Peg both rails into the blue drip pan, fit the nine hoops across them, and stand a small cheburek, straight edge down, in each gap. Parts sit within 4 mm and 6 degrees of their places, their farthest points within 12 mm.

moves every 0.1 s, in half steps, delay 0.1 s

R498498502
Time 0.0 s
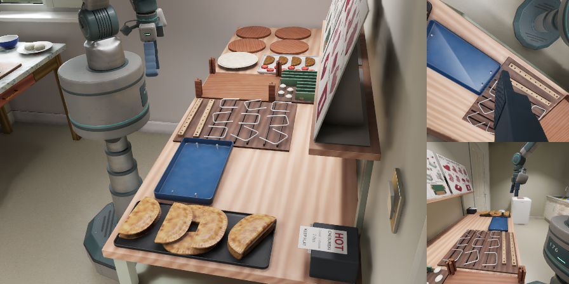C533 R447631573500600500493500600090e400518639

E508510
E527533
E548557
E557568
E547556
hold
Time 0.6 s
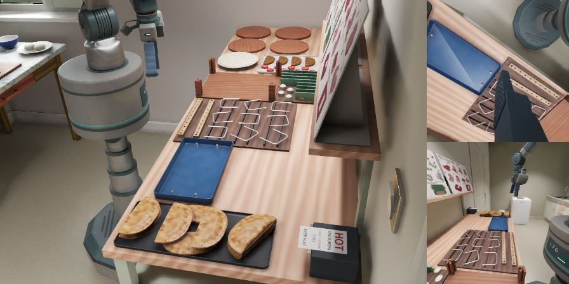C533 R447632573500600500493500600090e400518639

hold
hold
hold
hold
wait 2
B499497500
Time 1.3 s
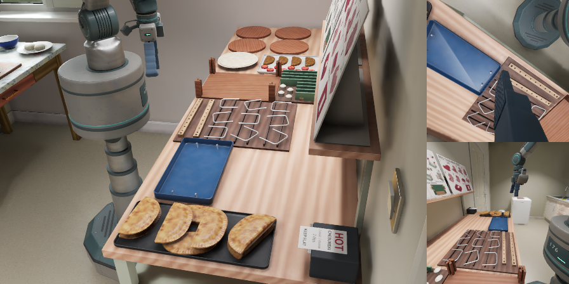C533 R447632573500600500493500600090e400518639

B498489500
B496478500
B493468500
B491459500
B489450500
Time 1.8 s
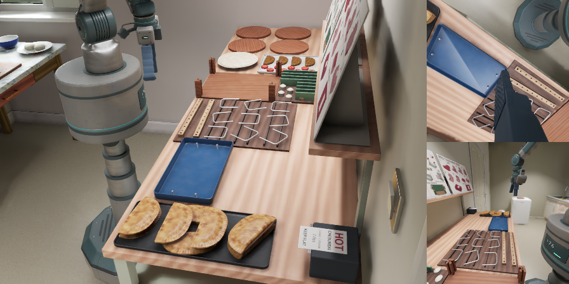C533 R446631566500600500493500600090e399518631

B488443499
R498498500 B487437499
B486433500
B485430500
B485429500
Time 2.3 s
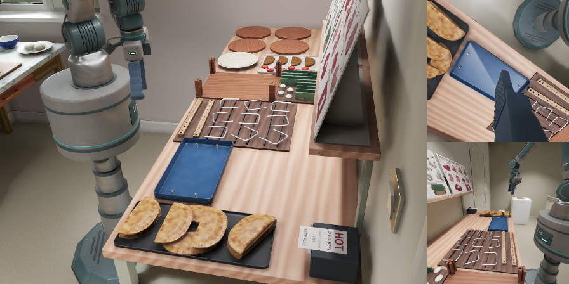C533 R442631536500600500493500600090e394518602

B486430499
B486432500
B487436500
B488442500
B489449499
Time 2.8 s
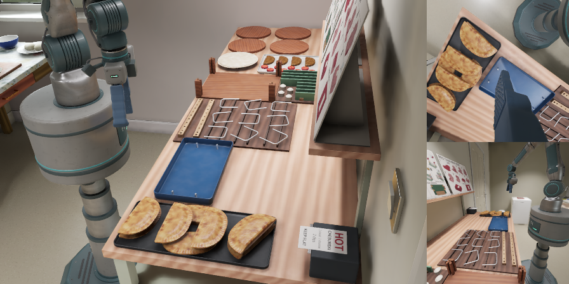C533 R436632497500600500493500600090e389518566

B491457499
B493467500
B495477500
B497487500
hold
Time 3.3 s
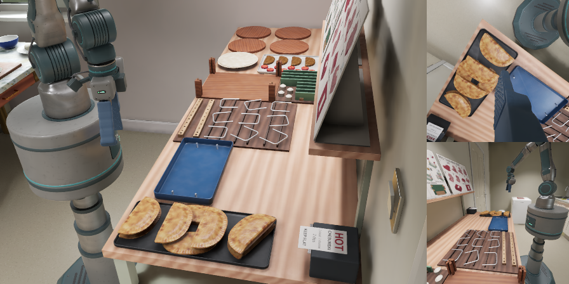C533 R433632479500600500493500600090e386518546

hold
hold
hold
hold
R501500516500496500460
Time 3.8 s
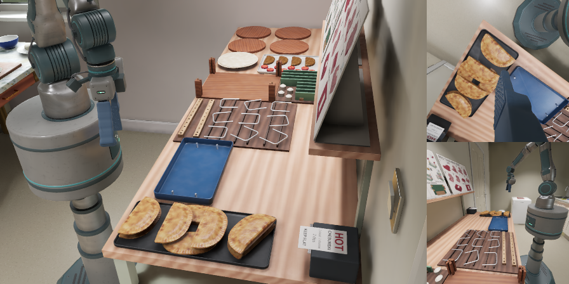C533 R433631478500600500493500600090e386518545

R506504536500492500460
R511510565500486500460
R516514588500480500460
R519518609500474500470
R522520619500472498500
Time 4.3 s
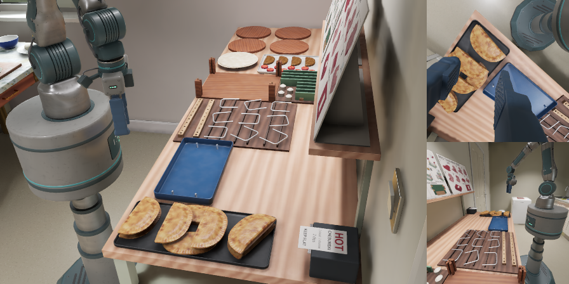C533 R437634492500600500482500598050e385517550

R523522623500472498500
R523522624502472499500
R524522623502470501500
R524522624503470499500
R524522626503470499500
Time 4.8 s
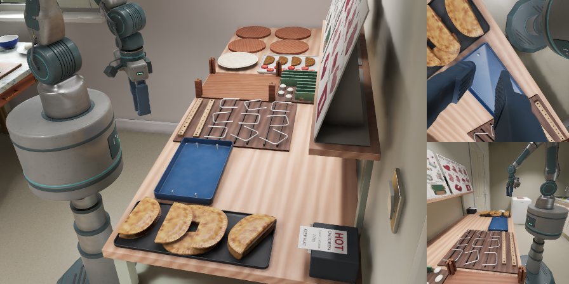C533 R442640520500600499460501592031e381515560

R522522625503472499500
R524522624503470499500
R526522623503470499500
R525524623503470500500
R524524624504472498500
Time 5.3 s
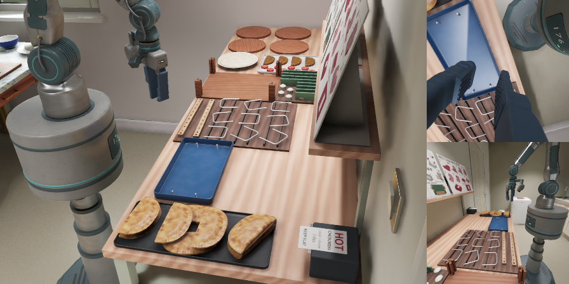C533 R449646551499600499438501578031e383515564

R523524625504472498500
R524522624504470499500
R525522624503470500500
R526522624503470500500
R525524624503472500500
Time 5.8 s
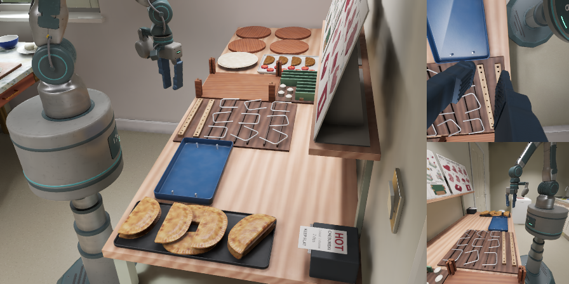C533 R455653582500600499420500560031e394517571

R526524625504472499500
R526524625503470498500
R524524621504470498500
R524522612502474499500
R521518599503476501500
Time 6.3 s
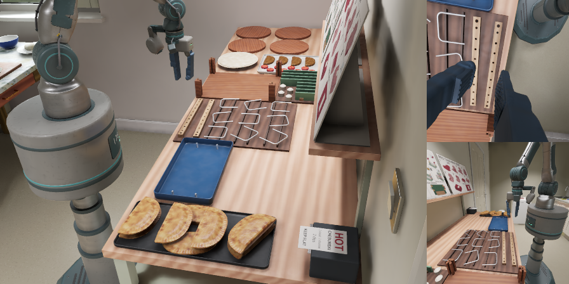C533 R462660617500600499406500535031e407523585

R515512573503482501500
R510508547504488499500
R506502521
hold
hold
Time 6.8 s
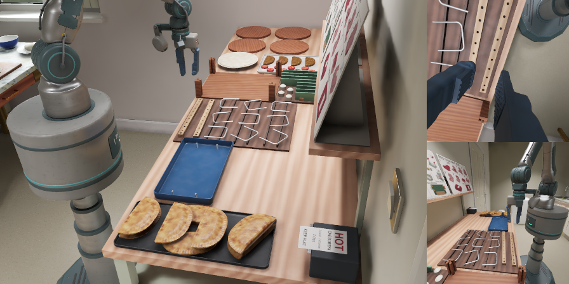C533 R466663631500600500403500524031e413528595

hold
hold
hold
R497496497
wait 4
R498504499e502508501
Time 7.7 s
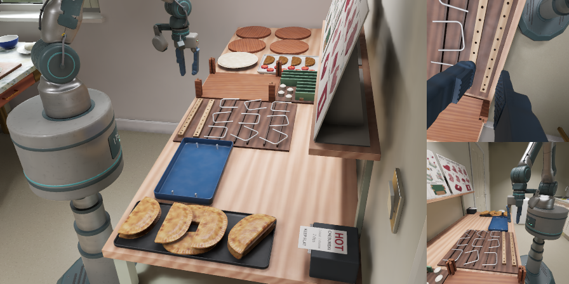C533 R466662631500600500403500524031e412528595

R498516499e502520501
R497530497e502534501
R497540497e505544503
R497550497e510550506
R498548499e507548504
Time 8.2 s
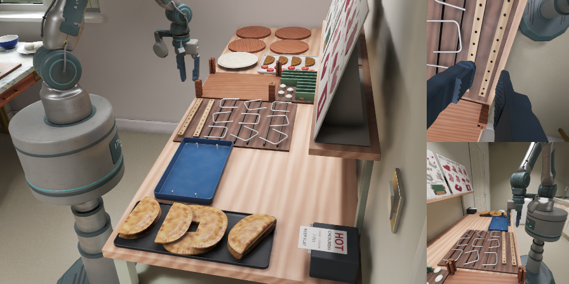C533 R465668631500600500403500524031e413534595

R498542499e505546503
R500538498e502544501
R498540499e502544501
R500538498e502544500
R498538499e500544500
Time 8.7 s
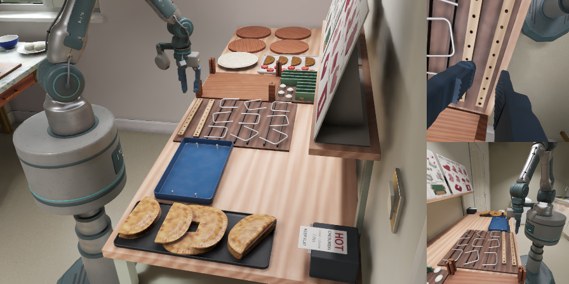C533 R465682631500600500403500524031e413545595

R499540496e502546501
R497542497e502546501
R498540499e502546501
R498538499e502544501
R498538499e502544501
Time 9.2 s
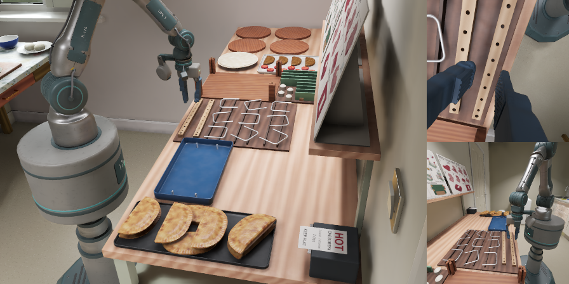C533 R465693631500600500403500524031e413556595

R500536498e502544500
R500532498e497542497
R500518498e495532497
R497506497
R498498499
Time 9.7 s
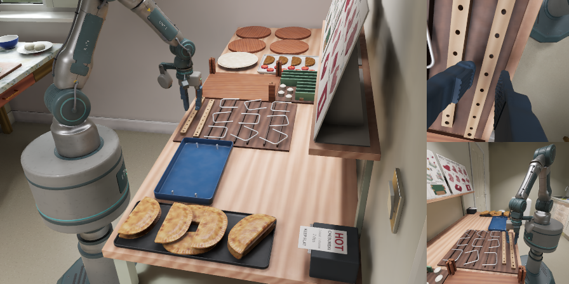C533 R466701631500600500403500524031e412566595

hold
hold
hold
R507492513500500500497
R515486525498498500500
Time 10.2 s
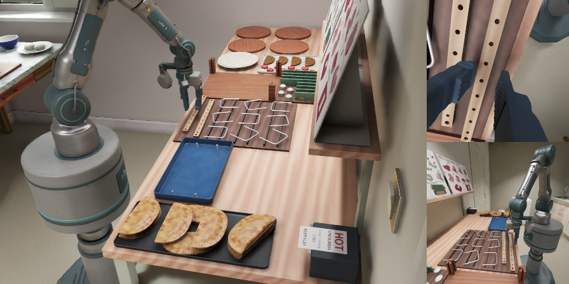C533 R466701631500600500403500524031e412566595

R514496523
R507510511
R500512500
R498504499
hold
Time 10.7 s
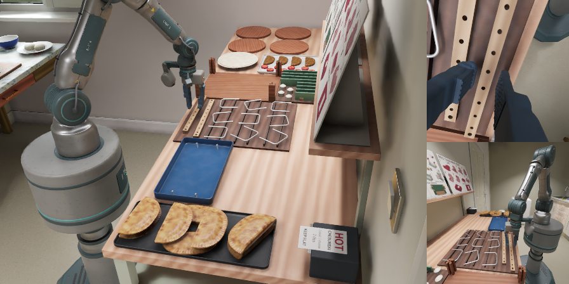C533 R468701635500600499403500523029e415568598

hold
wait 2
R500508498
R501522498502500500500
R501532496
R501532496
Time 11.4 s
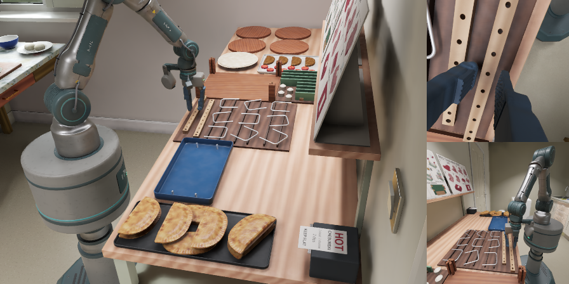C533 R468704635500600500403500523028e416569598

R498524499
R498514499500502500496
R501506498
R505502497
R503500497
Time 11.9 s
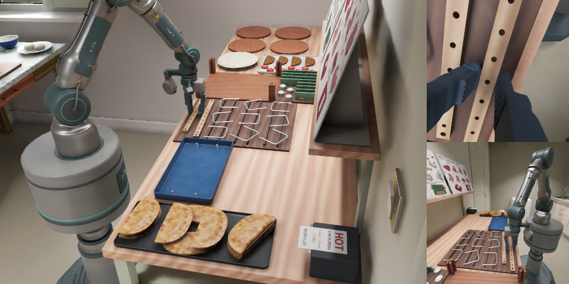C533 R469709635500600500403500524024e419572600

hold
hold
R500500498500500500483
hold
hold
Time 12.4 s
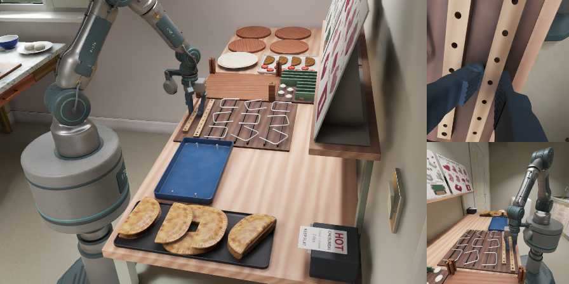C533 R469709635499600500403499524020e420572600

hold
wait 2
R500490498
R499478496
R499460486
R500452469
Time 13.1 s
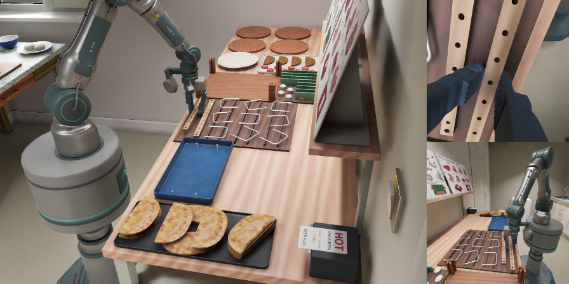C533 R470707635499600500403499524020e419571600

R506454441
R511464413
R513476387
R514484373
R514488367
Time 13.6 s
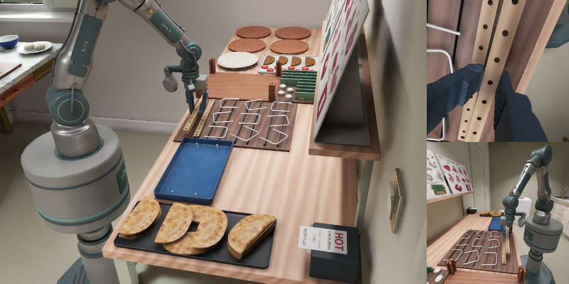C533 R472698615499600501403499524020e414565588

R516488366
R518488366
R516490366
R516488366
R516488364
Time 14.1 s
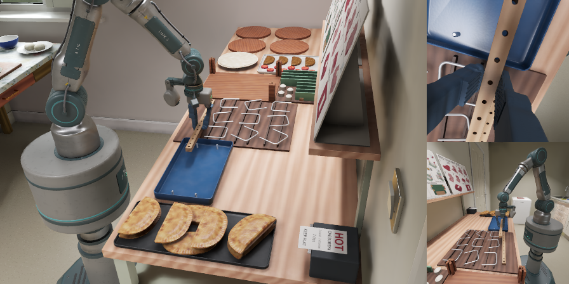C533 R477696581499600501403499524020e413562573

R515488364
R516490366
R518496374496500501500
R516502385
R513512412498500500500
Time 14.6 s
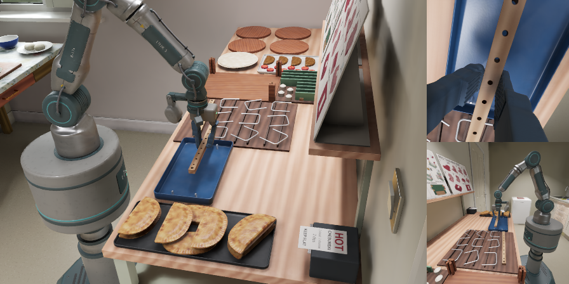C533 R481694548499600501403499524020e414563560

R510522440
R505526470
R503522489
R500512500
hold
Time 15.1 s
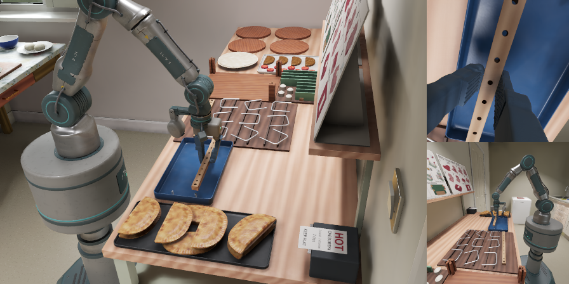C533 R483700537499600500403499524020e420567553

hold
R499496502
hold
hold
R499496502
R497496505
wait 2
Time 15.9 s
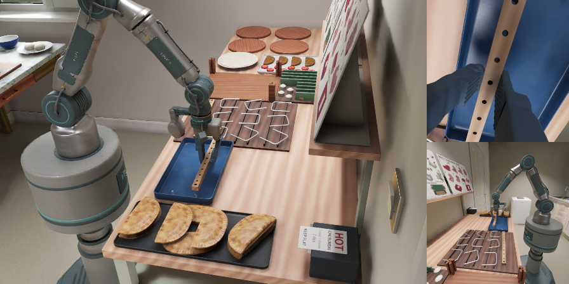C533 R483700537499600500403499524020e420567554

hold
R497504503
R495510505500500502500
R495516505
R497518503
R496518501
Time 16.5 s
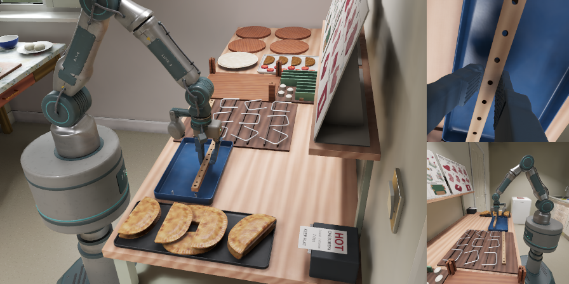C533 R483702538498600500403498524020e422568553

R498516500
R500514500
R498514500
R498516500
R498520500
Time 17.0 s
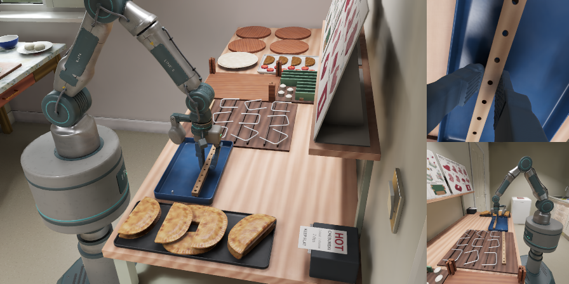C533 R483707538498600501403498524020e425570553

R498520500
R498520500
R498518500
R498522500500500500500
R498524500
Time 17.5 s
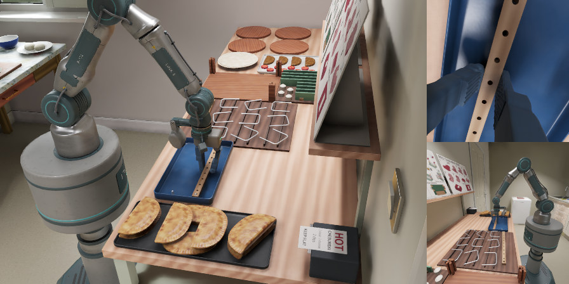C533 R483711538499600500403499524020e427571552

R498520500
R498514500
R498506500
R498504500
hold
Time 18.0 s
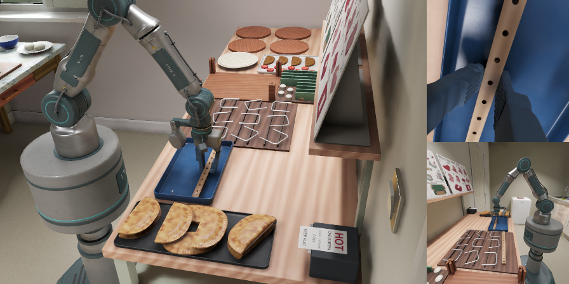C533 R483711538499600500403499524020e427572552

hold
R498502500
R498500500500500500512
hold
hold
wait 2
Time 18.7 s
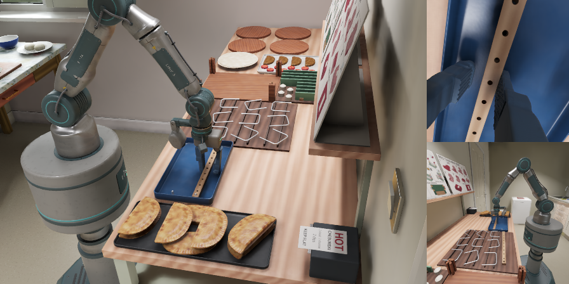C533 R483711538499600500403498524032e427571552

R498496500
R497490503
R495476503
R494462508500500500496
R493454522
R493454545
R493464578
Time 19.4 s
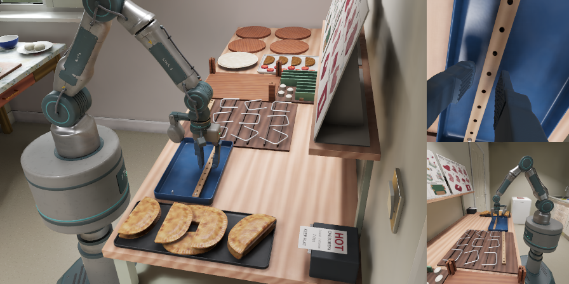C533 R482705540499600501403498525028e423568554

R494476605500498500500
R493488626
R490492632500498500500
R488494635500498498500
R489494634
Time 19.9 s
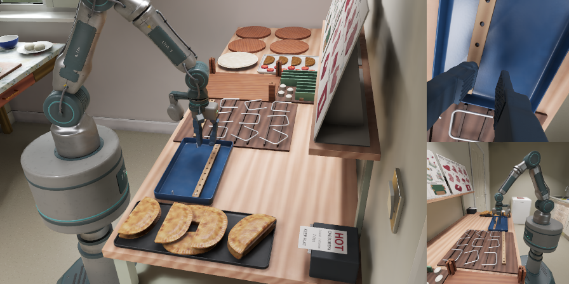C533 R481699563498600500403499524028e418564566

R491494636502498500500
R491496636
R490496634502498500500
R491498629
R492504610504498499500
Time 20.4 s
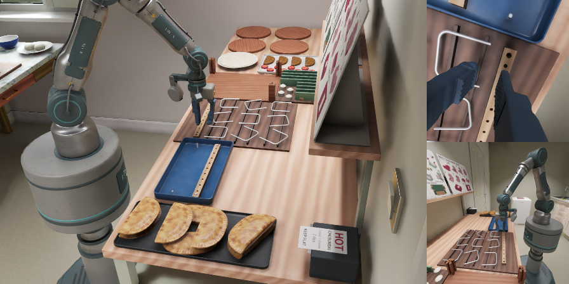C533 R478698600499600499402500522028e416565581

R495510585504498499500
R495512552
R497512525
R500506508
hold
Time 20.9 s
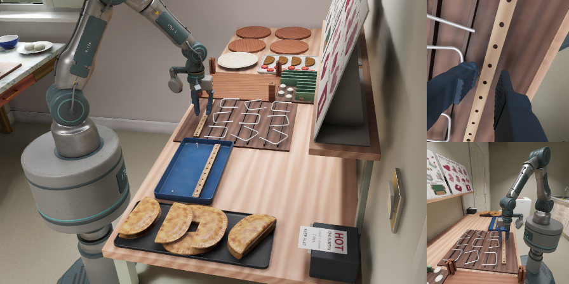C533 R477701620500600499402500521028e418568590

hold
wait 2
R497498497
R497498495
hold
hold
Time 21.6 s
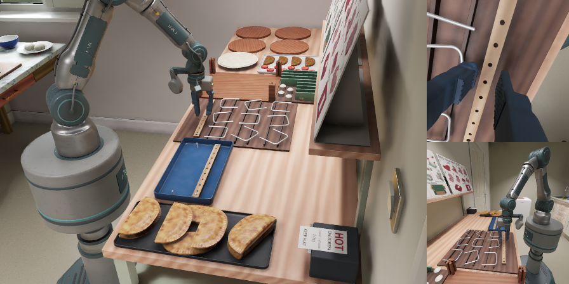C533 R477701620500600500402500521028e418568590

hold
R499510496
R499522496
R500532498
R500530500
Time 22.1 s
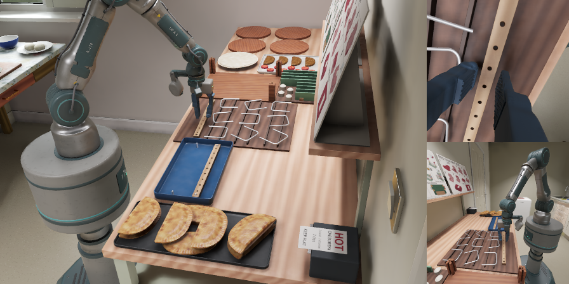C533 R477704619500600500402500521028e420569591

R498524498
R499514496500500500496
R501506496
R503504497
hold
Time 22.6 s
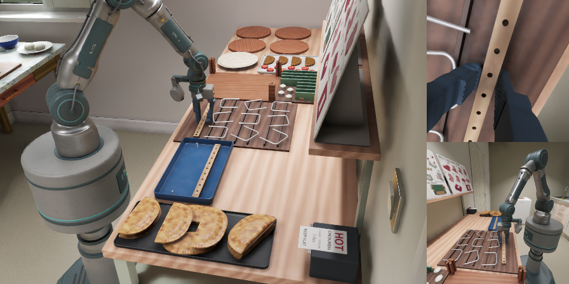C533 R478709619499600500402499521024e423572592

R502500498
hold
R500500498500500498484
R500500498
hold
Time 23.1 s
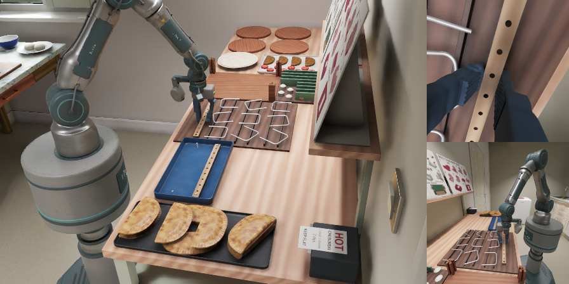C533 R478709619500600500402500521020e424572592

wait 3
R500492498
R500482498
R498462498
R497444495
R495436478
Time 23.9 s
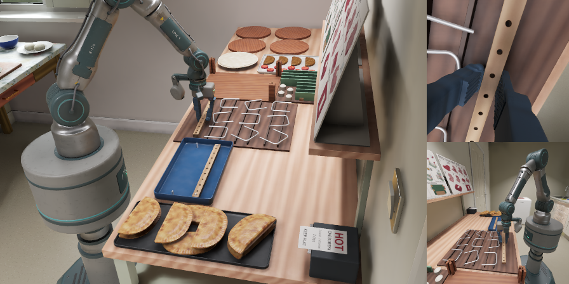C533 R478708619500600500402500521020e422570592

R491440459
R485456430500500502500
R482474406
R478488386500502502500
R476492376498502500500
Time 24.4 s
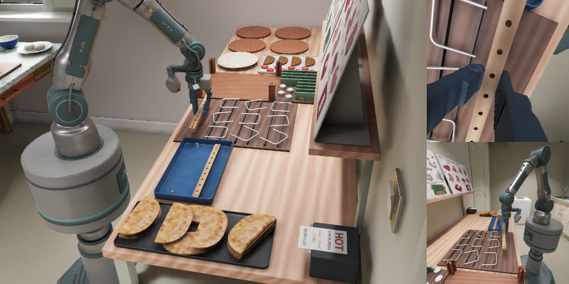C533 R476694606500600500402500521020e413563582

R474494373498502500500
R476496372
R475496372498502500500
R475496372
R475496372
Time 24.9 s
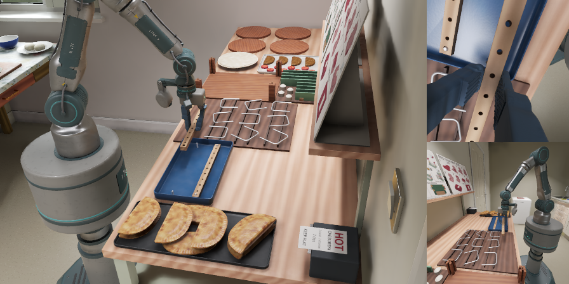C533 R471694578499600501402499522020e406559569

R477498374496502501500
R476502382
R479508394
R484518419
R493526446498500500500
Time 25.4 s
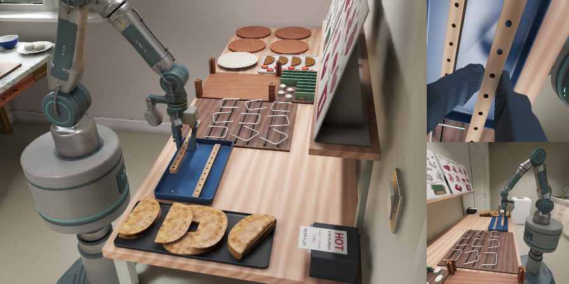C533 R464694544499600501403499524020e404559559

R498526474
R500522492
hold
R499502502
hold
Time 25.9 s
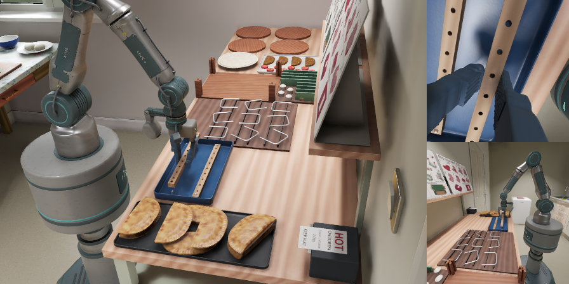C533 R464700537498600500403498524020e408561555

hold
hold
hold
R499498504
hold
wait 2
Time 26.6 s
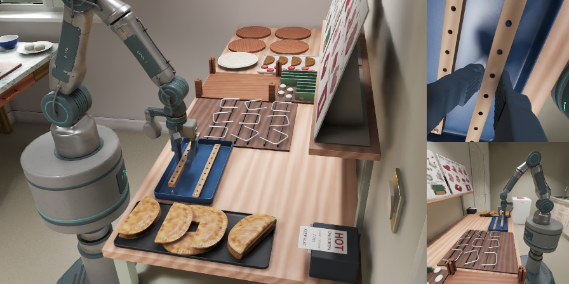C533 R464700537499600500403499524020e409561555

R494504501500502500500
R493512504
R493518504
R497518503
R499518502
R498516500
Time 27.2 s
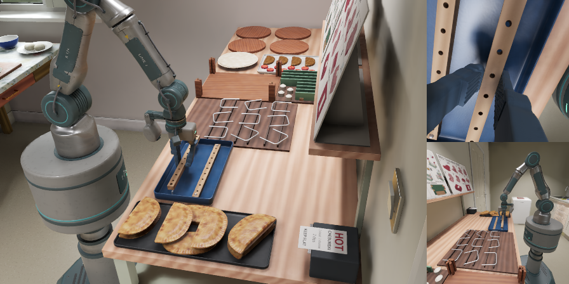C533 R463704538498600500403499525020e411562554

R496514501
R496514501
R499516502
R499518502
R499520502
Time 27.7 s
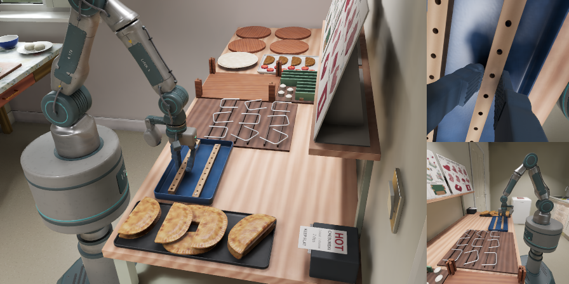C533 R463708538499600500403499525020e415564553

R498520500
R498520500
R498524500
hold
hold
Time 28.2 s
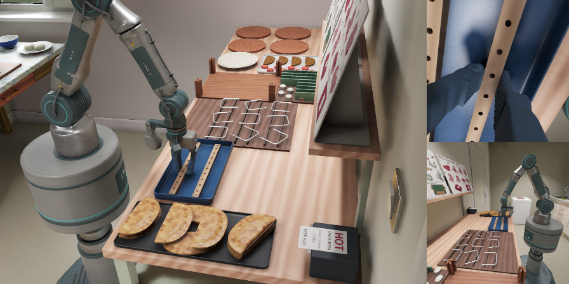C533 R463711538499600499403499525020e417565552

R496514501
R496506501
R496504501
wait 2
R496502501
R498500500500500500512
hold
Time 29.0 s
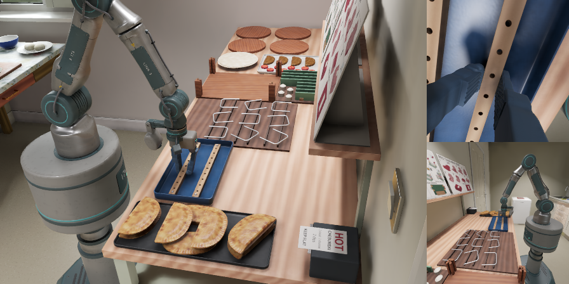C533 R463711538499600500403499525020e417565552

hold
hold
hold
R496496501
R496492501
R495480503
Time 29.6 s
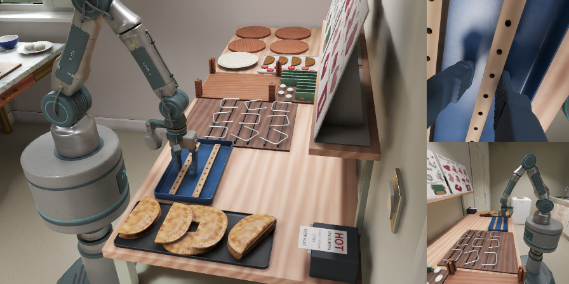C533 R463711538499600500403499525032e417565552

R497466505500498502540
R509456512503492503540
R528454522506484507540
R552462539511472514540
R574472555518460519540
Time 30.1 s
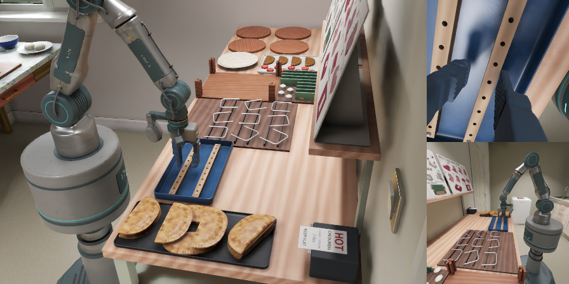C533 R465703540496600502402496519048e413563555

R590484566523452523518
R597492570527448522500
R598494574532446521500
R600494576536448518500
R601492576538450516500
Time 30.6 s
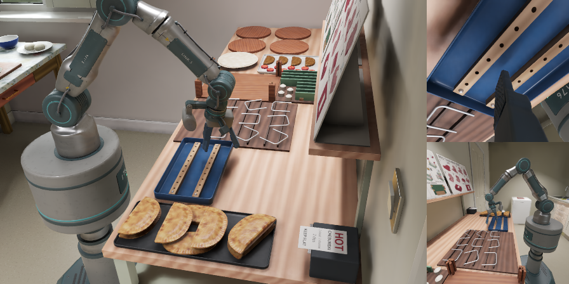C533 R488699556474595515406478475090e433575557

R598494571539452516500
R586496565536458512500
R571502554533466510500
R547502535523478505500
R525504520515488503500
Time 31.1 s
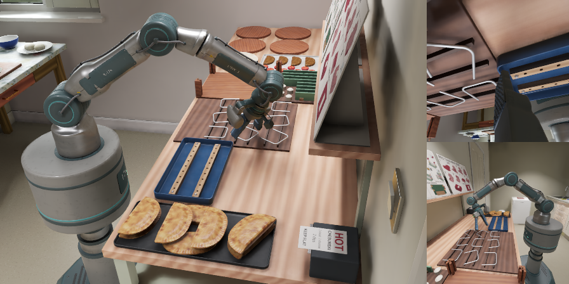C533 R510697572454585527425480437090e457601561

R508502509
hold
hold
hold
R495506506
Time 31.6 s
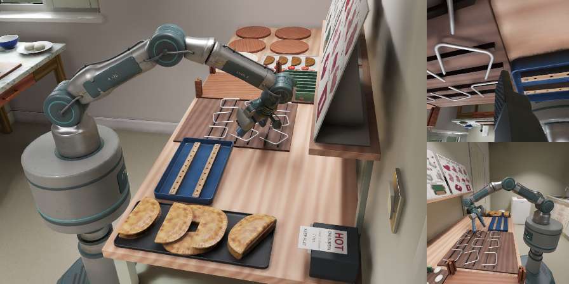C533 R515698576450581531431484429090e461607561

R491514514
R488524518500500497500
R488528518
R489526514
R492518509
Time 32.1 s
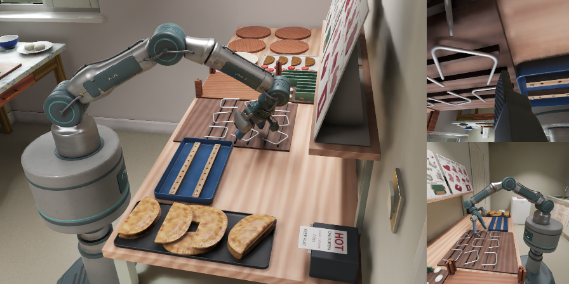C533 R513702578451581531431484429090e461607562

R498508506
R502502504
hold
R499498502
hold
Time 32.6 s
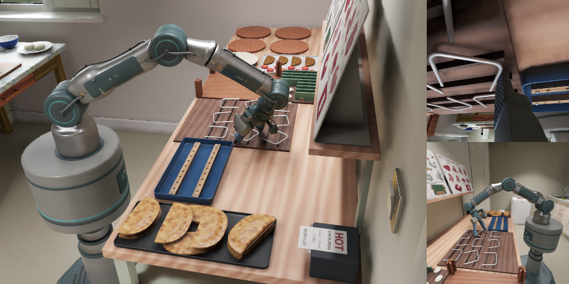C533 R513706580451581531431485429090e461608563

R497496500500500500472
hold
R497498500
hold
hold
hold
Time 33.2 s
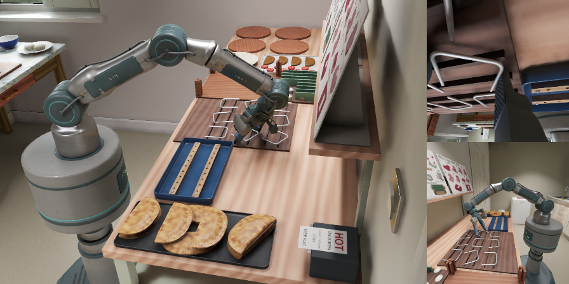C533 R513706580451581531431485429079e461608563

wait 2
R497490500
R496478499
R489460491490502502500
R479446478479506504500
R463434460463514504500
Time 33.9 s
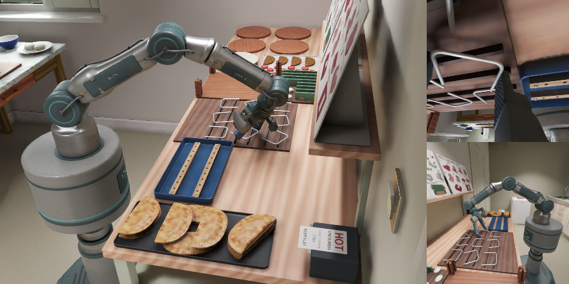C533 R512702579450582529431483430078e460606563

R448430442448520507500
R434432426436524506500
R425442416427526503500
R419454408424526498500
R417464404424526492500
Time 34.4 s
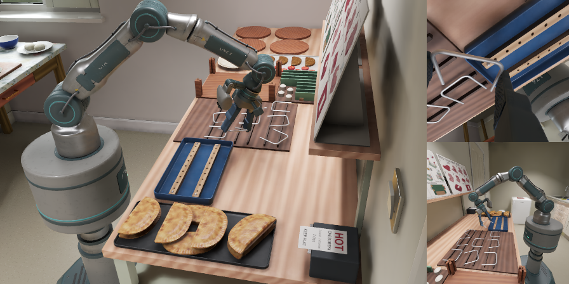C533 R501688566450586504422457454078e447587565

R417474401424526488500
R415484402424526481500
R417496404426524475500
R418508407428520471500
R424522411433518468500
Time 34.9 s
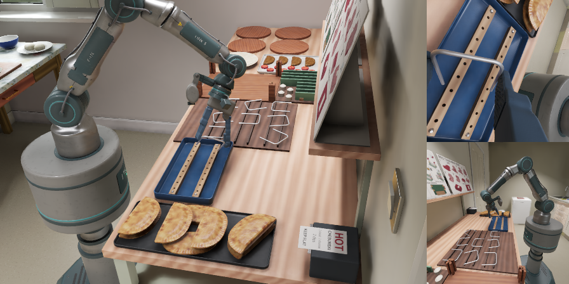C533 R480682542455580460412453507078e432573567

R430530418438516467500
R441536427449512471500
R453540437461508476500
R465540450474504485500
R476536461487502491500
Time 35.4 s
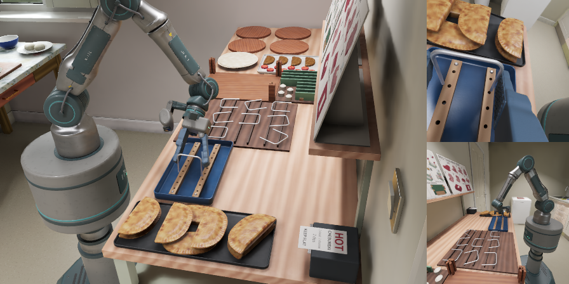C533 R463689521465561428407490536078e431573567

R485526476494502496500
R492516484
hold
hold
hold
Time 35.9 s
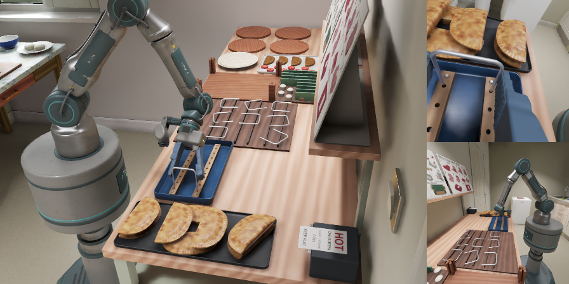C533 R459696513467556424408499539078e436576564

R498500501501498502500
R497502499
R497506499503498501500
R498508501
R498510501
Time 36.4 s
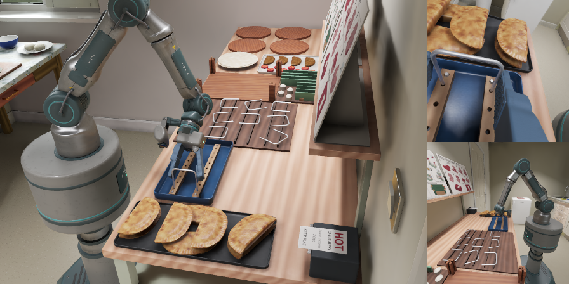C533 R459697513468556424407498538078e436577564

R498512501
R498512501
R498512501
R498508501
R498506501
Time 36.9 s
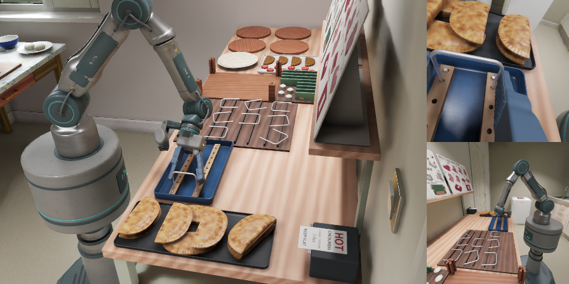C533 R459700513468556424407498538078e438579564

hold
hold
hold
R498508501
R498514501500500500500
R498514501
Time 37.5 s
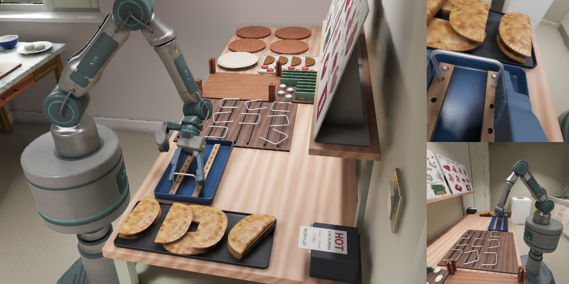C533 R459701513468556424407498538078e439579564

R498512501
R498506501
R497500499
hold
hold
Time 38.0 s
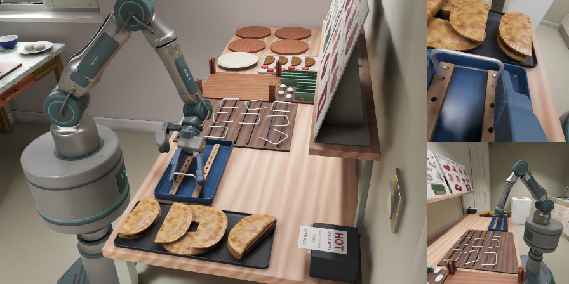C533 R459702513468556423407499538078e440580564

hold
R498500501
R498500501500500500512
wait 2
R500498500
hold
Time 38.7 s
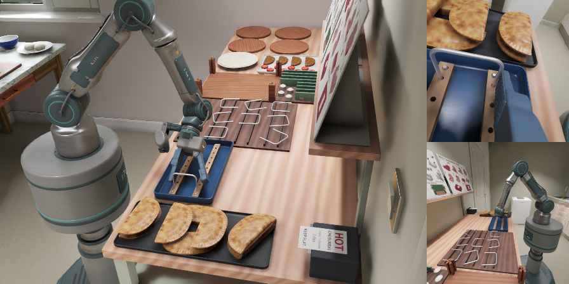C533 R459702513468556423407499538090e440580564

R496496501
R494494502
R496492506
R498488511
R502480523501498504500
R507470536505496507500
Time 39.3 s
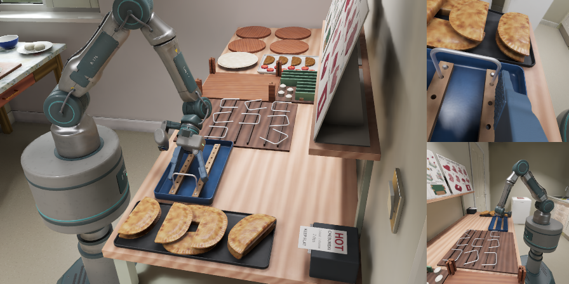C533 R459700515468556424407499537090e439579565

R516464551514492516500
R525462565527486525500
R533462576540476538500
R537468582550468544500
R541476586557462549500
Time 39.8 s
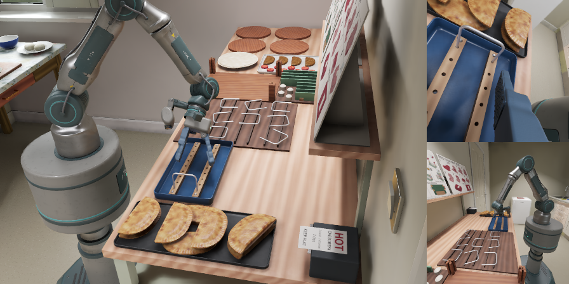C533 R465692530465565432406472521090e432574570

R545482590562458548500
R549490594564452545500
R550498597566450539500
R548506599568448535500
R548510599569446530500
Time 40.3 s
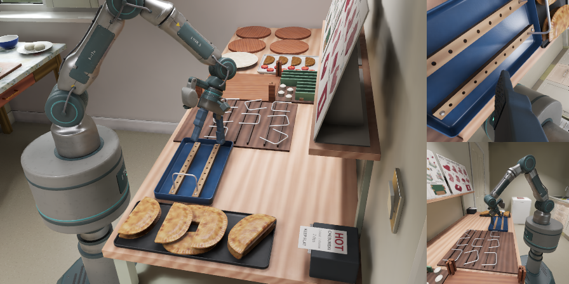C533 R477689554459580457428443461090e432574573

R547518597570444526500
R547526593570442522500
R542534583563448515500
R534532571554456509500
R523526549539470505500
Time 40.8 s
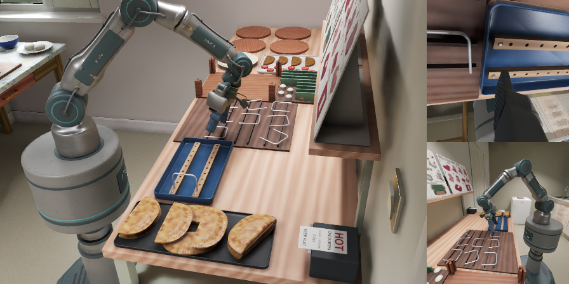C533 R489695577456589485471471409090e440581576

R513518527522482502500
R503510510510494499500
R499502502504498499500
hold
hold
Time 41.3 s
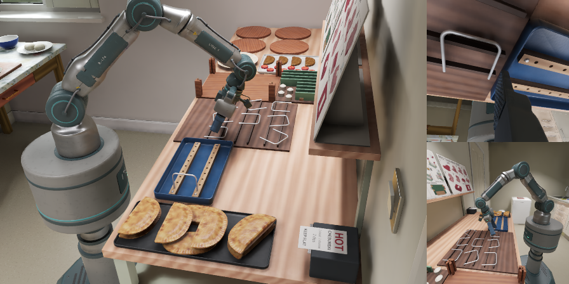C533 R491698583456590493483484403090e444585577

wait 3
R499500496
hold
R498498499
hold
hold
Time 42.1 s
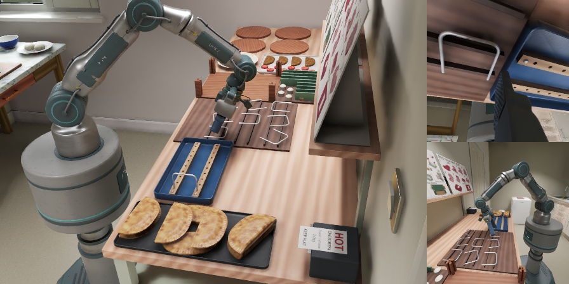C533 R491698582456590493483484403090e444585576

R496508499
R491518498502502500500
R487530499
R487532499
R490528501
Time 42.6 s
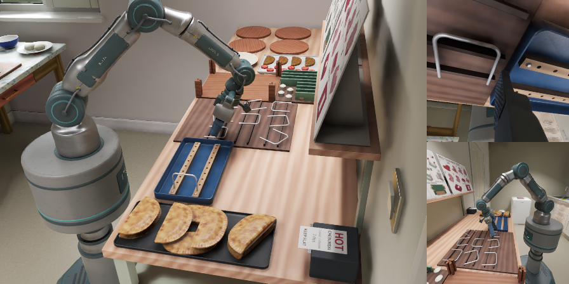C533 R490703582456590494482485403090e445585576

R492518502
R495508503
R497502505
hold
R499498502
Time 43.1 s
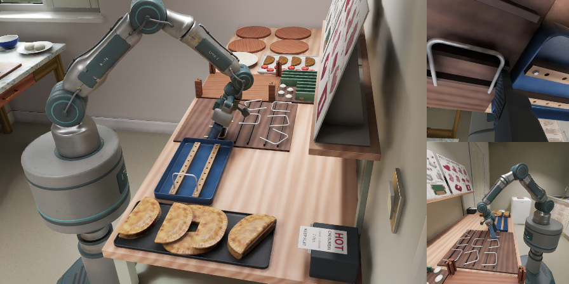C533 R489707583456590494482485403090e446587577

R498498501499500498472
hold
hold
hold
hold
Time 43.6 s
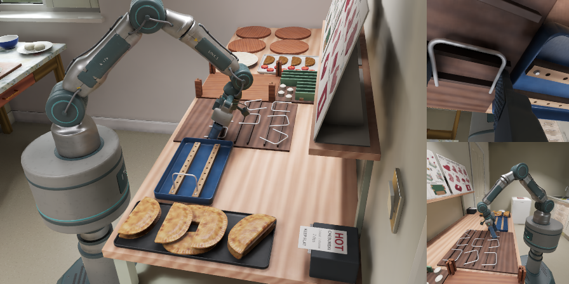C533 R489707583457590494482485403079e446587577

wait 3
R498488499
R497476497498502501500
R493458489492508500500
R487444476479516499500
R479434458464528498500
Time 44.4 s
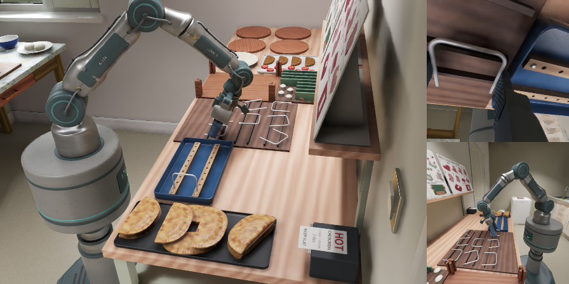C533 R489703583457590493480483404078e444585577

R472434444448538497500
R467438432438546493500
R462444423430550488500
R458454417428550481500
R457466412427548477500
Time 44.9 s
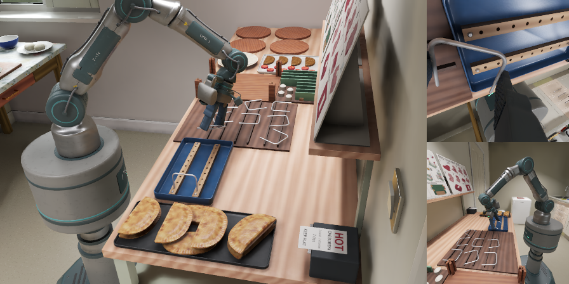C533 R482687568455584469448447433078e436577576

R455478409426546472500
R454488408427542468500
R455498410429538462500
R458508414430536457500
R461522416432532456500
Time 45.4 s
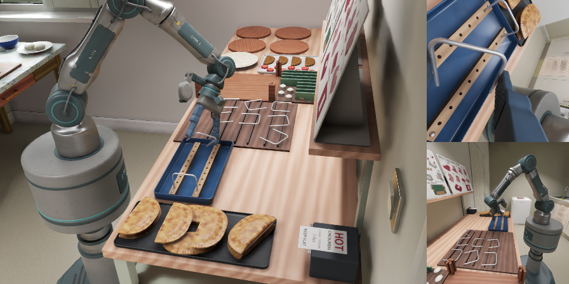C533 R472683548456568442420441491078e432574575

R462532421435526456500
R464540429444520459500
R469542437455514463500
R477540448470508476500
R483536460484504486500
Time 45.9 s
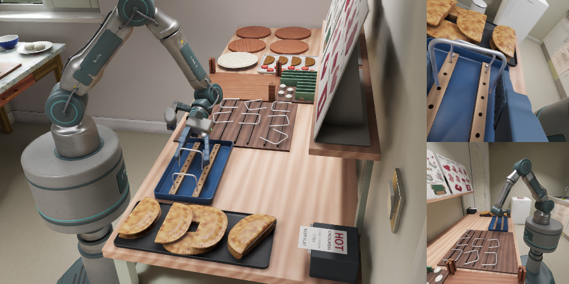C533 R462691526461544419408487537078e440581574

R488528474494502493500
R493518483
R496508493
hold
R498498501
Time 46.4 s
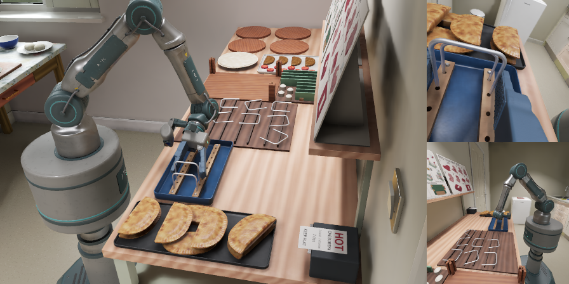C533 R460698519462541417408496540078e445585571

hold
hold
R500502500
R500506500
R499508498
R497508499
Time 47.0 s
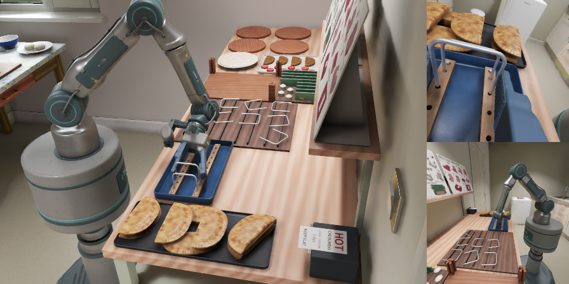C533 R460699519462541417408496540078e446586571

R498512501
R498514501
R498516501
R498520501
R498520501
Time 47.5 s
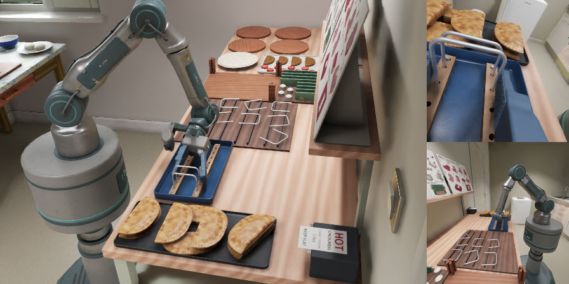C533 R460702519462541417408497540078e448588571

R498518501
R497512499
R497510499
R497506499
R497502499
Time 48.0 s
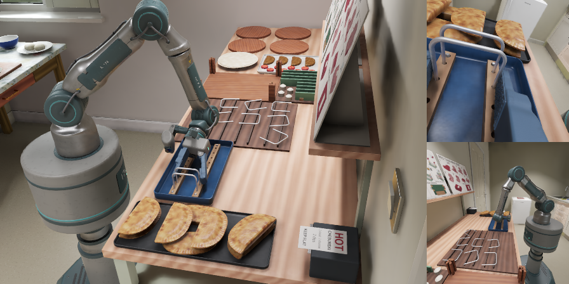C533 R460704519462540416408497540078e449590571

R497500499
hold
hold
R497500499500500500500
R497500499500500500512
hold
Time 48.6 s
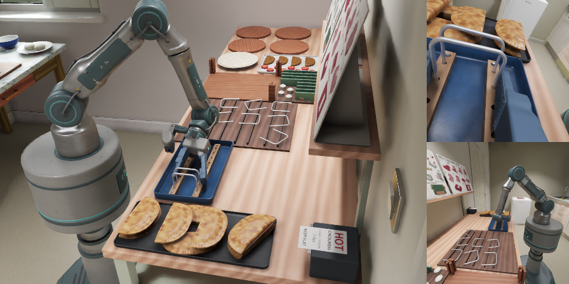C533 R460703519462541417408497540078e449590571

R499498498
hold
hold
R496498499
R494496502
R495494504
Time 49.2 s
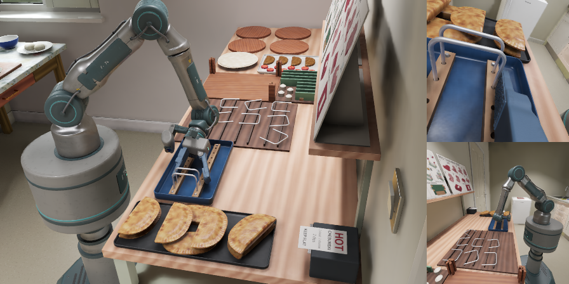C533 R460703519462541417408497540090e449590571

R499490511
R504484524499500498500
R509478539500500494500
R515474562503500484500
R525470583506502472500
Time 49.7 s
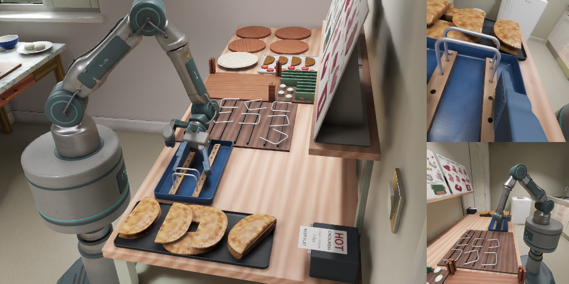C533 R462700525464542417408499540090e447588574

R531474602510504458500
R537480613514506448500
R538486621518508443500
R540490623520512442500
R542496625522514441500
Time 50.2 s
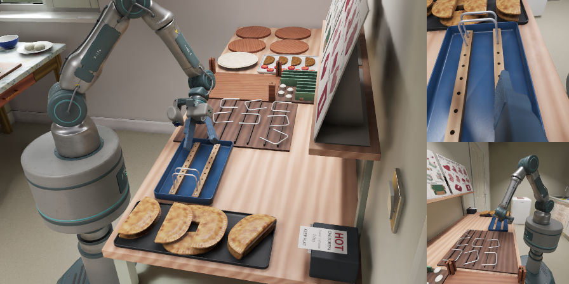C533 R471695553482562423417531545090e434577585

R543498627526514444500
R542500628529516444500
R541500628532518447500
R543498627535520449500
R544498627537520450500
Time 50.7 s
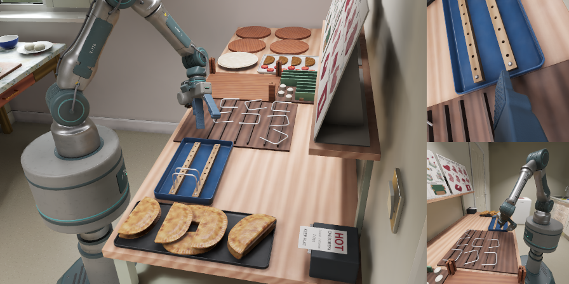C533 R481695585507580441446553565090e423572594

R542498628539522453500
R541496628540522455500
R543496627544522456500
R544496627547522458500
R541496629549522462500
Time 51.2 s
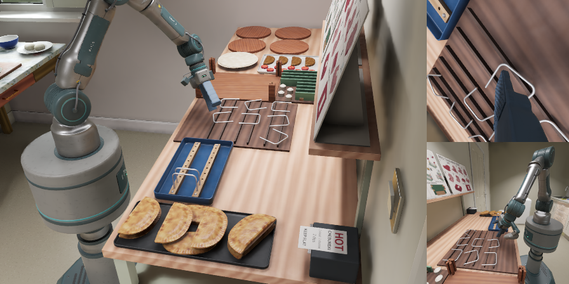C533 R492695618532588466481541589090e417571600

R541498629549522467500
R540504628552522469500
R539508622553522472500
R534510607548518478500
R527514586540512481500
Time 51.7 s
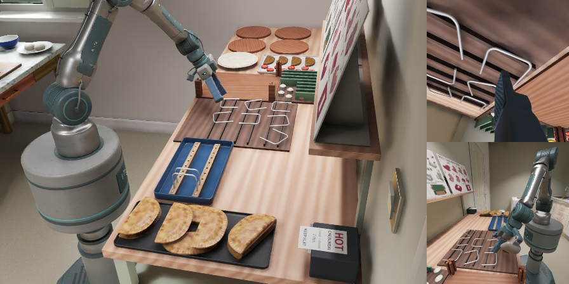C533 R503695651552585495507502600090e417574607

R517512557527508487500
R509510529515504494500
R504504511507502496500
R500500502
hold
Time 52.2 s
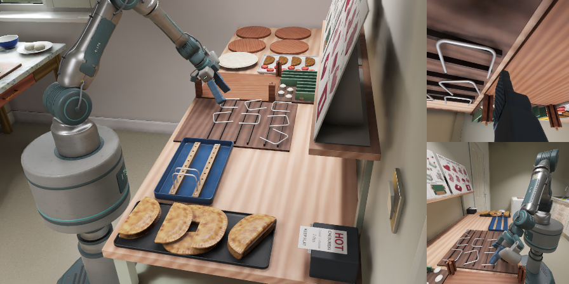C533 R506698661558581505512485598090e420578612

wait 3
R499498496
R499496496
R499496496
hold
hold
R503506497
R507518494
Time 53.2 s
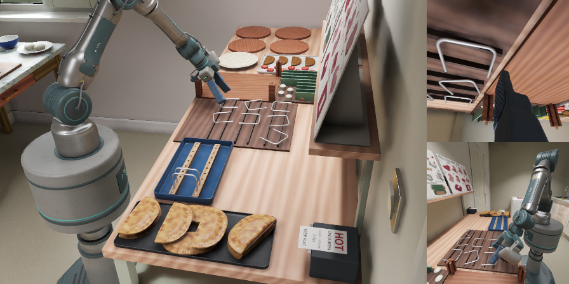C533 R506698661558581506512484598090e420578612

R513528493
R515530493
R511524495
R505516497
R501508494
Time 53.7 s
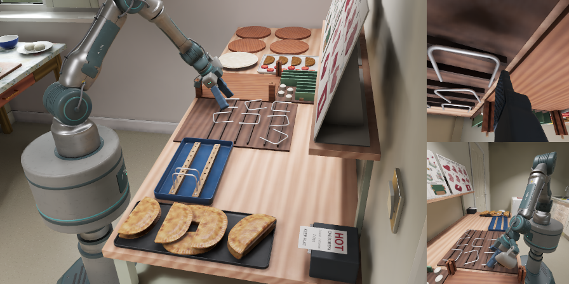C533 R510705660558581506512485598090e424582614

R498502490
hold
hold
hold
R500496498500500500472
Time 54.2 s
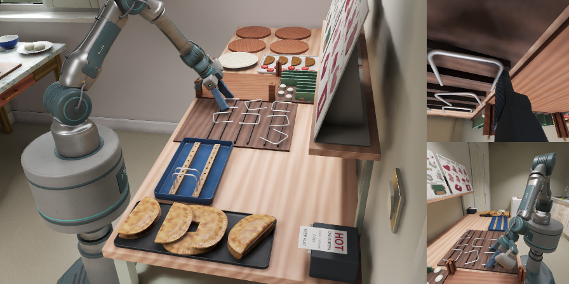C533 R510706660558581506512484598090e425583614

hold
hold
hold
R498498498
hold
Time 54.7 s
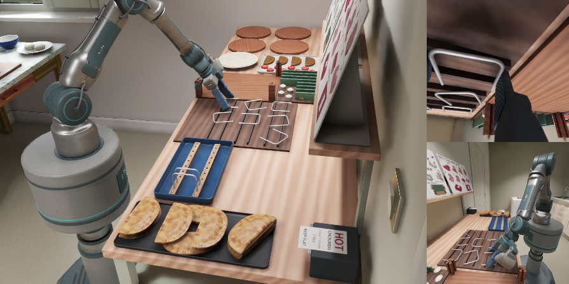C533 R510706659558581505512485598079e425583614

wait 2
R498488498
R497478495
R492466481494498501500
R488462464487494505500
R478464435476490511500
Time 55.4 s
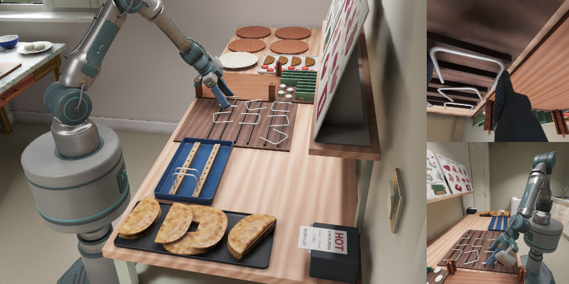C533 R510704659558581505512485598078e423581613

R468474408465484518500
R460484388457480523500
R455490378453476528500
R453492370453476530500
R452492369453474534500
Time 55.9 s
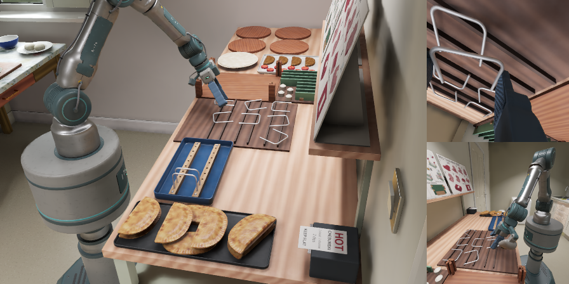C533 R502697636545588487496517599078e419573603

R451490369456474536500
R452492368458474538500
R453490369460476541500
R453490368462476545500
R453488370465476546500
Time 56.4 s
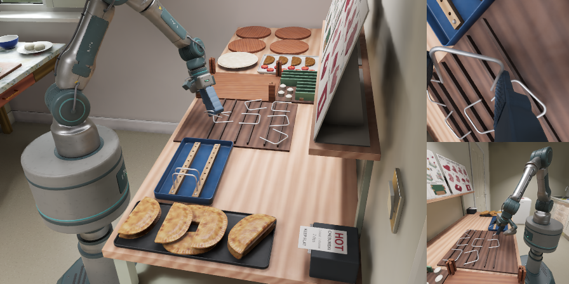C533 R490696603523590462464544582078e418569595

R452488368466476548500
R451488370469476549500
R452488371470478550500
R452486370473480552500
R452486370475480554500
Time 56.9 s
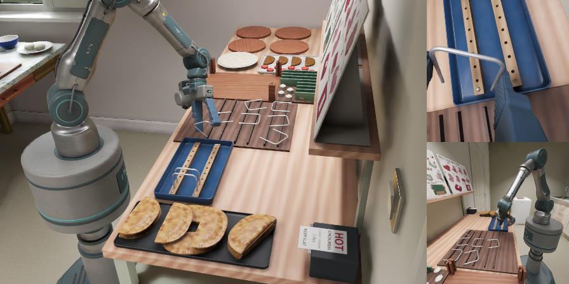C533 R478693571498581441430540559078e422569587

R452488372478482555500
R452490375482484555500
R458494385484486549500
R465504399487490540500
R475514424491494527500
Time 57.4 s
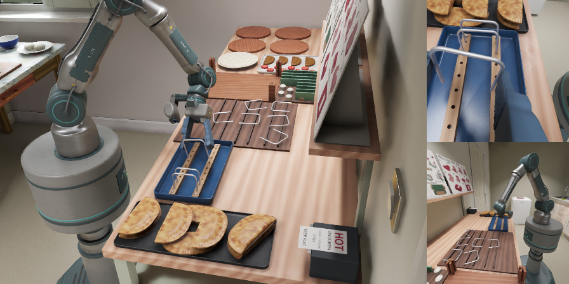C533 R467691540474564428410510542078e430573577

R481522447495496516500
R488520468
R492514482
R497506493
R499502496
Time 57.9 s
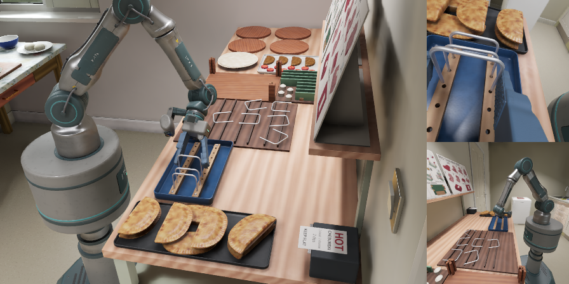C533 R463696528468557424408499539078e436577572

hold
hold
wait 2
R499498503
hold
hold
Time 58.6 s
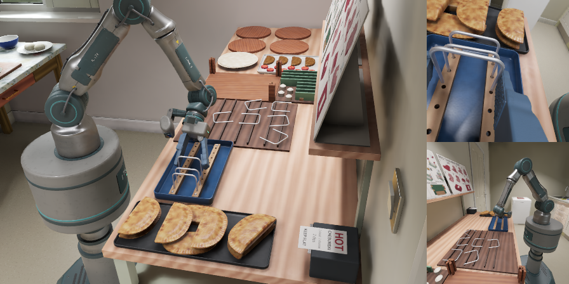C533 R463697527468557424408499539078e437578572

hold
R498502501500498500500
R498506501499496503500
R498508501499496503500
R498508501
R498510501
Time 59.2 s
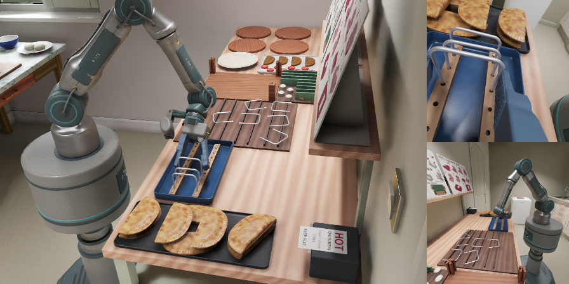C533 R463698527469556423407498537078e438579573

R496514499
R497518499
R497520499
R497520499
R497516499
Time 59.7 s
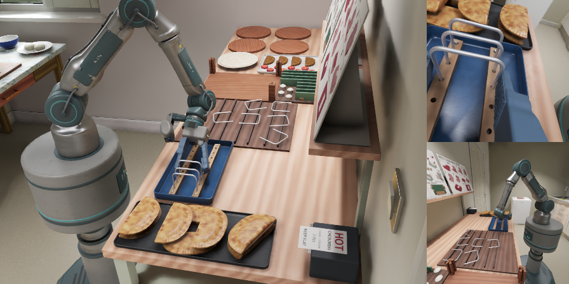C533 R463701527469555423407499536078e440581573

R497510499
hold
R497506499
R497502499
R497500499
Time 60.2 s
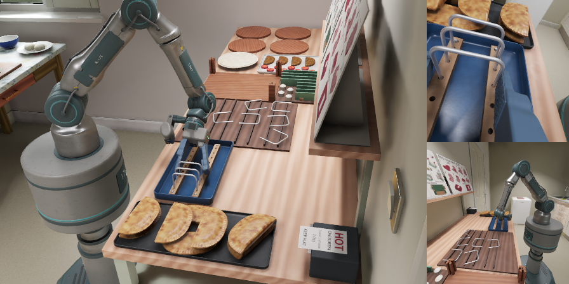C533 R463702527469555422407499537078e442582574

hold
hold
hold
R497498499500500500512
hold
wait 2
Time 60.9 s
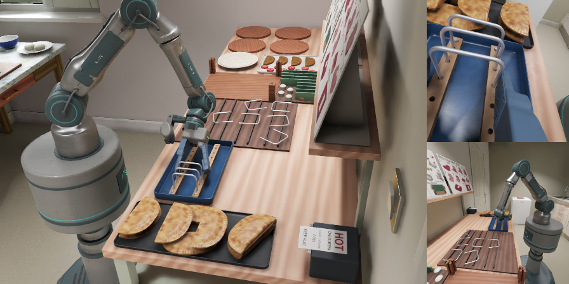C533 R463702527469555423407499537089e441582573

hold
R496496501
R495494504
R496492506
R499490509
R504482522499500498500
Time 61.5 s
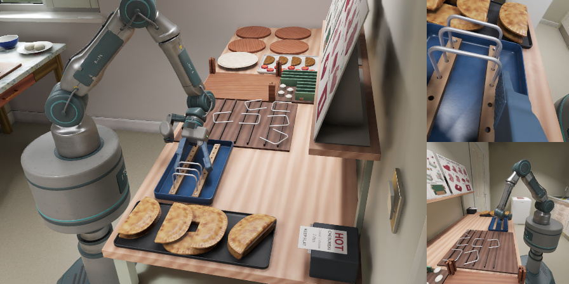C533 R462701528469556423407499537090e440581574

R514476537500502494500
R530474557503504484500
R547476574504506472500
R566486590508510461500
R581494599511514450500
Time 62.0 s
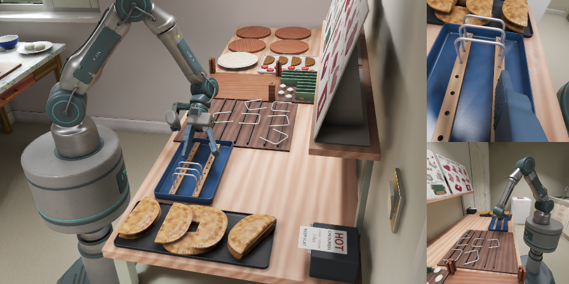C533 R470696541475561425409512539090e436578579

R587500603514516447500
R589502603516518445500
R590502602519520445500
R590502603521522446500
R592502604525522448500
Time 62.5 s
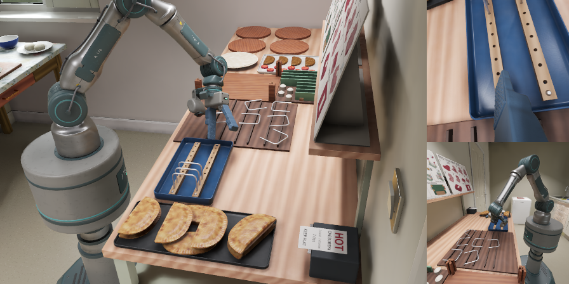C533 R493696568496577436430544556090e434578588

R591502604527522450500
R591500604528524451500
R592500605529524452500
R592500605533524454500
R591498605536524455500
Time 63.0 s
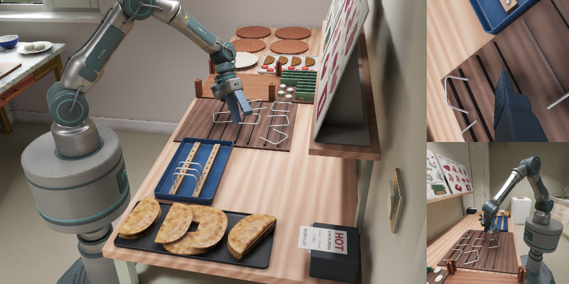C533 R516697595519586453465551579090e435581595

R590498603539526457500
R591498604541526461500
R592500606542526462500
R592498604543526464500
R591496605546526466500
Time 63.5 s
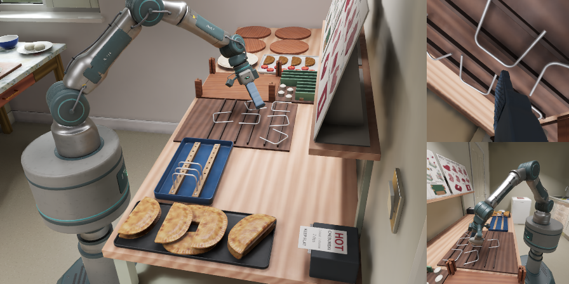C533 R539697623541588475501527596090e440589601

R589496603546524469500
R579500591544522474500
R568502575538518478500
R546504550528510485500
R526504528516506491500
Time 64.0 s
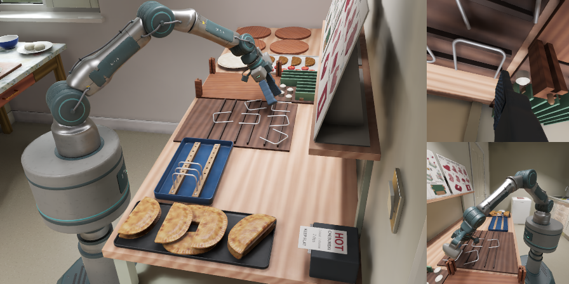C533 R559697646556583496522490597090e447601608

R509502510507502496500
hold
hold
R499498496
hold
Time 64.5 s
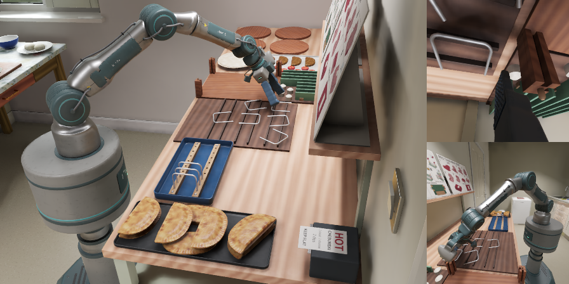C533 R562698649558581499523485596090e448604609

hold
R499496496
R498496494
hold
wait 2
R500506494
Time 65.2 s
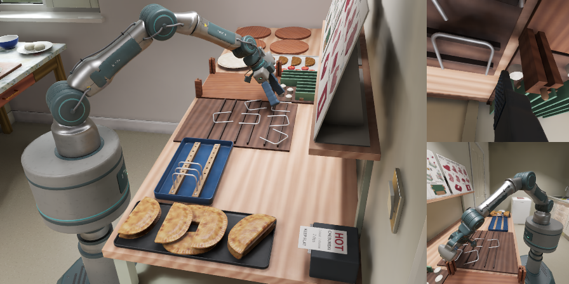C533 R562698648558581499523485596090e448604608

R505518490
R508530487500502500500
R511532488
R507526491
R506516494
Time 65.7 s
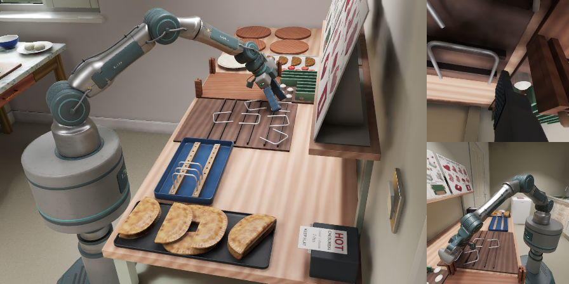C533 R564704647558581498524485596090e451607608

R502506493
R497500492
R495498493
hold
hold
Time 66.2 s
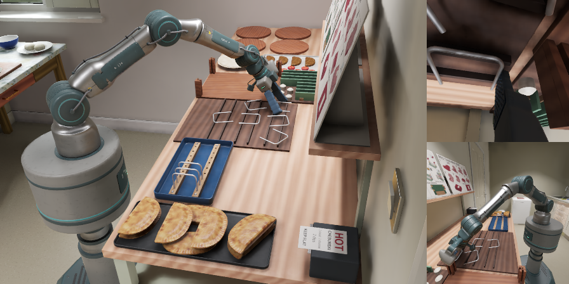C533 R564706645558581498524485596090e452609608

R497496499500500500472
hold
hold
hold
hold
hold
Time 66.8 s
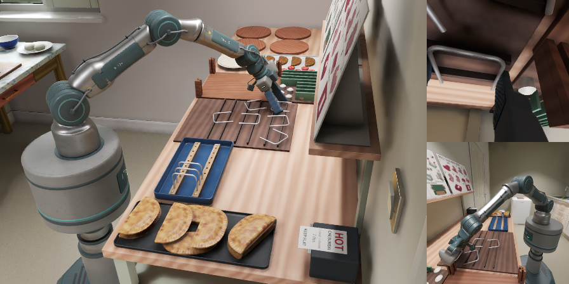C533 R564706645558581498524485596079e452609608

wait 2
R497488497
R496476495500500500500
R485462482494496502500
R469460467486492507500
R446466440473486513500
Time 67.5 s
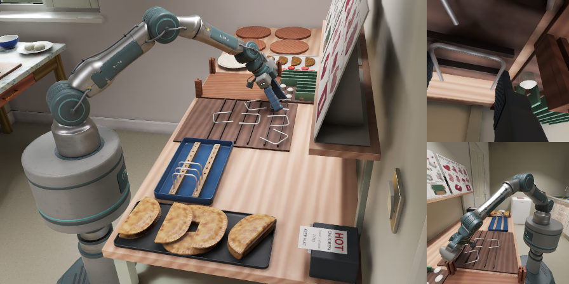C533 R563702643557582497522488597078e450606607

R426476419462482521500
R413486405457476526500
R406490397454474532500
R402492392453474536500
R402492392456474538500
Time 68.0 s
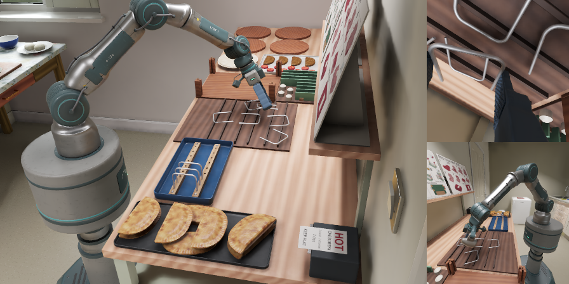C533 R543697622543588478501524597078e443592602

R402492392458474541500
R400492393460474543500
R401492394463474544500
R401492392466474545500
R402490394467474549500
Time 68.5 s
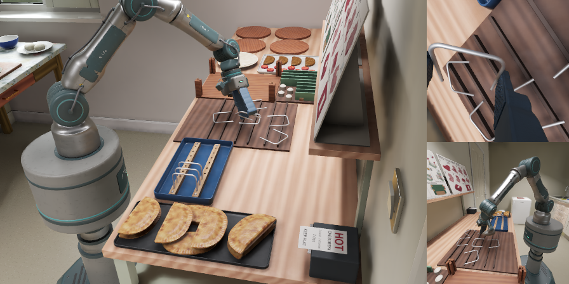C533 R519696596521587455466549580078e436583595

R401490393470474552500
R402490393472476553500
R400490394474476552500
R401488396477478554500
R400488396479480556500
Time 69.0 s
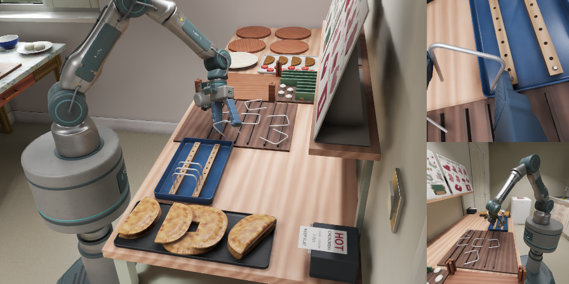C533 R494694569496578437429542557078e433577589

R402490395484482559500
R405490397484482559500
R412496404487486553500
R425504416492490545500
R447514432493494530500
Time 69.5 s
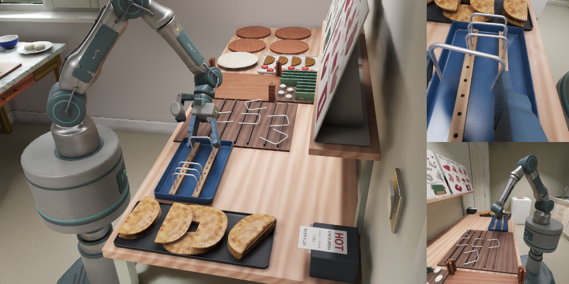C533 R471693544473562426409508541078e433576581

R466522448496496518500
R481522467
R490518480
hold
R497502497
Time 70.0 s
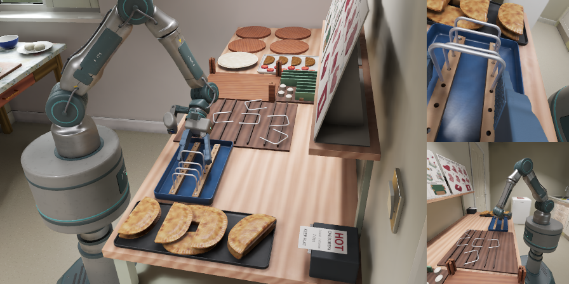C533 R464698534468556424408499538078e438579577

hold
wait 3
R499498503
hold
hold
hold
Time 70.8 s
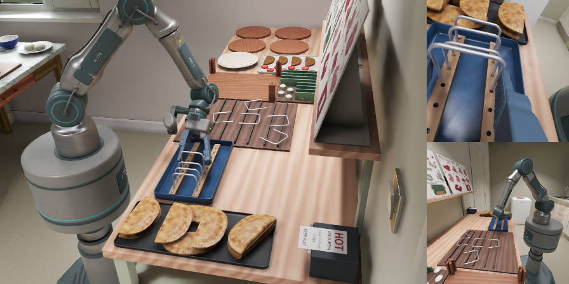C533 R464698534468557424408499538078e438579577

R498500501501494502500
R496504501501490502500
R496506501501492502500
R497508499
R497512499
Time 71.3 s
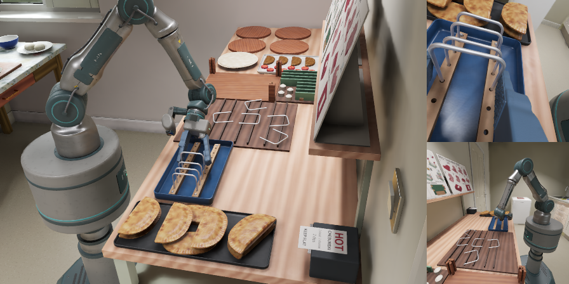C533 R464699534471556423406497534078e438579577

R497514499
R498516501
R498518501
R497518499
R497516499
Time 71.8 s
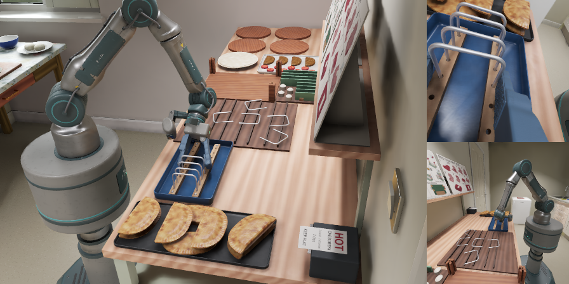C533 R464703534471556422406498534078e441582578

hold
hold
R497506499
R497502499
R497500499
hold
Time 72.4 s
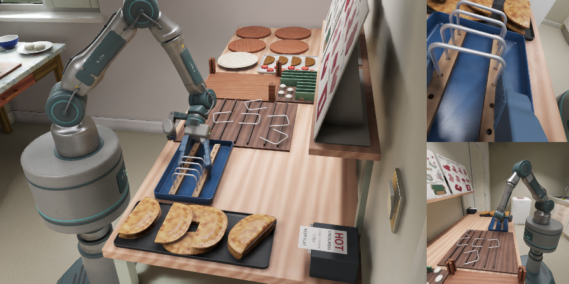C533 R464703534471556422406499534078e442583578

hold
hold
R498498501500500500512
hold
hold
R499498498
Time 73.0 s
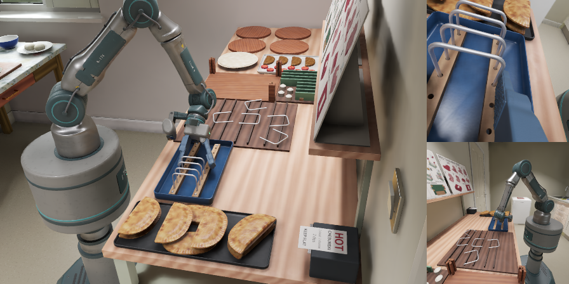C533 R464703535471556422406499534090e441582578

R499498498
R496496499
R494494502
R495492504
R499490509
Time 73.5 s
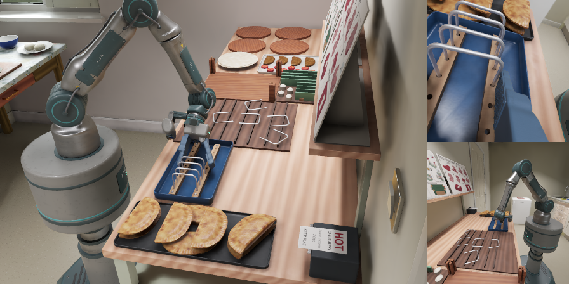C533 R464703535471556422406498534090e441582578

R504484518501500502500
R511476528503500503500
R531468538513496508500
R555466544525490513500
R580472545538484521500
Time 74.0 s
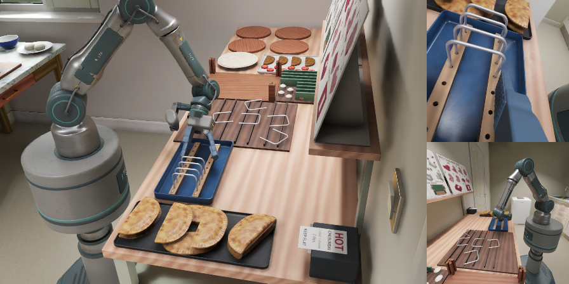C533 R469698541470560425405492532090e438580580

R599480543550480528500
R614486542557476527500
R620492541560472525500
R619496543562468522500
R619498544562466518500
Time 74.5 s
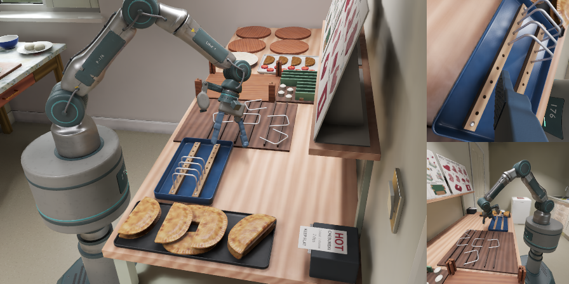C533 R496694553467581452407463501090e441582576

R621502545561464512500
R620506544562462508500
R620510544561462503500
R615512542559464500500
R600516537551468497500
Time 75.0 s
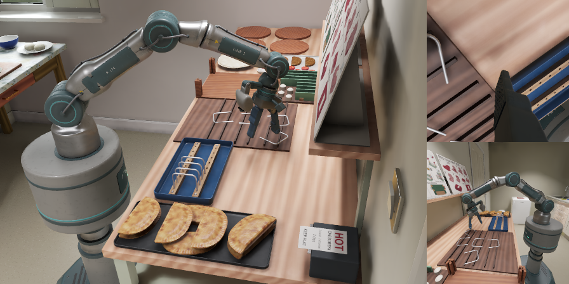C533 R527694565468594488419467452090e456599570

R580518530542474497500
R549516520527482497500
R524514511515490497500
R506506505
R499502502503500500500
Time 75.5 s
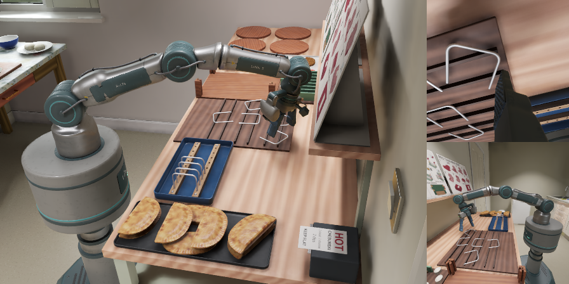C533 R542698570470595508429483431090e467623566

hold
hold
hold
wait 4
R490508499
R484518500500500497500
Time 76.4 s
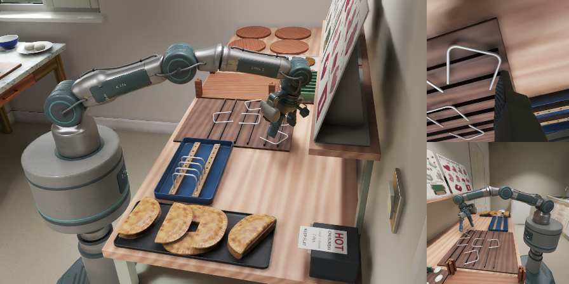C533 R543698570470595509429484431090e468624565

R480528501
R482532503
R486530504
R492520503
R497508503
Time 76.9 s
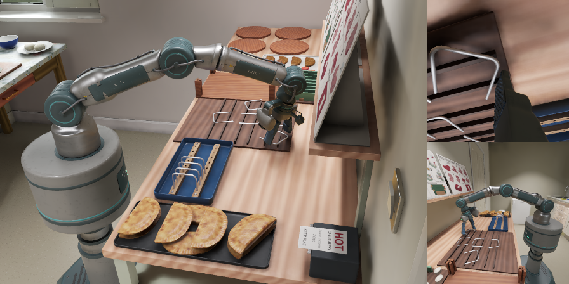C533 R539706571471595509429485431090e466620566

R497502503
hold
R499498501500500500472
hold
hold
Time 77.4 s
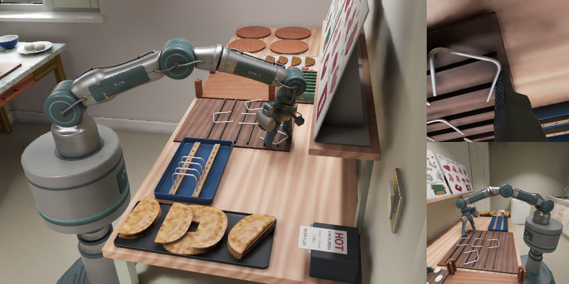C533 R539707571470595509429485431090e467620566

hold
hold
hold
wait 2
R494488500
R493476499497502500500
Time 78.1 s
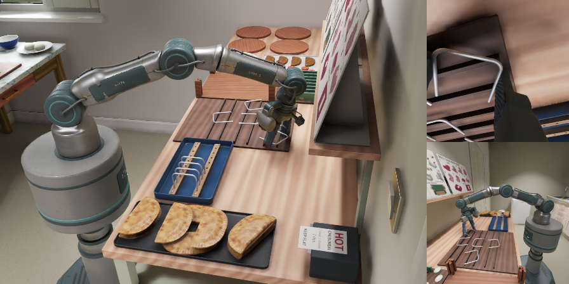C533 R540707571471595509429485431078e467620566

R480458496487506502500
R462446488476512506500
R436438480460522508500
R414440471444532510500
R396448464431536508500
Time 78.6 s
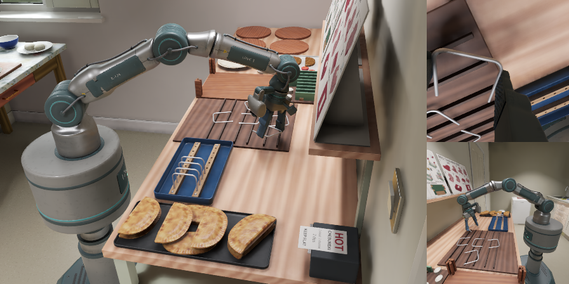C533 R530696568467594493422469445078e462609569

R386456461425538505500
R381464460420536498500
R379470457418534493500
R379478458419530488500
R379484458420526482500
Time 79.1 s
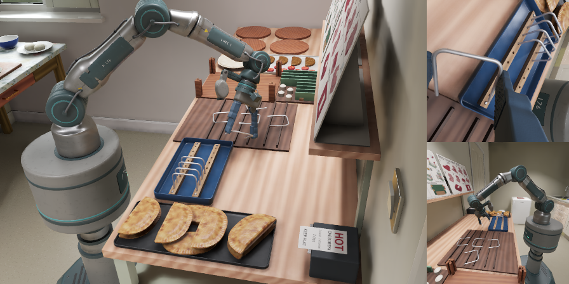C533 R501687558459575448412452501078e449590578

R380494461419522477500
R384502461420518473500
R395514462429512473500
R411522461442508477500
R435530463460506485500
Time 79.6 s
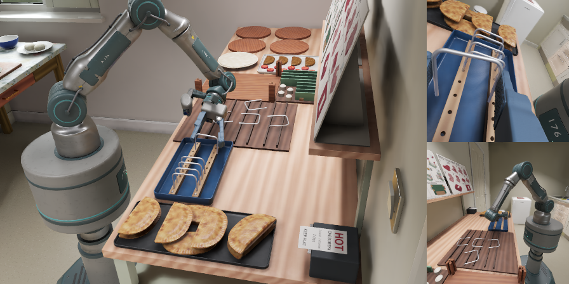C533 R473688548461538416408487537078e444587586

R459532467477504491500
R477526475490502494500
R487518481
R494508489
hold
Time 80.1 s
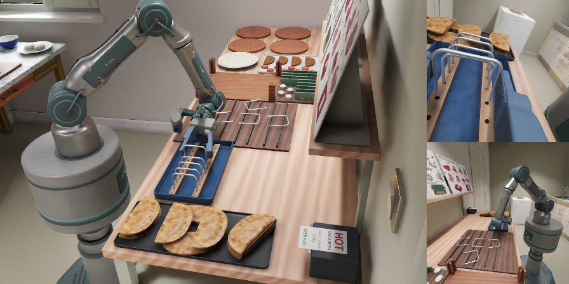C533 R466694541461527412408499540078e449593587

hold
R498498501
hold
R500498500
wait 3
R497502497
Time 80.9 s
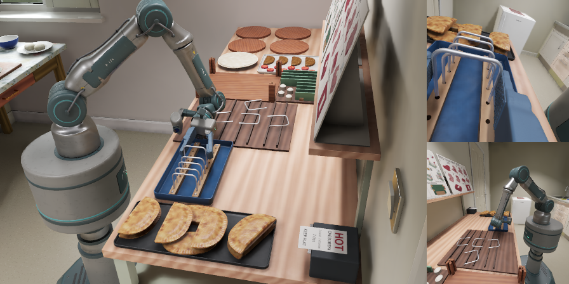C533 R466695541461527412408499540078e449593587

R497506497500498500500
R497508497
R497508499
R499512498
R499514498
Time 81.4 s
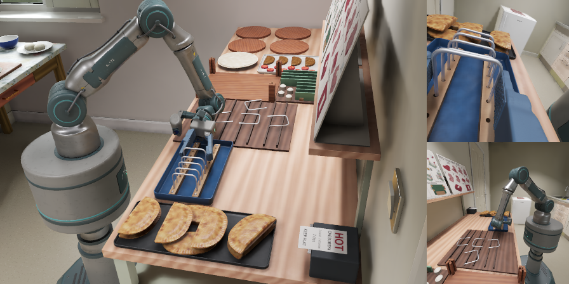C533 R466696541462527412408499539078e450594587

R497518499
R497518499501500502500
R497518499
R497516499
R497512499
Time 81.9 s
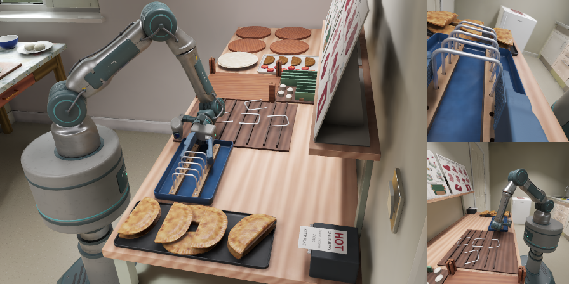C533 R466700541462526411408500539078e452597588

hold
R497506497
R497502497
R497500497
hold
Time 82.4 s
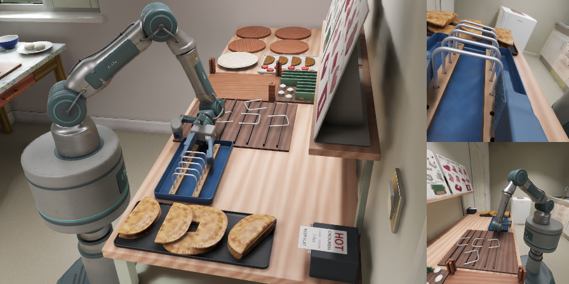C533 R466700541462526411408500539078e452598588

hold
R497500499501500502500
R498500501500500500512
hold
hold
hold
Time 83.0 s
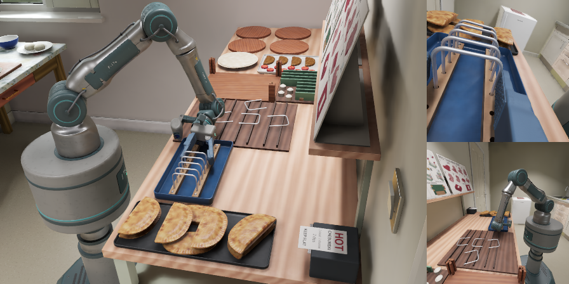C533 R466700541462526411408500539081e452598588

R499496498500500500500
R496494500
R494494502
R495494504
R499494509
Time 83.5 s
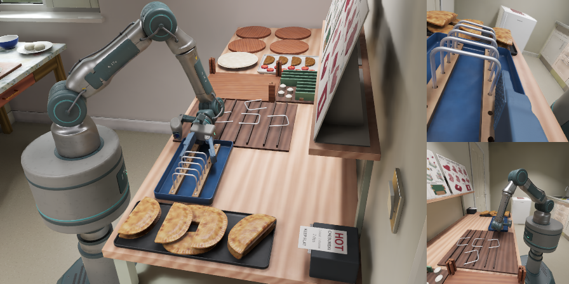C533 R465700542462526411408500539090e452597589

R503490523501500497500
R509486537502500495500
R516484558507502482500
R525486574515504467500
R531492590525508451500
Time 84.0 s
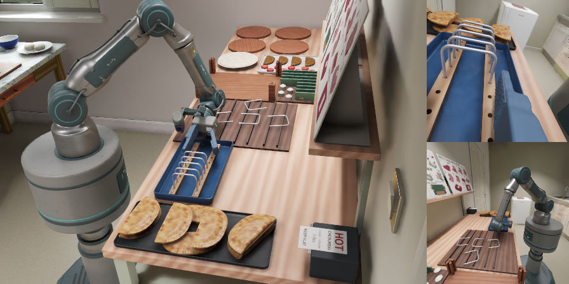C533 R467698549463530412408504540090e449595592

R536498598531512441500
R539502603535518435500
R541504607539522433500
R542504609542526436500
R543502607546530440500
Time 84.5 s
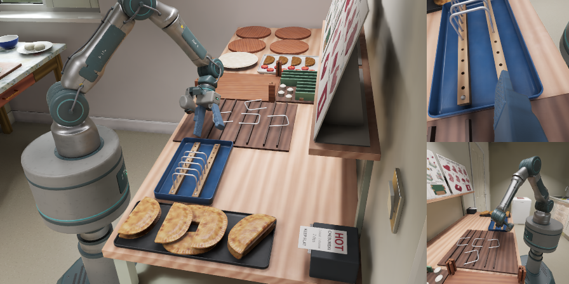C533 R477698575479566428424535555090e435582596

R544500607549534443500
R542500609551536446500
R543500611554538451500
R542498610557540455500
R543496609559540462500
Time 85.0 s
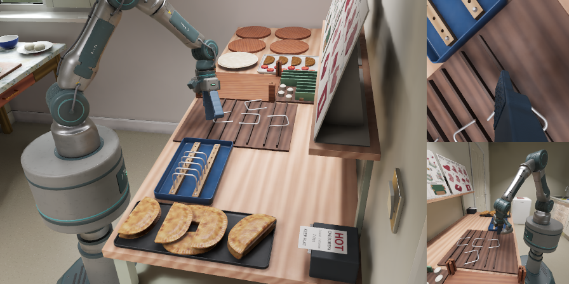C533 R489698606505595469469531590090e425573594

R542496608560540465500
R537498596555536473500
R529500576547530480500
R520502551535520486500
R512504528522510492500
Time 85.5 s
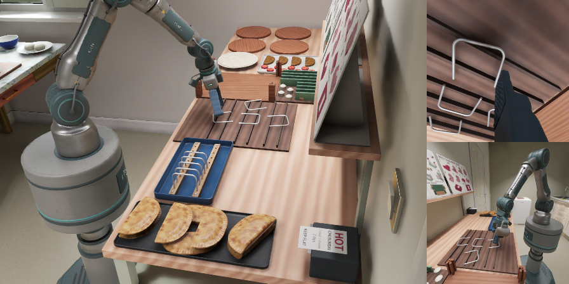C533 R499698630525596508502491600090e421570593

R505502510510504495500
hold
hold
R498498498
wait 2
R498498496
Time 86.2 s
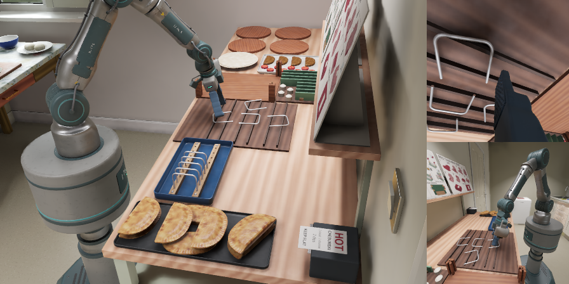C533 R500699633528595514505484599090e422571593

hold
hold
hold
R500506496
R501518494
R501530494
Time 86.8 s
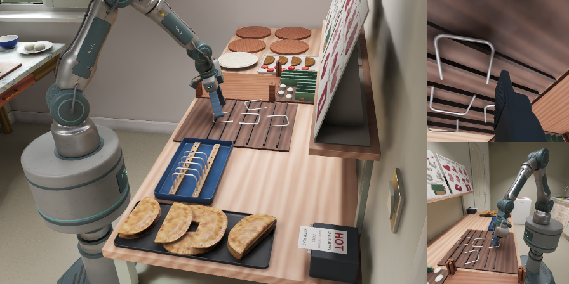C533 R500699632528595514505484599090e422571593

R502532496
R502528496500502500500
R502518496
R499508492
R499502490
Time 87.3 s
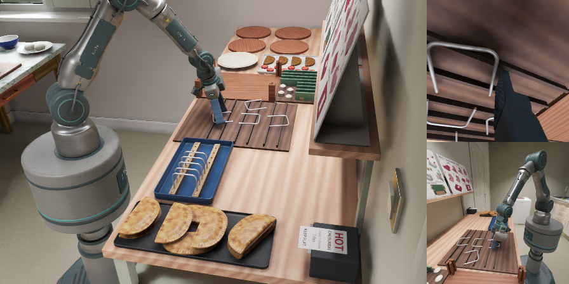C533 R501707631528595513505485599090e426574595

hold
hold
R498496496
R498496496500500500472
hold
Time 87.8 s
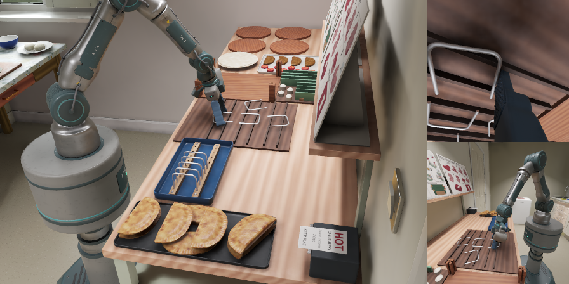C533 R501708630528595513505485599090e427574594

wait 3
R498502500
hold
hold
R498492500
R498480498500498502500
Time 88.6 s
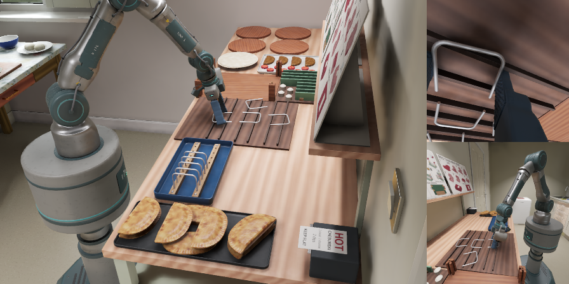C533 R501707630528595513506485599078e426574594

R492464485492494505500
R485454465481486508500
R473454440465476515500
R465462419451468522500
R461470401443462528500
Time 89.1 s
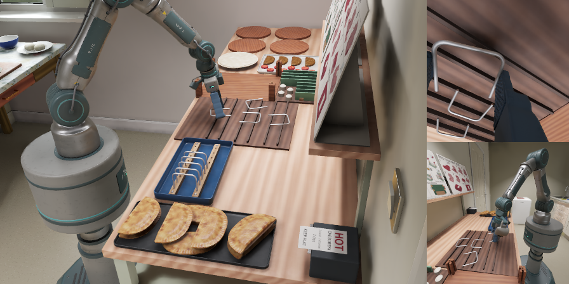C533 R497698622520598500493502600078e422571592

R458474393440458536500
R455478387441458543500
R452480389443458548500
R453482389444460554500
R453484388446462557500
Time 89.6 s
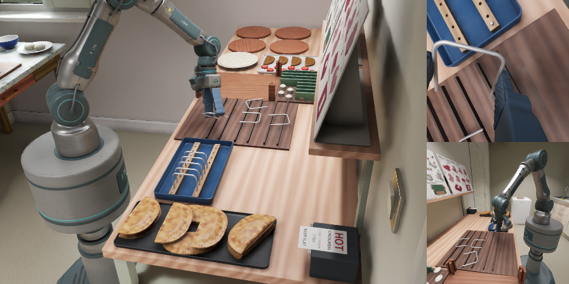C533 R487693595496590456451537579078e424572593

R454486389450468562500
R452488391455472566500
R453492393457476570500
R454496393460478572500
R459502402467484566500
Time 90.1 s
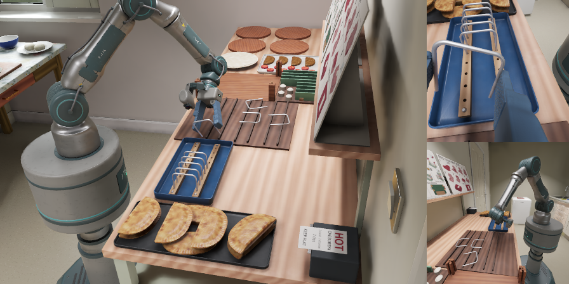C533 R475690568471555422415523548078e436582595

R463510414474490556500
R471520430482494538500
R479526447488496522500
R487522467495498509500
R492516479
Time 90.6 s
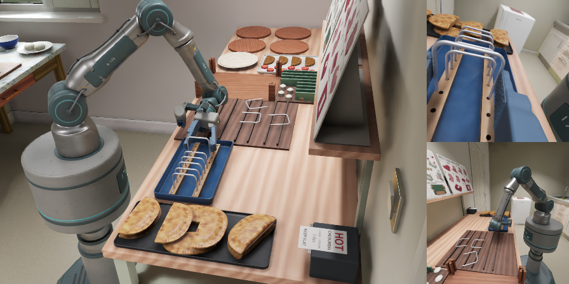C533 R469694551461528412408499540078e448594593

R497508491
hold
hold
hold
R497500499
R496504499
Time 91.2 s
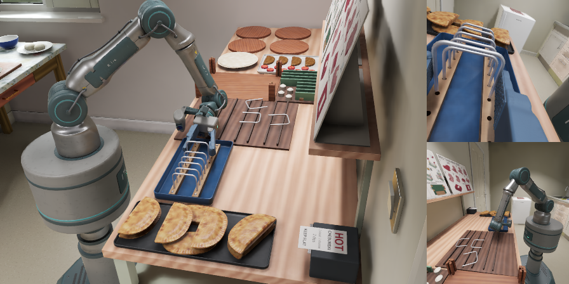C533 R468697549461527412408498540078e450596592

R496506499
R498508501
R500512500
R497514499
R497516499
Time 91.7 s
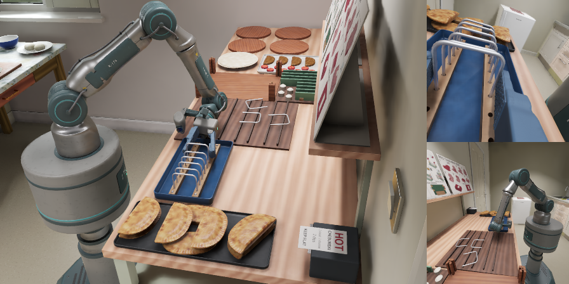C533 R468699549461527412408498540078e451598592

R497518499
R497520499
R497518499
R497512499
hold
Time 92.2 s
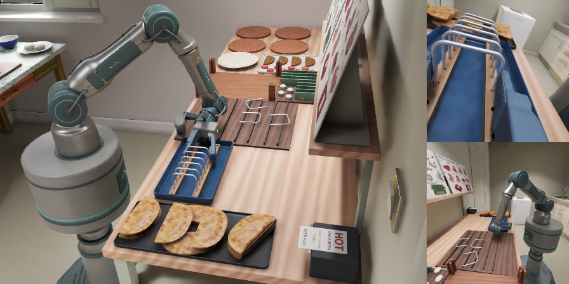C533 R468702549461527412408499540078e453601593

R497504499
R497500497
hold
hold
R497498499501500502500
R499498498500500500512
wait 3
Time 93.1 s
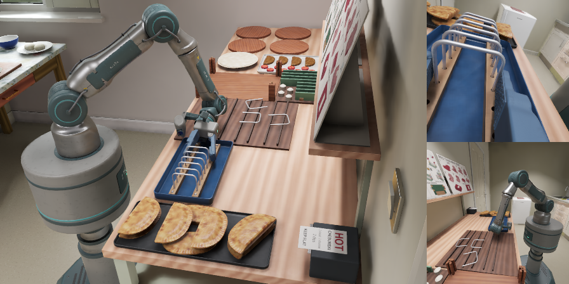C533 R468702549462527412408500540077e452600593

hold
hold
hold
R497498499500500500500
R494496500
R495494504
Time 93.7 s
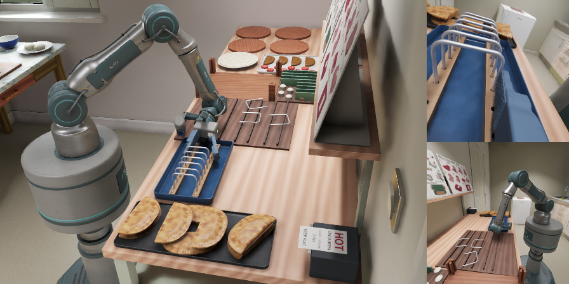C533 R468702549461527412408499540090e452600593

R500490511
R506486526501500497500
R514482542503500492500
R528478567511500480500
R540476585520502467500
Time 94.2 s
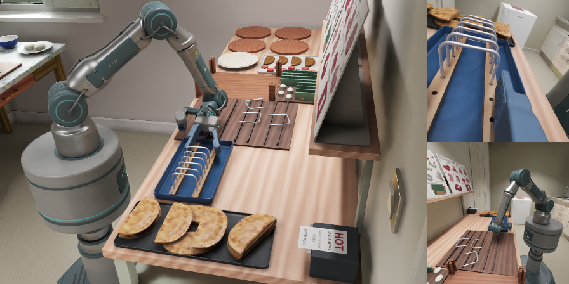C533 R470699556463530412408502540090e450599595

R553478601531504453500
R563482610538506443500
R569488617544510440500
R572492619545514440500
R573496620548518441500
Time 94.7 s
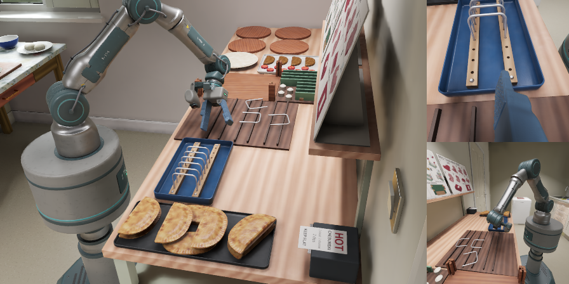C533 R485695583480567428418528549090e438586600

R574498622552520445500
R573498622556522448500
R574498623558524451500
R572496625560526455500
R572498626562528458500
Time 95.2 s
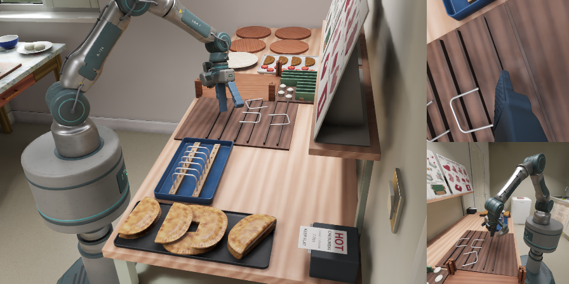C533 R504695615507594467445531577090e431580599

R573498625565528463500
R572502622566526468500
R563508608560524473500
R552512590552520478500
R536512561539514486500
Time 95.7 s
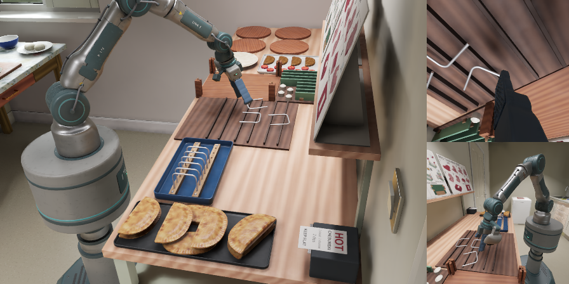C533 R521696645531594512470497595090e432580600

R522508533525508492500
R508504512
R502500502505500497500
hold
hold
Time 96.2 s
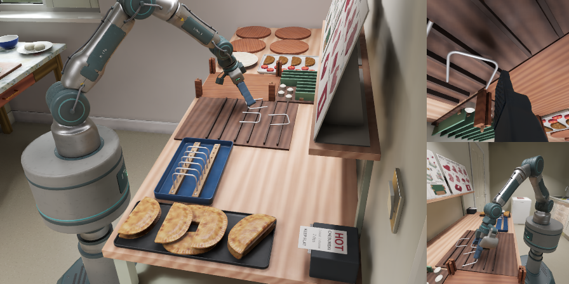C533 R525698652537590525474485595090e434583600

R502502500500502500500
R505510505500504500500
R510518512500506500500
R514524515502506498500
R512526512502506498500
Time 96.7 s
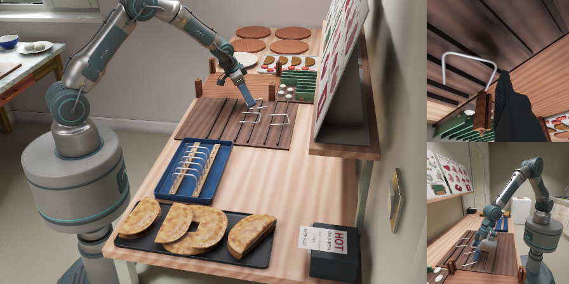C533 R526700654538590524477484596090e436585602

R509526507
R506518503
R502510498
R501504492
R499500490
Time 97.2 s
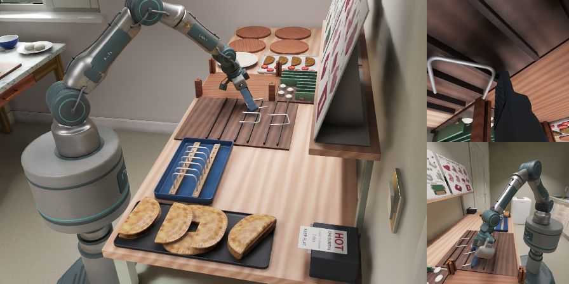C533 R529706656539589523479484596090e439589604

R499498492
hold
hold
R498498498500500500472
hold
hold
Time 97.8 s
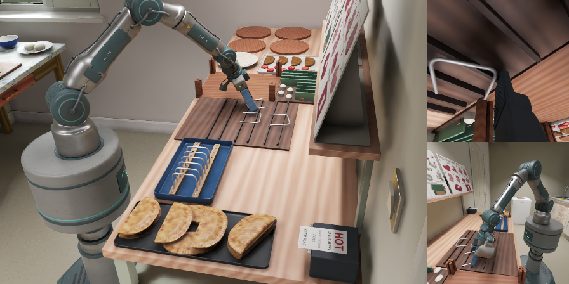C533 R529706655539589524479484596090e439589604

hold
hold
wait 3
R498488498
R497478495498500500500
R490462483492496503500
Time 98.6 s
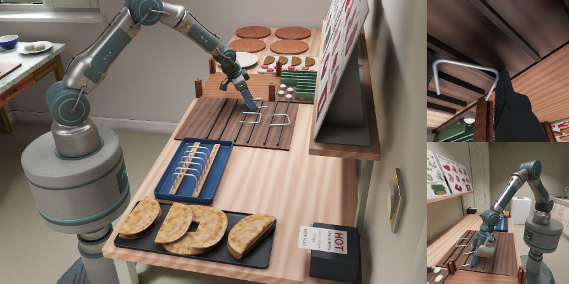C533 R529706655539589523479484596078e439589604

R478452467483492506500
R463448439470486511500
R449456417458480516500
R437464396449476523500
R431470386443472528500
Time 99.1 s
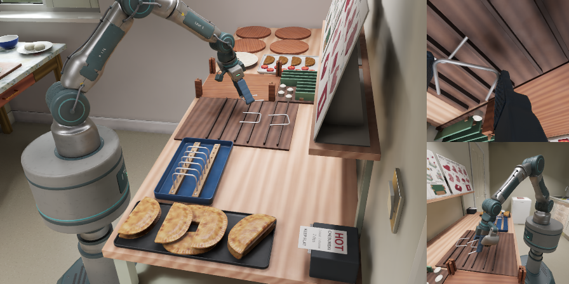C533 R521695641529595506468504595078e433582600

R426474381442470533500
R424478378445470538500
R423480378448472540500
R425480378449472544500
R423480379451474546500
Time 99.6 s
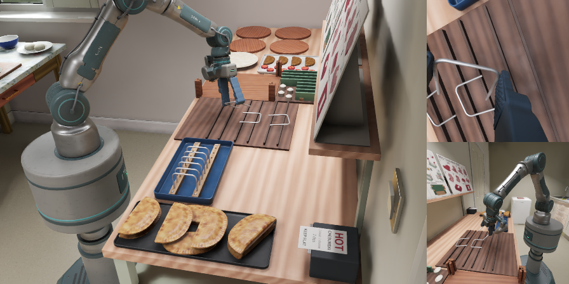C533 R503690612505594466440530574078e429578597

R423480379454476551500
R423482379457478555500
R424482381459478557500
R424486383461482560500
R427490386463484558500
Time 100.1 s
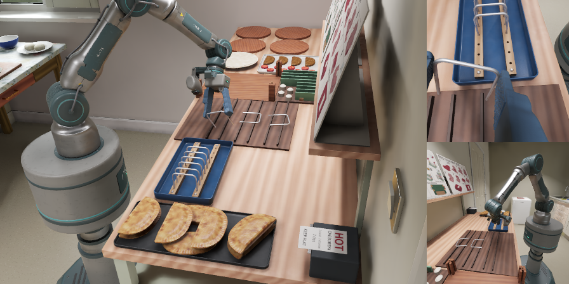C533 R484686582478570432415519548078e432579595

R434502394470488552500
R443510408477492544500
R459520429485496531500
R474526448492498517500
R485522467
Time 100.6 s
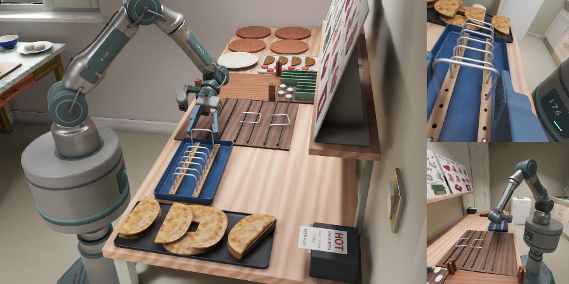C533 R472687561463544418408496540078e440585593

R490516480499500502500
R495508491
hold
hold
hold
R498502499
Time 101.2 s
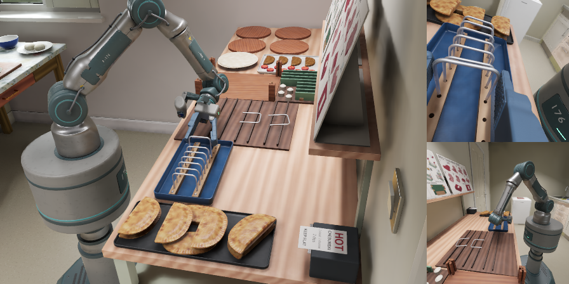C533 R470691556462542418408494540078e443587591

R498506501501500498500
R498508501
R496508501
R498510499
R498514499
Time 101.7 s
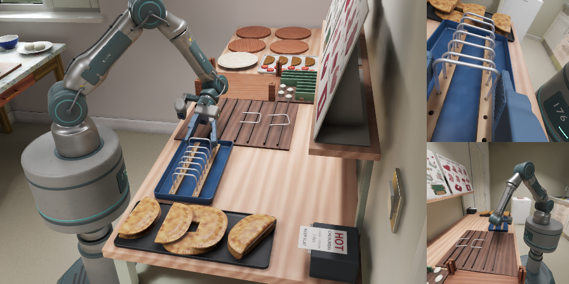C533 R469694556462542418408495540078e443588592

R498516499
R498518499
R498520499
R498518499
hold
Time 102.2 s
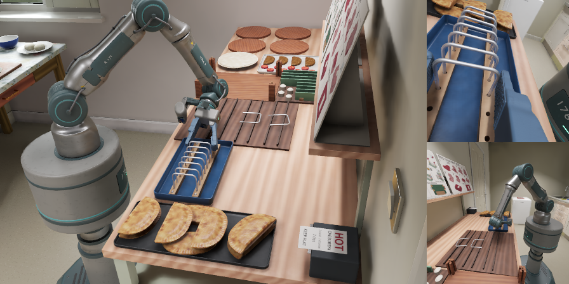C533 R470697556462542417408495540078e445591593

hold
R497502497
R497498497
hold
hold
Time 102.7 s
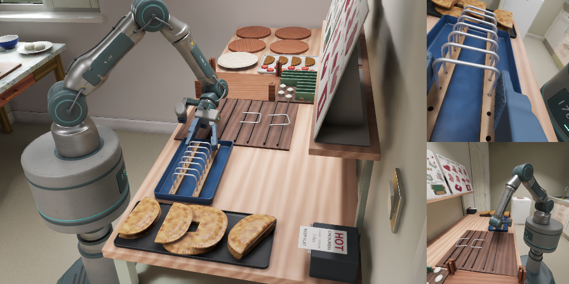C533 R470697556462542418408496540078e445591593

hold
R497498499500500500500
hold
hold
hold
R497498499500500500512
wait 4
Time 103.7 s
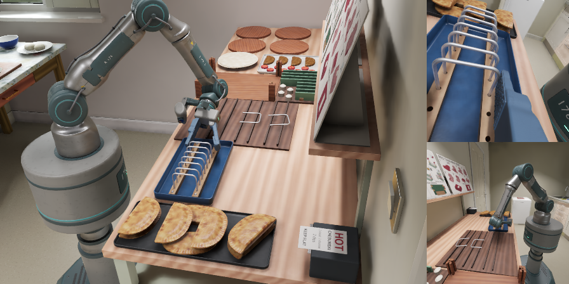C533 R470697556463542417408496539090e445591593

hold
R497496499
R494496500501500502500
R492494502
R495494506
R501490510
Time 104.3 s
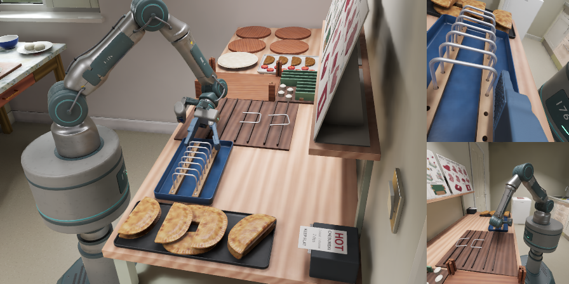C533 R469697556462542418408495540090e445590593

R506484519502500501500
R513478531508498506500
R527472542516494514500
R540468548528490524500
R552470549544484534500
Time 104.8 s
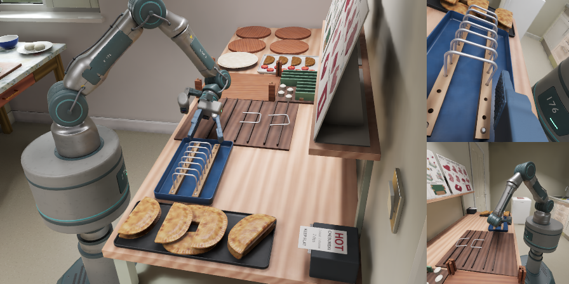C533 R472693563462545419408488537090e443589594

R562474548553480542500
R568480549560474544500
R571486550564470543500
R573494553565466540500
R574500552565462536500
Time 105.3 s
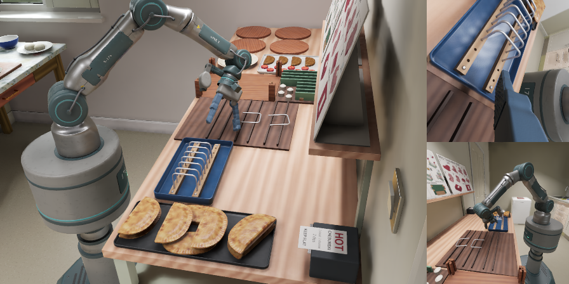C533 R490687578456566440418443498090e444589592

R574506553567460531500
R574510552567458528500
R573516552566456523500
R572522551568454518500
R570528551567452513500
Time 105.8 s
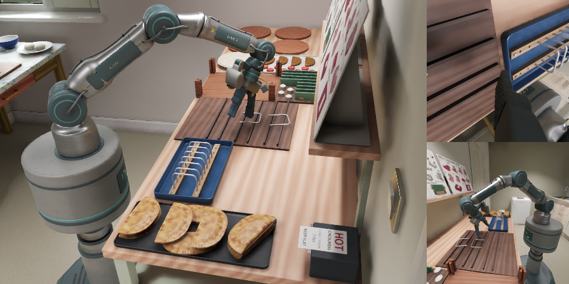C533 R510689592454582467446444437090e453600590

R564534547565454509500
R555534542555460504500
R541530532543468503500
R526522519527480501500
R512516509515490499500
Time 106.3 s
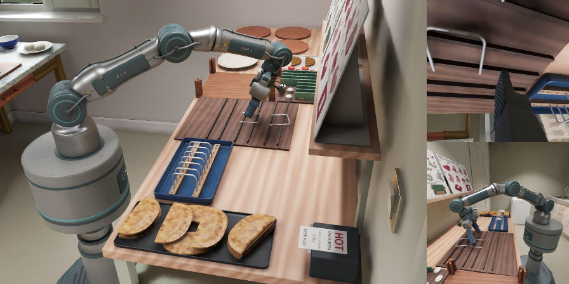C533 R523696602455589490477478405090e462616588

R503506503506496498500
hold
hold
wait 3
R496496499
hold
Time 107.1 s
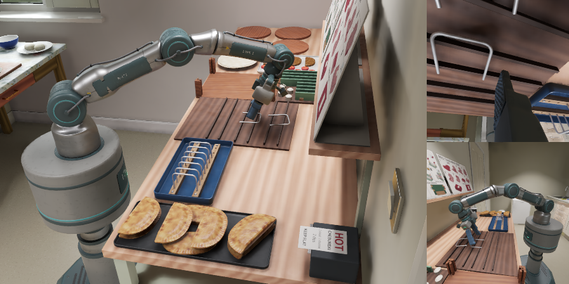C533 R525698604456590494481484403090e464619587

hold
hold
R495508504
R492518508502502499500
R489528511
R488532510
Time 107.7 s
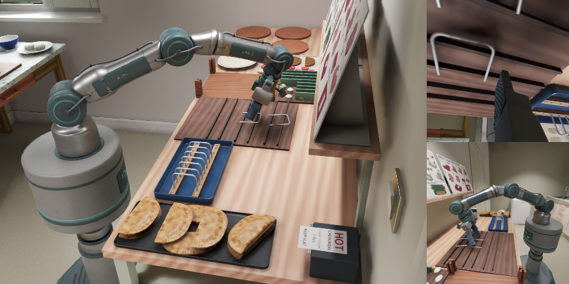C533 R525700605456589494481484403090e464619588

R488528508
R492520502
R496508501
R498502501
hold
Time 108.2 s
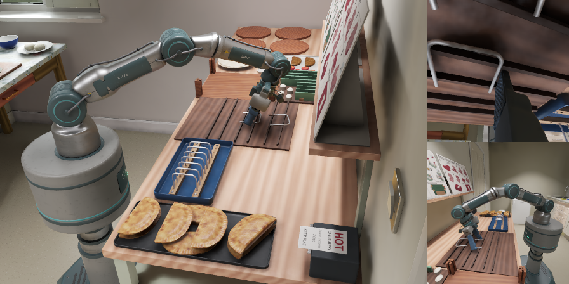C533 R523707607456590495480485403090e464620589

hold
R498496499500502500472
hold
hold
R498498499
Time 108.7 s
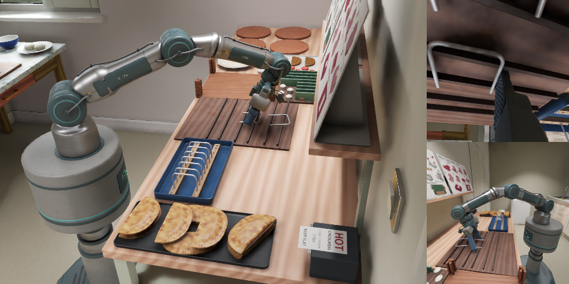C533 R523707607456590495480485403080e464620589

hold
hold
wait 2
R498488499
R495476497
R490458493491506498500
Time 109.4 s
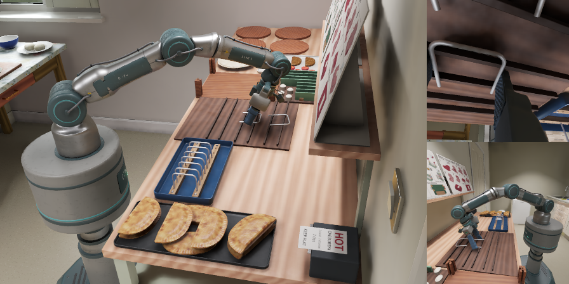C533 R523706607456590495479485403078e464620589

R478444483480516497500
R464434474463528497500
R450434463449538496500
R439438456438546492500
R432442450432550488500
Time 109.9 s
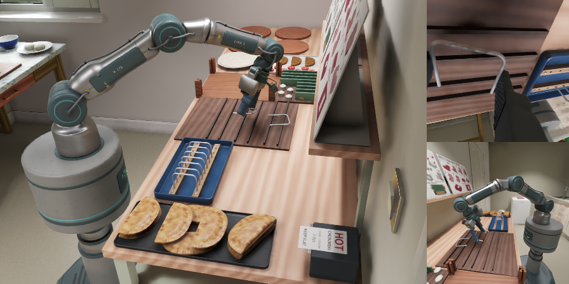C533 R517693602456588483462464415078e458607590

R427454445428550482500
R424464443428548477500
R421476439429546472500
R419484438429544468500
R420496439431540464500
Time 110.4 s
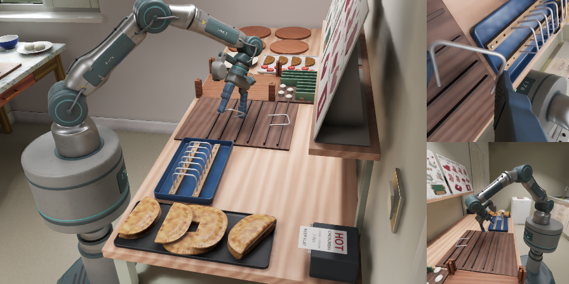C533 R497683587457574449423440478078e447592592

R422506441431536459500
R425520446433532454500
R429532448435530450500
R438540449443524454500
R448544451455518464500
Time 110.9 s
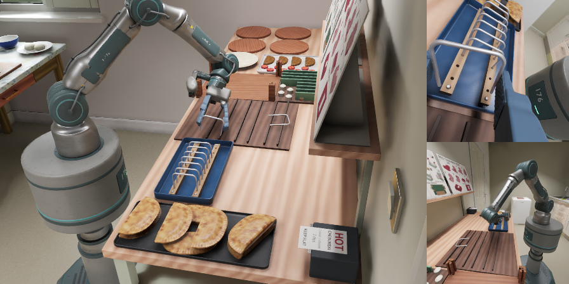C533 R478688573462552423408478531078e441587596

R463540458471510476500
R474536464485506485500
R485526473
R493516481499500498500
R496508491
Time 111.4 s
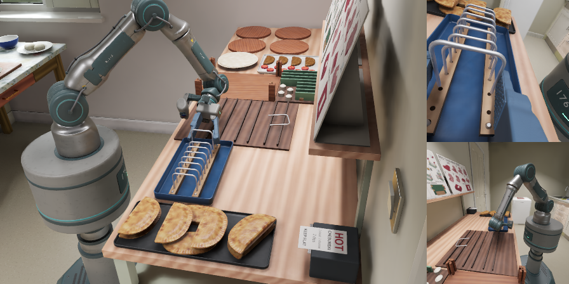C533 R471697564464543417408500540078e444592597

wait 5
R499498498
hold
R499498498
hold
hold
R499500498
R499504498501498502500
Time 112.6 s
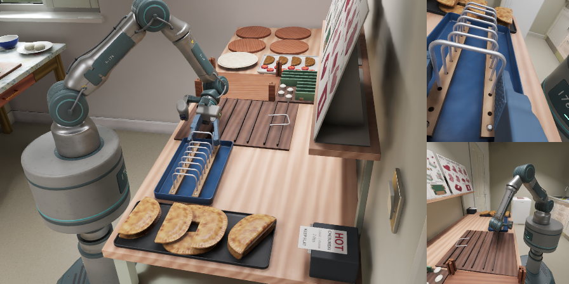C533 R471698563464542417408500539078e445592597

R499508498
R497510499
R497512499
R497514499
R497516499502500499500
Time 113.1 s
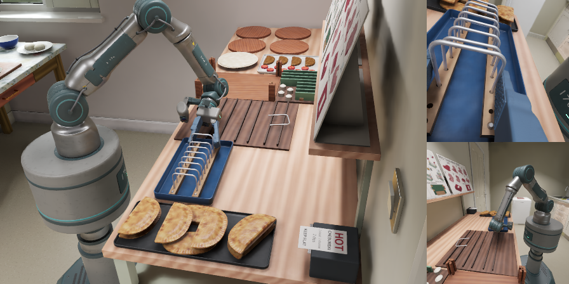C533 R472700563465542417408499539078e446594598

R499518498
R499516498
R497514499
hold
hold
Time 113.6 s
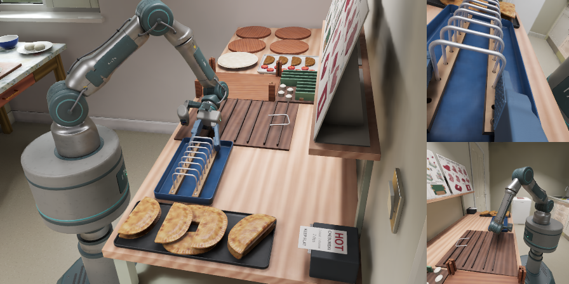C533 R472703563465542416408500539078e448596598

R497506497
R497502497
R497500497
hold
hold
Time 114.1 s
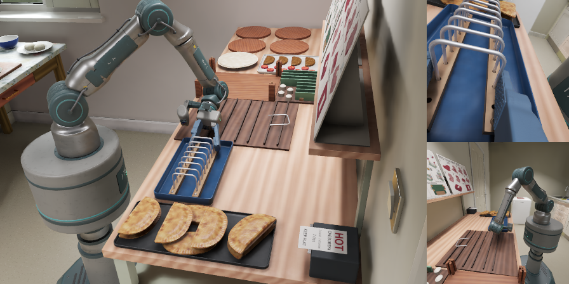C533 R472703563465543417408500539078e448596598

hold
R497500499500500500512
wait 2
R499498498
hold
R497496499500500500500
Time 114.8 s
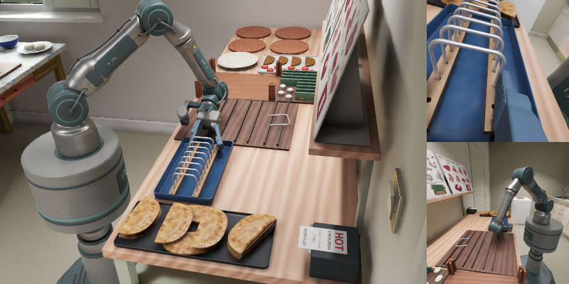C533 R472704564465542417408500539090e448596598

R494494500
R495492504
R499490509
R508484520503498501500
R519476531506494504500
R541472540516482507500
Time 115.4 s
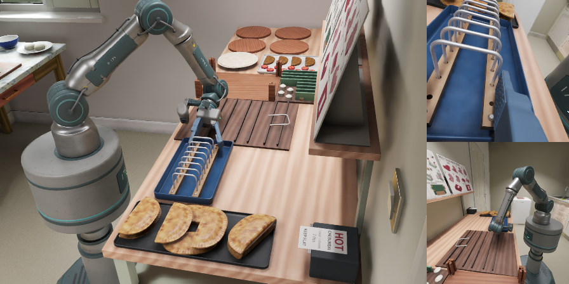C533 R472702565465542416408500539090e446595599

R567470541527468512500
R594474538537452517500
R613480535543438521500
R623486534541428520500
R626490535539424518500
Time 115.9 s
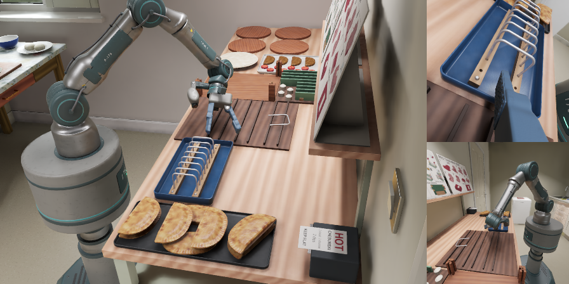C533 R491696576485560421402481504090e441589599

R627494537534420517500
R630496536529418513500
R628498537526416509500
R629500539521414504500
R627502539514412499500
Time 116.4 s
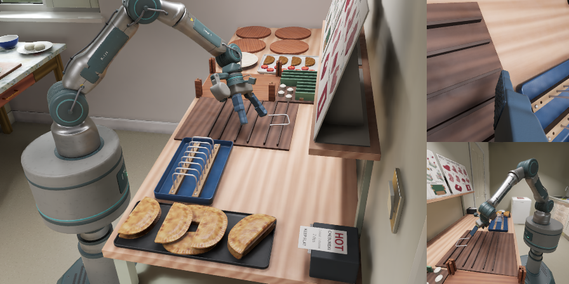C533 R524694586522580445427476436090e439585594

R623506537511414495500
R611512535508422492500
R593514529505434488500
R563514519503452490500
R536508511502472492500
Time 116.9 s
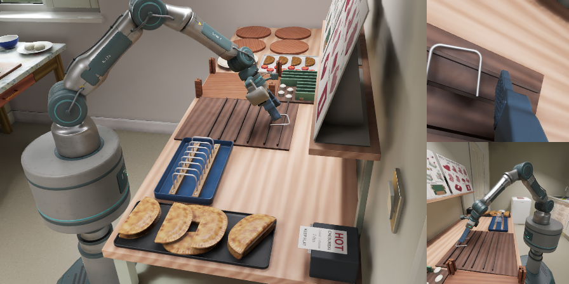C533 R553697596552582478485483403090e445588588

R514504505502488496500
hold
hold
hold
R504508500500494500500
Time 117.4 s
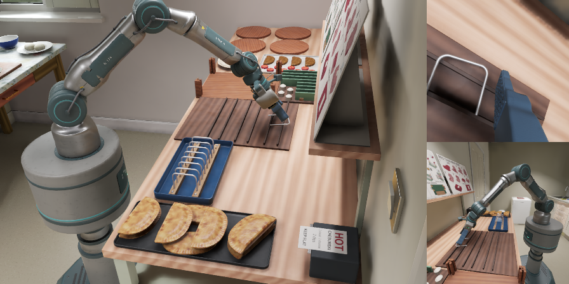C533 R558698597557581486497484401090e447590587

R510518503500490500500
R514530503500488500500
R514532504500490500500
R512526504
R508516503
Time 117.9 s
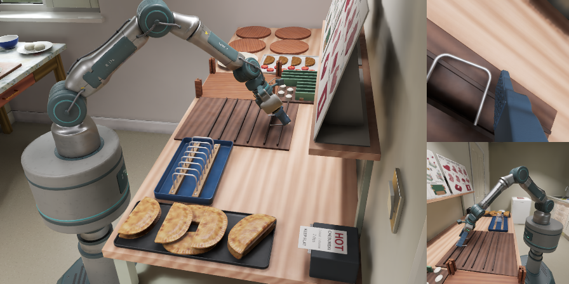C533 R561704598558581490505484401090e450594586

R501508504
R497502504
R497498504
hold
R498498500502500498472
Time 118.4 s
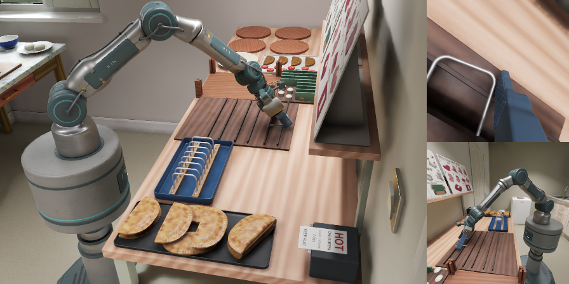C533 R562706599558581490505484401090e451596587

hold
R496496497500500500500
hold
hold
hold
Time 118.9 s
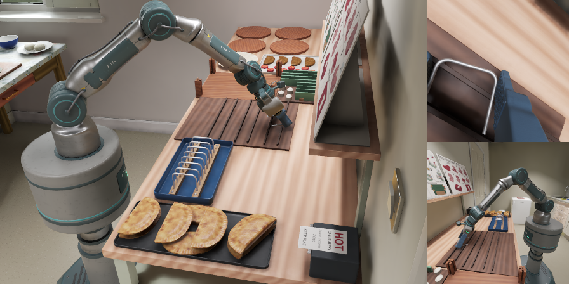C533 R562706599558581491505485401079e451596587

R496494497
R492484499
R480472501500504500500
R461466504500510500500
R434468506500518500500
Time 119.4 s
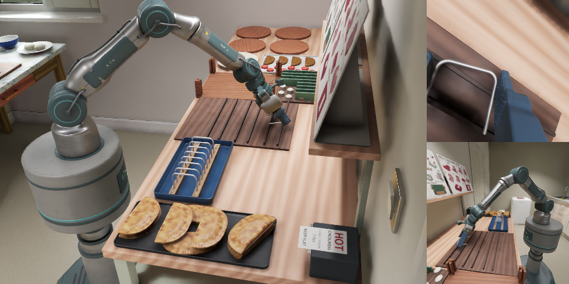C533 R560703599558581490503485401078e450594587

R410478510502524500500
R392488512502530500500
R387496513502532500500
R402506511500528500500
R426512507500522500500
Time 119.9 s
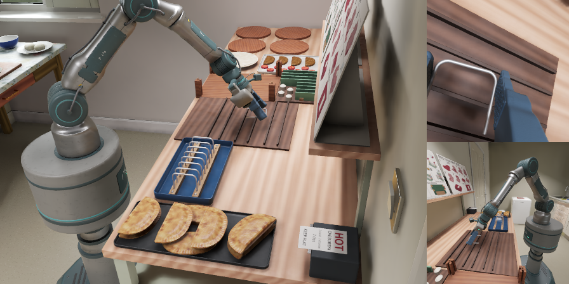C533 R536699603555581478481487403078e438582591

R456514503500514502500
R478512499
hold
hold
hold
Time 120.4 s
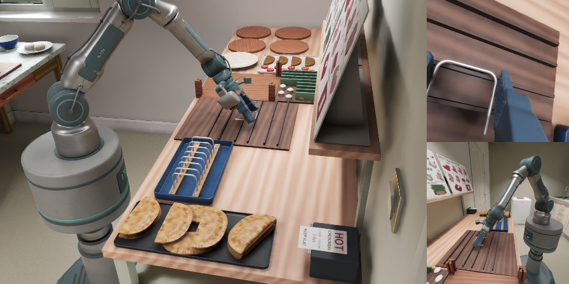C533 R528702603552581473473486405078e435581595

R498504500502502498500
R498512500504504497500
R498516500506502497500
R500514498505502497510
R498508498503502497507
R498502498
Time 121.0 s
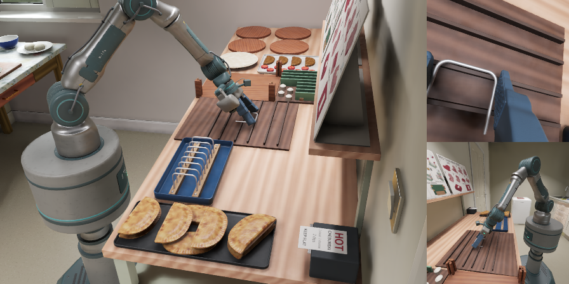C533 R528705604553581475471490405079e436582595

hold
hold
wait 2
R497498497
hold
hold
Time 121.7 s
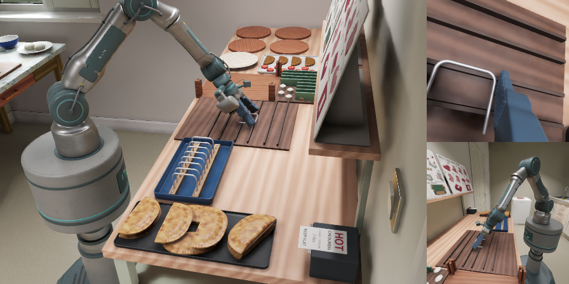C533 R528706604554581475470490405085e436582595

R499496496
hold
hold
R498490499
R498482499
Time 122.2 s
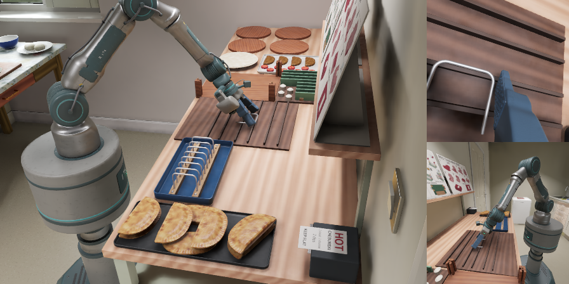C533 R528706603554581475470490405085e436582595

R496472499501500504500
R496468499502500510505
R497468497505502519500
R497476495506504527500
R493486496509506539500
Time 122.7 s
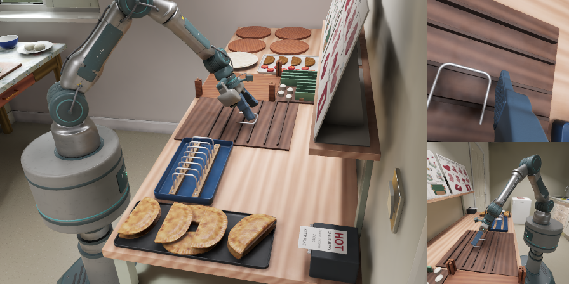C533 R528699603546586476471489405090e434579593

R489494498510506551500
R488498501513506561500
R486498502517506566500
R486496502519508567500
R484494502517508568500
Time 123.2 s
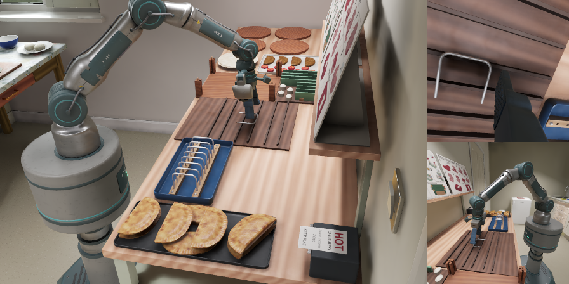C533 R526698603505598483471486405090e444588589

R485494500516506560500
R487498498514506550500
R489500497507504535500
R492504496503502522500
hold
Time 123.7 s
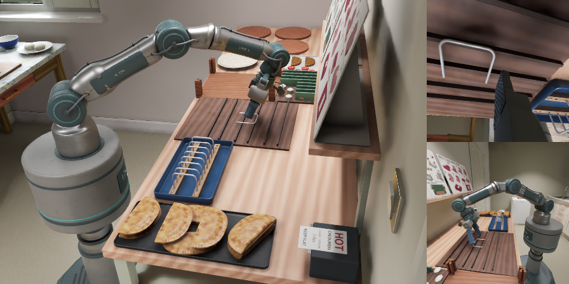C533 R524698604458591497474485405090e461612586

R495500498
R496496499500502500500
hold
R497500499
R496508499
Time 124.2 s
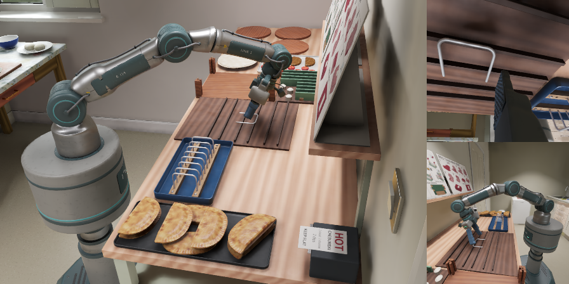C533 R523698604456590497474484405090e462615586

R492518501
R489528504
R487534505
R489528504
R490520501
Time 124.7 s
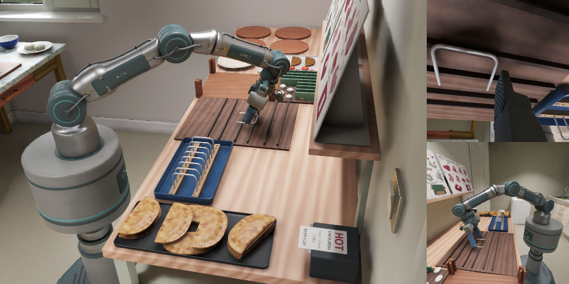C533 R522705605455589497474484405090e462616587

R494508502
R498502505
hold
hold
hold
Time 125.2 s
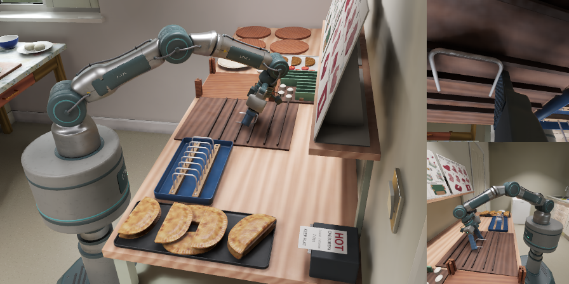C533 R521707606455590497474484405090e463616588

R499496498502500499472
hold
hold
hold
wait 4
R497488497
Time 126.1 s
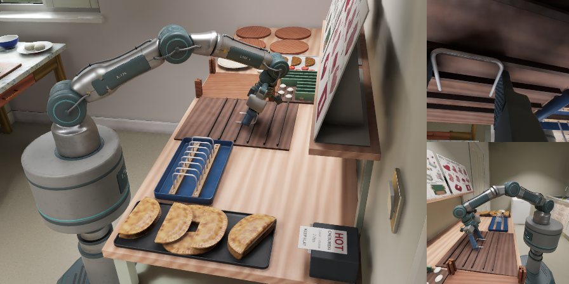C533 R521707606456590498474485405078e463616587

R495476498497502499500
R489460493489508500500
R481446488480514499500
R469436480465526499500
R456432471450536496500
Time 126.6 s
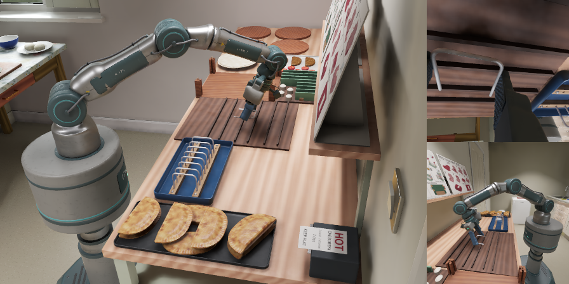C533 R520700605456590494469479407078e460611588

R447436465437544493500
R441442460433546490500
R434452456429546484500
R430460454429546478500
R426470452429544473500
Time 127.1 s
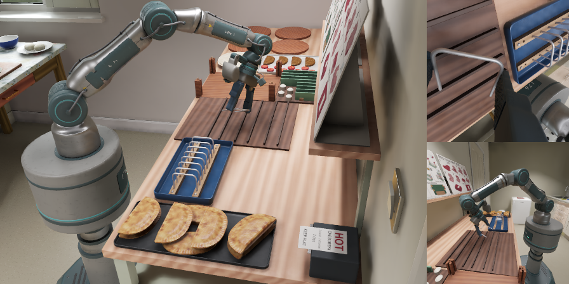C533 R507686596455583465437444447078e451597592

R425480450431542469500
R424492451430538466500
R427504453430536461500
R430518454432532455500
R434530456435528454500
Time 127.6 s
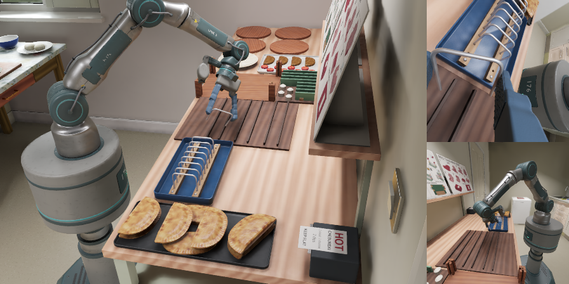C533 R486683583459562433411458515078e442588596

R442538457446522458500
R451540460457516464500
R464538462471510475500
R475534468483504487500
R488526474494502494500
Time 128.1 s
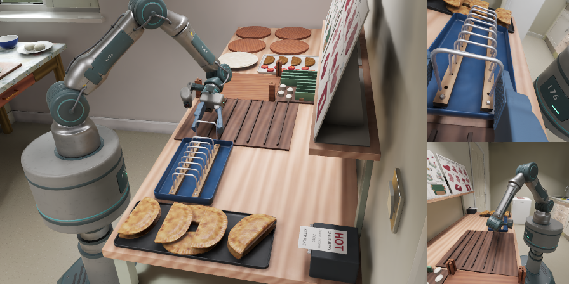C533 R474692573464543417408497538078e442591601

R494518483
R496506491
hold
hold
hold
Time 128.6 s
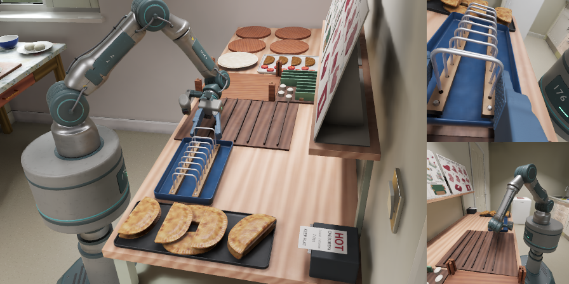C533 R473696570465543417408500539078e444593600

R497502499
R497504499
R497506499
R497508499
R497512499
R499514498
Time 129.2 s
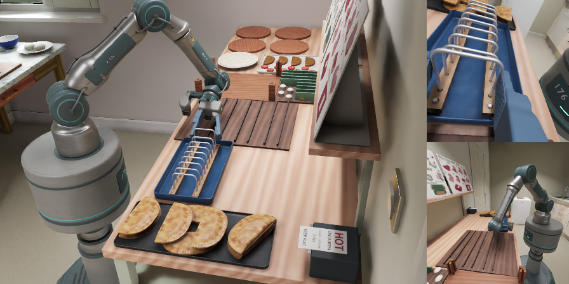C533 R473697571465543417408500539078e445594601

R499516498503500501500
R498518496
R497518497
R497518497
hold
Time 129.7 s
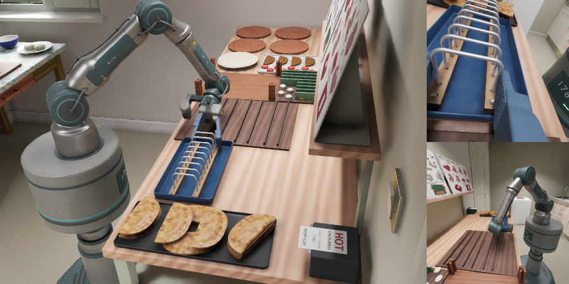C533 R473701571465543417408500539078e446596602

hold
R497506497
R497502497
R497500497
hold
hold
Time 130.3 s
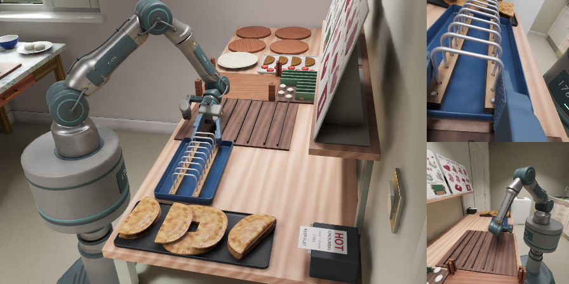C533 R473701571465543417408500539078e446596602

R497500499501500502500
R499498498498500501500
R498498501488500503500
R499498503483500505500
R499498503485500504500
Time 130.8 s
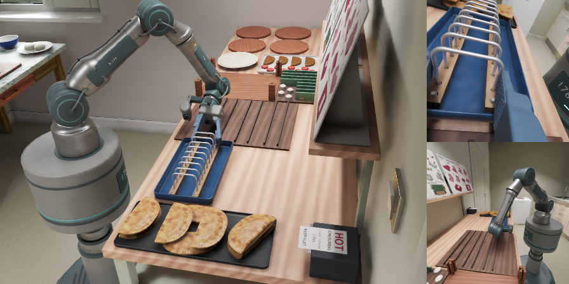C533 R473701571465540416408500539078e447598602

R498498501494500501512
hold
hold
R498498496
R498498496
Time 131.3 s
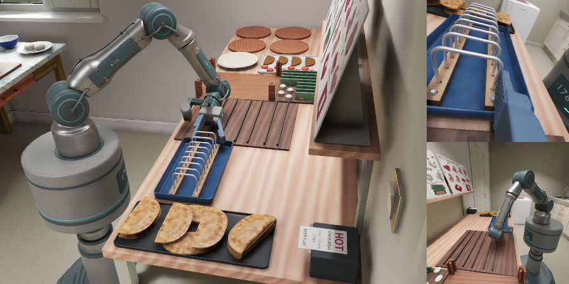C533 R474701572464533413408502538090e449602605

R496496497
R494494501
R495492504
R498490510
R505482524
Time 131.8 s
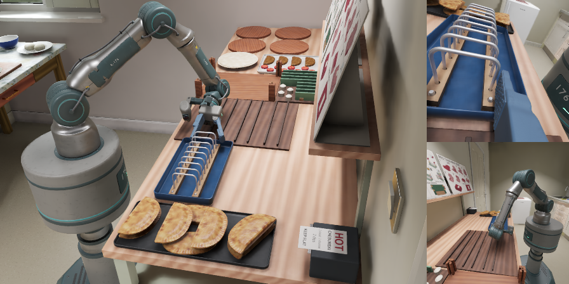C533 R473700572464534413408502539090e448601605

R509472538503502496460
R511466543507506486460
R514466538512510474460
R515474522517518458460
R515484507524526444460
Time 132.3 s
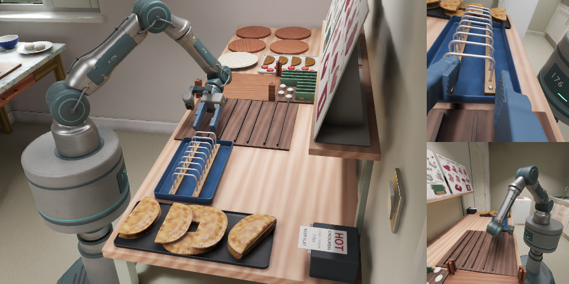C533 R476695581464540416410508542050e444596606

R512492495528534436465
R513494490530540434500
R514492490534546436500
R514492492536550440500
R513492491538552447500
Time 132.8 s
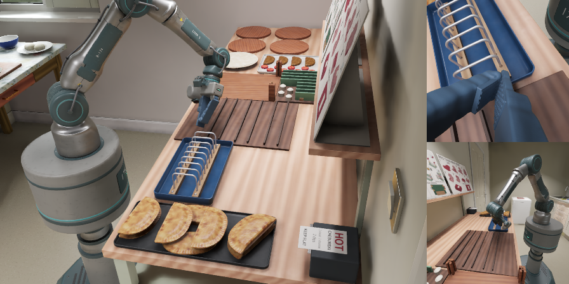C533 R480692581475579444446537576000e433579593

R513492492539556450500
R515490492541558455500
R514488492542560461500
R513494491539554469500
R510502490534546478500
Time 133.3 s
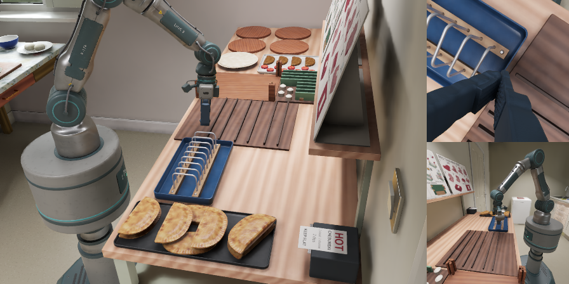C533 R484690579492598484504516599000e419566577

R504506483525530485500
R498506478515518491500
R492502473
R489498472
R492496475
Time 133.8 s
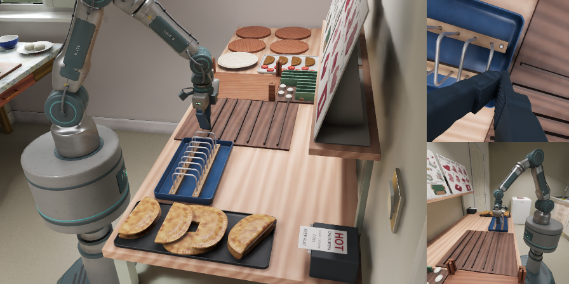C533 R484692574500600500525500597000e415563569

R493500479
R494508485
R496514491
R497520497
R498522499
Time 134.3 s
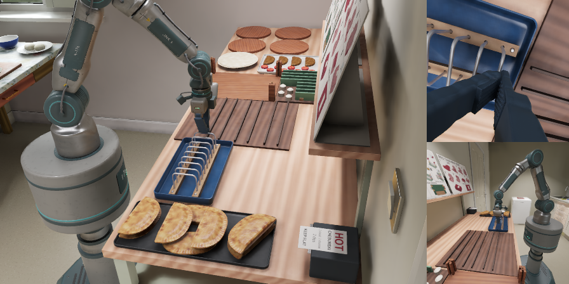C533 R483694570500600500525500597000e415563568

R498522500
R496524501
R496528501
R496532501
hold
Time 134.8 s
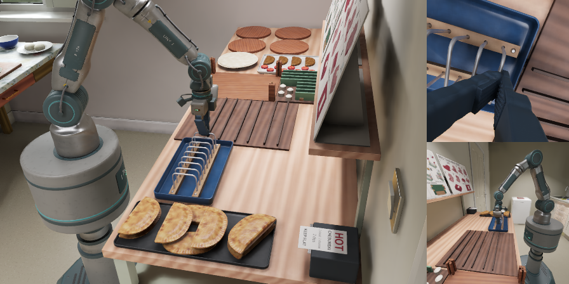C533 R484695570500600500525500597000e417564568

hold
R498524499
R496514499
R496506501
R496498501
R498492500
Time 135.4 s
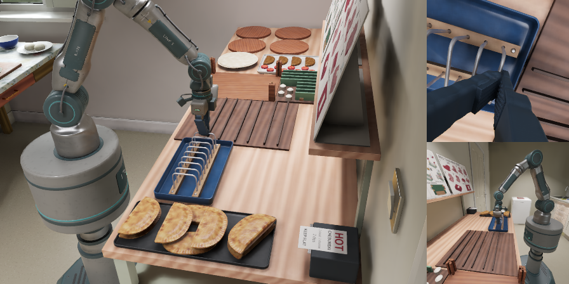C533 R484695570500600500525500597000e417564568

R498484499500500500540
R498472490500500500540
R498462476500500500540
R499458447500500500540
R500458419500500500540
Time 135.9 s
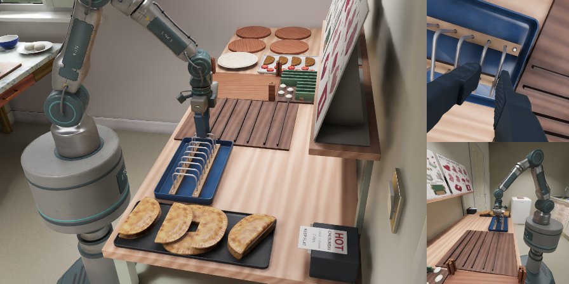C533 R484691568500600500525500597038e413562567

R499464397500500500534
R499468383
R498470377
R499470374
R499472374
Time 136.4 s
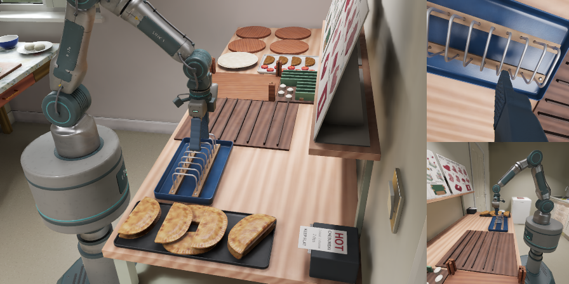C533 R484682542500600501525499597086e409561558

R499472376
R498472385
R497474400
R498482426
R498488453
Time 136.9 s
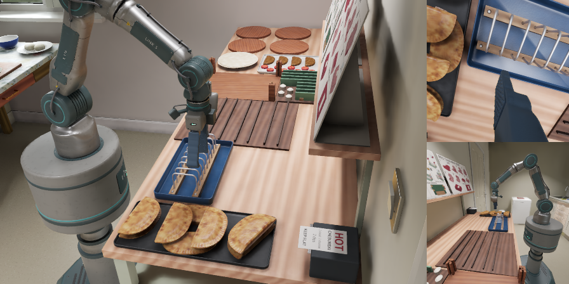C533 R484676514500600501525499597086e410563547

R498494478
hold
hold
hold
hold
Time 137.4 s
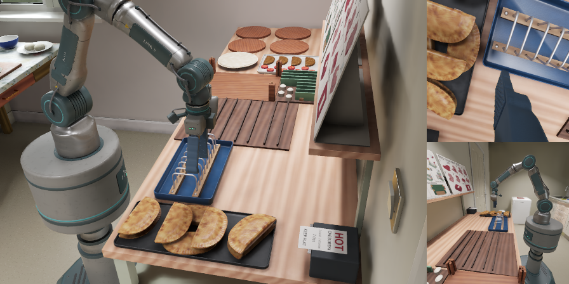C533 R484674505500600500525500597086e411564545

hold
R497496505
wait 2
R499498502
hold
B499499500
B492495500
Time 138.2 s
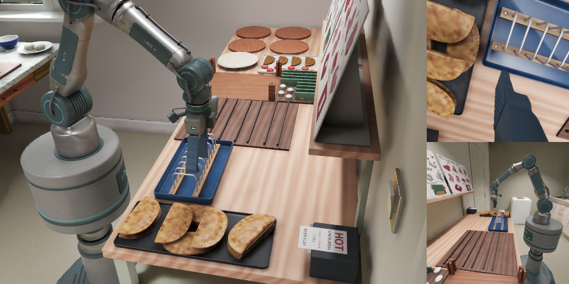C533 R484674505500600500525500597086e411564545

B480487500
B467477500
B458471500
B455469500
B458471500
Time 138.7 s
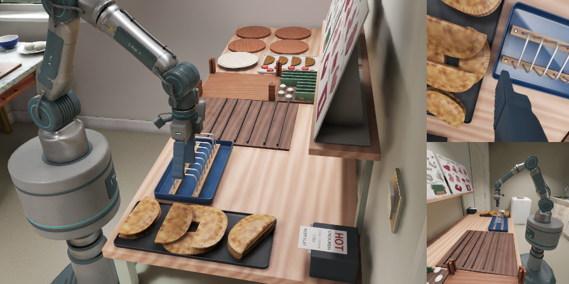C533 R475673499500600500525501597086e399563536

B467477500
B480487500
hold
hold
R499498502500500500500
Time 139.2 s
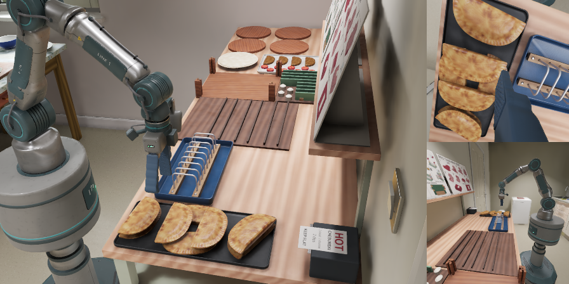C533 R459674486500600500524500597086e386564526

hold
R493496498
hold
hold
hold
R510502498500492500494
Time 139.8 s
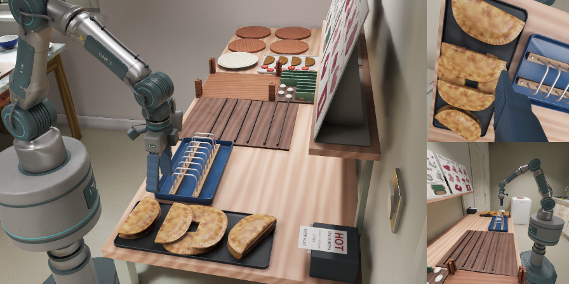C533 R459674486500600500525500597086e386564526

R524510490500482500500
R549520480502468500500
R568530473502456500500
R586538467502444500500
R597542464504436500500
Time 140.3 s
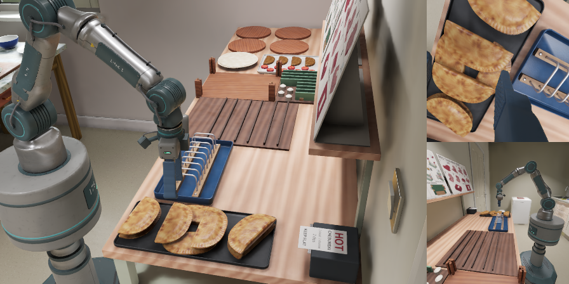C533 R469678482499600501504499600080e395569521

R601544460504432500500
R601544460502432498500
R596544461503436497500
R591542465503440497500
R573542472502450497500
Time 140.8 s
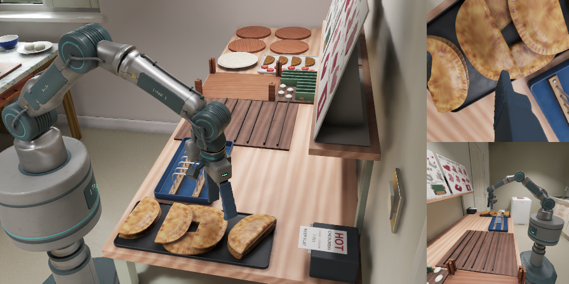C533 R494689472497600504448495586080e417591511

R553538480502464497500
R529526489500480497500
R513516496
R501506501499498499500
hold
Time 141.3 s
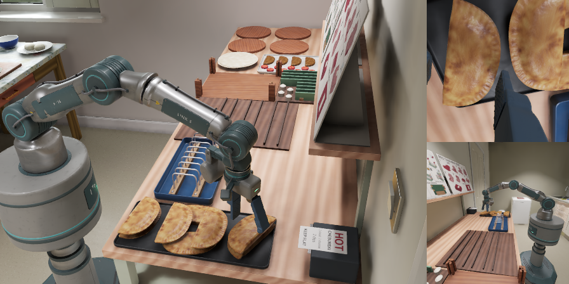C533 R507698467497600505427494568080e427609506

hold
R499496501
hold
R497502503
R496506504501500501500
R494510503503498503500
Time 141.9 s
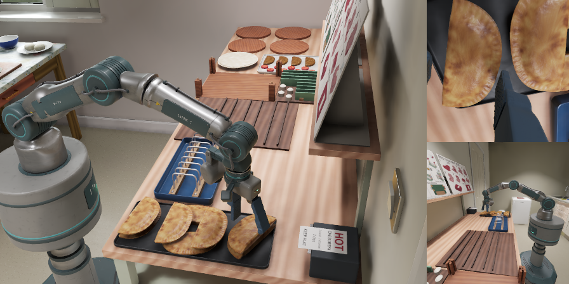C533 R507699467497600505426494568080e427609506

R496510501
R496510501501500501500
R497508503
R497508503
R497508503
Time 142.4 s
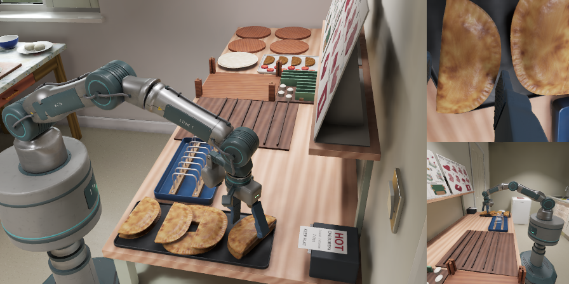C533 R507702467495600506426492567080e428612505

R497510503
R499510501
R499510501
R500506500500500500490
R501502499
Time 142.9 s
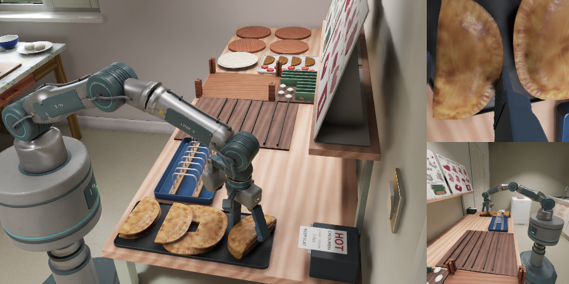C533 R507705467495600506426492567080e429613505

R503498497
hold
hold
hold
hold
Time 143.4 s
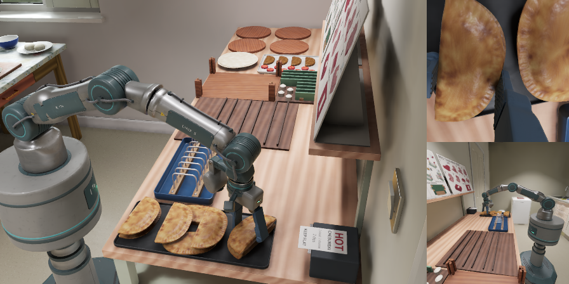C533 R508706467495600507426492567071e429615504

hold
hold
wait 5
R497488503
R497476503
R495460510
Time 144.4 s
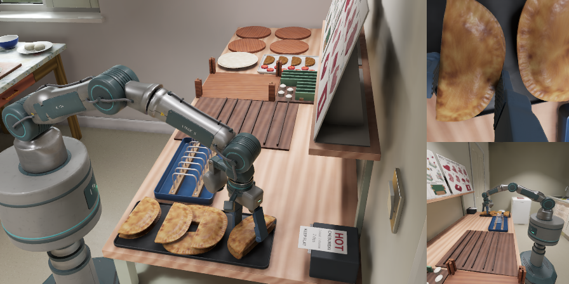C533 R508706467495600507426492567070e429615504

R492448524499498501500
R488438549499494501500
R485434573499492501500
R481436597500490500500
R478446613501490502500
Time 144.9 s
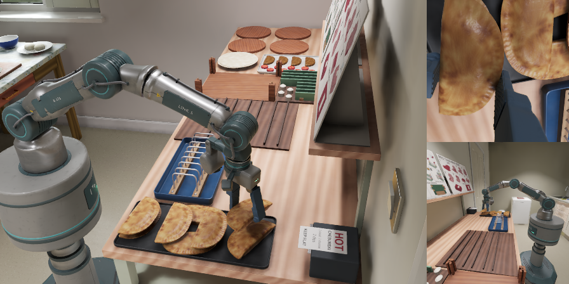C533 R506693475494600506424492565070e426604510

R477460623501488502500
R474476625501488504500
R476488627501488504500
R475494629501488502500
R475496632501488502500
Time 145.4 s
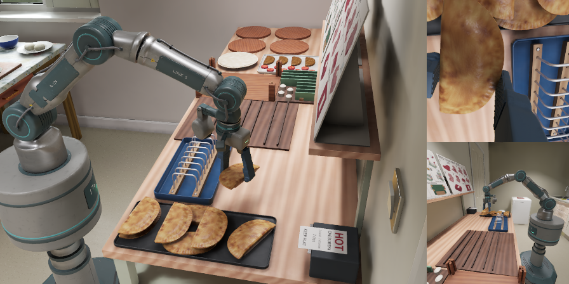C533 R500685506492600505418490557070e420588527

R473496633502488503500
R475496632502488503500
R476496631501490502500
R476496631503490501500
R475496630504488503500
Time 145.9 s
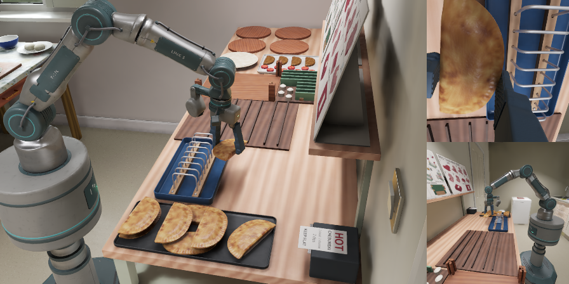C533 R494685539490599504413489548070e415580543

R475498628502488504500
R476498631501488502500
R475498631503488501500
R474502628503488503500
R476512625503488503500
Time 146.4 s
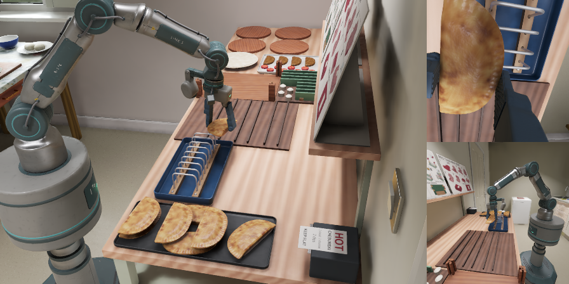C533 R488685573488599504409487538070e412578557

R477526621503490501500
R478540615503490501500
R479552603503490501500
R484554581503492501500
R487550559502494501500
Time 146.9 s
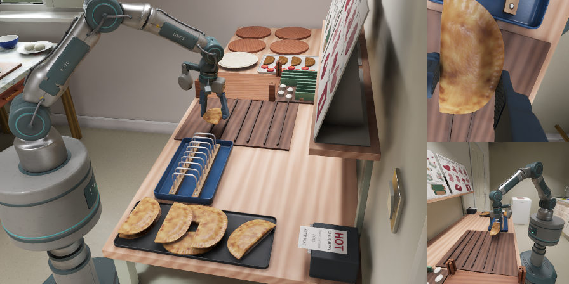C533 R483693603485599503406485529070e414583572

R492536531
R495522512502498499500
R498508499
hold
hold
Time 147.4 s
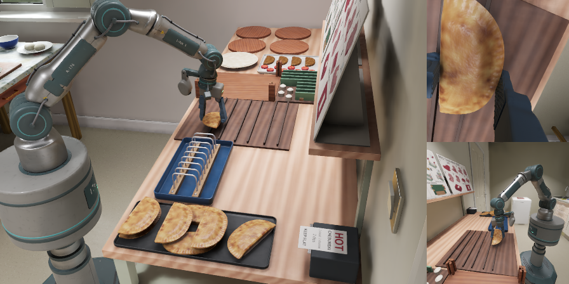C533 R481702611484599503405484526070e417588578

R499496498
R499498498504500499500
R500504494516500498500
R501508487526500495500
R503510487521500494500
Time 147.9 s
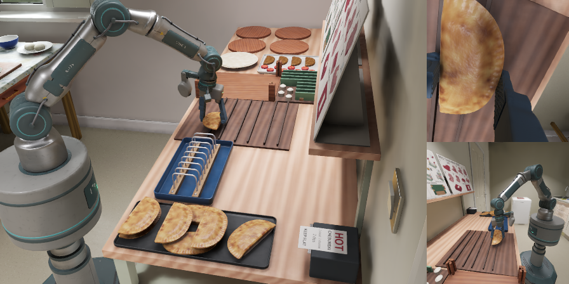C533 R481703611485599508405484525070e417587576

R500510492512500497509
R498508499506500498500
R496502499
R492498500
R490496501
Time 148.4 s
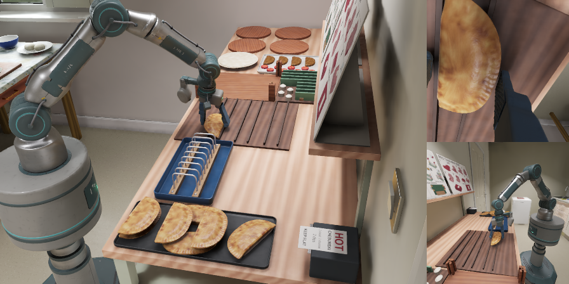C533 R482705610488597519404484523079e417586572

R492496500
R493494496495500497500
R488484480477500483500
R485474467461502465475
R488476472464502452500
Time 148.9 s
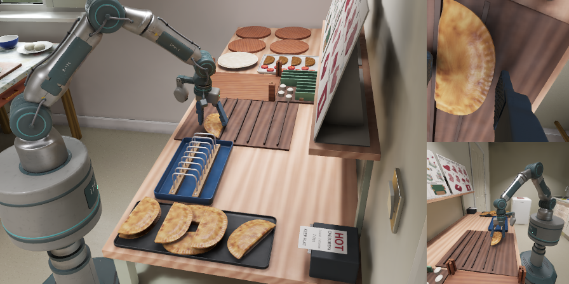C533 R480704608495599509403493525079e414583573

R498488486476502446460
R509502494483500451460
R514506496488500456460
R510506497491498465500
R504500499497498480460
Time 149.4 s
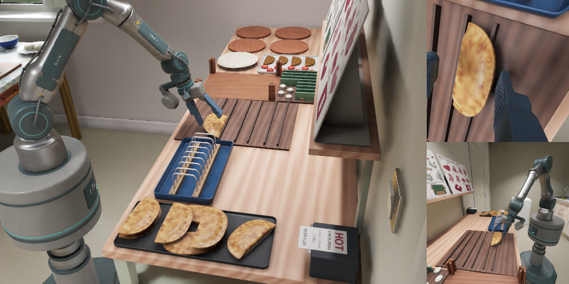C533 R480703605533594491409534524073e401575578

R500496500500500492469
hold
hold
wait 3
R499498496
R498498494
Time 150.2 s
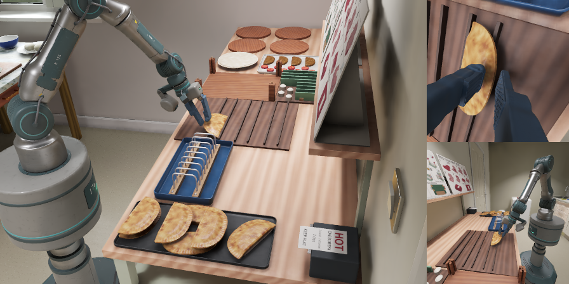C533 R481703605541591490412542523019e400574579

R498498492
hold
hold
hold
R504502499499500498500
R510506497
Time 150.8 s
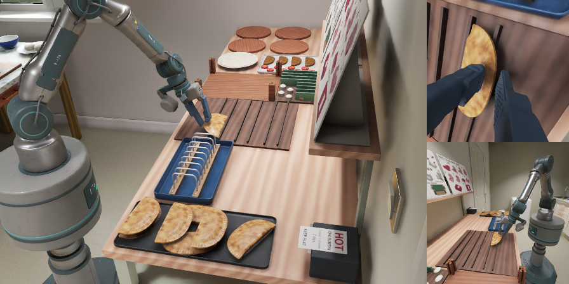C533 R481703604541591490412542523019e400574579

R515490496499500498500
R519470493
R520458491501500502500
R522464490502500508500
R524478490505500517500
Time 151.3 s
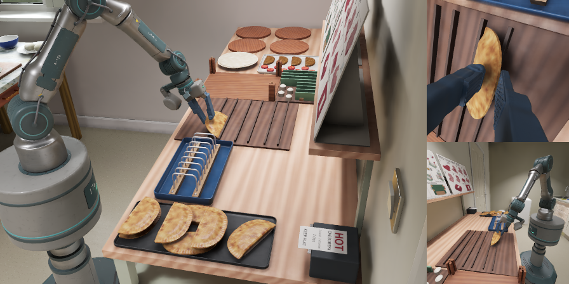C533 R485700603542590489413543523019e400574578

R526490489507500527500
R526498489509500533500
R525500491509500533500
R519506493509500533500
R515512494508500531500
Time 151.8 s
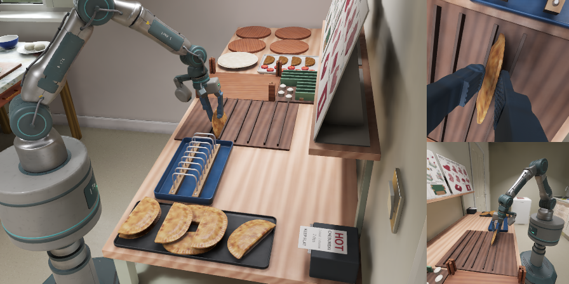C533 R492697601520598495405521525019e408579574

R509522496506500521500
R503530497505500511500
R499530496
R499524496
R499516498
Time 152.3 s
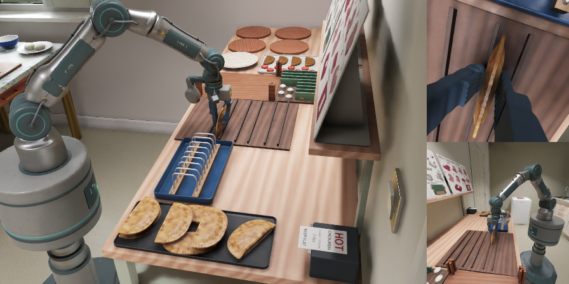C533 R495703601503600500403503525019e418587573

hold
R498500499
R498498499500500500497
hold
hold
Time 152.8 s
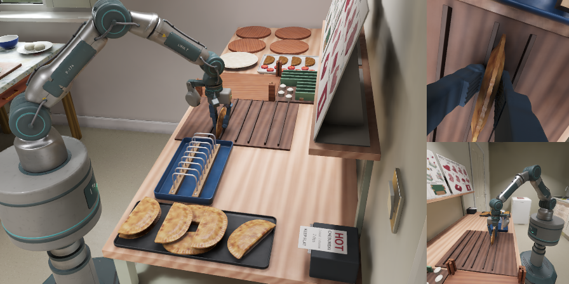C533 R495706601503600500403503525019e418588574

R498494499
R498490499
R498484499
R498482499
R498486499
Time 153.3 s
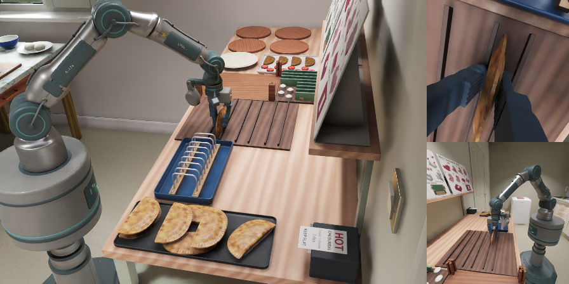C533 R495705601503600499403503525017e418587574

R498492499
hold
hold
R495490497
R492480494500504500500
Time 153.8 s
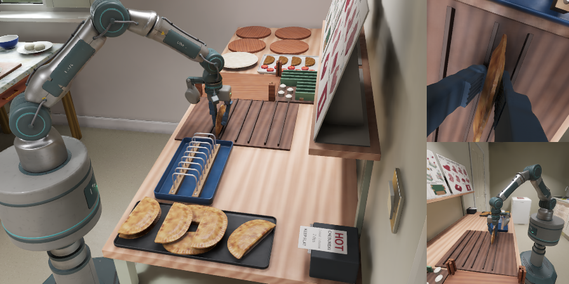C533 R495703601503600499403503525016e417587574

R484468486500518500500
R475460476501536502500
R463456461501556504500
R452458450501574504500
R446460441500586504500
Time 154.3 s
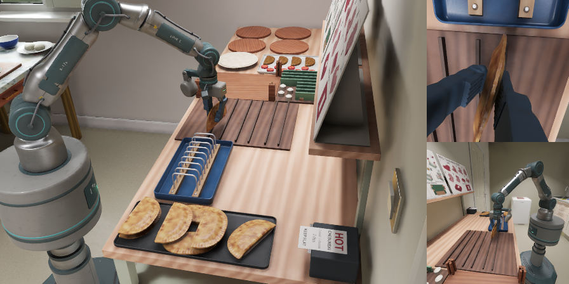C533 R489695595501600499415502553016e412581570

R444460437501590504500
R444462437500592506500
R443462438498592506500
R447466441497588507500
R449472445496582507500
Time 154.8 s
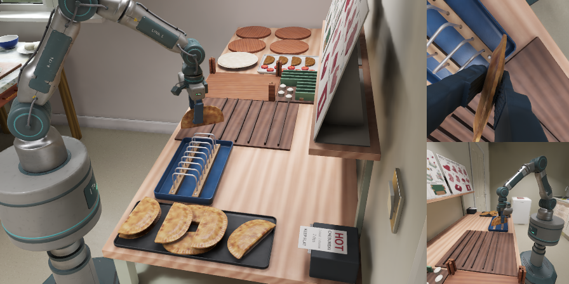C533 R475686580497600500479499598016e401570561

R458484454497566506500
R470496466498548504500
R481506480498528502500
R493510493498512502500
R498506499
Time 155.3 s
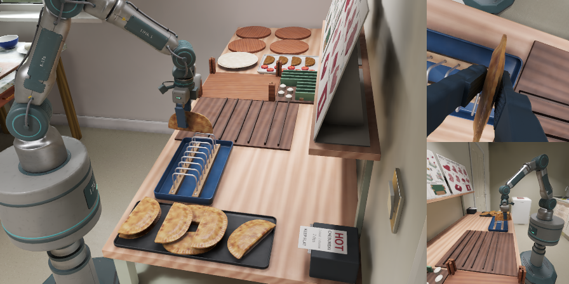C533 R467684571493600501525501597016e394566556

hold
R498498499
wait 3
R498498500
hold
hold
R498498500
hold
hold
R498502500
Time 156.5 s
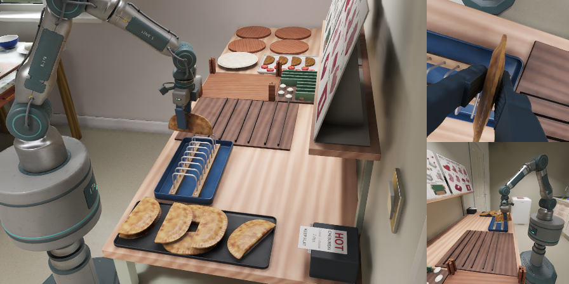C533 R467685571493600500525501597016e395566557

R498510500501500498500
R500526500
R498540499502500500500
R498552500
R498552500
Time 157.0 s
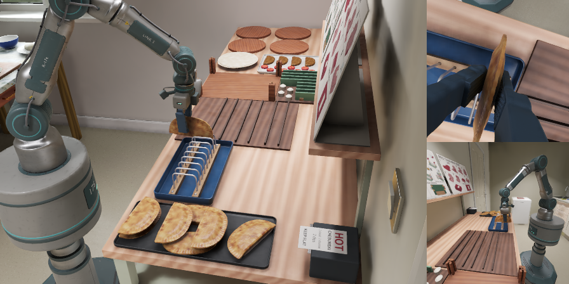C533 R467689571494600501525501597016e398568557

R498542500
R498530499
R498518499
R498508499500500500504
R498502500
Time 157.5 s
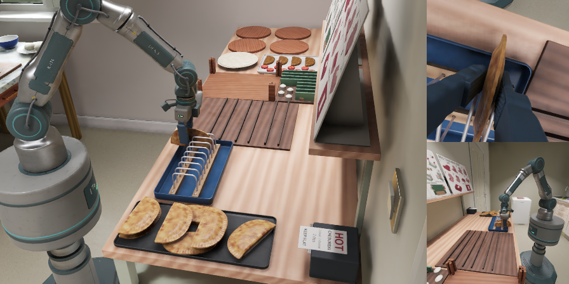C533 R467701571493600501525500597016e404571558

hold
hold
R498498500500500500504
hold
R498498500500500500506
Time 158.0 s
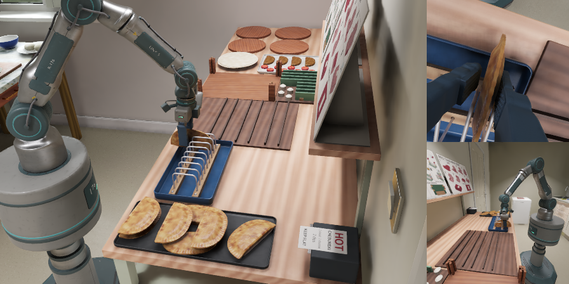C533 R467701571493600501525500597024e404572558

hold
R498496500
hold
R500498500
R500498500
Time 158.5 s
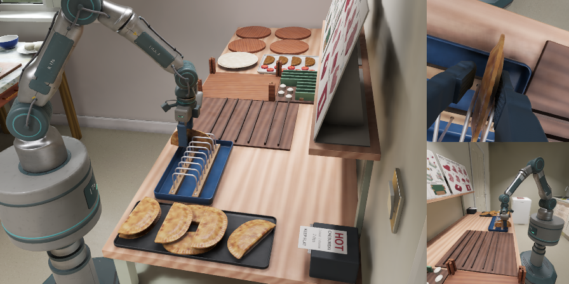C533 R467701572493600501525500597030e404572558

R498498500
hold
hold
R482498503500500498500
R463498507499500496500
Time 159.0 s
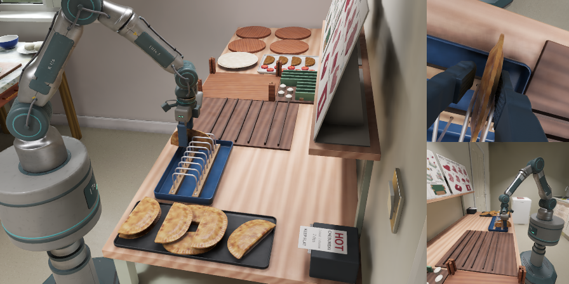C533 R467701572493600501525500597030e404572558

R440496515500500494500
R424496519500500492500
R421498516498500492500
R428502510499500494500
R453506495
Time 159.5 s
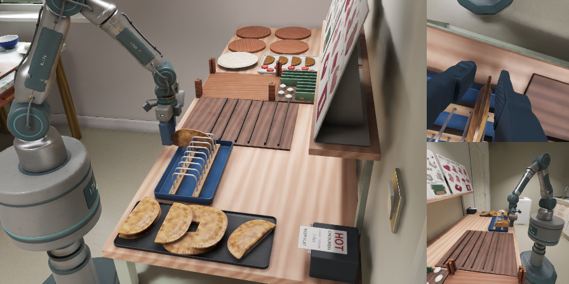C533 R451702576499600500525500597030e393565560

R477508483500502498500
R501506481
R515502488500500500500
R523500492
R525498493
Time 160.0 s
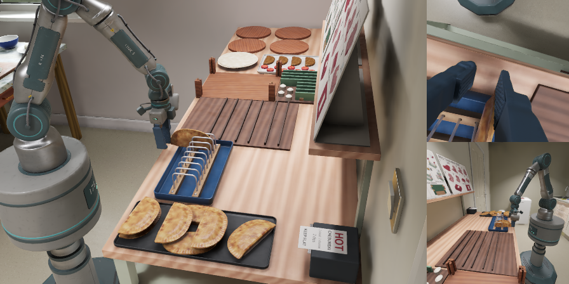C533 R449703573500600500525500597030e391564559

R525496492
R525496492
R521498493
R517498495
R512498497
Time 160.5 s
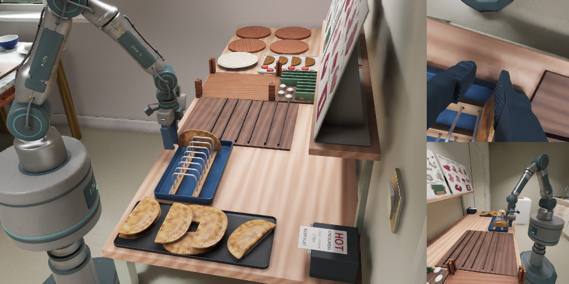C533 R455703571500600500525500597030e395566558

R509498496
R509498496
R511498495
R510498498
R506498498
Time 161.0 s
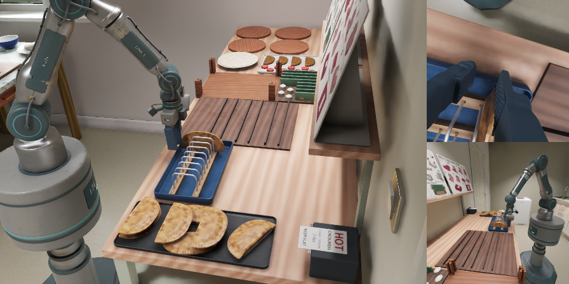C533 R458703570500600500525500597030e397567558

hold
hold
hold
R496492499
R494482500
R492462500
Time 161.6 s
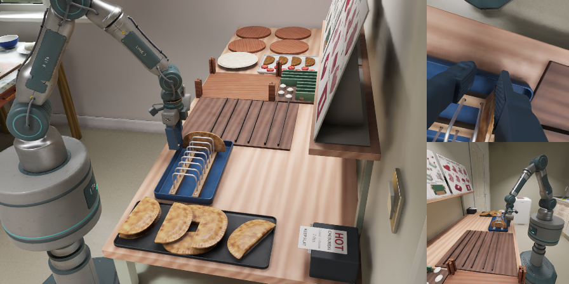C533 R459703570500600500525500597030e397567558

R493444496500502500540
R501430479500510500540
R511428456500520500540
R525440426500530500526
R533454403499540498500
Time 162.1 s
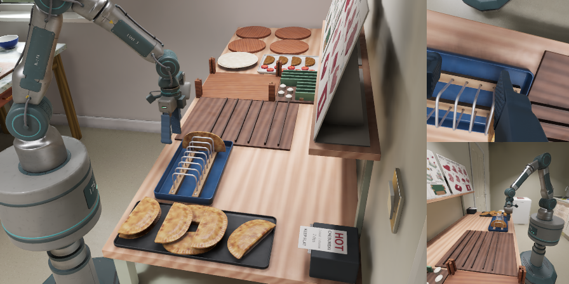C533 R459688565501600500534500594071e388562555

R541472387499548498500
R544482380499550498500
R546494379499550498500
R546502377500550497500
R545506375499552496500
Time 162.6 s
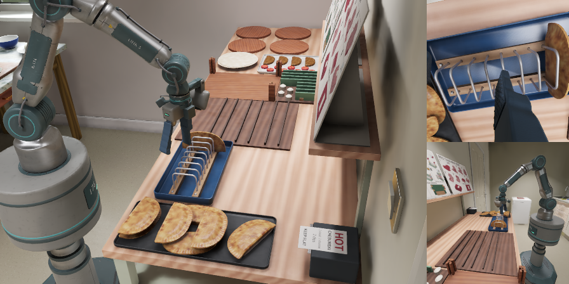C533 R469683539502600500566499575080e391563544

R545506374498552496500
R546506376500552497500
R547508375499550497500
R546508377499550497500
R546508378499550497500
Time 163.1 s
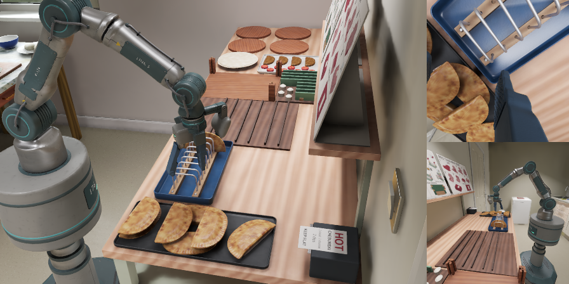C533 R482684507504600501592496538080e401571530

R546512380499552497500
R546520381499552496500
R544530384500550496500
R541538391500546496500
R533544412500538496500
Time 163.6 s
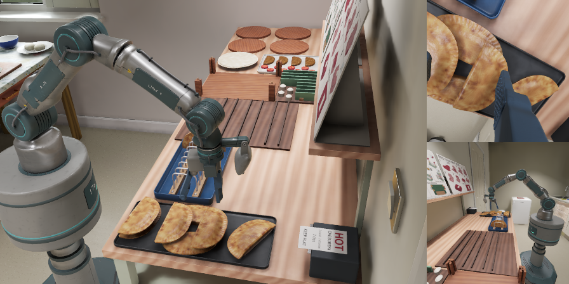C533 R495690473505600500599495490080e412585514

R525542436499530496500
R513532465500518498500
R507522486498508499500
R500510500498502499500
R499502502
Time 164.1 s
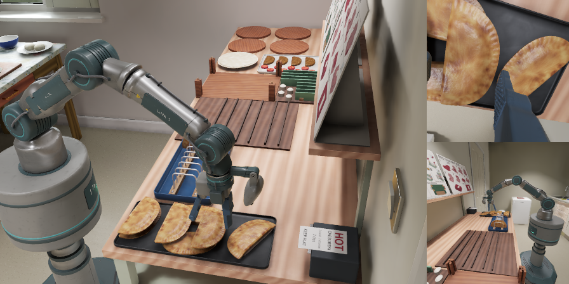C533 R499699461507600499596494471080e419597505

hold
hold
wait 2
R497496505
hold
hold
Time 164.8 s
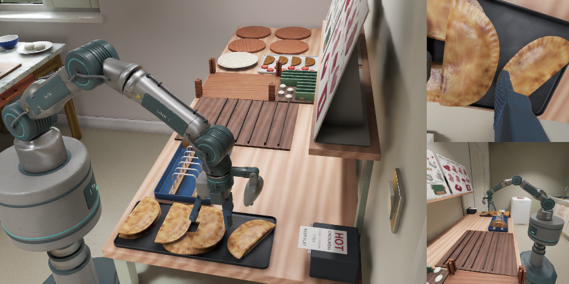C533 R499699461507600499596493471080e419597505

hold
hold
R499502502499500498500
R497506503499500496500
R496508501496500495500
R496508501496500495500
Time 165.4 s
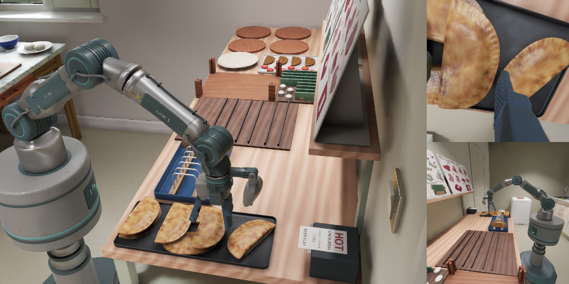C533 R499700461508600498595491471080e419597506

R498510501
R499508502
R498508501
R497510503
R497510503
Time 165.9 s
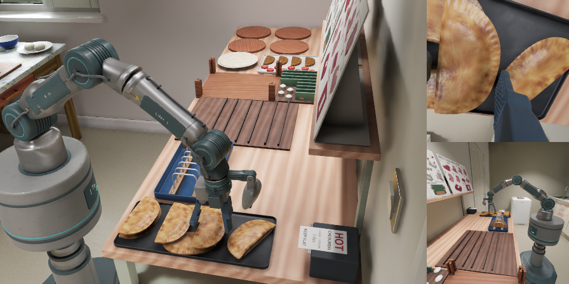C533 R499703461510599497595490472080e419597506

R499510502
R498508501
R496506501499502498490
R492502502
R491498505500500500500
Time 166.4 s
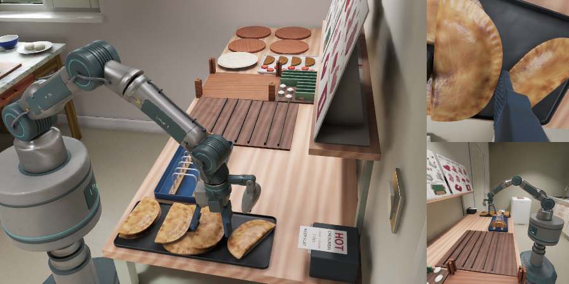C533 R499706461510599497595489471079e419598505

hold
hold
hold
hold
hold
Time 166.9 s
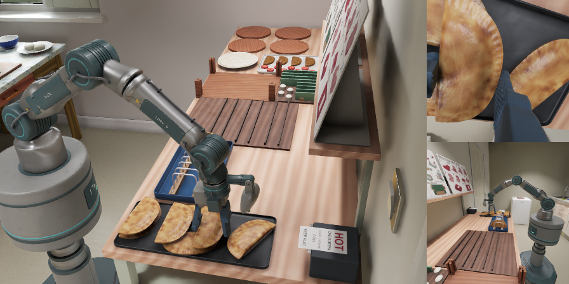C533 R498706461510599497595490471070e419597505

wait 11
R498496501500500500496
hold
hold
hold
hold
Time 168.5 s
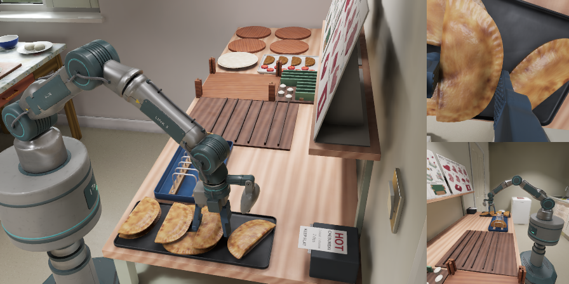C533 R498706461510599497595490471070e419597505

hold
hold
hold
hold
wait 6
R497488503
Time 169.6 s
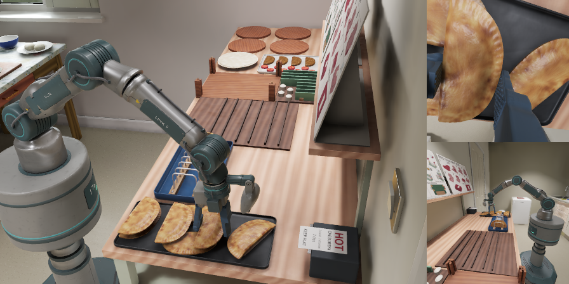C533 R498706461510599497595490471067e419597505

R497478503
R497460509500494500500
R496448520498486501500
R493432540497472503500
R491424560497458505500
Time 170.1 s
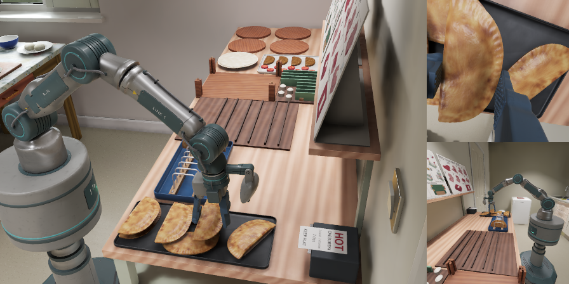C533 R498698464510599497597490478067e417594507

R490420582497444507500
R489424598497434508500
R487436608498428508500
R486454615499428508500
R485474622500428508500
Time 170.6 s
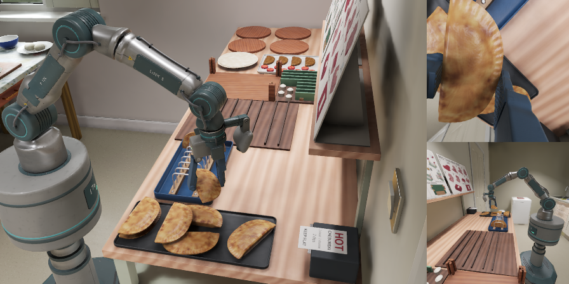C533 R495680486505600498595496531067e411581520

R486488628499428508500
R484494631501426507500
R483496630502428507500
R483496629504428507500
R485496629503428508500
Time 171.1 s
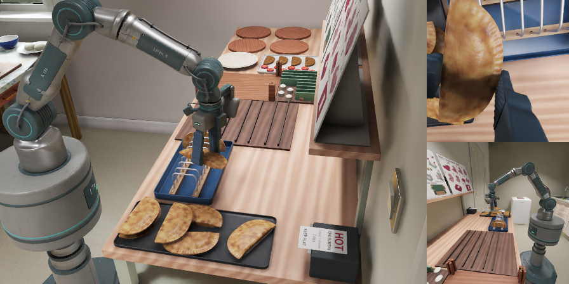C533 R492678519500600499557501582067e407574534

R485496630504428507500
R485498631505428507500
R483496630508428506500
R483496630507428507500
R484496630508428506500
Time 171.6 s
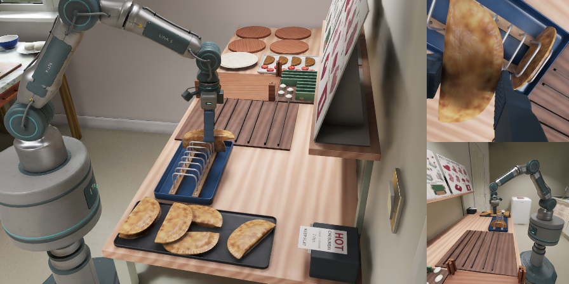C533 R488678552494600500495499600067e406573548

R486498629509428505500
R485502626509430504500
R484512623511430504500
R486528618511428506500
R487544609511428505500
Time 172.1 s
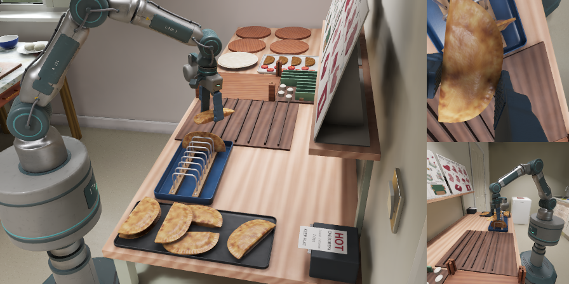C533 R485680584489599502437492577067e408575561

R488562599513432504500
R487572590514438504500
R488568568511450503500
R492558548507464501500
R496540525504480500500
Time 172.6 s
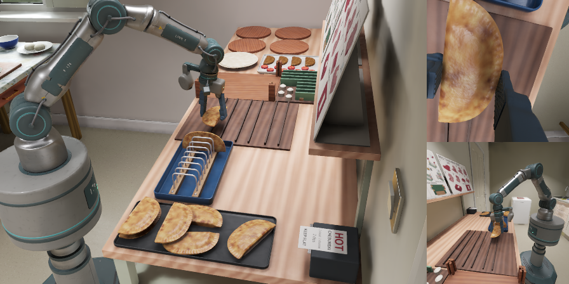C533 R482696607484599503407484532067e415585574

R499524509
R500510500
R497500497502500499500
hold
hold
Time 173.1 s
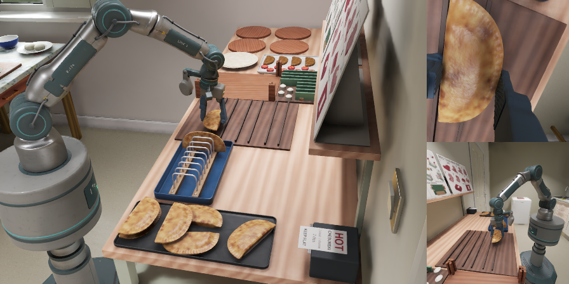C533 R482701610483599503405483526067e418588577

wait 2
R499498496
R498496494
R498496494
R499496496
hold
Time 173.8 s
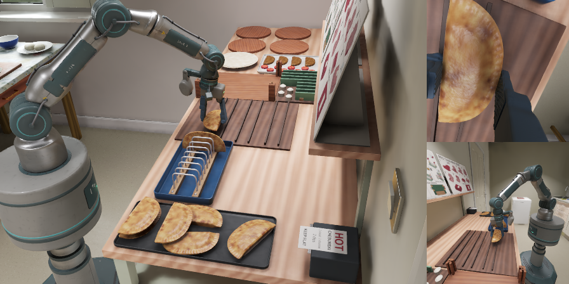C533 R482701609483599503405483526067e418588576

hold
R499506496
R501514496
R501516496
R499512498499500498512
R496506499
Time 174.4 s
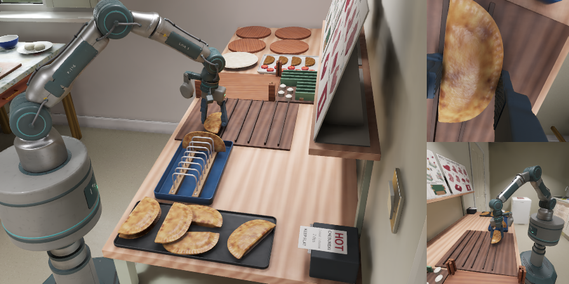C533 R483704609483598503405483526067e419589576

R494502500
R491498498
R491496498
R492496500
R493496498499500496500
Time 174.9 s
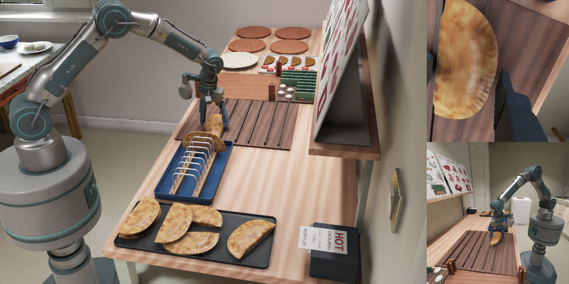C533 R481705609484599503405484526079e418589577

R489486482496498478500
R487472466491498459475
R488474470487498445500
R498488484486498446460
R507502496487498450460
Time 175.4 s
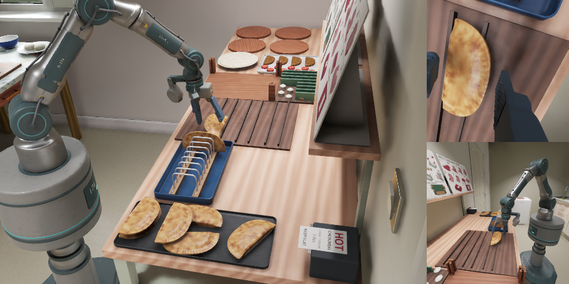C533 R479702604513599496404513525063e407578575

R514506496488500455469
R510506499493500465500
R506500500497500480500
hold
R499496496
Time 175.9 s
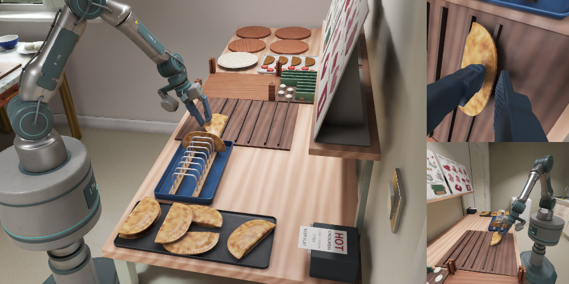C533 R482703604541591490412542523019e400574579

R497498497
R499500496
R505506495499500498500
R511502493499500496500
R514484492
R519464493
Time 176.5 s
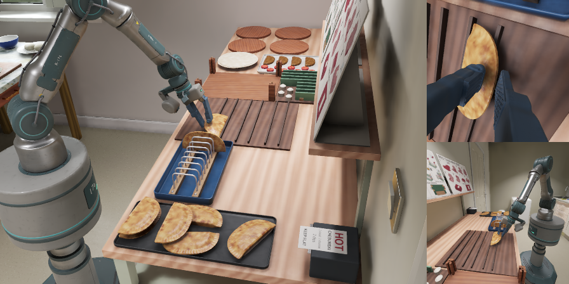C533 R483704603542590489413543523019e401575579

R522458490501500504500
R524468490503500512500
R526484489506500521500
R526494489508500529500
R525500491509500533500
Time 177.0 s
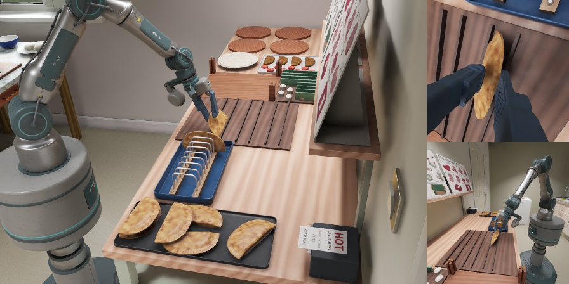C533 R489697601535593491410536523019e402574575

R521502492509500533500
R519506493509500533500
R513514495508500529500
R507524496507500519500
R501530498
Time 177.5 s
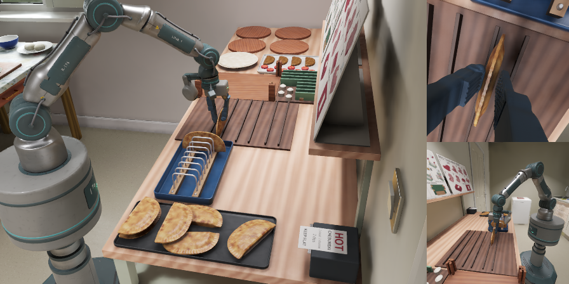C533 R495699600507600498403507525019e415584573

R499528498501500502500
R498522499
R499514498
hold
hold
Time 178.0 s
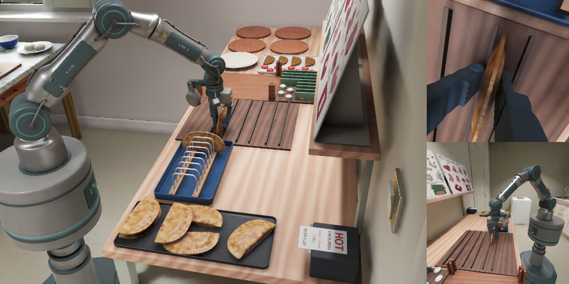C533 R495705600503600499403503525019e419588574

R498498499500500500497
hold
hold
R499494498
R499492498
R498486499
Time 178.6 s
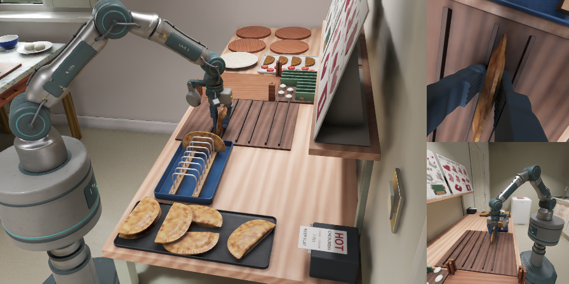C533 R495706600503600499403503525017e419588574

R496482499
R496484499
R498490499
hold
hold
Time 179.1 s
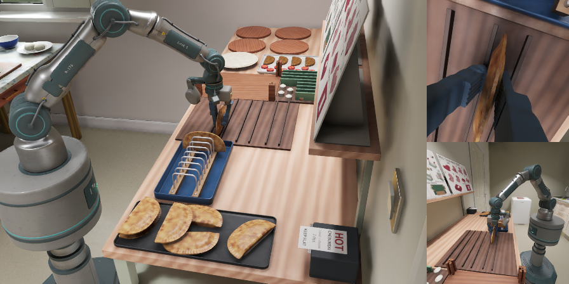C533 R495703600503600499403503525016e418587573

R495488497
R492476494500506500500
R483458484502522499500
R471446471502540501500
R458436450501562504500
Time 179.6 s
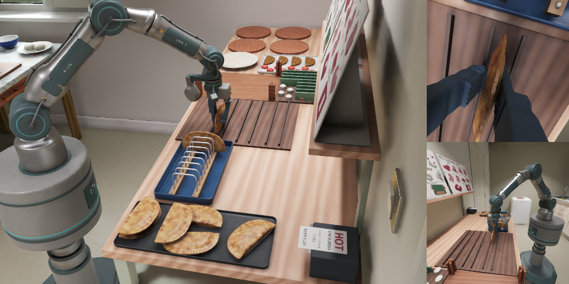C533 R494699599503600499405503531016e415584572

R449434437500580506500
R442438427501590506500
R439442423499594506500
R435448420497596506500
R435456419497596508500
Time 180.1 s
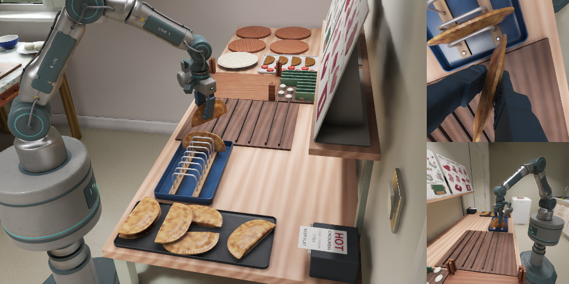C533 R481684584499600500446499584016e403571562

R437472422497590507500
R442490430496580507500
R455512447496560506500
R471528466496540504500
R487532484
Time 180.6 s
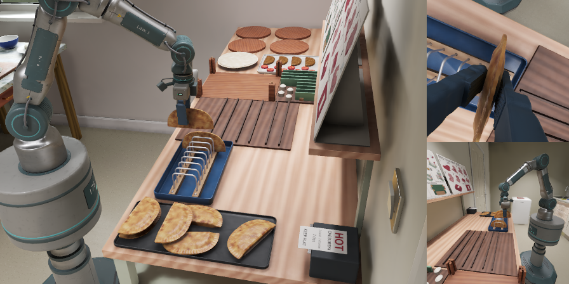C533 R467679566494600501517500599016e392564554

R494526493498506500500
R498512499
hold
hold
hold
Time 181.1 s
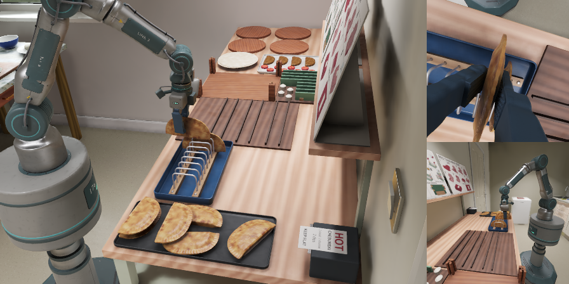C533 R465685563493600500526502597016e393565554

hold
R498498501
R497498503
hold
R498498501
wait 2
R498502499502500499500
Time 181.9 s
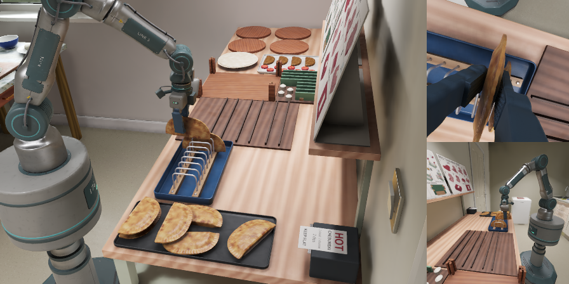C533 R465685564493600500525502597016e394565554

R498510501502498499500
R498526501502498499500
R500542500502498499500
R500552500
R498552500
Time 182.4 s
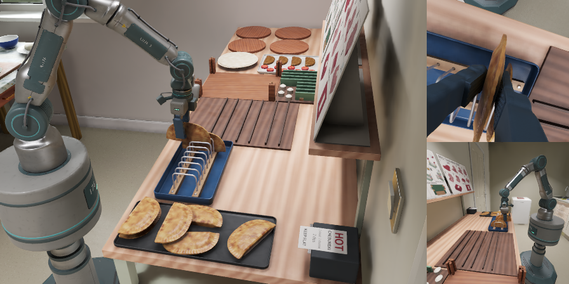C533 R465692564493600502524500597016e396566554

R496542501
R496532499
R498518499
R498510499500500500504
R500502500
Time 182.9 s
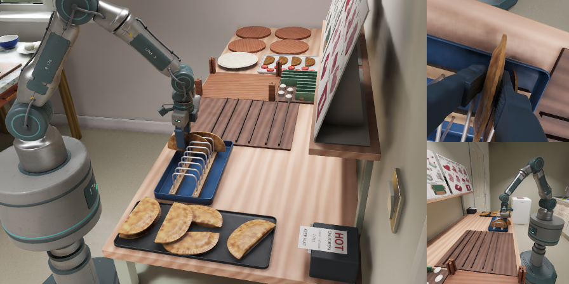C533 R465701564493600502524500597016e402570554

hold
hold
R498498500500500500504
hold
R499498502500500500506
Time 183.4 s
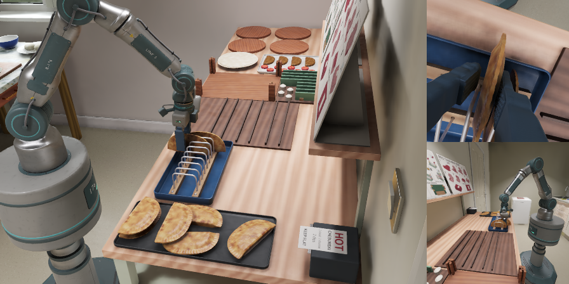C533 R465701564493600502524500597024e403570554

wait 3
R498498500
hold
hold
R483496504501500498500
R463496509501500496500
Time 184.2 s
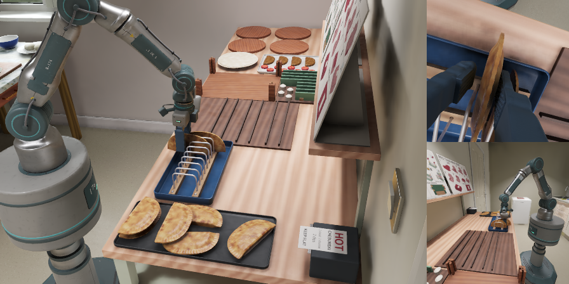C533 R465702564493600502524500597030e403571555

R438496515499502494500
R424498519498502492500
R421500516498500492500
R428500510498500494500
R454506497499500496500
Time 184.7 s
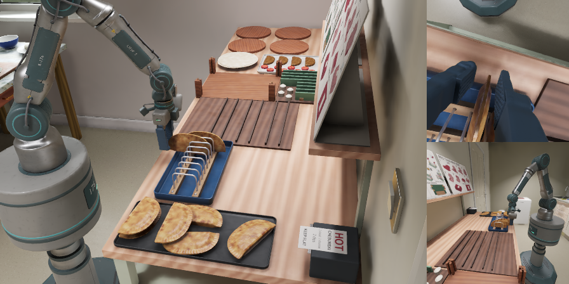C533 R449702568499600501525500597030e392564556

R478508487
R502506483
R515502488
R523498492
R525498492
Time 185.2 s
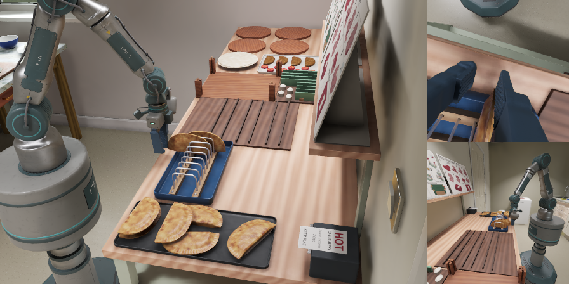C533 R446703566500600501525499597030e390563555

R523498492
R523498492
R519498495
R517498496
R514498497
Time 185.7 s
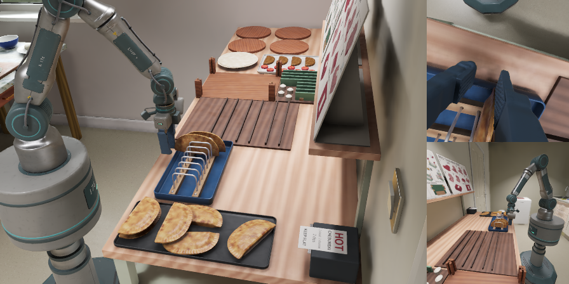C533 R453703564500600501525500597030e394565555

R511498495
R511498495
R510498498
R508498498
R504498499
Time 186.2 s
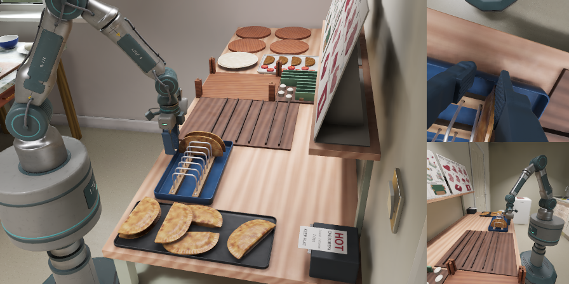C533 R457703564500600500525500597030e396566555

R501496498
hold
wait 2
R496494501
R494484501
R492466500
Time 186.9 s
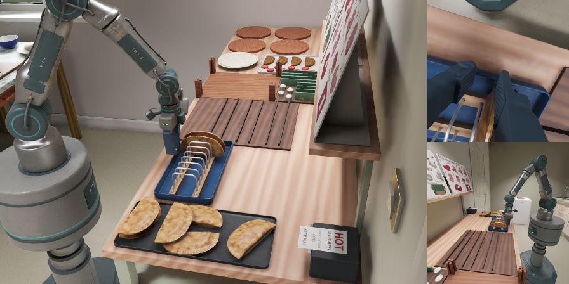C533 R457703563500600500525500597030e396566554

R493448496500502498540
R496438483500510498540
R501438463499520498540
R510450433499532498540
R517466406501544496532
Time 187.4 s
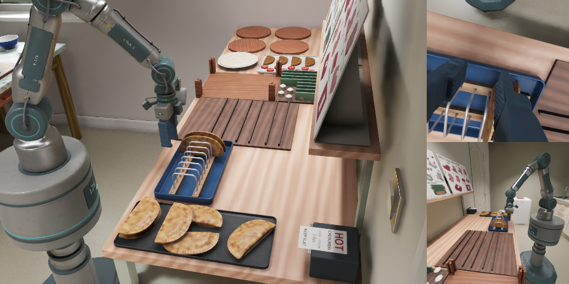C533 R456692561501600500529500596042e387562552

R522482388500552494500
R522490379499556494500
R523498376500558493500
R524502375499558493500
R525504376502558493500
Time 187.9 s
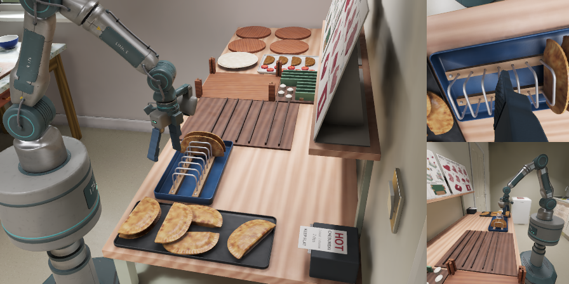C533 R462686532506600500569496572086e386561542

R525504377501558493500
R524508376501558491500
R525508377502558492500
R524510378503558493500
R525514378504558493500
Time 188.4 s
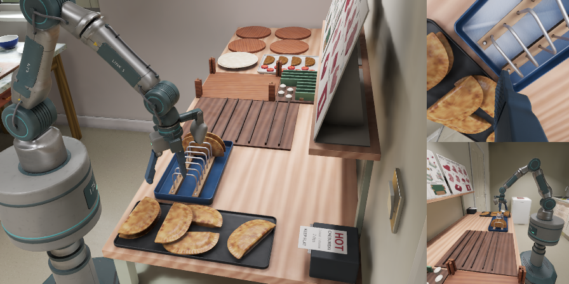C533 R468688501511599499595489528086e392566529

R523520382504556491500
R522524389505554490500
R518526412504544494500
R513528436502532496500
R508524466499518496500
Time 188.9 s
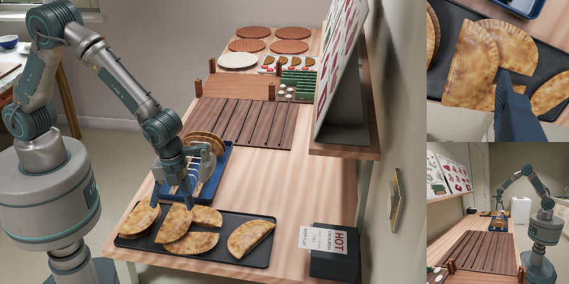C533 R474693474516599498597484484086e399574514

R502518485
hold
hold
hold
R499498502
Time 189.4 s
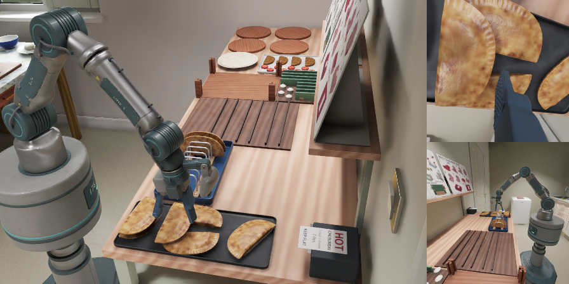C533 R476698467518598497595482473086e401577511

hold
R499498502
R499498504
hold
hold
R496496501500502500500
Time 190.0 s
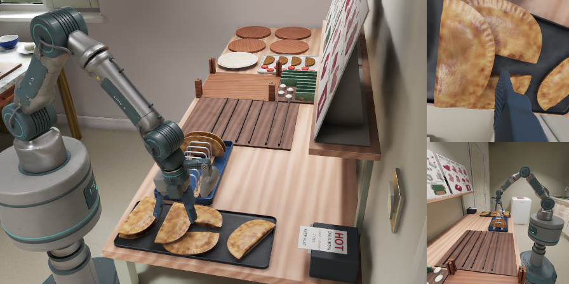C533 R476698467518598497595482473086e401577511

hold
R496498501500500500494
R497504503501500502500
R495508504499500504500
R492510502500500506500
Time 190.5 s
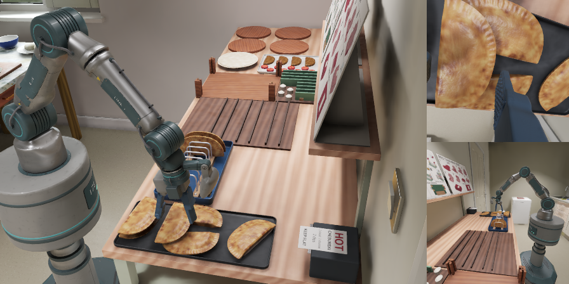C533 R475698467517598497595483473080e401577511

R492508502500500506500
R494508502
R497508503
R499510502
R499510502
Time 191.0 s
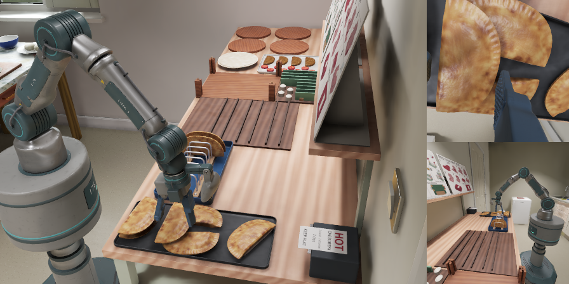C533 R475702467513599497595486473080e403579510

R498510501
R498508501
R498508501
R499508502500500500489
R495506504
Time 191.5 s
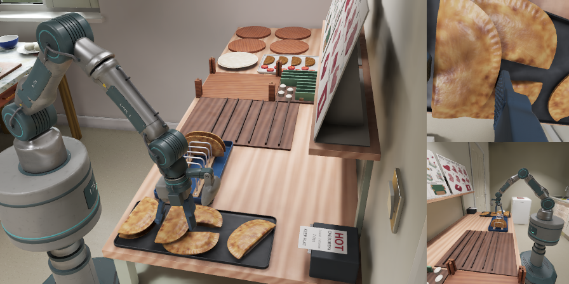C533 R475705467513599497595486473080e404580509

R491500505
hold
R494496502
hold
hold
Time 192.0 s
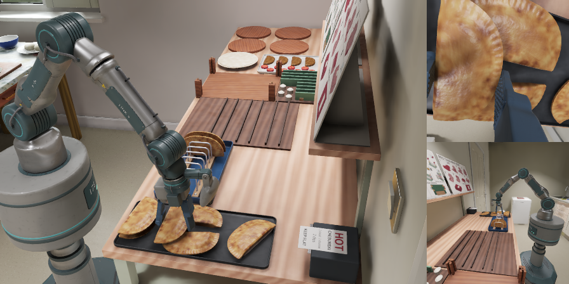C533 R474706467513599497595487473073e404580509

hold
hold
hold
hold
R499498502499500498497
R499498502500500500496
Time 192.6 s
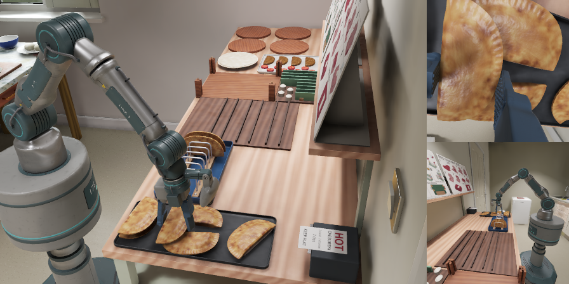C533 R474706467513599497595487473070e404580509

R499498502500500500509
hold
hold
hold
hold
R496488501
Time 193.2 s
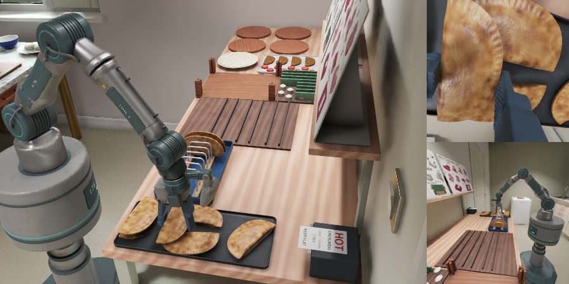C533 R474706468513599497595487473069e404581509

R497476503
R498458509498494501500
R498444521499486502500
R499428544497468503500
R502420567495452505500
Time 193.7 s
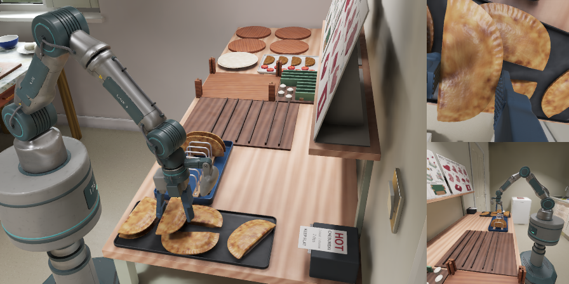C533 R474697470512599497597487479069e402577512

R505420588495436507500
R505426602495428510500
R505442612496422510500
R506458621498422510500
R506478628499422510500
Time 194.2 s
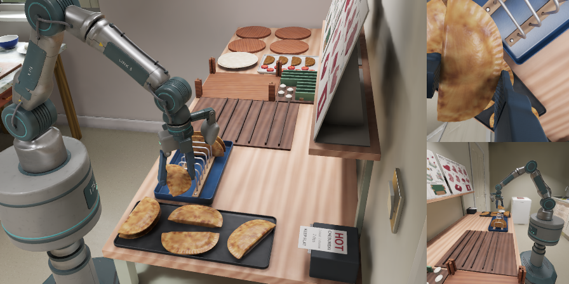C533 R475680494507600497592494539069e395568526

R507490633500422509500
R507498635502422508500
R507498634503422508500
R507498634504422507500
R508498636504422507500
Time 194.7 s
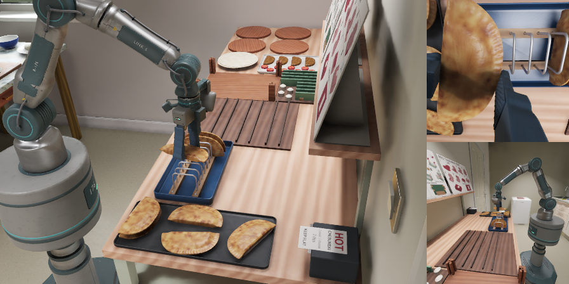C533 R477678528500600499546501589069e395566539

R507498637506422508500
R506498635507422509500
R507498634507422507500
R509498634508422506500
R508502635511424508500
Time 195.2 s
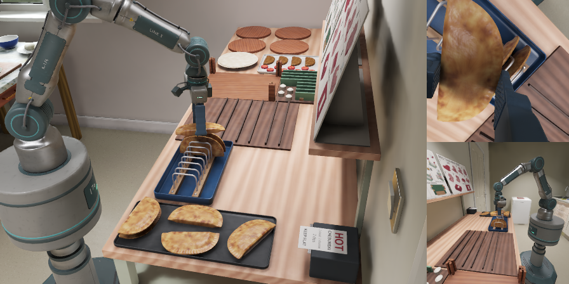C533 R479678562494600500478498598069e400568552

R506510631512424508500
R507526624513424506500
R507544616513424506500
R507562606515426505500
R504574595514430504500
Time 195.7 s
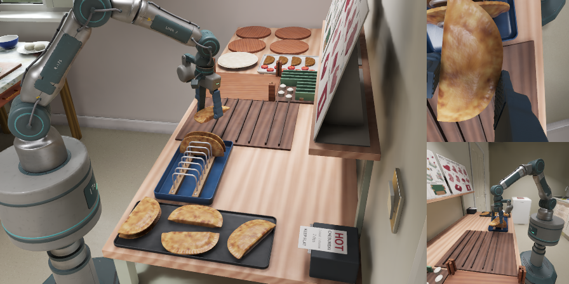C533 R481683591487599502426489566069e408576566

R502574575512444504500
R502564553510458502500
R502546527506478500500
R501526510504492499500
R498510501502498499500
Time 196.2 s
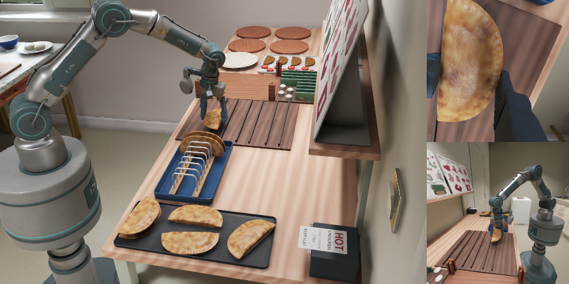C533 R482700609482598503405482526069e417588576

hold
hold
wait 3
R498496494
hold
R498496494
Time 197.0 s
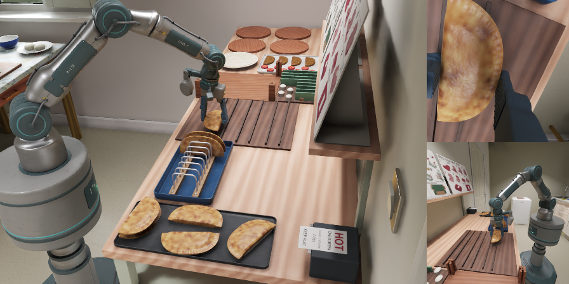C533 R482701609482598504405482525069e418589576

hold
hold
R499506498499500498500
R499514498
R499518498499500498500
R499514498499500498510
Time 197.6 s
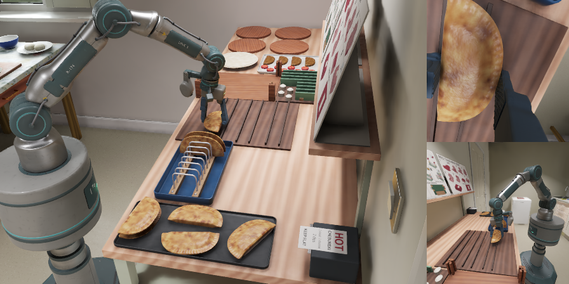C533 R482703609483599503405483525069e418589576

R498508499
R494500500
R492496500
R492496500
R491498498
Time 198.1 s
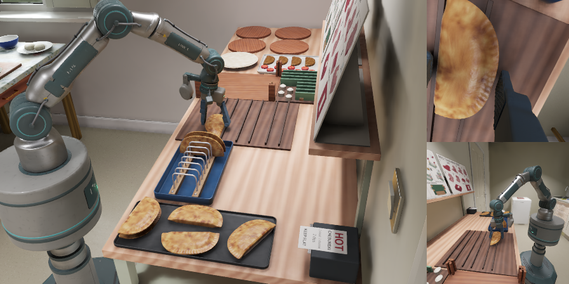C533 R482705609484599503405484525079e419589577

R493496496499500496500
R490484480496500478500
R487472466491498457475
R488474470487498445500
R498488486486498446460
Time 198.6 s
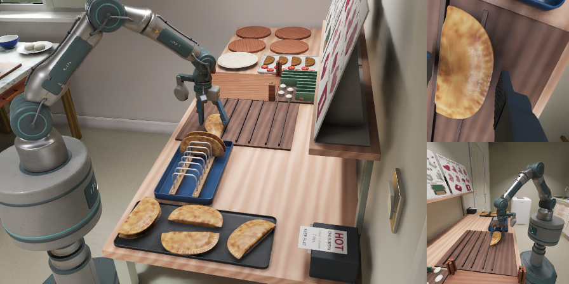C533 R480703605498600500403498525079e411581575

R509502496487500452460
R514506496488500455480
R510504497493498465500
R504500499497498480500
hold
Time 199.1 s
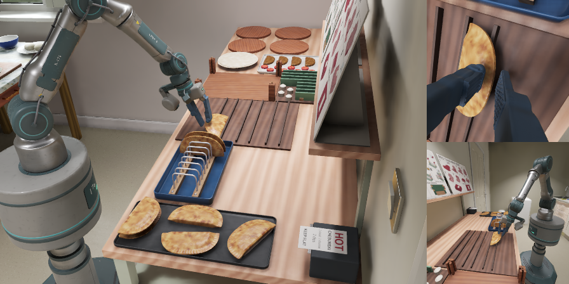C533 R482703604538592490411539523019e400574578

hold
R505504495500500498500
R511506493499500496500
R515490492
R516468492
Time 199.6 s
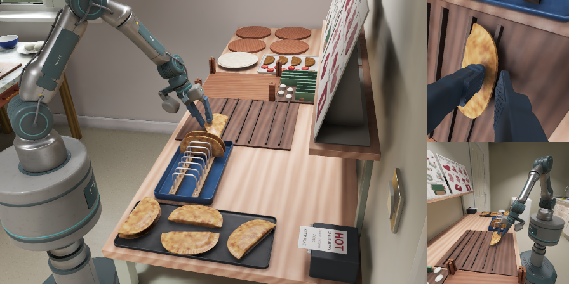C533 R483704603542590490413543522019e401575579

R520458491500500502500
R523464492502502508500
R524478490503502520500
R526492489507500527500
R526500489509500533500
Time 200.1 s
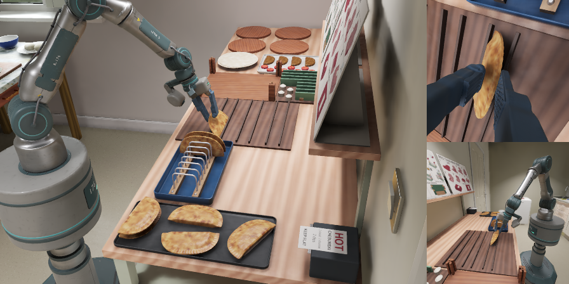C533 R488697602539592490411540523019e402574576

R525500492509500533500
R519504495509500533500
R515512494510500530500
R509522496507500521500
R503530497503500512500
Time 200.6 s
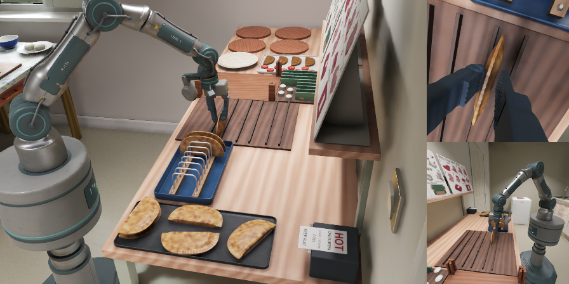C533 R495698600508600498404509525019e414583573

R498530499
R498524499
R499514498
R499506498
hold
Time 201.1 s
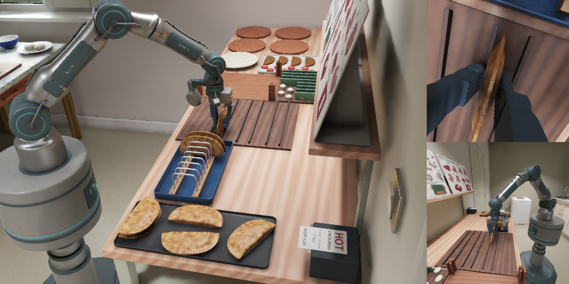C533 R495705600503600499403503525019e419588574

hold
R499498498500500500497
hold
hold
R498494499
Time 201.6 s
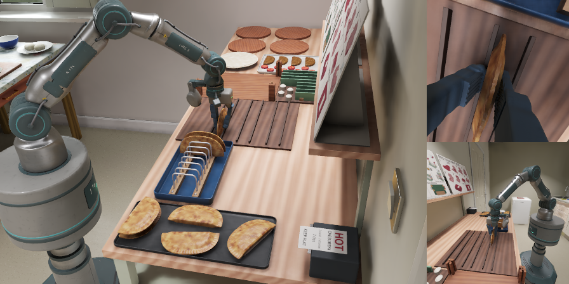C533 R496706600503600499403503525018e419589574

R498490499
R498484499
R496482499
R496484499
hold
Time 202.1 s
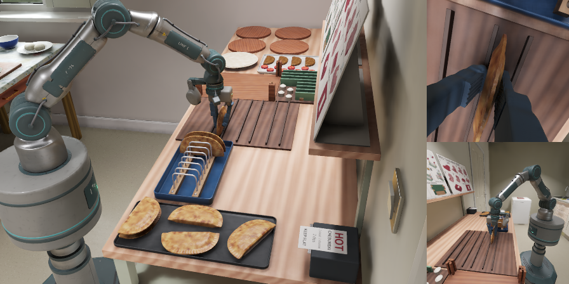C533 R495703600503600499403503525016e418588573

hold
hold
R497488497
R492476492502506499500
R482458480502522499500
R469446463501540502500
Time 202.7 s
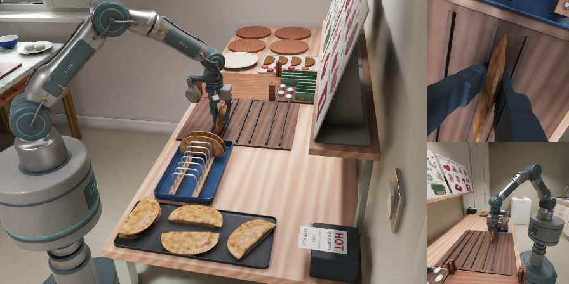C533 R495701600503600499404503526016e417586573

R456436443501562504500
R445434426502580506500
R436436412501590506500
R432442408498596507500
R432450406498598509500
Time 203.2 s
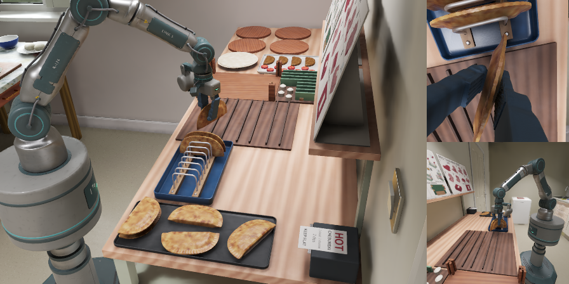C533 R484686585500600500433500574016e405573563

R430458404497596508500
R434472408497590507500
R438488419494580507500
R454512439496560506500
R471528460496538504500
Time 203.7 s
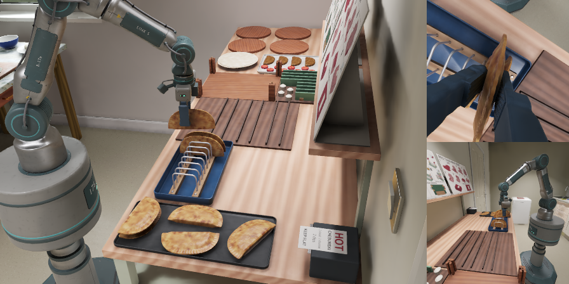C533 R467678562494600501508500600016e391563552

R486532480498518502500
R494526493
R496514499
hold
hold
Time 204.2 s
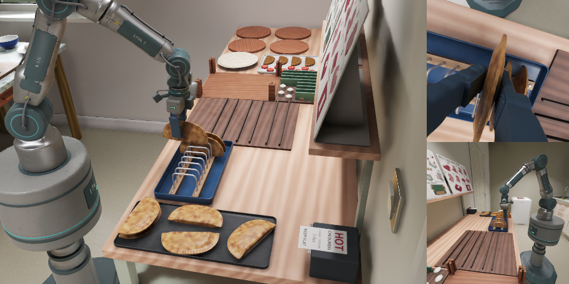C533 R463685556492600501526501597016e392564551

hold
hold
hold
R499498502
hold
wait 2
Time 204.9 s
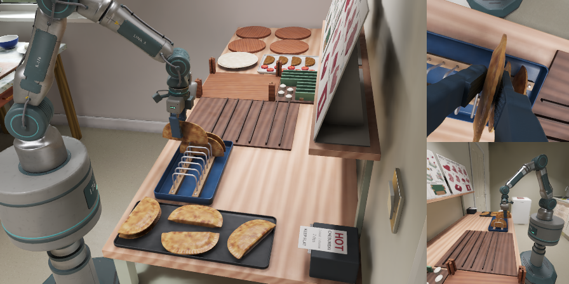C533 R463685557492600501525501597016e392564551

R498502501
R498510501
R498526501502498499500
R499540498
R498552499
R498554500
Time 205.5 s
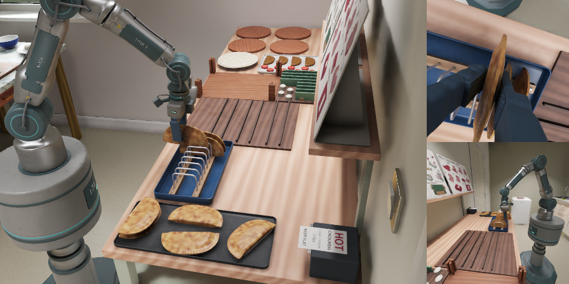C533 R463690557492600502524500597016e395566551

R498544500
R498532500
R498518499
R498510500500500498504
hold
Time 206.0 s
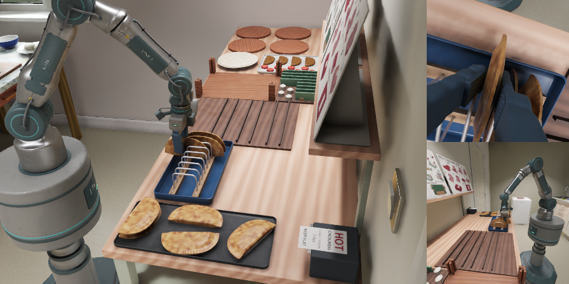C533 R463701557492600502524500597016e401569551

R498500500500500500500
R498498500
R498498500500500500503
hold
R499496502500500500506
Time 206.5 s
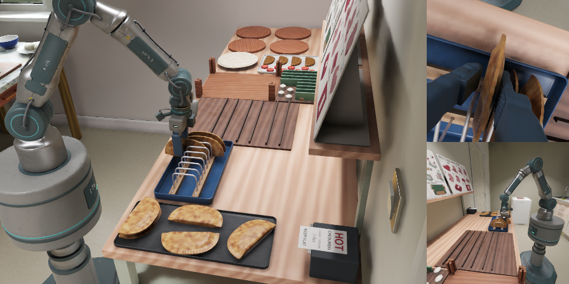C533 R463702557493600501524500597023e402570551

hold
hold
R498498500
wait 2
R483498504500500498500
R463498509499500496500
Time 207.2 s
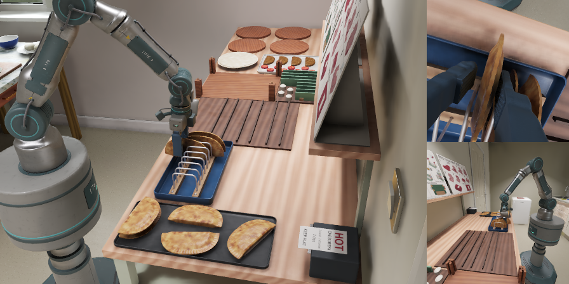C533 R464701557493600501524500597029e402570551

R438496516499500494500
R424496517500502492500
R420498516500502492500
R428502510498500492500
R454506498
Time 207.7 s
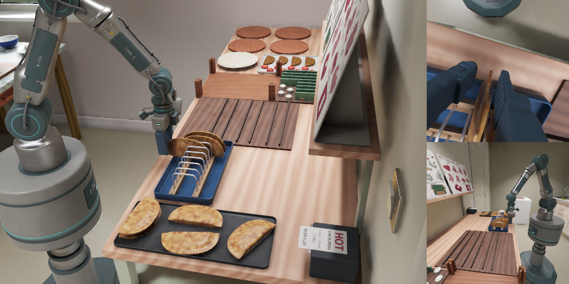C533 R449701561498600501525500597029e391563553

R480510487
R504508483
R514502488
R521498493
R523498492
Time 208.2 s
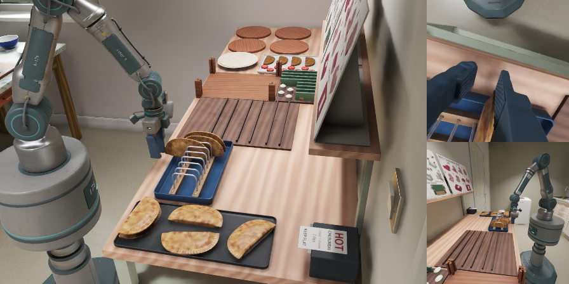C533 R445703559500600500525500597029e389562552

R525498492
R525496494
R521498495
R517498496
R514498497
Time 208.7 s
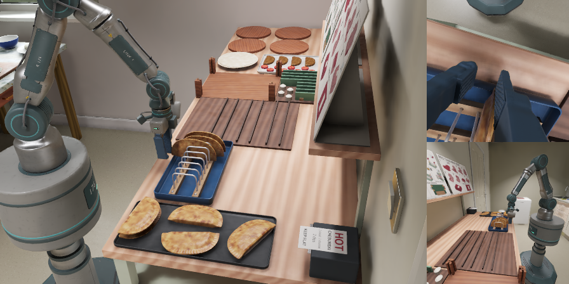C533 R451703557500600500525500597029e393564552

R512498497
R509498496
R509498496
R508498498
R506498499
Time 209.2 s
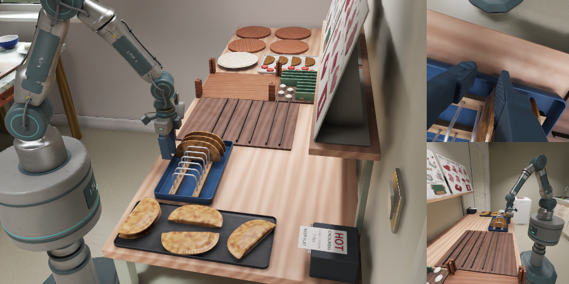C533 R454703556500600500525500597029e395565551

hold
hold
hold
R496490501
R494482501
R492462500500502500500
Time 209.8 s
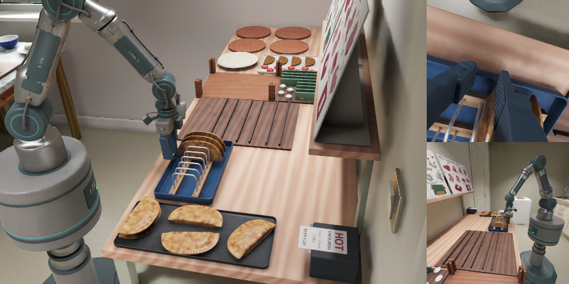C533 R455703556500600500525500597029e395565551

R490446494500506500540
R491438473499516498540
R490446449499530498540
R491468417499550498539
R492490390499566498500
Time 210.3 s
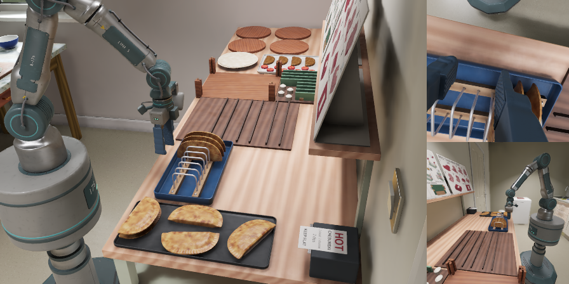C533 R453691551501600500535500593067e385561549

R493504374499574498500
R492508366499578496500
R493510365499580496500
R492510364498582496500
R493510365498580496500
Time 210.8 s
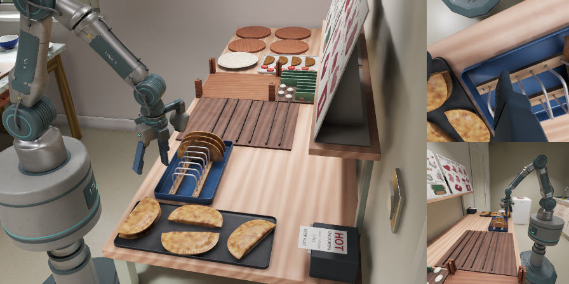C533 R452691523503600500580498559080e384561537

R489510366500580496500
R491512369499578496500
R491514374499576496500
R494518394500564496500
R493520420499548496500
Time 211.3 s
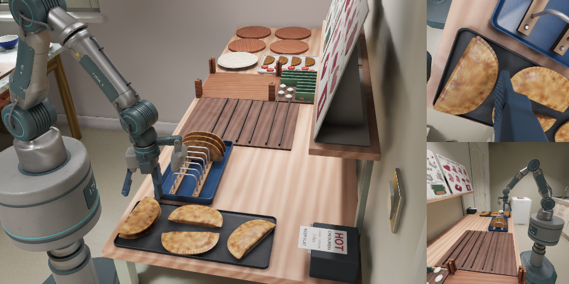C533 R450695486506600499599494486080e387565523

R497520453498528499500
R497516480497514499500
R499508496
hold
hold
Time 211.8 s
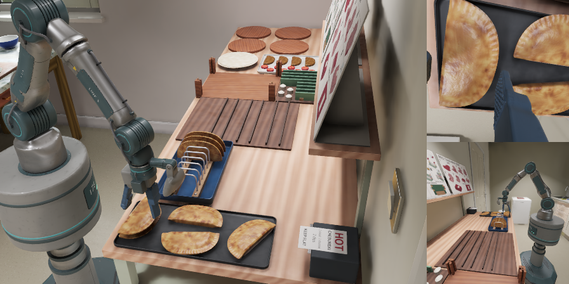C533 R450699474507600497592493463080e390568516

R499498503
hold
hold
R499498503
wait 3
R497500503
R497504503497500499500
R497508503
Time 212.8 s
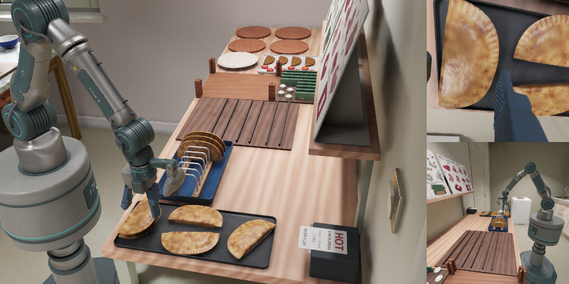C533 R450699474507600497593492463080e390569516

R496508501497500497500
R496508501
R498508501
R498510501
R498510501
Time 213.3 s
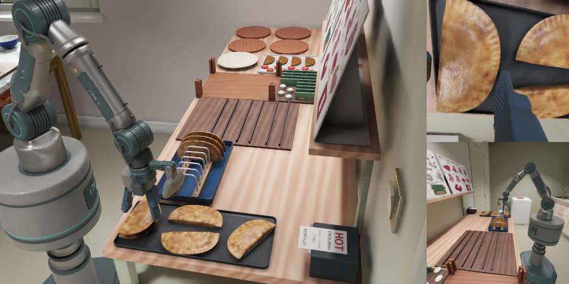C533 R449702475508600495592490463080e391569516

R496510501
R497510503
R499510503
R496508501500500500489
R493502503
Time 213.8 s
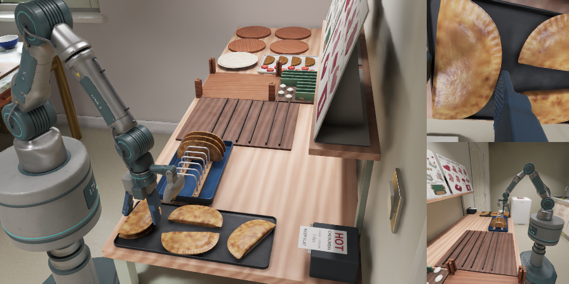C533 R449706475508600495592490463080e393570514

R491498504
hold
hold
hold
hold
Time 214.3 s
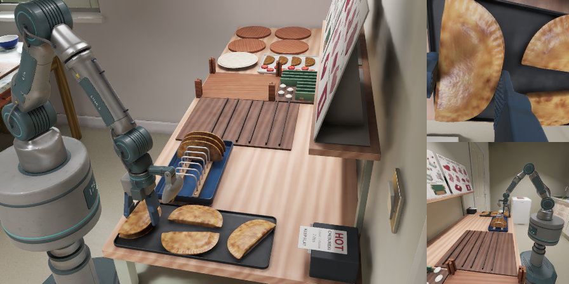C533 R448706475508600495592490463071e392570514

hold
R499498503500500500497
R499498503500500500496
R498496501500500500509
hold
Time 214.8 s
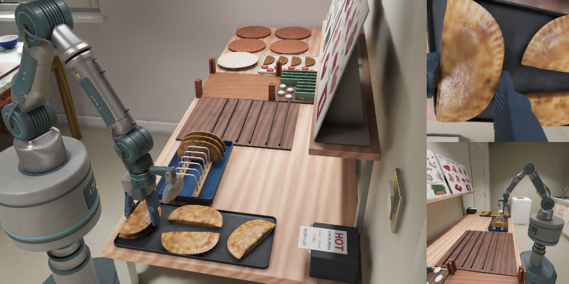C533 R448706475508600496592491463069e393571514

hold
R497498503
hold
hold
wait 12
R498488501
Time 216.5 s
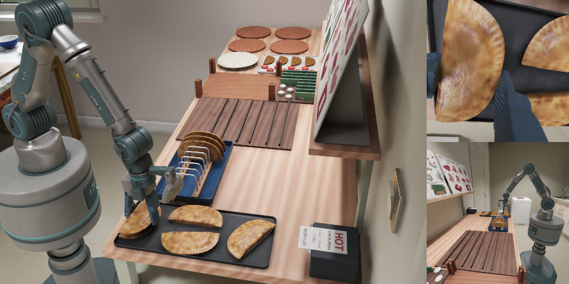C533 R448706475508600495592491463069e392570514

R499478503
R500460511500494500500
R502446521499484503500
R509430539497468503500
R514424559498452505500
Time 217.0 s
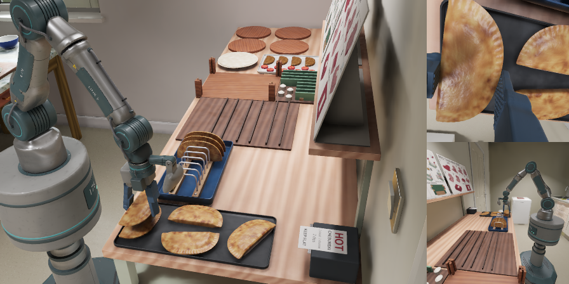C533 R449698478507600495595492470069e389567518

R519420582500436508500
R523424595500424510500
R526440607501418510500
R528458615501418508500
R530476622502418509500
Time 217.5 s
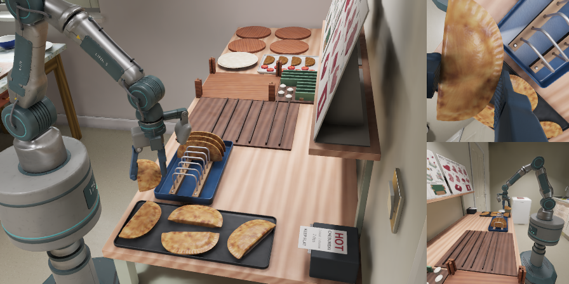C533 R455681500502600497595499531069e382561531

R531488627503418508500
R531496629505418507500
R530498629507418508500
R531498630508418509500
R531498629507418507500
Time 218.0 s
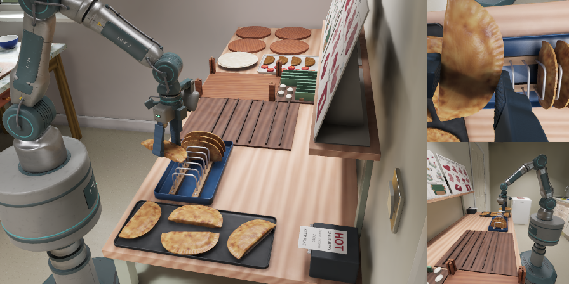C533 R462678529497600498557503582069e386561542

R531498630510418506500
R530498631511420507500
R532498630511420506500
R531500629512418506500
R532504626513418506500
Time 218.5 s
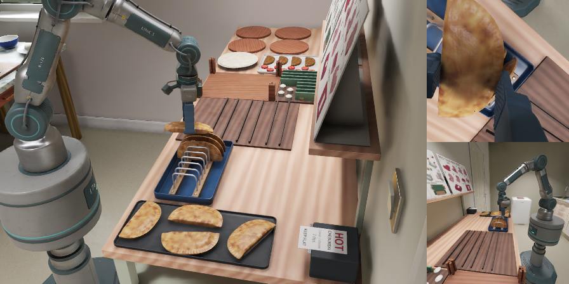C533 R471678565491600501481498598069e395565553

R530512624514420504500
R529530618515420505500
R527546611516420505500
R527564601516422503500
R521574591515428502500
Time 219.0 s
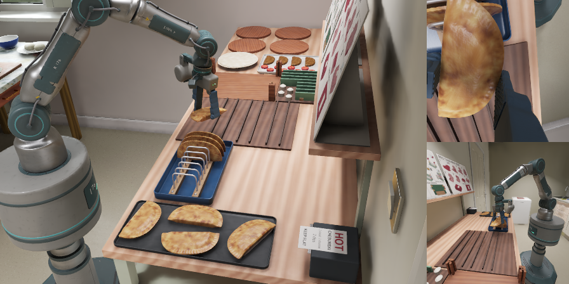C533 R479684595485599503422486561069e407575566

R516574571514442503500
R511564550510458502500
R505546526506476500500
R501528510504490499500
hold
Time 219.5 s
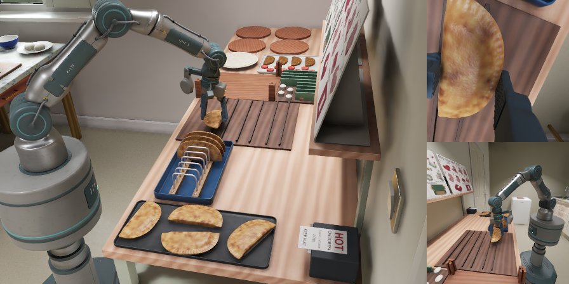C533 R482700609481598504405481524069e418588576

R498502499
hold
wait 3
R499498496
R499496494
hold
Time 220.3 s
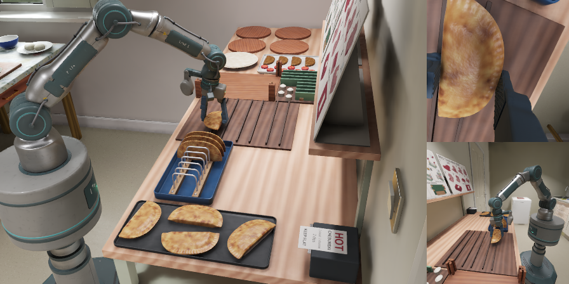C533 R483701609482598504405481524069e418589576

hold
hold
R500508498507500496500
R501516498514500490500
R501518496512500491500
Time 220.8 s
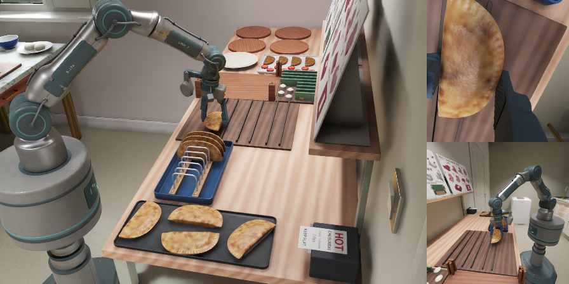C533 R483702609483598507405482524069e418589575

R499514496507500496510
R498508499
R496502499
R492496500
R490496501
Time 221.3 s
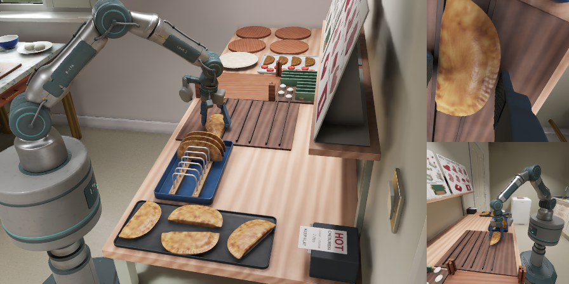C533 R483705608486598512404483523079e418588574

R492496500
R493494498497500497500
R489484482487500481500
R485474467474502461475
R488476470473502449500
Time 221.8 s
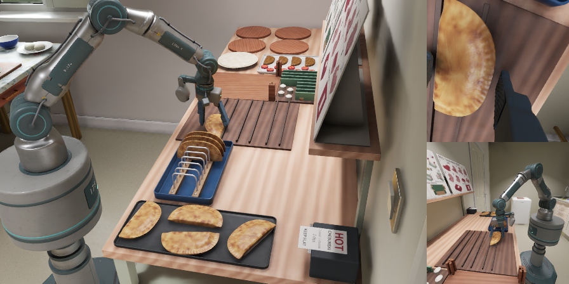C533 R481704607494600506403493524079e415585574

R499488486481502447460
R509500496486500452460
R514504496488500455466
R510506497491498465500
R504502499497498480500
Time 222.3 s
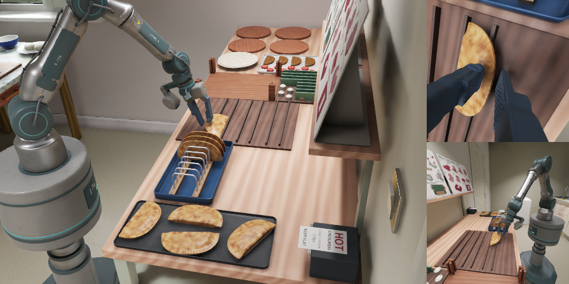C533 R482703603536593490410537523018e401575577

hold
hold
hold
R505502495500500498500
R510506491499500496500
R514492490
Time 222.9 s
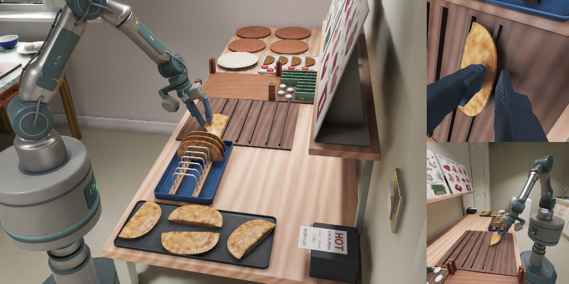C533 R483703604541591490412542522018e401575578

R517470492
R520458491500500502500
R522462490502500508500
R524478490504502517500
R526490489507502527500
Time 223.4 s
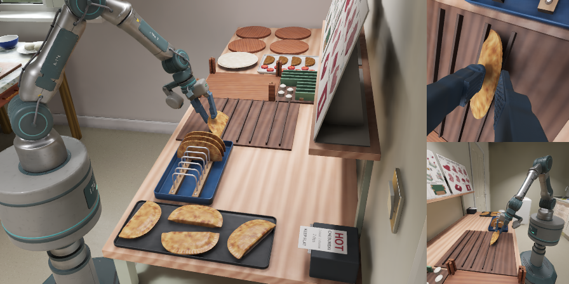C533 R488698602540591490412541522018e401574576

R524500490508500533500
R523500492509498533500
R519504493509500533500
R516512496508500531500
R509524496506500523500
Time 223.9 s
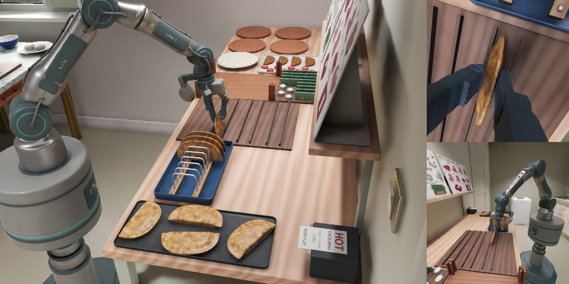C533 R494697600514599496404514524018e411581573

R503530497
R499528496503500503500
R498522499502500500500
R500514498
R500506498
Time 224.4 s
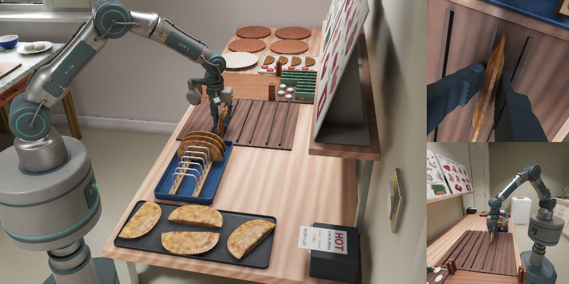C533 R496704599503600500403503524018e419588573

R500502498500500500497
hold
hold
hold
hold
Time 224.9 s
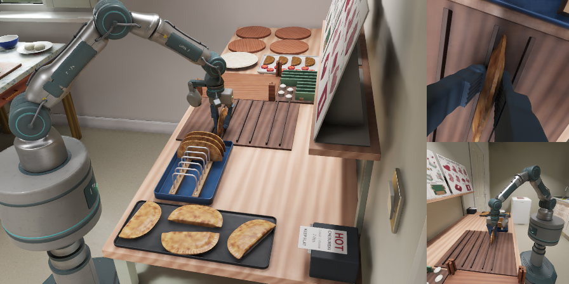C533 R496706599503600499403503524017e419589573

R498496499
R498492499
R498484499
R496480499
R496484499
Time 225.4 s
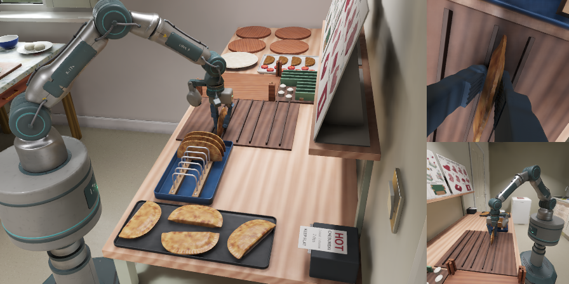C533 R496705599503600499403503524016e419588573

R498492499
hold
hold
R498506499
R498516499500500498509
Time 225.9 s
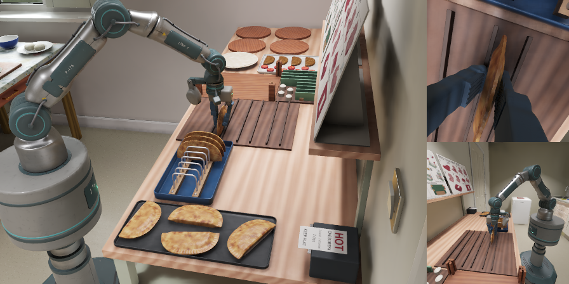C533 R496703600503600499403503524016e418587573

R498514499
R500504498500500500500
hold
hold
hold
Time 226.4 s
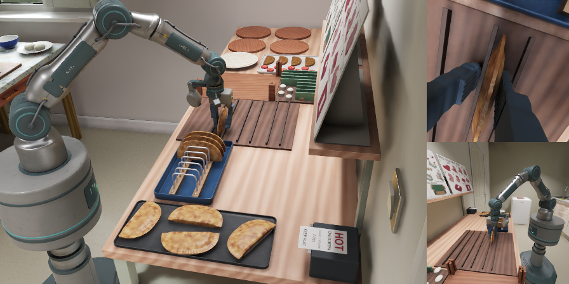C533 R496706599503600499403503524025e419589573

R498496499500500500492
hold
hold
hold
hold
hold
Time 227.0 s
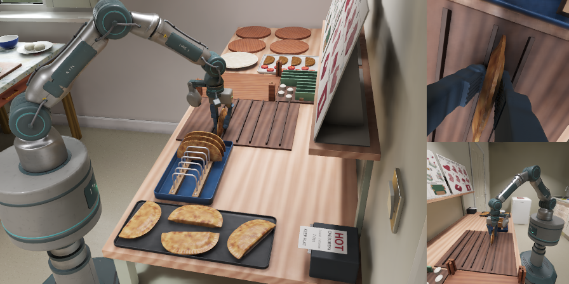C533 R496706599503600499403503524018e419589573

R498498499502500500497
hold
hold
hold
hold
hold
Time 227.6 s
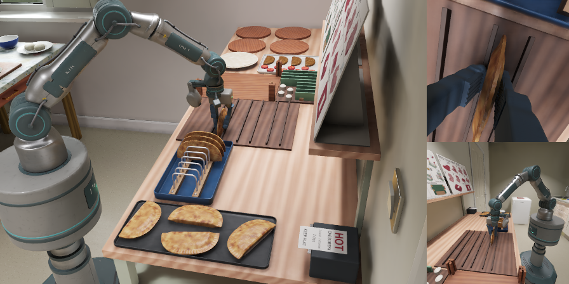C533 R496706600503600500403503524017e419588573

hold
hold
R500496498
R500492498
R498488499
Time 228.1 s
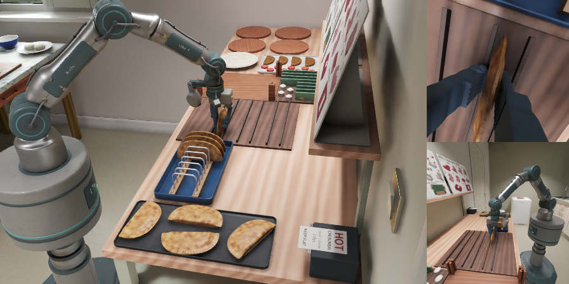C533 R496706600503600500403503524016e419588573

R498482499
R498482499
hold
hold
hold
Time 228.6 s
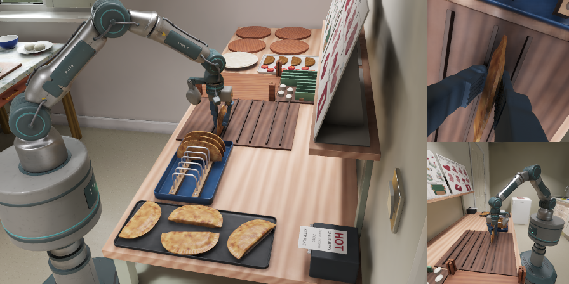C533 R496703600503600500403503524015e418587573

R495488497
R493478496500504500500
R486460487500514500500
R478446473501528502500
R468428455501546502500
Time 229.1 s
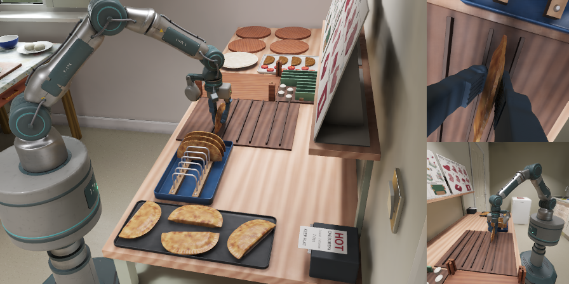C533 R494698598503600499405503531015e416585572

R459422440501560504500
R451422428502570504500
R445430419500576504500
R441440411501580504500
R437454406500580506500
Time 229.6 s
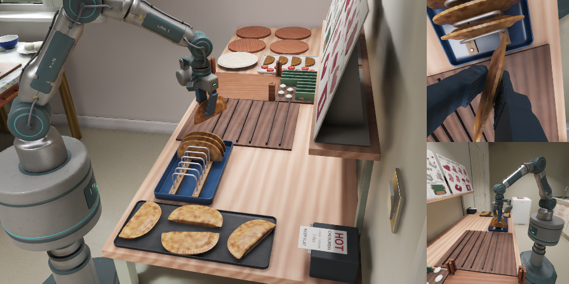C533 R484682584500600500432500573015e403572562

R435472404498580506500
R434488404496578507500
R438508408498574506500
R443524414497568506500
R454536431498554506500
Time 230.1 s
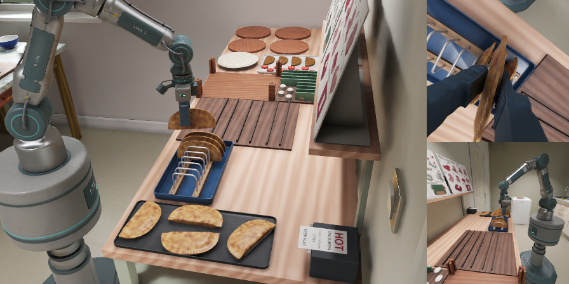C533 R467677558496600502501498600015e390563552

R467536454496540504500
R482530474496522503500
R490518490498508500500
R496508499
R498500501
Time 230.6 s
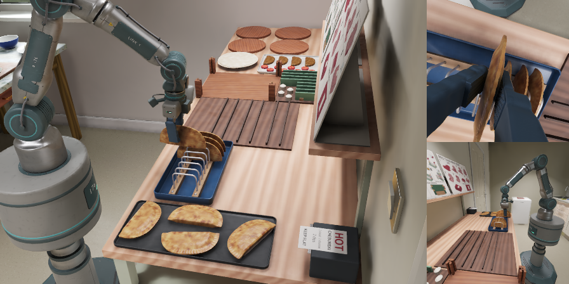C533 R461684549494600501525500597015e390563548

R498498501
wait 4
R499498502
hold
hold
hold
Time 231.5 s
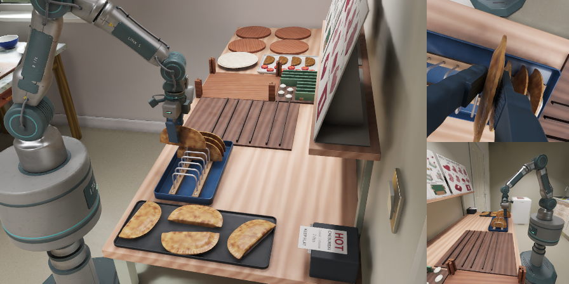C533 R461685549494600501525500597015e390563548

R498502501
R498510501
R498526499
R498540499502500499500
R498552499
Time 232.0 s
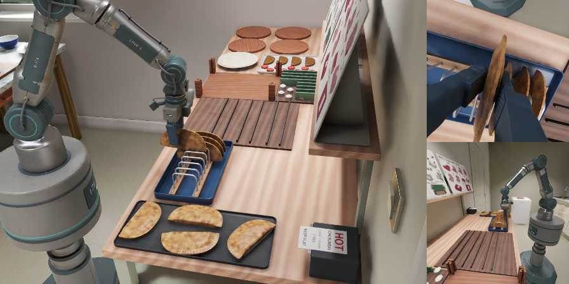C533 R461687549494600501525500597015e392564548

R498552500
R498544501
R498532501
R498520501
R498510501500500500505
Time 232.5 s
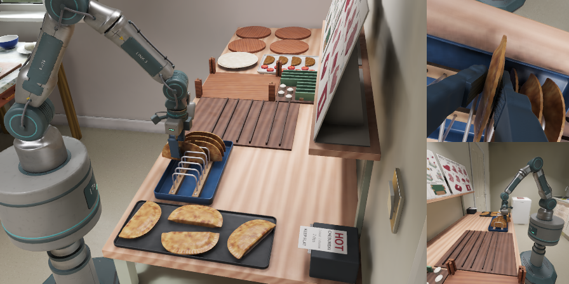C533 R462700549494600502525500597015e399568548

hold
R499500502
hold
R498498501499500498503
R498496500
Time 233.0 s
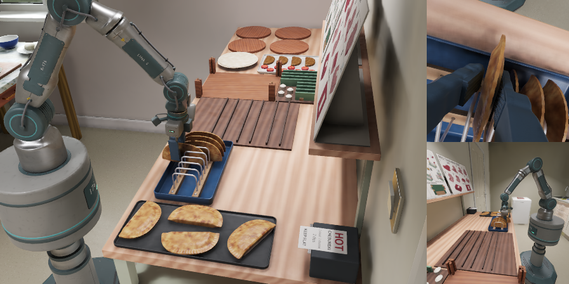C533 R462701549494600502525500597023e400568548

R498496500500500500506
R499498502
hold
hold
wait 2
R483498504500500498500
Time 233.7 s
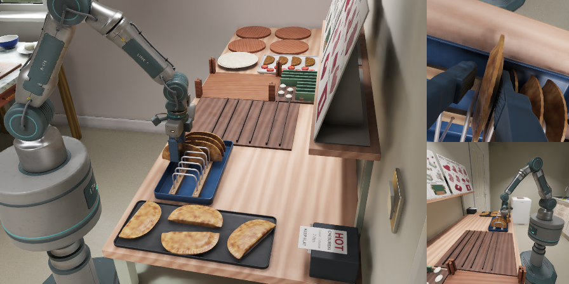C533 R462701550494600502525500597029e400568548

R463498509499500496500
R440496515499500494500
R426496519499500494500
R422498518498500494500
R431502512499500494500
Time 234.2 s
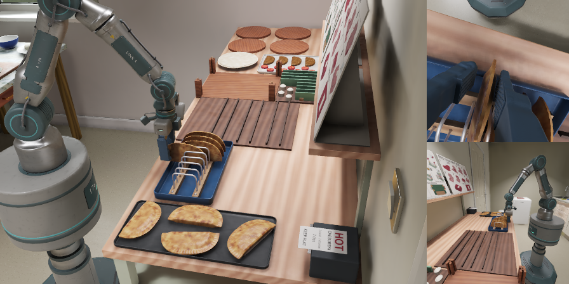C533 R451701552497600501525500597029e392564549

R454506497
R478508487
R502506485500500500500
R515502488
R523498492
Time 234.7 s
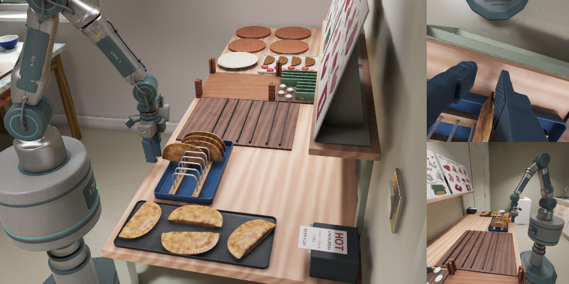C533 R442703552500600500525500597029e387561549

R523498494
R523498494
R523498494
R519498495
R515498496
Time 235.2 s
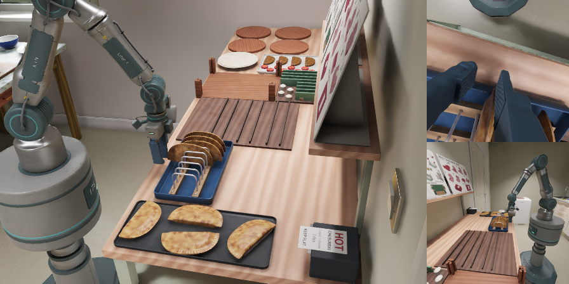C533 R448703550500600500525500597029e391563548

R511498495
R511498495
R512498497
R510498498
R508498498
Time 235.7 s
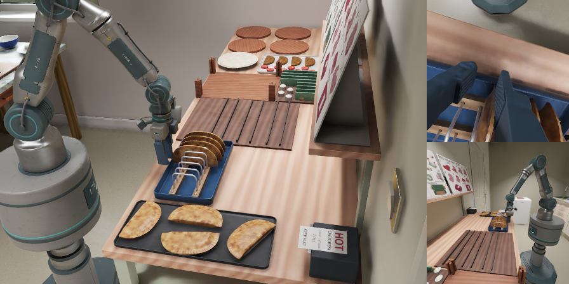C533 R452703549500600500525500597029e393564548

hold
R502498500
hold
hold
hold
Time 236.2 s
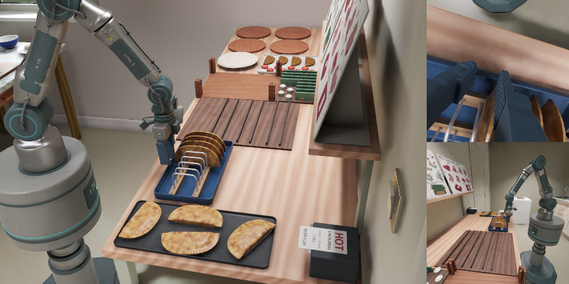C533 R453703549500600500525500597029e394565548

R496492501
R494482501
R492464500
R493448498500500500540
R502434485500494500540
R516432467500488502540
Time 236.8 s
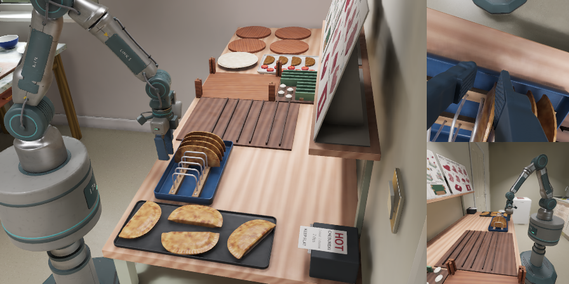C533 R452697549500600500525500597031e389562548

R535442440500478502530
R552458419502470502500
R563476404502466502500
R565488398502464502500
R567500395500462502500
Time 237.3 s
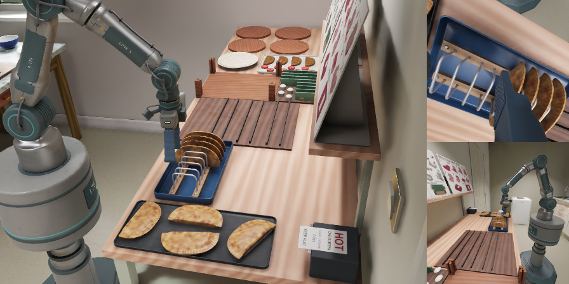C533 R463685533499600502505498600080e389563542

R568506395500462502500
R568512396502462500500
R569512396502462500500
R567514394502462498500
R569516396502462499500
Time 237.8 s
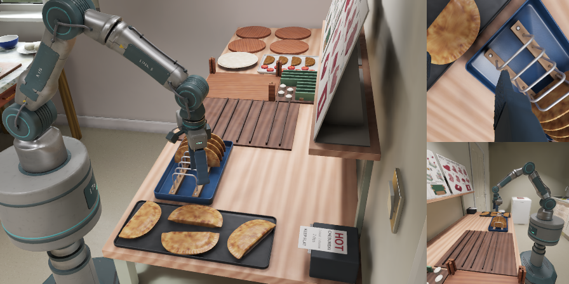C533 R481686506496600504471495596080e405574528

R567520397501464498500
R567528401500464500500
R565536405501464498500
R560544412503464499500
R547546428501472498500
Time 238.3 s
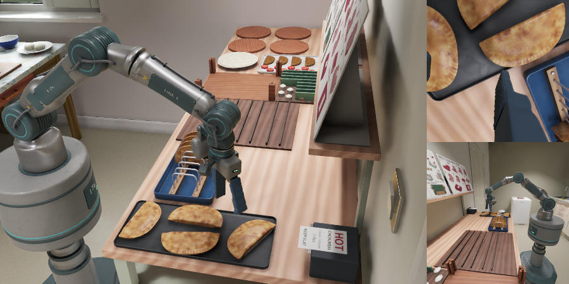C533 R498693479494600505442492581080e421595513

R535544448501480498500
R520532472499488499500
R508520489499494499500
R501508501
hold
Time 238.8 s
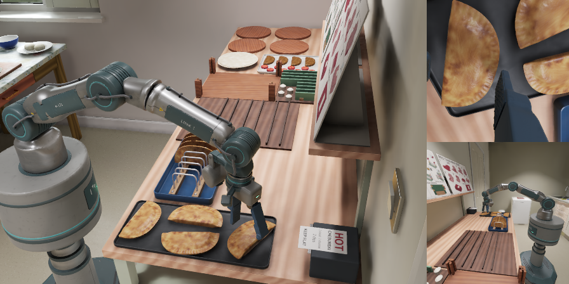C533 R507702467493600506429491570080e429613505

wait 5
R497496503
hold
hold
R497500503
R497504503
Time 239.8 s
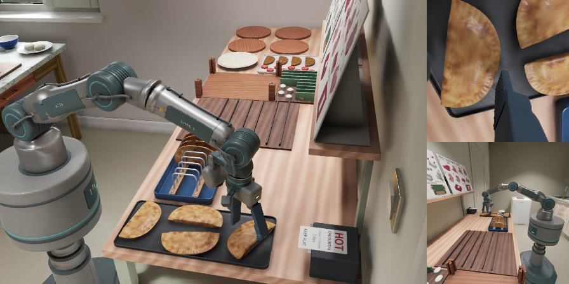C533 R507703467494600506429492570080e429613505

R497508503501498501500
R497508503
R497510503
R496508504
R497508503
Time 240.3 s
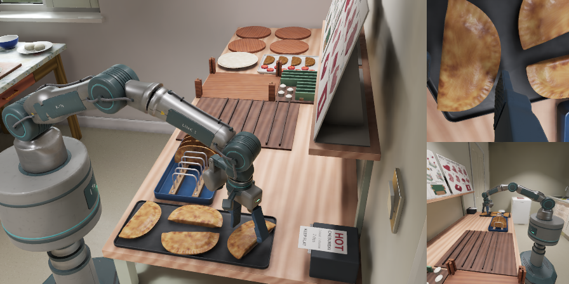C533 R506706467493600506428491569080e429615505

R497508503
R499510501
R497510503
R497508503
R496508501500500500488
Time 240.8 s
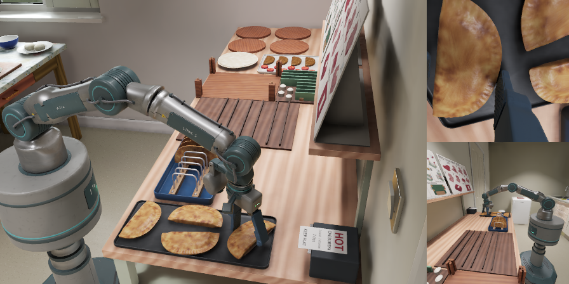C533 R507709467493600506428491569080e430616505

R499504499
R504502496
R503498497
hold
hold
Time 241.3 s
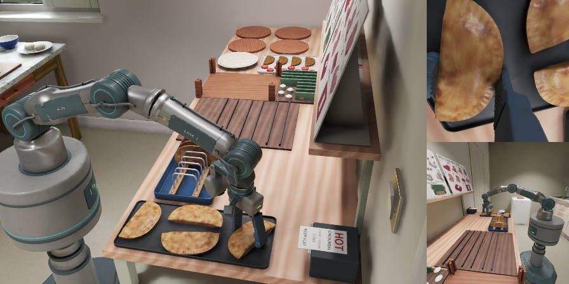C533 R507710467493600506428491569070e431618504

hold
hold
hold
R497496503
hold
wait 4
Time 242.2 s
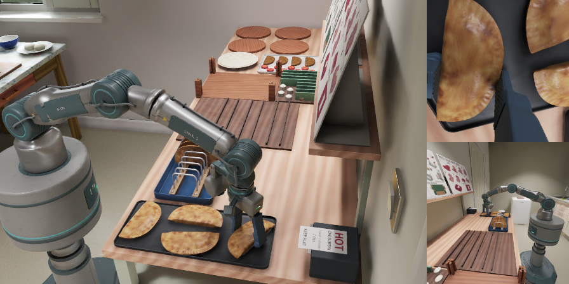C533 R507710467493600506428490569069e431618504

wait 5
R497490503
R497478503
R497462508
R495448518501498499500
R491434537500496500500
R488424556500494500500
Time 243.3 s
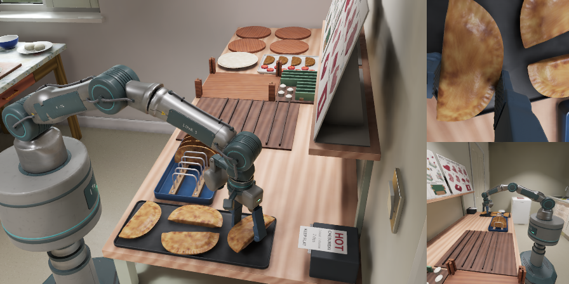C533 R507704468493600507428491569069e429614505

R485418577500490500500
R482420590500488503500
R481432602500488503500
R481450611500488503500
R478468616501488502500
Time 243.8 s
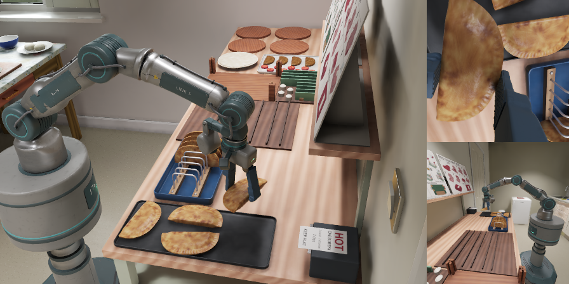C533 R504686487492600506423490563069e423596517

R478480621501488502500
R477488624501488502500
R477492627502488503500
R477492627502488503500
R476492625501488502500
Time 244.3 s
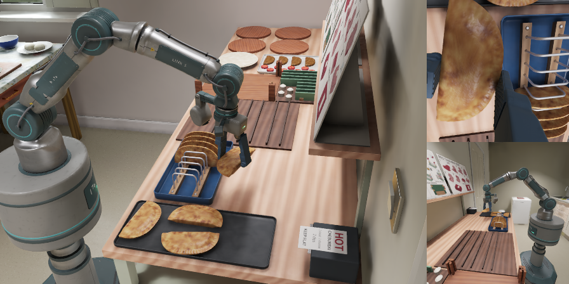C533 R499681518490599505417489554069e418584533

R476492625501488502500
R476492625501488502500
R477492627504488503500
R477492628503488501500
R477492623503488501500
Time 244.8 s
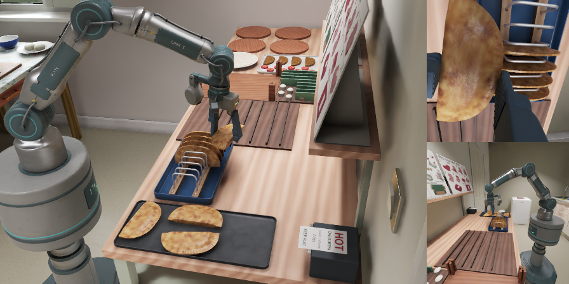C533 R493680550488599504411487545069e413578547

R477494624501488502500
R478500622502488504500
R479510620503488503500
R480526613503490501500
R480542606503490501500
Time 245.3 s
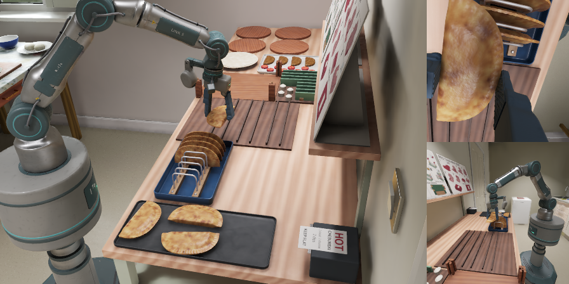C533 R488680582486599503407485535069e412578561

R481558598503488501500
R482568586503488501500
R487566567502492501500
R490554544502496501500
R494538522502498499500
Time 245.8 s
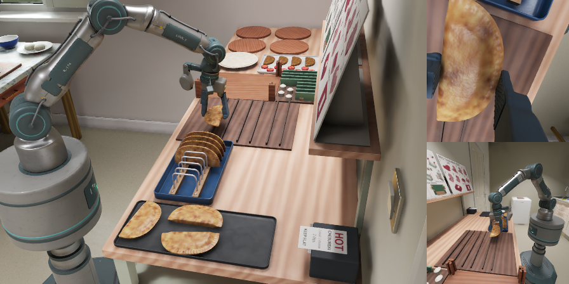C533 R483695606484599502405484526069e416586574

R496522507
R498508500
hold
hold
hold
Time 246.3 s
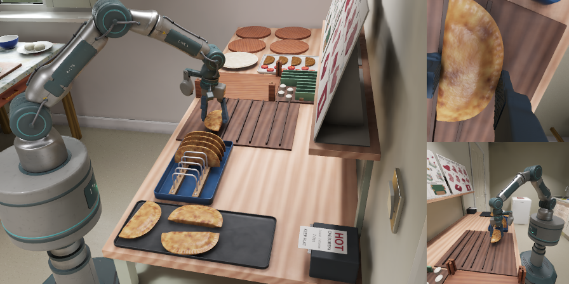C533 R483701609484599503405484525069e418589577

hold
hold
R499498494
hold
R499496494
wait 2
R500506498500498500500
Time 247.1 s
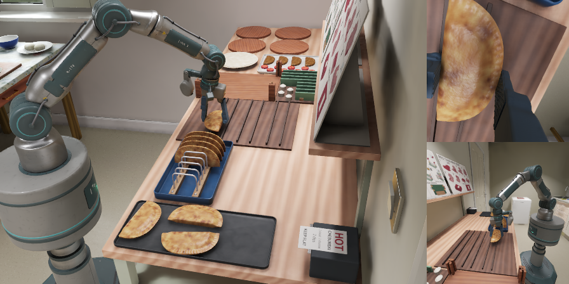C533 R483701609484599503405484525069e418588576

R500514498
R500518498
R497514497500500500510
R495506497
R496500499
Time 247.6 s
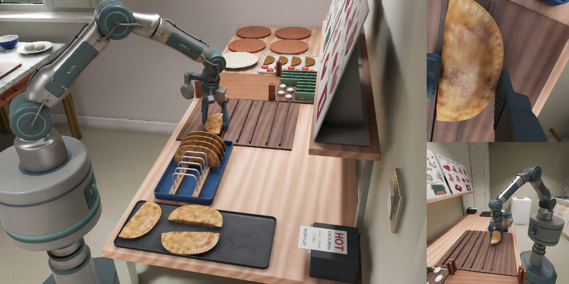C533 R483705608483599502404483524072e419590577

R494496501
R492496500
R492496500
R493494496499500496500
R489484480497500478500
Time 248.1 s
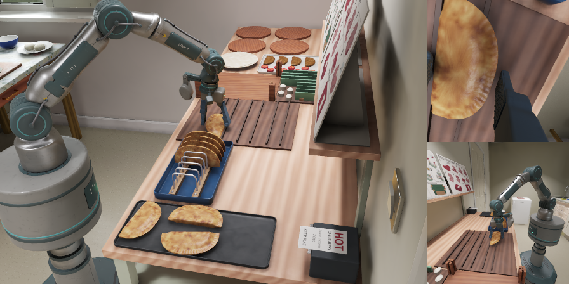C533 R482705609484599502404483524079e419590577

R485474467493500456475
R488474470488500445500
R499488486486500446460
R509502496488500452460
R514506497489500455474
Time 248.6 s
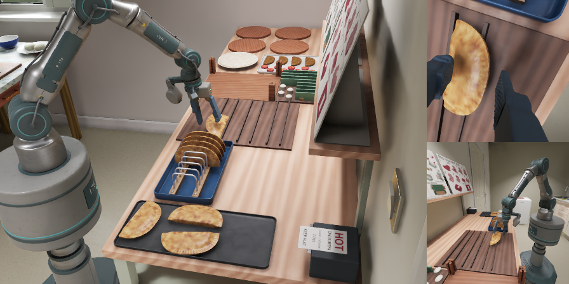C533 R480702604518598495405518524044e404576576

R510504498491500465500
R504500501497498480500
hold
hold
R499498496
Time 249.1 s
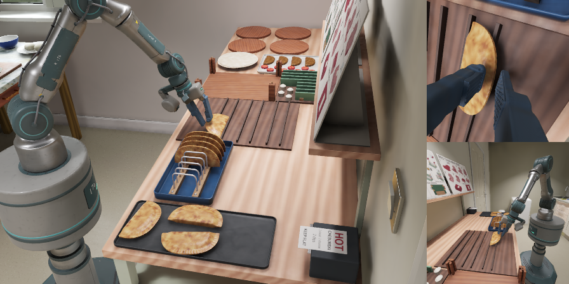C533 R483703604541591490412542522018e400574578

R501500496500502498500
R507506494
R511504493499500496500
R515484492
R516464492500500500500
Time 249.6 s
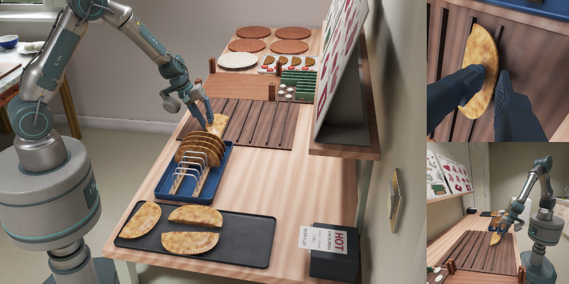C533 R484704603542590490413543522018e402575579

R521458493501500504500
R525468492503500512500
R526482489505500521500
R526494487507500529500
R525498492508500533500
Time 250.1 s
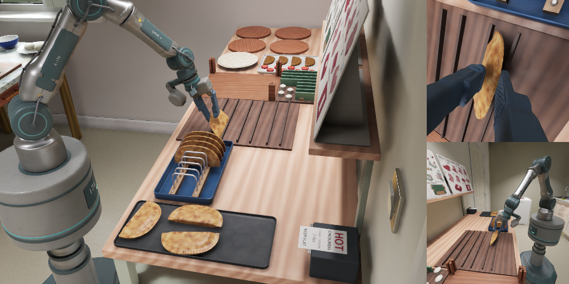C533 R490697601535593491410536523018e403575575

R521502493508500533500
R519506493508500533500
R513514495507500529500
R508524498507500519500
R501530498
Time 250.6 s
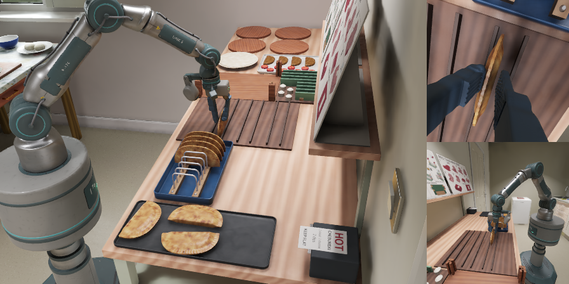C533 R495698600509600497403510524018e415584573

R500528498500500502500
R498522499
R500514498
hold
hold
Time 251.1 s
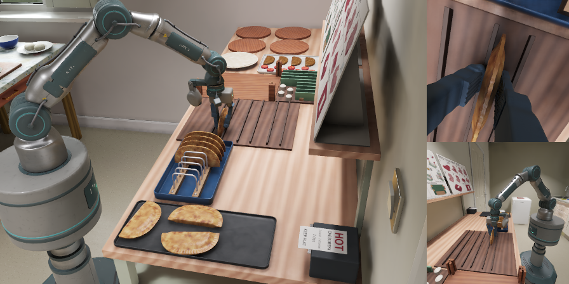C533 R496705600503600499403503524019e419589573

R498500499500500500497
hold
hold
hold
hold
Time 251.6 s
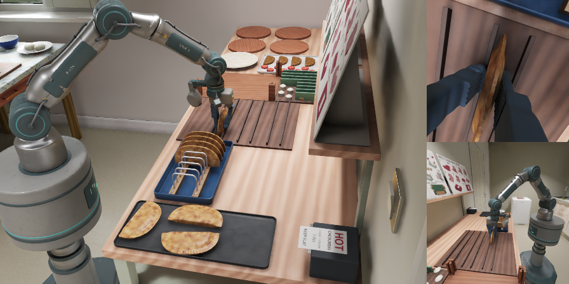C533 R496706600503600499403503524017e419589573

R500494498
R500492498
R498486499
R496480499
R496482499
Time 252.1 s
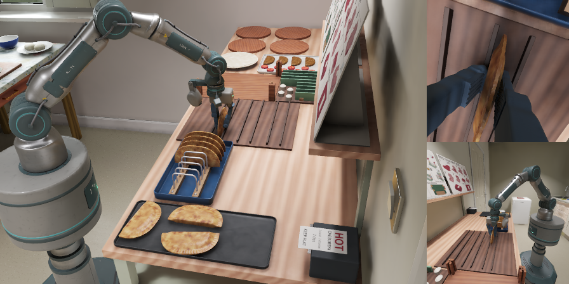C533 R496705600503600499403503524016e419588573

hold
hold
R498488499
R495478497
R492460494502506500500
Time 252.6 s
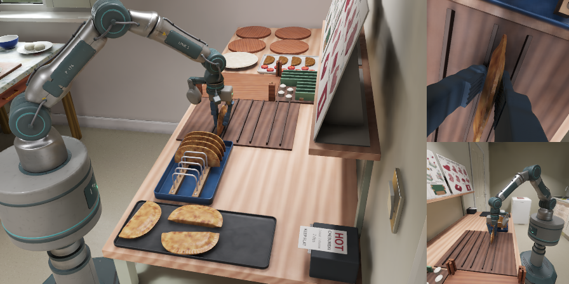C533 R496703600503600499403503524016e418587573

R486448485502512500500
R477434467500526500500
R466428448501542502500
R456430429501560504500
R448436414502570505500
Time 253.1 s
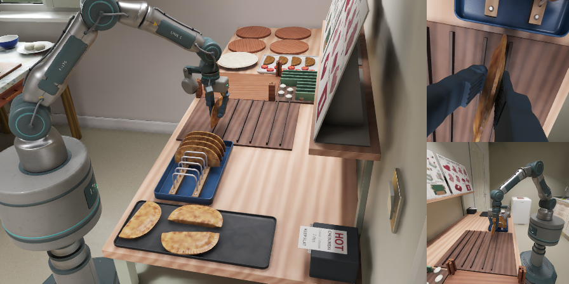C533 R492691596503600499407503537016e410579568

R441446405501576506500
R439452400499578506500
R437462398497578506500
R436470397498578506500
R435480396497578505500
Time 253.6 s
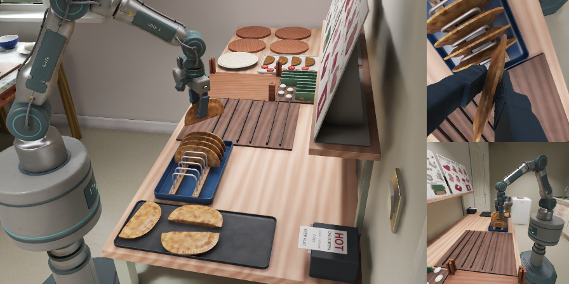C533 R477676570499600500453499588016e396566556

R435490396498576506500
R442510406497568505500
R449526422496556506500
R463540446496540504500
R477542465496524503500
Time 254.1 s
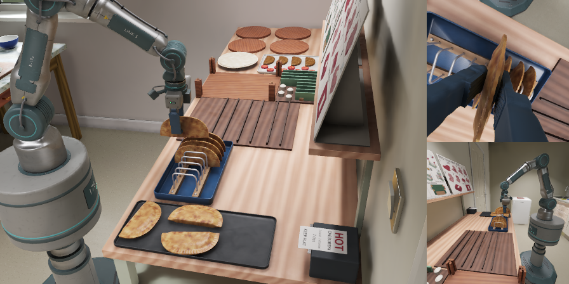C533 R462677546495600501514499599016e386561547

R488536484498512502500
R495522495
R498510501
hold
hold
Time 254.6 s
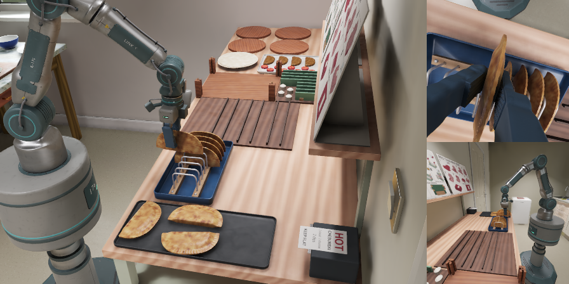C533 R460685542493600501526501597016e389562545

hold
hold
hold
R499498502
R499498504
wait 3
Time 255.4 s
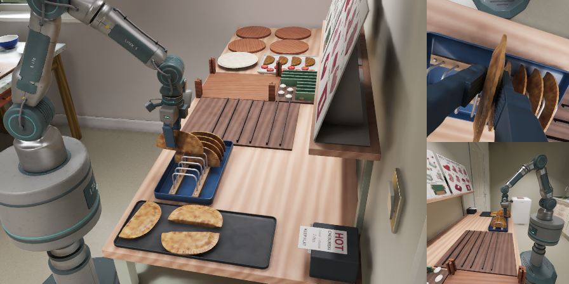C533 R460685542493600501525501597016e389563545

R496502499
R498510499
R498526499502498499500
R498540501
R498552501
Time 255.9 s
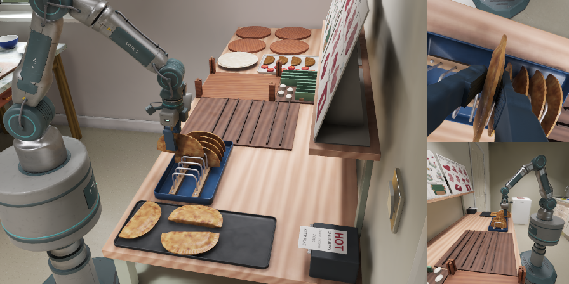C533 R460689542493600502525500597016e391563545

R496554501
R498546500
R498532500
R498518500
R498510500500500498504
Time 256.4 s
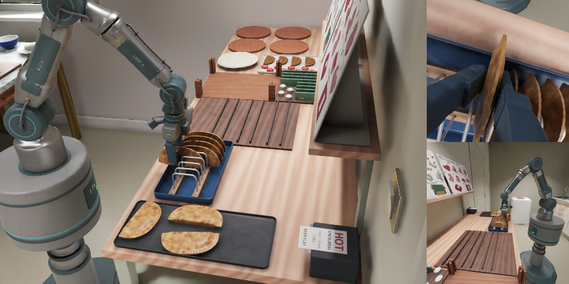C533 R460700542493600502525500597016e398567544

hold
R496500501500500500507
hold
R499498502500500500506
hold
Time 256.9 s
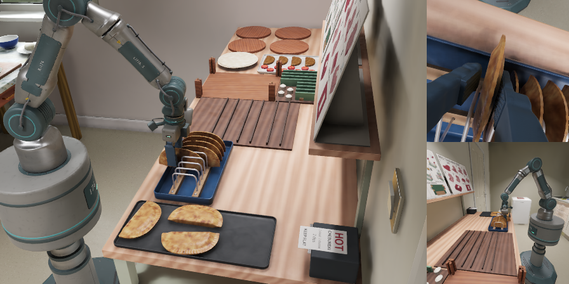C533 R460702542493600502525500597027e399568544

hold
R499496502
hold
hold
hold
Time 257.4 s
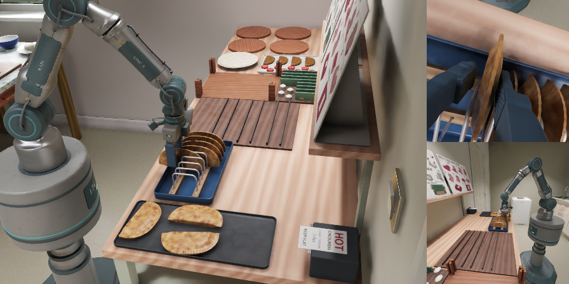C533 R460701543494600502525500597029e399568545

R483498504500500498500
R463498509
R438498516499500494500
R424498519498500492500
R420498518498500492500
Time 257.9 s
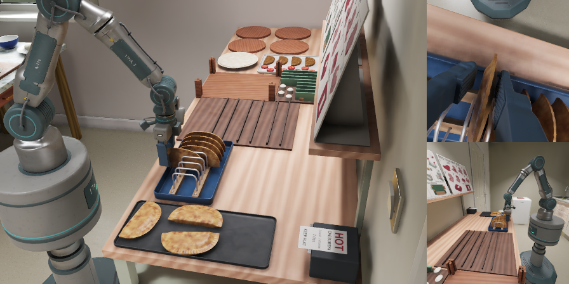C533 R451702545496600501525500597029e394565546

R429500512499502494500
R454506497
R479510485
R504508482500500500500
R515502488
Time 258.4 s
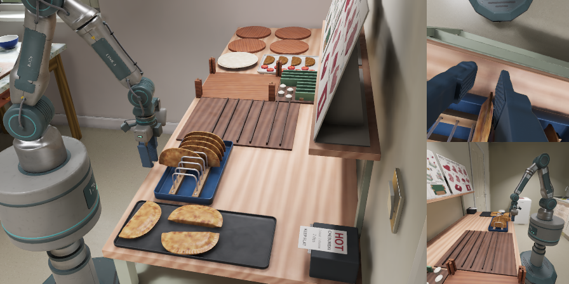C533 R439703545500600500526500597029e385561547

R521498492
R523498492
R525498493
R525498493
R521498494
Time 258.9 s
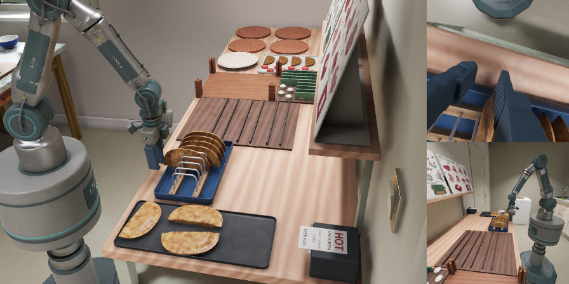C533 R445704543500600500525500597029e389562545

R515498496
R512498497
R512498497
R512498497
R510498497
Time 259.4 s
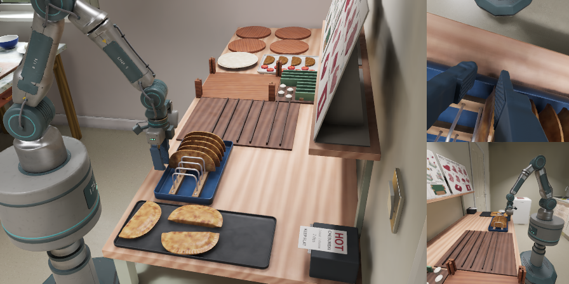C533 R450704541500600500525500597029e392564545

R508496498
R504496499
R502498499
hold
hold
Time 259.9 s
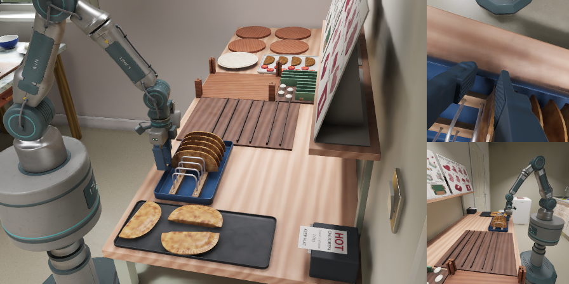C533 R452703541500600500525500597029e393564545

hold
R494492502
R492482502
R492462502
R493446498500504500540
R497434482500518500540
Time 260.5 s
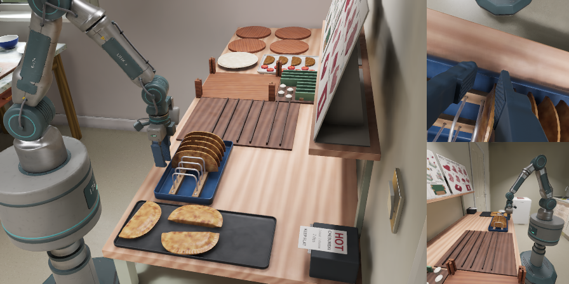C533 R451699541500600500526500597029e390563545

R502434462498534501540
R511444436498556501540
R517458414497574499533
R521474398497588499500
R521486393494592499500
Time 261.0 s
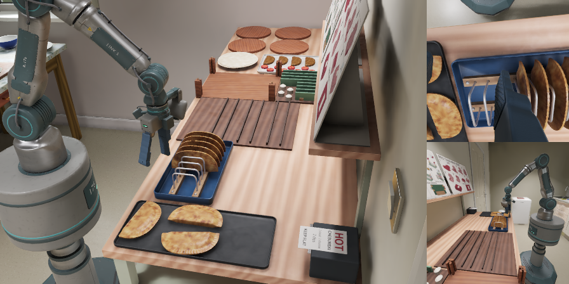C533 R453686529500600499559500581079e382560542

R523498391494594500500
R525504391494594498500
R526508390493594497500
R523510390493594496500
R524510392494594495500
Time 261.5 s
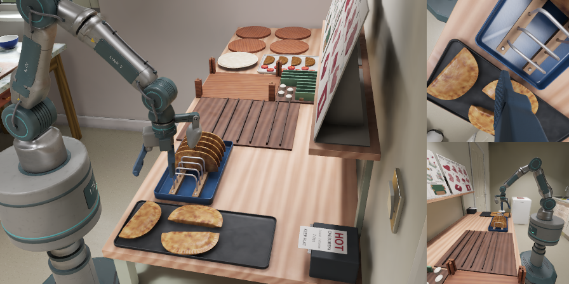C533 R460685499499600496600501502086e389564531

R523512392494594494500
R524512392492594494500
R524514392492594492500
R525518394493594493500
R523526395493592493500
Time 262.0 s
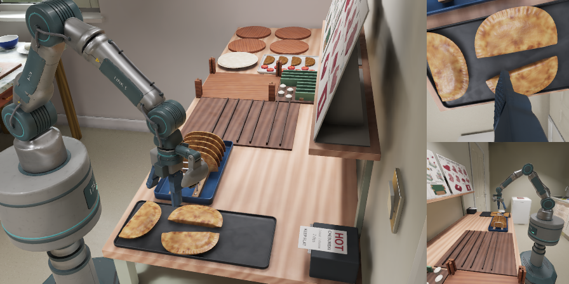C533 R465688473499600494574497433086e397572517

R522536400493590492500
R521542407493586492500
R518542426494572494500
R513540443495554495500
R506530468496532496500
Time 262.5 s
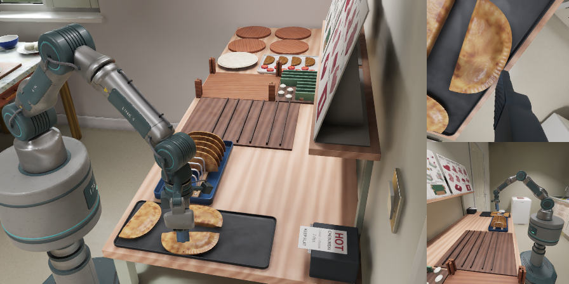C533 R472699447498600491502491400086e406585503

R502520486498516496500
R500508498498504498500
hold
hold
hold
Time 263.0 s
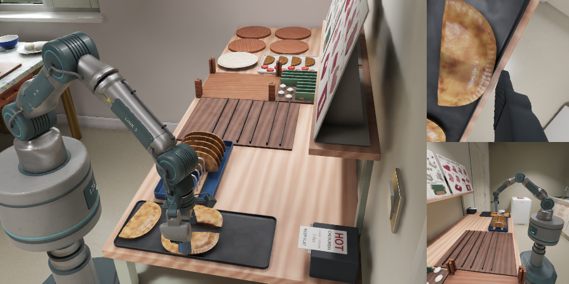C533 R472703444499599490491490401086e408590500

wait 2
R498500502
R498504502
R498508502500500498500
R498510502
R496510502500498498500
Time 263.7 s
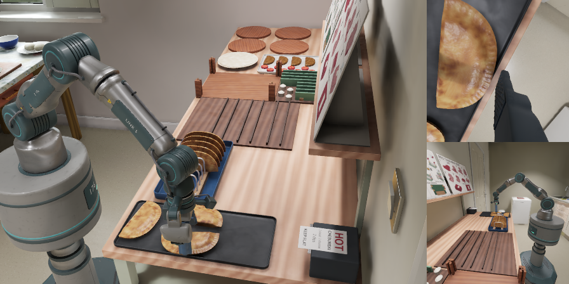C533 R473705444499599490491490401086e409590500

R498510502
R498508502
R498508500
R498510502
R498510502
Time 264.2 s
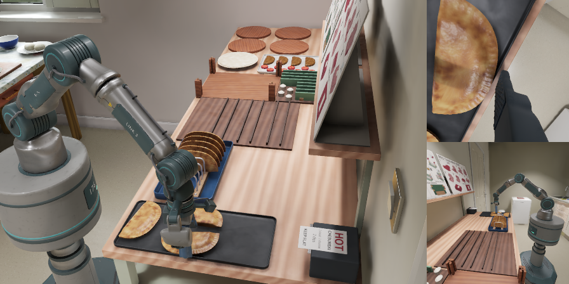C533 R472708444500599490492490401086e409591499

R498510502
R498508500
R496506504500500500483
R499500508
R498496502
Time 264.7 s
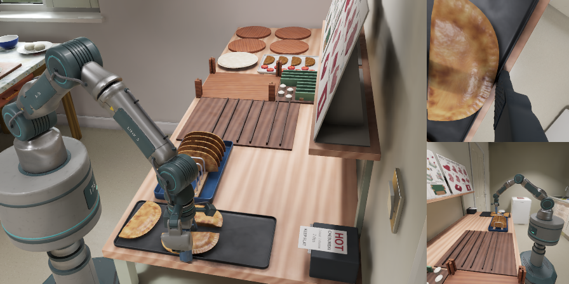C533 R472710444500599490492490401086e410593498

hold
hold
hold
hold
hold
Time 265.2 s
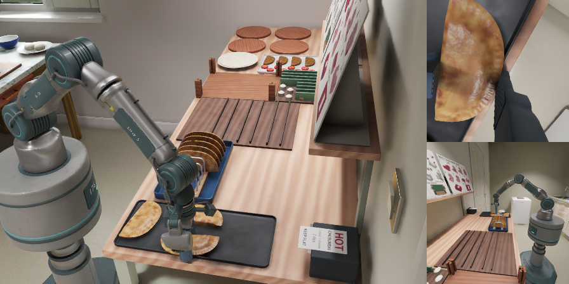C533 R472710444500599490492490401069e410593498

R498498502
R499498510
R500498518
R499496516
hold
hold
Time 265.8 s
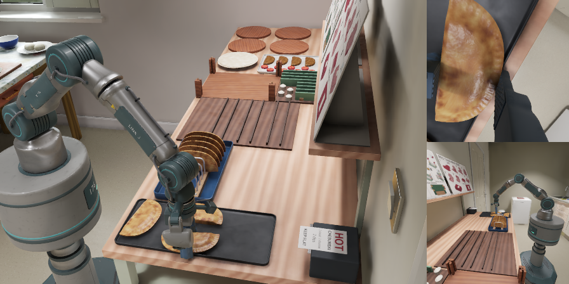C533 R473710446500599490492490401069e410592499

hold
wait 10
R498498502498500498497
hold
R498496502500500500500
hold
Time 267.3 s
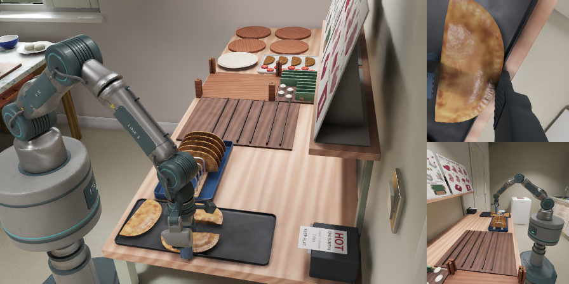C533 R473711446500599489492489401069e410592500

hold
hold
hold
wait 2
R498498502500500500497
R498498502500500500496
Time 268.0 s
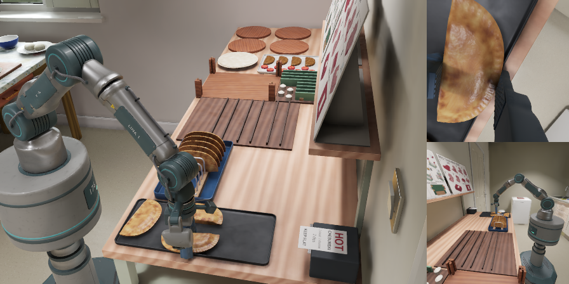C533 R473711446500599490492490401067e410592500

R498496502500500500509
hold
hold
hold
hold
hold
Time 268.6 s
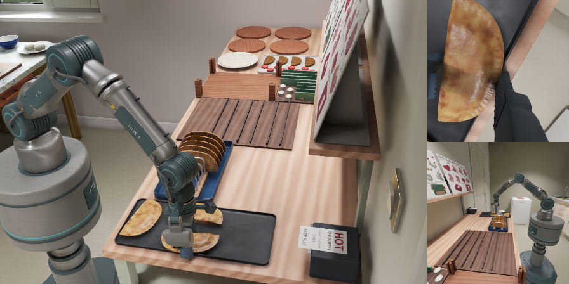C533 R473710446500599490492490401066e410592500

R498490500
R498480502
R499462508500494500500
R498448518500486502500
R501434536500468504500
R502428554502450506500
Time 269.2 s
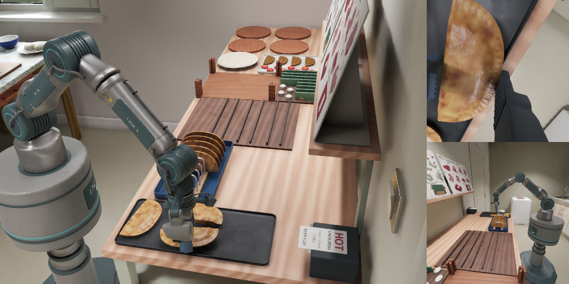C533 R473704447500599490496490401066e408588502

R504422574504430508500
R503424587505418511500
R505434599505412512500
R506448605506410511500
R506466611506410509500
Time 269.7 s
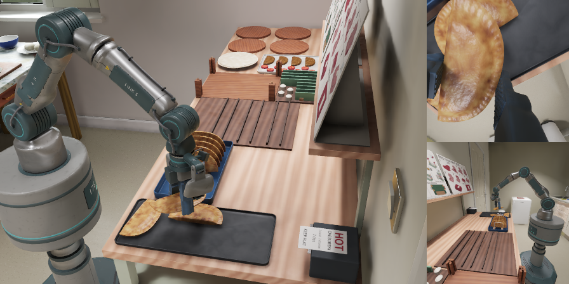C533 R474687466498600491555494417066e403577514

R507480617508410510500
R507488622507410509500
R506492622508410510500
R506494623509410507500
R506494623510410508500
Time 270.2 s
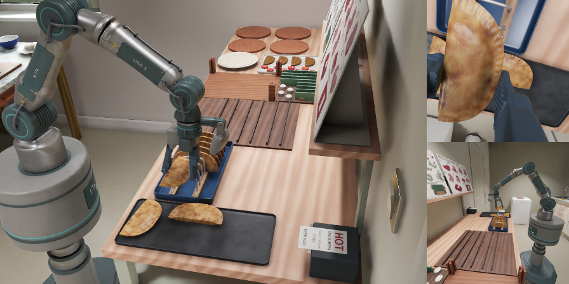C533 R476682496496600493598503482066e401571528

R506492624510410508500
R506494624511410508500
R505494623511412505500
R506494622513412506500
R507494621513410507500
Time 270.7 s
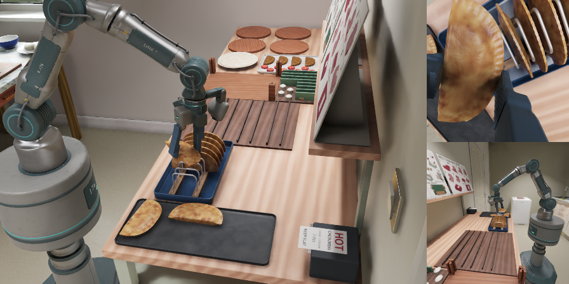C533 R478681527493600496581508558066e401569540

R509494622511410506500
R508494623512410503500
R506494623513412504500
R506494620514412504500
R507496620515410504500
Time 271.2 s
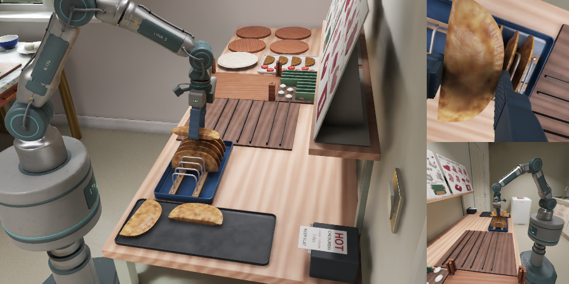C533 R480680555491600498522504598066e403570552

R506502618516410504500
R505512615516410503500
R506528608516412502500
R505546601515412502500
R506560592514416501500
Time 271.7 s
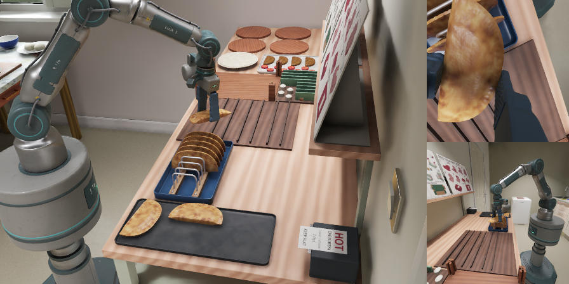C533 R482682588487599501439491579066e408576565

R505568582514422501500
R502564564513438498500
R501554544511456499500
R499536522506476500500
R500522508
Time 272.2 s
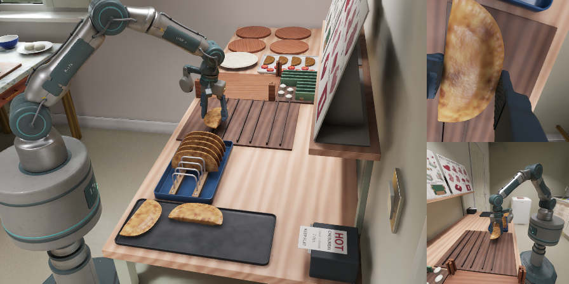C533 R483698607485599503405484527066e417587575

R498508500501498498500
hold
hold
hold
hold
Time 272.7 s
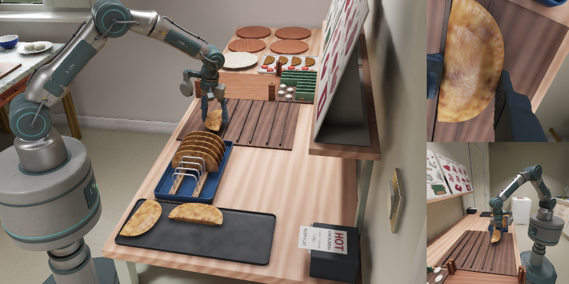C533 R483702609485599503404485523066e418588576

hold
R499498496
R499498494
hold
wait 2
R500504498
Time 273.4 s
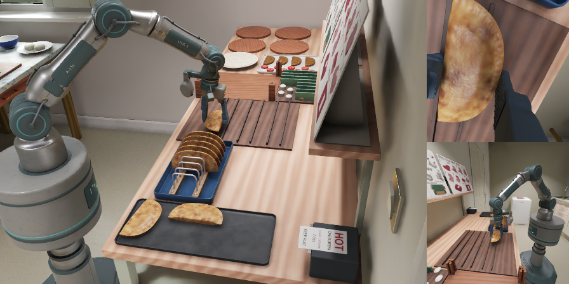C533 R484702608485599503404485523066e418588576

R501512498499500502500
R499516496
R498514499500500500513
hold
R494498499
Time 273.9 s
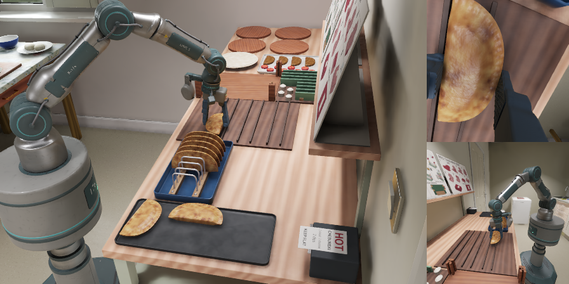C533 R484705608484599503404484523066e419590577

R494496499
R492498500
R492498500
R491496496499500496500
R490484482495502479500
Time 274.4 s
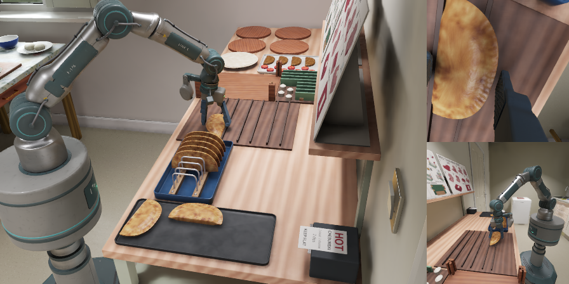C533 R483705609485599503404484523079e419589577

R486472468490502459475
R487474472489502447500
R496488484486500446460
R509502496488500452460
R514506498489500455460
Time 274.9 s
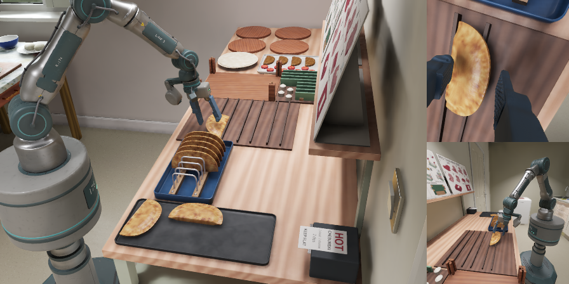C533 R481702604522597494406523524045e405576576

R510506498491498465500
R504502499
R501498498499500494500
hold
hold
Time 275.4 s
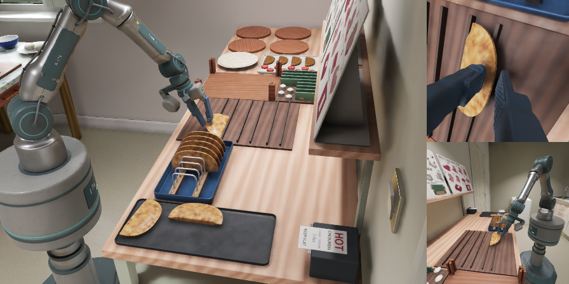C533 R483703604540591490412542522018e401575579

R498496499
hold
R500498498
R503504497501500498500
R509506496501500496500
R515492494
R517472494
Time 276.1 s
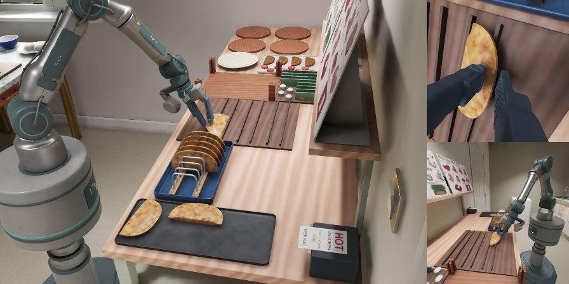C533 R484704603542590490412543522018e402575579

R520460491500500502500
R522462490500500508500
R524474490502500518500
R524490490507500527500
R524498490508500531500
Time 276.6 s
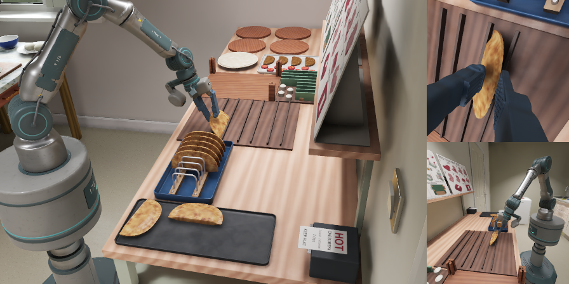C533 R490697602537593490410538522018e402575576

R525502492508500533500
R521504493508500533500
R515510494510500532500
R509520496508500523500
R505530497505500511500
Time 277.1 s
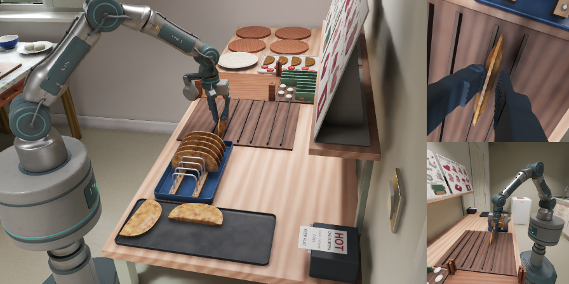C533 R496698600508600497403509524018e415584573

R500530498
R498524499500500500500
R498514499
R498510499
hold
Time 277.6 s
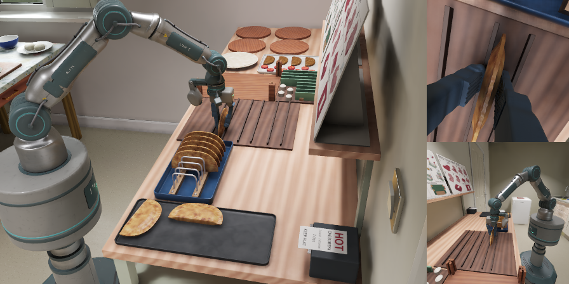C533 R497705600503600499403503524018e419589574

hold
R500498498500500500497
R500498498
hold
hold
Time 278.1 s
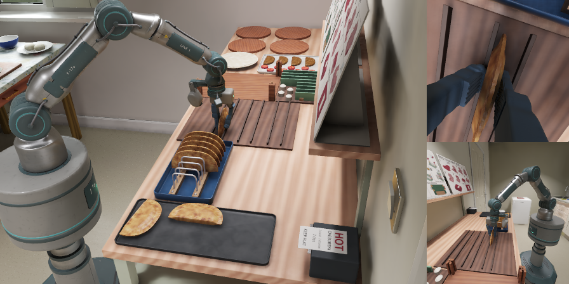C533 R497706600503600499403503524018e420589574

hold
R498494499
R498492499
R498486499
R496482499
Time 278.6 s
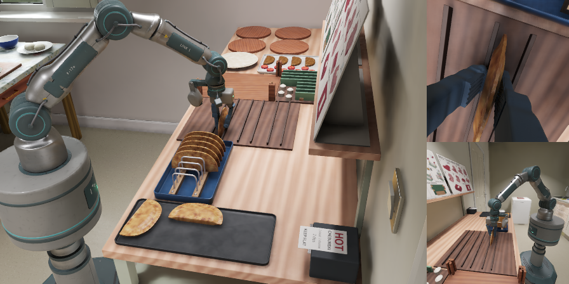C533 R497705600503600499403503524016e420589574

R496484499
hold
hold
R500496498
hold
R497488497
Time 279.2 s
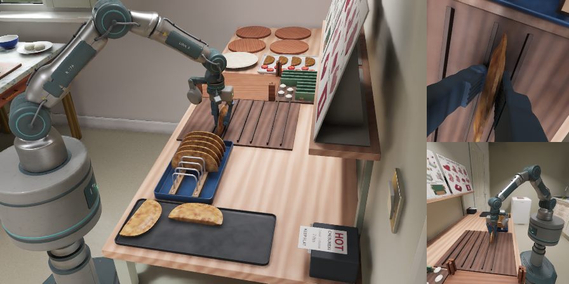C533 R496703600503600499403503524016e419588573

R495480495500502500500
R488464484500512500500
R478450471500522500500
R467434451502538501500
R459426434501550504500
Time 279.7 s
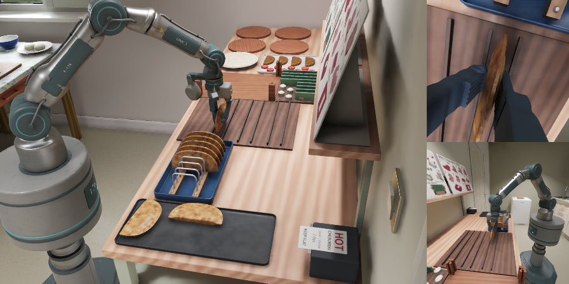C533 R494697597503600499405503532016e415584571

R453426420502560504500
R448432412500564504500
R444442405501568504500
R443454401500568506500
R442464397499568507500
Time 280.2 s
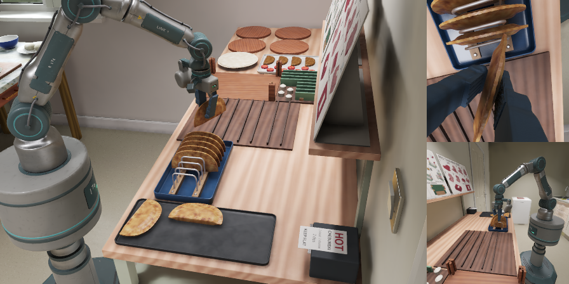C533 R483680578500600500433500575016e401570560

R439472395498566506500
R438484395497566505500
R437498396496566505500
R441516400497564505500
R446528408495560505500
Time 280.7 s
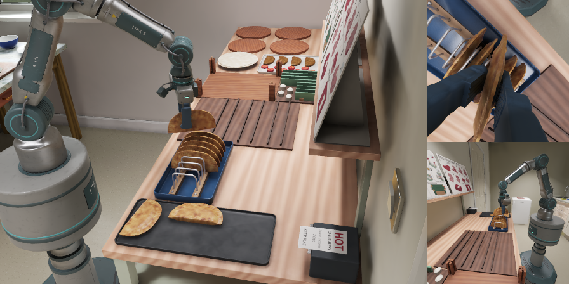C533 R467675551496600501487498599016e389562549

R457536427496548504500
R469534448496534502500
R481528471496520503500
R489520488
R497510497
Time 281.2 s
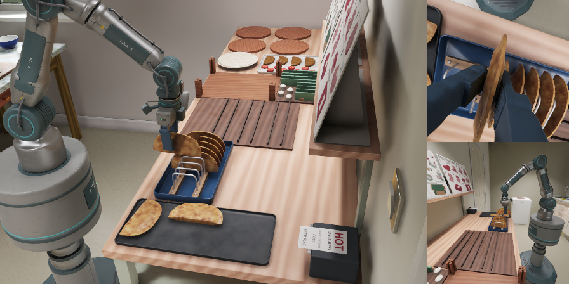C533 R458683535493600501525500597016e387562543

hold
hold
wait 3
R497498503
R497498505
hold
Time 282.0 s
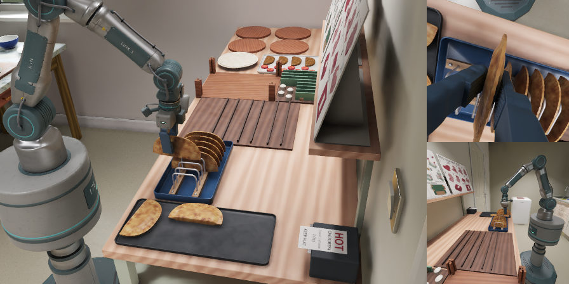C533 R458685534492600501525501597016e388562543

hold
hold
R498502501502500499500
R498510501
R498526499501500498500
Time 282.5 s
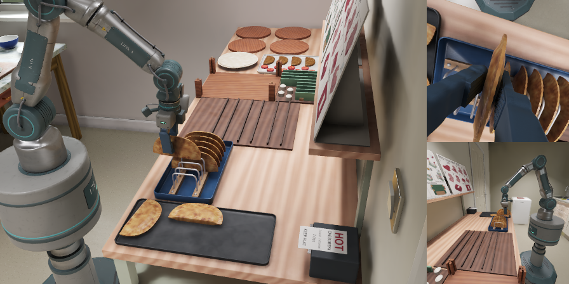C533 R458686535493600501525501597016e388562543

R498540499501498498500
R498552501
R500554500
R498544500
R498532500
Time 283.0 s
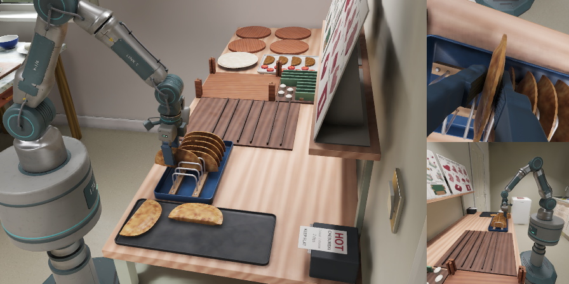C533 R458698534493600502525500597016e395566541

R496518501
R498510500500500500504
R499502502
R500498502500500500507
R499498502
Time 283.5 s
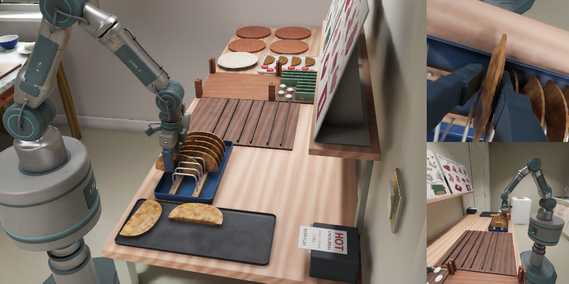C533 R458702535493600502525500597023e398568541

R499498502500500500506
hold
hold
R499498502
hold
hold
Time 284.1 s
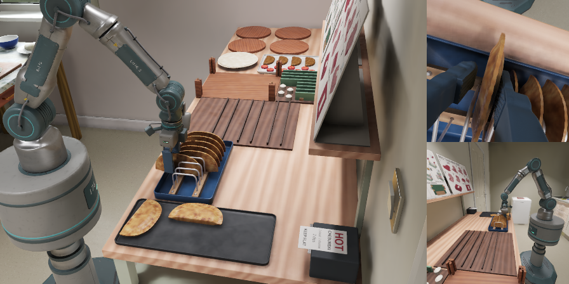C533 R458702535493600502525500597029e399568541

hold
R481496505500500498500
R463496509499500496500
R440496515498500492500
R424498519498502492500
R418500519498502492500
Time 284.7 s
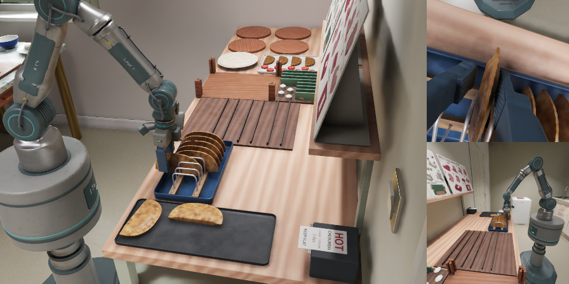C533 R453702536495600502525500597029e393565542

R427502513498500494500
R452504500
R478506487
R502506485500500500500
R513502488
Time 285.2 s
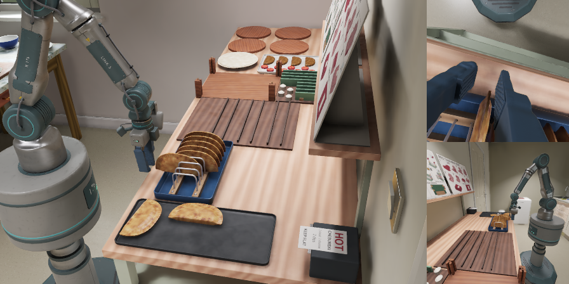C533 R437703538500600500525500597029e384560543

R523498492
R525498493
R525498493
R523498494
R519498495
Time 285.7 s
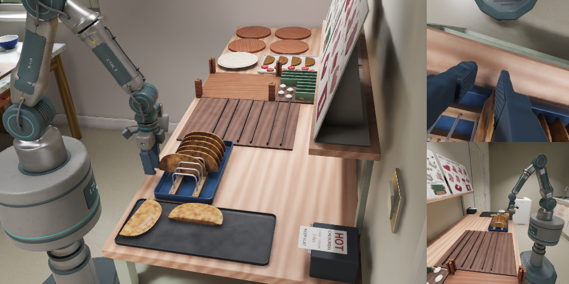C533 R443703536500600500525500597029e388562542

R515498496
R514498497
R512498497
R512498497
R510498498
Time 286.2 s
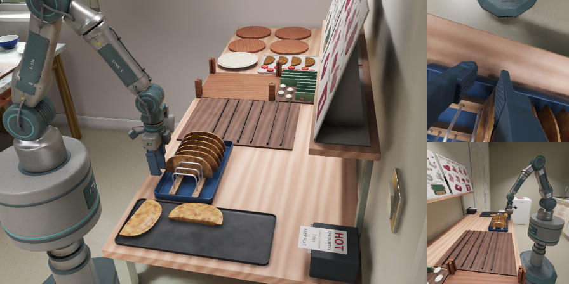C533 R447703534500600500525500597029e391563542

R508498498
R504498499
R502498500
hold
hold
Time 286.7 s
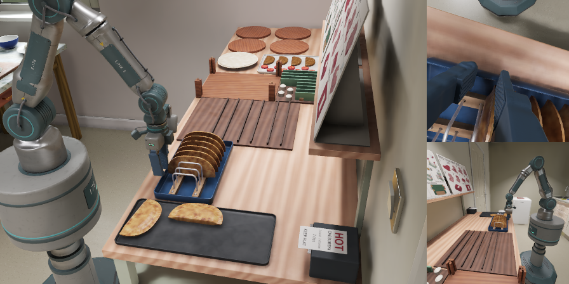C533 R449703534500600500525500597029e392564541

hold
R496492501
R494484502
R492466502
R492450500500500500540
R501436489500500500540
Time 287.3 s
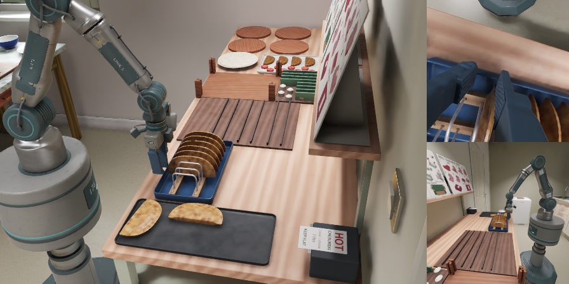C533 R449701534500600500525500597029e389563542

R514432474500500500540
R535440450501500498540
R550454431501498498529
R561474416
R568492409501498498500
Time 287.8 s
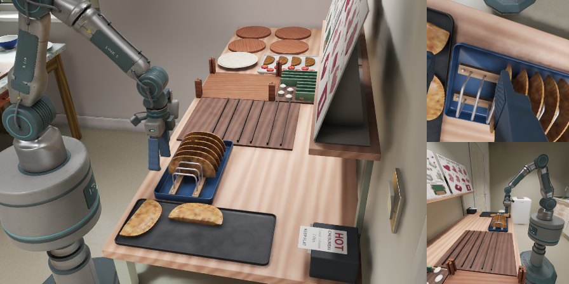C533 R455686525502600501524498597087e383560539

R569510405
R567522405501498496500
R565536412501498496500
R559546422501498496500
R547550438
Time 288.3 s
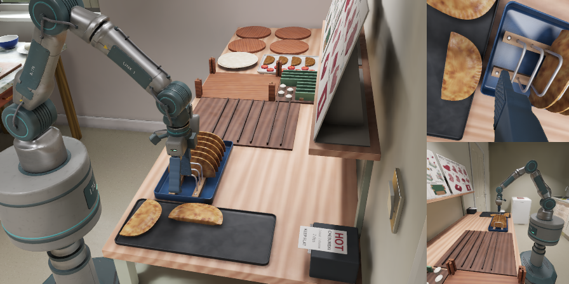C533 R473689501503600504523496597090e398570527

R533546455
R517534478
R506522492
hold
R498502502500500498500
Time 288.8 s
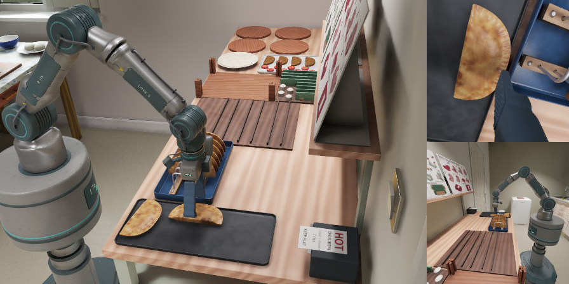C533 R481699491504600504522495597090e408579520

R498498502
hold
R498498500
R498508502500502502500
R497520505501506504500
R497528507501508506500
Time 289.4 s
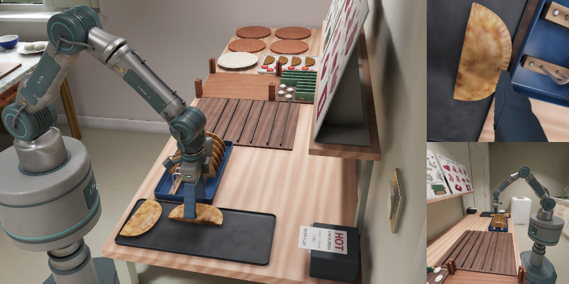C533 R481700491504600504523495597090e409579519

R498530507
R499522502501502502500
R495514497
R494504487
R493498481
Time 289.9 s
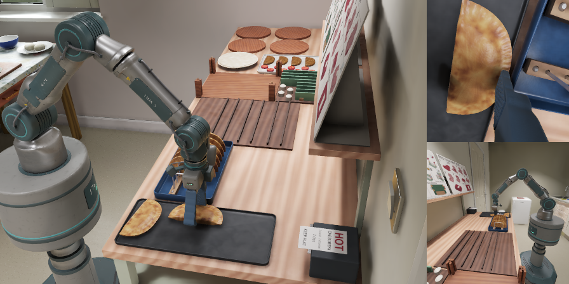C533 R481707491501600505526495596090e412583518

R492498477
R492498477
R493498481
R494496487
R496496493
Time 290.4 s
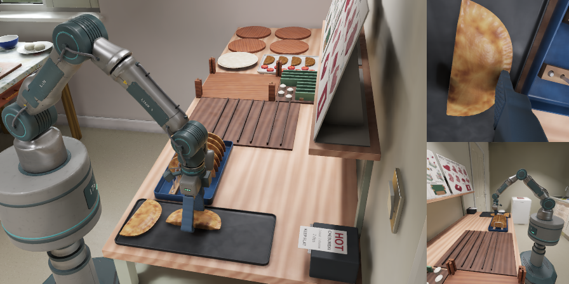C533 R479708485501600505526495596090e412584515

hold
R500494508
R501492518502500499500
R503492524508500498500
R504496524512500497500
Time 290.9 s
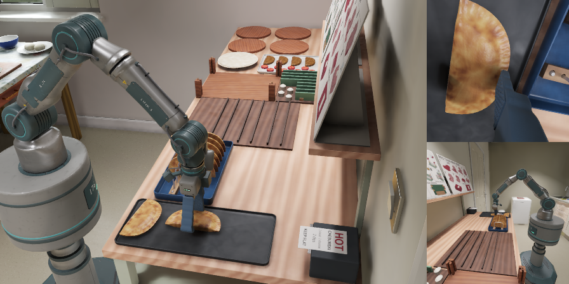C533 R479707486501600505526495596090e411583515

R502496516
R500498508504500499500
hold
hold
R498496501499500498490
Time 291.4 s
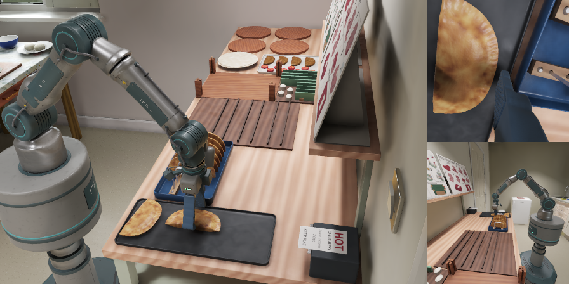C533 R480707489503599511526489596090e411584515

R498496499
R497498497
R497502497
R498506499
R499508502
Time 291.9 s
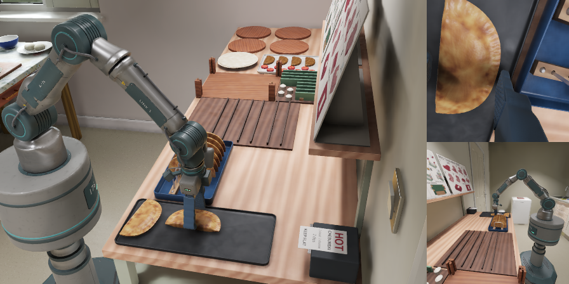C533 R480707488503599511526489596080e411584515

R499510502
R499510502
R496510501500498500489
R496506499
R497500495
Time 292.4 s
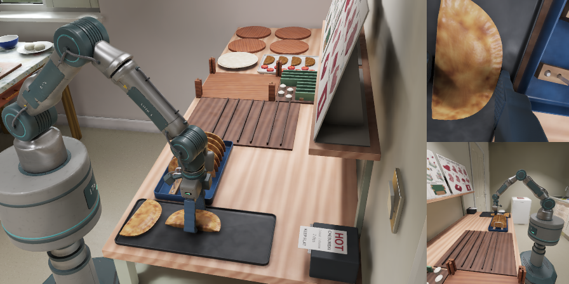C533 R480710488503599511526489596080e413585514

R499498502
hold
hold
R499498502
hold
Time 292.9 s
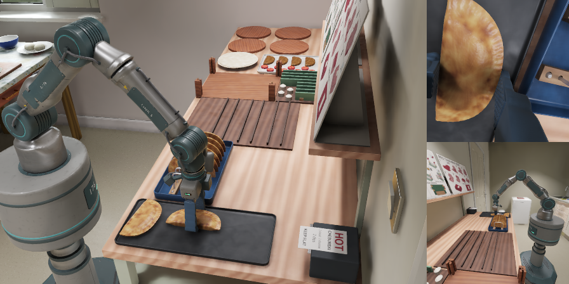C533 R480710488503599511525489596070e413585514

hold
R498498499499502498500
R497498495
hold
hold
hold
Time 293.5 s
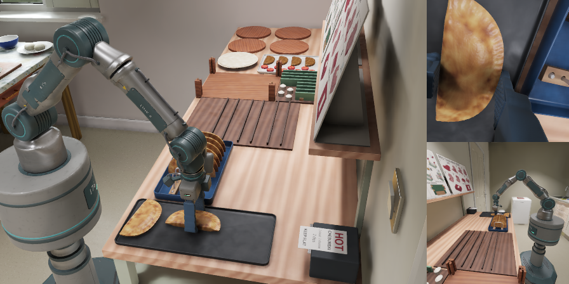C533 R480711487504599510526489596069e412585514

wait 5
R498488501
R499478502
R500460506500496500500
R498448517498492501500
R500432537498482501500
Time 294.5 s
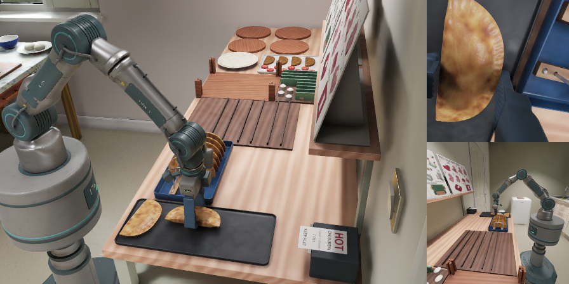C533 R480706488504599511524489596069e411584514

R500422560498474500500
R500418580498466500500
R500422595498460502500
R502434606498456502500
R502450614500456502500
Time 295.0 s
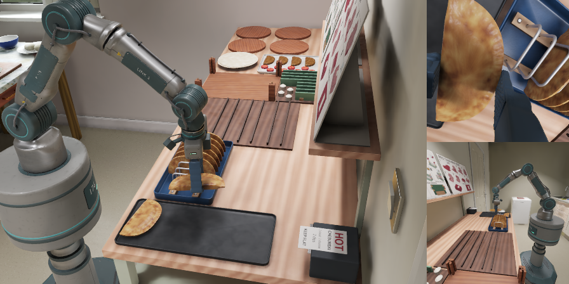C533 R480687506500600509497491600069e404574526

R502468620502456502500
R502482626501456504500
R504490630502456502500
R501492630501458503500
R502492630501458503500
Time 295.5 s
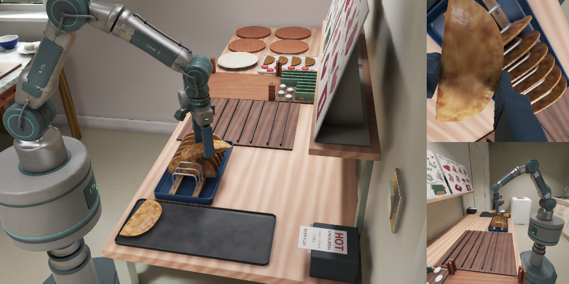C533 R481681537495600507460491591069e402570540

R504492629503456504500
R503492629505456503500
R502492629506458502500
R502498626504458501500
R502506624503456503500
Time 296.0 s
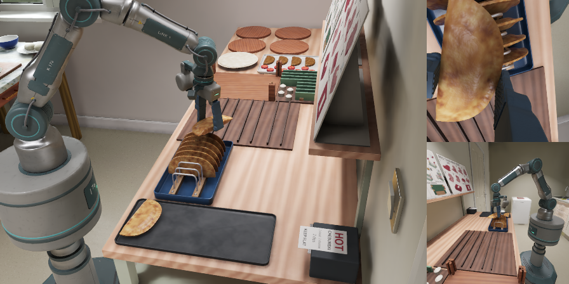C533 R482679570490599506429488569069e405572554

R502524619504456504500
R503540613505458504500
R502558600507460503500
R501568590508462502500
R500568570505470502500
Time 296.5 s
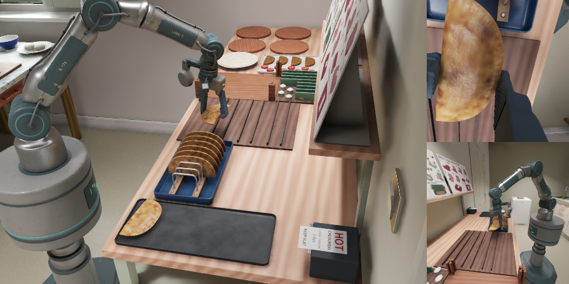C533 R483689599484599504409484537069e412580569

R499558549504478501500
R499540525
R498524507502496499500
R500508500
R500502498502500500500
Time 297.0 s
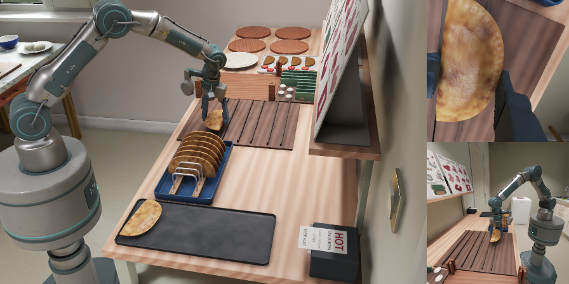C533 R484701609483598504405482524069e418589576

R498498499
hold
R498498499
R499504496
R501512496500498500500
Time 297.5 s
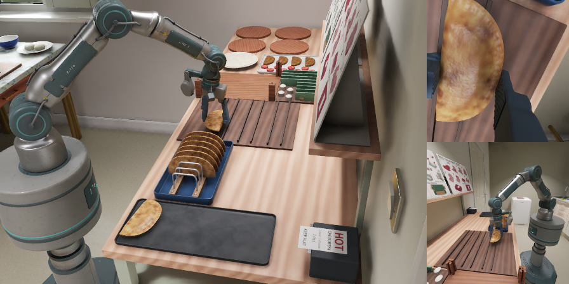C533 R484702609483598505404482524069e419589576

R500514494
R499512496498498500510
R497506497
R494500499500500500500
R492498500
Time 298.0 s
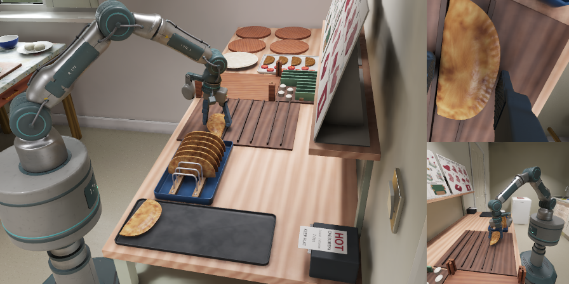C533 R484705608482598503404482523079e420591576

R492496500
R492498500
R493494498499500496500
R490486482494502477500
R489476470492502457475
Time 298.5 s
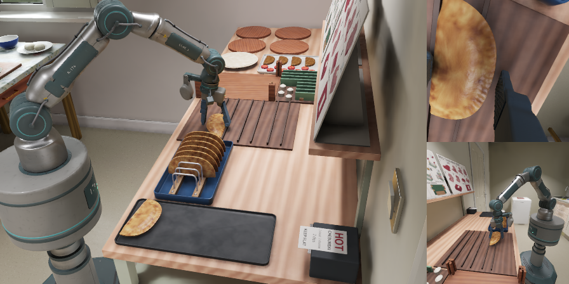C533 R482705609483598504404483523079e419590576

R489478472489502445500
R499488486486500444460
R507502496487500450460
R512506499489500455471
R512506497491500465500
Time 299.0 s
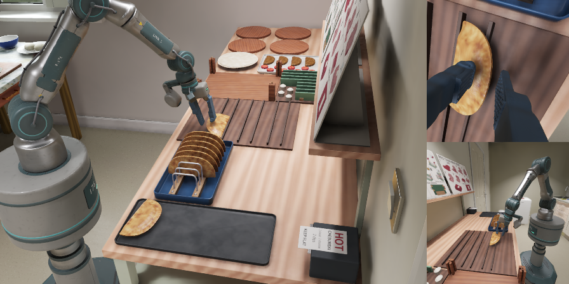C533 R482703604529595493408530524027e403575576

R506500499495498479500
hold
R500496498
hold
hold
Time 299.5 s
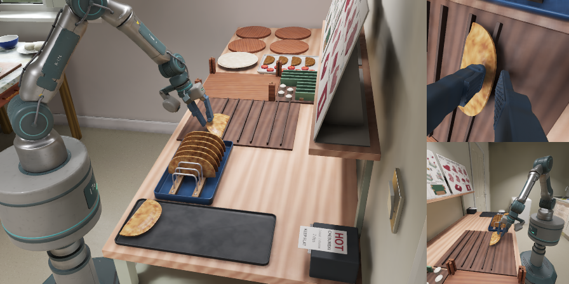C533 R483703604541591490412542522018e401575579

hold
R499498494
hold
hold
R498496499
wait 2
R503502497
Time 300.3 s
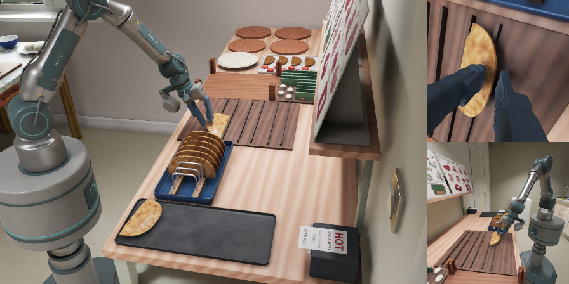C533 R483703604541591490412542522018e401575578

R509506496501500498500
R515496494501500496500
R517474494
R519460493500500502500
R521460493501500506500
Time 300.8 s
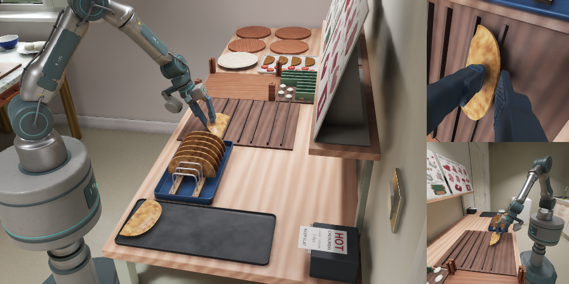C533 R486703603543590490413544522018e402575578

R524474490502502516500
R526488487506502525500
R524498490508500531500
R525500492508500533500
R519504495508500533500
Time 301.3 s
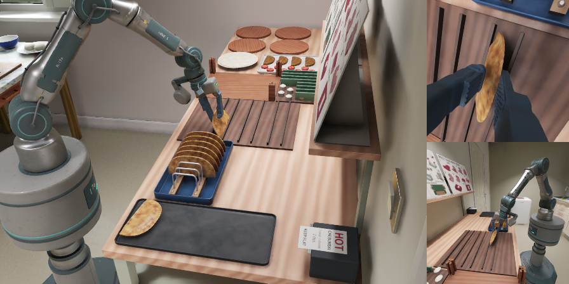C533 R493697601527596493407528524018e406577574

R517510494508500533500
R511520495508500525500
R505528497505500513500
R500530498
R498526499
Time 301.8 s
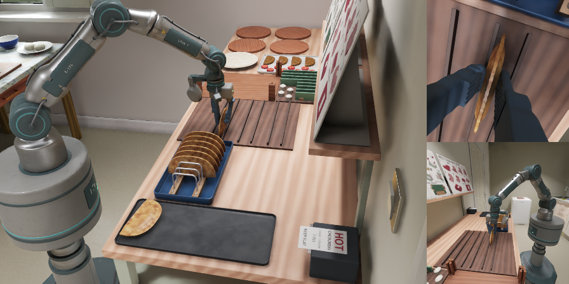C533 R497701600504600500403504525018e418587573

R500516498500500500500
R500508498
R499504496
hold
hold
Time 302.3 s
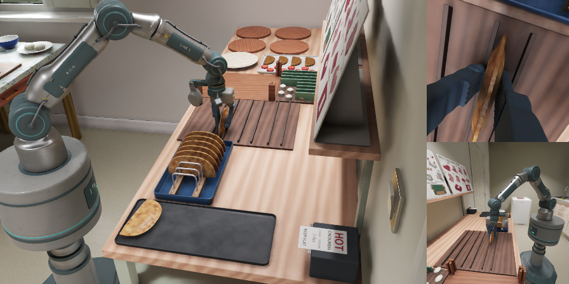C533 R497705600503600500403503525019e420589574

R498500499500500500497
hold
hold
R498496499
R498492499
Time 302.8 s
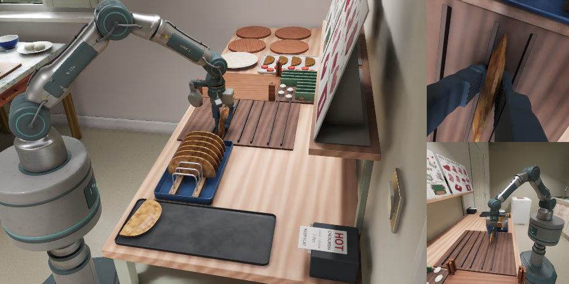C533 R497706600503600500403503525017e420589574

R498486499
R498480499
R498482499
hold
hold
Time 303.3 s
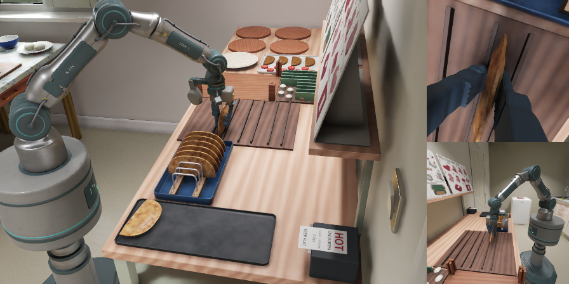C533 R497703600503600500403503525016e419588573

hold
R495488497
R493478496500502500500
R488460485500510500500
R480446470501522502500
R469430449502536501500
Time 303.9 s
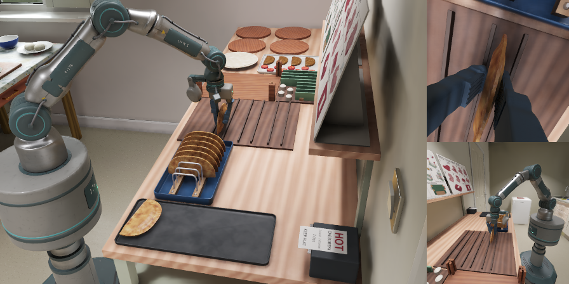C533 R496700599503600499404503527016e417586572

R460424431501548502500
R454424420502556504500
R452430412500560504500
R448440405501560504500
R444450398501562504500
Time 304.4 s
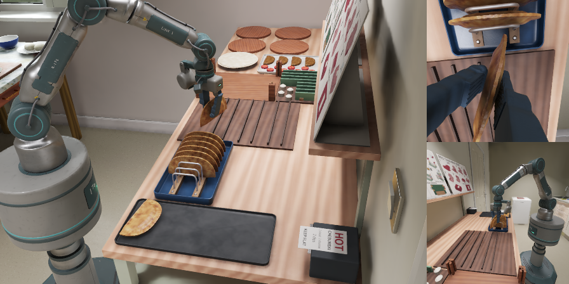C533 R486682582501600500423501564016e404572562

R440460395499562504500
R439464395498562506500
R439470395497560505500
R442478393497560505500
R441492393496562505500
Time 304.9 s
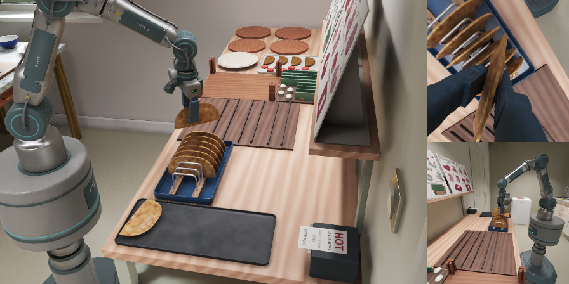C533 R472672556498600501468499595016e390563550

R442508396497560505500
R446528407496554504500
R454542422496546504500
R469550445496532502500
R480550465498520502500
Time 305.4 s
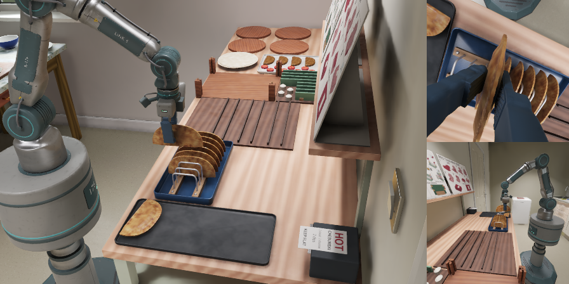C533 R458676532495600501516500599016e383560542

R489538486498510500500
R495524495
R498510501
hold
hold
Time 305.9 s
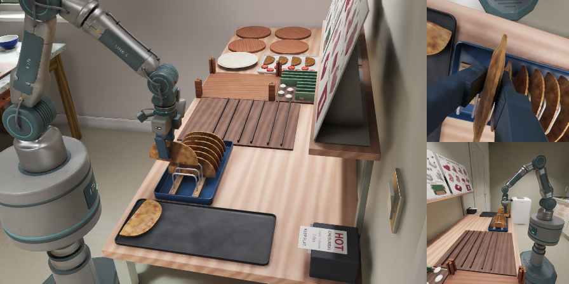C533 R456685527494600501526501597016e387562540

hold
hold
R499498502
R499498504
hold
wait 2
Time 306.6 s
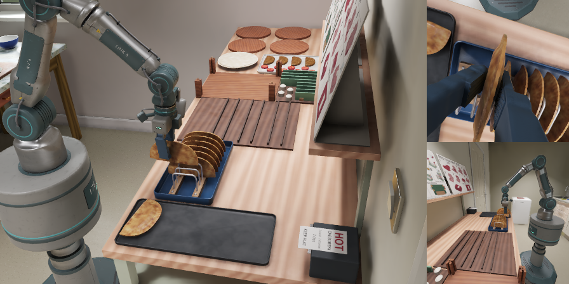C533 R456685527494600500526501597016e387562540

R498502501500498500500
R498510501502498499500
R498526501502498499500
R498540501
R499552502
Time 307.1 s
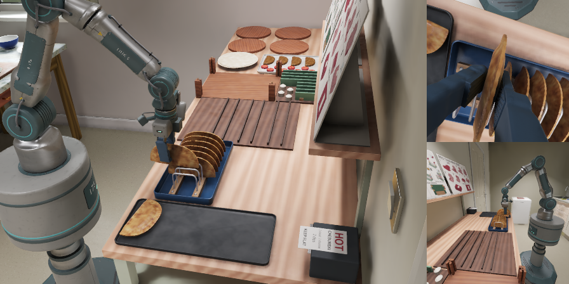C533 R456689527494600501525500597016e388563540

R499554502
R496544501
R496532501
R498518500
R498510500500498500504
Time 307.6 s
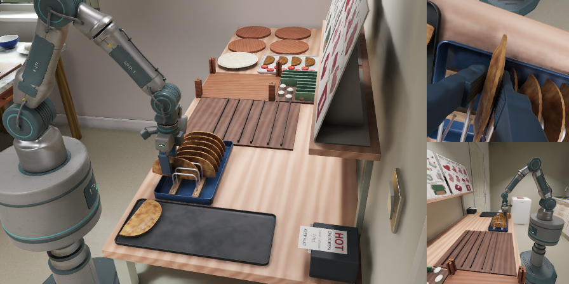C533 R456701527494600501525500597016e396567538

hold
R499498502500500500507
hold
R499498504500500500506
hold
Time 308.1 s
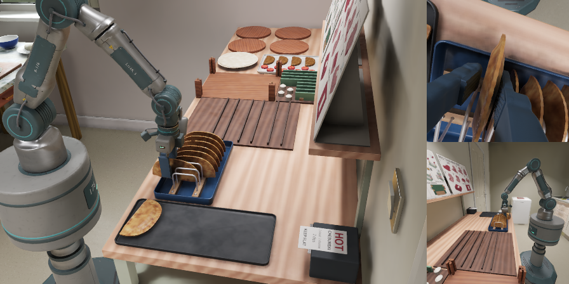C533 R456702527494600501524500597027e397567538

hold
hold
hold
R499498502
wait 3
R483496504500500498500
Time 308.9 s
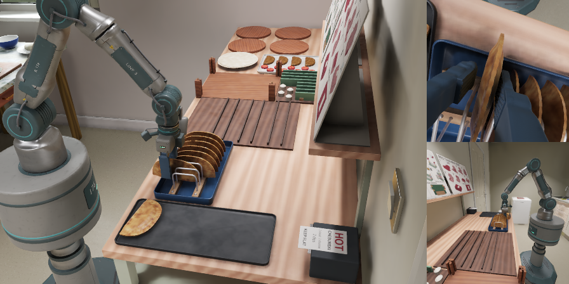C533 R456702528493600501524500597029e398567538

R463496509499502496500
R438496515499502494500
R424498519499500494500
R420500518499500494500
R429502512499502494500
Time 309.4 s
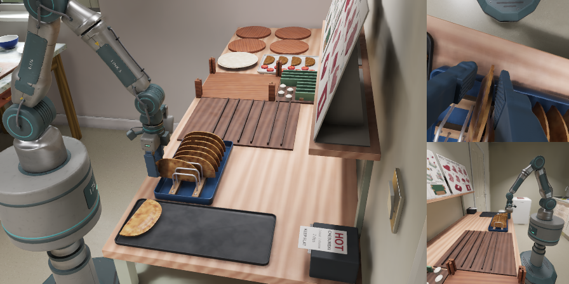C533 R444702531498600500524500597029e389563540

R452504498
R476506488499500498500
R500504485
R513502488
R523498492
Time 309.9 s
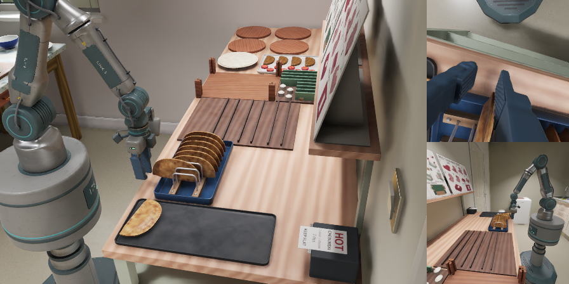C533 R436703530500600500525500597029e383560540

R525498493
R525498493
R523498494
R521498494
R515498496
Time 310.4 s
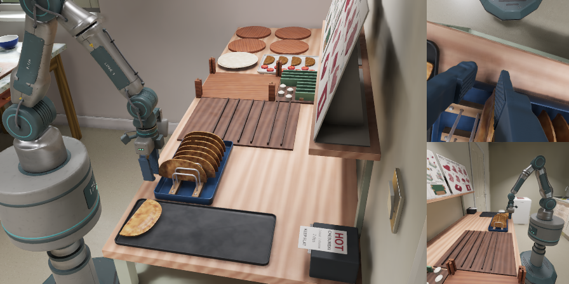C533 R443703528500600500525500597029e388562539

R512498497
R510498497
R512498497
R512498497
R508498498
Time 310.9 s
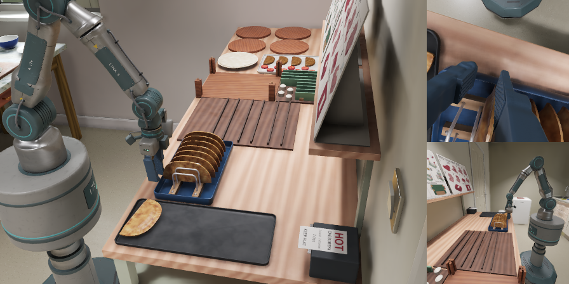C533 R447703527500600500525500597029e390563538

R504498499
hold
hold
hold
R497492503
R495484503
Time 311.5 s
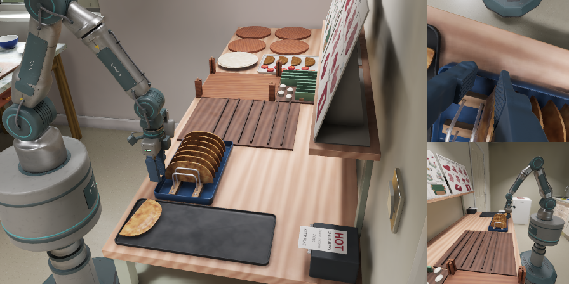C533 R448703526500600500525500597029e391564538

R492466502
R490452501500502500540
R493442489499514498540
R496446476499526496540
R501460454500546492540
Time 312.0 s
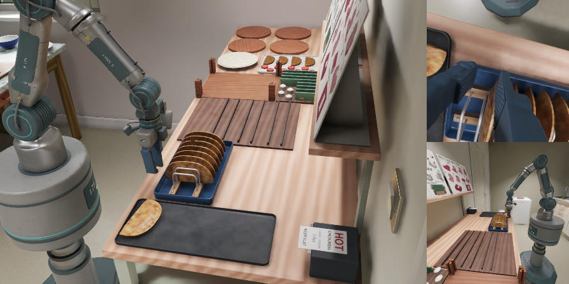C533 R446693525501600500531500595035e383560540

R507480436500562489540
R510496421500576487521
R510506414500584486500
R508508413503586485500
R508508412506586484500
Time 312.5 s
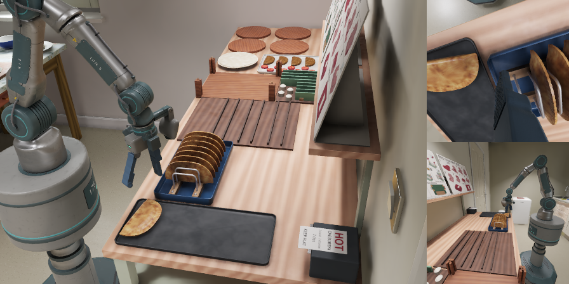C533 R449691507511599497580493560090e379559535

R507508413506586483500
R509508413508586482500
R509510416509582482500
R509512422512576483500
R506514438509562485500
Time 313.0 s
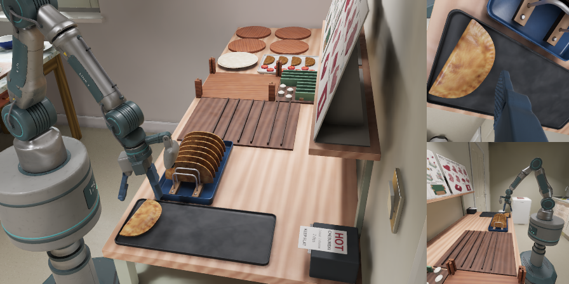C533 R451694484522597494597477488090e381562525

R503518455506546489500
R501518475502526493500
R501514491501510497500
R500506500499502498500
R498500501
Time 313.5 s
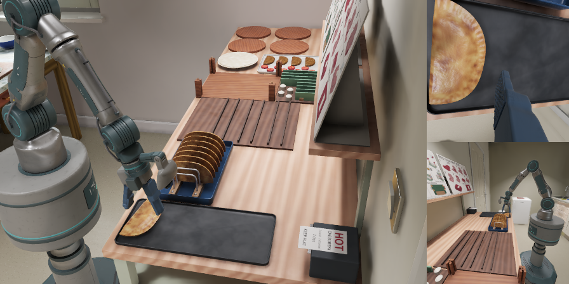C533 R453698476527596492587472460090e385565519

hold
hold
hold
R497502503502500504500
R495508504501500508500
R493510503503500512500
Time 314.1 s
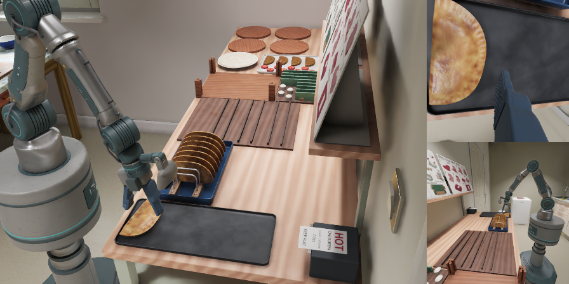C533 R452698476526596491587472460090e385565519

R493508503503498512500
R493508503502498510500
R493510505502500510500
R493510505502500510500
R495510502502500510500
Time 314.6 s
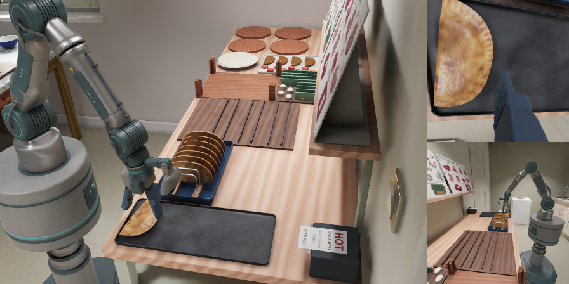C533 R451702476516599494590483460090e389567517

R493510503502500510500
R493508503502500510500
R493508503502500510500
R495508502502498510500
R495510502
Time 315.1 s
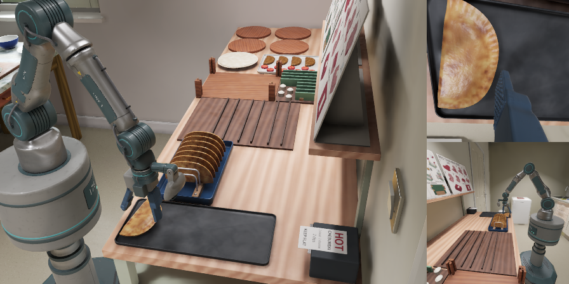C533 R450705477507600496591492460090e392570515

R496510502501500502500
R496510502
R499510503
R499510503
R499508503
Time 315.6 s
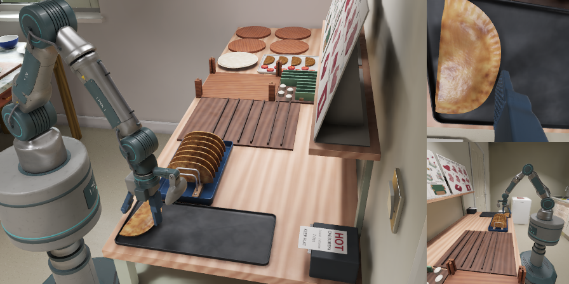C533 R450708477505600497592494460090e395572514

R498508501
R496508502500500500479
R494506502
R491500504
hold
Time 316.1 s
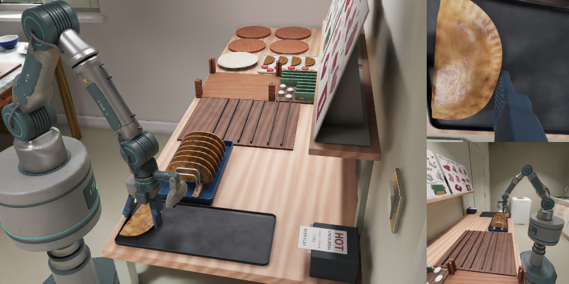C533 R449711477505600497592494460077e396573513

hold
hold
R499498503
hold
hold
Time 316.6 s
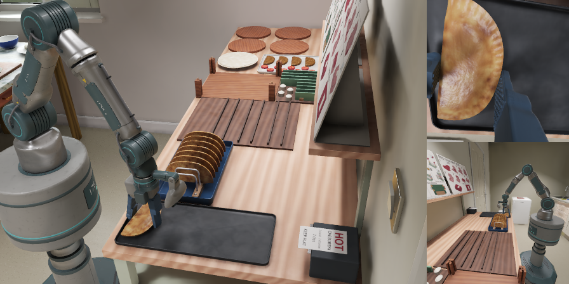C533 R449711477505600497592495460070e396573513

hold
R498498501500500500497
R498498501500500500496
R498498501500500500509
R498498501499500498490
hold
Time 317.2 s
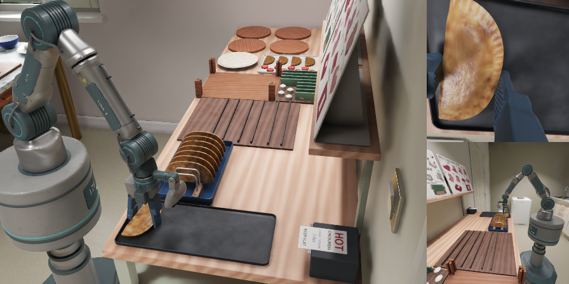C533 R449711477505600498592495460068e396573513

hold
R499498503500500500505
hold
R498500501497500499506
hold
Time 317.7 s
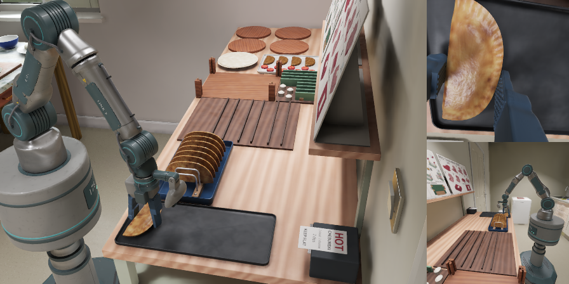C533 R449711477505600498592495460071e396573513

hold
R499498503500500500500
hold
R498498501
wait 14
R499490503
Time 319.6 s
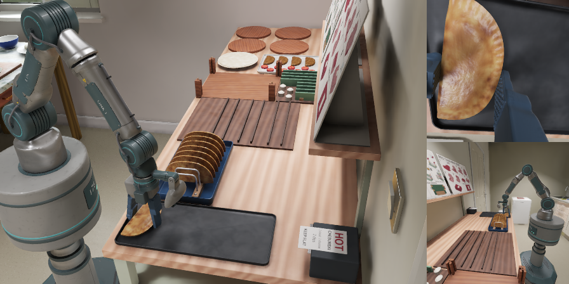C533 R449711477505600497592494460069e396573513

R497478503
R500460509500494500500
R502446519500484500500
R507432538499468503500
R514422559500452504500
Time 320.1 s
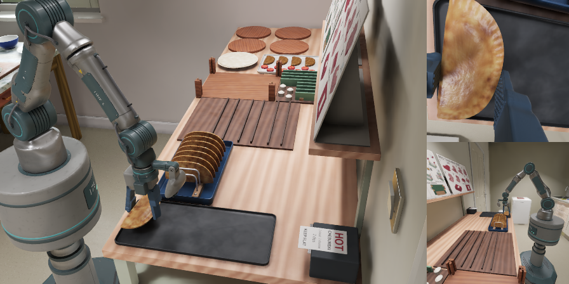C533 R449704479505600497593494465069e392570516

R520418580500434506500
R523422593501424506500
R526436604500418506500
R529452610502418506500
R530470617505418507500
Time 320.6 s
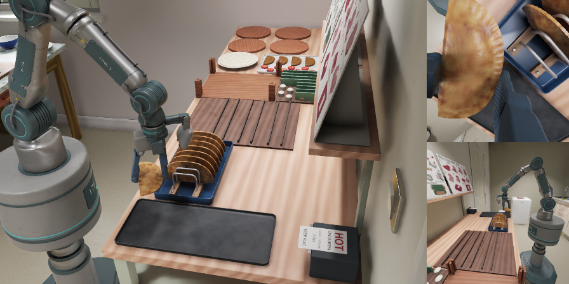C533 R455684502501600498596499528069e385562530

R533484623506418507500
R533492626506416506500
R533494628506416505500
R532494628507418504500
R532494627508418504500
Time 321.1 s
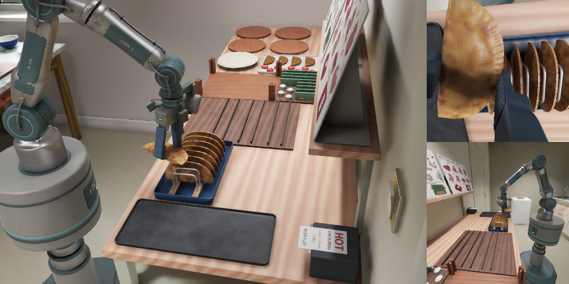C533 R463681529496600500558502581069e388562541

R532494628509418504500
R533494628510418505500
R534496628511418504500
R535496627512418504500
R532500624514418504500
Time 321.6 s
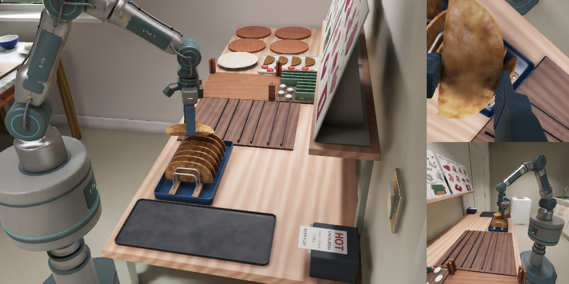C533 R472679565491600502482497598069e396566553

R532508622514418504500
R531526616514418502500
R530542611515418502500
R527560601514422502500
R524572591514428501500
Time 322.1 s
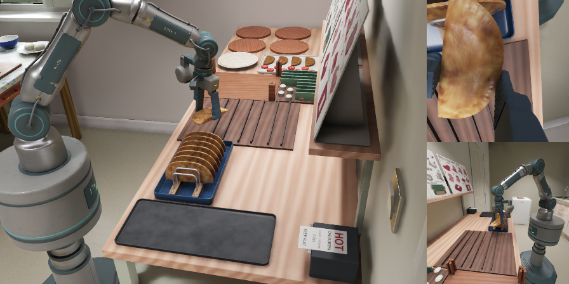C533 R479684592486599504426487566069e408576566

R517572570512442500500
R512562548509458500500
R505542526506476500500
R503526510504490499500
R500510500
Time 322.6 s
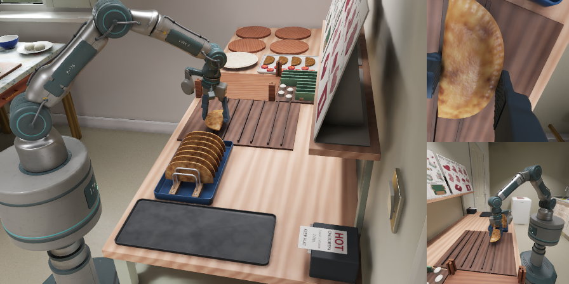C533 R484700609483598505405482524069e418588576

hold
hold
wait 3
R497498497
R497496495
hold
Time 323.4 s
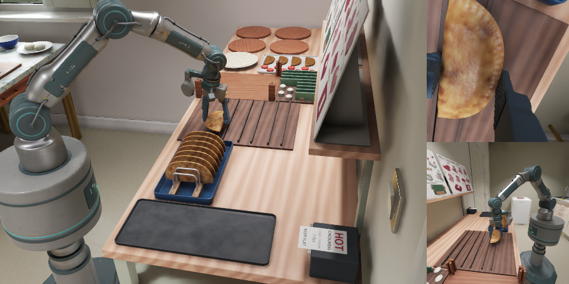C533 R484702609483598505404483523069e419589576

hold
hold
R501506498502500501500
R501512498505500503500
R501516496
R499510496502500501510
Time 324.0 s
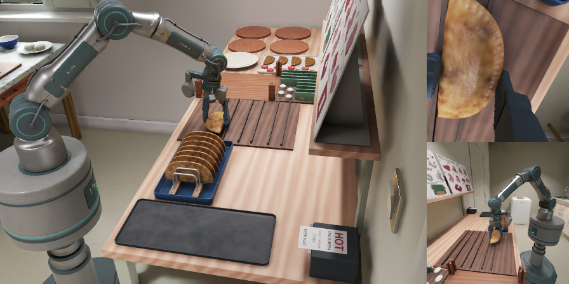C533 R484702609483598506404482523069e420590575

R498504499
R496500499
R492498500
R490496500
R492496500
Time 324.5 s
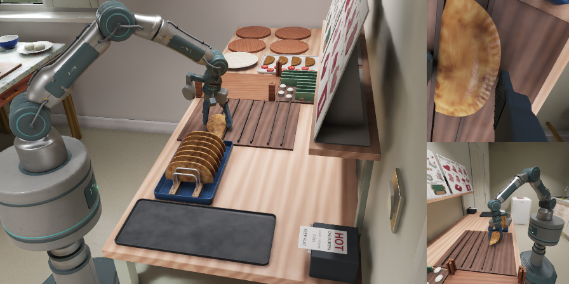C533 R484705609481598508405480523079e420591575

R493496496499500496500
R489486480490500478500
R486476466483500457475
R486478470482500445500
R496490484484500442460
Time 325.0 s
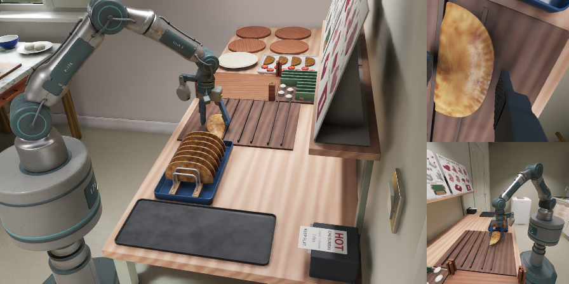C533 R482703605496600502403496524079e413583575

R509502494485500448460
R514506497489500455465
R512504497491500463500
R504500501497500478500
hold
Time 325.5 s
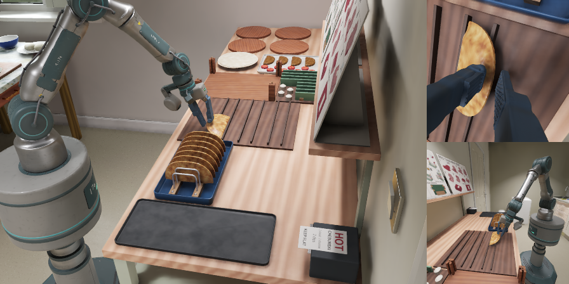C533 R483703603537592490410539522018e402575578

hold
R504504493500500498500
R510506489499500496500
R514490490
R517470492
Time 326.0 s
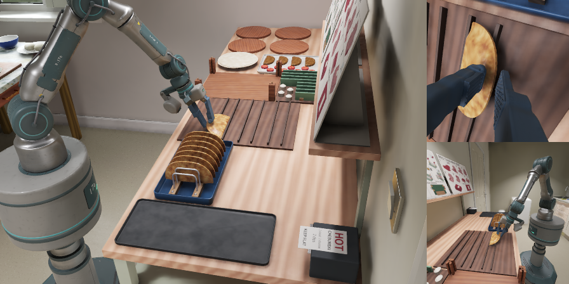C533 R485704603542590490412543522018e402575578

R521458493500500502500
R522464490502500508500
R526478489503500520500
R526492487507500527500
R525498492508500533500
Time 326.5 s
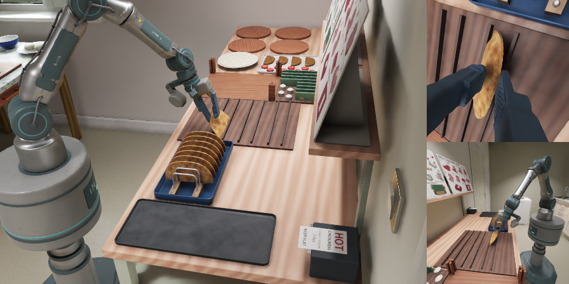C533 R490697601536593491410537522018e403575575

R523500492508500533500
R519504493508500533500
R515512494508500531500
R509522496507500521500
R503530497505500511500
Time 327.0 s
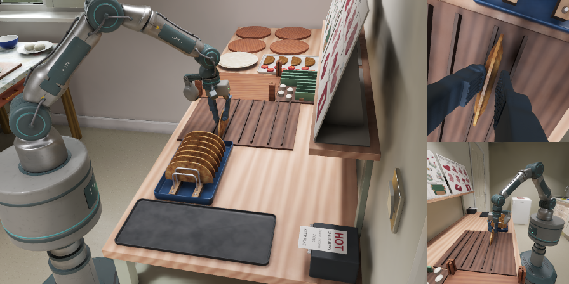C533 R496698600508600498403508524018e415584573

R500530498
R500524498
R500514498
R497510497
hold
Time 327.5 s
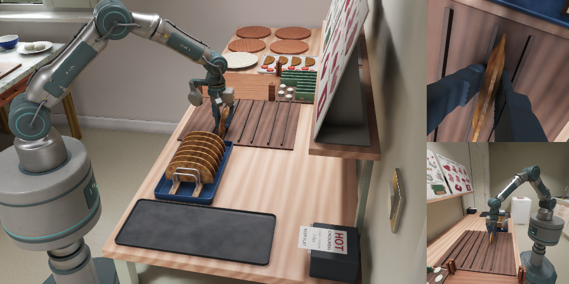C533 R497705599503600500403503524018e420589573

R497502497500500500497
hold
hold
hold
hold
hold
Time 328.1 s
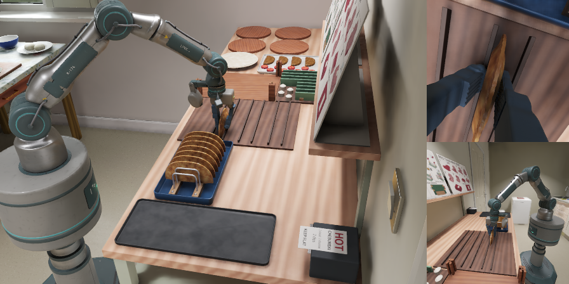C533 R497706599503600500403503524018e420589573

hold
hold
hold
R498494499
R498490499
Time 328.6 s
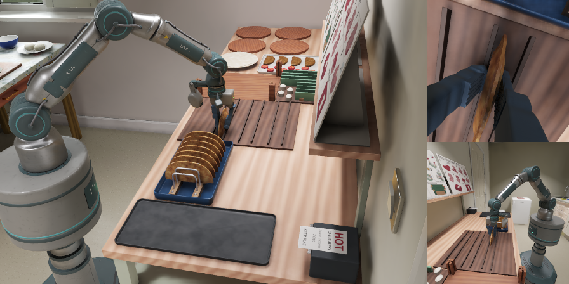C533 R497706599503600500403503524016e420589573

R498484499
R498482499
R498486499
R498492499
hold
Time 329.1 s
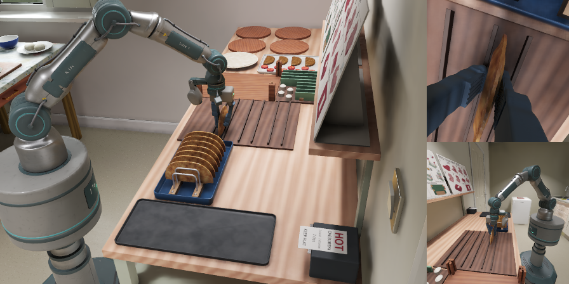C533 R497703599503600500403503524016e419588573

hold
R498488499
R495478495500502500500
R485462483500510500500
R477448467500522500500
R469434446501534502500
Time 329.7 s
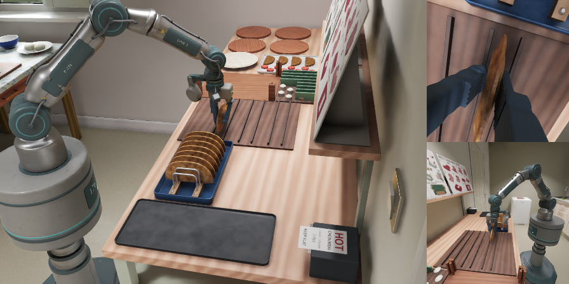C533 R495698597503600499404503528016e417586572

R460426429501546504500
R453430415501552504500
R450436406502556504500
R445450400500558504500
R444460396499558506500
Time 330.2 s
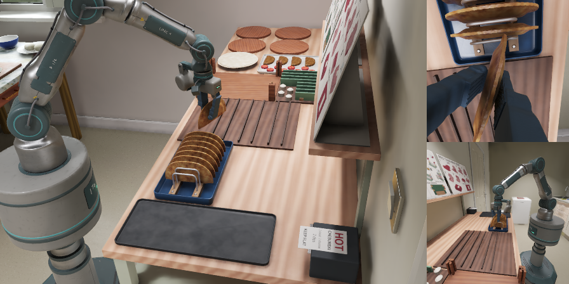C533 R485682578501600500425500566016e404572561

R441468393499558504500
R442472392499558504500
R441474390498558503500
R441480389497558505500
R440490392496558505500
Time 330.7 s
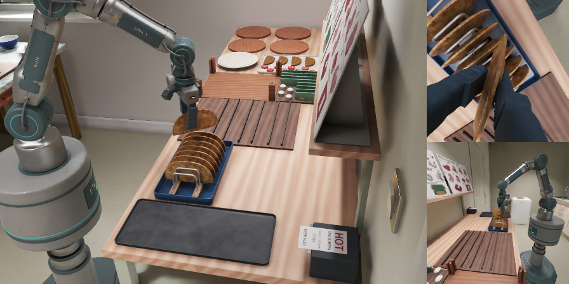C533 R470675551498600501467498594016e391563549

R442504393496558505500
R445520399497556506500
R449534408496550506500
R458540427496540504500
R470538447496530502500
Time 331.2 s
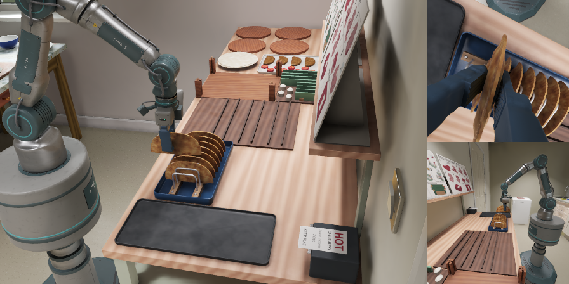C533 R457679525494600501514500599016e384561541

R483530471498518500500
R491520490
R496508499
hold
hold
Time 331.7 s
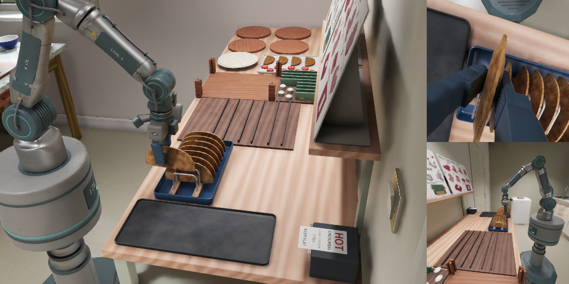C533 R454685520493600501525500597016e386562537

hold
hold
R499498504
hold
R499498504
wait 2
R498496501
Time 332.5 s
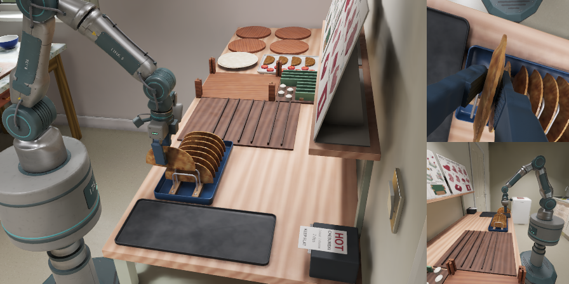C533 R454685520493600501525501597016e386562538

R498500501
R500504500
R500518500
R500532500500498500500
R498546501
R498554500
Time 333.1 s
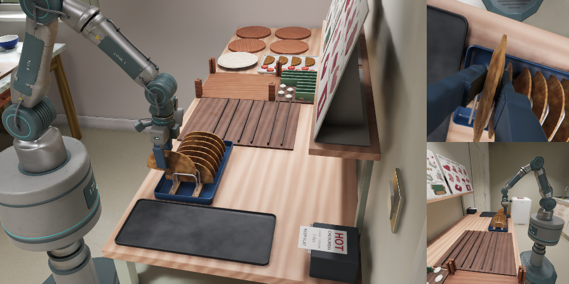C533 R454690520493600501524501597016e389563537

R496550501
R496540501
R499524502
R499514502
R499506502502500500504
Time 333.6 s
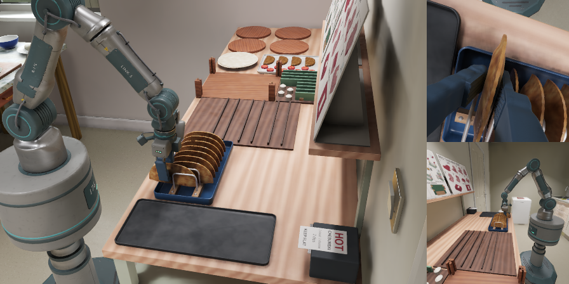C533 R454701520493600501524501597016e396567535

hold
R499498502500500500507
hold
R499498502500500500506
R499496502
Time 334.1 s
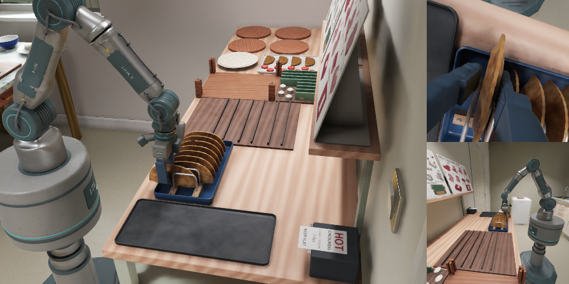C533 R454702520493600502524500597027e397567535

hold
hold
R499498502
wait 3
R483498504500500498500
R464498511499500496500
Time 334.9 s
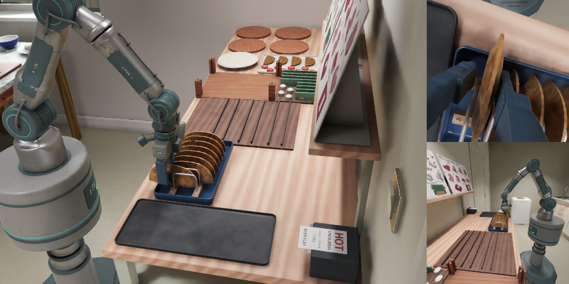C533 R454702520493600502524500597029e397567535

R438496517499500494500
R425496521498500492500
R420498518498502492500
R429502512499502494500
R452506498499500496500
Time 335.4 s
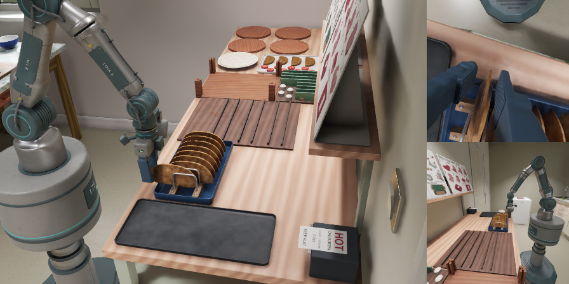C533 R440702524499600501524500597029e386561538

R478508487
R500506484
R515502488
R523498492
R524498496
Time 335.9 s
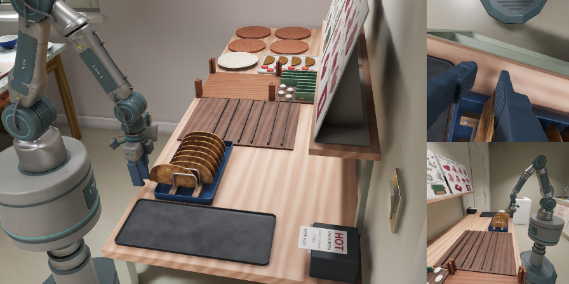C533 R435703522500600500525500597029e384561537

R524498496
R523498494
R521498495
R516498496
R514498497
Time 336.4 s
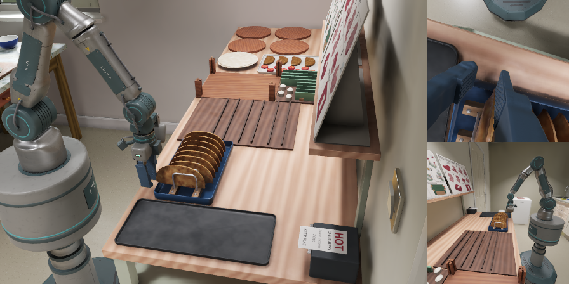C533 R441703520500600500524500597029e388563536

R510496498
R510498498
R510498499
R508498500
R506498500
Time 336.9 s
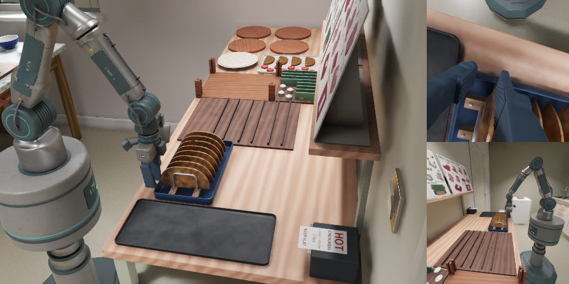C533 R445703519500600500524500597029e390564535

R502498500
hold
hold
hold
R496492501
R494482501
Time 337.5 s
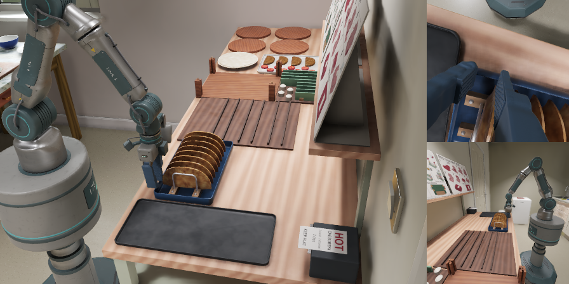C533 R446704519500600500524500597029e390564535

R491464504
R492448508500500500540
R502432518500500500540
R515426533500500500540
R533428556500500500540
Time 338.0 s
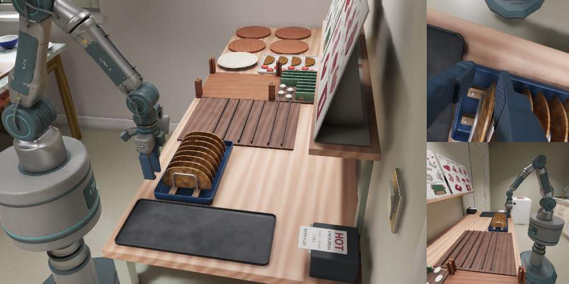C533 R445696520500600500525500597031e382560538

R546436575500500500517
R558444589
R561450594
R558454590
R551458580
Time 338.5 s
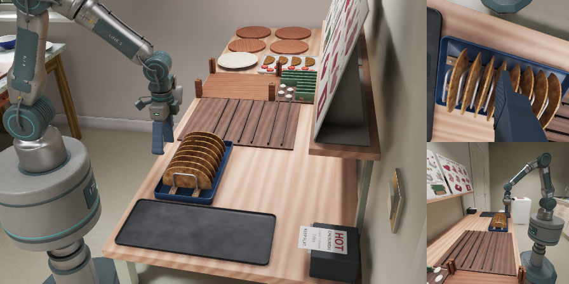C533 R458678539500600499525500597081e380559545

R538468559
R524478537
R511490518
hold
hold
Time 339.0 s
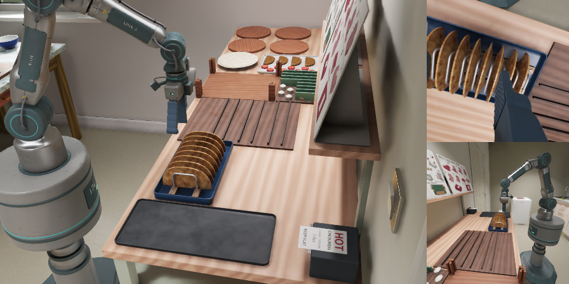C533 R467671553500600500525500597081e384560549

hold
hold
hold
R498498499
hold
hold
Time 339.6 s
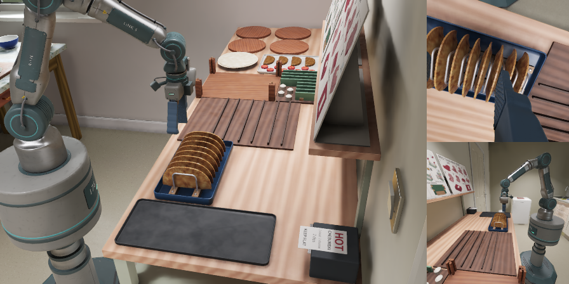C533 R467671553500600500525500597081e384560549

hold
hold
hold
hold
hold
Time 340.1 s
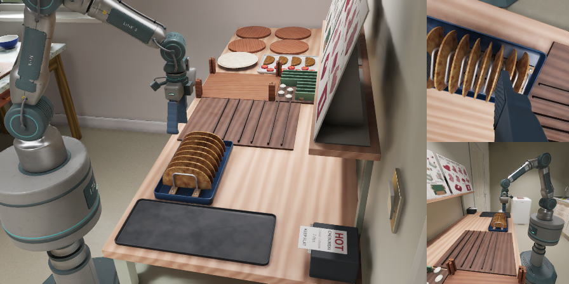C533 R467671553500600500525500597081e384560549

hold
hold
hold
hold
hold
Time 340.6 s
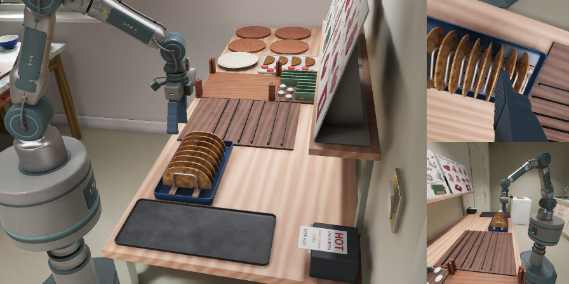C533 R467671553500600500525500597081e384560549

done
